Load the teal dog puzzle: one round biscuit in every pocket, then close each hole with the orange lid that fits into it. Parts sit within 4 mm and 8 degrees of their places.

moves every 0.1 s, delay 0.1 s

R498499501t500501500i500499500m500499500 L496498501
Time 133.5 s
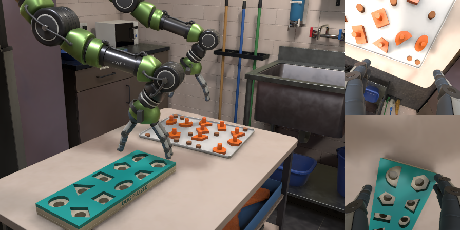C520 R481614496500600500597500477126t500425646i512574647m488574647e418528511 L516603603500600500403500523126t500575645i512426647m488426647e456512616

R499499501500500498500t500509500i500491500m500491500
Rt500512500i500488500m500488500
Rt500511500i500489500m500489500
R498499500t500510499i500490499m500490499
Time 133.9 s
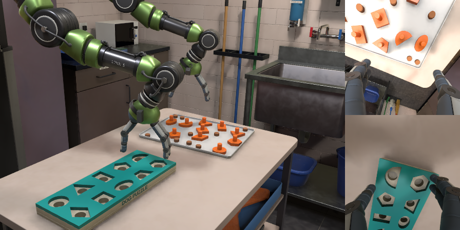C520 R481614496501600500597499477108t500436646i512562647m488562647e417529511 L516603603500600500403500523126t500575645i512426647m488426647e456512616

Rt500511500i500489500m500489500
Rt500511500i500489500m500489500
Rt500512500i500488500m500488500
Rt500511500i500489500m500489500
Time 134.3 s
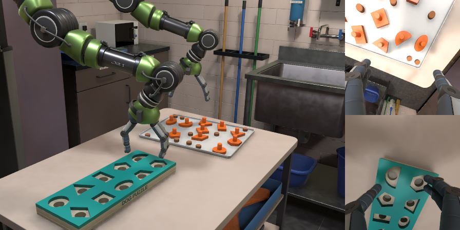C520 R481614496502600500597499477082t500449646i512549647m488549647e417529511 L516603603500600500403500523126t500575645i512426647m488426647e456512616

Rt500511500i500489500m500489500
Rt500511500i500488500m500488500
Rt500512500i500488500m500488500
Rt500512500i500488500m500488500
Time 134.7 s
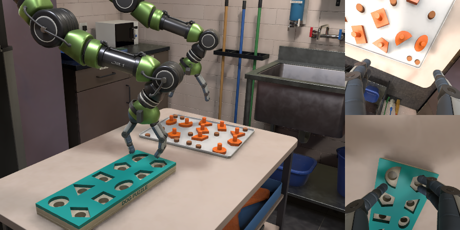C520 R481614496502600500597499477055t500463646i512535647m488535647e417529511 L516603603500600500403500523126t500575645i512426647m488426647e456512616

Rt500512500i500488500m500488500
Rt500513500i500487500m500487500
Rt500504499i500497499m500497499
Rt500512496i500491497m500491497
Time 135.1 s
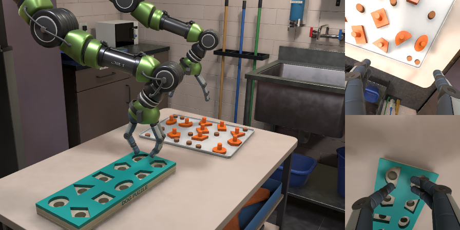C520 R481614496502600500597499477029t500477646i512522647m488522647e417529511 L516603603500600500403500523126t500575645i512426647m488426647e456512616

Rt500503499i500498499m500498499
Rt500510497i500491498m500491498
Rt500499502i500499502m500499502
Rt500502500i500498500m500498500
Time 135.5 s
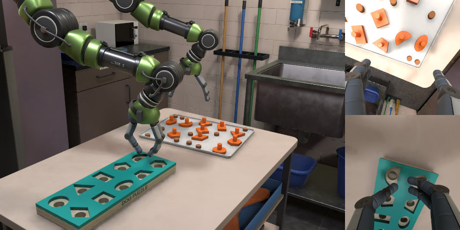C520 R481614496502600500597499477015t500484643i512517645m488517645e417529511 L516603603500600500403500523126t500575645i512426647m488426647e456512616

R499498500499499499500t500497502i500501501m500501501
R504496496499496495500t500505499i500495499m500495499
R510494492499491491500t500498501i500501501m500501501
R516489486499482486500
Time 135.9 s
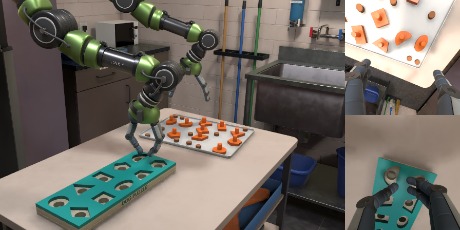C520 R482613495506600500598494481014t500484644i512515646m488515646e416530511 L516603603500600500403500523126t500575645i512426647m488426647e456512616

R520484481499473484500
R517479478498465485500
R513475477497461487500
R503474477495458491500
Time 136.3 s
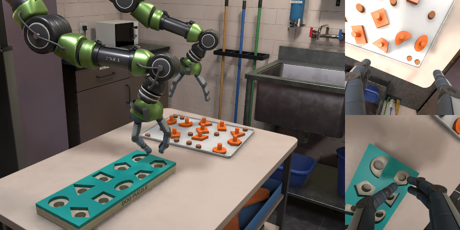C520 R489607489522597504596477516019t500481645i512518647m488518647e411534511 L516603603500600500403500523126t500575645i512426647m488426647e456512616

R496472478494457496500
R487472477493457501500
R480470477492458506500
R472469475491460510500
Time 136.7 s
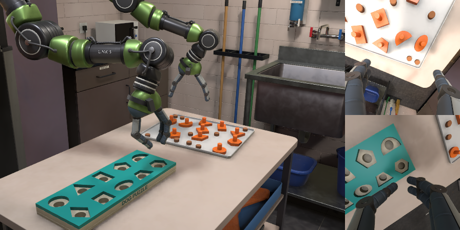C520 R487598481521597509576478561019t500481645i512518647m488518647e405538511 L516603603500600500403500523126t500575645i512426647m488426647e456512616

R467470476491463513500
R468474479492470513500
R474480485494478511500
R483487491496487508500
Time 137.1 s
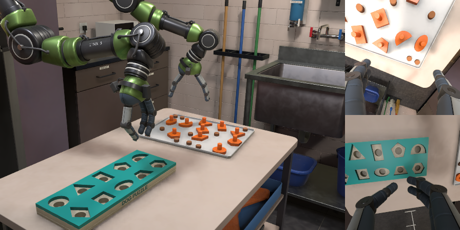C520 R477589473506600504550493586020t500481645i512518647m488518647e400541511 L516603603500600500403500523126t500575645i512426647m488426647e456512616

hold
hold
hold
hold
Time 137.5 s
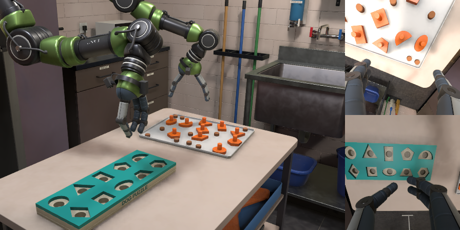C520 R475588472501600502546497589020t500481645i512518647m488518647e400542511 L516603603500600500403500523126t500575645i512426647m488426647e456512616

hold
hold
hold
R498498501 L497498501
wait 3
B500501501
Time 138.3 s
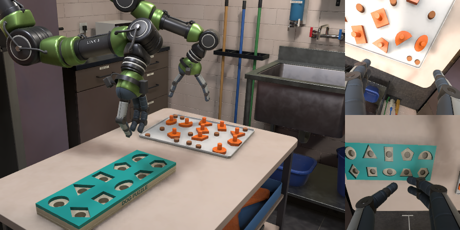C520 R475588472501600502546497589020t500481645i512518647m488518647e400542512 L516603603500600500403500523126t500575645i512426647m488426647e456512616

B504506506
B512516517
B520527530
B526537540
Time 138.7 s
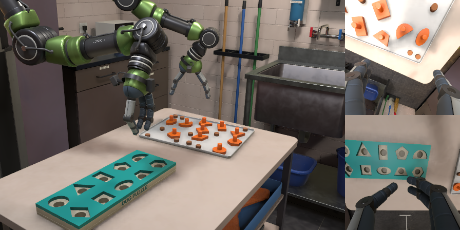C520 R485588482502600503541496591020t500481645i512518647m488518647e409541519 L519602614500600501402500518126t500575645i512426647m488426647e460511626

B530545548
B533550553
B534552555
B533550553
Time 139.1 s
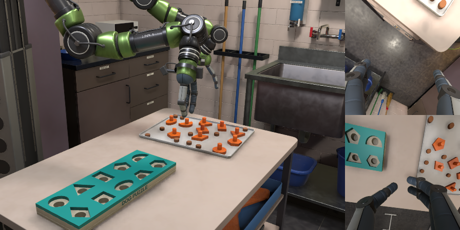C520 R519588525501600503527497596020t500481645i512518647m488518647e436542547 L533604661499600500400499502126t500575645i512426647m488426647e470512661

B530546549
R496499498501500499500 B526538542
B520529532
B513518521
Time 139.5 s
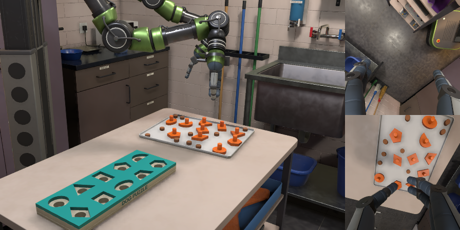C520 R539588562501600503514497599020t500481645i512518647m488518647e454542573 L536604699500600499401499490126t500575645i512426647m488426647e474512690

B506508509
hold
R498499495
hold
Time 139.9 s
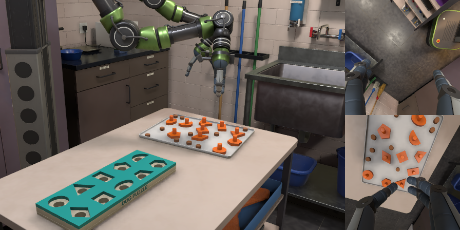C520 R541588565501600504513496599020t500481645i512518647m488518647e456542576 L535603702500600500401500488126t500575645i512426647m488426647e474512694

hold
hold
hold
hold
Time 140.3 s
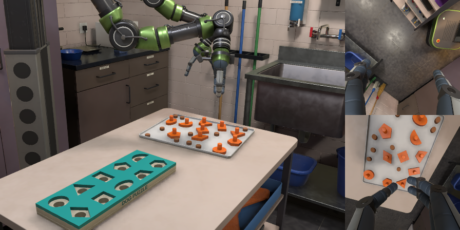C520 R541588566501600503513496599020t500481645i512518647m488518647e457542577 L535603702499600500401499488126t500575645i512426647m488426647e474511694

hold
R497499498
hold
hold
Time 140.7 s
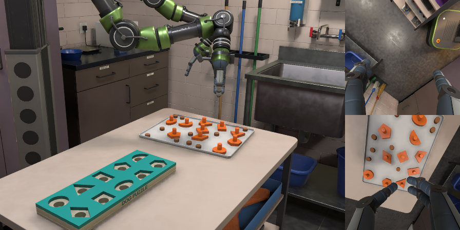C520 R541588565501600504513496599020t500481645i512518647m488518647e456542577 L535603702500600500401500488126t500575645i512426647m488426647e474512694

hold
R499500501 L497499501
R499504501e502503500 L497503500e502501500
R498511500e502511500 L497510500e502509500
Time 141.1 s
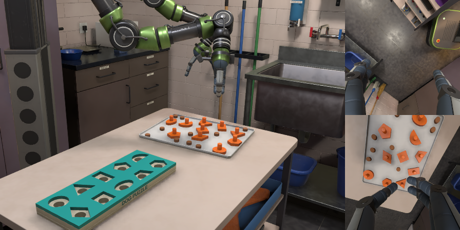C520 R541588565501600503513496599020t500481645i512518647m488518647e456542577 L535604702500600500401500488126t500575645i512426647m488426647e474512694

R498521500e502519500 L496519499e505513500
R499529499e502523500 L497527499e512506501
R499531500e502526500 L498530500e511509501
R499531500e502527500 L497530500e507516501
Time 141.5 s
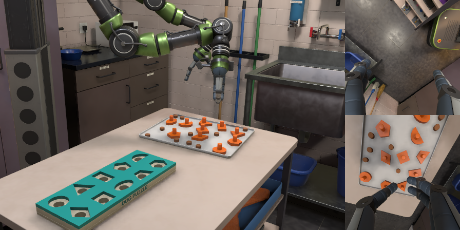C520 R541597565501600504513496599020t500481645i512518647m488518647e456549577 L535612702500600500401500488126t500575645i512426647m488426647e477515694

R499529500e502528500 L497529500e502525500
R499527500e503527500 L497526500e499530500
R498520500e503526500 L496519500e490545499
R499511500e503516500 L496510500e490535499
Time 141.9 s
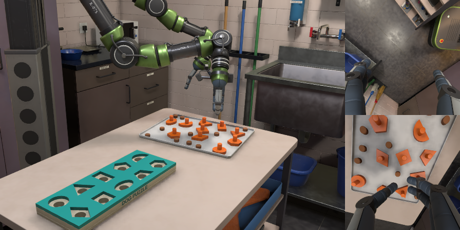C520 R541606565501600504513496599020t500481645i512518647m488518647e456559577 L536622702500600500401500488126t500575645i512426647m488426647e476525694

R499504500 Le493520499
hold
hold
hold
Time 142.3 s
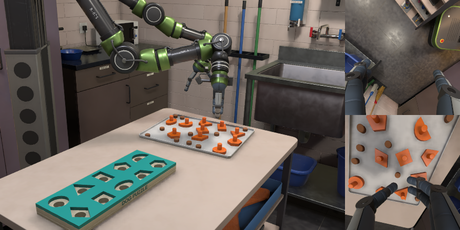C520 R541607565501600504513496599020t500481645i512518647m488518647e457561577 L535623702500600500401500488126t500575645i512426647m488426647e474531694

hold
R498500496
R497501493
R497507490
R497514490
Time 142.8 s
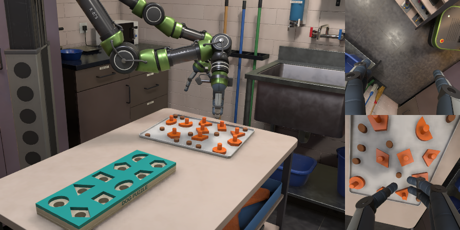C520 R541608564501600504513496599020t500481645i512518647m488518647e456562576 L535623702500600500401500488126t500575645i512426647m488426647e474531694

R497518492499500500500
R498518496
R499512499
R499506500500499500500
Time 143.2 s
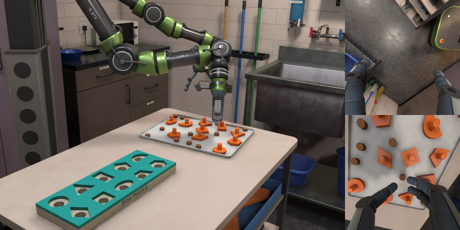C520 R540614562501600503513497599020t500481645i512518647m488518647e455562575 L535623702500600500401500488126t500575645i512426647m488426647e474531694

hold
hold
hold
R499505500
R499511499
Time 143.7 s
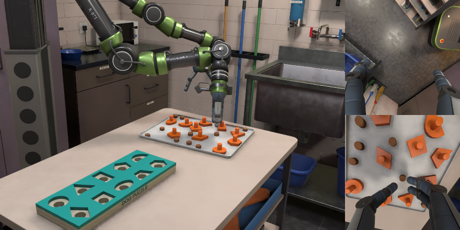C520 R540615562501600503512497599020t500481645i512518647m488518647e455562575 L535623702500600500401500488126t500575645i512426647m488426647e474531694

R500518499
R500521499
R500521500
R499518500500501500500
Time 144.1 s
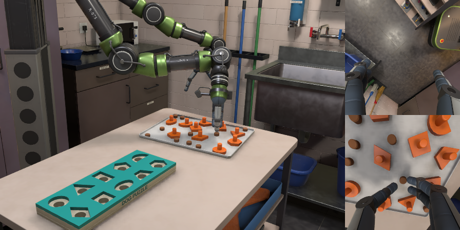C520 R541621561500600503512497599020t500481645i512518647m488518647e456562575 L535623702500600500401500488126t500575645i512426647m488426647e474531694

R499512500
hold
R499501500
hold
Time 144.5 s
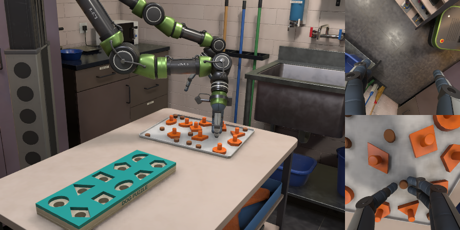C520 R541625561500600503513497599020t500481645i512518647m488518647e456562575 L535623702500600500401500488126t500575645i512426647m488426647e474531694

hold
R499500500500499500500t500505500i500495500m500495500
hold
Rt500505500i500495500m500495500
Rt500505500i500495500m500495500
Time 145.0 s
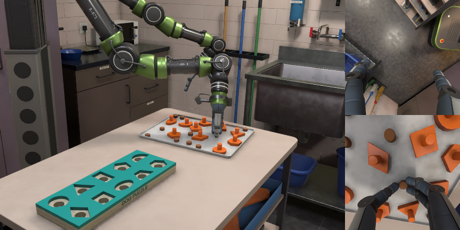C520 R541625561500600503512497599012t500484646i512514647m488514647e456562575 L535623702500600500401500488126t500575645i512426647m488426647e474531694

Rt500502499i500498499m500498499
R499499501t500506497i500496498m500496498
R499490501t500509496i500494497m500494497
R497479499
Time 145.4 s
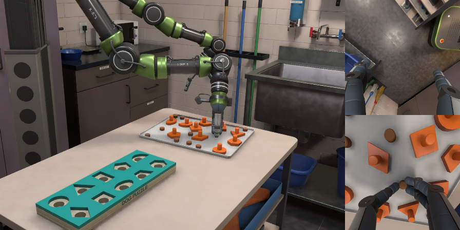C520 R541624561500600503512497599009t500486645i512513646m488512646e456562575 L535623702500600500401500488126t500575645i512426647m488426647e474531694

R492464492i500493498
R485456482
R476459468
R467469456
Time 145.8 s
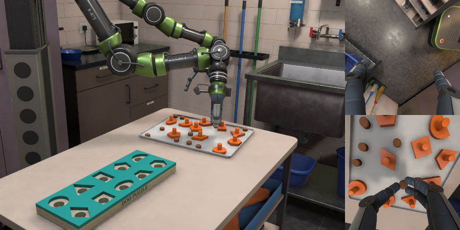C520 R537612556500600503512497599009t500487645i512513647m488512646e453564574 L535623702500600500401500488126t500575645i512426647m488426647e474531694

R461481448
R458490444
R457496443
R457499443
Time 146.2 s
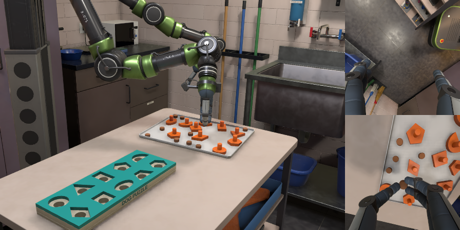C520 R525607538500600504512496599009t500487645i512513647m488512646e443568568 L535623702500600500401500488126t500575645i512426647m488426647e474531694

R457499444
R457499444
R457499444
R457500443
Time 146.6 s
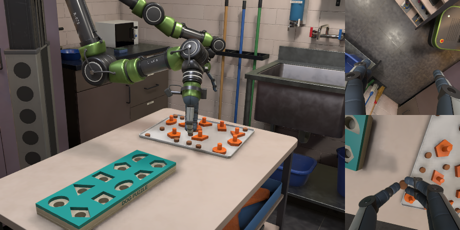C520 R511607519500600504512496599008t500487645i512513647m488512646e434570564 L535623702500600500401500488126t500575645i512426647m488426647e474531694

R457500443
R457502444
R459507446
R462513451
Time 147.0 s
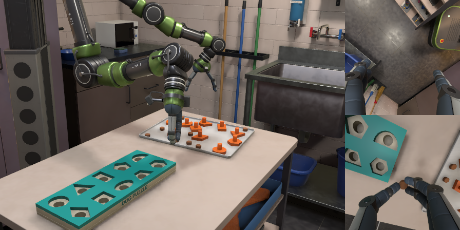C520 R498608499500600504512496599008t500487645i512513647m488512646e429571561 L535623702500600500401500488126t500575645i512426647m488426647e474531694

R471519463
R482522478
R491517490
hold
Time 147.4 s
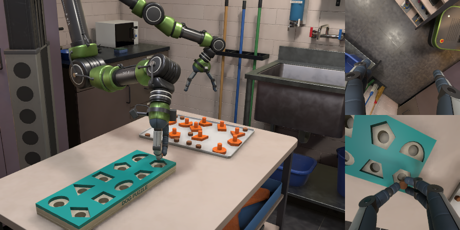C520 R491615489500600504512496599008t500487645i512513647m488512646e427571559 L535623702500600500401500488126t500575645i512426647m488426647e474531694

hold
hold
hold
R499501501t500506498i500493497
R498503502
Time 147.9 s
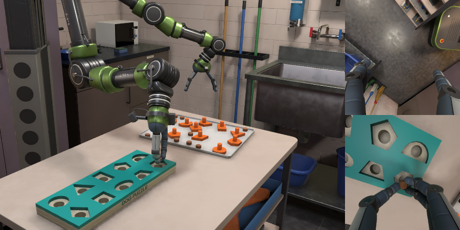C520 R491616489500600503512497599008t500487645i512513647m488512646e427571559 L535623702500600500401500488126t500575645i512426647m488426647e474531694

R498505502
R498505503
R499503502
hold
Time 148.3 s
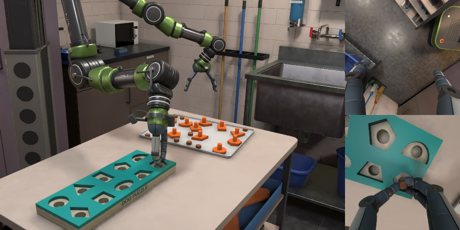C520 R491617490500600503512497599009t500487645i512512646m488512646e426572560 L535623702500600500401500488126t500575645i512426647m488426647e474531694

hold
hold
Rt500503499i500496499m500498500
Rt500501500i500499500m500499500
Rt500498500i500502500m500501500
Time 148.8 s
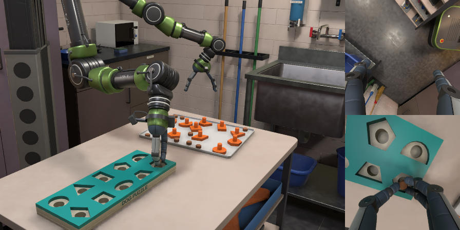C520 R491618490500600503512497599010t500486645i512513647m488513647e426572560 L535623702500600500401500488126t500575645i512426647m488426647e474531694

Rt500497500i500503500m500503500
Rt500497500i500503500m500504500
Ri500502500
Ri500502500
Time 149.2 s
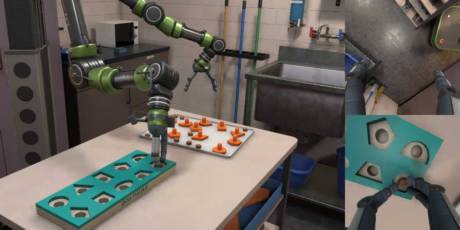C520 R491618490500600503512497599016t500483645i512516647m488516647e426572560 L535623702500600500401500488126t500575645i512426647m488426647e474531694

Rt500499500
Rt500499500m500501500
Rm500501500
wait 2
R500491502
R502482506
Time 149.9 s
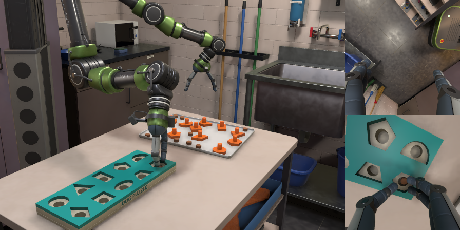C520 R491618490500600503512497599018t500482645i512517647m488517647e426572560 L535623702500600500401500488126t500575645i512426647m488426647e474531694

R508475519499498500500
R515475533500496500500
R522481547500494500500
R527487555500494500500
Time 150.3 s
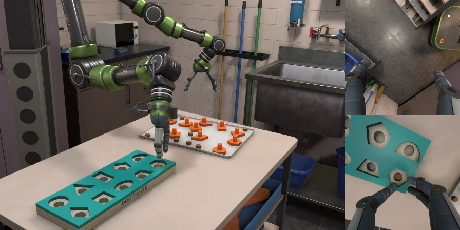C520 R494610496500600502509498600019t500482645i512517647m488517647e426572562 L535623702500600500401500488126t500575645i512426647m488426647e474531694

R529493560500493500500
R529497561500493500500
R529499561501493500500
R529501560501494500500
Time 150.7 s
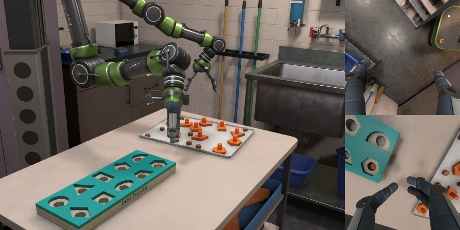C520 R503608516500600502501498600019t500482645i512517647m488517647e427572567 L535623702500600500401500488126t500575645i512426647m488426647e474531694

R529505559501494499500
R527509555501494499500
R520514543501495500500
R513516529501496500500
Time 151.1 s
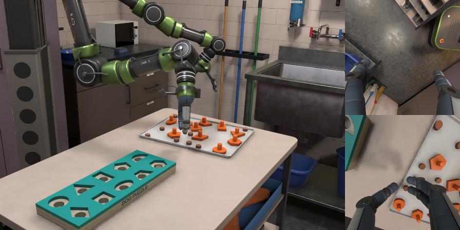C520 R513610535500600502494498600019t500482645i512517647m488517647e429572570 L535623702500600500401500488126t500575645i512426647m488426647e474531694

R506513515
R502507507
R500502502
hold
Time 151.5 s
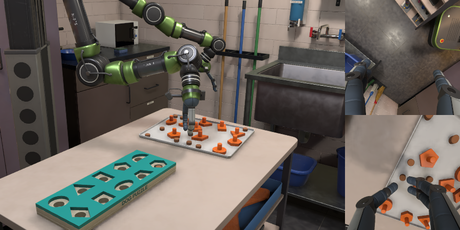C520 R515614541499600503492497600019t500482645i512517647m488517647e429572571 L535623702500600500401500488126t500575645i512426647m488426647e474531694

hold
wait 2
R499505500
R499511500
R499518499
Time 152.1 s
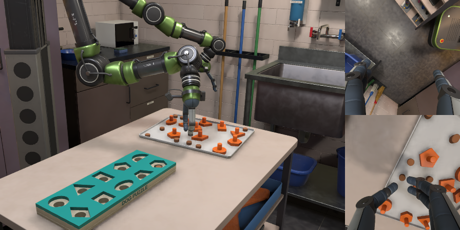C520 R515616541500600503492497600019t500482645i512517647m488517647e429572571 L535623702500600500401500488126t500575645i512426647m488426647e474531694

R499522499
R499522500
R498520500
hold
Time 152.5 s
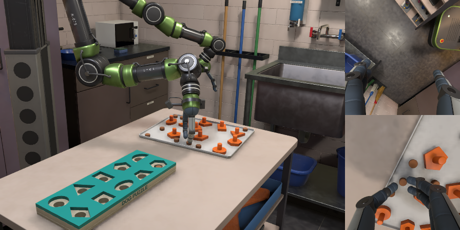C520 R515623541499600503492497600019t500482645i512517647m488517647e429572571 L535623702500600500401500488126t500575645i512426647m488426647e474531694

R499506500
hold
hold
Rt500499500
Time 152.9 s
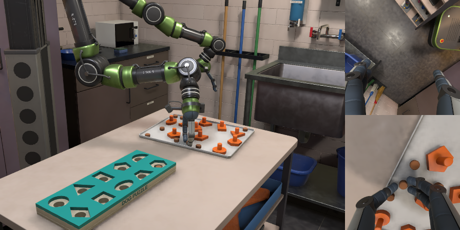C520 R515625541500600503492497600019t500481646i512517647m488517647e428572571 L535623702500600500401500488126t500575645i512426647m488426647e474531694

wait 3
Rt500499501
hold
hold
R499499500500499499500t500505500i500494500m500495500
hold
Rt500506500i500494500m500495500
Rt500501499i500498499m500499499
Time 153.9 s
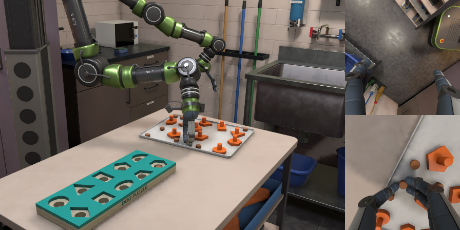C520 R515625541500600503491497600012t500485646i512514648m488513647e428572571 L535623702500600500401500488126t500575645i512426647m488426647e474531694

Rt500504498i500496498m500498499
R499498500t500507497i500494497m500496498
R499489500t500509496i500493497m500495498
R499478498t500508497m500495498
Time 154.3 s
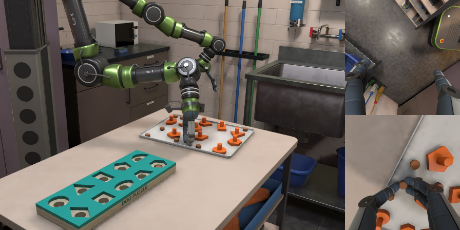C520 R515624541500600503491497600010t500486645i512513647m488513646e428572571 L535623702500600500401500488126t500575645i512426647m488426647e474531694

R495465491i500493497m500495498
R488457481t500504499i500495498m500496499
R480460466
R472469453m500497499
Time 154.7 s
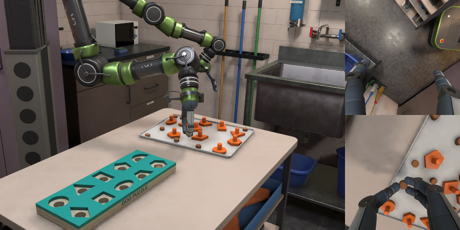C520 R513612535501600503491497600010t500486645i512513646m488512646e428572570 L535623702500600500401500488126t500575645i512426647m488426647e474531694

R467481444
R465490440
R465496438499500501500
R464499438
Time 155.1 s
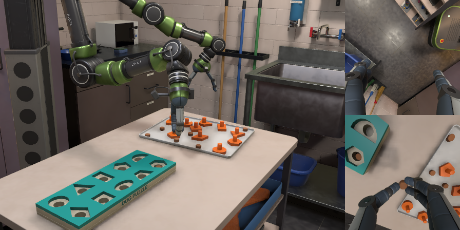C520 R502607516500600504491497600010t500486645i512513646m488512646e425573567 L535623702500600500401500488126t500575645i512426647m488426647e474531694

R464499438
R464499438t500505498
R464501438
R465504439t500506498i500494498m500496499
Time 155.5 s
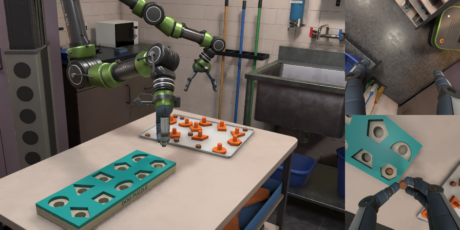C520 R492607494500600503491497600009t500486645i512513646m488512646e424572562 L535623702500600500401500488126t500575645i512426647m488426647e474531694

R467511442t500507498
R470518448t500507497i500493497m500495498
R477524463
R486525479
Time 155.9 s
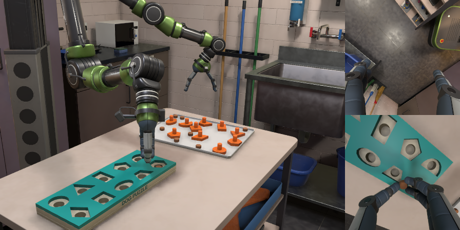C520 R482612476500600503491497600009t500486645i512512646m488512646e425571556 L535623702500600500401500488126t500575645i512426647m488426647e474531694

R493519492
Rt500506498i500494498m500496499
Rt500504499i500495499m500497499
R499500501
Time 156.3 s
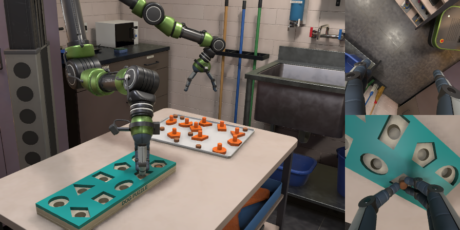C520 R481617474500600503491497600009t500486645i512513647m488512646e424571556 L535623702500600500401500488126t500575645i512426647m488426647e474531694

Ri500495498
hold
R499499501
R498499502
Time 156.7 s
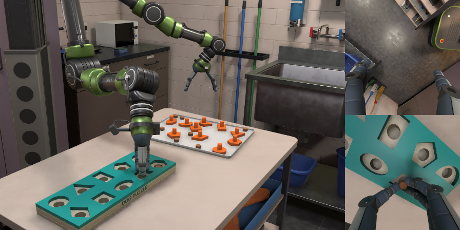C520 R481618474500600503491497600010t500486645i512512646m488512646e424571556 L535623702500600500401500488126t500575645i512426647m488426647e474531694

hold
R498499502
hold
hold
hold
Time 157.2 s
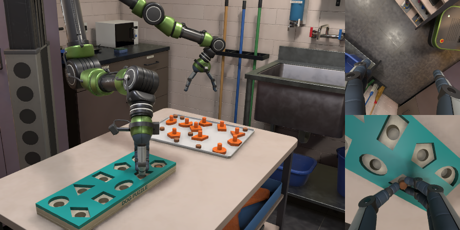C520 R481618474500600503491497600010t500486645i512512646m488512646e424571556 L535623702500600500401500488126t500575645i512426647m488426647e474531694

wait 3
R498499501
hold
hold
R499499501t500503499i500498499m500499499
Rt500499500i500499500m500499500
Rt500498500i500501500m500502500
Rt500497500i500503500m500503500
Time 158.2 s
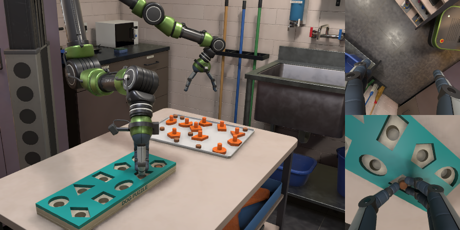C520 R480618474500600503491497600011t500485645i512513647m488513646e424571557 L535623702500600500401500488126t500575645i512426647m488426647e474531694

Rm500503500
Rt500498500
Rt500499500i500502500m500502500
Ri500502500
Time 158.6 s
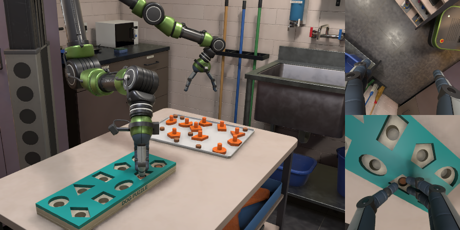C520 R480618474500600503491497600017t500482645i512516647m488516646e424571556 L535623702500600500401500488126t500575645i512426647m488426647e474531694

Rm500502500
Rt500499500
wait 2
R499489503
R500480509
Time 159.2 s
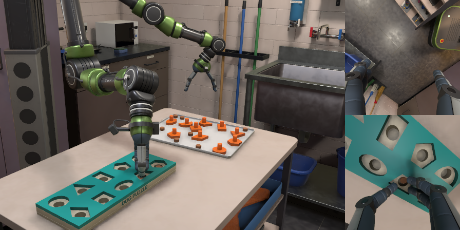C520 R480617475500600503491497600019t500481645i512517647m488518646e424571557 L535623702500600500401500488126t500575645i512426647m488426647e474531694

R502473525
R505474543
R507480558501500500500
R508488567
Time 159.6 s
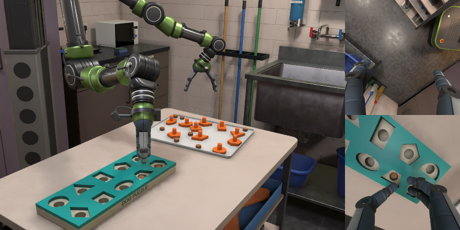C520 R482609486500600502491498600020t500481645i512517647m488518646e421573562 L535623702500600500401500488126t500575645i512426647m488426647e474531694

R508494571
R508497572
R508499572
R508499572
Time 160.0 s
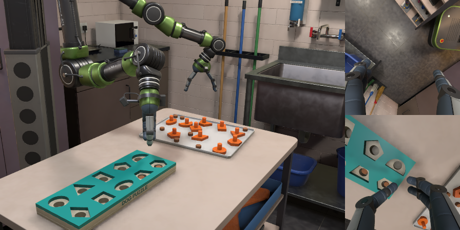C520 R484607510500600503491497600020t500481645i512517647m488518646e413574572 L535623702500600500401500488126t500575645i512426647m488426647e474531694

R508500573
R508500573
R509500573
R509500572
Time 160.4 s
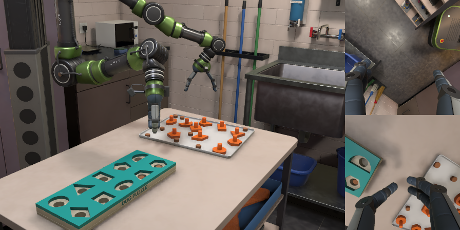C520 R487608534500600502491498600020t500481645i512517647m488518646e406574575 L535623702500600500401500488126t500575645i512426647m488426647e474531694

R509500572
R509501572
R509505571
R508510566501501500500
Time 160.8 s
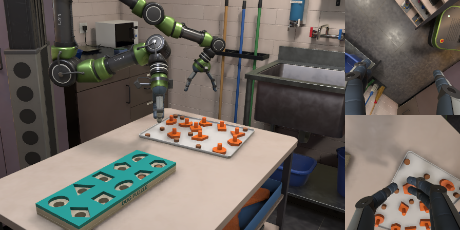C520 R489608558500600502491498600020t500481645i512517647m488518646e404574574 L535623702500600500401500488126t500575645i512426647m488426647e474531694

R506515552
R504518536
R502514520
R501508509
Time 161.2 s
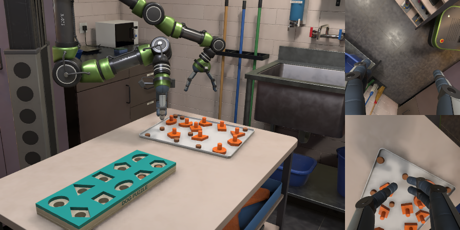C520 R491613572500600503492497600020t500481645i512517647m488518646e406574574 L535623702500600500401500488126t500575645i512426647m488426647e474531694

hold
hold
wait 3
R499500499
hold
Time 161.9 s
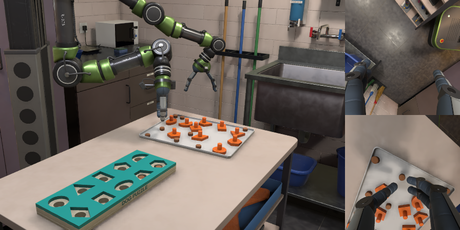C520 R491614573500600503492497600020t500481645i512517647m488518646e406574574 L535623702500600500401500488126t500575645i512426647m488426647e474531694

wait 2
R499506500
R499512500500499499500
R499519500
R498523500
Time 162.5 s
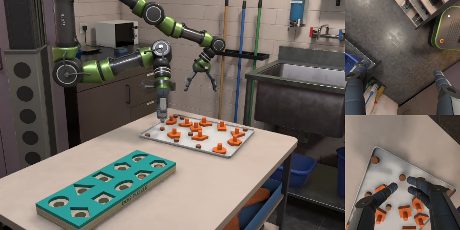C520 R491617573500600503491497600020t500481645i512517647m488518646e405574574 L535623702500600500401500488126t500575645i512426647m488426647e474531694

R499523500
R498520500
R499513500
hold
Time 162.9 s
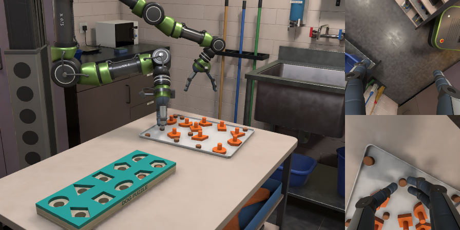C520 R491624573500600503491497600020t500481645i512517647m488518646e404574573 L535623702500600500401500488126t500575645i512426647m488426647e474531694

hold
hold
Rt500503500i500496500m500497500
Rt500504500i500495500m500496500
Ri500495500
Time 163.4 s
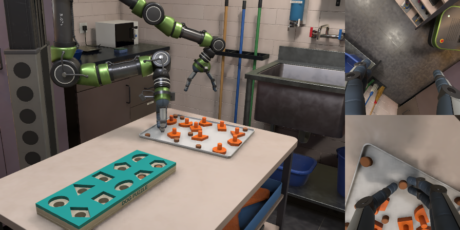C520 R491625573500600503491497600018t500482645i512516647m488517646e404574573 L535623702500600500401500488126t500575645i512426647m488426647e474531694

R499500500t500504500i500495500m500496500
R499500500500499500500t500505500m500496500
R499498500t500501500i500499499m500499500
R499491500500500500500t500503498i500497498m500499499
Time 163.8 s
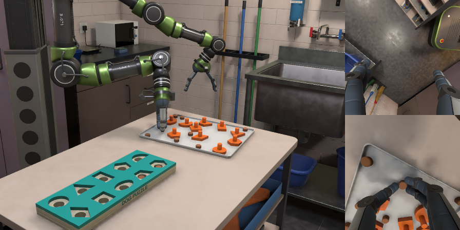C520 R491625572500600503491497600012t500484646i512512647m488513647e404574573 L535623702500600500401500488126t500575645i512426647m488426647e474531694

R499480499t500506497i500494497m500497498
R498466491500501500500t500508497i500493498m500495498
R495458481i500493498
R491460465500502500500
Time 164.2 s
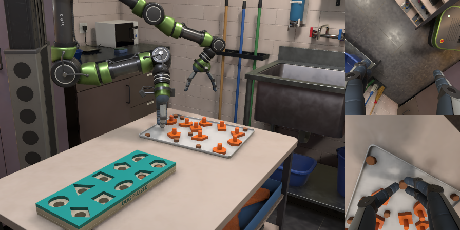C520 R491618571500600503491497600009t500486645i512512646m488512646e404574574 L535623702500600500401500488126t500575645i512426647m488426647e474531694

R488469452
R486480441500502500500i500493497
R486489436500502500500
R485495434499503500500
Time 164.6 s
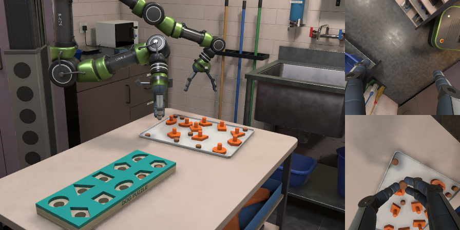C520 R488608555500600504493496600009t500486645i512512646m488512646e403574575 L535623702500600500401500488126t500575645i512426647m488426647e474531694

R485498433499503500500
R485499433
R485500433499502500500
R484500433499502500500
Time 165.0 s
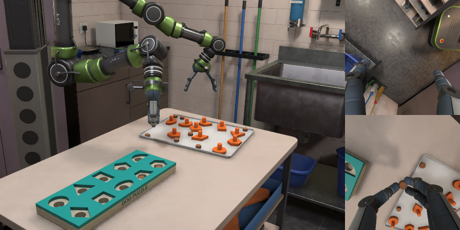C520 R484607533501600504496496600009t500486645i512512646m488512646e405574576 L535623702500600500401500488126t500575645i512426647m488426647e474531694

R485500433499503500500
R485500433
R485500433499503500500
R485500434
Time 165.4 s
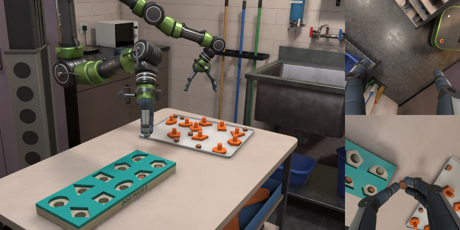C520 R480607511500600504499496600009t500486645i512512646m488512646e411574573 L535623702500600500401500488126t500575645i512426647m488426647e474531694

R485499433499502500500
R485499433499502500500
R485499434499502500500
R485501434499503500500
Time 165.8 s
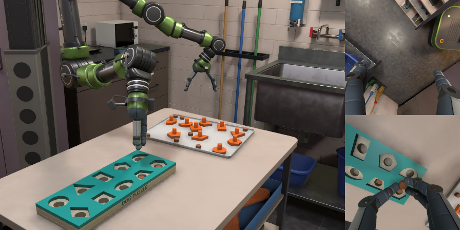C520 R476607488500600504501496600009t500486645i512512646m488512646e419573563 L535623702500600500401500488126t500575645i512426647m488426647e474531694

R485504435
R486511439499502500500
R487519446499502500500
R490524462
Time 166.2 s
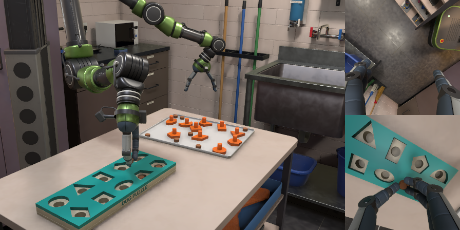C520 R472610467500600504504496600009t500486645i512512646m488512646e424570551 L535623702500600500401500488126t500575645i512426647m488426647e474531694

R494525479
R497518492
hold
hold
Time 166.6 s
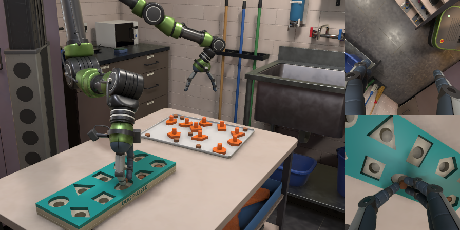C520 R470617459500600504505496600009t500486645i512512646m488512646e425569548 L535623702500600500401500488126t500575645i512426647m488426647e474531694

hold
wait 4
R499498502
hold
hold
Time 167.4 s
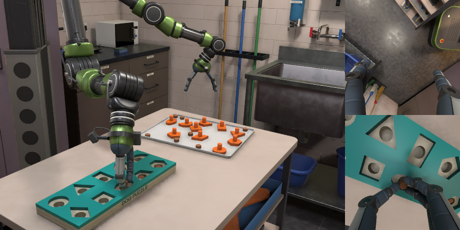C520 R470618459500600503505497600009t500486645i512512646m488512646e425569548 L535623702500600500401500488126t500575645i512426647m488426647e474531694

hold
R498499501
R497499502
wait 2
R499499501
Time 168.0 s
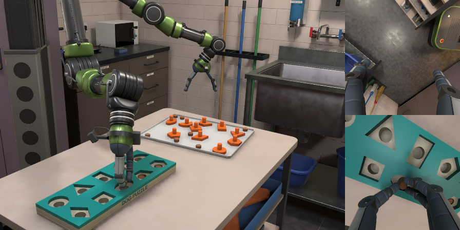C520 R470618459501600503505497600009t500486645i512512646m488512646e425569548 L535623702500600500401500488126t500575645i512426647m488426647e474531694

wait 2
Rt500503499i500496499m500498500
Rt500501500i500499500m500499500
Rt500498500i500502500m500501500
Rt500497500i500503500m500503500
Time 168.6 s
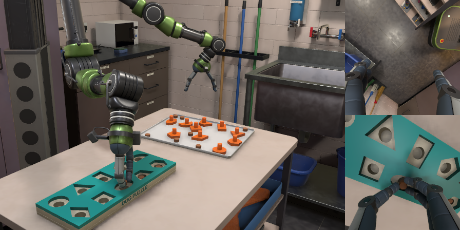C520 R470618459500600503505497600010t500485645i512512647m488512646e425569548 L535623702500600500401500488126t500575645i512426647m488426647e474531694

hold
hold
Ri500503500m500502500
Rt500499500m500502500
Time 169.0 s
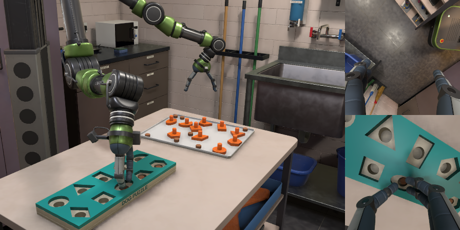C520 R470618459501600503505497600015t500482645i512515647m488515646e425569548 L535623702500600500401500488126t500575645i512426647m488426647e474531694

Rm500502500
hold
hold
R500489503
R502479508
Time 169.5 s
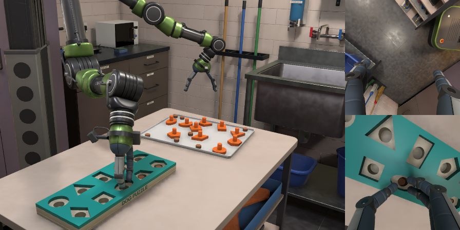C520 R470617459500600503505497600018t500482645i512517647m488517646e425569548 L535623702500600500401500488126t500575645i512426647m488426647e474531694

R510473523500501500500
R518474540
R525481554
R529488562500501500500 L498499501
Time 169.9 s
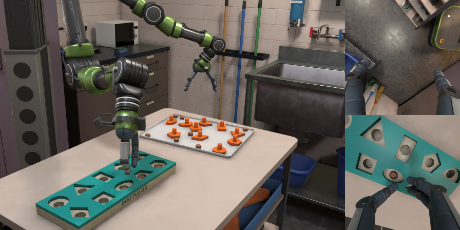C520 R475609470501600503505497600018t500482645i512517647m488517646e424571553 L535623702500600500401500488126t500575645i512426647m488426647e474531694

R531494565500502500500
R531497566
R531499566
R531499566501501500500
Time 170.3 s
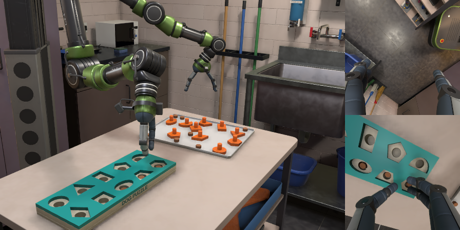C520 R485608492500600502507498600018t500482645i512517647m488517646e422573563 L535623702500600500401500488126t500575645i512426647m488426647e475530694

R531499566501502500500
R531499566
R531500567
R531500566501501500500
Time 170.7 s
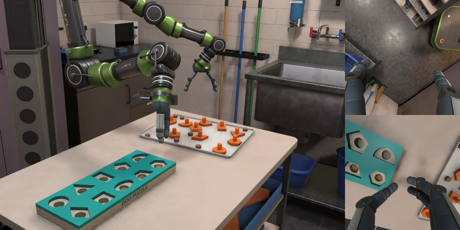C520 R495608514500600502509498600018t500482645i512517647m488517646e422573568 L535623702500600500401500488126t500575645i512426647m488426647e475530694

R531499566500501500500
R532499566500502500500
R532500566
R531501566
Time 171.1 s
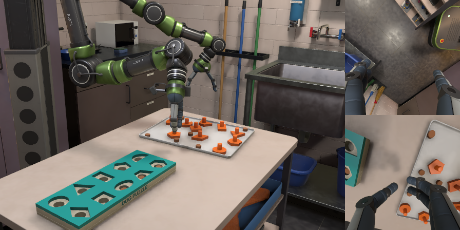C520 R505608536500600502511498599018t500482645i512517647m488517646e425573571 L535623702500600500401500488126t500575645i512426647m488426647e475530694

R531504565501501500500
R528508561501501500500
R522514548
R514518533501501500500
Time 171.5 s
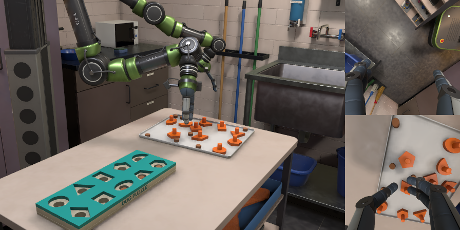C520 R515610557500600502512498599018t500482645i512517647m488517646e432571574 L535623702500600500401500488126t500575645i512426647m488426647e475530694

R507514517
R503508507
hold
hold
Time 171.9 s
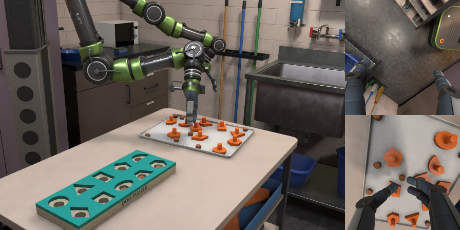C520 R517614561500600502512498599018t500482645i512517647m488517646e433571575 L535623702500600500401500488126t500575645i512426647m488426647e475530694

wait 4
R499499499
hold
hold
hold
R499505500
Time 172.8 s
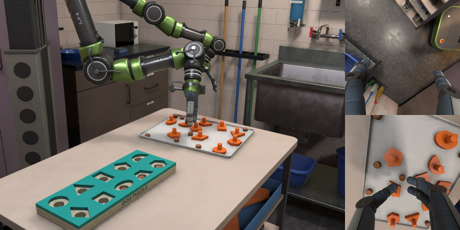C520 R517614561500600502512498599018t500482645i512517647m488517646e433571575 L535623702500600500401500488126t500575645i512426647m488426647e475530694

R498512500500500499500
R498519499
R499523499
R499523500
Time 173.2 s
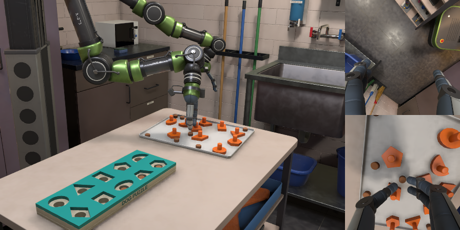C520 R517619561500600502512498599018t500482645i512517647m488517646e432571575 L535623702500600500401500488126t500575645i512426647m488426647e475530694

R499520500
R499513500
hold
hold
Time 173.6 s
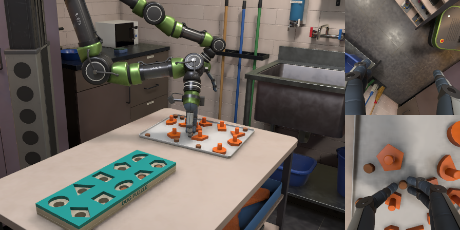C520 R517625561500600503512497599018t500482645i512517647m488517646e432571575 L535623702500600500401500488126t500575645i512426647m488426647e475530694

hold
Rt500503501i500495500m500497501
R499499500500499500500t500504501m500496501
Ri500495500m500495500
Rt500506500i500495500m500494500
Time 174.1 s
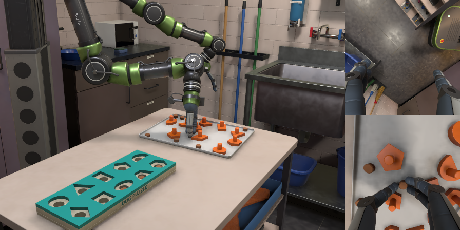C520 R517625560500600502512498599013t500484646i512513647m488514647e432571575 L535623702500600500401500488126t500575645i512426647m488426647e475530694

Rt500504499i500498499m500497499
R499499501t500507497i500496498m500496498
R499491501t500509495i500494497m500494497
R498480499501501500500
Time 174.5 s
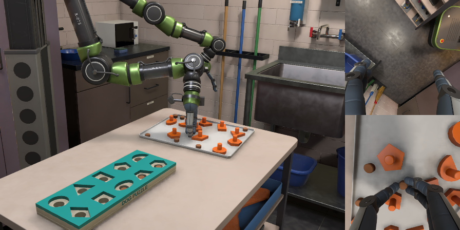C520 R517624561500600502512498599009t500486645i512512646m488513647e432571575 L535623702500600500401500488126t500575645i512426647m488426647e475530694

R495465491t500508497i500493498m500492497
R489457481
R481460467500500500500
R474469454
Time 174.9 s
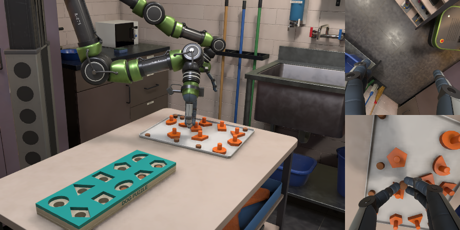C520 R514612556501600503512497599008t500486645i512511647m488513647e431572574 L535623702500600500401500488126t500575645i512426647m488426647e475530694

R470481445
R468490441
R467495440
R466498439
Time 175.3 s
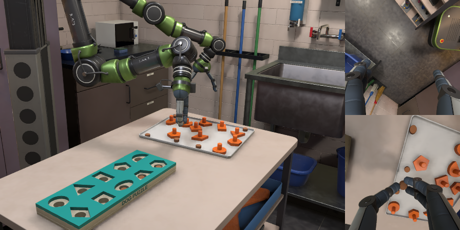C520 R505607536500600504512496599008t500486645i512511647m488513647e425573571 L535623702500600500401500488126t500575645i512426647m488426647e475530694

R466499439
R466500439
R467499439
R467499439
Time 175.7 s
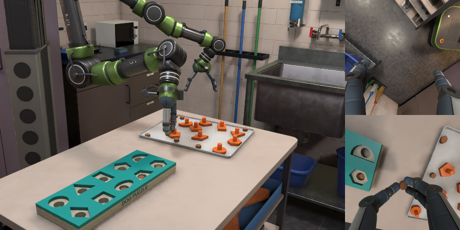C520 R495607516500600504512496599008t500486645i512511647m488513647e422573568 L535623702500600500401500488126t500575645i512426647m488426647e475530694

R467499439
R466499439
R466499439
R466499440
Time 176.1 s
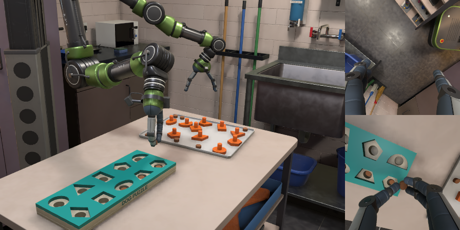C520 R485607495500600504512496599008t500486645i512511647m488513647e422573564 L535623702500600500401500488126t500575645i512426647m488426647e475530694

R467499440
R466499440
R467499439
R466500439
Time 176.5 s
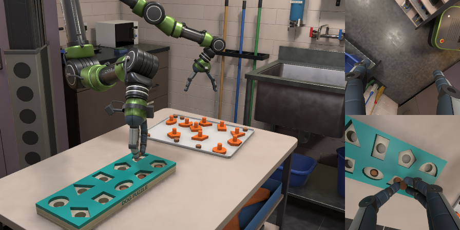C520 R474607474500600504512496599008t500486645i512511647m488513647e424571555 L535623702500600500401500488126t500575645i512426647m488426647e475530694

R466501439
R467503440
R469510444
R472518450
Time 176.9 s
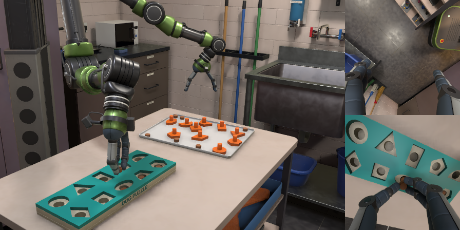C520 R464609453500600504512496599008t500486645i512511647m488513647e425568544 L535623702500600500401500488126t500575645i512426647m488426647e475530694

R479524465
R487525480
R494518492
hold
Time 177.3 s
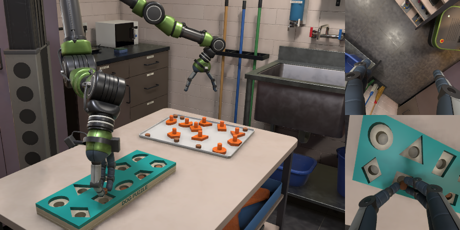C520 R459617444500600504512496599008t500486645i512511647m488513647e425565538 L535623702500600500401500488126t500575645i512426647m488426647e475530694

hold
Rt500507498i500493497
hold
hold
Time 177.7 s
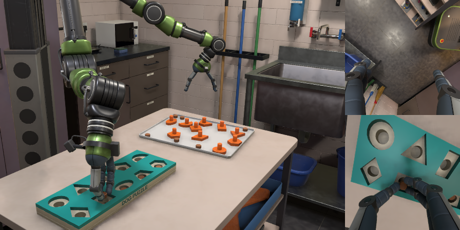C520 R459618444500600503512497599008t500486645i512511646m488512647e425565538 L535623702500600500401500488126t500575645i512426647m488426647e475530694

hold
hold
R499499502
hold
hold
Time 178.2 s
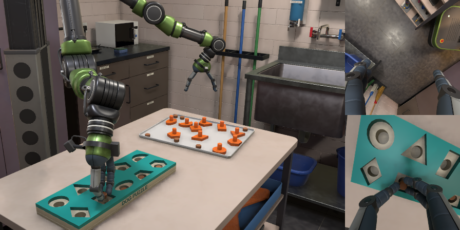C520 R459618444500600503512497599008t500486645i512511646m488512646e425565538 L535623702500600500401500488126t500575645i512426647m488426647e475530694

hold
R499498501t500506498i500495498m500495498
Rt500502499i500498499m500498499
Rt500499500i500501500m500501500
Rt500498500i500502500m500502500
Rt500497500i500503500m500503500
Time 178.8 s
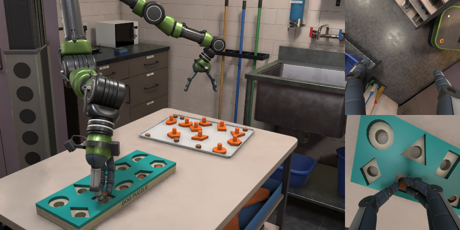C520 R459617444500600503512497599011t500484646i512512646m488513647e425566538 L535623702500600500401500488126t500575645i512426647m488426647e475530694

Rt500497500i500504500m500504500
Rt500497500
Rt500499500i500503500
Ri500502500
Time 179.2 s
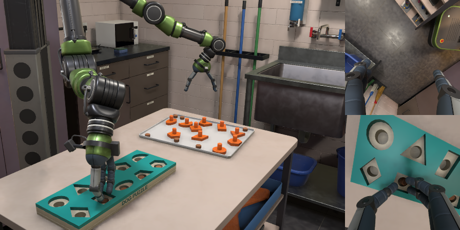C520 R459617444500600503512497599018t500481646i512516646m488517647e425566538 L535623702500600500401500488126t500575645i512426647m488426647e475530694

hold
Ri500501500
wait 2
R500490503500499500500
R503480507500497500500
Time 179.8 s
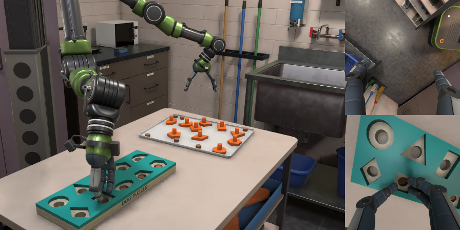C520 R459617444500600503512497599019t500481646i512517647m488518647e425566538 L535623702500600500401500488126t500575645i512426647m488426647e475530694

R513474520500494500500
R524474535500490500500
R534481548500488500500
R539488555500486500500
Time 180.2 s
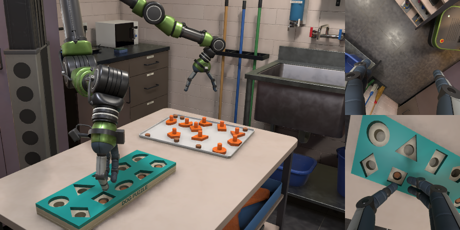C520 R464610451500600503505497600019t500481646i512517647m488518647e425568544 L535623702500600500401500488126t500575645i512426647m488426647e475530694

R541494558500485499500
R542497558501485499500
R541499558501485500500
R542499558501484500500
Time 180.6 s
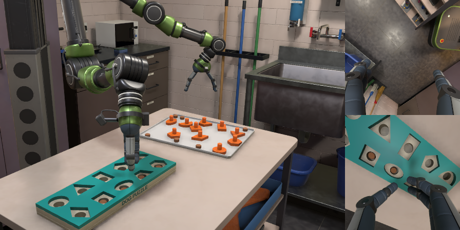C520 R478608470500600502488498599019t500481646i512517647m488518647e425571554 L535623702500600500401500488126t500575645i512426647m488426647e475530694

R542499559500484500500
R542499559500484499500
R542499559501484499500
R541499559501484499500
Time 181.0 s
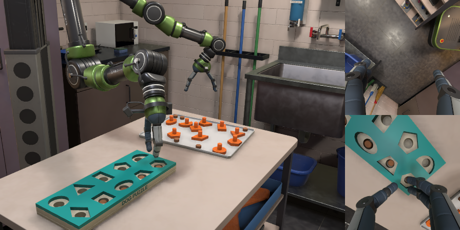C520 R492608490499600502470498595019t500481646i512517647m488518647e424572562 L535623702500600500401500488126t500575645i512426647m488426647e475530694

R542499558501484500500
R542499558501484500500
R542500558501485500500
R542501558501485499500
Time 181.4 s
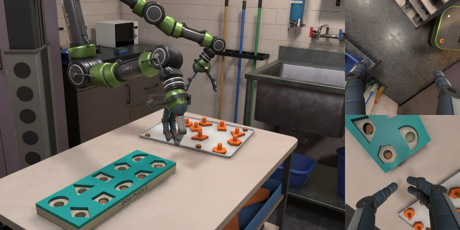C520 R506608510498600502453497588019t500481646i512517647m488518647e426572565 L535623702500600500401500488126t500575645i512426647m488426647e475530694

R541505557500486499500
R539509554500486499500
R530514542500489499500
R520517529501492499500
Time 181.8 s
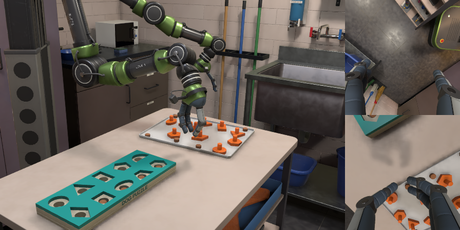C520 R519610528498600502439497579019t500481646i512517647m488518647e429572568 L535623702500600500401500488126t500575645i512426647m488426647e475530694

R509514515501495500500
R503508507
hold
hold
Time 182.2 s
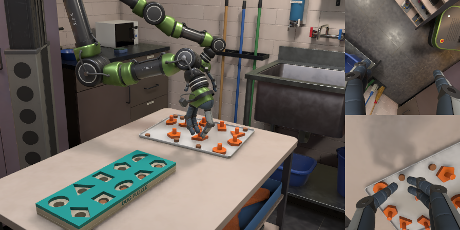C520 R523614534498600502434497575019t500481646i512517647m488518647e430572569 L535623702500600500401500488126t500575645i512426647m488426647e475530694

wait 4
R499499499
hold
hold
hold
R499505500500500499500
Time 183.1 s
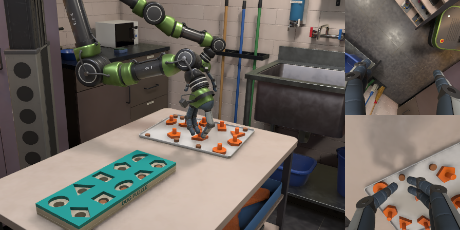C520 R523614534498600503434497575019t500481646i512517647m488518647e430572568 L535623702500600500401500488126t500575645i512426647m488426647e475530694

R499512500
R498519499
R498522499
R498523500
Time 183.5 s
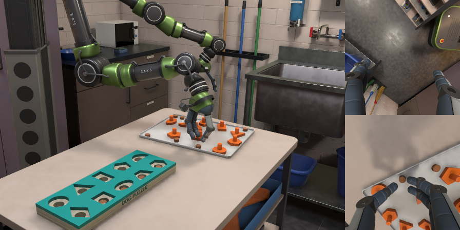C520 R523620534498600503434497575019t500481646i512517647m488518647e429572569 L535623702500600500401500488126t500575645i512426647m488426647e475530694

R499520500
R499513500
hold
hold
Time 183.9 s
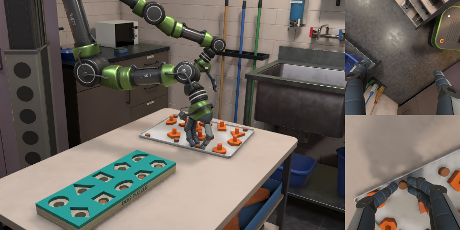C520 R523625533499600502434497575019t500482645i512517647m488518647e429572569 L535623702500600500401500488126t500575645i512426647m488426647e475530694

hold
Rt500504500i500496500m500495500
R499500501t500505500i500495500
Rm500495500
Rt500505500i500495500m500495500
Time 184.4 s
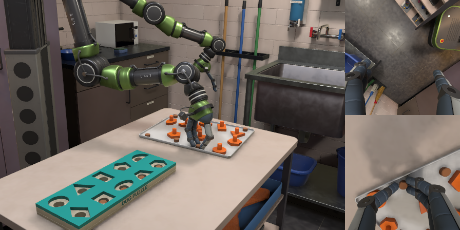C520 R523625533499600502434498575013t500484646i512514647m488514647e429572569 L535623702500600500401500488126t500575645i512426647m488426647e475530694

R498500501t500502499i500499499m500498499
R498498501t500506497i500497498m500496498
R498491501t500509496i500495498m500494497
R498480499i500495498
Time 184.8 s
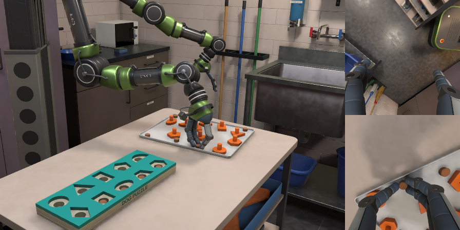C520 R523624533499600502434497575010t500486645i512513646m488513647e428572569 L535623702500600500401500488126t500575645i512426647m488426647e475530694

R494466493500503500500m500493497
R487457484500506500500i500495498
R477459471500508500500
R468468460500510500500
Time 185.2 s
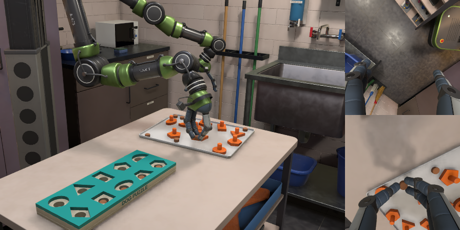C520 R520612529499600503438497579009t500487645i512512646m488513646e428572568 L535623702500600500401500488126t500575645i512426647m488426647e475530694

R462481452500511500500
R460490448500512500500
R459495446500512500500
R458498445499512501500
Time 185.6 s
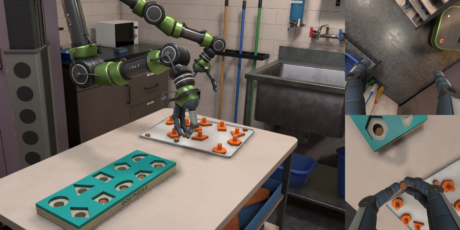C520 R508607512500600503449497586009t500487645i512512646m488512646e425572565 L535623702500600500401500488126t500575645i512426647m488426647e475530694

R458499446499512501500
R458500446499513501500
R458499446499513500500
R457499446499513500500
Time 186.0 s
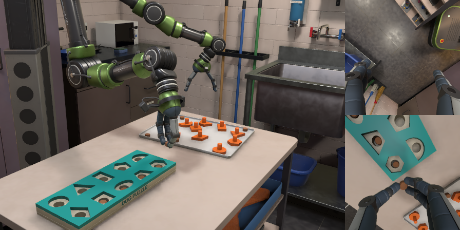C520 R495607493500600503462497593009t500487645i512512646m488512646e424572562 L535623702500600500401500488126t500575645i512426647m488426647e475530694

R458499446500513500500
R458499446500513500500
R458499446500513500500
R458499446499513500500
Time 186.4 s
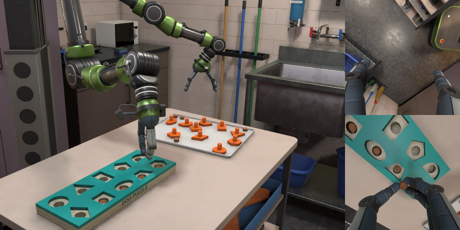C520 R481607474500600503476497597009t500487645i512512646m488512646e424571555 L535623702500600500401500488126t500575645i512426647m488426647e475530694

R458499446499513501500
R458498446499513501500
R458498446499512500500
R457499447499512500500
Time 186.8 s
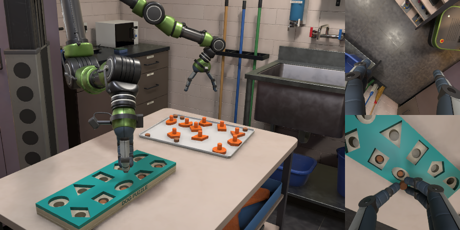C520 R468607456500600503491497600009t500487645i512512646m488512646e425568545 L535623702500600500401500488126t500575645i512426647m488426647e475530694

R457501447499512500500
R458504447499512500500
R461511450500511500500
R465518455500510500500
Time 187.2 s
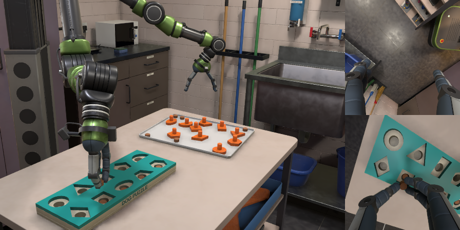C520 R455609437501600503505497600009t500487645i512512646m488512646e424563533 L535623702500600500401500488126t500575645i512426647m488426647e475530694

R475523469499508500500
R485524483
R493517494
R497508499499501501500
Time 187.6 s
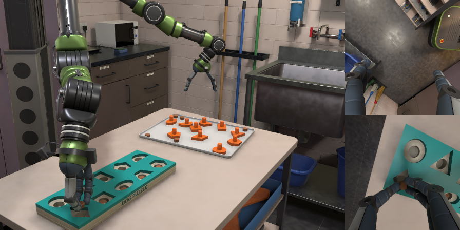C520 R449617429501600503512497599009t500487645i512512646m488512646e424560527 L535623702500600500401500488126t500575645i512426647m488426647e475530694

hold
hold
hold
R499499500
R499499499
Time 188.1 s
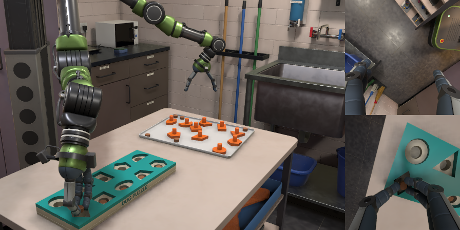C520 R449618429500600502512498599009t500487645i512512646m488512646e424560527 L535623702500600500401500488126t500575645i512426647m488426647e475530694

hold
R498500499501500500500
hold
hold
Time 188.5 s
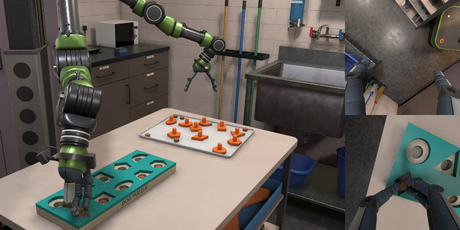C520 R449618428500600503512497599009t500487645i512512646m488512646e424560526 L535623702500600500401500488126t500575645i512426647m488426647e475530694

R499499501
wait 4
R499499502
hold
hold
hold
R499498501t500505498i500497499m500494498
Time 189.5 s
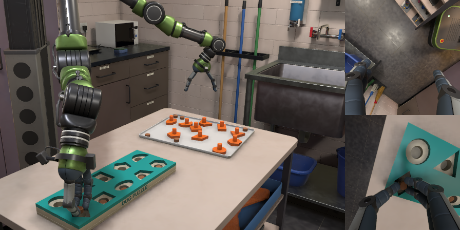C520 R449618428500600503512497599009t500486645i512512646m488512646e424560526 L535623702500600500401500488126t500575645i512426647m488426647e475530694

Rt500502500i500499500m500498500
Rt500499500i500501500m500501500
Rt500498500i500502500m500502500
Rt500497500i500503500m500503500
hold
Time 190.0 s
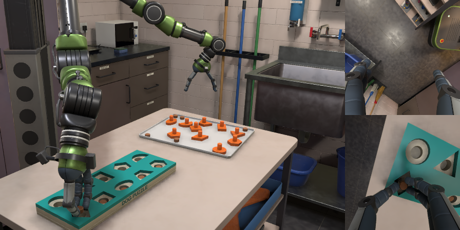C520 R449618428500600503512497599013t500484645i512514646m488515647e424560526 L535623702500600500401500488126t500575645i512426647m488426647e475530694

hold
Ri500502500m500502500
Rt500499500
hold
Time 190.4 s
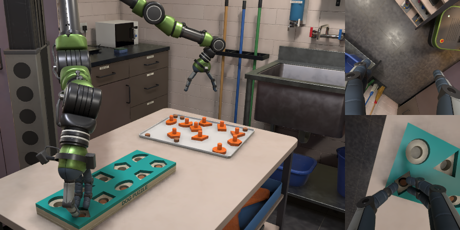C520 R449618428500600503512497599018t500482645i512517646m488517647e424560526 L535623702500600500401500488126t500575645i512426647m488426647e475530694

Rt500499500i500501500
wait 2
R500490503498502499500
R501480508496506498500
R507474523494512497500
R513474540492517496500
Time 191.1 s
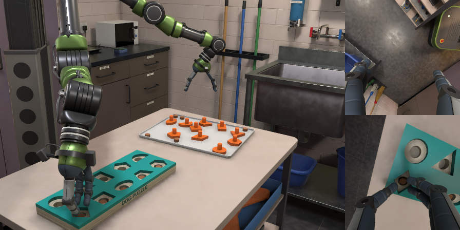C520 R449614429502600501516499599019t500482645i512517646m488518647e424562530 L535623702500600500401500488126t500575645i512426647m488426647e475530694

R518481555491522495500
R521487563490524493500
R522493567491526492500
R523497568492526490500
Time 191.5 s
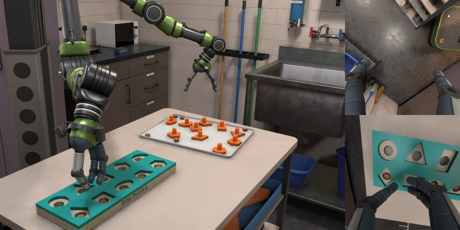C520 R455608447507599489539507592019t500482645i512517646m488518647e422570549 L535623702500600500401500488126t500575645i512426647m488426647e475530694

R523499568493527488500
R523500567493527486500
R522500567495527484500
R522500568496527483500
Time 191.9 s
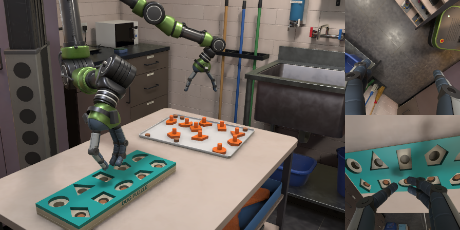C520 R463608469516596477566507574019t500482645i512517646m488518647e416574565 L535623702500600500401500488126t500575645i512426647m488426647e475530694

R522500568499527481500
R523501568500526480500
R523501567503526478500
R523501567505525476500
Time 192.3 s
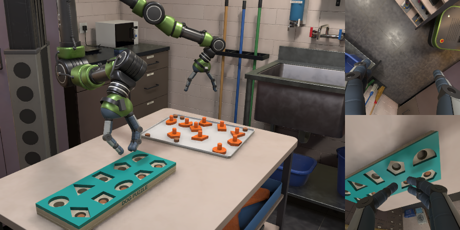C520 R471608491528591468586492551019t500482645i512517646m488518647e407574576 L535623702500600500401500488126t500575645i512426647m488426647e475530694

R522501567507524475500
R522501567510523474500
R523501567513522474500
R523501567517521473500
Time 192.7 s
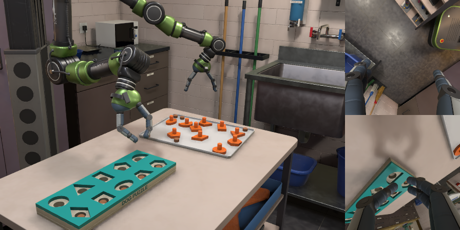C520 R478608513543583465590464524019t500482645i512517646m488518647e396573582 L535623702500600500401500488126t500575645i512426647m488426647e475530694

R523501567521521475500
R523501566525520477500
R524501566528519481500
R524501566530518484500
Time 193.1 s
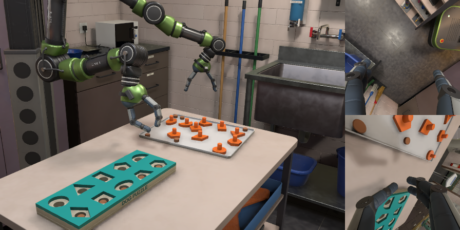C520 R486608536557577471578438491019t500482645i512517646m488518647e389572582 L535623702500600500401500488126t500575645i512426647m488426647e475530694

R524500566532517489500
R525500566533517493500
R525499566533518498500
R526499566533518502500
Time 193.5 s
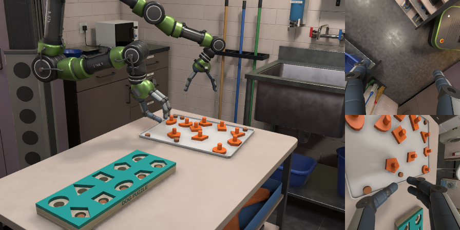C520 R493608558561578485565440454019t500482645i512517646m488518647e389572579 L535623702500600500401500488126t500575645i512426647m488426647e475530694

R526499567531519508500
R527499567528520513500
R528500567523521520500
R528502566519521525500
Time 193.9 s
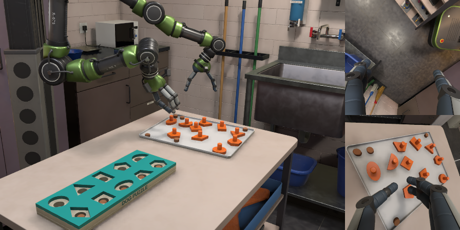C520 R501608580551586498556466424019t500482645i512517646m488518647e401574575 L535623702500600500401500488126t500575645i512426647m488426647e475530694

R526506562512521530500
R524511556506520534500
R518513542501516531500
R511513527498512525500
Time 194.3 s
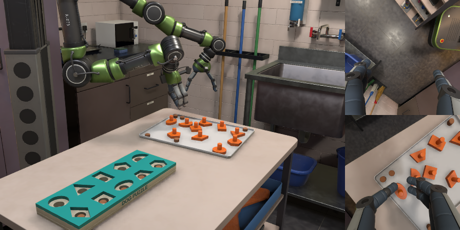C520 R508611600518598500542492410019t500482645i512517646m488518647e424573576 L535623702500600500401500488126t500575645i512426647m488426647e475530694

R504509513498507515500
hold
hold
hold
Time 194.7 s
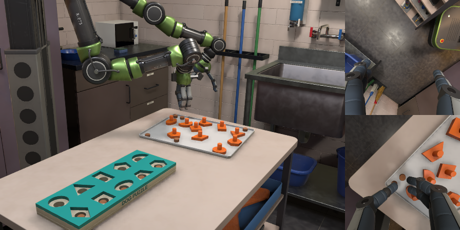C520 R510614604500600497535497407019t500482645i512517646m488518647e431572578 L535623702500600500401500488126t500575645i512426647m488426647e475531694

hold
hold
hold
hold
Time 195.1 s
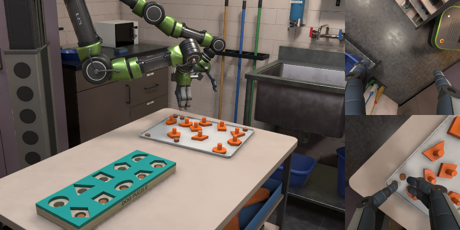C520 R510614605500600497536497407019t500482645i512517646m488518647e431572578 L535623702500600500401500488126t500575645i512426647m488426647e475530694

R500500499
R500501498
hold
hold
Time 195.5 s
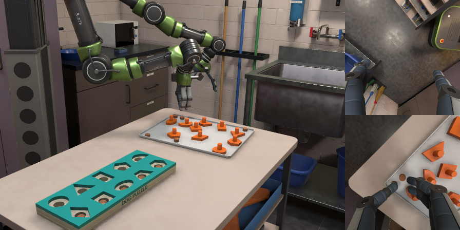C520 R510615604501600497536497407019t500482645i512517646m488518647e431572577 L535623702500600500401500488126t500575645i512426647m488426647e475530694

hold
R499499500
hold
R499502500
R498508500501501499500
R498515500501502499500
R498520500500503499500
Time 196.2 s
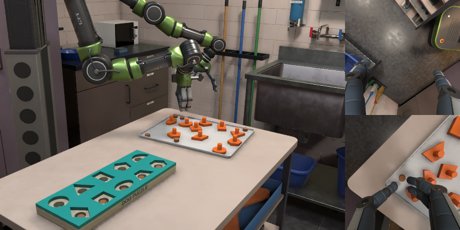C520 R510616604501600497535497406019t500482645i512517646m488518647e430572577 L535623702500600500401500488126t500575645i512426647m488426647e475530694

R499522500500502500500
R499521501
R499516500
R499509500
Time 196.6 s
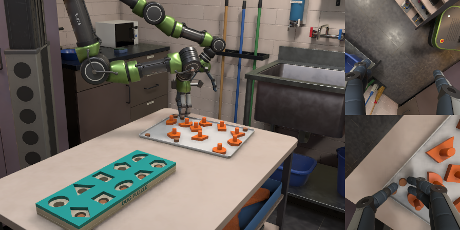C520 R510623604501600498533497406019t500482645i512517646m488518647e430572577 L535623702500600500401500488126t500575645i512426647m488426647e475530694

hold
hold
hold
Rt500504501i500496501m500494500
R499499500
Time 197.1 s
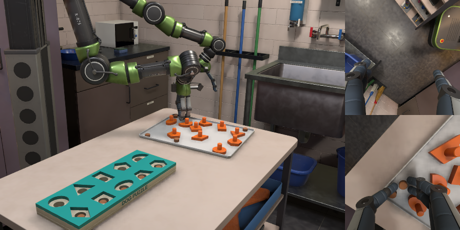C520 R510625604501600498533497406018t500482645i512517646m488517647e429572577 L535623702500600500401500488126t500575645i512426647m488426647e475530694

Rt500505500i500496500m500494500
Rt500502499i500499499m500499499
Rt500505498i500497499m500496499
R499498499t500508497i500495498m500494498
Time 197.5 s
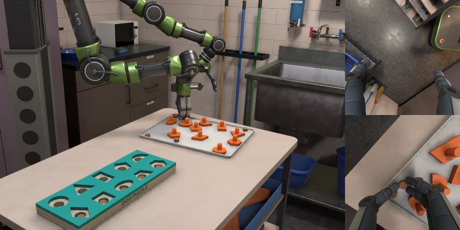C520 R510625605501600498533497406012t500484646i512514647m488513647e429572577 L535623702500600500401500488126t500575645i512426647m488426647e475530694

R499489499500500499500t500509496i500493497m500492497
R498479498500501498500t500508497i500493498
R495465490501505496500m500492497
R491457479501510495500
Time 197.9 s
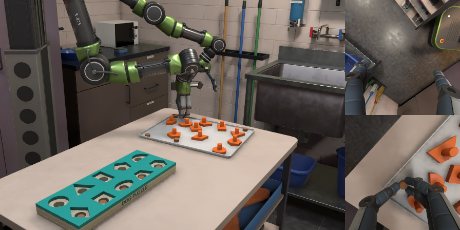C520 R510621604502600498532497405009t500487645i512513646m488512647e428572577 L535623702500600500401500488126t500575645i512426647m488426647e475530694

R485460463502514494500
R480470450501517494500
R476482440501518495500
R475491436500519496500
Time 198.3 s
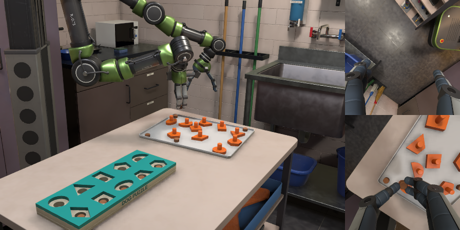C520 R506609591509600499517497401008t500487645i512512646m488512647e418574574 L535623702500600500401500488126t500575645i512426647m488426647e475530694

R475496435500520497500
R475499435499521498500
R475500435499521499500
R475500434499522499500
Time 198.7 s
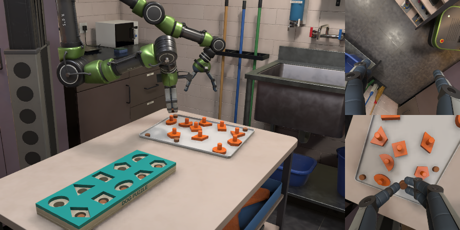C520 R498607570512599497494498400008t500487645i512512646m488512647e409574574 L535623702500600500401500488126t500575645i512426647m488426647e475530694

R475500434499522499500
R475500434498522499500
R475500434498521499500
R475500434498521499500
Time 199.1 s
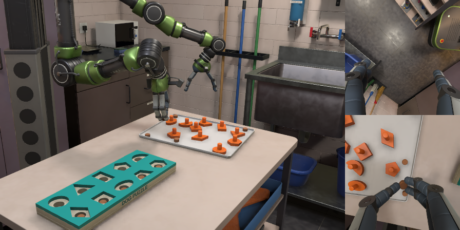C520 R491607548512599494469498405008t500487645i512512646m488512647e407574576 L535623702500600500401500488126t500575645i512426647m488426647e475530694

R475500434499521500500
R475500433499521500500
R475502433499521501500
R476505434500520502500
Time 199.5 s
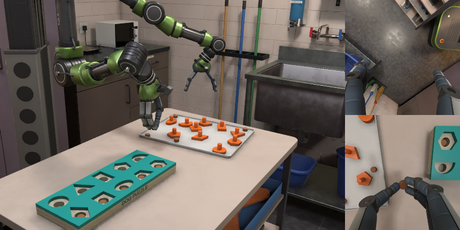C520 R484607525511599491447498415008t500487645i512512646m488512647e410574574 L535623702500600500401500488126t500575645i512426647m488426647e475530694

R477513438503519505500
R480520444506517507500
R486525460507513508500
R492524477506508507500
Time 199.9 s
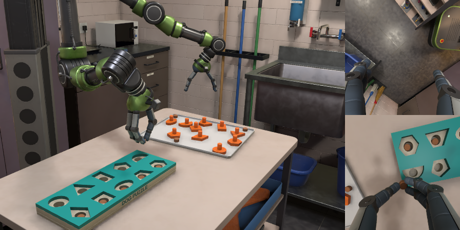C520 R477612505504600494431498428008t500487645i512512646m488512647e415573564 L535623702500600500401500488126t500575645i512426647m488426647e475530694

R496517491504504505500
hold
hold
R499500501
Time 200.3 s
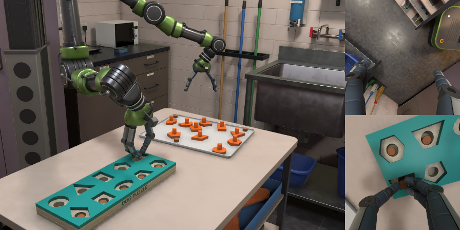C520 R476618501498600499427497432008t500487645i512512646m488512647e417573562 L535623702500600500401500488126t500575645i512426647m488426647e475530694

hold
hold
R500500500
R500500500499500499500
hold
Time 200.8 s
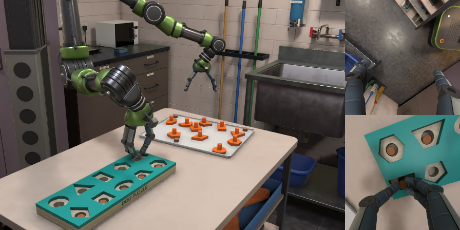C520 R476618501498600498427497432008t500487645i512512646m488512647e417573562 L535623702500600500401500488126t500575645i512426647m488426647e475530694

hold
R499499500
hold
hold
hold
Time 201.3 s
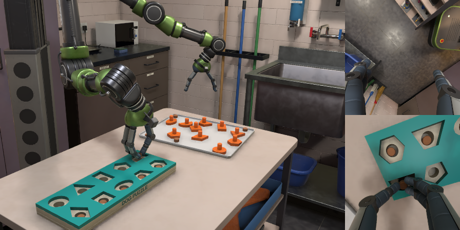C520 R476618501498600498427497432008t500487645i512512646m488512647e417573562 L535623702500600500401500488126t500575645i512426647m488426647e475530694

Rt500506498m500492496
hold
R498498501
hold
hold
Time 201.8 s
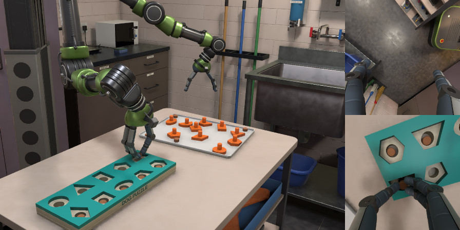C520 R476618501498600498427497432008t500486645i512512646m488511646e417573562 L535623702500600500401500488126t500575645i512426647m488426647e475530694

R499499501
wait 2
Rt500503499i500497499m500496499
Rt500501500i500499500m500499500
Rt500499500i500502500m500502500
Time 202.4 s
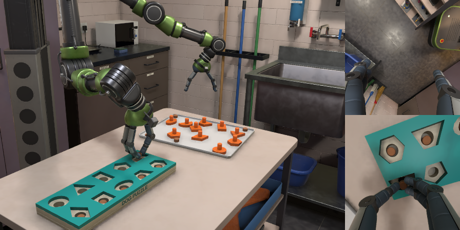C520 R476618501498600498427497432009t500486645i512512646m488512646e417573562 L535623702500600500401500488126t500575645i512426647m488426647e475530694

Rt500497500i500503500m500503500
Rt500497500i500504500m500503500
Rm500502500
Rm500502500
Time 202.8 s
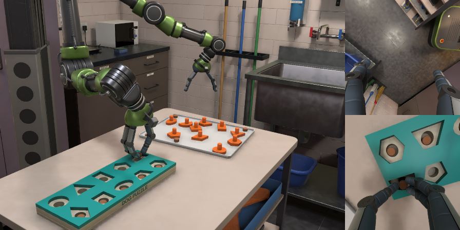C520 R476618501498600498427497432015t500483645i512515647m488515646e417573562 L535623702500600500401500488126t500575645i512426647m488426647e475530694

Rt500499500i500502500m500502500
Rm500502500
hold
hold
R498497500499500501500t500496500i500504500m500504500
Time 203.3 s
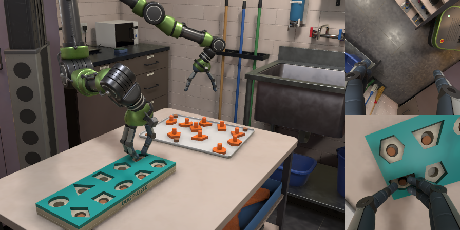C520 R476618501498600498427497432019t500481646i512518647m488517646e417573562 L535623702500600500401500488126t500575645i512426647m488426647e475530694

R497494499498500503500t500488500i500512500m500513500
R494493497496500505500t500488500i500512500
R491495495494500507500t500491500
R488497494492500510500
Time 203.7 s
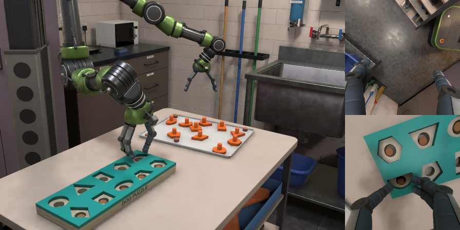C520 R474616500494600494427491432042t500470646i512529647m488529646e417573562 L535623702500600500401500488126t500575645i512426647m488426647e475530694

R487499493491500511500m500502500
R488500493491500510500
R490502494493500508500
R493506497
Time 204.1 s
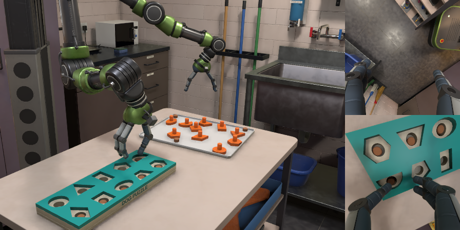C520 R471616497483597484429476433045t500468646i512530647m488530646e417573563 L535623702500600500401500488126t500575645i512426647m488426647e475530694

R496509499
R498509500
hold
R499502499
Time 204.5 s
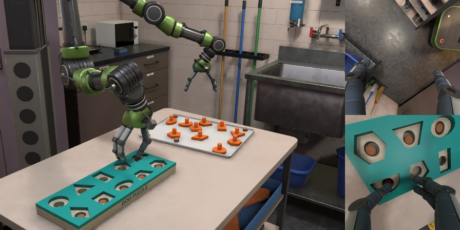C520 R470619497481597483430474434044t500469645i512530647m488530646e417573563 L535623702500600500401500488126t500575645i512426647m488426647e475530694

R500502498
R500501497
R500500497t500498500
R500494497
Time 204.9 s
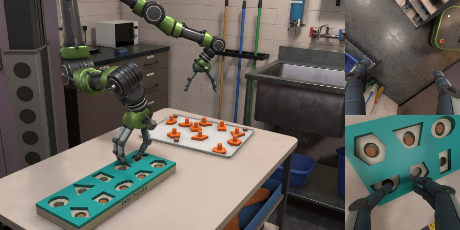C520 R470619496481597483430474434043t500470645i512530647m488530646e417573563 L535623702500600500401500488126t500575645i512426647m488426647e475530694

R500487499
R499481499
R499479501
R499484501
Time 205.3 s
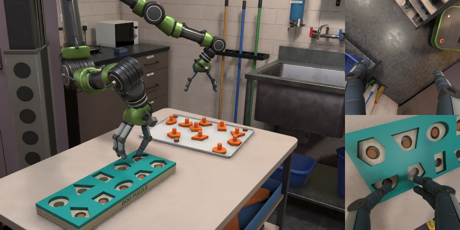C520 R470614495481597482430474434045t500468645i512530647m488530646e418573562 L535623702500600500401500488126t500575645i512426647m488426647e475530694

R499491501
hold
hold
hold
R500496503498501498500t500508500i500491500m500492500
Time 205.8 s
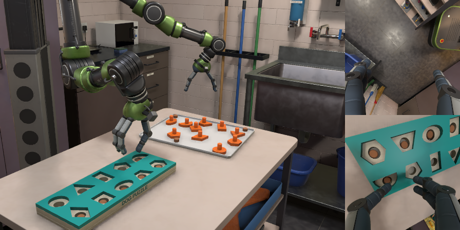C520 R470612496481597482430474434045t500468645i512530647m488530646e418573561 L535623702500600500401500488126t500575645i512426647m488426647e475530694

R503492508496503496500t500511500i500488500m500488500
R513489522498508494500t500511500i500489500m500489500
R524488537501514494500t500502499i500498499m500498499
R534490549504518494500t500506499i500495499m500496499
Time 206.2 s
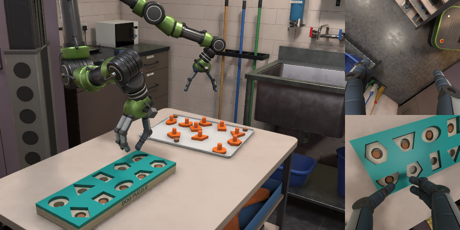C520 R473610499484597481425476438024t500478645i512520647m488520647e416574565 L535623702500600500401500488126t500575645i512426647m488426647e475530694

R538494555506521494500t500501500i500499500m500499500
R540496557506522493500t500504500i500496500m500497500
R539498558506523493500t500505499i500495499m500495499
R539499558505523493500t500499500i500499500m500500501
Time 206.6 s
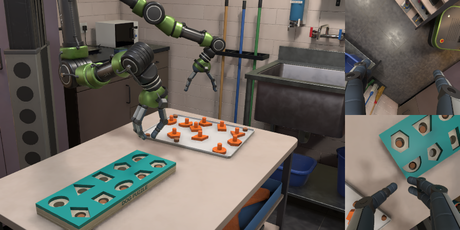C520 R485608518487599490411484457019t500481645i512517646m488518646e414574570 L535623702500600500401500488126t500575645i512426647m488426647e475530694

R539501558505523493500t500502500i500498500m500498500
R539505557503522493500t500498501i500503501m500501501
R536509554503520493500
R528515543502516494500
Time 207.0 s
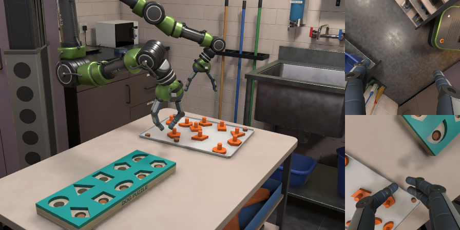C520 R498609537492600497402492481017t500482645i512516646m488517646e411574574 L535623702500600500401500488126t500575645i512426647m488426647e475530694

R519518529501512495500i500501500
R509514515501508497500
hold
hold
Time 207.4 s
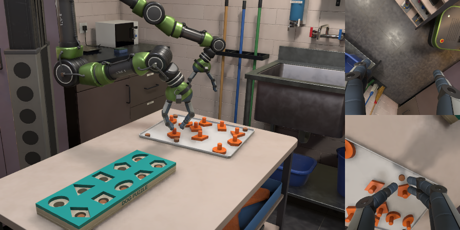C520 R505614547496600500400496494019t500481645i512518647m488517647e409574574 L535623702500600500401500488126t500575645i512426647m488426647e475530694

hold
hold
R499505500500501500500
R499512500500502500500
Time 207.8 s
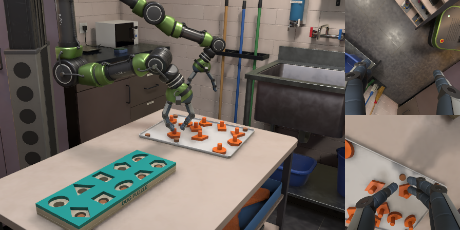C520 R505615547497600500400497495019t500481645i512518647m488517647e408574574 L535623702500600500401500488126t500575645i512426647m488426647e475530694

R499519499
R499523499500502500500
R499522499
R498520500
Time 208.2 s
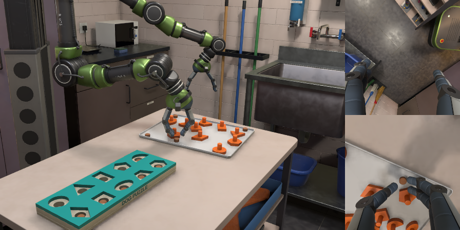C520 R505622547497600500400497498019t500481645i512518647m488517647e408574575 L535623702500600500401500488126t500575645i512426647m488426647e475530694

R498513500
hold
hold
hold
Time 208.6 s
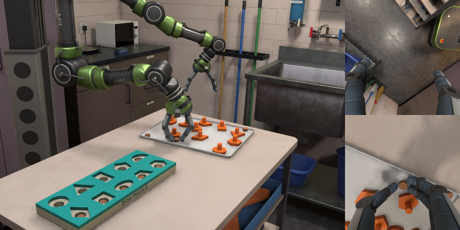C520 R505625547497600500400497498019t500482645i512518647m488517647e407574575 L535623702500600500401500488126t500575645i512426647m488426647e475530694

R499500500t500503500i500496500m500496500
Rt500504500i500495500m500495500
R499499500i500495500m500495500
Rt500504500i500495500m500495500
Rt500501500i500499500m500499500
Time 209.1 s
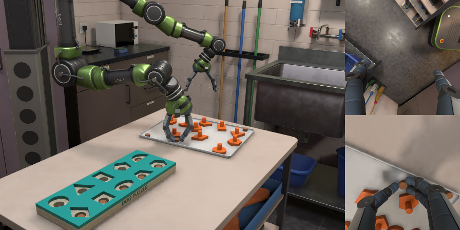C520 R505625547497600500400497498012t500484645i512513647m488513647e407574575 L535623702500600500401500488126t500575645i512426647m488426647e475530694

R499498500t500503499i500498499m500497499
R499490500t500507497i500496498m500495498
R499479499t500508496i500494497m500494497
R494466492m500494497
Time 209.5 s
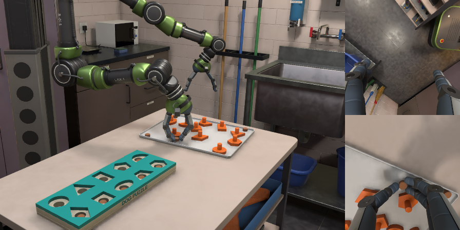C520 R505622547497600500400497498010t500486645i512512646m488512647e407574575 L535623702500600500401500488126t500575645i512426647m488426647e475530694

R488458483t500507498i500494498m500493498
R478460469m500493498
R470469457500499500500
R464481448
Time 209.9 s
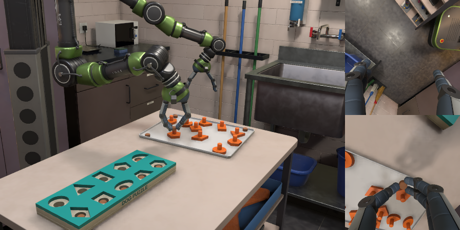C520 R499610538497600500400497498009t500486645i512512646m488512647e408574575 L535623702500600500401500488126t500575645i512426647m488426647e475530694

R461490444
R460496442499499500500
R460498442
R460499442499499500500
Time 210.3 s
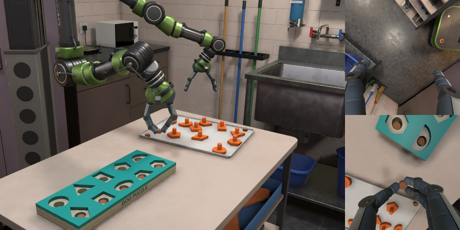C520 R487607519497600500400498496009t500486645i512512646m488512647e409574574 L535623702500600500401500488126t500575645i512426647m488426647e475530694

R460500443
R460501443500499501500
R460504444500499501500
R463512447
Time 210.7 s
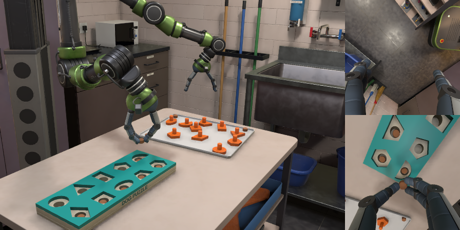C520 R475608499497600500400497495009t500486645i512512646m488512647e413574568 L535623702500600500401500488126t500575645i512426647m488426647e475530694

R467520453
R476525466499499500500
R485525480
R493518492
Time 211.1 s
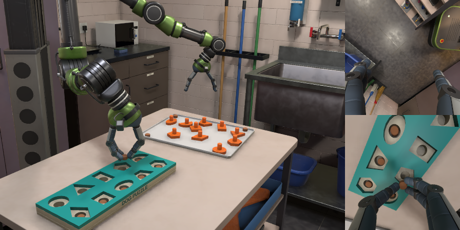C520 R466615486497600500400497494009t500486645i512512646m488512647e414573562 L535623702500600500401500488126t500575645i512426647m488426647e475530694

R497509498
hold
hold
R499500501
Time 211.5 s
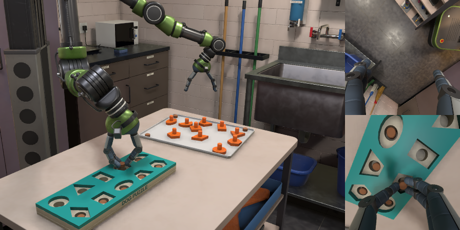C520 R466618485497600500400497494009t500486645i512512646m488512647e414573562 L535623702500600500401500488126t500575645i512426647m488426647e475530694

hold
Rt500504499i500497499m500497499
Rt500501500i500499500m500499500
Rt500499500i500502500m500502500
Rt500497500i500503500m500503500
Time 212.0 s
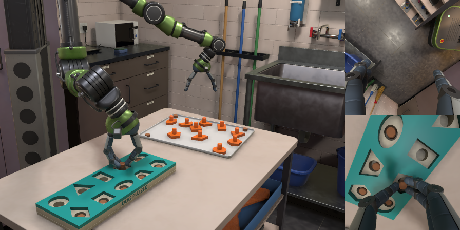C520 R466618485497600500400497494011t500485645i512513647m488513647e414573562 L535623702500600500401500488126t500575645i512426647m488426647e475530694

Rt500497500i500503500m500503500
hold
Rt500499500i500502500m500503500
Ri500502500
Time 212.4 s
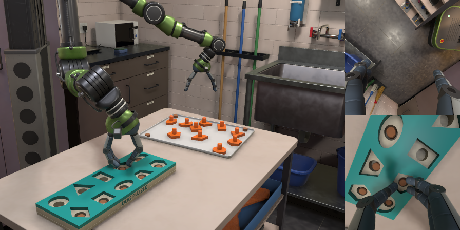C520 R466618485497600500400497494017t500482645i512516647m488516647e414573562 L535623702500600500401500488126t500575645i512426647m488426647e475530694

Ri500502500
hold
Rt500499500
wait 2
R499490503500500501500t500492500i500508500m500508500
R500481507t500487500i500513500m500513500
R502474522500500503500t500489500
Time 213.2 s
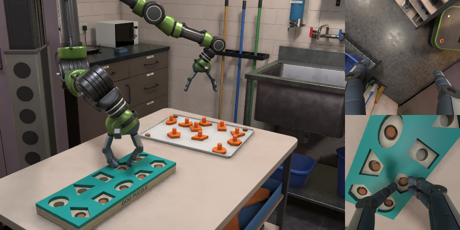C520 R466617486497600500400497494026t500477645i512521647m488521647e414573562 L535623702500600500401500488126t500575645i512426647m488426647e475530694

R503473538500500504500
R505479554500500505500
R505486563500500505500
R506493568500500506500
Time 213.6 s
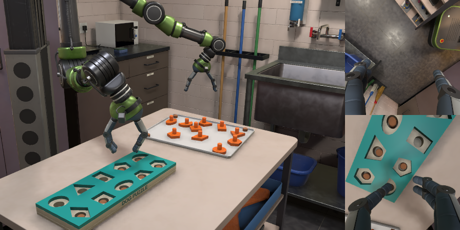C520 R467609498492600499400492494044t500469645i512530647m488530647e411574571 L535623702500600500401500488126t500575645i512426647m488426647e475530694

R506497570501500506500
R506499569501500506500
R506499569501501506500
R506500569500501506500
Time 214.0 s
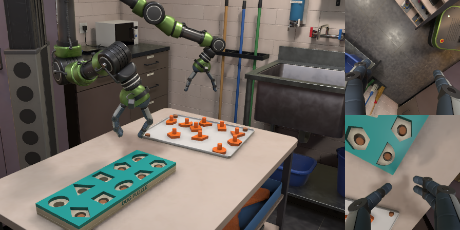C520 R469608521485599499401485494045t500469645i512530647m488530647e401574582 L535623702500600500401500488126t500575645i512426647m488426647e475530694

R506501569500500506500
R506504567500500506500
R506508563501500505500
R504512550501500504500
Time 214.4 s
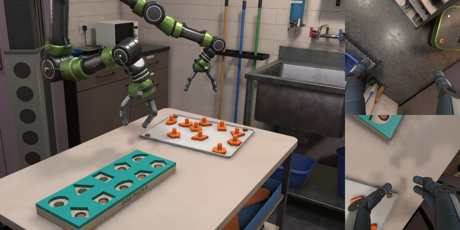C520 R470609544477597498403477495045t500469645i512530647m488530647e391572583 L535623702500600500401500488126t500575645i512426647m488426647e475530694

R502515535501500503500
R501512519
hold
hold
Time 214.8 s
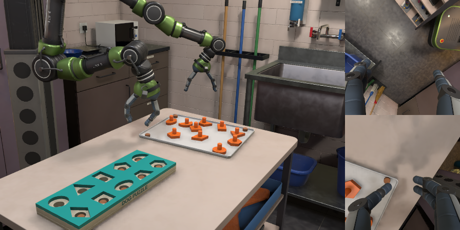C520 R471613555474597498404474495045t500469645i512530647m488530647e388572581 L535623702500600500401500488126t500575645i512426647m488426647e475530694

hold
hold
R499507499
R498514499
R498518499
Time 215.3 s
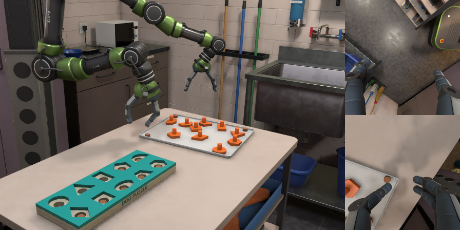C520 R471614556474597499404474495045t500469645i512530647m488530647e387571581 L535623702500600500401500488126t500575645i512426647m488426647e475530694

R498516499
R499512500
R500508500
R502504501
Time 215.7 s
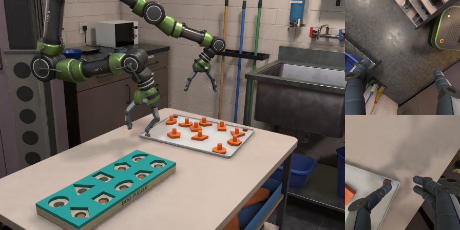C520 R471620555474597499404474495045t500469645i512530647m488530647e387571582 L535623702500600500401500488126t500575645i512426647m488426647e475530694

R505502501
R508501502
R509500502
R509500502
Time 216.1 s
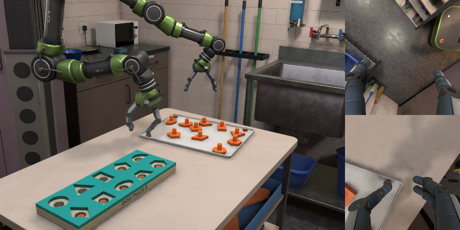C520 R473620556474597499404474495044t500470645i512530647m488530647e388572581 L535623702500600500401500488126t500575645i512426647m488426647e475530694

R509500502t500498501
R509500502
R508500502
R505500502t500498500
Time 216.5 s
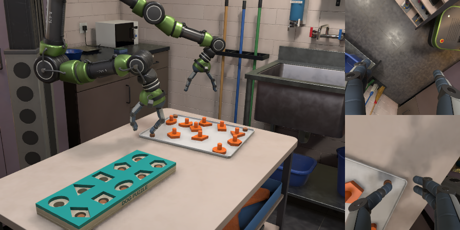C520 R476620557474597499404474495044t500469646i512530647m488530647e391572579 L535623702500600500401500488126t500575645i512426647m488426647e475530694

Rt500497500
hold
hold
R499493500t500503501i500496500m500495500
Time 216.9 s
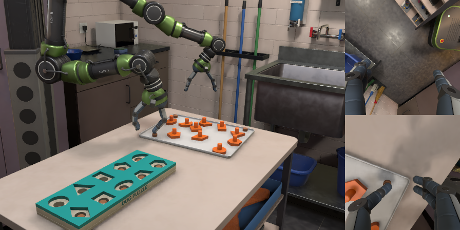C520 R477620557474597499404474495045t500468645i512530647m488530647e392573579 L535623702500600500401500488126t500575645i512426647m488426647e475530694

R500485500500500499500t500511500i500488500m500488500
R503480500500500496500t500512500i500488500
R507480500500500492500t500503499i500498499m500497499
R512486500500500487500t500506498i500495499m500494498
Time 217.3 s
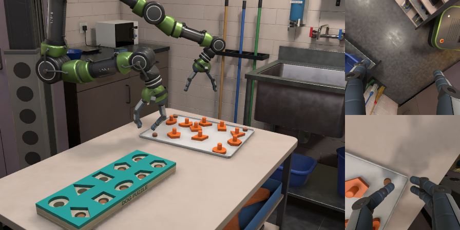C520 R478616557477597499403477495026t500478646i512521647m488520647e391572579 L535623702500600500401500488126t500575645i512426647m488426647e475530694

R516493500500500484500t500502500i500499500m500498500
R516499500501500485500t500505499i500495499m500495499
R512503500501500488500t500506499i500495499m500495499
Rt500501500i500499500m500500501
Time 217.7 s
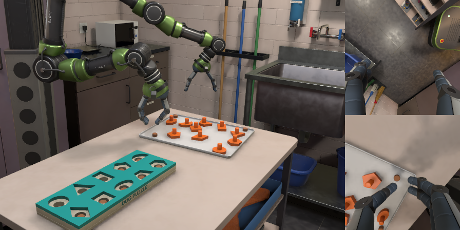C520 R484614558492600500400492495019t500481645i512518646m488517646e388572581 L535623702500600500401500488126t500575645i512426647m488426647e475530694

Rt500501500i500500501m500499500
Rt500498501m500502501
R499500500t500498501i500501501
hold
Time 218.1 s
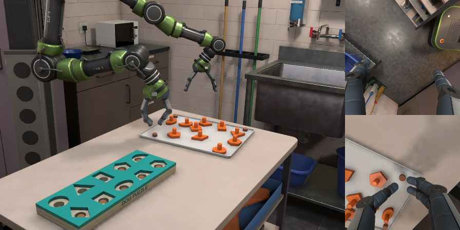C520 R485614558497600500400497495019t500481645i512518647m488517647e387571581 L535623702500600500401500488126t500575645i512426647m488426647e475530694

Rm500501500
hold
R499501500
R499506500
R499512501499500499500
R499518501
R499522500
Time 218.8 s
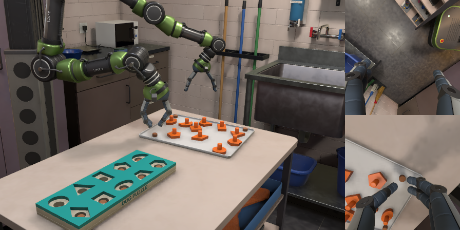C520 R485617558497600500400497495019t500481645i512518647m488517646e386571581 L535623702500600500401500488126t500575645i512426647m488426647e475530694

R499523500
R499520500
R499513500
hold
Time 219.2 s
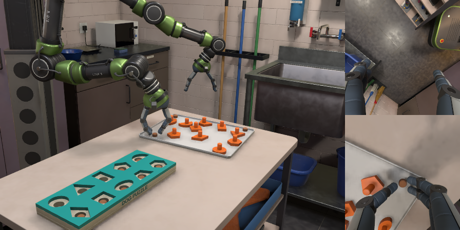C520 R485624558497600500400497495019t500481645i512518647m488517646e386571581 L535623702500600500401500488126t500575645i512426647m488426647e475530694

hold
hold
R499500500t500503500i500495500m500496500
Rt500504500i500494500m500495500
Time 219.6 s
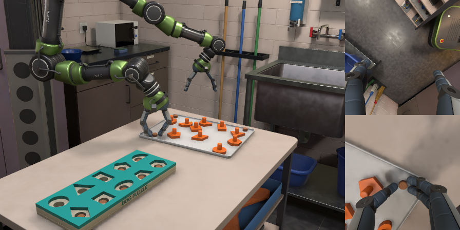C520 R485625558498600499400498495018t500482645i512517647m488517646e386571581 L535623702500600500401500488126t500575645i512426647m488426647e475530694

hold
Rt500505500i500495500m500495500
Rt500501500i500498500m500499500
R498499500t500504498i500497498m500498498
R498491500t500507497i500495497m500496498
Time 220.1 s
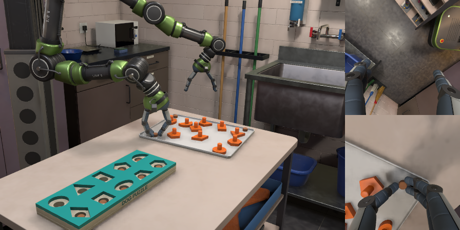C520 R485625558498600499400498495012t500484646i512512647m488513647e386571581 L535623702500600500401500488126t500575645i512426647m488426647e475530694

R498481498t500509497i500494497m500494498
R497466491t500507497
R493458482i500493498
R487460467
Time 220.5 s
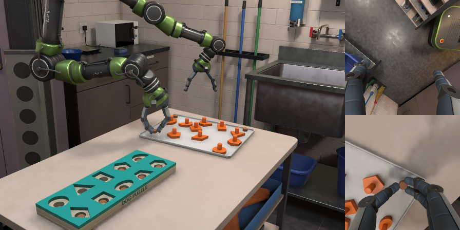C520 R485618556498600500400498495009t500486645i512512646m488512646e387571582 L535623702500600500401500488126t500575645i512426647m488426647e475530694

R482469454
R478481443
R476489439
R476495437
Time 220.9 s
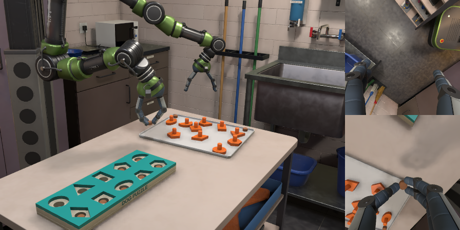C520 R480608541498600500400498495009t500486644i512512647m488511646e393572585 L535623702500600500401500488126t500575645i512426647m488426647e475530694

R475498437
R475499436
R475499436
R475500436
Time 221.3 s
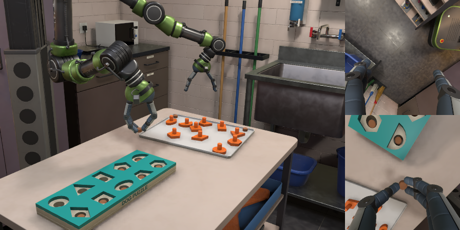C520 R472607520498600500400498495009t500486644i512512647m488511646e403574582 L535623702500600500401500488126t500575645i512426647m488426647e475530694

R475500437
R476499437
R476499437
R475501437
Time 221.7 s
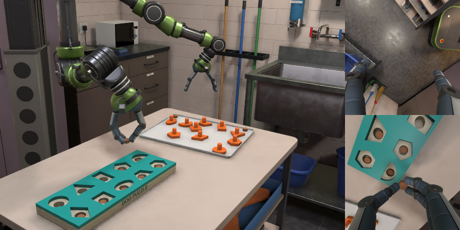C520 R465608498498600500400498495009t500486644i512512647m488511646e411574569 L535623702500600500401500488126t500575645i512426647m488426647e475530694

R475504438
R477512442
R479519448
R485524464
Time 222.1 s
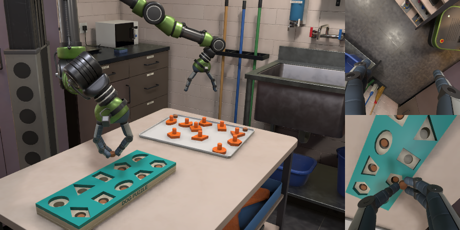C520 R458610478498600500400498495009t500486644i512512647m488511646e415572555 L535623702500600500401500488126t500575645i512426647m488426647e475530694

R491524480
R496517492
hold
hold
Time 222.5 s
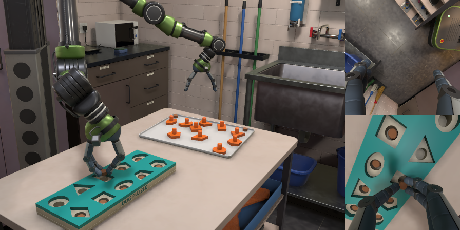C520 R456617470498600500400498495009t500486644i512512647m488511646e415571551 L535623702500600500401500488126t500575645i512426647m488426647e475530694

R499500501
hold
hold
Rt500503499i500496499m500497499
Rt500501500i500499500m500499500
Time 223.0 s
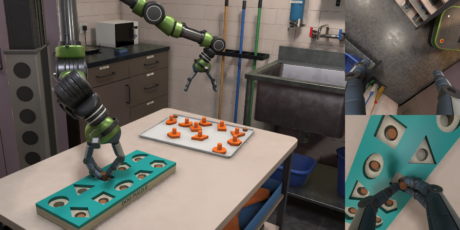C520 R455618470498600500400498495009t500486644i512512647m488512646e415571552 L535623702500600500401500488126t500575645i512426647m488426647e475530694

Rt500499500i500502500m500502500
Rt500497500i500503500m500503500
Rm500503500
Ri500502500
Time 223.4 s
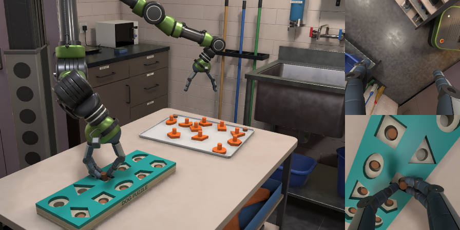C520 R456618470498600500400497495014t500483645i512514647m488514646e415571552 L535623702500600500401500488126t500575645i512426647m488426647e475530694

Rt500501500
hold
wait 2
R501489503t500493500i500510500m500509500
R505480506500500501500t500486501i500515500m500515500
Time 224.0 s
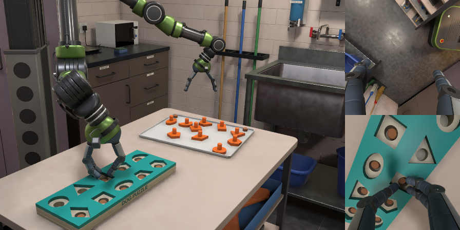C520 R456618470498600500400497495015t500484644i512516647m488515647e415571552 L535623702500600500401500488126t500575645i512426647m488426647e475530694

R517473517t500486501
R530474530500499502500
R542480541500498503500
R548487547500498503500
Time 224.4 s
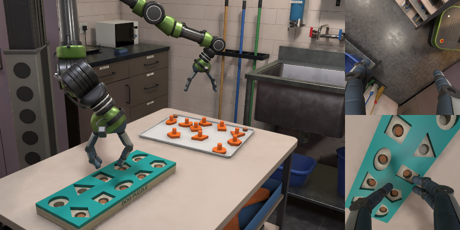C520 R462610476496600499400496494043t500470645i512529647m488529647e417572555 L535623702500600500401500488126t500575645i512426647m488426647e475530694

R551494549500498503500m500501500
R552497550500498502500
R552499550500498503500
R553499550
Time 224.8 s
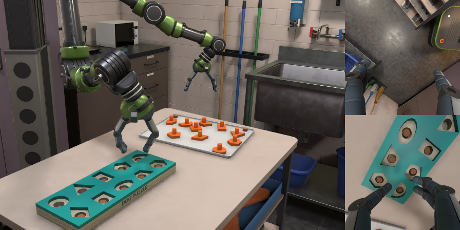C520 R479608493492600499401492492044t500469645i512530647m488530647e419573561 L535623702500600500401500488126t500575645i512426647m488426647e475530694

R553499550500498503500
R553499550500498503500
R553499550500498503500
R553499550500498502500
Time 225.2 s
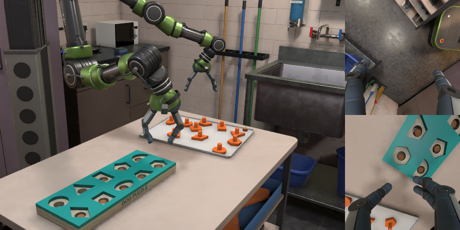C520 R496608509488599498401487490044t500469646i512530647m488530647e423573563 L535623702500600500401500488126t500575645i512426647m488426647e475530694

R552499550500498502500
R552499550500498503500
R552499550500498503500
R553499550500498503500
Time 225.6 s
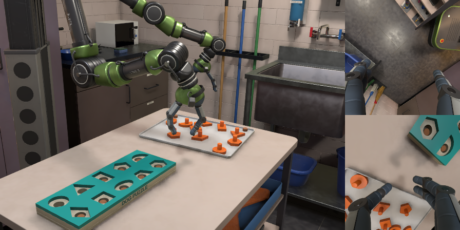C520 R514608526484599497402484487044t500469646i512530647m488530647e432571564 L535623702500600500401500488126t500575645i512426647m488426647e475530694

R553499551500498502500
R553499551500498502500
R553499550500498502500
R552499550500498503500
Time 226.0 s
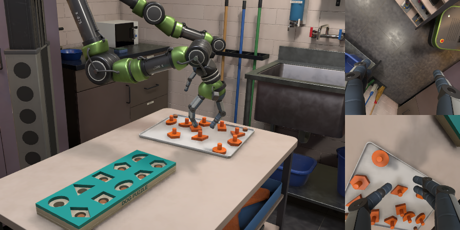C520 R531608543480598497403480485044t500469646i512530647m488530647e445567565 L535623702500600500401500488126t500575645i512426647m488426647e475530694

R552499550500498503500
R552500550
R551502549500499502500
R549506547500498502500
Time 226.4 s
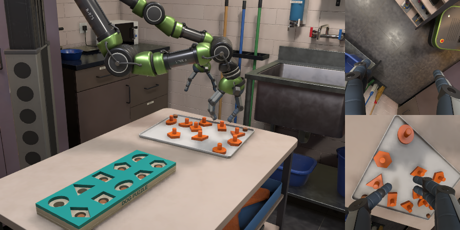C520 R549608560477597496404476483044t500469646i512530647m488530647e461559570 L535623702500600500401500488126t500575645i512426647m488426647e475531694

R538511538
R526514526500499501500
R513511514
R505506506
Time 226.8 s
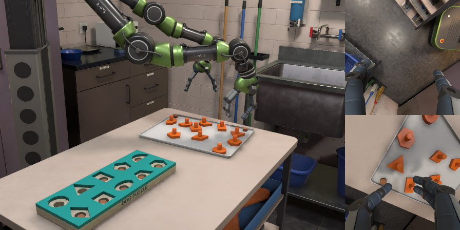C520 R561612573474596495405473482044t500469646i512530647m488530647e472550574 L536623702500600500401500488126t500575645i512426647m488426647e475531694

hold
hold
hold
hold
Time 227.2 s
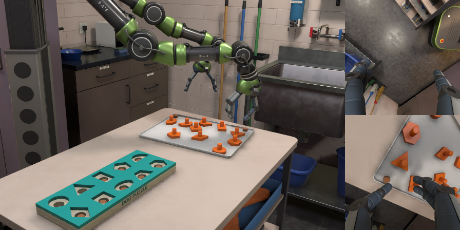C520 R562614574474596495405474482044t500469646i512530647m488530647e472550574 L535623702500600500401500488126t500575645i512426647m488426647e475531694

R499505499500499499500
R499512498
R499516498
R499516499
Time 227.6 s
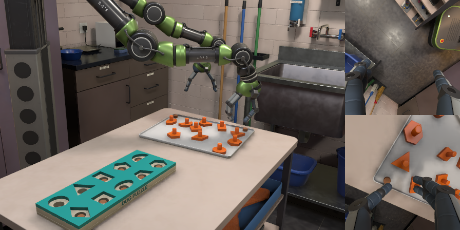C520 R562617573475597495405474481044t500469646i512530647m488530647e473550574 L535623702500600500401500488126t500575645i512426647m488426647e475531694

R499511500
R498507500
R496503500
R493501499
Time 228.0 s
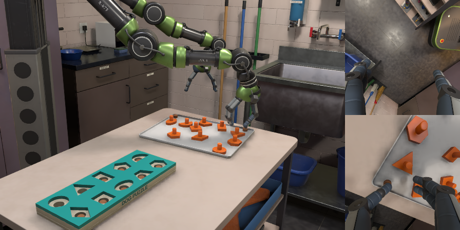C520 R562620573475597495405474481044t500469645i512530647m488530647e473549573 L535623702500600500401500488126t500575645i512426647m488426647e475531694

R492500499
R491500498
R491500498
R491500498t500499500
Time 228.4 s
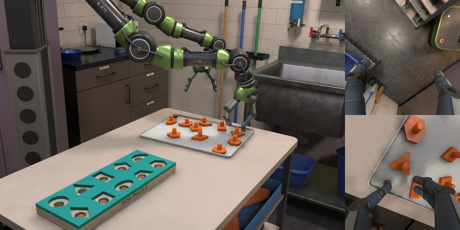C520 R560620573475597495405475481044t500469645i512530647m488530647e470552573 L535623702500600500401500488126t500575645i512426647m488426647e475531694

hold
hold
hold
hold
R498492500t500508500i500491500m500492500
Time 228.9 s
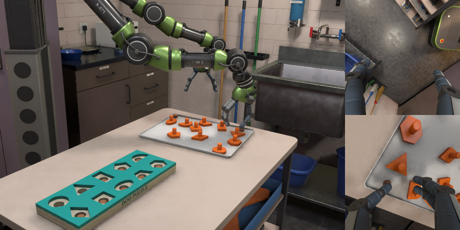C520 R558620572475597495405475481045t500468645i512530647m488530647e469553573 L535623702500600500401500488126t500575645i512426647m488426647e475531694

R499484500500500499500t500512500i500488500m500488500
R502478501501499496500t500511500m500489500
R507479501501497492500t500503499i500496499m500497499
R512485502502496487500t500502500i500497500m500497500
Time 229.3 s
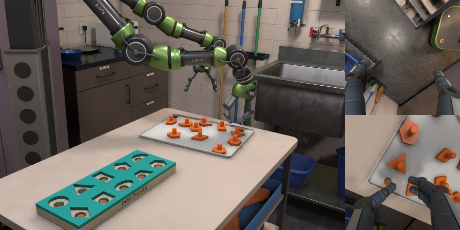C520 R559615572479598496404478480023t500479645i512519647m488520647e467554573 L535623702500600500401500488126t500575645i512426647m488426647e475531694

R516493503503495485500t500502499i500497499
R515499503503496486500t500506499i500495499m500495499
R512502502503497488500t500501500i500499500m500499500
R506503501t500502499i500497499m500498499
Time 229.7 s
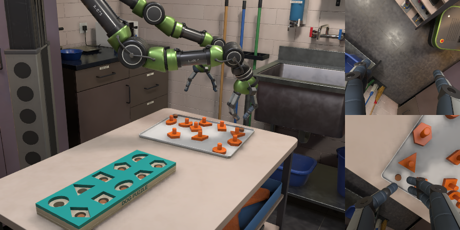C520 R565614573494600498403494475017t500483644i512516646m488517646e464556573 L535623702500600500401500488126t500575645i512426647m488426647e475531694

R502501501501499496500t500498501i500502501m500501501
R500499500t500499501
hold
R499499500i500501500
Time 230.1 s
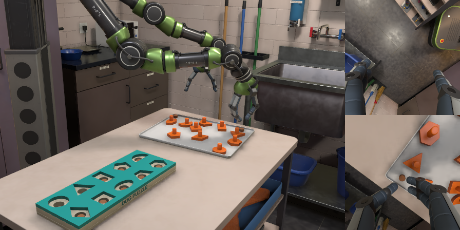C520 R566614574498600499403498474020t500481645i512518647m488518647e463557572 L535623702500600500401500488126t500575645i512426647m488426647e475531694

hold
R499502501500501500500
R499508501500502500500
R499515501500503500500
R500521501
R500523501500502500500
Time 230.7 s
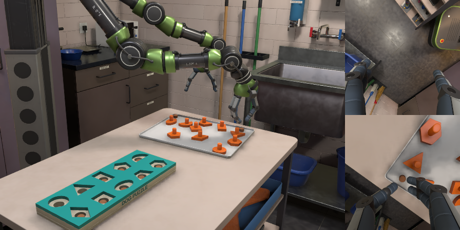C520 R566618574498600499403497476020t500481645i512518647m488518647e463557573 L535623702500600500401500488126t500575645i512426647m488426647e475531694

R499522501
R498516500
R498509500
hold
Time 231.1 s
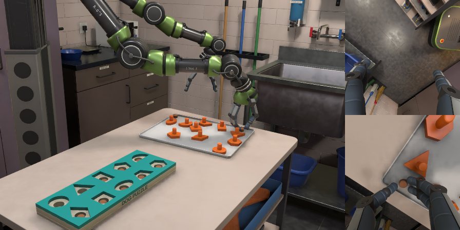C520 R566625574497600500403497477020t500481645i512518647m488518647e464556573 L535623702500600500401500488126t500575645i512426647m488426647e475531694

hold
hold
Rt500504500i500496500m500495500
R499500500i500495500m500494500
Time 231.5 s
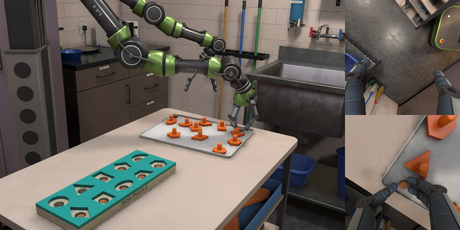C520 R566625574498600500403498477018t500482645i512517647m488517647e464556573 L535623702500600500401500488126t500575645i512426647m488426647e475531694

Rt500505500i500495500m500494500
Rt500505500i500495500m500495500
Rt500501499i500499499m500498499
R497498500t500504498i500497499m500496498
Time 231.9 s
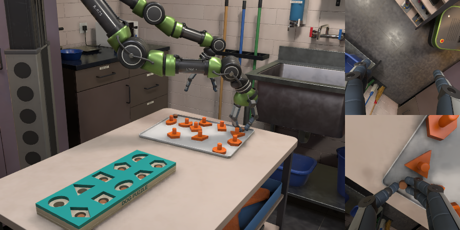C520 R567625574498600500403498477012t500484646i512513647m488513647e464556573 L535623702500600500401500488126t500575645i512426647m488426647e475531694

R497490499t500508496i500495497m500494497
R497478498t500509497i500494498
R491464492t500507498i500495498m500495498
R482456485t500504499i500497499m500496499
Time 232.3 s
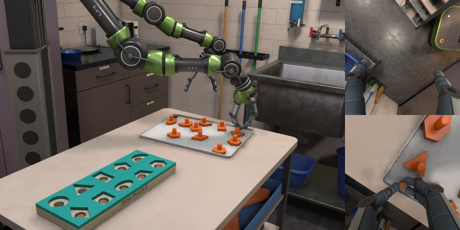C520 R566619573498600499403498477009t500486645i512512646m488512646e463557572 L536623702500600500401500488126t500575645i512426647m488426647e475531694

R469460473
R459470464t500505498i500496499m500495498
R451482456t500506498m500494498
R448491453500501501500t500507497i500495498m500494497
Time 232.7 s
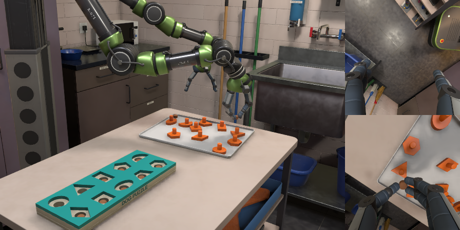C520 R554608562498600500403498477009t500486645i512512646m488512647e453563569 L535623702500600500401500488126t500575645i512426647m488426647e475531694

R447496452i500494498
R447498452m500493498
R447499452
R447499453
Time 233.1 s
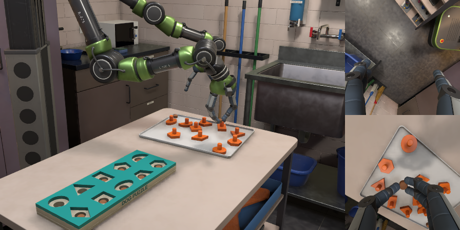C520 R537607546498600500402498478009t500486644i512512646m488512647e440569565 L535623702500600500401500488126t500575645i512426647m488426647e475530694

R447500453
R447500452
R447499452t500505498i500495498m500494497
R448499452t500504499i500496499m500495498
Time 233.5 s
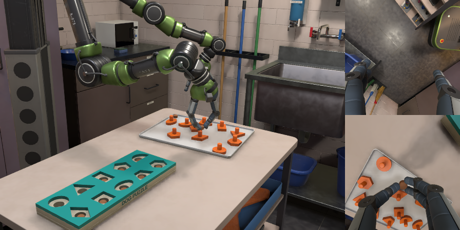C520 R520607529498600500402498478009t500486644i512512646m488511647e429571564 L535623702500600500401500488126t500575645i512426647m488426647e475530694

R447499453499501500500t500505498i500495498
R447499453t500505499i500496499m500496498
R447500453
R447499452m500495498
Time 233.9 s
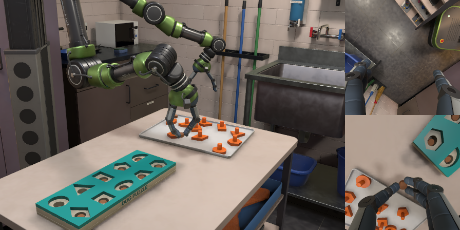C520 R504607513498600499402498479009t500486645i512512646m488512646e423572563 L535623702500600500401500488126t500575645i512426647m488426647e475530694

R447500452t500507498i500495498m500494498
R447499452500501501500
R447499452
R447499453
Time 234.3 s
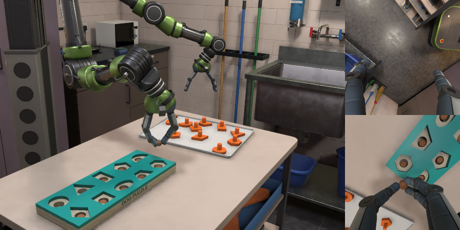C520 R487607496498600499402498480009t500486645i512512646m488512646e420572559 L535623702500600500401500488126t500575645i512426647m488426647e475530694

R447499453
R447499453t500507497i500494497
R447499452
R447500452i500494498
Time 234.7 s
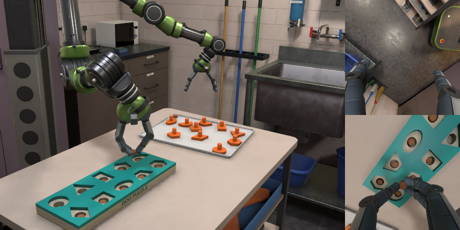C520 R470608479497600500402497480008t500486645i512512646m488512647e419571552 L535623702500600500401500488126t500575645i512426647m488426647e475530694

R447501453m500493497
R448503453
R450510456
R455518460500501500500
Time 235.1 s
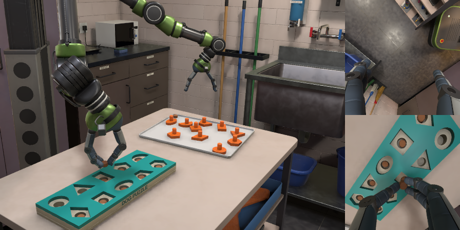C520 R453609463497600500402497480008t500486645i512512646m488511646e417568542 L535623702500600500401500488126t500575645i512426647m488426647e475530694

R467524472
R480525484
R491518494
Rt500504499i500496499m500496499
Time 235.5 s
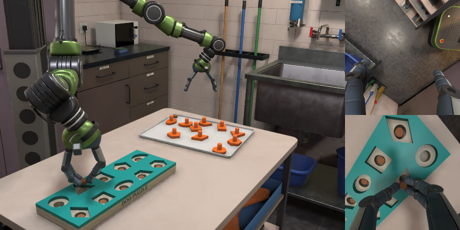C520 R445617455498600500402498481008t500486645i512512646m488511646e415566537 L535623702500600500401500488126t500575645i512426647m488426647e475530694

hold
R499500501i500496498
hold
hold
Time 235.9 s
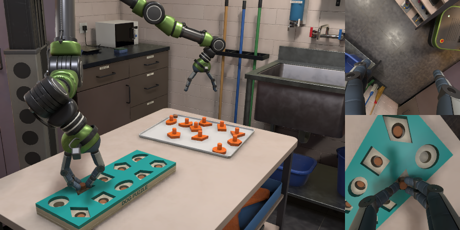C520 R445618455497600500402497481009t500486645i512512646m488512647e415566537 L535623702500600500401500488126t500575645i512426647m488426647e475530694

Rt500502499i500498499m500498499
Rt500501500i500500501m500501500
Rt500499500i500502500m500502500
Rt500497500i500503500m500503500
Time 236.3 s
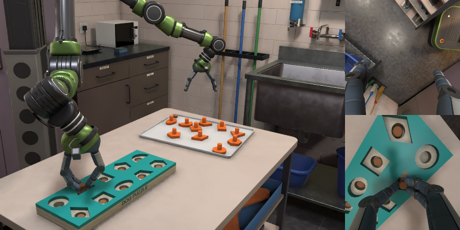C520 R445618455497600500402497481011t500485646i512513647m488513647e415566537 L535623702500600500401500488126t500575645i512426647m488426647e475530694

Rt500496500i500504500m500503500
Ri500503500m500503500
hold
Rt500498500
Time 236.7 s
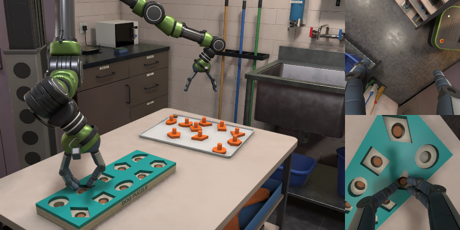C520 R445618455497600500402497481018t500482645i512517646m488517647e415566537 L535623702500600500401500488126t500575645i512426647m488426647e475530694

Rt500498500
Rt500498500
Rt500498500
Rt500498500
hold
Rm500501500
R499498501t500494501i500505500m500506500
R500490503499498500500t500484501i500513500m500514500
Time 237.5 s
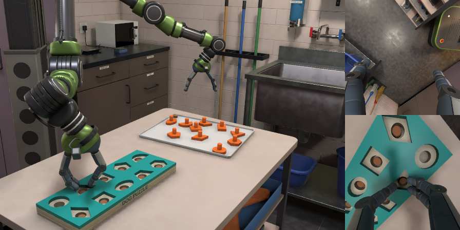C520 R445618455497600500402497481022t500479645i512518646m488518647e415566537 L535623702500600500401500488126t500575645i512426647m488426647e475530694

R502480508498496500500t500486500
R509474523496491500500t500493500i500509500
R516474540495487501500t500500499
R522480554494483501500t500502500
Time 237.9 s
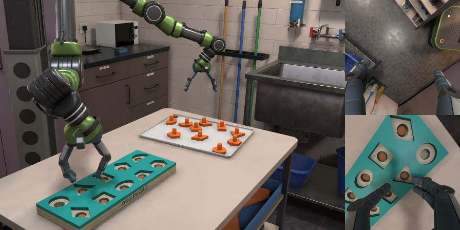C520 R448611461497600496404496473046t500467645i512530647m488530647e415568542 L535623702500600500401500488126t500575645i512426647m488426647e475530694

R526487562494481501500
R527494566493480500500
R528498567493480500500
R527499567494479500500
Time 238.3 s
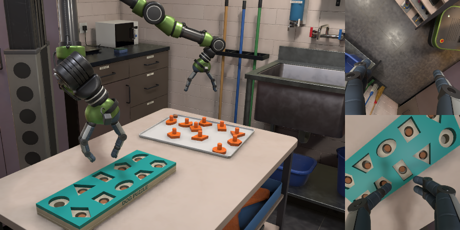C520 R456608482498599487412492453045t500468645i512530647m488531647e414573560 L535623702500600500401500488126t500575645i512426647m488426647e475530694

R527499567495479500500
R527499567496478501500
R528500567497478501500
R528500567498478502500
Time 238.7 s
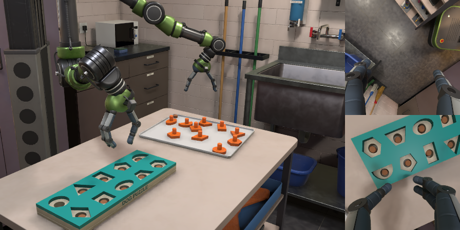C520 R465608504501598481427488433045t500468645i512530647m488531647e409574574 L535623702500600500401500488126t500575645i512426647m488426647e475530694

R528500566498478502500
R528499566499478502500
R528499566499478502500
R528500566500478502500
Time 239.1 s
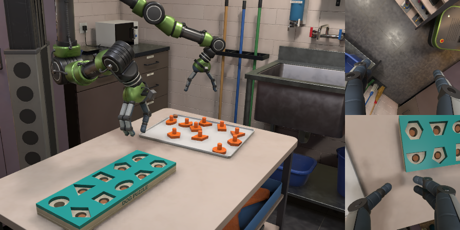C520 R475608526503598479446484417045t500468645i512530647m488531647e402574580 L535623702500600500401500488126t500575645i512426647m488426647e475530694

R528500566500478502500
R528500566499478502500
R529500566499478503500
R528500566499478503500
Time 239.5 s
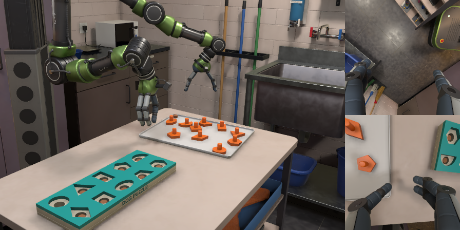C520 R483608549506597478469481407045t500468645i512530647m488531647e399574579 L535623702500600500401500488126t500575645i512426647m488426647e475530694

R529500566499478503500
R529499566499478502500
R529500566499479502500
R529500567499479502500
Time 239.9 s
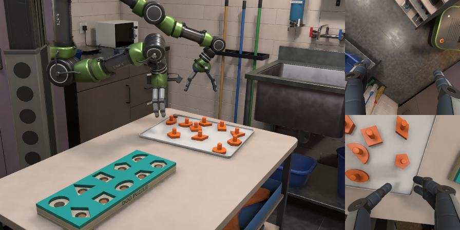C520 R493608571508597477494478403045t500468645i512530647m488531647e404574575 L535623702500600500401500488126t500575645i512426647m488426647e475530694

R529501567498480502500
R529503566498480503500
R527507562498482504500
R522512550498485505500
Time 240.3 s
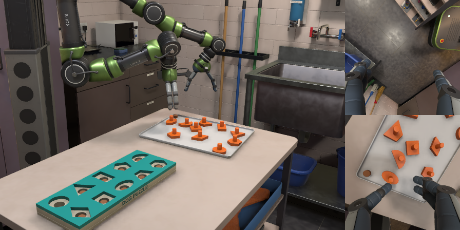C520 R502609592510597476517475405045t500468645i512530647m488531647e417574576 L535623702500600500401500488126t500575645i512426647m488426647e475530694

R515515535498489505500
R508512519499493503500
hold
hold
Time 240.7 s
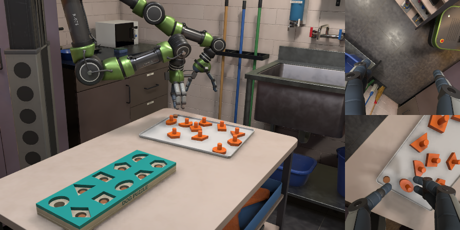C520 R506613602508596475528473408045t500468645i512530647m488531647e424573578 L535623702500600500401500488126t500575645i512426647m488426647e475530694

hold
hold
hold
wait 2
R499500499
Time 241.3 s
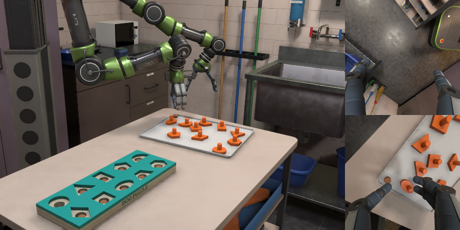C520 R506613602508597475528474408045t500468645i512530647m488531647e424573578 L535623702500600500401500488126t500575645i512426647m488426647e475530694

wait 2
R499506499500500501500
R499512498
R499516498
R498516499
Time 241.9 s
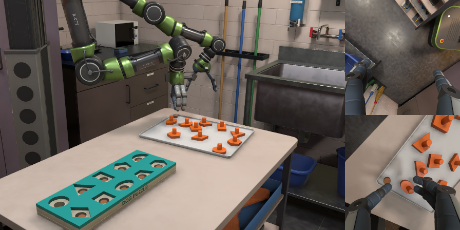C520 R506616601508597475528474408045t500468645i512530647m488531647e424573578 L535623702500600500401500488126t500575645i512426647m488426647e475530694

R498512500
R499508499
R502504497
R505501494
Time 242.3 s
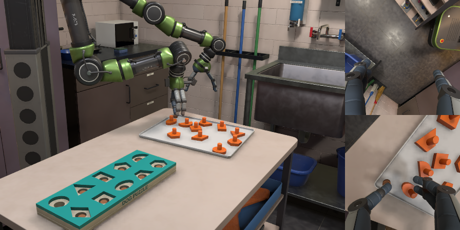C520 R505620601507597475528474408045t500469645i512530647m488531647e423573578 L535623702500600500401500488126t500575645i512426647m488426647e475530694

R508500492
R508500491
R509500491
R508500491
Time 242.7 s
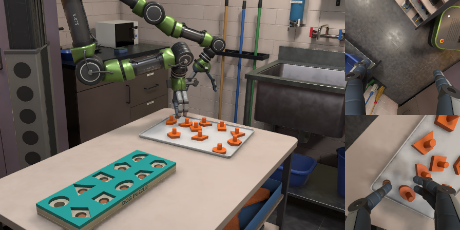C520 R508620599507597475528474408045t500469645i512530647m488531647e425573578 L535623702500600500401500488126t500575645i512426647m488426647e475530694

R508500491
R508500491t500499500
hold
R503500496
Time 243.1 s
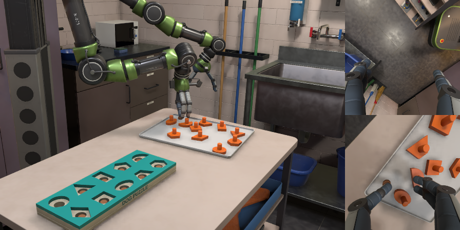C520 R511620596507597475528474408045t500469645i512530647m488531647e428572578 L535623702500600500401500488126t500575645i512426647m488426647e475530694

hold
Rt500499501
hold
R499500500
R499496500t500508500i500492500m500491500
R499488500500500499500t500512500i500488500m500487500
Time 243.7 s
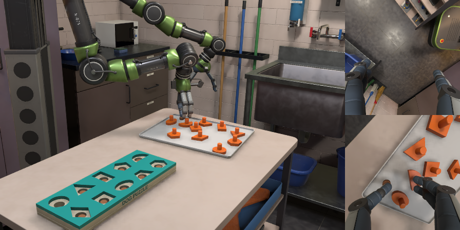C520 R512620595507597475528474408045t500469646i512530647m488531647e428572578 L535623702500600500401500488126t500575645i512426647m488426647e475530694

R498481502503500498500t500506500i500495500m500495500
R497479506507500499500t500505499i500496499m500496499
R495483511511500501500t500504500i500497500m500496500
R494490516515500503500t500503499i500498500m500497499
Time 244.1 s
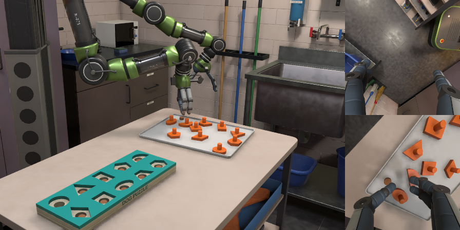C520 R511615597508598480528478407026t500478645i512522646m488522647e427572577 L535623702500600500401500488126t500575645i512426647m488426647e475530694

R495497517515500505500t500505498i500496499m500495499
R496502514512500506500t500501500i500499500m500499500
R497503509508500505500t500503500i500498500m500497500
Rt500499501m500500501
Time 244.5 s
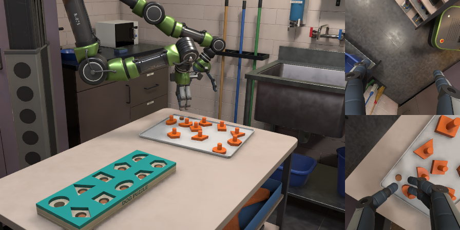C520 R510614602503600495529494404019t500482645i512519646m488518646e429572577 L535623702500600500401500488126t500575645i512426647m488426647e475530694

Rt500501500i500498500m500498500
Rt500498500i500499500m500501500
hold
hold
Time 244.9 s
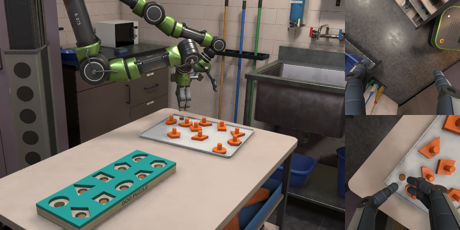C520 R509614603501600497529497404019t500481645i512517646m488517646e429572577 L535623702500600500401500488126t500575645i512426647m488426647e475530694

R499506500500499500500
R499512501
R499519501
R499523501
R499523500
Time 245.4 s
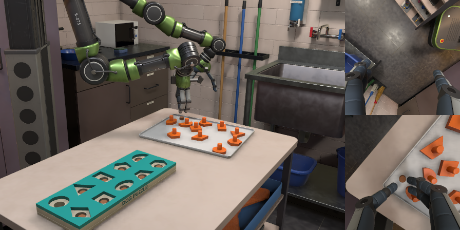C520 R509619603501600497530497405020t500481645i512517646m488518646e429572577 L535623702500600500401500488126t500575645i512426647m488426647e475530694

R499520500
R499513499
hold
hold
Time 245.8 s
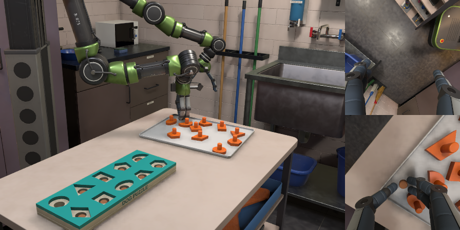C520 R510625603501600497530497405020t500481645i512517646m488518646e428572577 L535623702500600500401500488126t500575645i512426647m488426647e475530694

hold
R499500500t500503501i500497500m500496500
Ri500496500m500495500
Rt500504500
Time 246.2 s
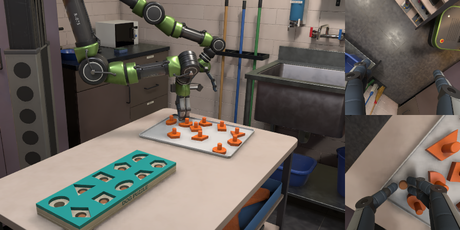C520 R509625603501600497530497405016t500482646i512515646m488515647e428572577 L535623702500600500401500488126t500575645i512426647m488426647e475530694

Rt500505500i500496500m500495500
Rt500506500i500496500m500496500
R499499499t500501500i500499500m500499500
R499491499501500497500t500504498i500499499m500498499
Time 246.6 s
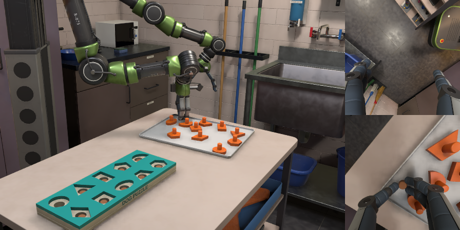C520 R509625603501600498530497405012t500484646i512513647m488512647e428572577 L535623702500600500401500488126t500575645i512426647m488426647e475530694

R498480497501500493500t500507496i500497498m500496497
R495465491502497487500t500509496i500494498m500494497
R490458481502494483500t500507497
R484461469501491480500m500493498
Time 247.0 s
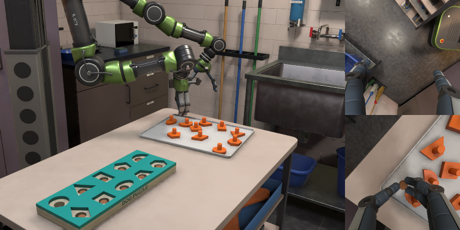C520 R509616601513599500532496405009t500486644i512512646m488512646e422573576 L535623702500600500401500488126t500575645i512426647m488426647e475530694

R481470458500490479500
R478482450497489479500i500495498
R477491446493489480500t500506498
R475496443489490481500
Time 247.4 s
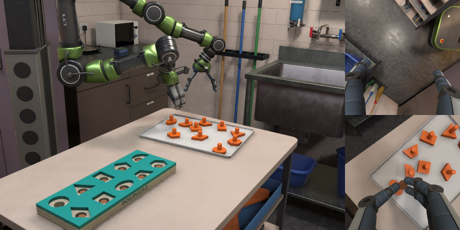C520 R503608585536593502541486410009t500486644i512512646m488512646e407574574 L535623702500600500401500488126t500575645i512426647m488426647e475530694

R474499441486490483500
R473500439483491485500
R472501437481491488500
R472500436478492492500
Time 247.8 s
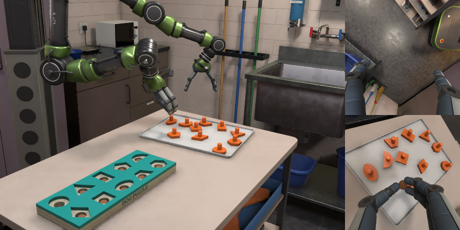C520 R496608565553584492546464419009t500486644i512512646m488512646e393573579 L535623702500600500401500488126t500575645i512426647m488426647e475530694

R471500436477492496500
R471501436476493500500
R470501436476493503500
R470500436476494506500
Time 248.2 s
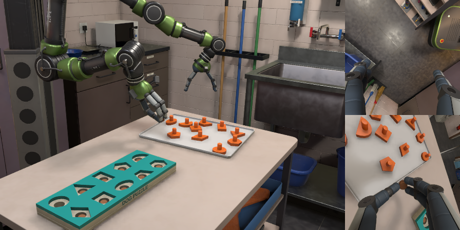C520 R487608543558578477551443436009t500486644i512512646m488512646e390572585 L535623702500600500401500488126t500575645i512426647m488426647e475530694

R469500436477494509500
R468500436478495512500
R468500436480495514500
R467500437481495515500
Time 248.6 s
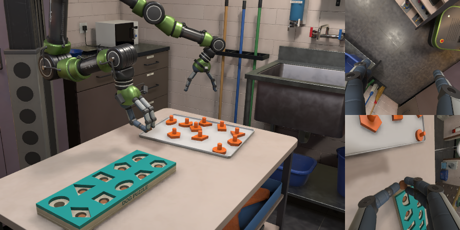C520 R478608522552576462562435455009t500486644i512512646m488512646e393572587 L535623702500600500401500488126t500575645i512426647m488426647e475530694

R467500437483494517500
R466500437485494518500
R466499437488493520500
R465499437492493521500
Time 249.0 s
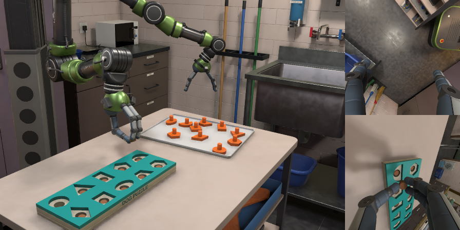C520 R467608500541577452576442472009t500486644i512512646m488512646e400573584 L535623702500600500401500488126t500575645i512426647m488426647e475530694

R465499437495492521500
R464499436498492521500
R464498436501491521500
R464498437505490520500
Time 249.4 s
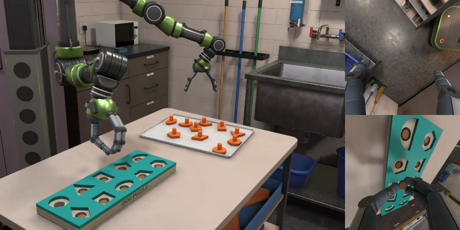C520 R456608479527584452590460482009t500486644i512512646m488512646e410574573 L535623702500600500401500488126t500575645i512426647m488426647e475530694

R465498438509489519500
R466498440512489518500
R467498443515489516500
R468500447517489514500
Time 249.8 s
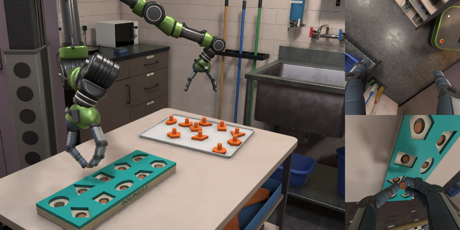C520 R445608459514593466598482491009t500486644i512512646m488512646e418571553 L535623702500600500401500488126t500575645i512426647m488426647e475530694

R469503449518489511500t500505499i500494498m500493497
R472511453519489509500
R475518459519490507500
R481523471516492505500
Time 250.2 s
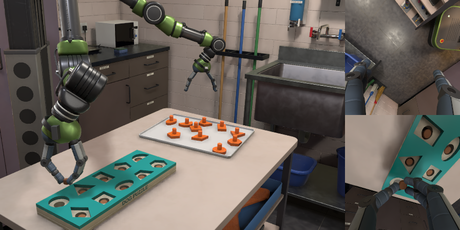C520 R436612443506599489600494501009t500485645i512511646m488511646e423563532 L535623702500600500401500488126t500575645i512426647m488426647e475530694

R488523484512495503500t500507498
R495517494507497502500
hold
R499502501
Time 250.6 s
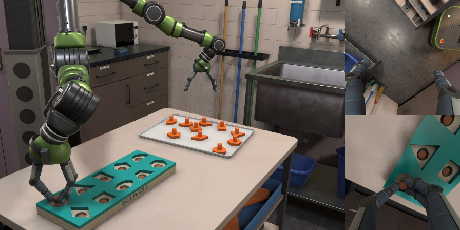C520 R433618439503600500600497506009t500485645i512511646m488511646e424558523 L535623702500600500401500488126t500575645i512426647m488426647e475530694

R499500502500500500500
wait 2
R499499500
hold
R500498500
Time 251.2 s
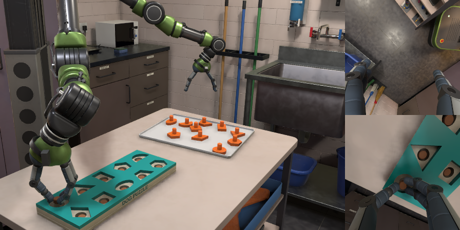C520 R433618439502600500600498506009t500485645i512511646m488511646e424557523 L535623702500600500401500488126t500575645i512426647m488426647e475530694

R502498500500500499500
hold
R501499500
hold
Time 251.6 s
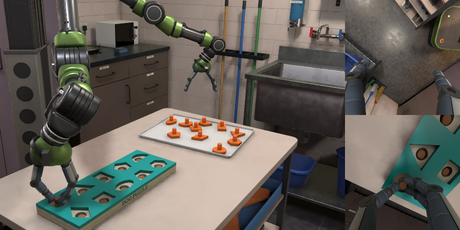C520 R434618439503600500600497506009t500485645i512511646m488511646e424557522 L535623702500600500401500488126t500575645i512426647m488426647e475530694

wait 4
R498498502
hold
hold
hold
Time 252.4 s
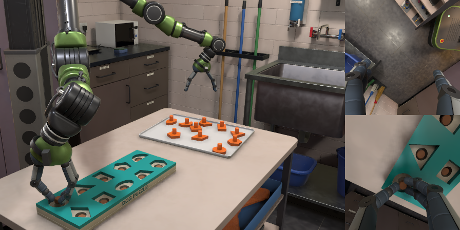C520 R434618439503600500600497506009t500485645i512511646m488511646e424557523 L535623702500600500401500488126t500575645i512426647m488426647e475530694

hold
Rt500504499i500497499m500497499
Rt500499500i500499500m500499500
Rt500498500i500502500m500502500
Rt500497500i500503500m500503500
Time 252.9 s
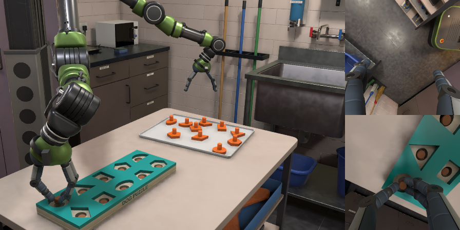C520 R434618439503600500600497506011t500484646i512512646m488512646e424557523 L535623702500600500401500488126t500575645i512426647m488426647e475530694

Rt500497500i500504500m500504500
hold
Rt500499500i500503500m500503500
hold
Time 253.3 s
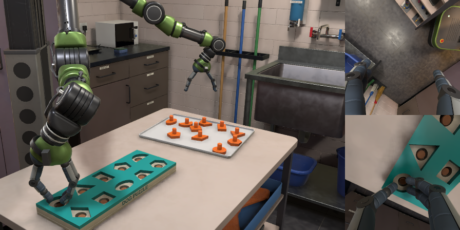C520 R434618439503600500600497506018t500481646i512516646m488516646e424557523 L535623702500600500401500488126t500575645i512426647m488426647e475530694

Ri500502500
hold
Rm500501500
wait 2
R501490502499499500500t500495499i500506500m500506500
R505481505498498499500
R517474515496495499500t500496500
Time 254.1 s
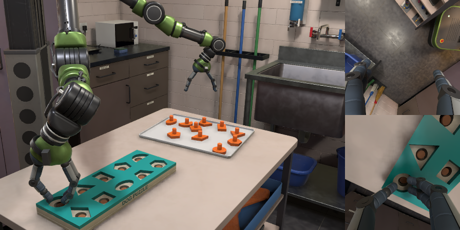C520 R434617439503600500600497506024t500479645i512520646m488520646e424558524 L535623702500600500401500488126t500575645i512426647m488426647e475530694

R530474526495493499500
R543479536494491499500
R549487541494490498500
R552493543494489498500
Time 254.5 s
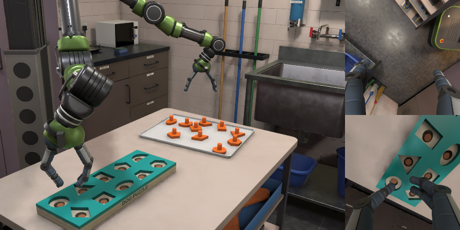C520 R444609448505600494599496515030t500476646i512523646m488523646e426564534 L535623702500600500401500488126t500575645i512426647m488426647e475530694

R553497544495488497500
R554499544495488497500
R554499544495488496500
R554499544495488496500
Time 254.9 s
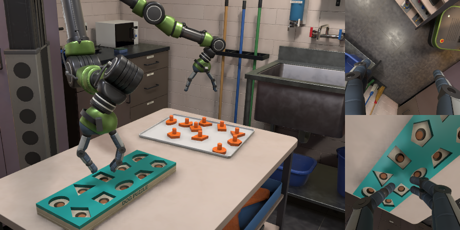C520 R462608462509599489596495528030t500476646i512523646m488523646e428568546 L535623702500600500401500488126t500575645i512426647m488426647e475530694

R554499544496488496500
R554500544497487497500
R554499544498487497500
R554499544498487497500
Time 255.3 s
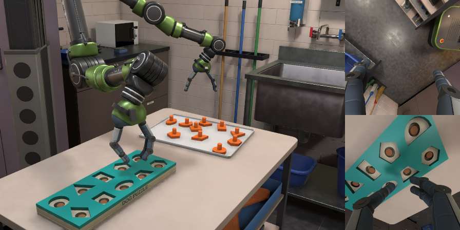C520 R481608477514598485591493542030t500476646i512523646m488523646e430570554 L535623702500600500401500488126t500575645i512426647m488426647e475530694

R554499543499487497500
R554499543499488497500
R554499543500488498500
R554499543501488498500
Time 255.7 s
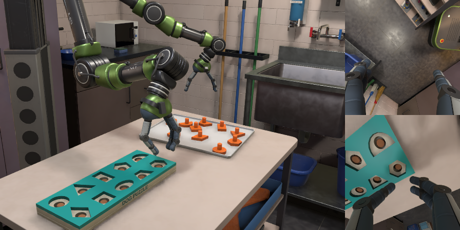C520 R499608492519597486583492554030t500476646i512523646m488523646e434569558 L535623702500600500401500488126t500575645i512426647m488426647e475530694

R554499543501487499500
R554499543501488499500
R554499543502488500500
R555500543503488502500
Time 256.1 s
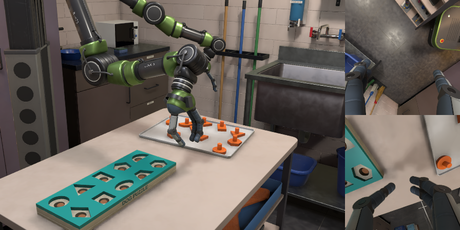C520 R517608507521597490575491566030t500476646i512523646m488523646e442567560 L535623702500600500401500488126t500575645i512426647m488426647e475530694

R554503542504489505500
R551508539505490509500
R544513533507491513500
R531515524507493513500
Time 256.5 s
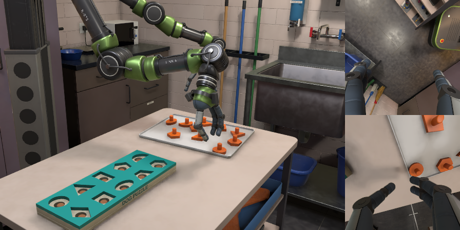C520 R534610521515599496567493574030t500476646i512523646m488523646e457560560 L535623702500600500401500488126t500575645i512426647m488426647e475530694

R518514514505495511500
R507510507503497507500
hold
hold
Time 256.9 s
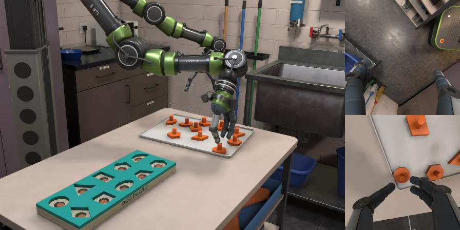C520 R541615526502600502563497577030t500476646i512523646m488523646e466553560 L536623702500600500401500488126t500575645i512426647m488426647e475531694

hold
hold
hold
hold
hold
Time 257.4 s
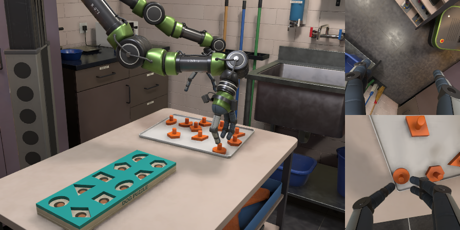C520 R541615526502600502563497578030t500476646i512523646m488523646e467553560 L535623702500600500401500488126t500575645i512426647m488426647e475531694

R499499500
hold
hold
R499499500
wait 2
R498504499t500505500i500496500m500496500
R498510499
R498516499t500505500i500496500m500496500
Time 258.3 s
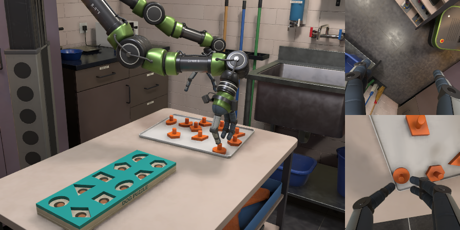C520 R541616525502600502563497578026t500478646i512522646m488522646e467553559 L535623702500600500401500488126t500575645i512426647m488426647e475531694

R498517499t500505500i500496500m500496500
R498513500t500505500i500496500m500496500
Rt500505500i500496500m500496500
Rt500505500i500496500m500496500
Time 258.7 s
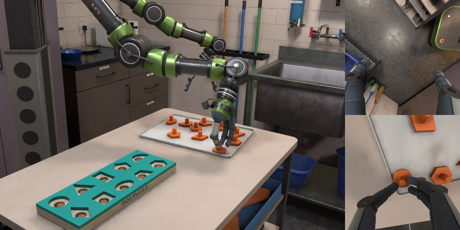C520 R541621525502600502563497578016t500484646i512517646m488517646e467552559 L535623702500600500401500488126t500575645i512426647m488426647e475531694

Rt500505500i500496500m500496500
Rt500505500i500496500m500496500
R499497501t500500499i500501500m500496500
R499489500499500498500m500496501
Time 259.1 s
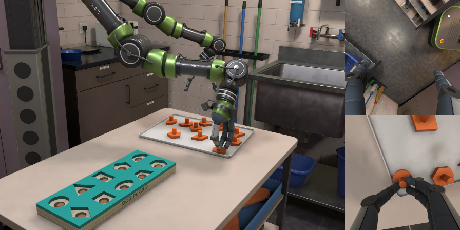C520 R541622525502600502563497578008t500488646i512515647m488513646e467552559 L535623702500600500401500488126t500575645i512426647m488426647e475531694

R497479499498500495500t500499499m500496500
R488466493497500492500m500495500
R476459485496500490500m500494500
R462463474496501491500t500502499i500497499m500498499
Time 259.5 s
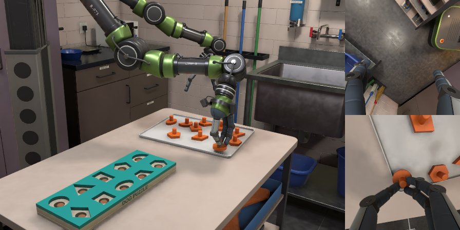C520 R539614524508600500563495578008t500487645i512516647m488508647e460558560 L536623702500600500401500488126t500575645i512426647m488426647e475531694

R452473466497501494500t500507498i500494498m500496498
R447484460t500504501i500495500m500498500
R445492458499501500500
R444497457500501502500t500502501i500497501
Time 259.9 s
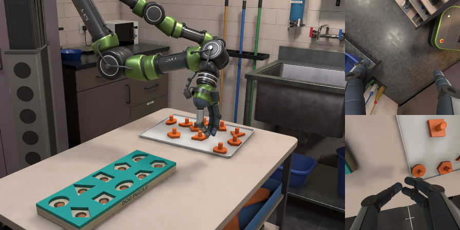C520 R525606512515599497563493577000t500492645i512512646m488504646e447565558 L535623702500600500401500488126t500575645i512426647m488426647e475530694

R444499457501502503500t500503500i500496500
R444499457501502503500i500495500
R443499457501502503500i500495500
R443499457501501503500i500500499
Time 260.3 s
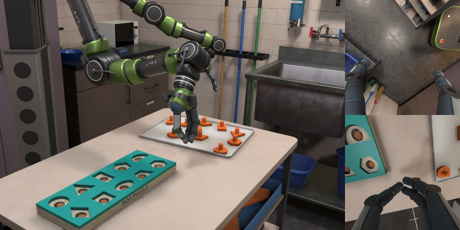C520 R507606497512599498565493576000t500494646i512507646m488504647e438568555 L535623702500600500401500488126t500575645i512426647m488426647e475530694

R443499457501501503500t500505498i500498499m500496498
R444499457501501503500t500509496i500495498m500493497
R444499457502502503500t500511495i500493497m500491496
R444499457502502503500t500504498i500498499m500496498
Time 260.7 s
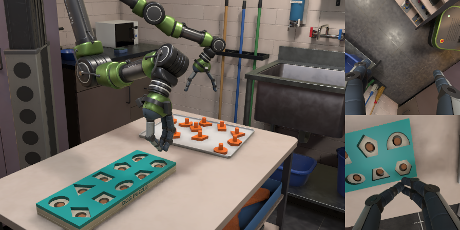C520 R489605482509600500566494575000t500496645i512505646m488504646e432568551 L535623702500600500401500488126t500575645i512426647m488426647e475530694

R444499457502502503500t500501499i500501500m500498499
R443499457502501502500
R443499457502501502500
R443499457502501502500
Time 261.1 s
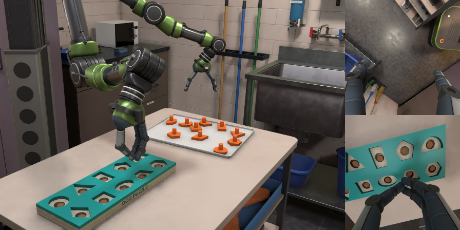C520 R471606467506600503567493574000t500496644i512506646m488504646e429567545 L535623702500600500401500488126t500575645i512426647m488426647e475530694

R443499458502501502500
R444499458503501501500t500502500
R444501458503501501500
R445505458503502501500
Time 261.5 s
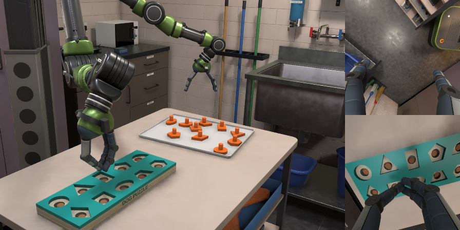C520 R452606452505600506568492573000t500496645i512506646m488504646e425565536 L535623702500600500401500488126t500575645i512426647m488426647e475530694

R449511461t500502499i500499500
R460516471502501501500
R474519482
R487515492
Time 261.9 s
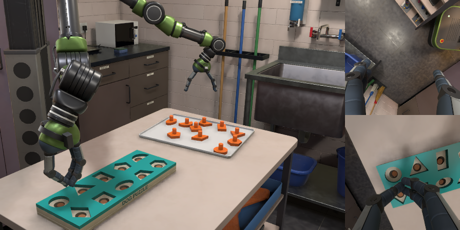C520 R437610439504599510569490571000t500496645i512506646m488504646e422561528 L535623702500600500401500488126t500575645i512426647m488426647e475530694

hold
R498502500
hold
hold
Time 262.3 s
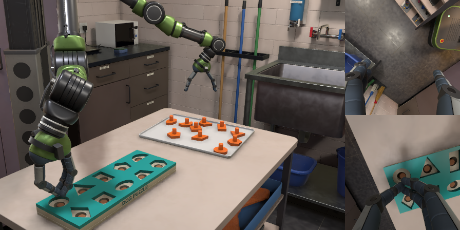C520 R435613437504599510569490571000t500496645i512506646m488504646e422561527 L535623702500600500401500488126t500575645i512426647m488426647e475530694

hold
R505493506t500500499i500501500m500500499
R513487512t500492500i500508500m500508500
R527485523499500499500t500484501i500515501m500513500
R540486533498499499500t500482501i500516501m500518501
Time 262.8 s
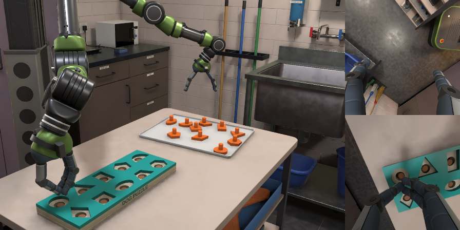C520 R438611439504599510569491571000t500492645i512510646m488507646e423562530 L535623702500600500401500488126t500575645i512426647m488426647e475530694

R549491540497499499500
R553495544497499500500t500493500m500508500
R555497545497499499500i500502500
R556498546498499499500
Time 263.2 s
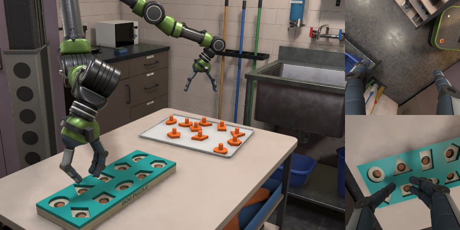C520 R454608453504600506569493572029t500476646i512523647m488522647e427566540 L535623702500600500401500488126t500575645i512426647m488426647e475530694

R556499546498499499500
R555500546498498499500
R555499545498498498500
R555499546
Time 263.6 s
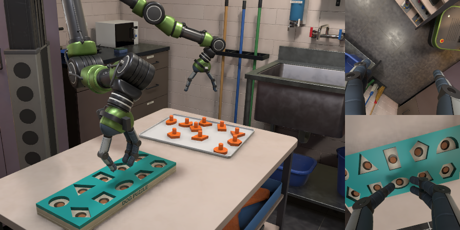C520 R472608468505600503567494574030t500476646i512523647m488523647e430568548 L535623702500600500401500488126t500575645i512426647m488426647e475530694

R556499546498499498500
R556499545498499498500
R555499545498499498500
R555499545499498497500
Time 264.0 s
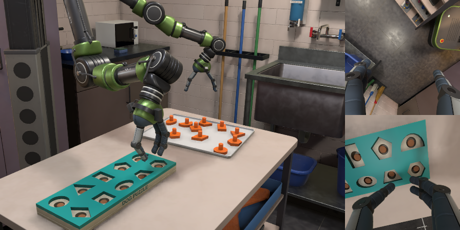C520 R491608483506600501566495575030t500476646i512523647m488523647e435568552 L535623702500600500401500488126t500575645i512426647m488426647e475530694

R555499546499498497500
R555499546
R556498546499499498500
R556498545499499498500
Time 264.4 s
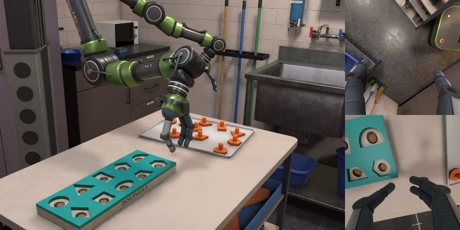C520 R509608499509600499565495576030t500476646i512523647m488523647e443566556 L535623702500600500401500488126t500575645i512426647m488426647e475530694

R555500545499499497500
R555501545500499498500
R554505544501499501500
R552509542503498504500
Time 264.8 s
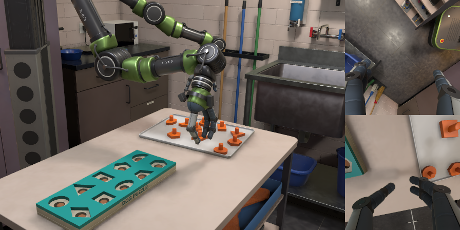C520 R528609514511599498564494577030t500476646i512523647m488523647e454561559 L535623702500600500401500488126t500575645i512426647m488426647e475530694

R540515532503499506500
R527518522503499507500
R513514511
hold
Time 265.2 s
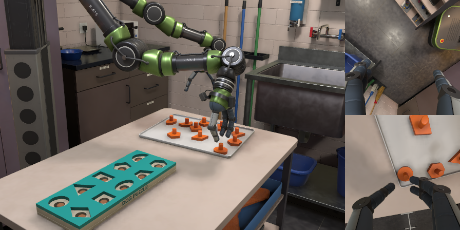C520 R541614525503600501563497577030t500476646i512523647m488523647e467553559 L536623702500600500401500488126t500575645i512426647m488426647e475531694

R500501502501500500500
hold
hold
hold
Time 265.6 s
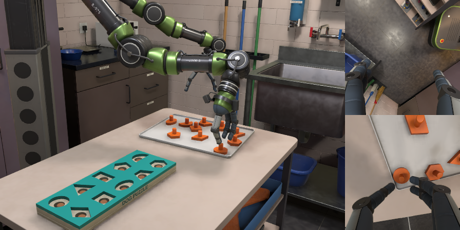C520 R542615525502600502563497577030t500476646i512523647m488523647e467552559 L535623702500600500401500488126t500575645i512426647m488426647e475531694

R498505500t500505500i500494500m500495500
R498511499500499501500
R498517499t500505500i500494500m500495500
R499517499t500505500i500494500m500495500
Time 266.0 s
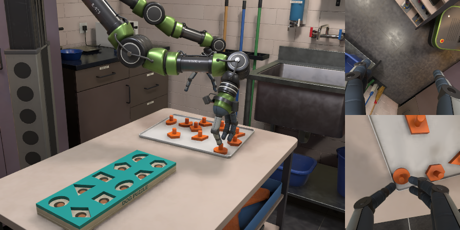C520 R542617525502600502563497578022t500480646i512519647m488519647e468552559 L535623702500600500401500488126t500575645i512426647m488426647e475531694

R499513500t500505500i500494500m500495500
Rt500505500i500494500m500495500
Rt500505500i500495500m500495500
Rt500501499i500498499m500499499
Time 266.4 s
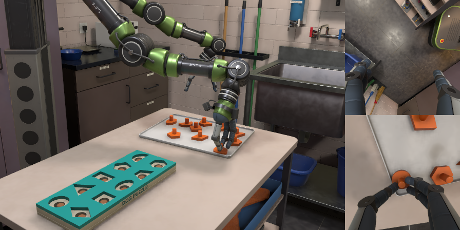C520 R542622525501600503563497578011t500485646i512513647m488514647e469551559 L535623702500600500401500488126t500575645i512426647m488426647e475531694

Rt500505498i500496498m500497499
Rt500509496i500493497m500495498
Rt500510496i500492497m500494498
Ri500490496m500495498
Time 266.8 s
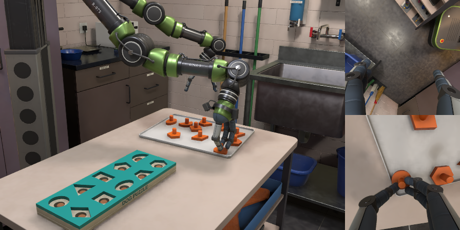C520 R542622525501600502563497578006t500487645i512512647m488509645e469551559 L535623702500600500401500488126t500575645i512426647m488426647e475531694

Ri500489496
R498499501
R498494501500500499500
R498484501499500497500
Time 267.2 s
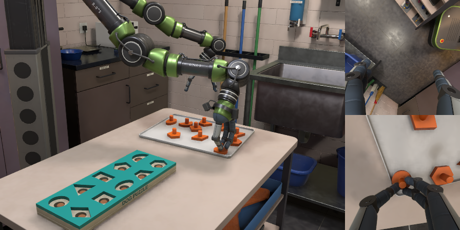C520 R542622525501600503563497578004t500488644i512513647m488506644e468551559 L535623702500600500401500488126t500575645i512426647m488426647e475531694

R493472496498500494500
R482461489496501491500
R469460479496501491500
R456467470496501492500
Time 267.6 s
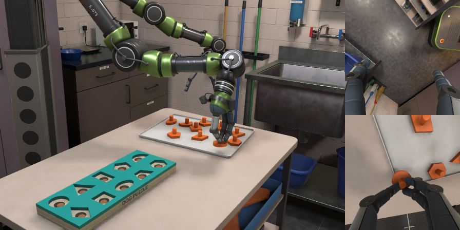C520 R538611522510599499563494578004t500488644i512513647m488506644e459558560 L536623702500600500401500488126t500575645i512426647m488426647e475531694

R448478463
R444489459499501499500
R444495457500502501500
R444498457500502503500
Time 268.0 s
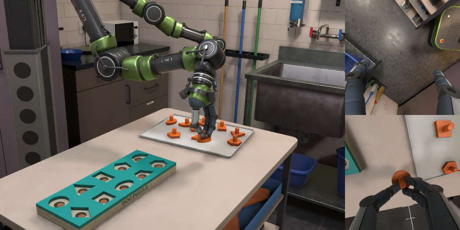C520 R521606508514599498563493577004t500488644i512513647m488506644e446565558 L535623702500600500401500488126t500575645i512426647m488426647e475530694

R444499457501502503500
R443499457501501503500
R442499457501501503500
R443499457501501503500
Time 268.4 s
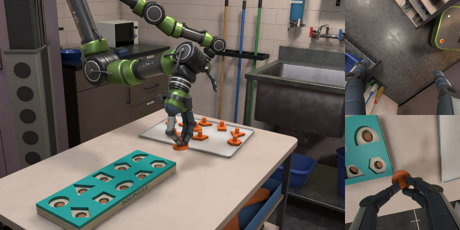C520 R503606493511599499565494576004t500488644i512513647m488506644e438567554 L535623702500600500401500488126t500575645i512426647m488426647e475530694

R443499458501501503500
R443499458502502503500
R443499457t500506498i500488495
R443499457502502502500
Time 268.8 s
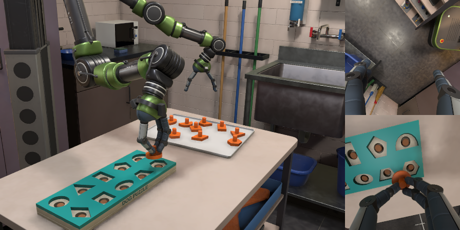C520 R484606478508600501566494575004t500488644i512513647m488506644e432568551 L535623702500600500401500488126t500575645i512426647m488426647e475530694

R443499457502501502500
R443499458502501502500
R443499457502501502500
R443499457502501502500
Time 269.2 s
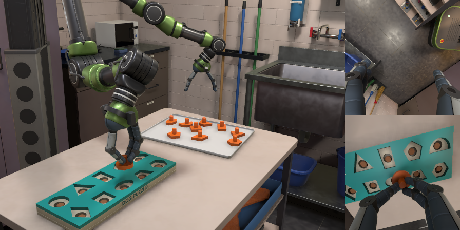C520 R466606463506600504567493574004t500488644i512513647m488506644e428567544 L535623702500600500401500488126t500575645i512426647m488426647e475530694

R443499458503502502500
R443499458
R444503458503501501500
R445508459503501501500
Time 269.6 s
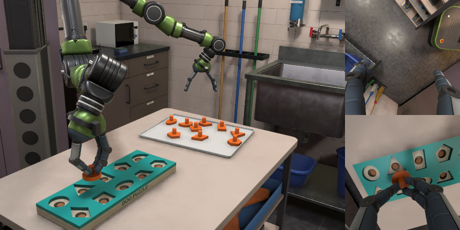C520 R448606448504600507569492572004t500488644i512513647m488506644e425564535 L535623702500600500401500488126t500575645i512426647m488426647e475530694

R454514466
R467519476501501500500
R481518487501501500500
hold
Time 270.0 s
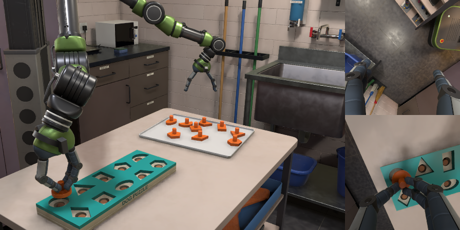C520 R436612438504599510569490571004t500488644i512513647m488506644e422561528 L535623702500600500401500488126t500575645i512426647m488426647e475530694

R496504499
hold
hold
hold
hold
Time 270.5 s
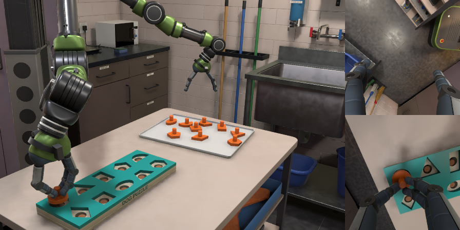C520 R435613437504599511570490571004t500488644i512513647m488506644e422561527 L535623702500600500401500488126t500575645i512426647m488426647e475530694

R500500502498500500500
R501502503497500500500
R501504503497500499500
R500506502
R499506501
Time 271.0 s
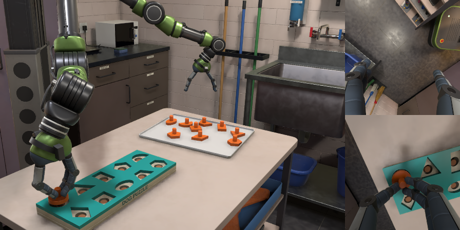C520 R436614438504600508570492571004t500488644i512513647m488506644e422562529 L535623702500600500401500488126t500575645i512426647m488426647e475530694

R499507501
R499506500
R499505500i500487495
hold
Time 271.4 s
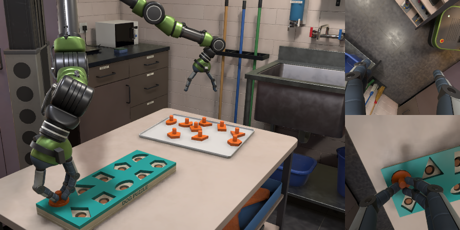C520 R436617438504600508570491571004t500488644i512513647m488506644e421562529 L535623702500600500401500488126t500575645i512426647m488426647e475530694

hold
hold
Rt500503499i500493498
R499498501t500501500i500500501
Rt500498500i500502500m500502500
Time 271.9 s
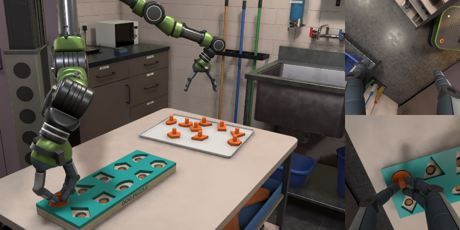C520 R436617438504600508570491571004t500488645i512513647m488506644e422562529 L535623702500600500401500488126t500575645i512426647m488426647e475530694

R499496501t500497500i500503499m500503500
R499488502t500496500i500503499m500505500
R500479504499499500500t500492500i500508499m500510501
R506472514499497500500t500492500i500508500m500512502
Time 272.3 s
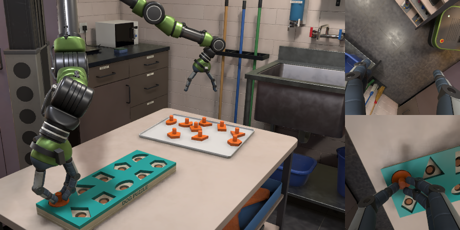C520 R436615438504600508570492571012t500484645i512516647m488509644e421562530 L535623702500600500401500488126t500575645i512426647m488426647e475530694

R514471526499495500500m500511502
R524477541499494500500t500496501
R530484552499493500500m500504501
R534492559499492500500m500503501
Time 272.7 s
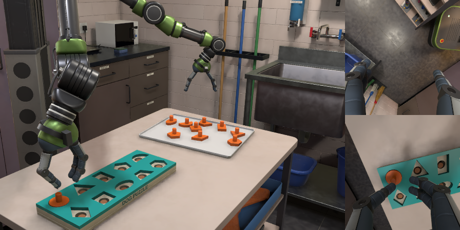C520 R441607447504600506566493575028t500476645i512523647m488521646e422566539 L535623702500600500401500488126t500575645i512426647m488426647e475530694

R535496561499491500500
R536498562499491500500
R535499562499491500500
R536499562499490499500
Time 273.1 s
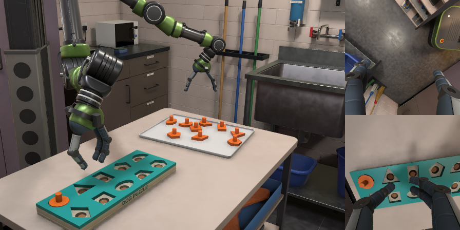C520 R452605467503600504558495581030t500476646i512523647m488523646e420571554 L535623702500600500401500488126t500575645i512426647m488426647e475530694

R535499562499490499500
R535499561499490499500
R535499561499490499500
R536500561499490499500
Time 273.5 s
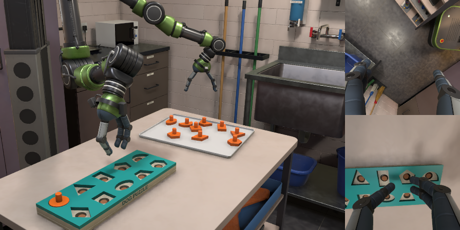C520 R464605488503600503548496588030t500476646i512523647m488523646e416574566 L535623702500600500401500488126t500575645i512426647m488426647e475530694

R536500562499490499500
R536500562499491498500
R536499561500491498500
R535499561500491498500
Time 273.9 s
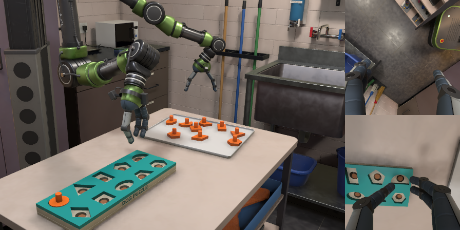C520 R476605509504600501538498592030t500476646i512523647m488523646e412574572 L535623702500600500401500488126t500575645i512426647m488426647e475530694

R536500561500490498500
R536500561500490498500
R536500561500490499500
R536501561500491499500
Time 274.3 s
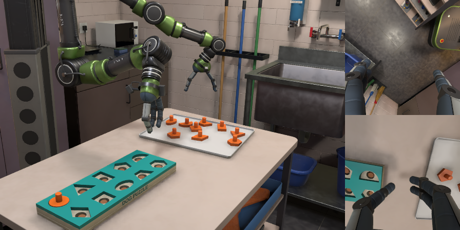C520 R488605529505600501527498596030t500476646i512523647m488523646e412574573 L535623702500600500401500488126t500575645i512426647m488426647e475530694

R536503561500491499500
R535510558501492499500
R532517554502492500500
R524522540502493503500
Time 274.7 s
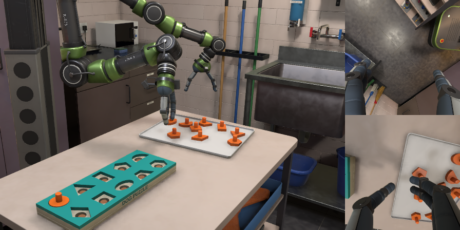C520 R499607549506600501518498598030t500476646i512523647m488523646e416574574 L535623702500600500401500488126t500575645i512426647m488426647e475530694

R515524525502495505500
R507518512
R502510505501499502500
hold
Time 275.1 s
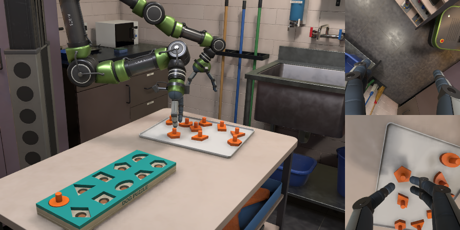C520 R504615558501600502512498599030t500476646i512523647m488523646e420574574 L535623702500600500401500488126t500575645i512426647m488426647e475530694

hold
hold
R499505499t500505500i500496500m500496500
R499511498t500506500i500495500m500495500
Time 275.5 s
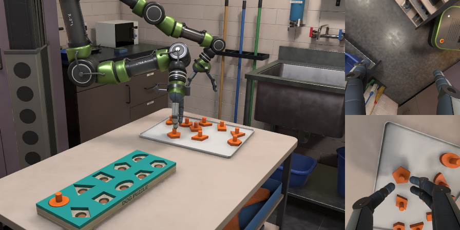C520 R504615558501600503512497599029t500476646i512523647m488523647e420574574 L535623702500600500401500488126t500575645i512426647m488426647e475530694

R499516498t500506500i500495500m500495500
R499517499t500506500i500495500m500495500
R499513500t500506500i500495500m500495500
Rt500506500i500495500m500495500
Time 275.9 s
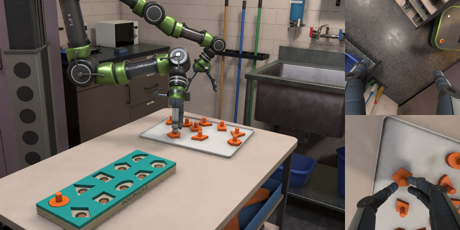C520 R504621558500600503512497599015t500484646i512516647m488516647e420574574 L535623702500600500401500488126t500575645i512426647m488426647e475530694

Rt500505500i500495500m500495500
Ri500495500m500495500
Rt500504498i500497499m500498499
R499498500t500507496i500495497m500497498
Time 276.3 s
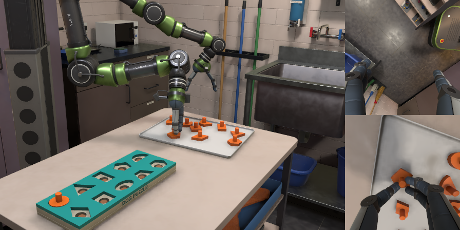C520 R504621558501600503512497599008t500488646i512514647m488511646e420574574 L535623702500600500401500488126t500575645i512426647m488426647e475530694

R499491500500500499500t500508496i500494497m500497498
R498480498500500497500i500493497
R494465492499502494500i500491497m500497499
R488456482499505493500t500507497i500490496
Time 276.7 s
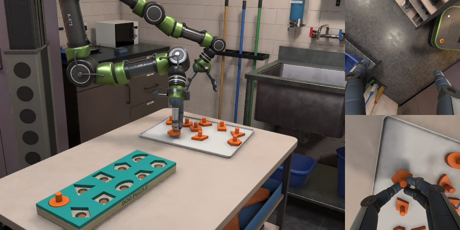C520 R504616557503600502512497599004t500490644i512515647m488508645e418574574 L535623702500600500401500488126t500575645i512426647m488426647e475530694

R480458469499508494500m500498499
R474466456500510496500i500489496m500498499
R470478447500511498500
R468488442501512501500
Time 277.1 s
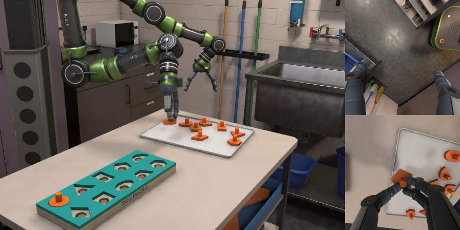C520 R497604544510600502522496597003t500490644i512515647m488506644e414574573 L535623702500600500401500488126t500575645i512426647m488426647e475530694

R467495441501512502500
R467498440502513503500
R467499440502513503500
R467500439502513503500
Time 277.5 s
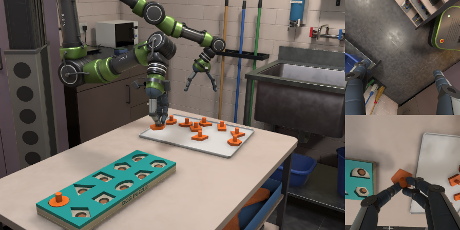C520 R487603524507600503536494593003t500490644i512515647m488506643e414574572 L535623702500600500401500488126t500575645i512426647m488426647e475530694

R467500440502512503500
R466500440502512503500
R466501440503512503500
R466504440503512503500
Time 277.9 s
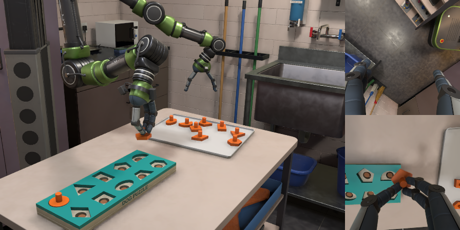C520 R477603504505600506549493587003t500490644i512515647m488506643e418573567 L535623702500600500401500488126t500575645i512426647m488426647e475530694

R468511443503511502500
R472518449502510502500
R479523463502509502500
R487524478501507501500
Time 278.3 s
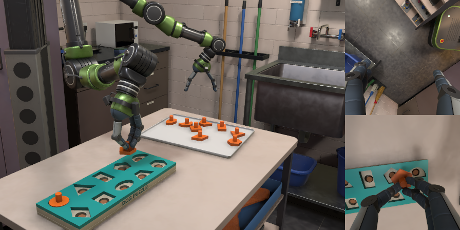C520 R468608486503600509560491580003t500490644i512515647m488506643e422572559 L535623702500600500401500488126t500575645i512426647m488426647e475530694

R494517490
R497509498
hold
Rt500506498i500488495
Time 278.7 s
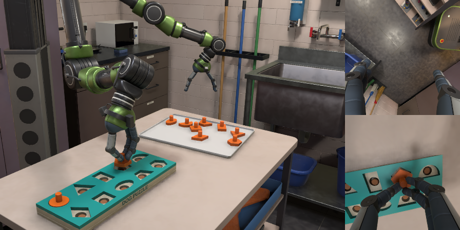C520 R467613484503599510562491578003t500490644i512515647m488506643e422572558 L535623702500600500401500488126t500575645i512426647m488426647e475530694

hold
hold
R500500501497501503500
R500501501494503506500
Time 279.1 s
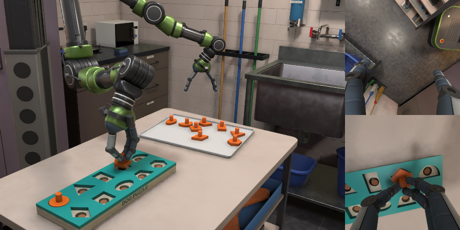C520 R467613484503600509563492578003t500490644i512514646m488506643e422572558 L535623702500600500401500488126t500575645i512426647m488426647e475530694

R501502502492504508500
R501502502492504508500
R501503502494503506500
R499504501
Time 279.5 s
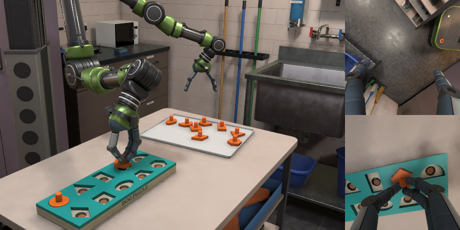C520 R467614484494600500566504575003t500490644i512514646m488506643e423572559 L535623702500600500401500488126t500575645i512426647m488426647e475530694

R499506501
R498506500
R499506500
R499505500
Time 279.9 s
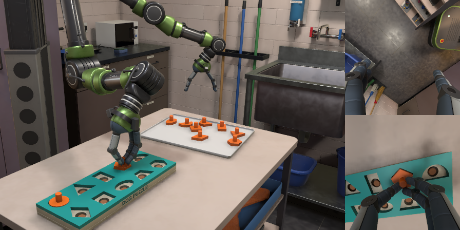C520 R467616484493600499566505575003t500490644i512514646m488506643e423572559 L535623702500600500401500488126t500575645i512426647m488426647e475530694

R499504501
R499504501
hold
hold
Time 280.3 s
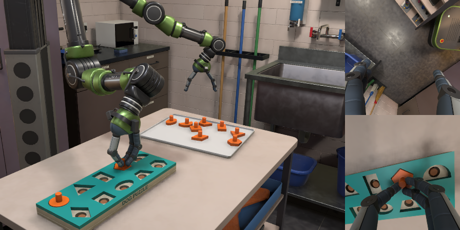C520 R467617484493600499566505575003t500489645i512513645m488506643e423572559 L535623702500600500401500488126t500575645i512426647m488426647e475530694

hold
Rt500504499i500495499
R499501501t500501500i500500501
R499500501t500499500i500502500m500502500
R499499501t500497500i500503500m500503500
R499491501t500496499i500503499m500505500
R501481502t500490500i500508500m500510501
R509472507499498499500t500489500i500508500m500512502
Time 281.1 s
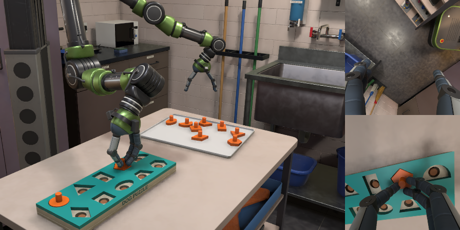C520 R467616484493600499566505575010t500486645i512517646m488509643e423572559 L535623702500600500401500488126t500575645i512426647m488426647e475530694

R520470514499497498500t500492501i500505501m500511503
R534475523499495498500
R545482530499494498500m500504501
R552490534499494497500
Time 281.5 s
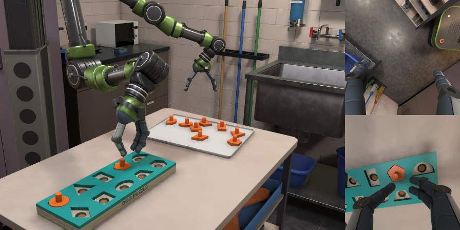C520 R475607489495600498564505577029t500476646i512523646m488521646e426572560 L535623702500600500401500488126t500575645i512426647m488426647e475530694

R555495536500493497500m500502500
R555498537500493496500
R555498537500493496500
R555499537500493496500
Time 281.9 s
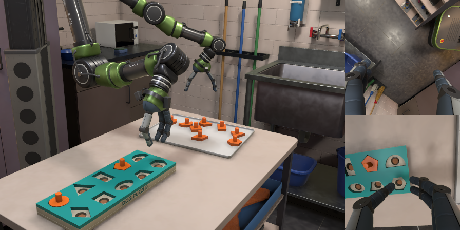C520 R493606501498600497557504582030t500476646i512523646m488523646e432570561 L535623702500600500401500488126t500575645i512426647m488426647e475530694

R556499537500493496500
R556499537501493497500
R556499537501493497500
R556499536502493498500
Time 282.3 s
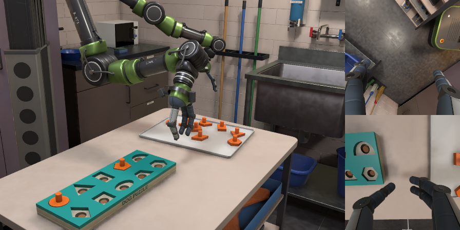C520 R512606514502600497551502586030t500476646i512523646m488523646e442567562 L535623702500600500401500488126t500575645i512426647m488426647e475530694

R556499536502493499500
R556498536503493500500
R556499536502493500500
R556500537502493500500
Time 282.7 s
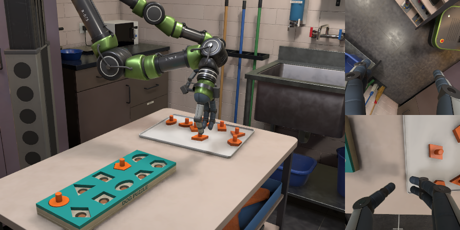C520 R530606526502600499544500590030t500476646i512523646m488523646e455561563 L535623702500600500401500488126t500575645i512426647m488426647e475530694

R555503536502493500500
R552509535502493500500
R547516531502494500500
R534522524502495500500
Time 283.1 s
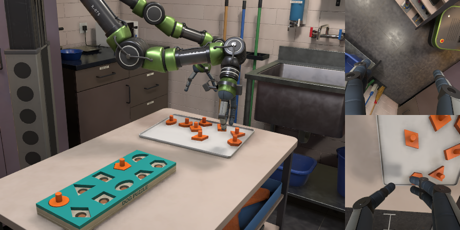C520 R549608538501600501536498593030t500476646i512523646m488523646e470551566 L535623702500600500401500488126t500575645i512426647m488426647e475531694

R521522515501496500500
R509516507
hold
R499502501
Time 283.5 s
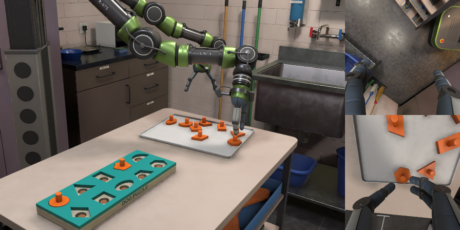C520 R556615544500600503533497595030t500476646i512523646m488523646e476546567 L536623702500600500401500488126t500575645i512426647m488426647e475531694

hold
hold
hold
R499505500t500505500i500496500m500496500
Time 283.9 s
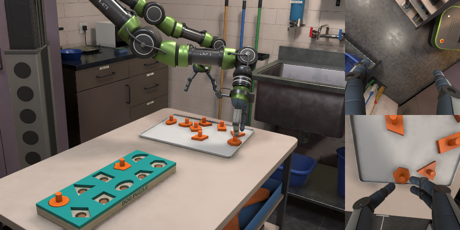C520 R556615544501600503532497595030t500476646i512523646m488523646e476546568 L535623702500600500401500488126t500575645i512426647m488426647e475531694

R499512499i500495500
R498517499t500506500m500496500
R498517500t500506500i500495500m500496500
R498511500t500505500i500495500m500496500
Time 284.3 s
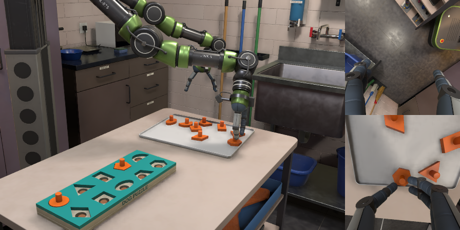C520 R556620543501600503532497595019t500482646i512518646m488519646e477545567 L535623702500600500401500488126t500575645i512426647m488426647e475531694

Rt500506500i500495500m500496500
Ri500495500m500495500
Rt500503500i500495500m500496500
Rt500501500i500500499m500495500
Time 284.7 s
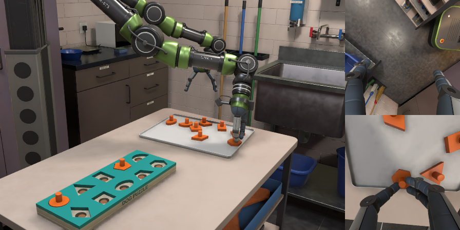C520 R556622543501600503532497595010t500487646i512514647m488514646e477544567 L535623702500600500401500488126t500575645i512426647m488426647e475531694

R498498501t500504499i500498499m500499500
R498490501t500508497i500495498m500497499
R497479499t500511495i500491497m500495497
R491464494501500500500i500489496
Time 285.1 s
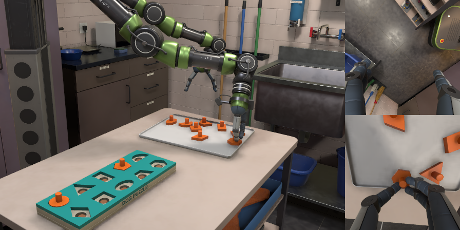C520 R556619543501600503532497595005t500490645i512515647m488510645e476546567 L535623702500600500401500488126t500575645i512426647m488426647e475531694

R483455487t500509496i500488496m500496498
R470457478t500508497i500487496
R459466469501501501500
R450479462502501501500t500507497i500487495
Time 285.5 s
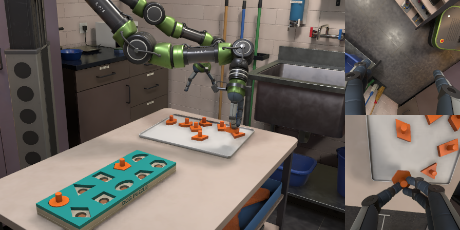C520 R549606537501600504532496595002t500491644i512515647m488506644e468553565 L535623702500600500401500488126t500575645i512426647m488426647e475531694

R447488458
R445495457502500501500
R445497457
R445499457501500500500
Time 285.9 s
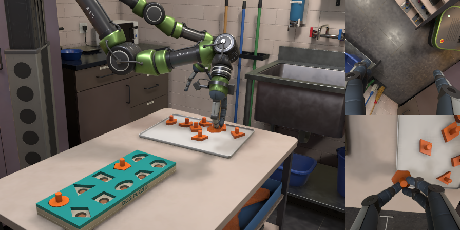C520 R532603522500600506533494594002t500491644i512515647m488506644e455561560 L535623702500600500401500488126t500575645i512426647m488426647e475531694

R445499458501500500500
R445499458502500500500
R445499458
R445501457501500501500
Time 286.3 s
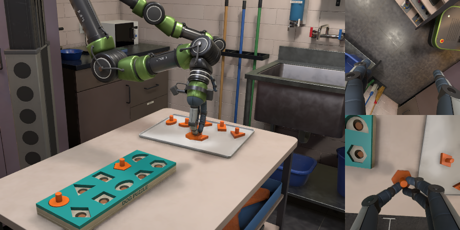C520 R514603507501600508533492594002t500491644i512515647m488506644e444566557 L535623702500600500401500488126t500575645i512426647m488426647e475530694

R446504458501500501500
R449511460
R454518464
R465524474501500501500
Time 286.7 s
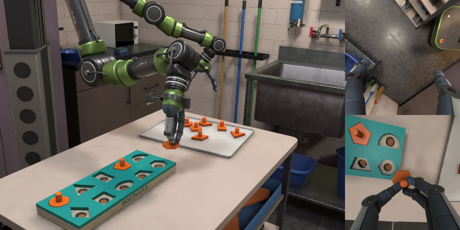C520 R498606493500600510533491594002t500491644i512515647m488506644e435568555 L535623702500600500401500488126t500575645i512426647m488426647e475530694

R478524485i500486494
R489517494
R496509498
hold
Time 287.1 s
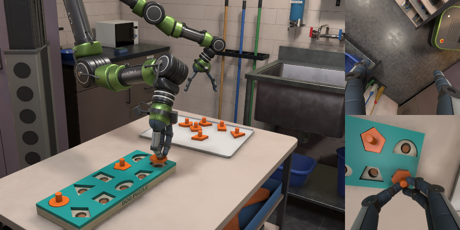C520 R492613489499599511533490594002t500491645i512515647m488506644e433569554 L535623702500600500401500488126t500575645i512426647m488426647e475530694

hold
hold
R499500501501503500500
R499502500502505501500
R499504500502505501500t500506497
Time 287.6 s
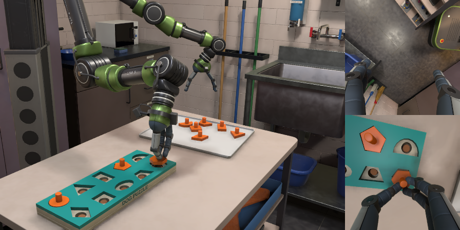C520 R492613489499599511535490593002t500491645i512515647m488506644e433569554 L535623702500600500401500488126t500575645i512426647m488426647e475530694

R499506500
R499507501
R499507501
R499506501
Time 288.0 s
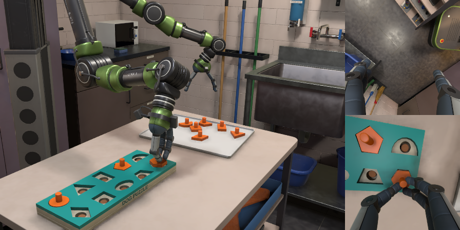C520 R493616489499599512538489592003t500490644i512514647m488506644e434568553 L535623702500600500401500488126t500575645i512426647m488426647e475530694

R499504501
hold
hold
hold
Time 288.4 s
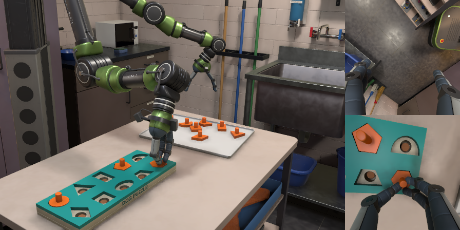C520 R493617489499599512538489592003t500490644i512514647m488506644e434568553 L535623702500600500401500488126t500575645i512426647m488426647e475530694

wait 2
Rt500503499i500493498
R499498500t500500501i500499500
Rt500499500i500502500m500502500
R499496500t500497499i500503499m500503500
R499489501t500496499i500503499m500505500
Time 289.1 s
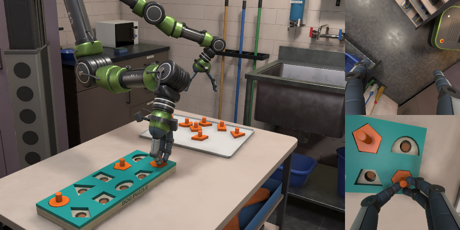C520 R493617489499599512538489592007t500488645i512517647m488508643e434568553 L535623702500600500401500488126t500575645i512426647m488426647e475530694

R500480503t500490500i500507499m500510501
R505474511499499499500t500489501i500507500m500512502
R511472522499497499500i500505500m500510502
R519476536498496499500m500507502
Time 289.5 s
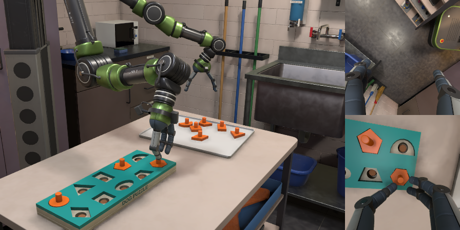C520 R494610492499599512537489592026t500478645i512523646m488519645e434569554 L535623702500600500401500488126t500575645i512426647m488426647e475530694

R525483548498495500500
R529490556498494500500
R532495559498493499500
R532497559498493499500m500501500
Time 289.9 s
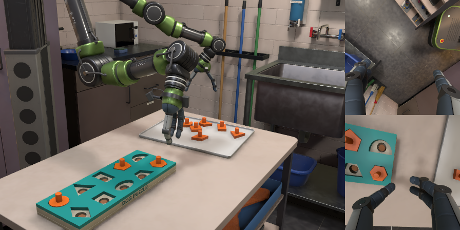C520 R503605508499600509531492595029t500476645i512524646m488522646e435569560 L535623702500600500401500488126t500575645i512426647m488426647e475530694

R532499559498493499500
R532499559498493499500
R532500559498493499500
R532501559499493499500
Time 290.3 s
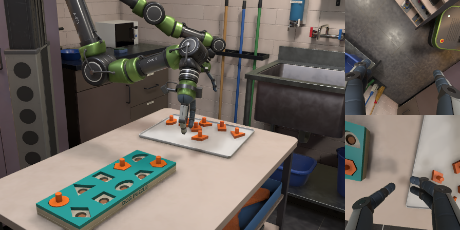C520 R514605528499600506523495597030t500476645i512524646m488523646e437569566 L535623702500600500401500488126t500575645i512426647m488426647e475530694

R531504558499494499500
R530510556499494498500
R527517551498494498500
R519522537
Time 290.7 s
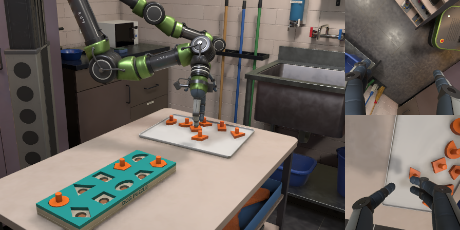C520 R524608547500600503516497599030t500476645i512524646m488523646e442568571 L535623702500600500401500488126t500575645i512426647m488426647e475530694

R511523523499497499500
R505516511500498499500
hold
hold
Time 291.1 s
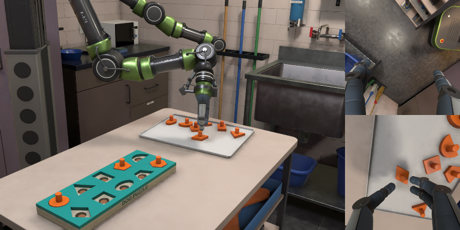C520 R527615553501600503513497599030t500476645i512524646m488523646e442568573 L535623702500600500401500488126t500575645i512426647m488426647e475531694

R499500500
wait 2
R499506499t500504500i500496500m500496500
R499512499500500501500
R499517499t500504500i500496500m500496500
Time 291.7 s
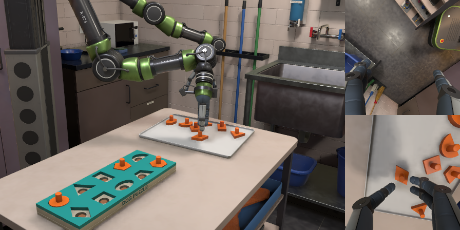C520 R527616553501600503512497599027t500478645i512522646m488521646e442568573 L535623702500600500401500488126t500575645i512426647m488426647e475530694

R499518500t500504500i500496500m500496500
R499513500t500504500i500496500m500496500
Rt500504500i500496500m500496500
Rt500504500i500496500m500496500
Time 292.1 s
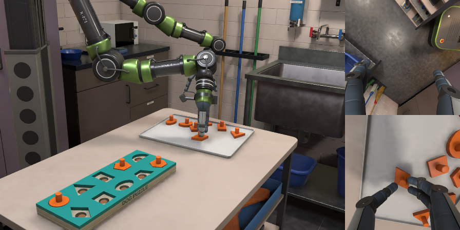C520 R527621553500600503513497599017t500483645i512517646m488517646e442568573 L535623702500600500401500488126t500575645i512426647m488426647e475530694

Rt500504500i500496500m500496500
Rt500504500i500496500m500496500
R499498500i500496500m500496500
R499489500500499499500t500502499i500499499m500499499
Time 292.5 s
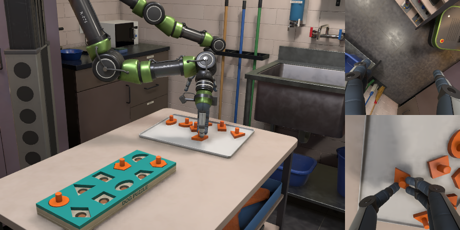C520 R527622553500600503513497599009t500487645i512514647m488512646e442568573 L535623702500600500401500488126t500575645i512426647m488426647e475530694

R498478498500500499500t500505498i500496498m500498499
R493464491500503498500t500508496i500493497m500496498
R486455481500506498500
R476458467500509498500t500507497i500491497m500496498
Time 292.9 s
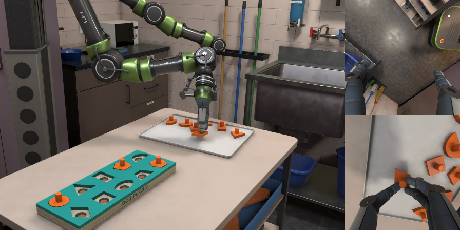C520 R526614551502600503514497599005t500489644i512514646m488509645e441569572 L535623702500600500401500488126t500575645i512426647m488426647e475530694

R469467455501510499500i500490497m500497499
R463480446501511500500
R462489442501512500500i500490496
R460496441501512501500
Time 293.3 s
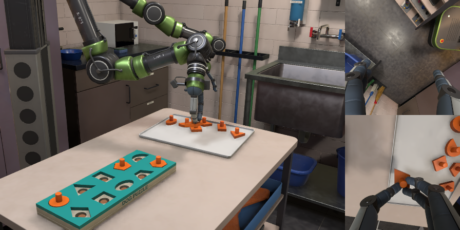C520 R517604536504600504525496597003t500490644i512514647m488506644e436570568 L535623702500600500401500488126t500575645i512426647m488426647e475530694

R460498441500512501500
R460499441500512501500
R460499441500513501500
R460499441501513501500
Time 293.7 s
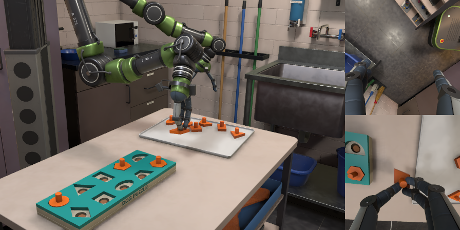C520 R504603516503600504538495592003t500490644i512514646m488505644e433570563 L535623702500600500401500488126t500575645i512426647m488426647e475530694

R460499440501513501500
R460499441501513501500
R460499441501513501500
R460499441500513500500
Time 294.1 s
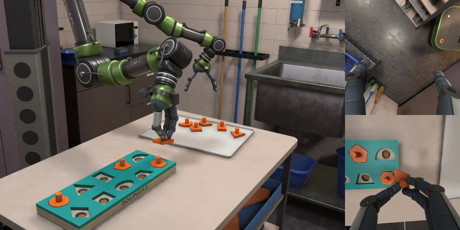C520 R492603496503600506552493585003t500490644i512514646m488505644e432569556 L535623702500600500401500488126t500575645i512426647m488426647e475530694

R460499441500513500500
R460499441501513500500
R460499441501513501500
R460499441501513501500t500506498i500489496
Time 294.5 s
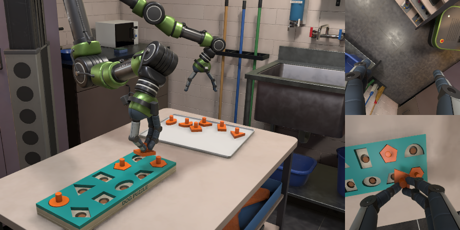C520 R480603475504600507564492576003t500490644i512514646m488505644e433567546 L535623702500600500401500488126t500575645i512426647m488426647e475530694

R460499441501513500500
R460498441501513500500
R460498441500512500500
R460499442500512500500
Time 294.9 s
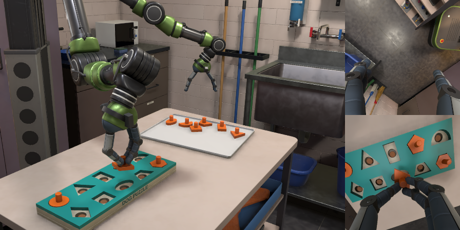C520 R467603455505600508575491566003t500490644i512514646m488505644e433561533 L535623702500600500401500488126t500575645i512426647m488426647e475530694

R460502442500512500500
R461509445501512500500
R465517449501511500500
R474523463500509500500
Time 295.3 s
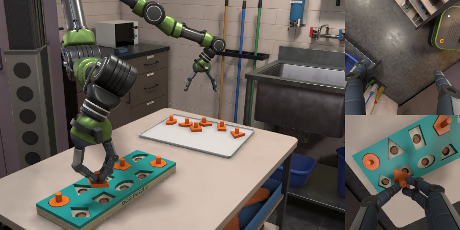C520 R455605435506599509583490555003t500490644i512514646m488505644e432551517 L535623702500600500401500488126t500575645i512426647m488426647e475530694

R484524478500506500500
R492517492
R496508498
R498502501499501500500
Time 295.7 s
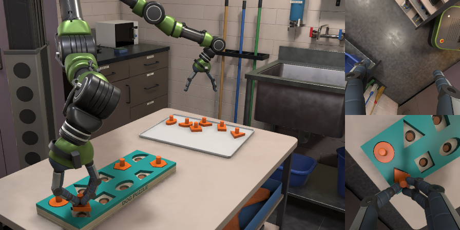C520 R450613427506599509587490549003t500490644i512514646m488505644e432546511 L535623702500600500401500488126t500575645i512426647m488426647e475530694

hold
hold
hold
R499501501500500499500i500488495m500499500
R499503501
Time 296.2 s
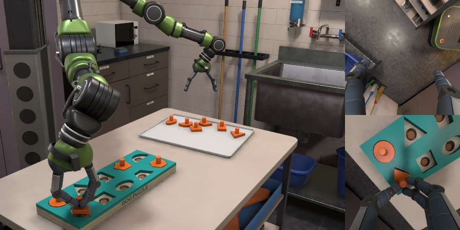C520 R450613427506599509587490548003t500490644i512514646m488505644e432546511 L535623702500600500401500488126t500575645i512426647m488426647e475530694

R499505501500501499500
R499506501
R499506501
R499506501
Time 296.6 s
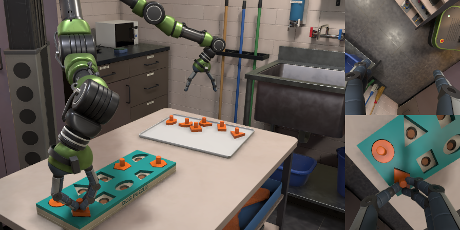C520 R450615427507599509587489548003t500489644i512514646m488505644e432546511 L535623702500600500401500488126t500575645i512426647m488426647e475530694

R499505500
R499504501
R499502501
hold
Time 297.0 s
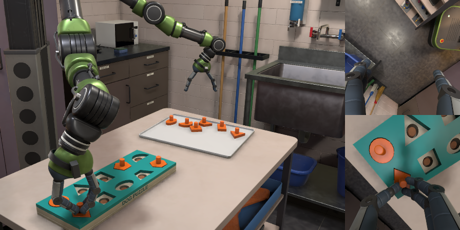C520 R450617427507599509587489547003t500490644i512514646m488504644e432545511 L535623702500600500401500488126t500575645i512426647m488426647e475530694

hold
R499500501t500504499i500491497
R499499501t500501500i500497499
Rt500499500i500501500m500501500
R499497501t500498500i500502500m500502500
R499488502t500497500i500503500m500504500
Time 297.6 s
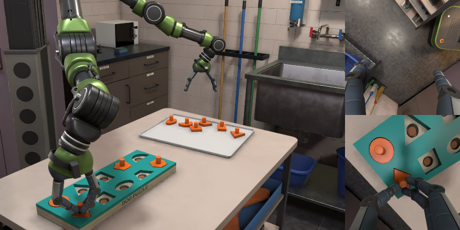C520 R450617427507599509587489547004t500488644i512515647m488505644e432545511 L535623702500600500401500488126t500575645i512426647m488426647e475530694

R500478504499499499500t500496500i500504500m500505501
R507471515498496499500t500490501i500508500m500514502
R514471529498494500500i500506500m500514502
R522477545498491500500t500493501
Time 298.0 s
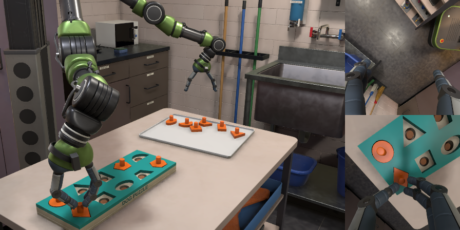C520 R451611429508599508586489550019t500481645i512521647m488514645e431551516 L535623702500600500401500488126t500575645i512426647m488426647e475530694

R528484556498490500500t500496500m500506501
R532492563498489500500m500503501
R533496565498488500500
R533499565498488500500
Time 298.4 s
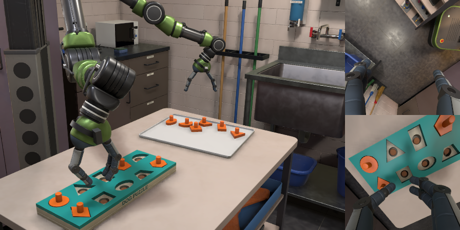C520 R461606447507600505580491559029t500476645i512523647m488522646e431562533 L535623702500600500401500488126t500575645i512426647m488426647e475530694

R533499565498488499500m500501500
R533499565498487499500
R533499565499487499500
R533499565499487499500
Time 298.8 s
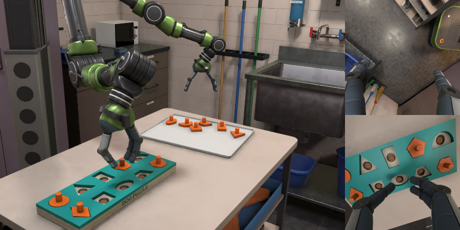C520 R471605469506600503571493571030t500476645i512523647m488523646e429568548 L535623702500600500401500488126t500575645i512426647m488426647e475530694

R533499565499487499500
R533500565498487499500
R533500565498487499500
R532499565498487498500
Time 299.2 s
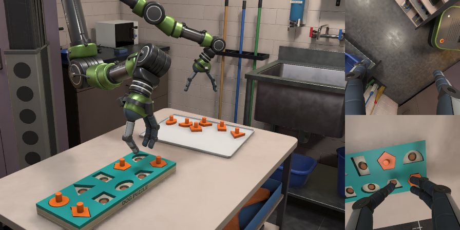C520 R482606490507600502559495580030t500476645i512523647m488523646e426572560 L535623702500600500401500488126t500575645i512426647m488426647e475530694

R532499564499487498500
R532499564499487498500
R533499564499487498500
R533499564499487498500
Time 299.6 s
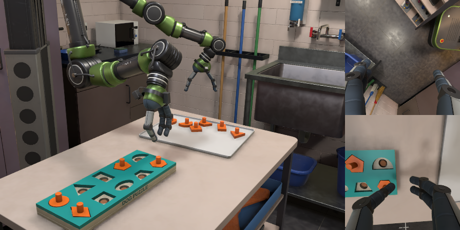C520 R493606512508600501546496589030t500476645i512523647m488523646e423573567 L535623702500600500401500488126t500575645i512426647m488426647e475530694

R533500564499487497500
R533500564500487498500
R533500564500487498500
R533499564500487498500
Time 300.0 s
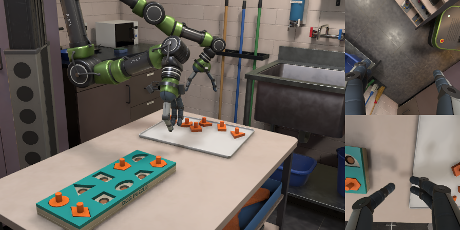C520 R504606534510599500532496595030t500476645i512523647m488523646e424573571 L535623702500600500401500488126t500575645i512426647m488426647e475530694

R533500564500487497500
R533501564500488498500
R533503563501488499500
R532510561501489502500
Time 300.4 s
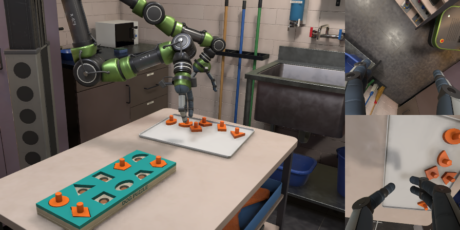C520 R515606555512599501518497598030t500476645i512523647m488523646e429572574 L535623702500600500401500488126t500575645i512426647m488426647e475530694

R529517556501490506500
R521522541501492508500
R513523525501493509500
R506517512
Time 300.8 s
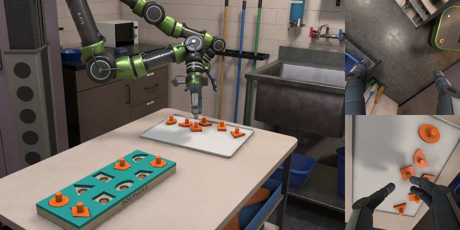C520 R523612573505600503508497600030t500476645i512523647m488523646e438570578 L535623702500600500401500488126t500575645i512426647m488426647e475530694

hold
R499502501
R499499500500500500500
hold
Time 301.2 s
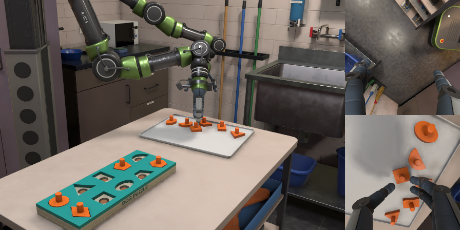C520 R524615575501600503505497600030t500476645i512523647m488523646e439569579 L535623702500600500401500488126t500575645i512426647m488426647e475531694

hold
R499506500500500501500t500504500i500495500m500495500
R499512499
R499517499t500504500i500495500
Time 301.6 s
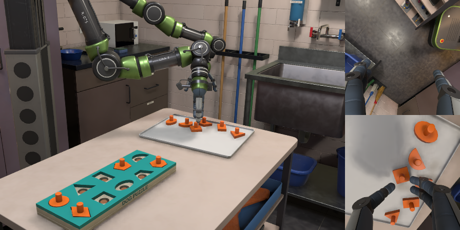C520 R524616575500600503505497600027t500478645i512521647m488521647e440569579 L535623702500600500401500488126t500575645i512426647m488426647e475530694

R499517499t500504500i500495500m500495500
R499512500t500504500i500495500m500495500
Rt500504500i500495500m500495500
Rt500504500i500495500m500495500
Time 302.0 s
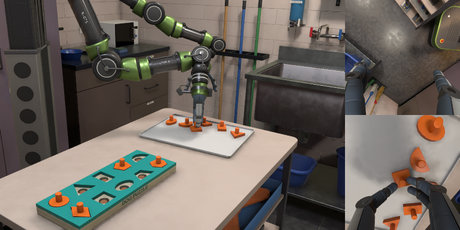C520 R524621575500600503505497600016t500482645i512516647m488515647e440569579 L535623702500600500401500488126t500575645i512426647m488426647e475530694

Rt500504500i500495500m500495500
Rt500504500
R498498500t500501499i500498499m500499499
R498489499500500498500t500505498i500495498m500497499
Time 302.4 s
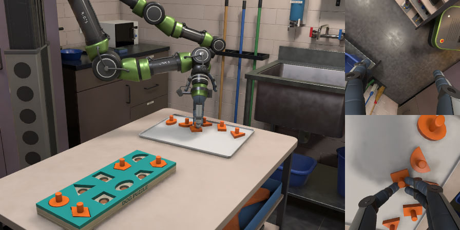C520 R524621575500600503505497600009t500486646i512512647m488511647e439569579 L535623702500600500401500488126t500575645i512426647m488426647e475530694

R497478498500501496500t500509496i500492496m500495497
R493464490500503493500i500492496m500494497
R487455480500505491500t500509497i500490496m500495498
R480458465500507491500t500507497
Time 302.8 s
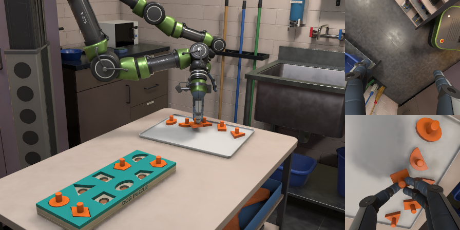C520 R524614573505600503507497600004t500488644i512513647m488506644e436570578 L535623702500600500401500488126t500575645i512426647m488426647e475530694

R474467452500509493500i500489496
R469480443500510496500i500488496
R467489439500510499500
R467496438500510501500
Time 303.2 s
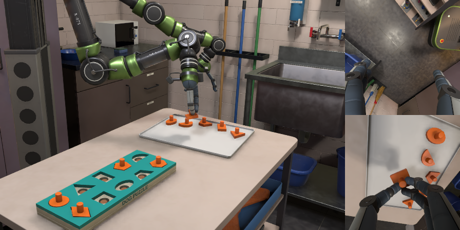C520 R516603557513599503516495599002t500489644i512513647m488504643e428572574 L535623702500600500401500488126t500575645i512426647m488426647e475530694

R467498438500511503500
R467500438500511503500
R467499437500511503500
R467499437500511503500
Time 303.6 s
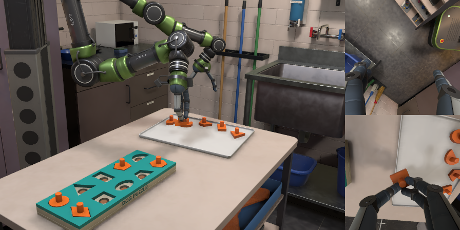C520 R506603536511599502528495596002t500489644i512513647m488504643e424573570 L535623702500600500401500488126t500575645i512426647m488426647e475530694

R466499437500511503500
R466499437501511503500
R466499437501512502500
R467499437501512502500
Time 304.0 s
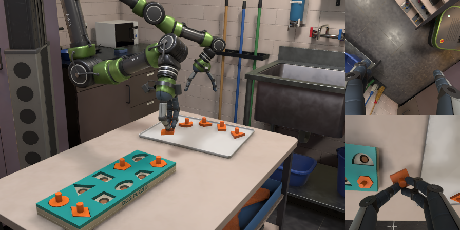C520 R496603514508600502540495591002t500489644i512513647m488504643e425572566 L535623702500600500401500488126t500575645i512426647m488426647e475530694

R467500438501512502500
R467499438502511502500
R466499438502511502500
R466499437502511502500t500505498i500487494
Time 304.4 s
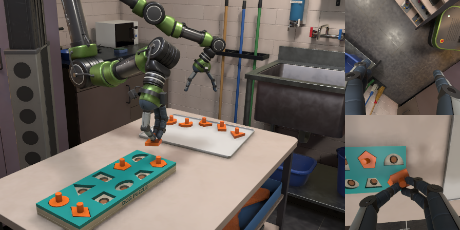C520 R485603493506600504552493585002t500489644i512513647m488504643e428571558 L535623702500600500401500488126t500575645i512426647m488426647e475530694

R466499437502511502500
R466499438502511502500
R466499438502511501500
R466500438502510501500
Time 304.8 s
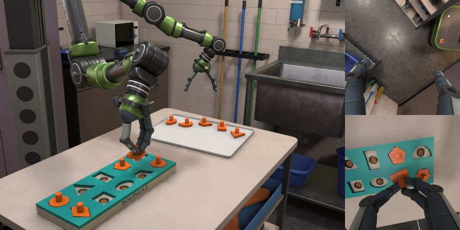C520 R475603472505600507563492577003t500488644i512512646m488504643e431567545 L535623702500600500401500488126t500575645i512426647m488426647e475530694

R467502438502510501500
R468509441502510501500
R471517446502509501500
R478523461501508501500
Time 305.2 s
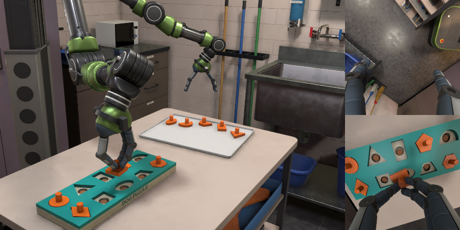C520 R465605451504599509572490569003t500488644i512512646m488504643e433560530 L535623702500600500401500488126t500575645i512426647m488426647e475530694

R486524477500506500500
R493517491
R497509498
hold
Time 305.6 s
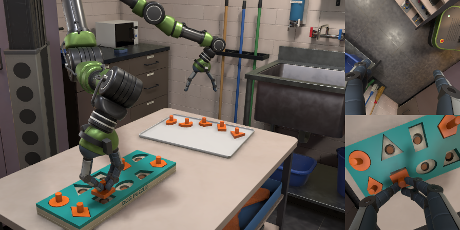C520 R461613442505599510576490564003t500488644i512512646m488504643e433557526 L535623702500600500401500488126t500575645i512426647m488426647e475530694

R499500501500500500500
hold
hold
hold
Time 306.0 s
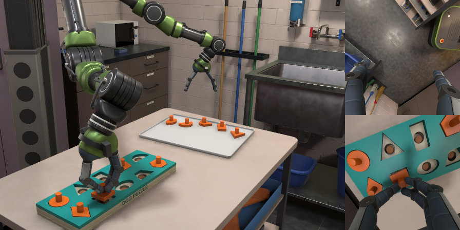C520 R461613442505599510576490564003t500488644i512512646m488504643e433557525 L535623702500600500401500488126t500575645i512426647m488426647e475530694

R499500501500503500500
R499502501501505499500
R499504501
R499506500
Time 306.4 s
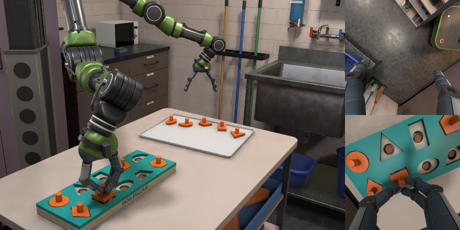C520 R461614442506599511578489561003t500488644i512512646m488504643e433556525 L535623702500600500401500488126t500575645i512426647m488426647e475530694

R499507500
R499507501
R499506501
R499504501
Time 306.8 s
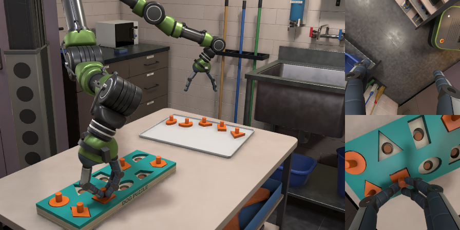C520 R461617442506599511579489561003t500488644i512512646m488504643e433556524 L535623702500600500401500488126t500575645i512426647m488426647e475530694

hold
R499501501
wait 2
R499500501t500503499i500494498
R499499501t500499500i500499500
Rt500498500i500501500m500502500
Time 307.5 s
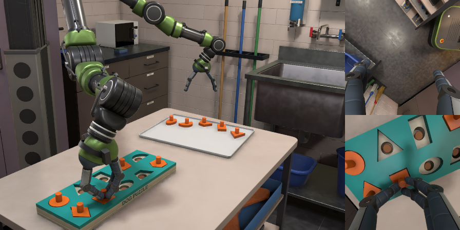C520 R461617442506599511579489561005t500487644i512514647m488504643e433556524 L535623702500600500401500488126t500575645i512426647m488426647e475530694

R499497501t500497500i500502500m500503500
R499489501t500496500i500504499m500505500
R499479504t500491501i500508500m500512502
R502472514499497500500t500492501i500508500m500514502
R506470528498493500500t500494501m500513502
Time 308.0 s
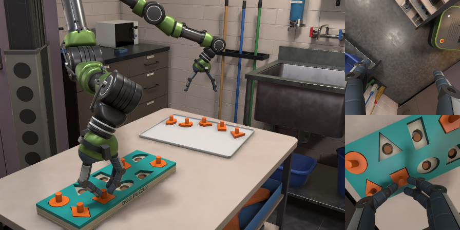C520 R461612443506599511578489561021t500479645i512520647m488514645e433557526 L535623702500600500401500488126t500575645i512426647m488426647e475530694

R512476544498490500500m500508502
R516483556498488500500m500505501
R518491564498487500500t500499500
R518495567498487499500
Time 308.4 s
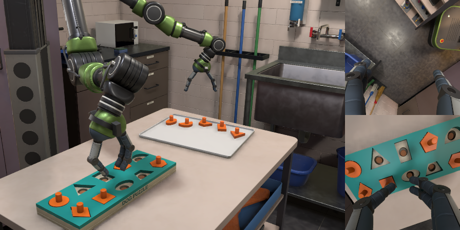C520 R466606460505600508570491571029t500477645i512523647m488522646e431565539 L535623702500600500401500488126t500575645i512426647m488426647e475530694

R518498567498487499500
R518499567498486499500
R518499567498486499500
R518499567499486499500
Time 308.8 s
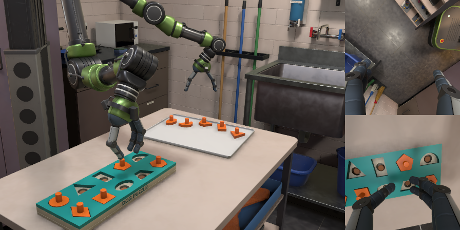C520 R472605482504600506558493581030t500476645i512523647m488523646e425571556 L535623702500600500401500488126t500575645i512426647m488426647e475530694

R518499567499486499500
R518500567499485499500
R518500567498485499500
R518500567498485499500
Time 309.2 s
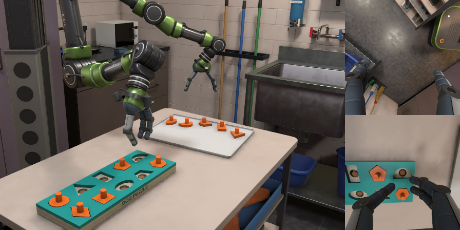C520 R478605504504600504543494590030t500476645i512523647m488523646e417574568 L535623702500600500401500488126t500575645i512426647m488426647e475530694

R518499567499485498500
R518499567499485498500
R518499566499485498500
R518500566499485498500
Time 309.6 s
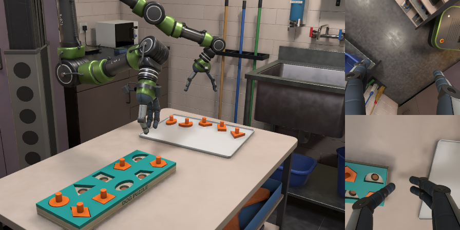C520 R483605527505600502527496596030t500476645i512523647m488523646e409574574 L535623702500600500401500488126t500575645i512426647m488426647e475530694

R519500566500485498500
R519500566500485498500
R519500567500486497500
R519500567500486497500
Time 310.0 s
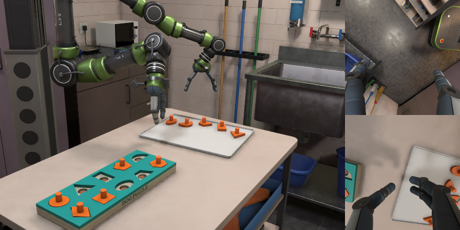C520 R489605549507600502510497599030t500476645i512523647m488523646e405574575 L535623702500600500401500488126t500575645i512426647m488426647e475530694

R519500567500486497500
R519500566501486498500
R519501566501486498500
R519504566501486499500
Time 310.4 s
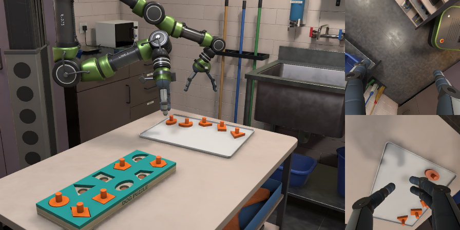C520 R495605571509600503494498600030t500476645i512523647m488523646e407574574 L535623702500600500401500488126t500575645i512426647m488426647e475530694

R518513562501487501500
R517520556500488504500
R512524539500491507500
R507522523499494508500
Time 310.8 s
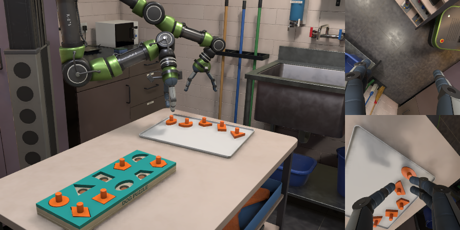C520 R500611590505600503480498598030t500476645i512523647m488523646e415574576 L535623702500600500401500488126t500575645i512426647m488426647e475530694

R503514510500497506500
hold
hold
hold
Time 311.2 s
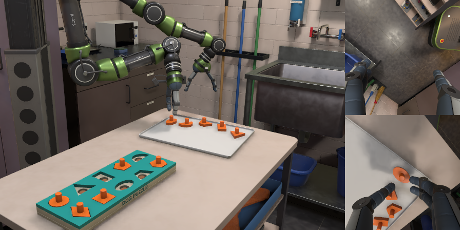C520 R501615593499600503478497597030t500476645i512523647m488523646e418574578 L535623702500600500401500488126t500575645i512426647m488426647e475530694

R499500499
hold
R499503499t500504500i500495500m500496500
R499509499500499500500
R499515499t500504500i500495500m500496500
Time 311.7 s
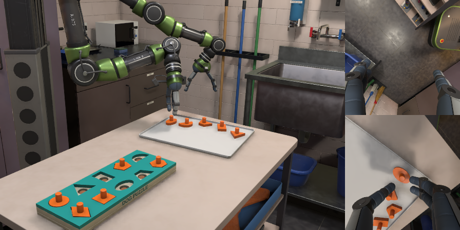C520 R501615592499600503478497597026t500478645i512521647m488521646e417574578 L535623702500600500401500488126t500575645i512426647m488426647e475530694

R498519500t500504500i500495500m500496500
R499517500t500504500i500495500m500496500
Rt500504500i500495500m500496500
Rt500504500i500495500m500496500
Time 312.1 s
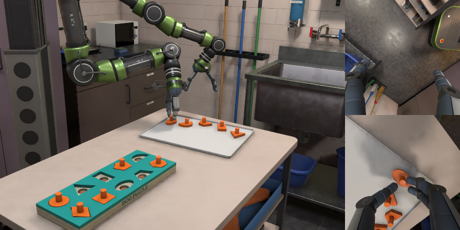C520 R501621592499600503477497597016t500483645i512515647m488517646e417574577 L535623702500600500401500488126t500575645i512426647m488426647e475530694

Rt500504500i500496500m500496500
Rt500504500i500497500m500496500
Rt500501500i500498499m500501500
R498494500500500499500t500504498i500495498m500498499
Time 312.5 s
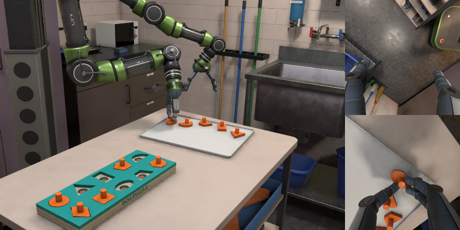C520 R501622592499600503477497597010t500486646i512513647m488512646e417574577 L535623702500600500401500488126t500575645i512426647m488426647e475530694

R498484499500500498500t500508497i500492497m500496498
R497471493501500497500t500510495i500491496m500493497
R495458484501501495500t500508496i500490496m500495498
R491455469t500508497i500489496m500496499
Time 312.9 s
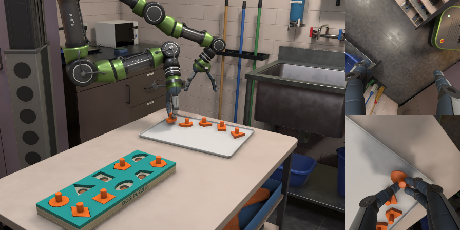C520 R501616591502600503477497597005t500488644i512513647m488508644e415574577 L535623702500600500401500488126t500575645i512426647m488426647e475530694

R487462453t500506498i500488495
R484474441m500499500
R483485434499501501500
R482493432
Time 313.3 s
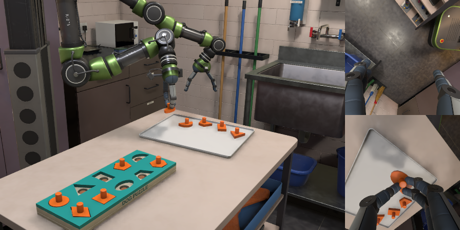C520 R497604576504600504478497597004t500489644i512513647m488506644e409574574 L535623702500600500401500488126t500575645i512426647m488426647e475530694

R482498431499502502500
R482499431
R482500430500502502500
R482500430
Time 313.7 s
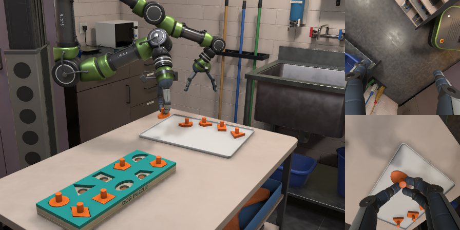C520 R493603553502600504479496598004t500489644i512513647m488506644e406574575 L535623702500600500401500488126t500575645i512426647m488426647e475530694

R482500430500501502500
R482500430499501502500
R482500430500501502500
R482500430500502502500
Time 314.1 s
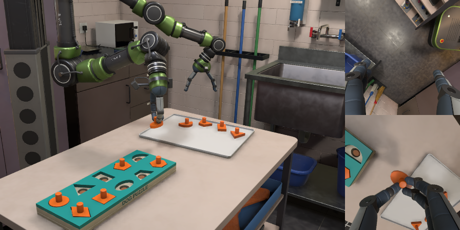C520 R487603530500600505481495598004t500489644i512513647m488506644e409574575 L535623702500600500401500488126t500575645i512426647m488426647e475530694

R482500430500502502500
R482500430500501502500
R482499430500501502500
R482499430501501502500
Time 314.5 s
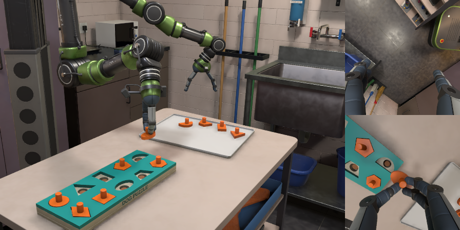C520 R482603506498600506482494598004t500489644i512513647m488506644e416574569 L535623702500600500401500488126t500575645i512426647m488426647e475530694

R482499430
R482500430501501502500
R482501431
R482506433501501501500i500487495
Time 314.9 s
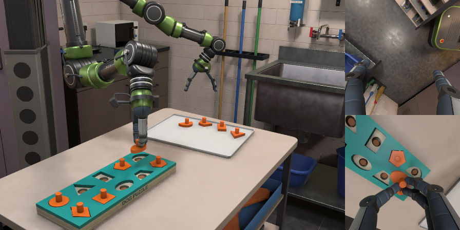C520 R477603483496600508484491598004t500489644i512513647m488506644e424571556 L535623702500600500401500488126t500575645i512426647m488426647e475530694

R483513436501502501500
R486520448
R490525465500501501500
R494522482
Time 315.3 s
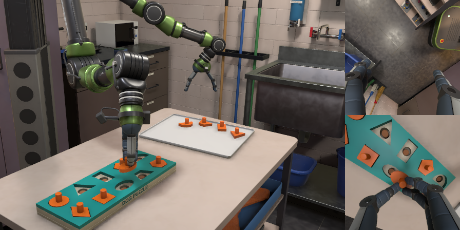C520 R473608462495599510485489598004t500488644i512513647m488506644e428568545 L535623702500600500401500488126t500575645i512426647m488426647e475530694

R497514494
hold
hold
hold
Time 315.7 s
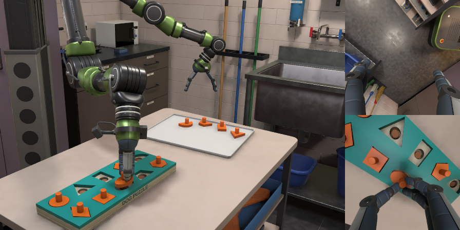C520 R472613459494599510486490598004t500488644i512513647m488506644e428567544 L535623702500600500401500488126t500575645i512426647m488426647e475530694

hold
hold
R499500502500500501500
R499502502501499502500
R499504502
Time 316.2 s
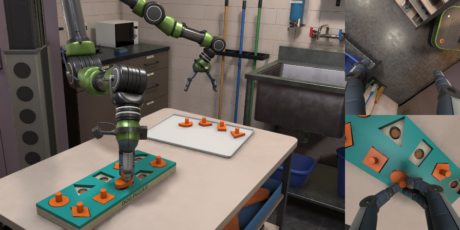C520 R472614459493599510486489598004t500488644i512513647m488506644e428567544 L535623702500600500401500488126t500575645i512426647m488426647e475530694

R499505502
R499505501
R499506501
R499506501
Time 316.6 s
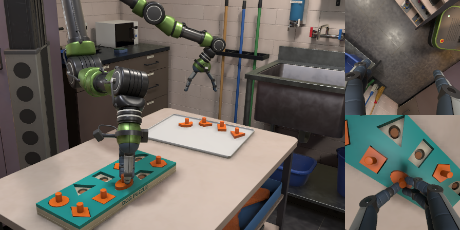C520 R472616459492599510485489598004t500488644i512513647m488506644e428567544 L535623702500600500401500488126t500575645i512426647m488426647e475530694

R499505501
hold
hold
hold
R499499501t500503499i500493497
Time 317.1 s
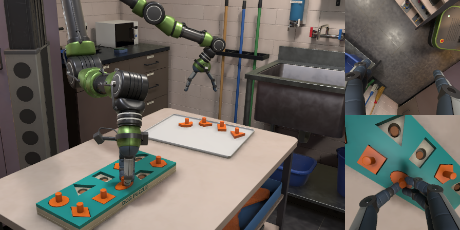C520 R472617459492599510485489598004t500488644i512513647m488506644e428567544 L535623702500600500401500488126t500575645i512426647m488426647e475530694

R499498501t500501500i500499500
Rt500498500i500502500m500502500
R499496501t500497500i500503500m500503500
R499488501t500496500i500503500m500505501
R500478503t500491500i500508499m500510501
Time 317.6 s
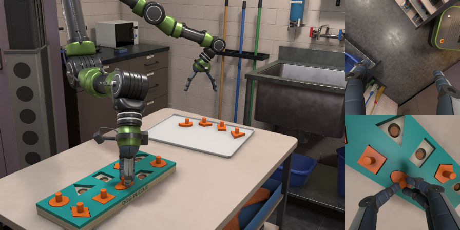C520 R472617460492599510485489598009t500486644i512516647m488508644e428567544 L535623702500600500401500488126t500575645i512426647m488426647e475530694

R506471515499499500500t500492501m500512502
R513470530499497499500t500493501m500511502
R521477546499496499500
R527485557500495499500m500504501
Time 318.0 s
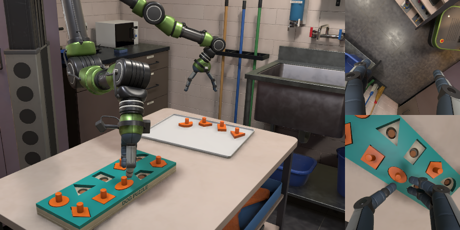C520 R475608465493599509483490598027t500477645i512522646m488520646e427569548 L535623702500600500401500488126t500575645i512426647m488426647e475530694

R530492564500495499500
R531496566500494499500m500502500
R531498566500494499500
R531499566500494499500m500501500
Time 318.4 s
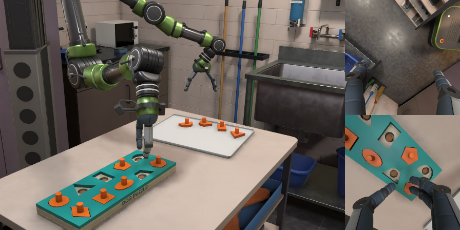C520 R485605486493599508477491597029t500476645i512523646m488522646e425572559 L535623702500600500401500488126t500575645i512426647m488426647e475530694

R531499566499494499500
R531499566499494499500
R532499566500494498500
R531499566500494498500
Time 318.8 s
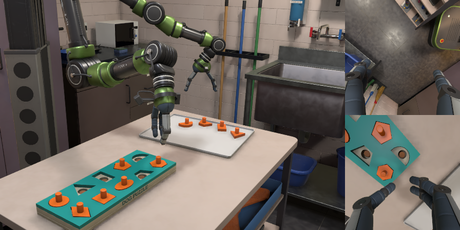C520 R495605508493600506470493595030t500476645i512523646m488523646e423573566 L535623702500600500401500488126t500575645i512426647m488426647e475530694

R531500566500494498500
R531500566500493498500
R531499566500493498500
R532499566500494498500
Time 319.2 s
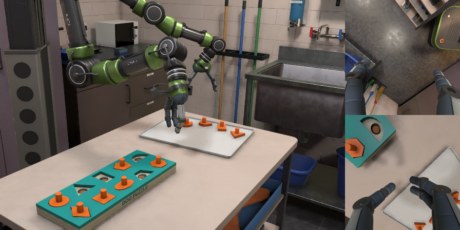C520 R505605530495600505463494593030t500476645i512523646m488523646e423573570 L535623702500600500401500488126t500575645i512426647m488426647e475530694

R532499566500494499500
R532499566500494499500
R531499566500494499500
R531499565500494498500
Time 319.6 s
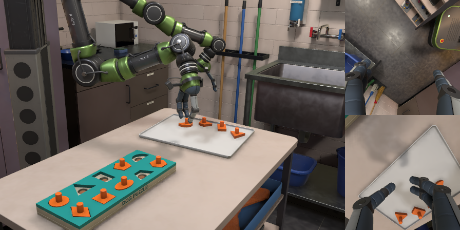C520 R516605552496600503456495590030t500476645i512523646m488523646e428572573 L535623702500600500401500488126t500575645i512426647m488426647e475530694

R531501565500494498500
R531503565500494498500
R530509563500494499500
R528516559500495499500
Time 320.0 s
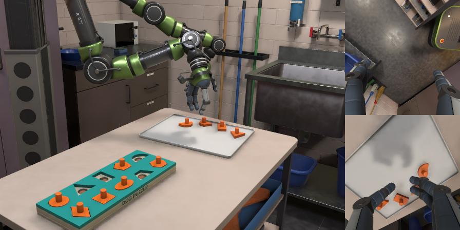C520 R526606574497600503450496587030t500476645i512523646m488523646e436570578 L535623702500600500401500488126t500575645i512426647m488426647e475530694

R521522544500496499500
R512524528501497499500
R505518513501498499500
hold
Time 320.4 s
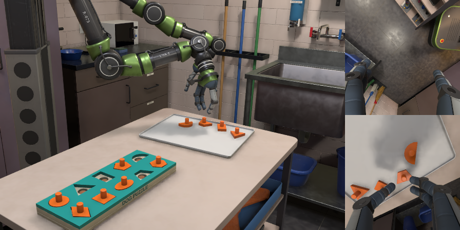C520 R533613589498600502446497584030t500476645i512523646m488523646e441568582 L535623702500600500401500488126t500575645i512426647m488426647e475531694

hold
hold
R499500500
hold
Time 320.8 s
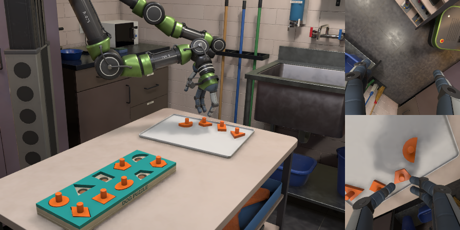C520 R533615589498600503446497584030t500476645i512523646m488523646e440568582 L535623702500600500401500488126t500575645i512426647m488426647e475530694

R499503500t500505500i500496500m500496500
R499508499500499499500
R499514499t500505500i500496500m500496500
R499518499t500505500i500496500m500496500
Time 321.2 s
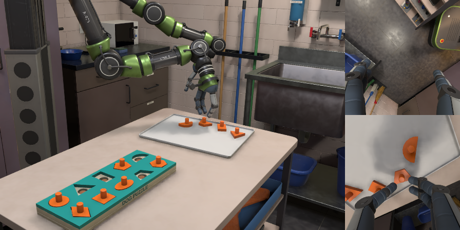C520 R533617589499600503445497584022t500481645i512520646m488519646e440569582 L535623702500600500401500488126t500575645i512426647m488426647e475530694

R499516499t500505500i500496500m500496500
Rt500505500i500496500m500496500
Rt500505500i500496500m500496500
Ri500496500m500496500
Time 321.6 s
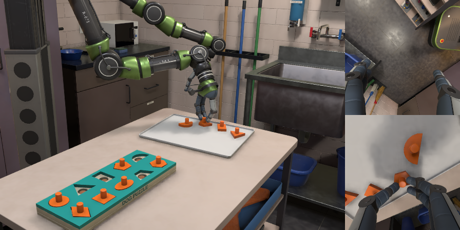C520 R533621589499600503445497584012t500487645i512515646m488515646e439569582 L535623702500600500401500488126t500575645i512426647m488426647e475530694

Ri500496500m500496500
Ri500499500m500501500
R499494500t500505498i500497499m500499499
R499484500t500509496i500494497m500496498
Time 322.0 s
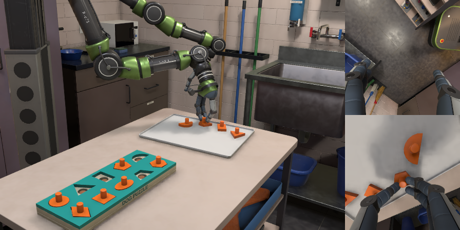C520 R533621589499600503445497584009t500488646i512515647m488513646e439569582 L535623702500600500401500488126t500575645i512426647m488426647e475530694

R497470494500503500500t500511495i500491496m500493497
R492457484500509501500t500509496
R485454470500514501500t500507497i500489496
R478461455501518501500m500499500
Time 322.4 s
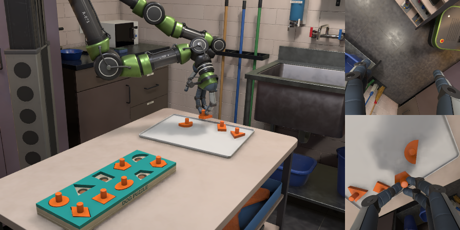C520 R531609585499600503452497588003t500491644i512516647m488507643e440569581 L535623702500600500401500488126t500575645i512426647m488426647e475530694

R472474444501520501500
R469486437501522501500
R468494435500523502500
R468498434500523502500
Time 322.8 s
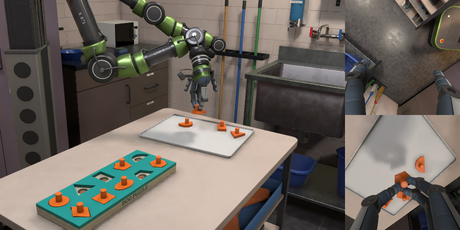C520 R522603565499600505474495597003t500491644i512516647m488507644e435570576 L535623702500600500401500488126t500575645i512426647m488426647e475530694

R467499435500523502500
R467499435501523501500
R467499435501524501500
R467500434501524501500
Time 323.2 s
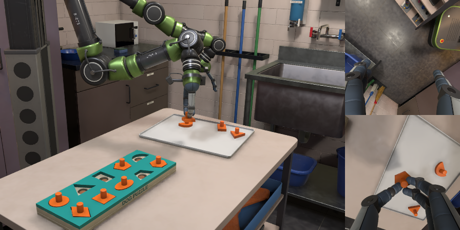C520 R513603543499600507501493600003t500491644i512516647m488507644e432571571 L535623702500600500401500488126t500575645i512426647m488426647e475530694

R468500434500524501500
R468500434500524501500
R468499435500524501500t500506498i500488495
R467499435501524500500
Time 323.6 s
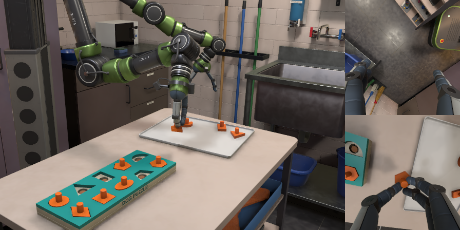C520 R503603521500600508529492595003t500491644i512516647m488507644e431571565 L535623702500600500401500488126t500575645i512426647m488426647e475530694

R467499435501524500500
R467499435501523500500
R467499435501523501500
R467501435501522501500
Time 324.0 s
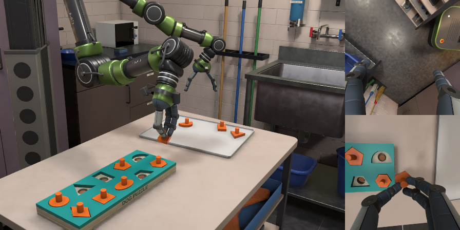C520 R493603498502599510553491584003t500491645i512515646m488507644e433569557 L535623702500600500401500488126t500575645i512426647m488426647e475530694

R468506437500522500500
R469513439500521500500
R474520450500518500500
R482525467500514500500
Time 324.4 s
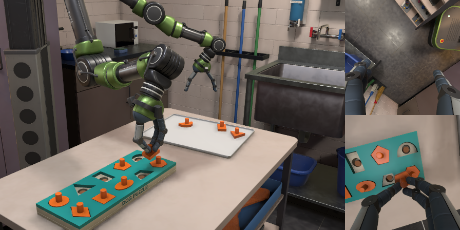C520 R484607478504599510572490569003t500491645i512515646m488507644e436566546 L535623702500600500401500488126t500575645i512426647m488426647e475530694

R490522483500510500500
R495513494
hold
hold
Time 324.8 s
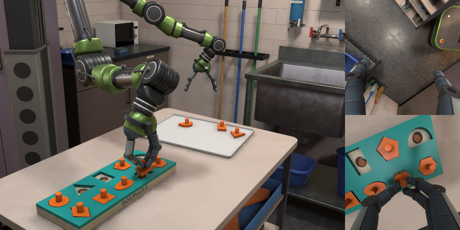C520 R482613473505599510578490562003t500491645i512515646m488507644e436565543 L535623702500600500401500488126t500575645i512426647m488426647e475530694

hold
hold
R499501501498500501500
R498503501497500501500
R498505501
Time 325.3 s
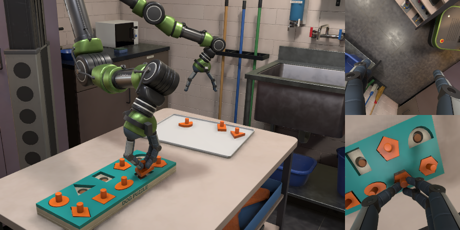C520 R481613473504600509578491562003t500491645i512515646m488507644e436565544 L535623702500600500401500488126t500575645i512426647m488426647e475530694

R498506501
R499507501
R499507501
R499506501
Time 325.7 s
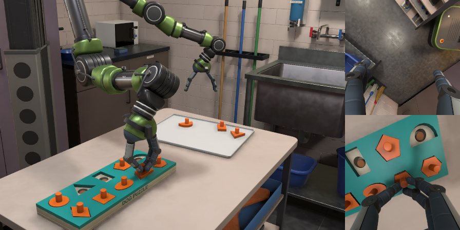C520 R481616473504600508578492562003t500491645i512515646m488507644e435565544 L535623702500600500401500488126t500575645i512426647m488426647e475530694

R499504501
R499502500
hold
hold
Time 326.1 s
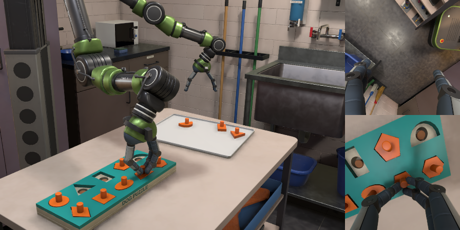C520 R481617473504600508578492562003t500491644i512515646m488507644e435565544 L535623702500600500401500488126t500575645i512426647m488426647e475530694

hold
R499500501t500504499i500490497
R499499501t500501499i500497499
Rt500499500i500501500m500501500
R499497501t500498500i500502500m500502500
R499489501t500497500i500503500m500504500
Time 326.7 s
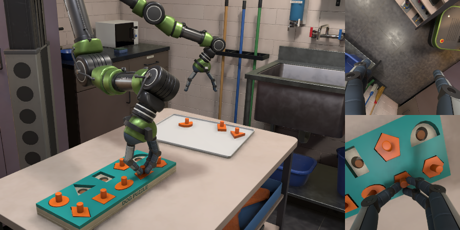C520 R481617473504600508578492562005t500489645i512516646m488507644e435565544 L535623702500600500401500488126t500575645i512426647m488426647e475530694

R500480502500499500500t500496500i500504500m500505500
R508472510500495500500t500488500i500509500m500511502
R517471521500490500500i500506500m500511502
R529476534499484500500i500502500m500510502
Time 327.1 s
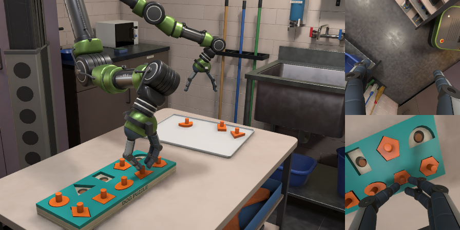C520 R483611474504600508576492565020t500482645i512523647m488515645e436565545 L535623702500600500401500488126t500575645i512426647m488426647e475530694

R538483543499481500500
R544490549499478500500t500499501i500499500
R545495551499478500500t500499501m500502501
R545498551499477500500
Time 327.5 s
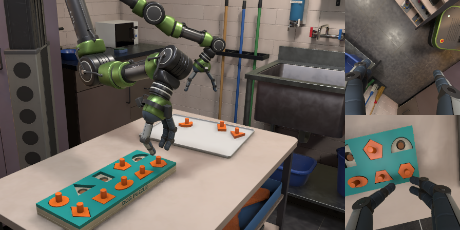C520 R495605488502600507560493580029t500476645i512523646m488522646e438567552 L535623702500600500401500488126t500575645i512426647m488426647e475530694

R545499551499477500500
R546499550500476500500
R545499550500476499500
R545499550500476499500
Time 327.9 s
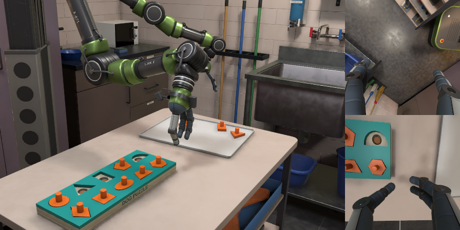C520 R510605506499600506537495593030t500476646i512523646m488523647e442567558 L535623702500600500401500488126t500575645i512426647m488426647e475530694

R544499550499476499500
R544499549499476499500
R544499549499477499500
R544499549500477499500
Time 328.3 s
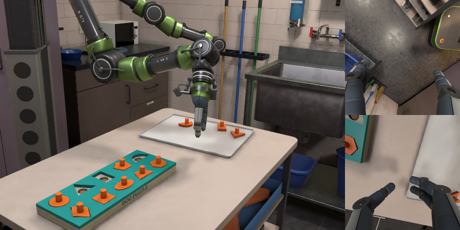C520 R525605522498600505510495599030t500476646i512523646m488523647e447566563 L535623702500600500401500488126t500575645i512426647m488426647e475530694

R545499550500476499500
R545499551500476499500
R545499551500476498500
R545500551500477498500
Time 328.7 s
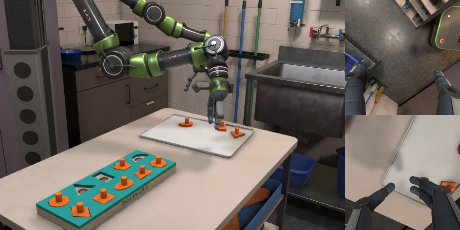C520 R540605539498600504482496598030t500476646i512523646m488523647e454562568 L535623702500600500401500488126t500575645i512426647m488426647e475530694

R545503550500478498500
R543509548499479498500
R539517544500480499500
R528522533500483499500
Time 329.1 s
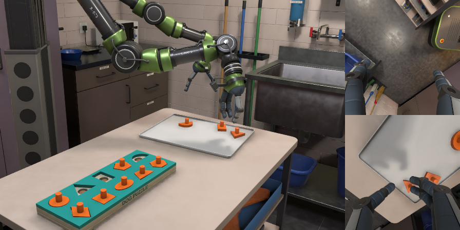C520 R555608556498600502458497591030t500476646i512523646m488523647e462558573 L535623702500600500401500488126t500575645i512426647m488426647e475531694

R517523521500488499500
R507517510500493498500
hold
hold
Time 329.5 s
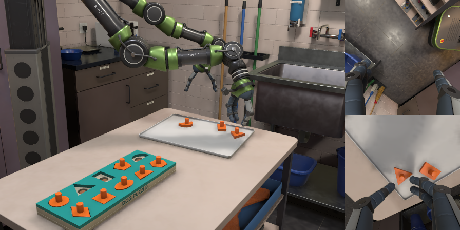C520 R561614563498600502446497584030t500476646i512523646m488523647e465556575 L536623702500600500401500488126t500575645i512426647m488426647e475531694

hold
R499500500500500500500
hold
R499499500
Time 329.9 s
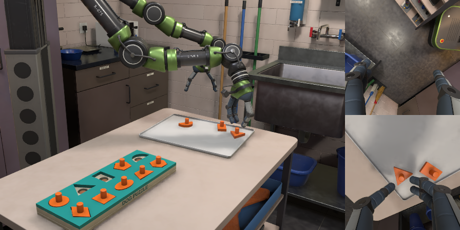C520 R561615563499600502446497584030t500476646i512523646m488523647e465556575 L535623702500600500401500488126t500575645i512426647m488426647e475531694

R499502499t500506500i500495500m500495500
R499507498
R499513498500500501500t500506500i500495500m500495500
R499517499t500506500i500495500m500495500
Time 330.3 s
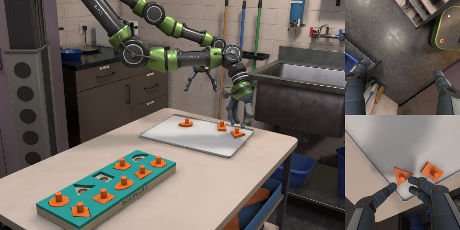C520 R561617563499600502445497584021t500481646i512519646m488519647e465556575 L535623702500600500401500488126t500575645i512426647m488426647e475531694

R499515499t500506500i500495500m500495500
R499509500t500506500i500495500m500495500
R499503500i500495500m500495500
Rt500501500i500499500m500499500
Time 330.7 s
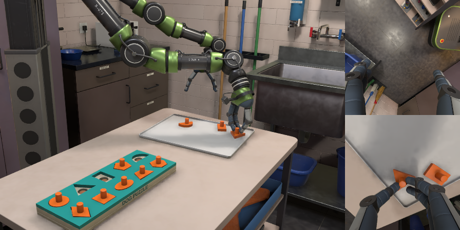C520 R561621563498600502446497584010t500487646i512514647m488513647e466555575 L535623702500600500401500488126t500575645i512426647m488426647e475531694

Rt500505498i500497499m500498499
Rt500509496i500494498m500495498
R499494500t500511495i500492497m500493497
R499484500t500509496
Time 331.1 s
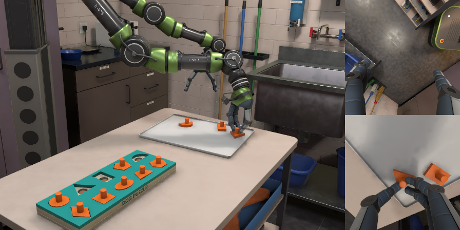C520 R561621563498600502446497584005t500490645i512515647m488509645e466555575 L535623702500600500401500488126t500575645i512426647m488426647e475531694

R494471496500503499500i500489496m500496499
R486457489500508500500
R474454478500514500500
R463461468501518500500i500488495
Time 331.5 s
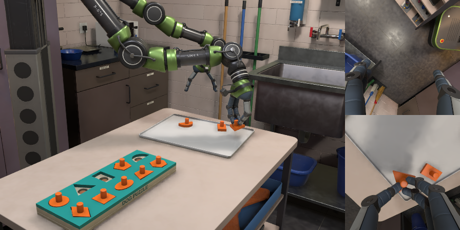C520 R558610560499600502452497588002t500491644i512515647m488505644e463557574 L535623702500600500401500488126t500575645i512426647m488426647e475531694

R454474460501520500500
R449486455501521501500
R446493453501522501500
R446497452501522501500
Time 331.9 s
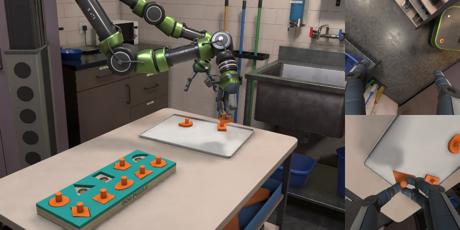C520 R543603545500600504474496596002t500491644i512515647m488505644e453563569 L535623702500600500401500488126t500575645i512426647m488426647e475531694

R445499452500523501500
R445500452500523501500
R445500453500523501500
R446499453501523501500
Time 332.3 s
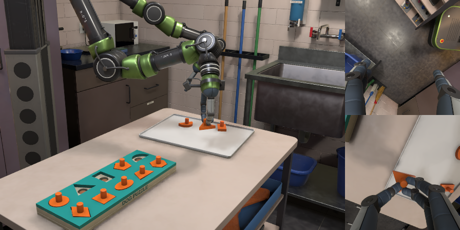C520 R525603529500600505500495600002t500491644i512515647m488505644e443567565 L535623702500600500401500488126t500575645i512426647m488426647e475530694

R446499453501524501500
R446499453501524501500
R445499453500524500500
R445499453500524500500t500506498i500487495
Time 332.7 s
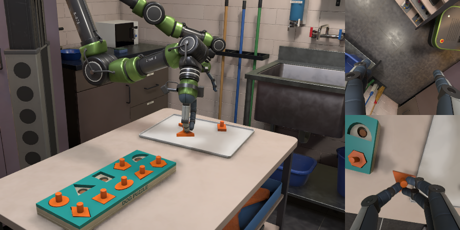C520 R508603512502600506527494596002t500491644i512515647m488505644e436569561 L535623702500600500401500488126t500575645i512426647m488426647e475530694

R445499453500524500500
R446500453501524500500
R446499453501524500500
R446499453501524500500
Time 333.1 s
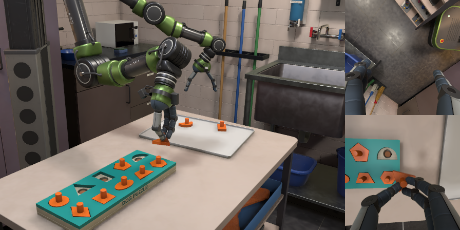C520 R491603496504600507553492585002t500490645i512515647m488505644e431570557 L535623702500600500401500488126t500575645i512426647m488426647e475530694

R445499453500524500500
R445499453500523500500
R445499453500523500500
R446499453500523500500
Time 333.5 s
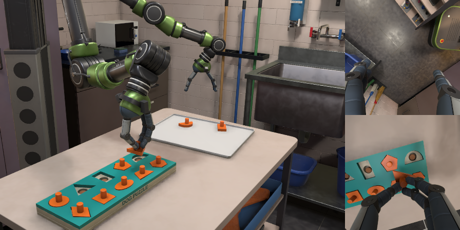C520 R473603479506600506573491567002t500490645i512515647m488505644e429569551 L535623702500600500401500488126t500575645i512426647m488426647e475530694

R446500453501523500500
R446501453501522500500
R447506455501521501500
R449513457502520501500
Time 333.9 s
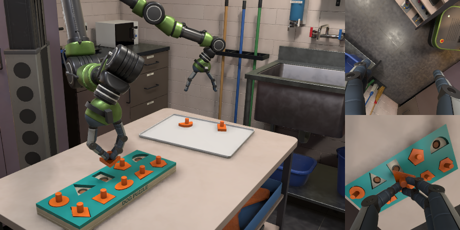C520 R456604463508600506588490546002t500490645i512515647m488505644e427566541 L535623702500600500401500488126t500575645i512426647m488426647e475530694

R458520465502518501500
R471525476502514500500
R484522488501509500500
R493513496
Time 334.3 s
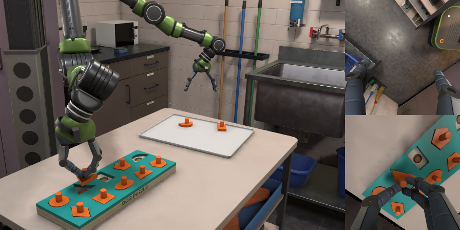C520 R445611453509599508595489530002t500490645i512515647m488505644e425563534 L535623702500600500401500488126t500575645i512426647m488426647e475530694

hold
R499500501500501500500
hold
hold
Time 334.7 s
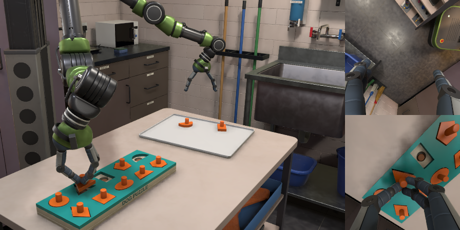C520 R445613452509599508596490528002t500490645i512515647m488505644e425563533 L535623702500600500401500488126t500575645i512426647m488426647e475530694

R498501500499499500500
R498503500i500486495
R498505501
R498506502499499500500
R498507502
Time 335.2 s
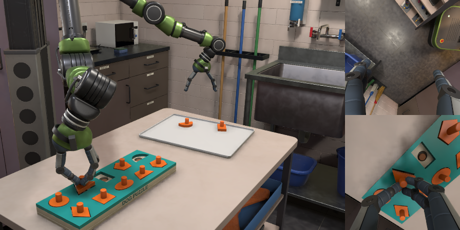C520 R445614452508599507595490529002t500490645i512514647m488505644e425564534 L535623702500600500401500488126t500575645i512426647m488426647e475530694

R499507501
R499506501
R499504501
R499502501t500506499i500487495
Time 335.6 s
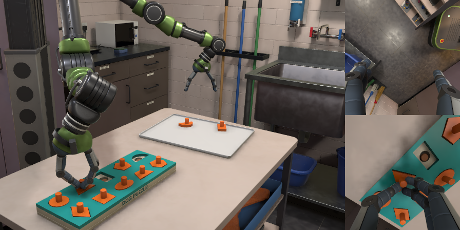C520 R445617452508599506595490529002t500490645i512514647m488505644e425564534 L535623702500600500401500488126t500575645i512426647m488426647e475530694

hold
Ri500488495
Rt500505498i500489495m500501500
Rt500503499i500491497m500502501
Rt500502499i500492497m500503501
Rt500501500i500496499m500501501
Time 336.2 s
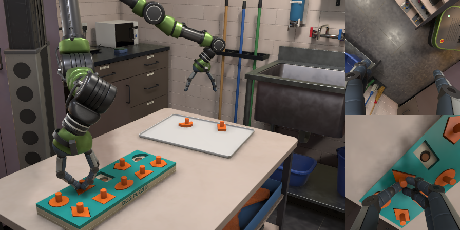C520 R445617452508599506595490529004t500490645i512515647m488507645e425564534 L535623702500600500401500488126t500575645i512426647m488426647e475530694

R499500501t500501500i500499500m500499499
Rt500499500i500501500m500500499
R499499501t500497500i500503500m500502500
R499493502498501499500t500496500i500504500m500504500
R499483502495501499500t500490500i500508500m500509501
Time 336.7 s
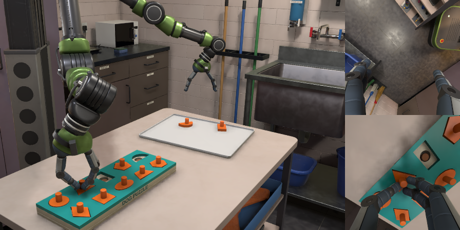C520 R445616452509599506595490529009t500487646i512518647m488508644e425564534 L535623702500600500401500488126t500575645i512426647m488426647e475530694

R504475509491503497500t500488500i500508500m500513502
R513470520486507495500t500491500i500504500m500512502
R524474534483511492500
R534481546481514489500m500505501
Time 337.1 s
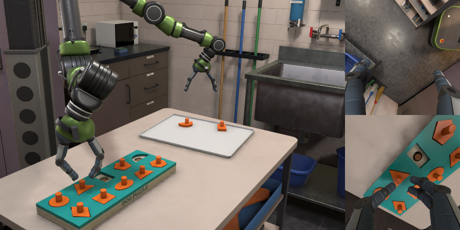C520 R448608457514599492596489524029t500476646i512524647m488520646e423568543 L535623702500600500401500488126t500575645i512426647m488426647e475530694

R540489554482516486500
R543495557483516483500
R544498557487516480500
R544500557490515478500
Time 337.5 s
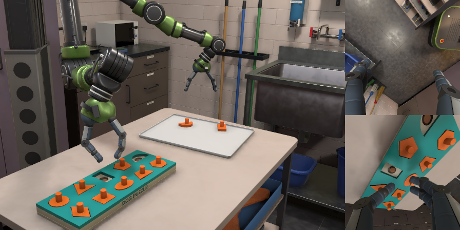C520 R463605475527591469596475510030t500476646i512524647m488523647e417573563 L535623702500600500401500488126t500575645i512426647m488426647e475530694

R544500557495515477500
R544501557499514476500
R544500556503514476500
R544501556507513477500
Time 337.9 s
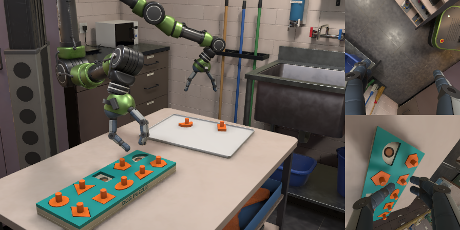C520 R477605494543580459587451495030t500476646i512524647m488523647e409574574 L535623702500600500401500488126t500575645i512426647m488426647e475530694

R545500555511513478500
R545501555514512479500
R545500555517512481500
R546500555519511483500
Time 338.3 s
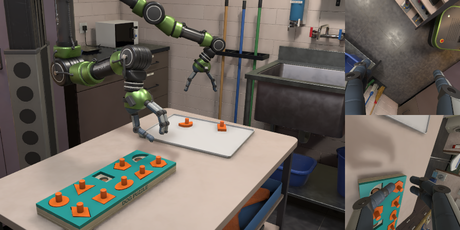C520 R492605513556574462571434475030t500476646i512524647m488523647e405574577 L535623702500600500401500488126t500575645i512426647m488426647e475530694

R546500555521511486500
R546500554522510488500
R547500554523510491500
R547499554524511494500
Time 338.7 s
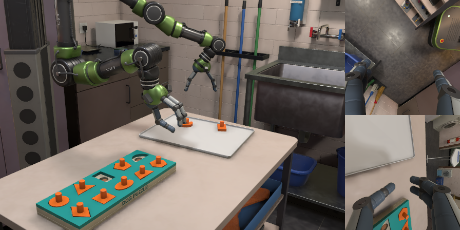C520 R507605531561574472557434451030t500476646i512524647m488523647e408574575 L535623702500600500401500488126t500575645i512426647m488426647e475530694

R548499554525511498500
R548499554525512501500
R548498554523512505500
R548498555522512508500
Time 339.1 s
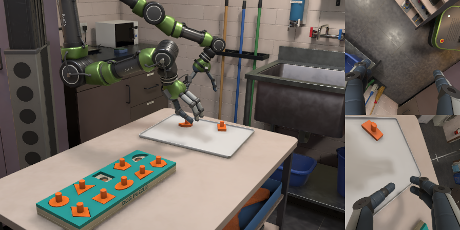C520 R522606550557580484549451428030t500476646i512524647m488523647e419574571 L535623702500600500401500488126t500575645i512426647m488426647e475530694

R549499555520513513500
R550502555519514518500
R548508552516514524500
R543516547512514531500
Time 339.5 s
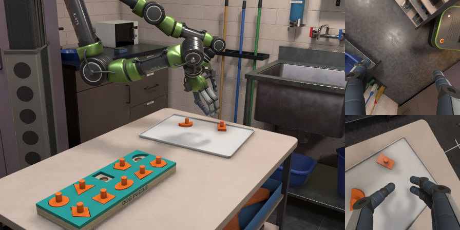C520 R538607568539592494543477413030t500476646i512524647m488523647e440569569 L535623702500600500401500488126t500575645i512426647m488426647e475530694

R533521536508512533500
R521520523504509530500
R509514511502506521500
R502506504501503511500
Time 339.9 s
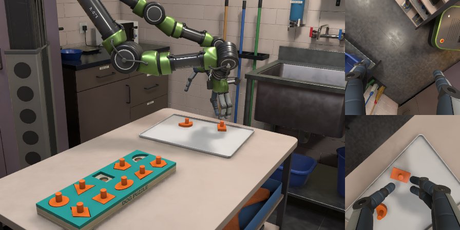C520 R546614578504600497536496407030t500476646i512524647m488523647e463557570 L536623702499600500401500488126t500575645i512426647m488426647e475531694

hold
R498499500
hold
hold
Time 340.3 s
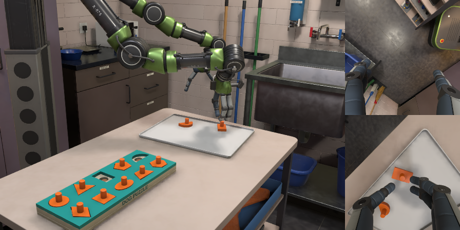C520 R546615579501600497536497407030t500476646i512524647m488523647e465556570 L535623702500600500401500488126t500575645i512426647m488426647e475531694

R500506500t500505500i500494500m500495500
R500512500
R499517500t500506500i500494500m500495500
R499517500t500506500i500493500m500494500
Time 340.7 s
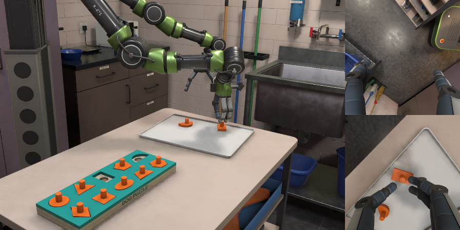C520 R546618578501600497536497407021t500481646i512519647m488519647e465555570 L535623702500600500401500488126t500575645i512426647m488426647e475531694

R499513500t500506500i500494500m500495500
Rt500506500i500493500m500494500
Rt500503500i500498500m500497500
Rt500504498i500496498m500497499
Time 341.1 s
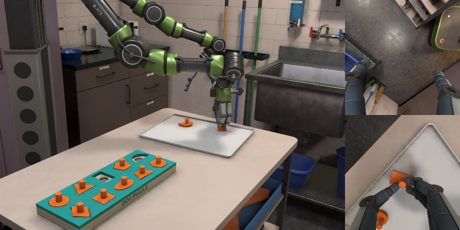C520 R546622578501600498536497407010t500486646i512513648m488513647e466555570 L535623702500600500401500488126t500575645i512426647m488426647e475531694

Rt500507497i500493497m500495498
R498498500t500510495i500490496m500493497
R498488500500500498500
R496477498500501495500i500489496m500496498
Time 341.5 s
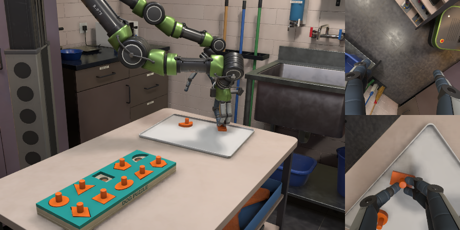C520 R546621578501600497536497407004t500489644i512513647m488507644e465556570 L535623702500600500401500488126t500575645i512426647m488426647e475531694

R490462491500507491500t500507497
R481454482500515488500t500507498
R469457469500522490500i500488495
R460467458501527493500
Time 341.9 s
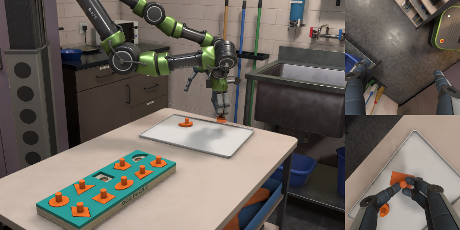C520 R542608573512599497523494403003t500489644i512514647m488505643e453563569 L535623702500600500401500488126t500575645i512426647m488426647e475531694

R454480450501529497500
R452490447501531500500
R451496446501531501500
R451499446501532502500
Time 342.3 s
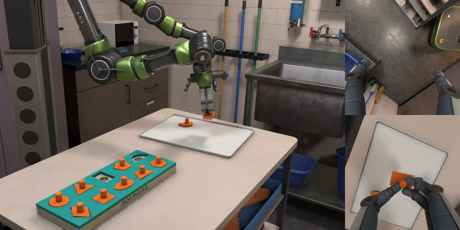C520 R527603556513599494488495401003t500489644i512514647m488505643e438569566 L535623702500600500401500488126t500575645i512426647m488426647e475530694

R450499446501532502500
R450499447501532502500
R450499447500533502500
R451500446500533502500
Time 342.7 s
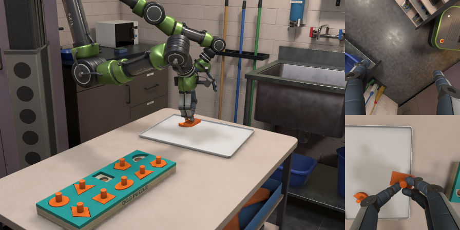C520 R511603537508599492453496412003t500489644i512514647m488505643e425572565 L535623702500600500401500488126t500575645i512426647m488426647e475530694

R451500446500533502500
R451500446500533502500
R451499446500533502500
R451499446500533502500
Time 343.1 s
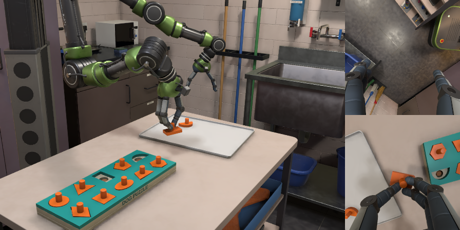C520 R496603518502600491423496436003t500489644i512514647m488505643e418573566 L535623702500600500401500488126t500575645i512426647m488426647e475530694

R451499446500533502500
R451499446500533502500
R451499446500532502500
R451499446501531503500
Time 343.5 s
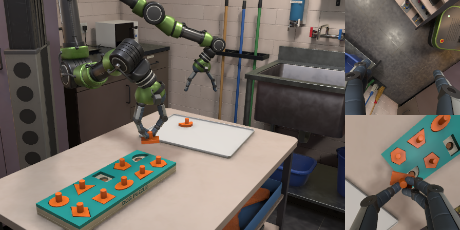C520 R480603500497600492405495469003t500489644i512514647m488505643e416574565 L535623702500600500401500488126t500575645i512426647m488426647e475530694

R451501446501531503500
R452503446501530503500i500487494
R453509447500529502500
R457517452501527502500
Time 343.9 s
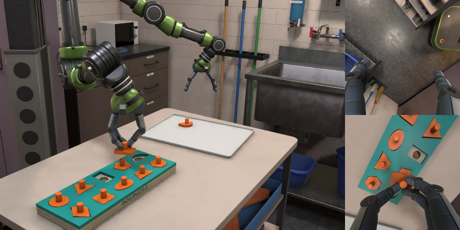C520 R465604481492600496400492503003t500489644i512513647m488505643e416573559 L535623702500600500401500488126t500575645i512426647m488426647e475530694

R467523465500522502500
R479525478500517502500
R490519490
R496510497499505501500
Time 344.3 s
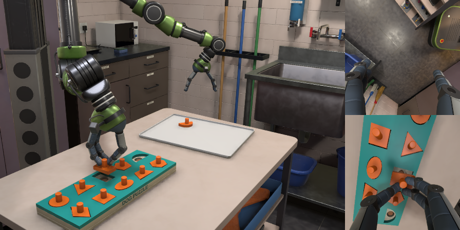C520 R456612471489599499404490525003t500489644i512513647m488505643e416572556 L535623702500600500401500488126t500575645i512426647m488426647e475530694

hold
hold
hold
R499501501500499499500
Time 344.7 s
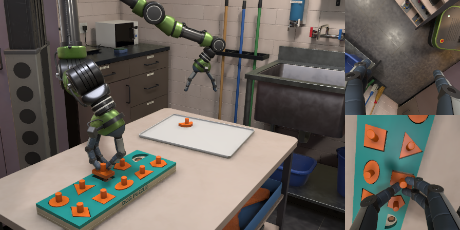C520 R456613471489599498404490527003t500489644i512513647m488505643e416572556 L535623702500600500401500488126t500575645i512426647m488426647e475530694

R498502501499499498500
R498504501
R499505501
R499507501500500499500t500506498
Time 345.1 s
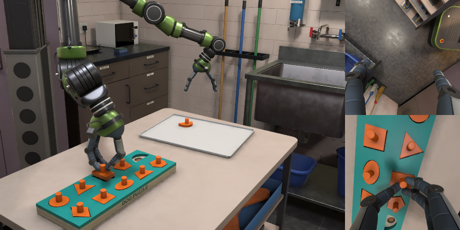C520 R456614471490600497404491526003t500489644i512513647m488505643e415572557 L535623702500600500401500488126t500575645i512426647m488426647e475530694

R499507501
R499506501
R499505501
hold
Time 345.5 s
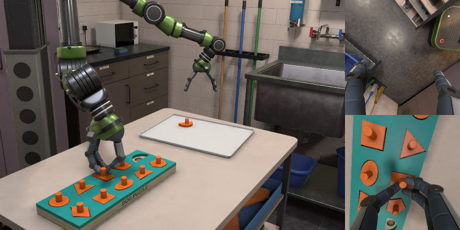C520 R456617471491600498404492526003t500489645i512513647m488505643e415573558 L535623702500600500401500488126t500575645i512426647m488426647e475530694

hold
hold
R499499500t500503499i500493498
Rt500501500i500499500
R499498500t500498500i500501500m500502500
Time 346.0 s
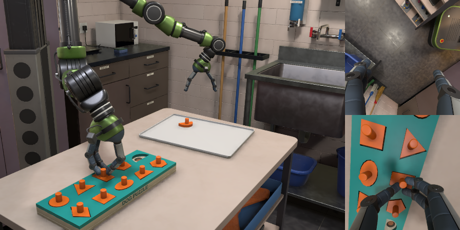C520 R456617471491600498404492526004t500489645i512514647m488505643e415573558 L535623702500600500401500488126t500575645i512426647m488426647e475530694

R499496501t500497500i500502499m500503500
R499488501t500496500i500503499m500505500
R500479503500499500500t500491500i500508499m500510501
R506472514500496500500t500490500i500508500m500513502
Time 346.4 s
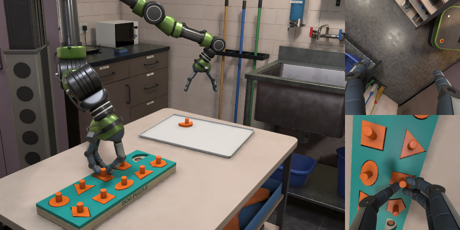C520 R456615471491600498404492526010t500485645i512516646m488509643e415572557 L535623702500600500401500488126t500575645i512426647m488426647e475530694

R514471528500493500500m500512502
R522477544501491499500m500508502
R528484555501489499500i500501500
R531491562501488499500m500502501
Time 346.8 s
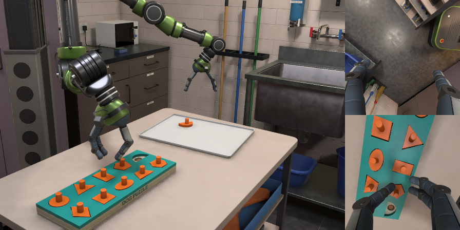C520 R461607481492600497402492518029t500476645i512523647m488521646e414573563 L535623702500600500401500488126t500575645i512426647m488426647e475530694

R532496564501487499500
R532498564501487499500
R532499564501486498500m500501500
R532499564501486498500
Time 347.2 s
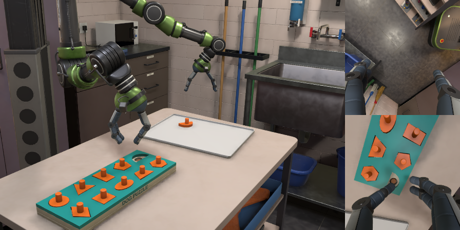C520 R472605502492600496400493504030t500476645i512523647m488522646e410574573 L535623702500600500401500488126t500575645i512426647m488426647e475530694

R533500564502486498500
R533500564502486499500
R533500564502486499500
R533500564501486499500
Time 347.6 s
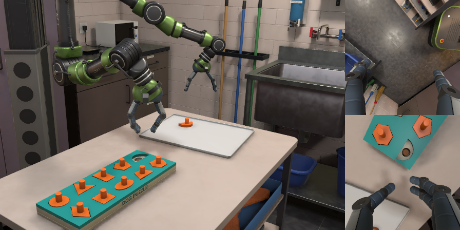C520 R482605524494600497401494487030t500476645i512523647m488523646e405574578 L535623702500600500401500488126t500575645i512426647m488426647e475530694

R533499564501486499500
R533499564502486499500
R533499564502486498500
R534500564502486498500
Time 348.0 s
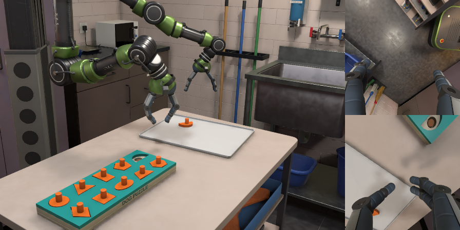C520 R493605545495600496404494471030t500476645i512523647m488523646e404574576 L535623702500600500401500488126t500575645i512426647m488426647e475530694

R533500564502486499500
R534501564502486499500
R534503563502487499500
R532509561502487499500
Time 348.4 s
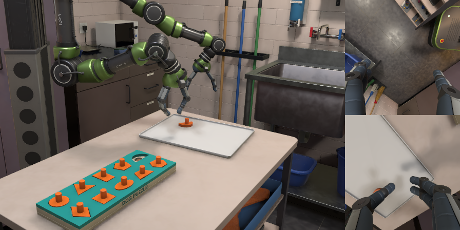C520 R504606567496600497410495456030t500476645i512523647m488523646e409574574 L535623702500600500401500488126t500575645i512426647m488426647e475530694

R530516557502488499500
R522523543502490499500
R514525527501493499500
R507518513501496499500
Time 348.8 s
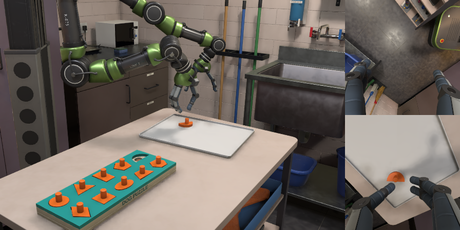C520 R512611585497600498417496445030t500476645i512523647m488523646e415574574 L535623702500600500401500488126t500575645i512426647m488426647e475530694

R502510505
hold
hold
hold
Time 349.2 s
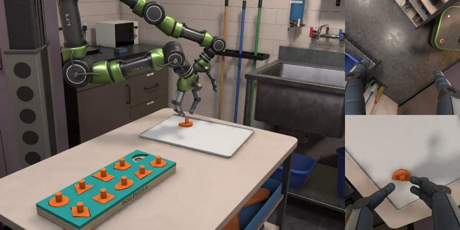C520 R514615587498600498418497443030t500476645i512523647m488523646e415574575 L535623702500600500401500488126t500575645i512426647m488426647e475530694

hold
R499505499t500504500i500495500m500496500
R499511499
R499517499i500495500m500496500
R499518499t500504500i500495500m500496500
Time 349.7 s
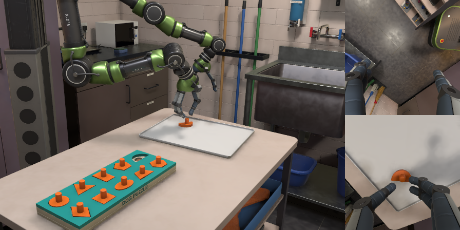C520 R514617587498600499418497443024t500479645i512520647m488520646e415574575 L535623702500600500401500488126t500575645i512426647m488426647e475530694

R499513499t500504500i500495500m500496500
Rt500504500i500495500m500496500
R499502500t500504500i500495500m500496500
Rt500504500i500495500m500496500
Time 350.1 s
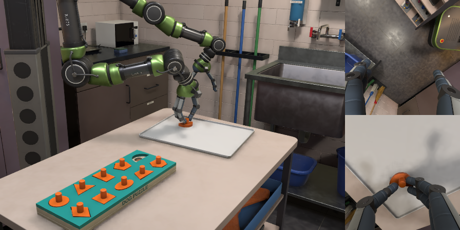C520 R514621586498600498418497443015t500483645i512514647m488516646e414574574 L535623702500600500401500488126t500575645i512426647m488426647e475530694

Rt500504500m500496500
R499498500t500499500i500499500m500501500
R499489500500500497500t500503498i500496498m500498499
R498479499500498493500t500507497i500493497m500496498
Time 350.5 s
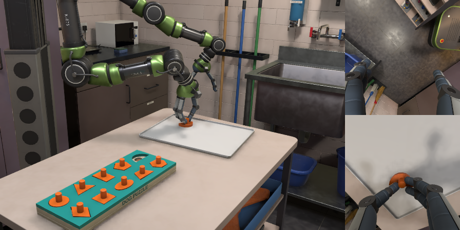C520 R514621586498600498418497443011t500485645i512513647m488513646e414574574 L535623702500600500401500488126t500575645i512426647m488426647e475530694

R495468495500488489500t500510496i500492497m500493498
R492462488498477486500i500492497m500495498
R488463479495467485500i500491496m500496499
R485469472492462484500i500489496
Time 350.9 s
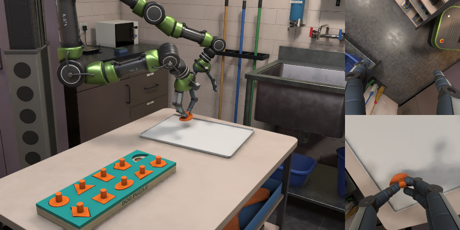C520 R513611584510599499428507431005t500488644i512513647m488507644e408574574 L535623702500600500401500488126t500575645i512426647m488426647e475530694

R482478467488459485500
R481485464485459485500
R481491463482459486500
R481495463480460487500
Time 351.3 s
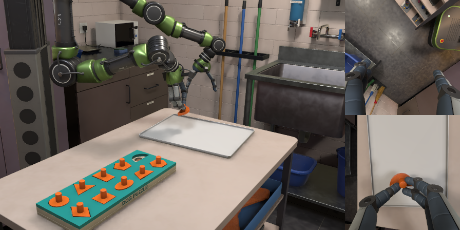C520 R508604573530595495468505405004t500488644i512513647m488506644e403574576 L535623702500600500401500488126t500575645i512426647m488426647e475530694

R481498463478461488500
R481499464476463490500
R481500465473464491500
R482500465471465492500
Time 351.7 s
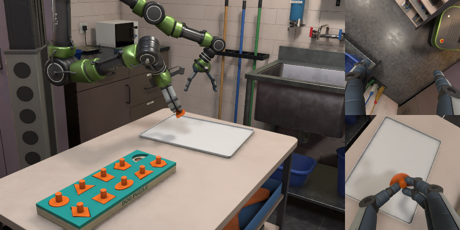C520 R502603560547588489511482402004t500488644i512513647m488506644e399574578 L535623702500600500401500488126t500575645i512426647m488426647e475530694

R482500466469466494500
R482500466468467496500
R482500466467468499500
R482500466466469502500
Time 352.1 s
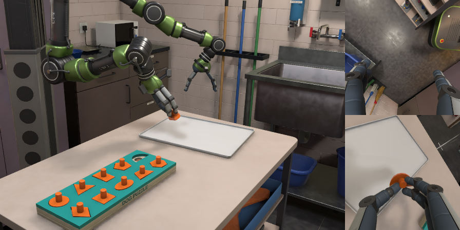C520 R497603548560578481543449425004t500488644i512513647m488506644e395573581 L535623702500600500401500488126t500575645i512426647m488426647e475530694

R483499465466469506500t500506498i500488495
R483499465467469510500
R483499464469469514500
R483499464470469517500
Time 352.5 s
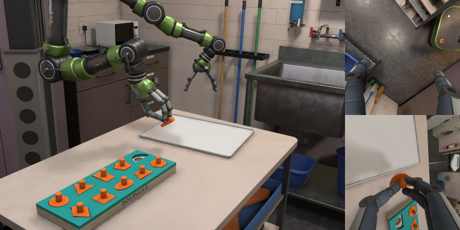C520 R492603536564573475566431469004t500488644i512512647m488506644e393573582 L535623702500600500401500488126t500575645i512426647m488426647e475530694

R484499463473469521500
R484499463476468524500
R485498463481468526500
R485499463486467528500
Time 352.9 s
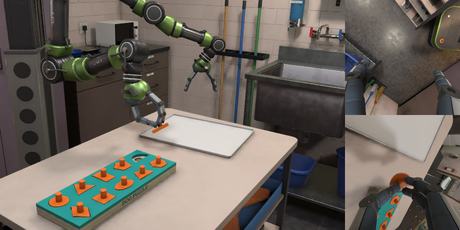C520 R487603524556578474583446516004t500488644i512512647m488506644e398573581 L535623702500600500401500488126t500575645i512426647m488426647e475530694

R485499463491467530500
R485501463496466530500
R486504464501465530500
R486507464505465528500
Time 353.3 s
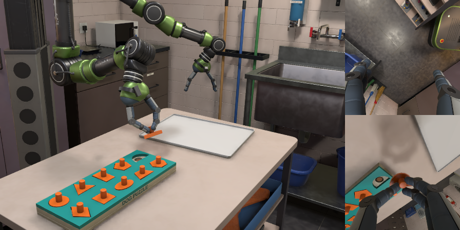C520 R482604511537592483582477553004t500488644i512512647m488506644e409574575 L535623702500600500401500488126t500575645i512426647m488426647e475530694

R487513467509464526500
R488518470512466523500
R491520479512471518500
R494518488510478513500
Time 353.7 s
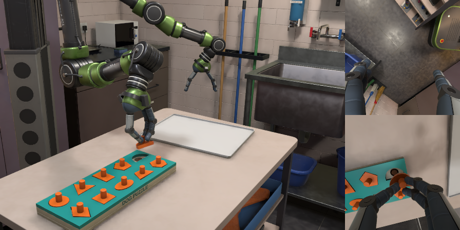C520 R478609501511599503559491580004t500488644i512512647m488506644e419573566 L535623702500600500401500488126t500575645i512426647m488426647e475530694

R497512496506486507500
hold
hold
hold
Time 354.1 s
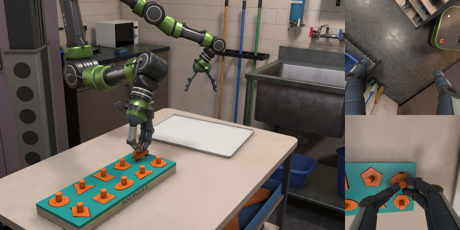C520 R477613499501599511546490588004t500488644i512512647m488506644e421573564 L535623702500600500401500488126t500575645i512426647m488426647e475530694

hold
R498501501500503499500
R497503502501506499500
R497505502
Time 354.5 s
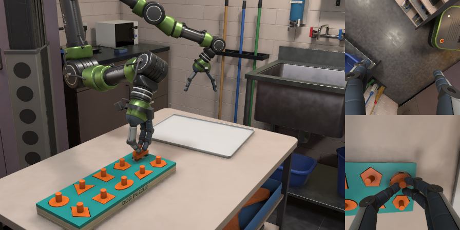C520 R477613499501599511547490588004t500488644i512512647m488506644e420573564 L535623702500600500401500488126t500575645i512426647m488426647e475530694

R498507502t500506499i500487495
R499507501
R499507501
R499506500
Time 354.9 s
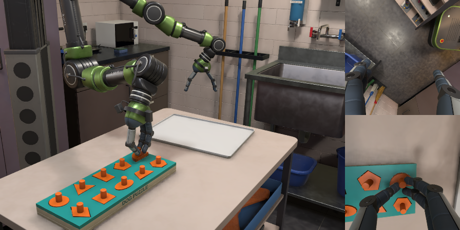C520 R477616500502599512550489586004t500487645i512512647m488506644e420573564 L535623702500600500401500488126t500575645i512426647m488426647e475530694

R499505500
hold
hold
R499501501
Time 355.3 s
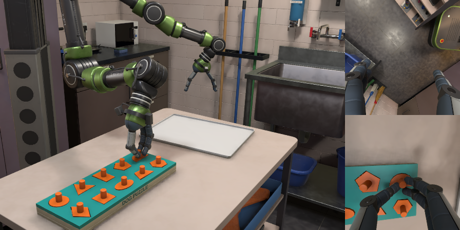C520 R477617499502599511550489586004t500488645i512512647m488506644e420573564 L535623702500600500401500488126t500575645i512426647m488426647e475530694

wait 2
Rt500503499i500493498
R499500501t500501500i500499500
R499499501t500498500i500501500m500502500
R499498501t500497500i500503499m500503500
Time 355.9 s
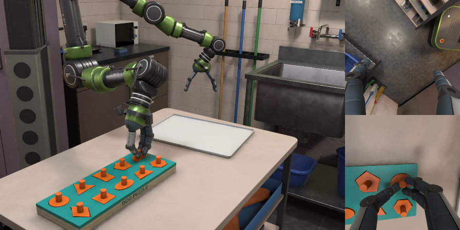C520 R477617499502599511550489586006t500487645i512514648m488506644e420573564 L535623702500600500401500488126t500575645i512426647m488426647e475530694

R499490501t500496500i500503499m500505500
R499480500t500492500i500508499m500510501
R499467500t500484500i500515500m500519502
R499457500t500481500i500519500m500524502
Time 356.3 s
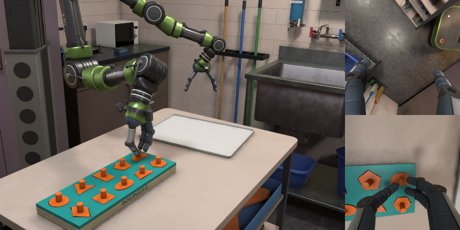C520 R477612499502599512550489586023t500478645i512521646m488516645e421573564 L535623702500600500401500488126t500575645i512426647m488426647e475530694

R499451501m500519502
R499450500t500492500
R499456501
R499465501m500502500
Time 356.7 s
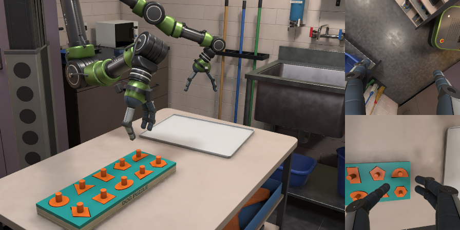C520 R477596499502599511550489586054t500464645i512535647m488534647e424572561 L535623702500600500401500488126t500575645i512426647m488426647e475530694

R499478501
hold
hold
hold
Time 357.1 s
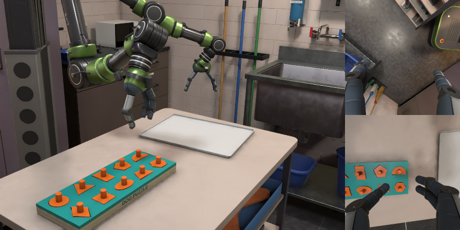C520 R477591500502599512550489586055t500464645i512536647m488535647e426571559 L535623702500600500401500488126t500575645i512426647m488426647e475530694

hold
hold
hold
hold
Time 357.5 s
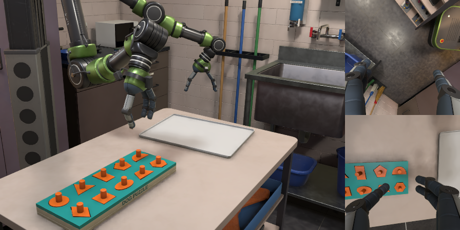C520 R477591500502599512550489586055t500464645i512536647m488535647e426571559 L535623702500600500401500488126t500575645i512426647m488426647e475530694

hold
hold
hold
hold
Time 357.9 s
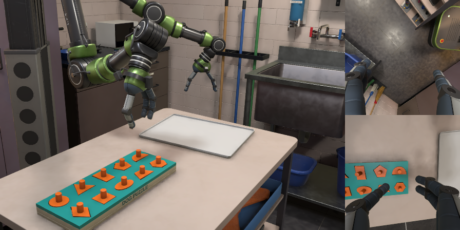C520 R477591500502599512550489586055t500464645i512536647m488535647e426571559 L535623702500600500401500488126t500575645i512426647m488426647e475530694

done
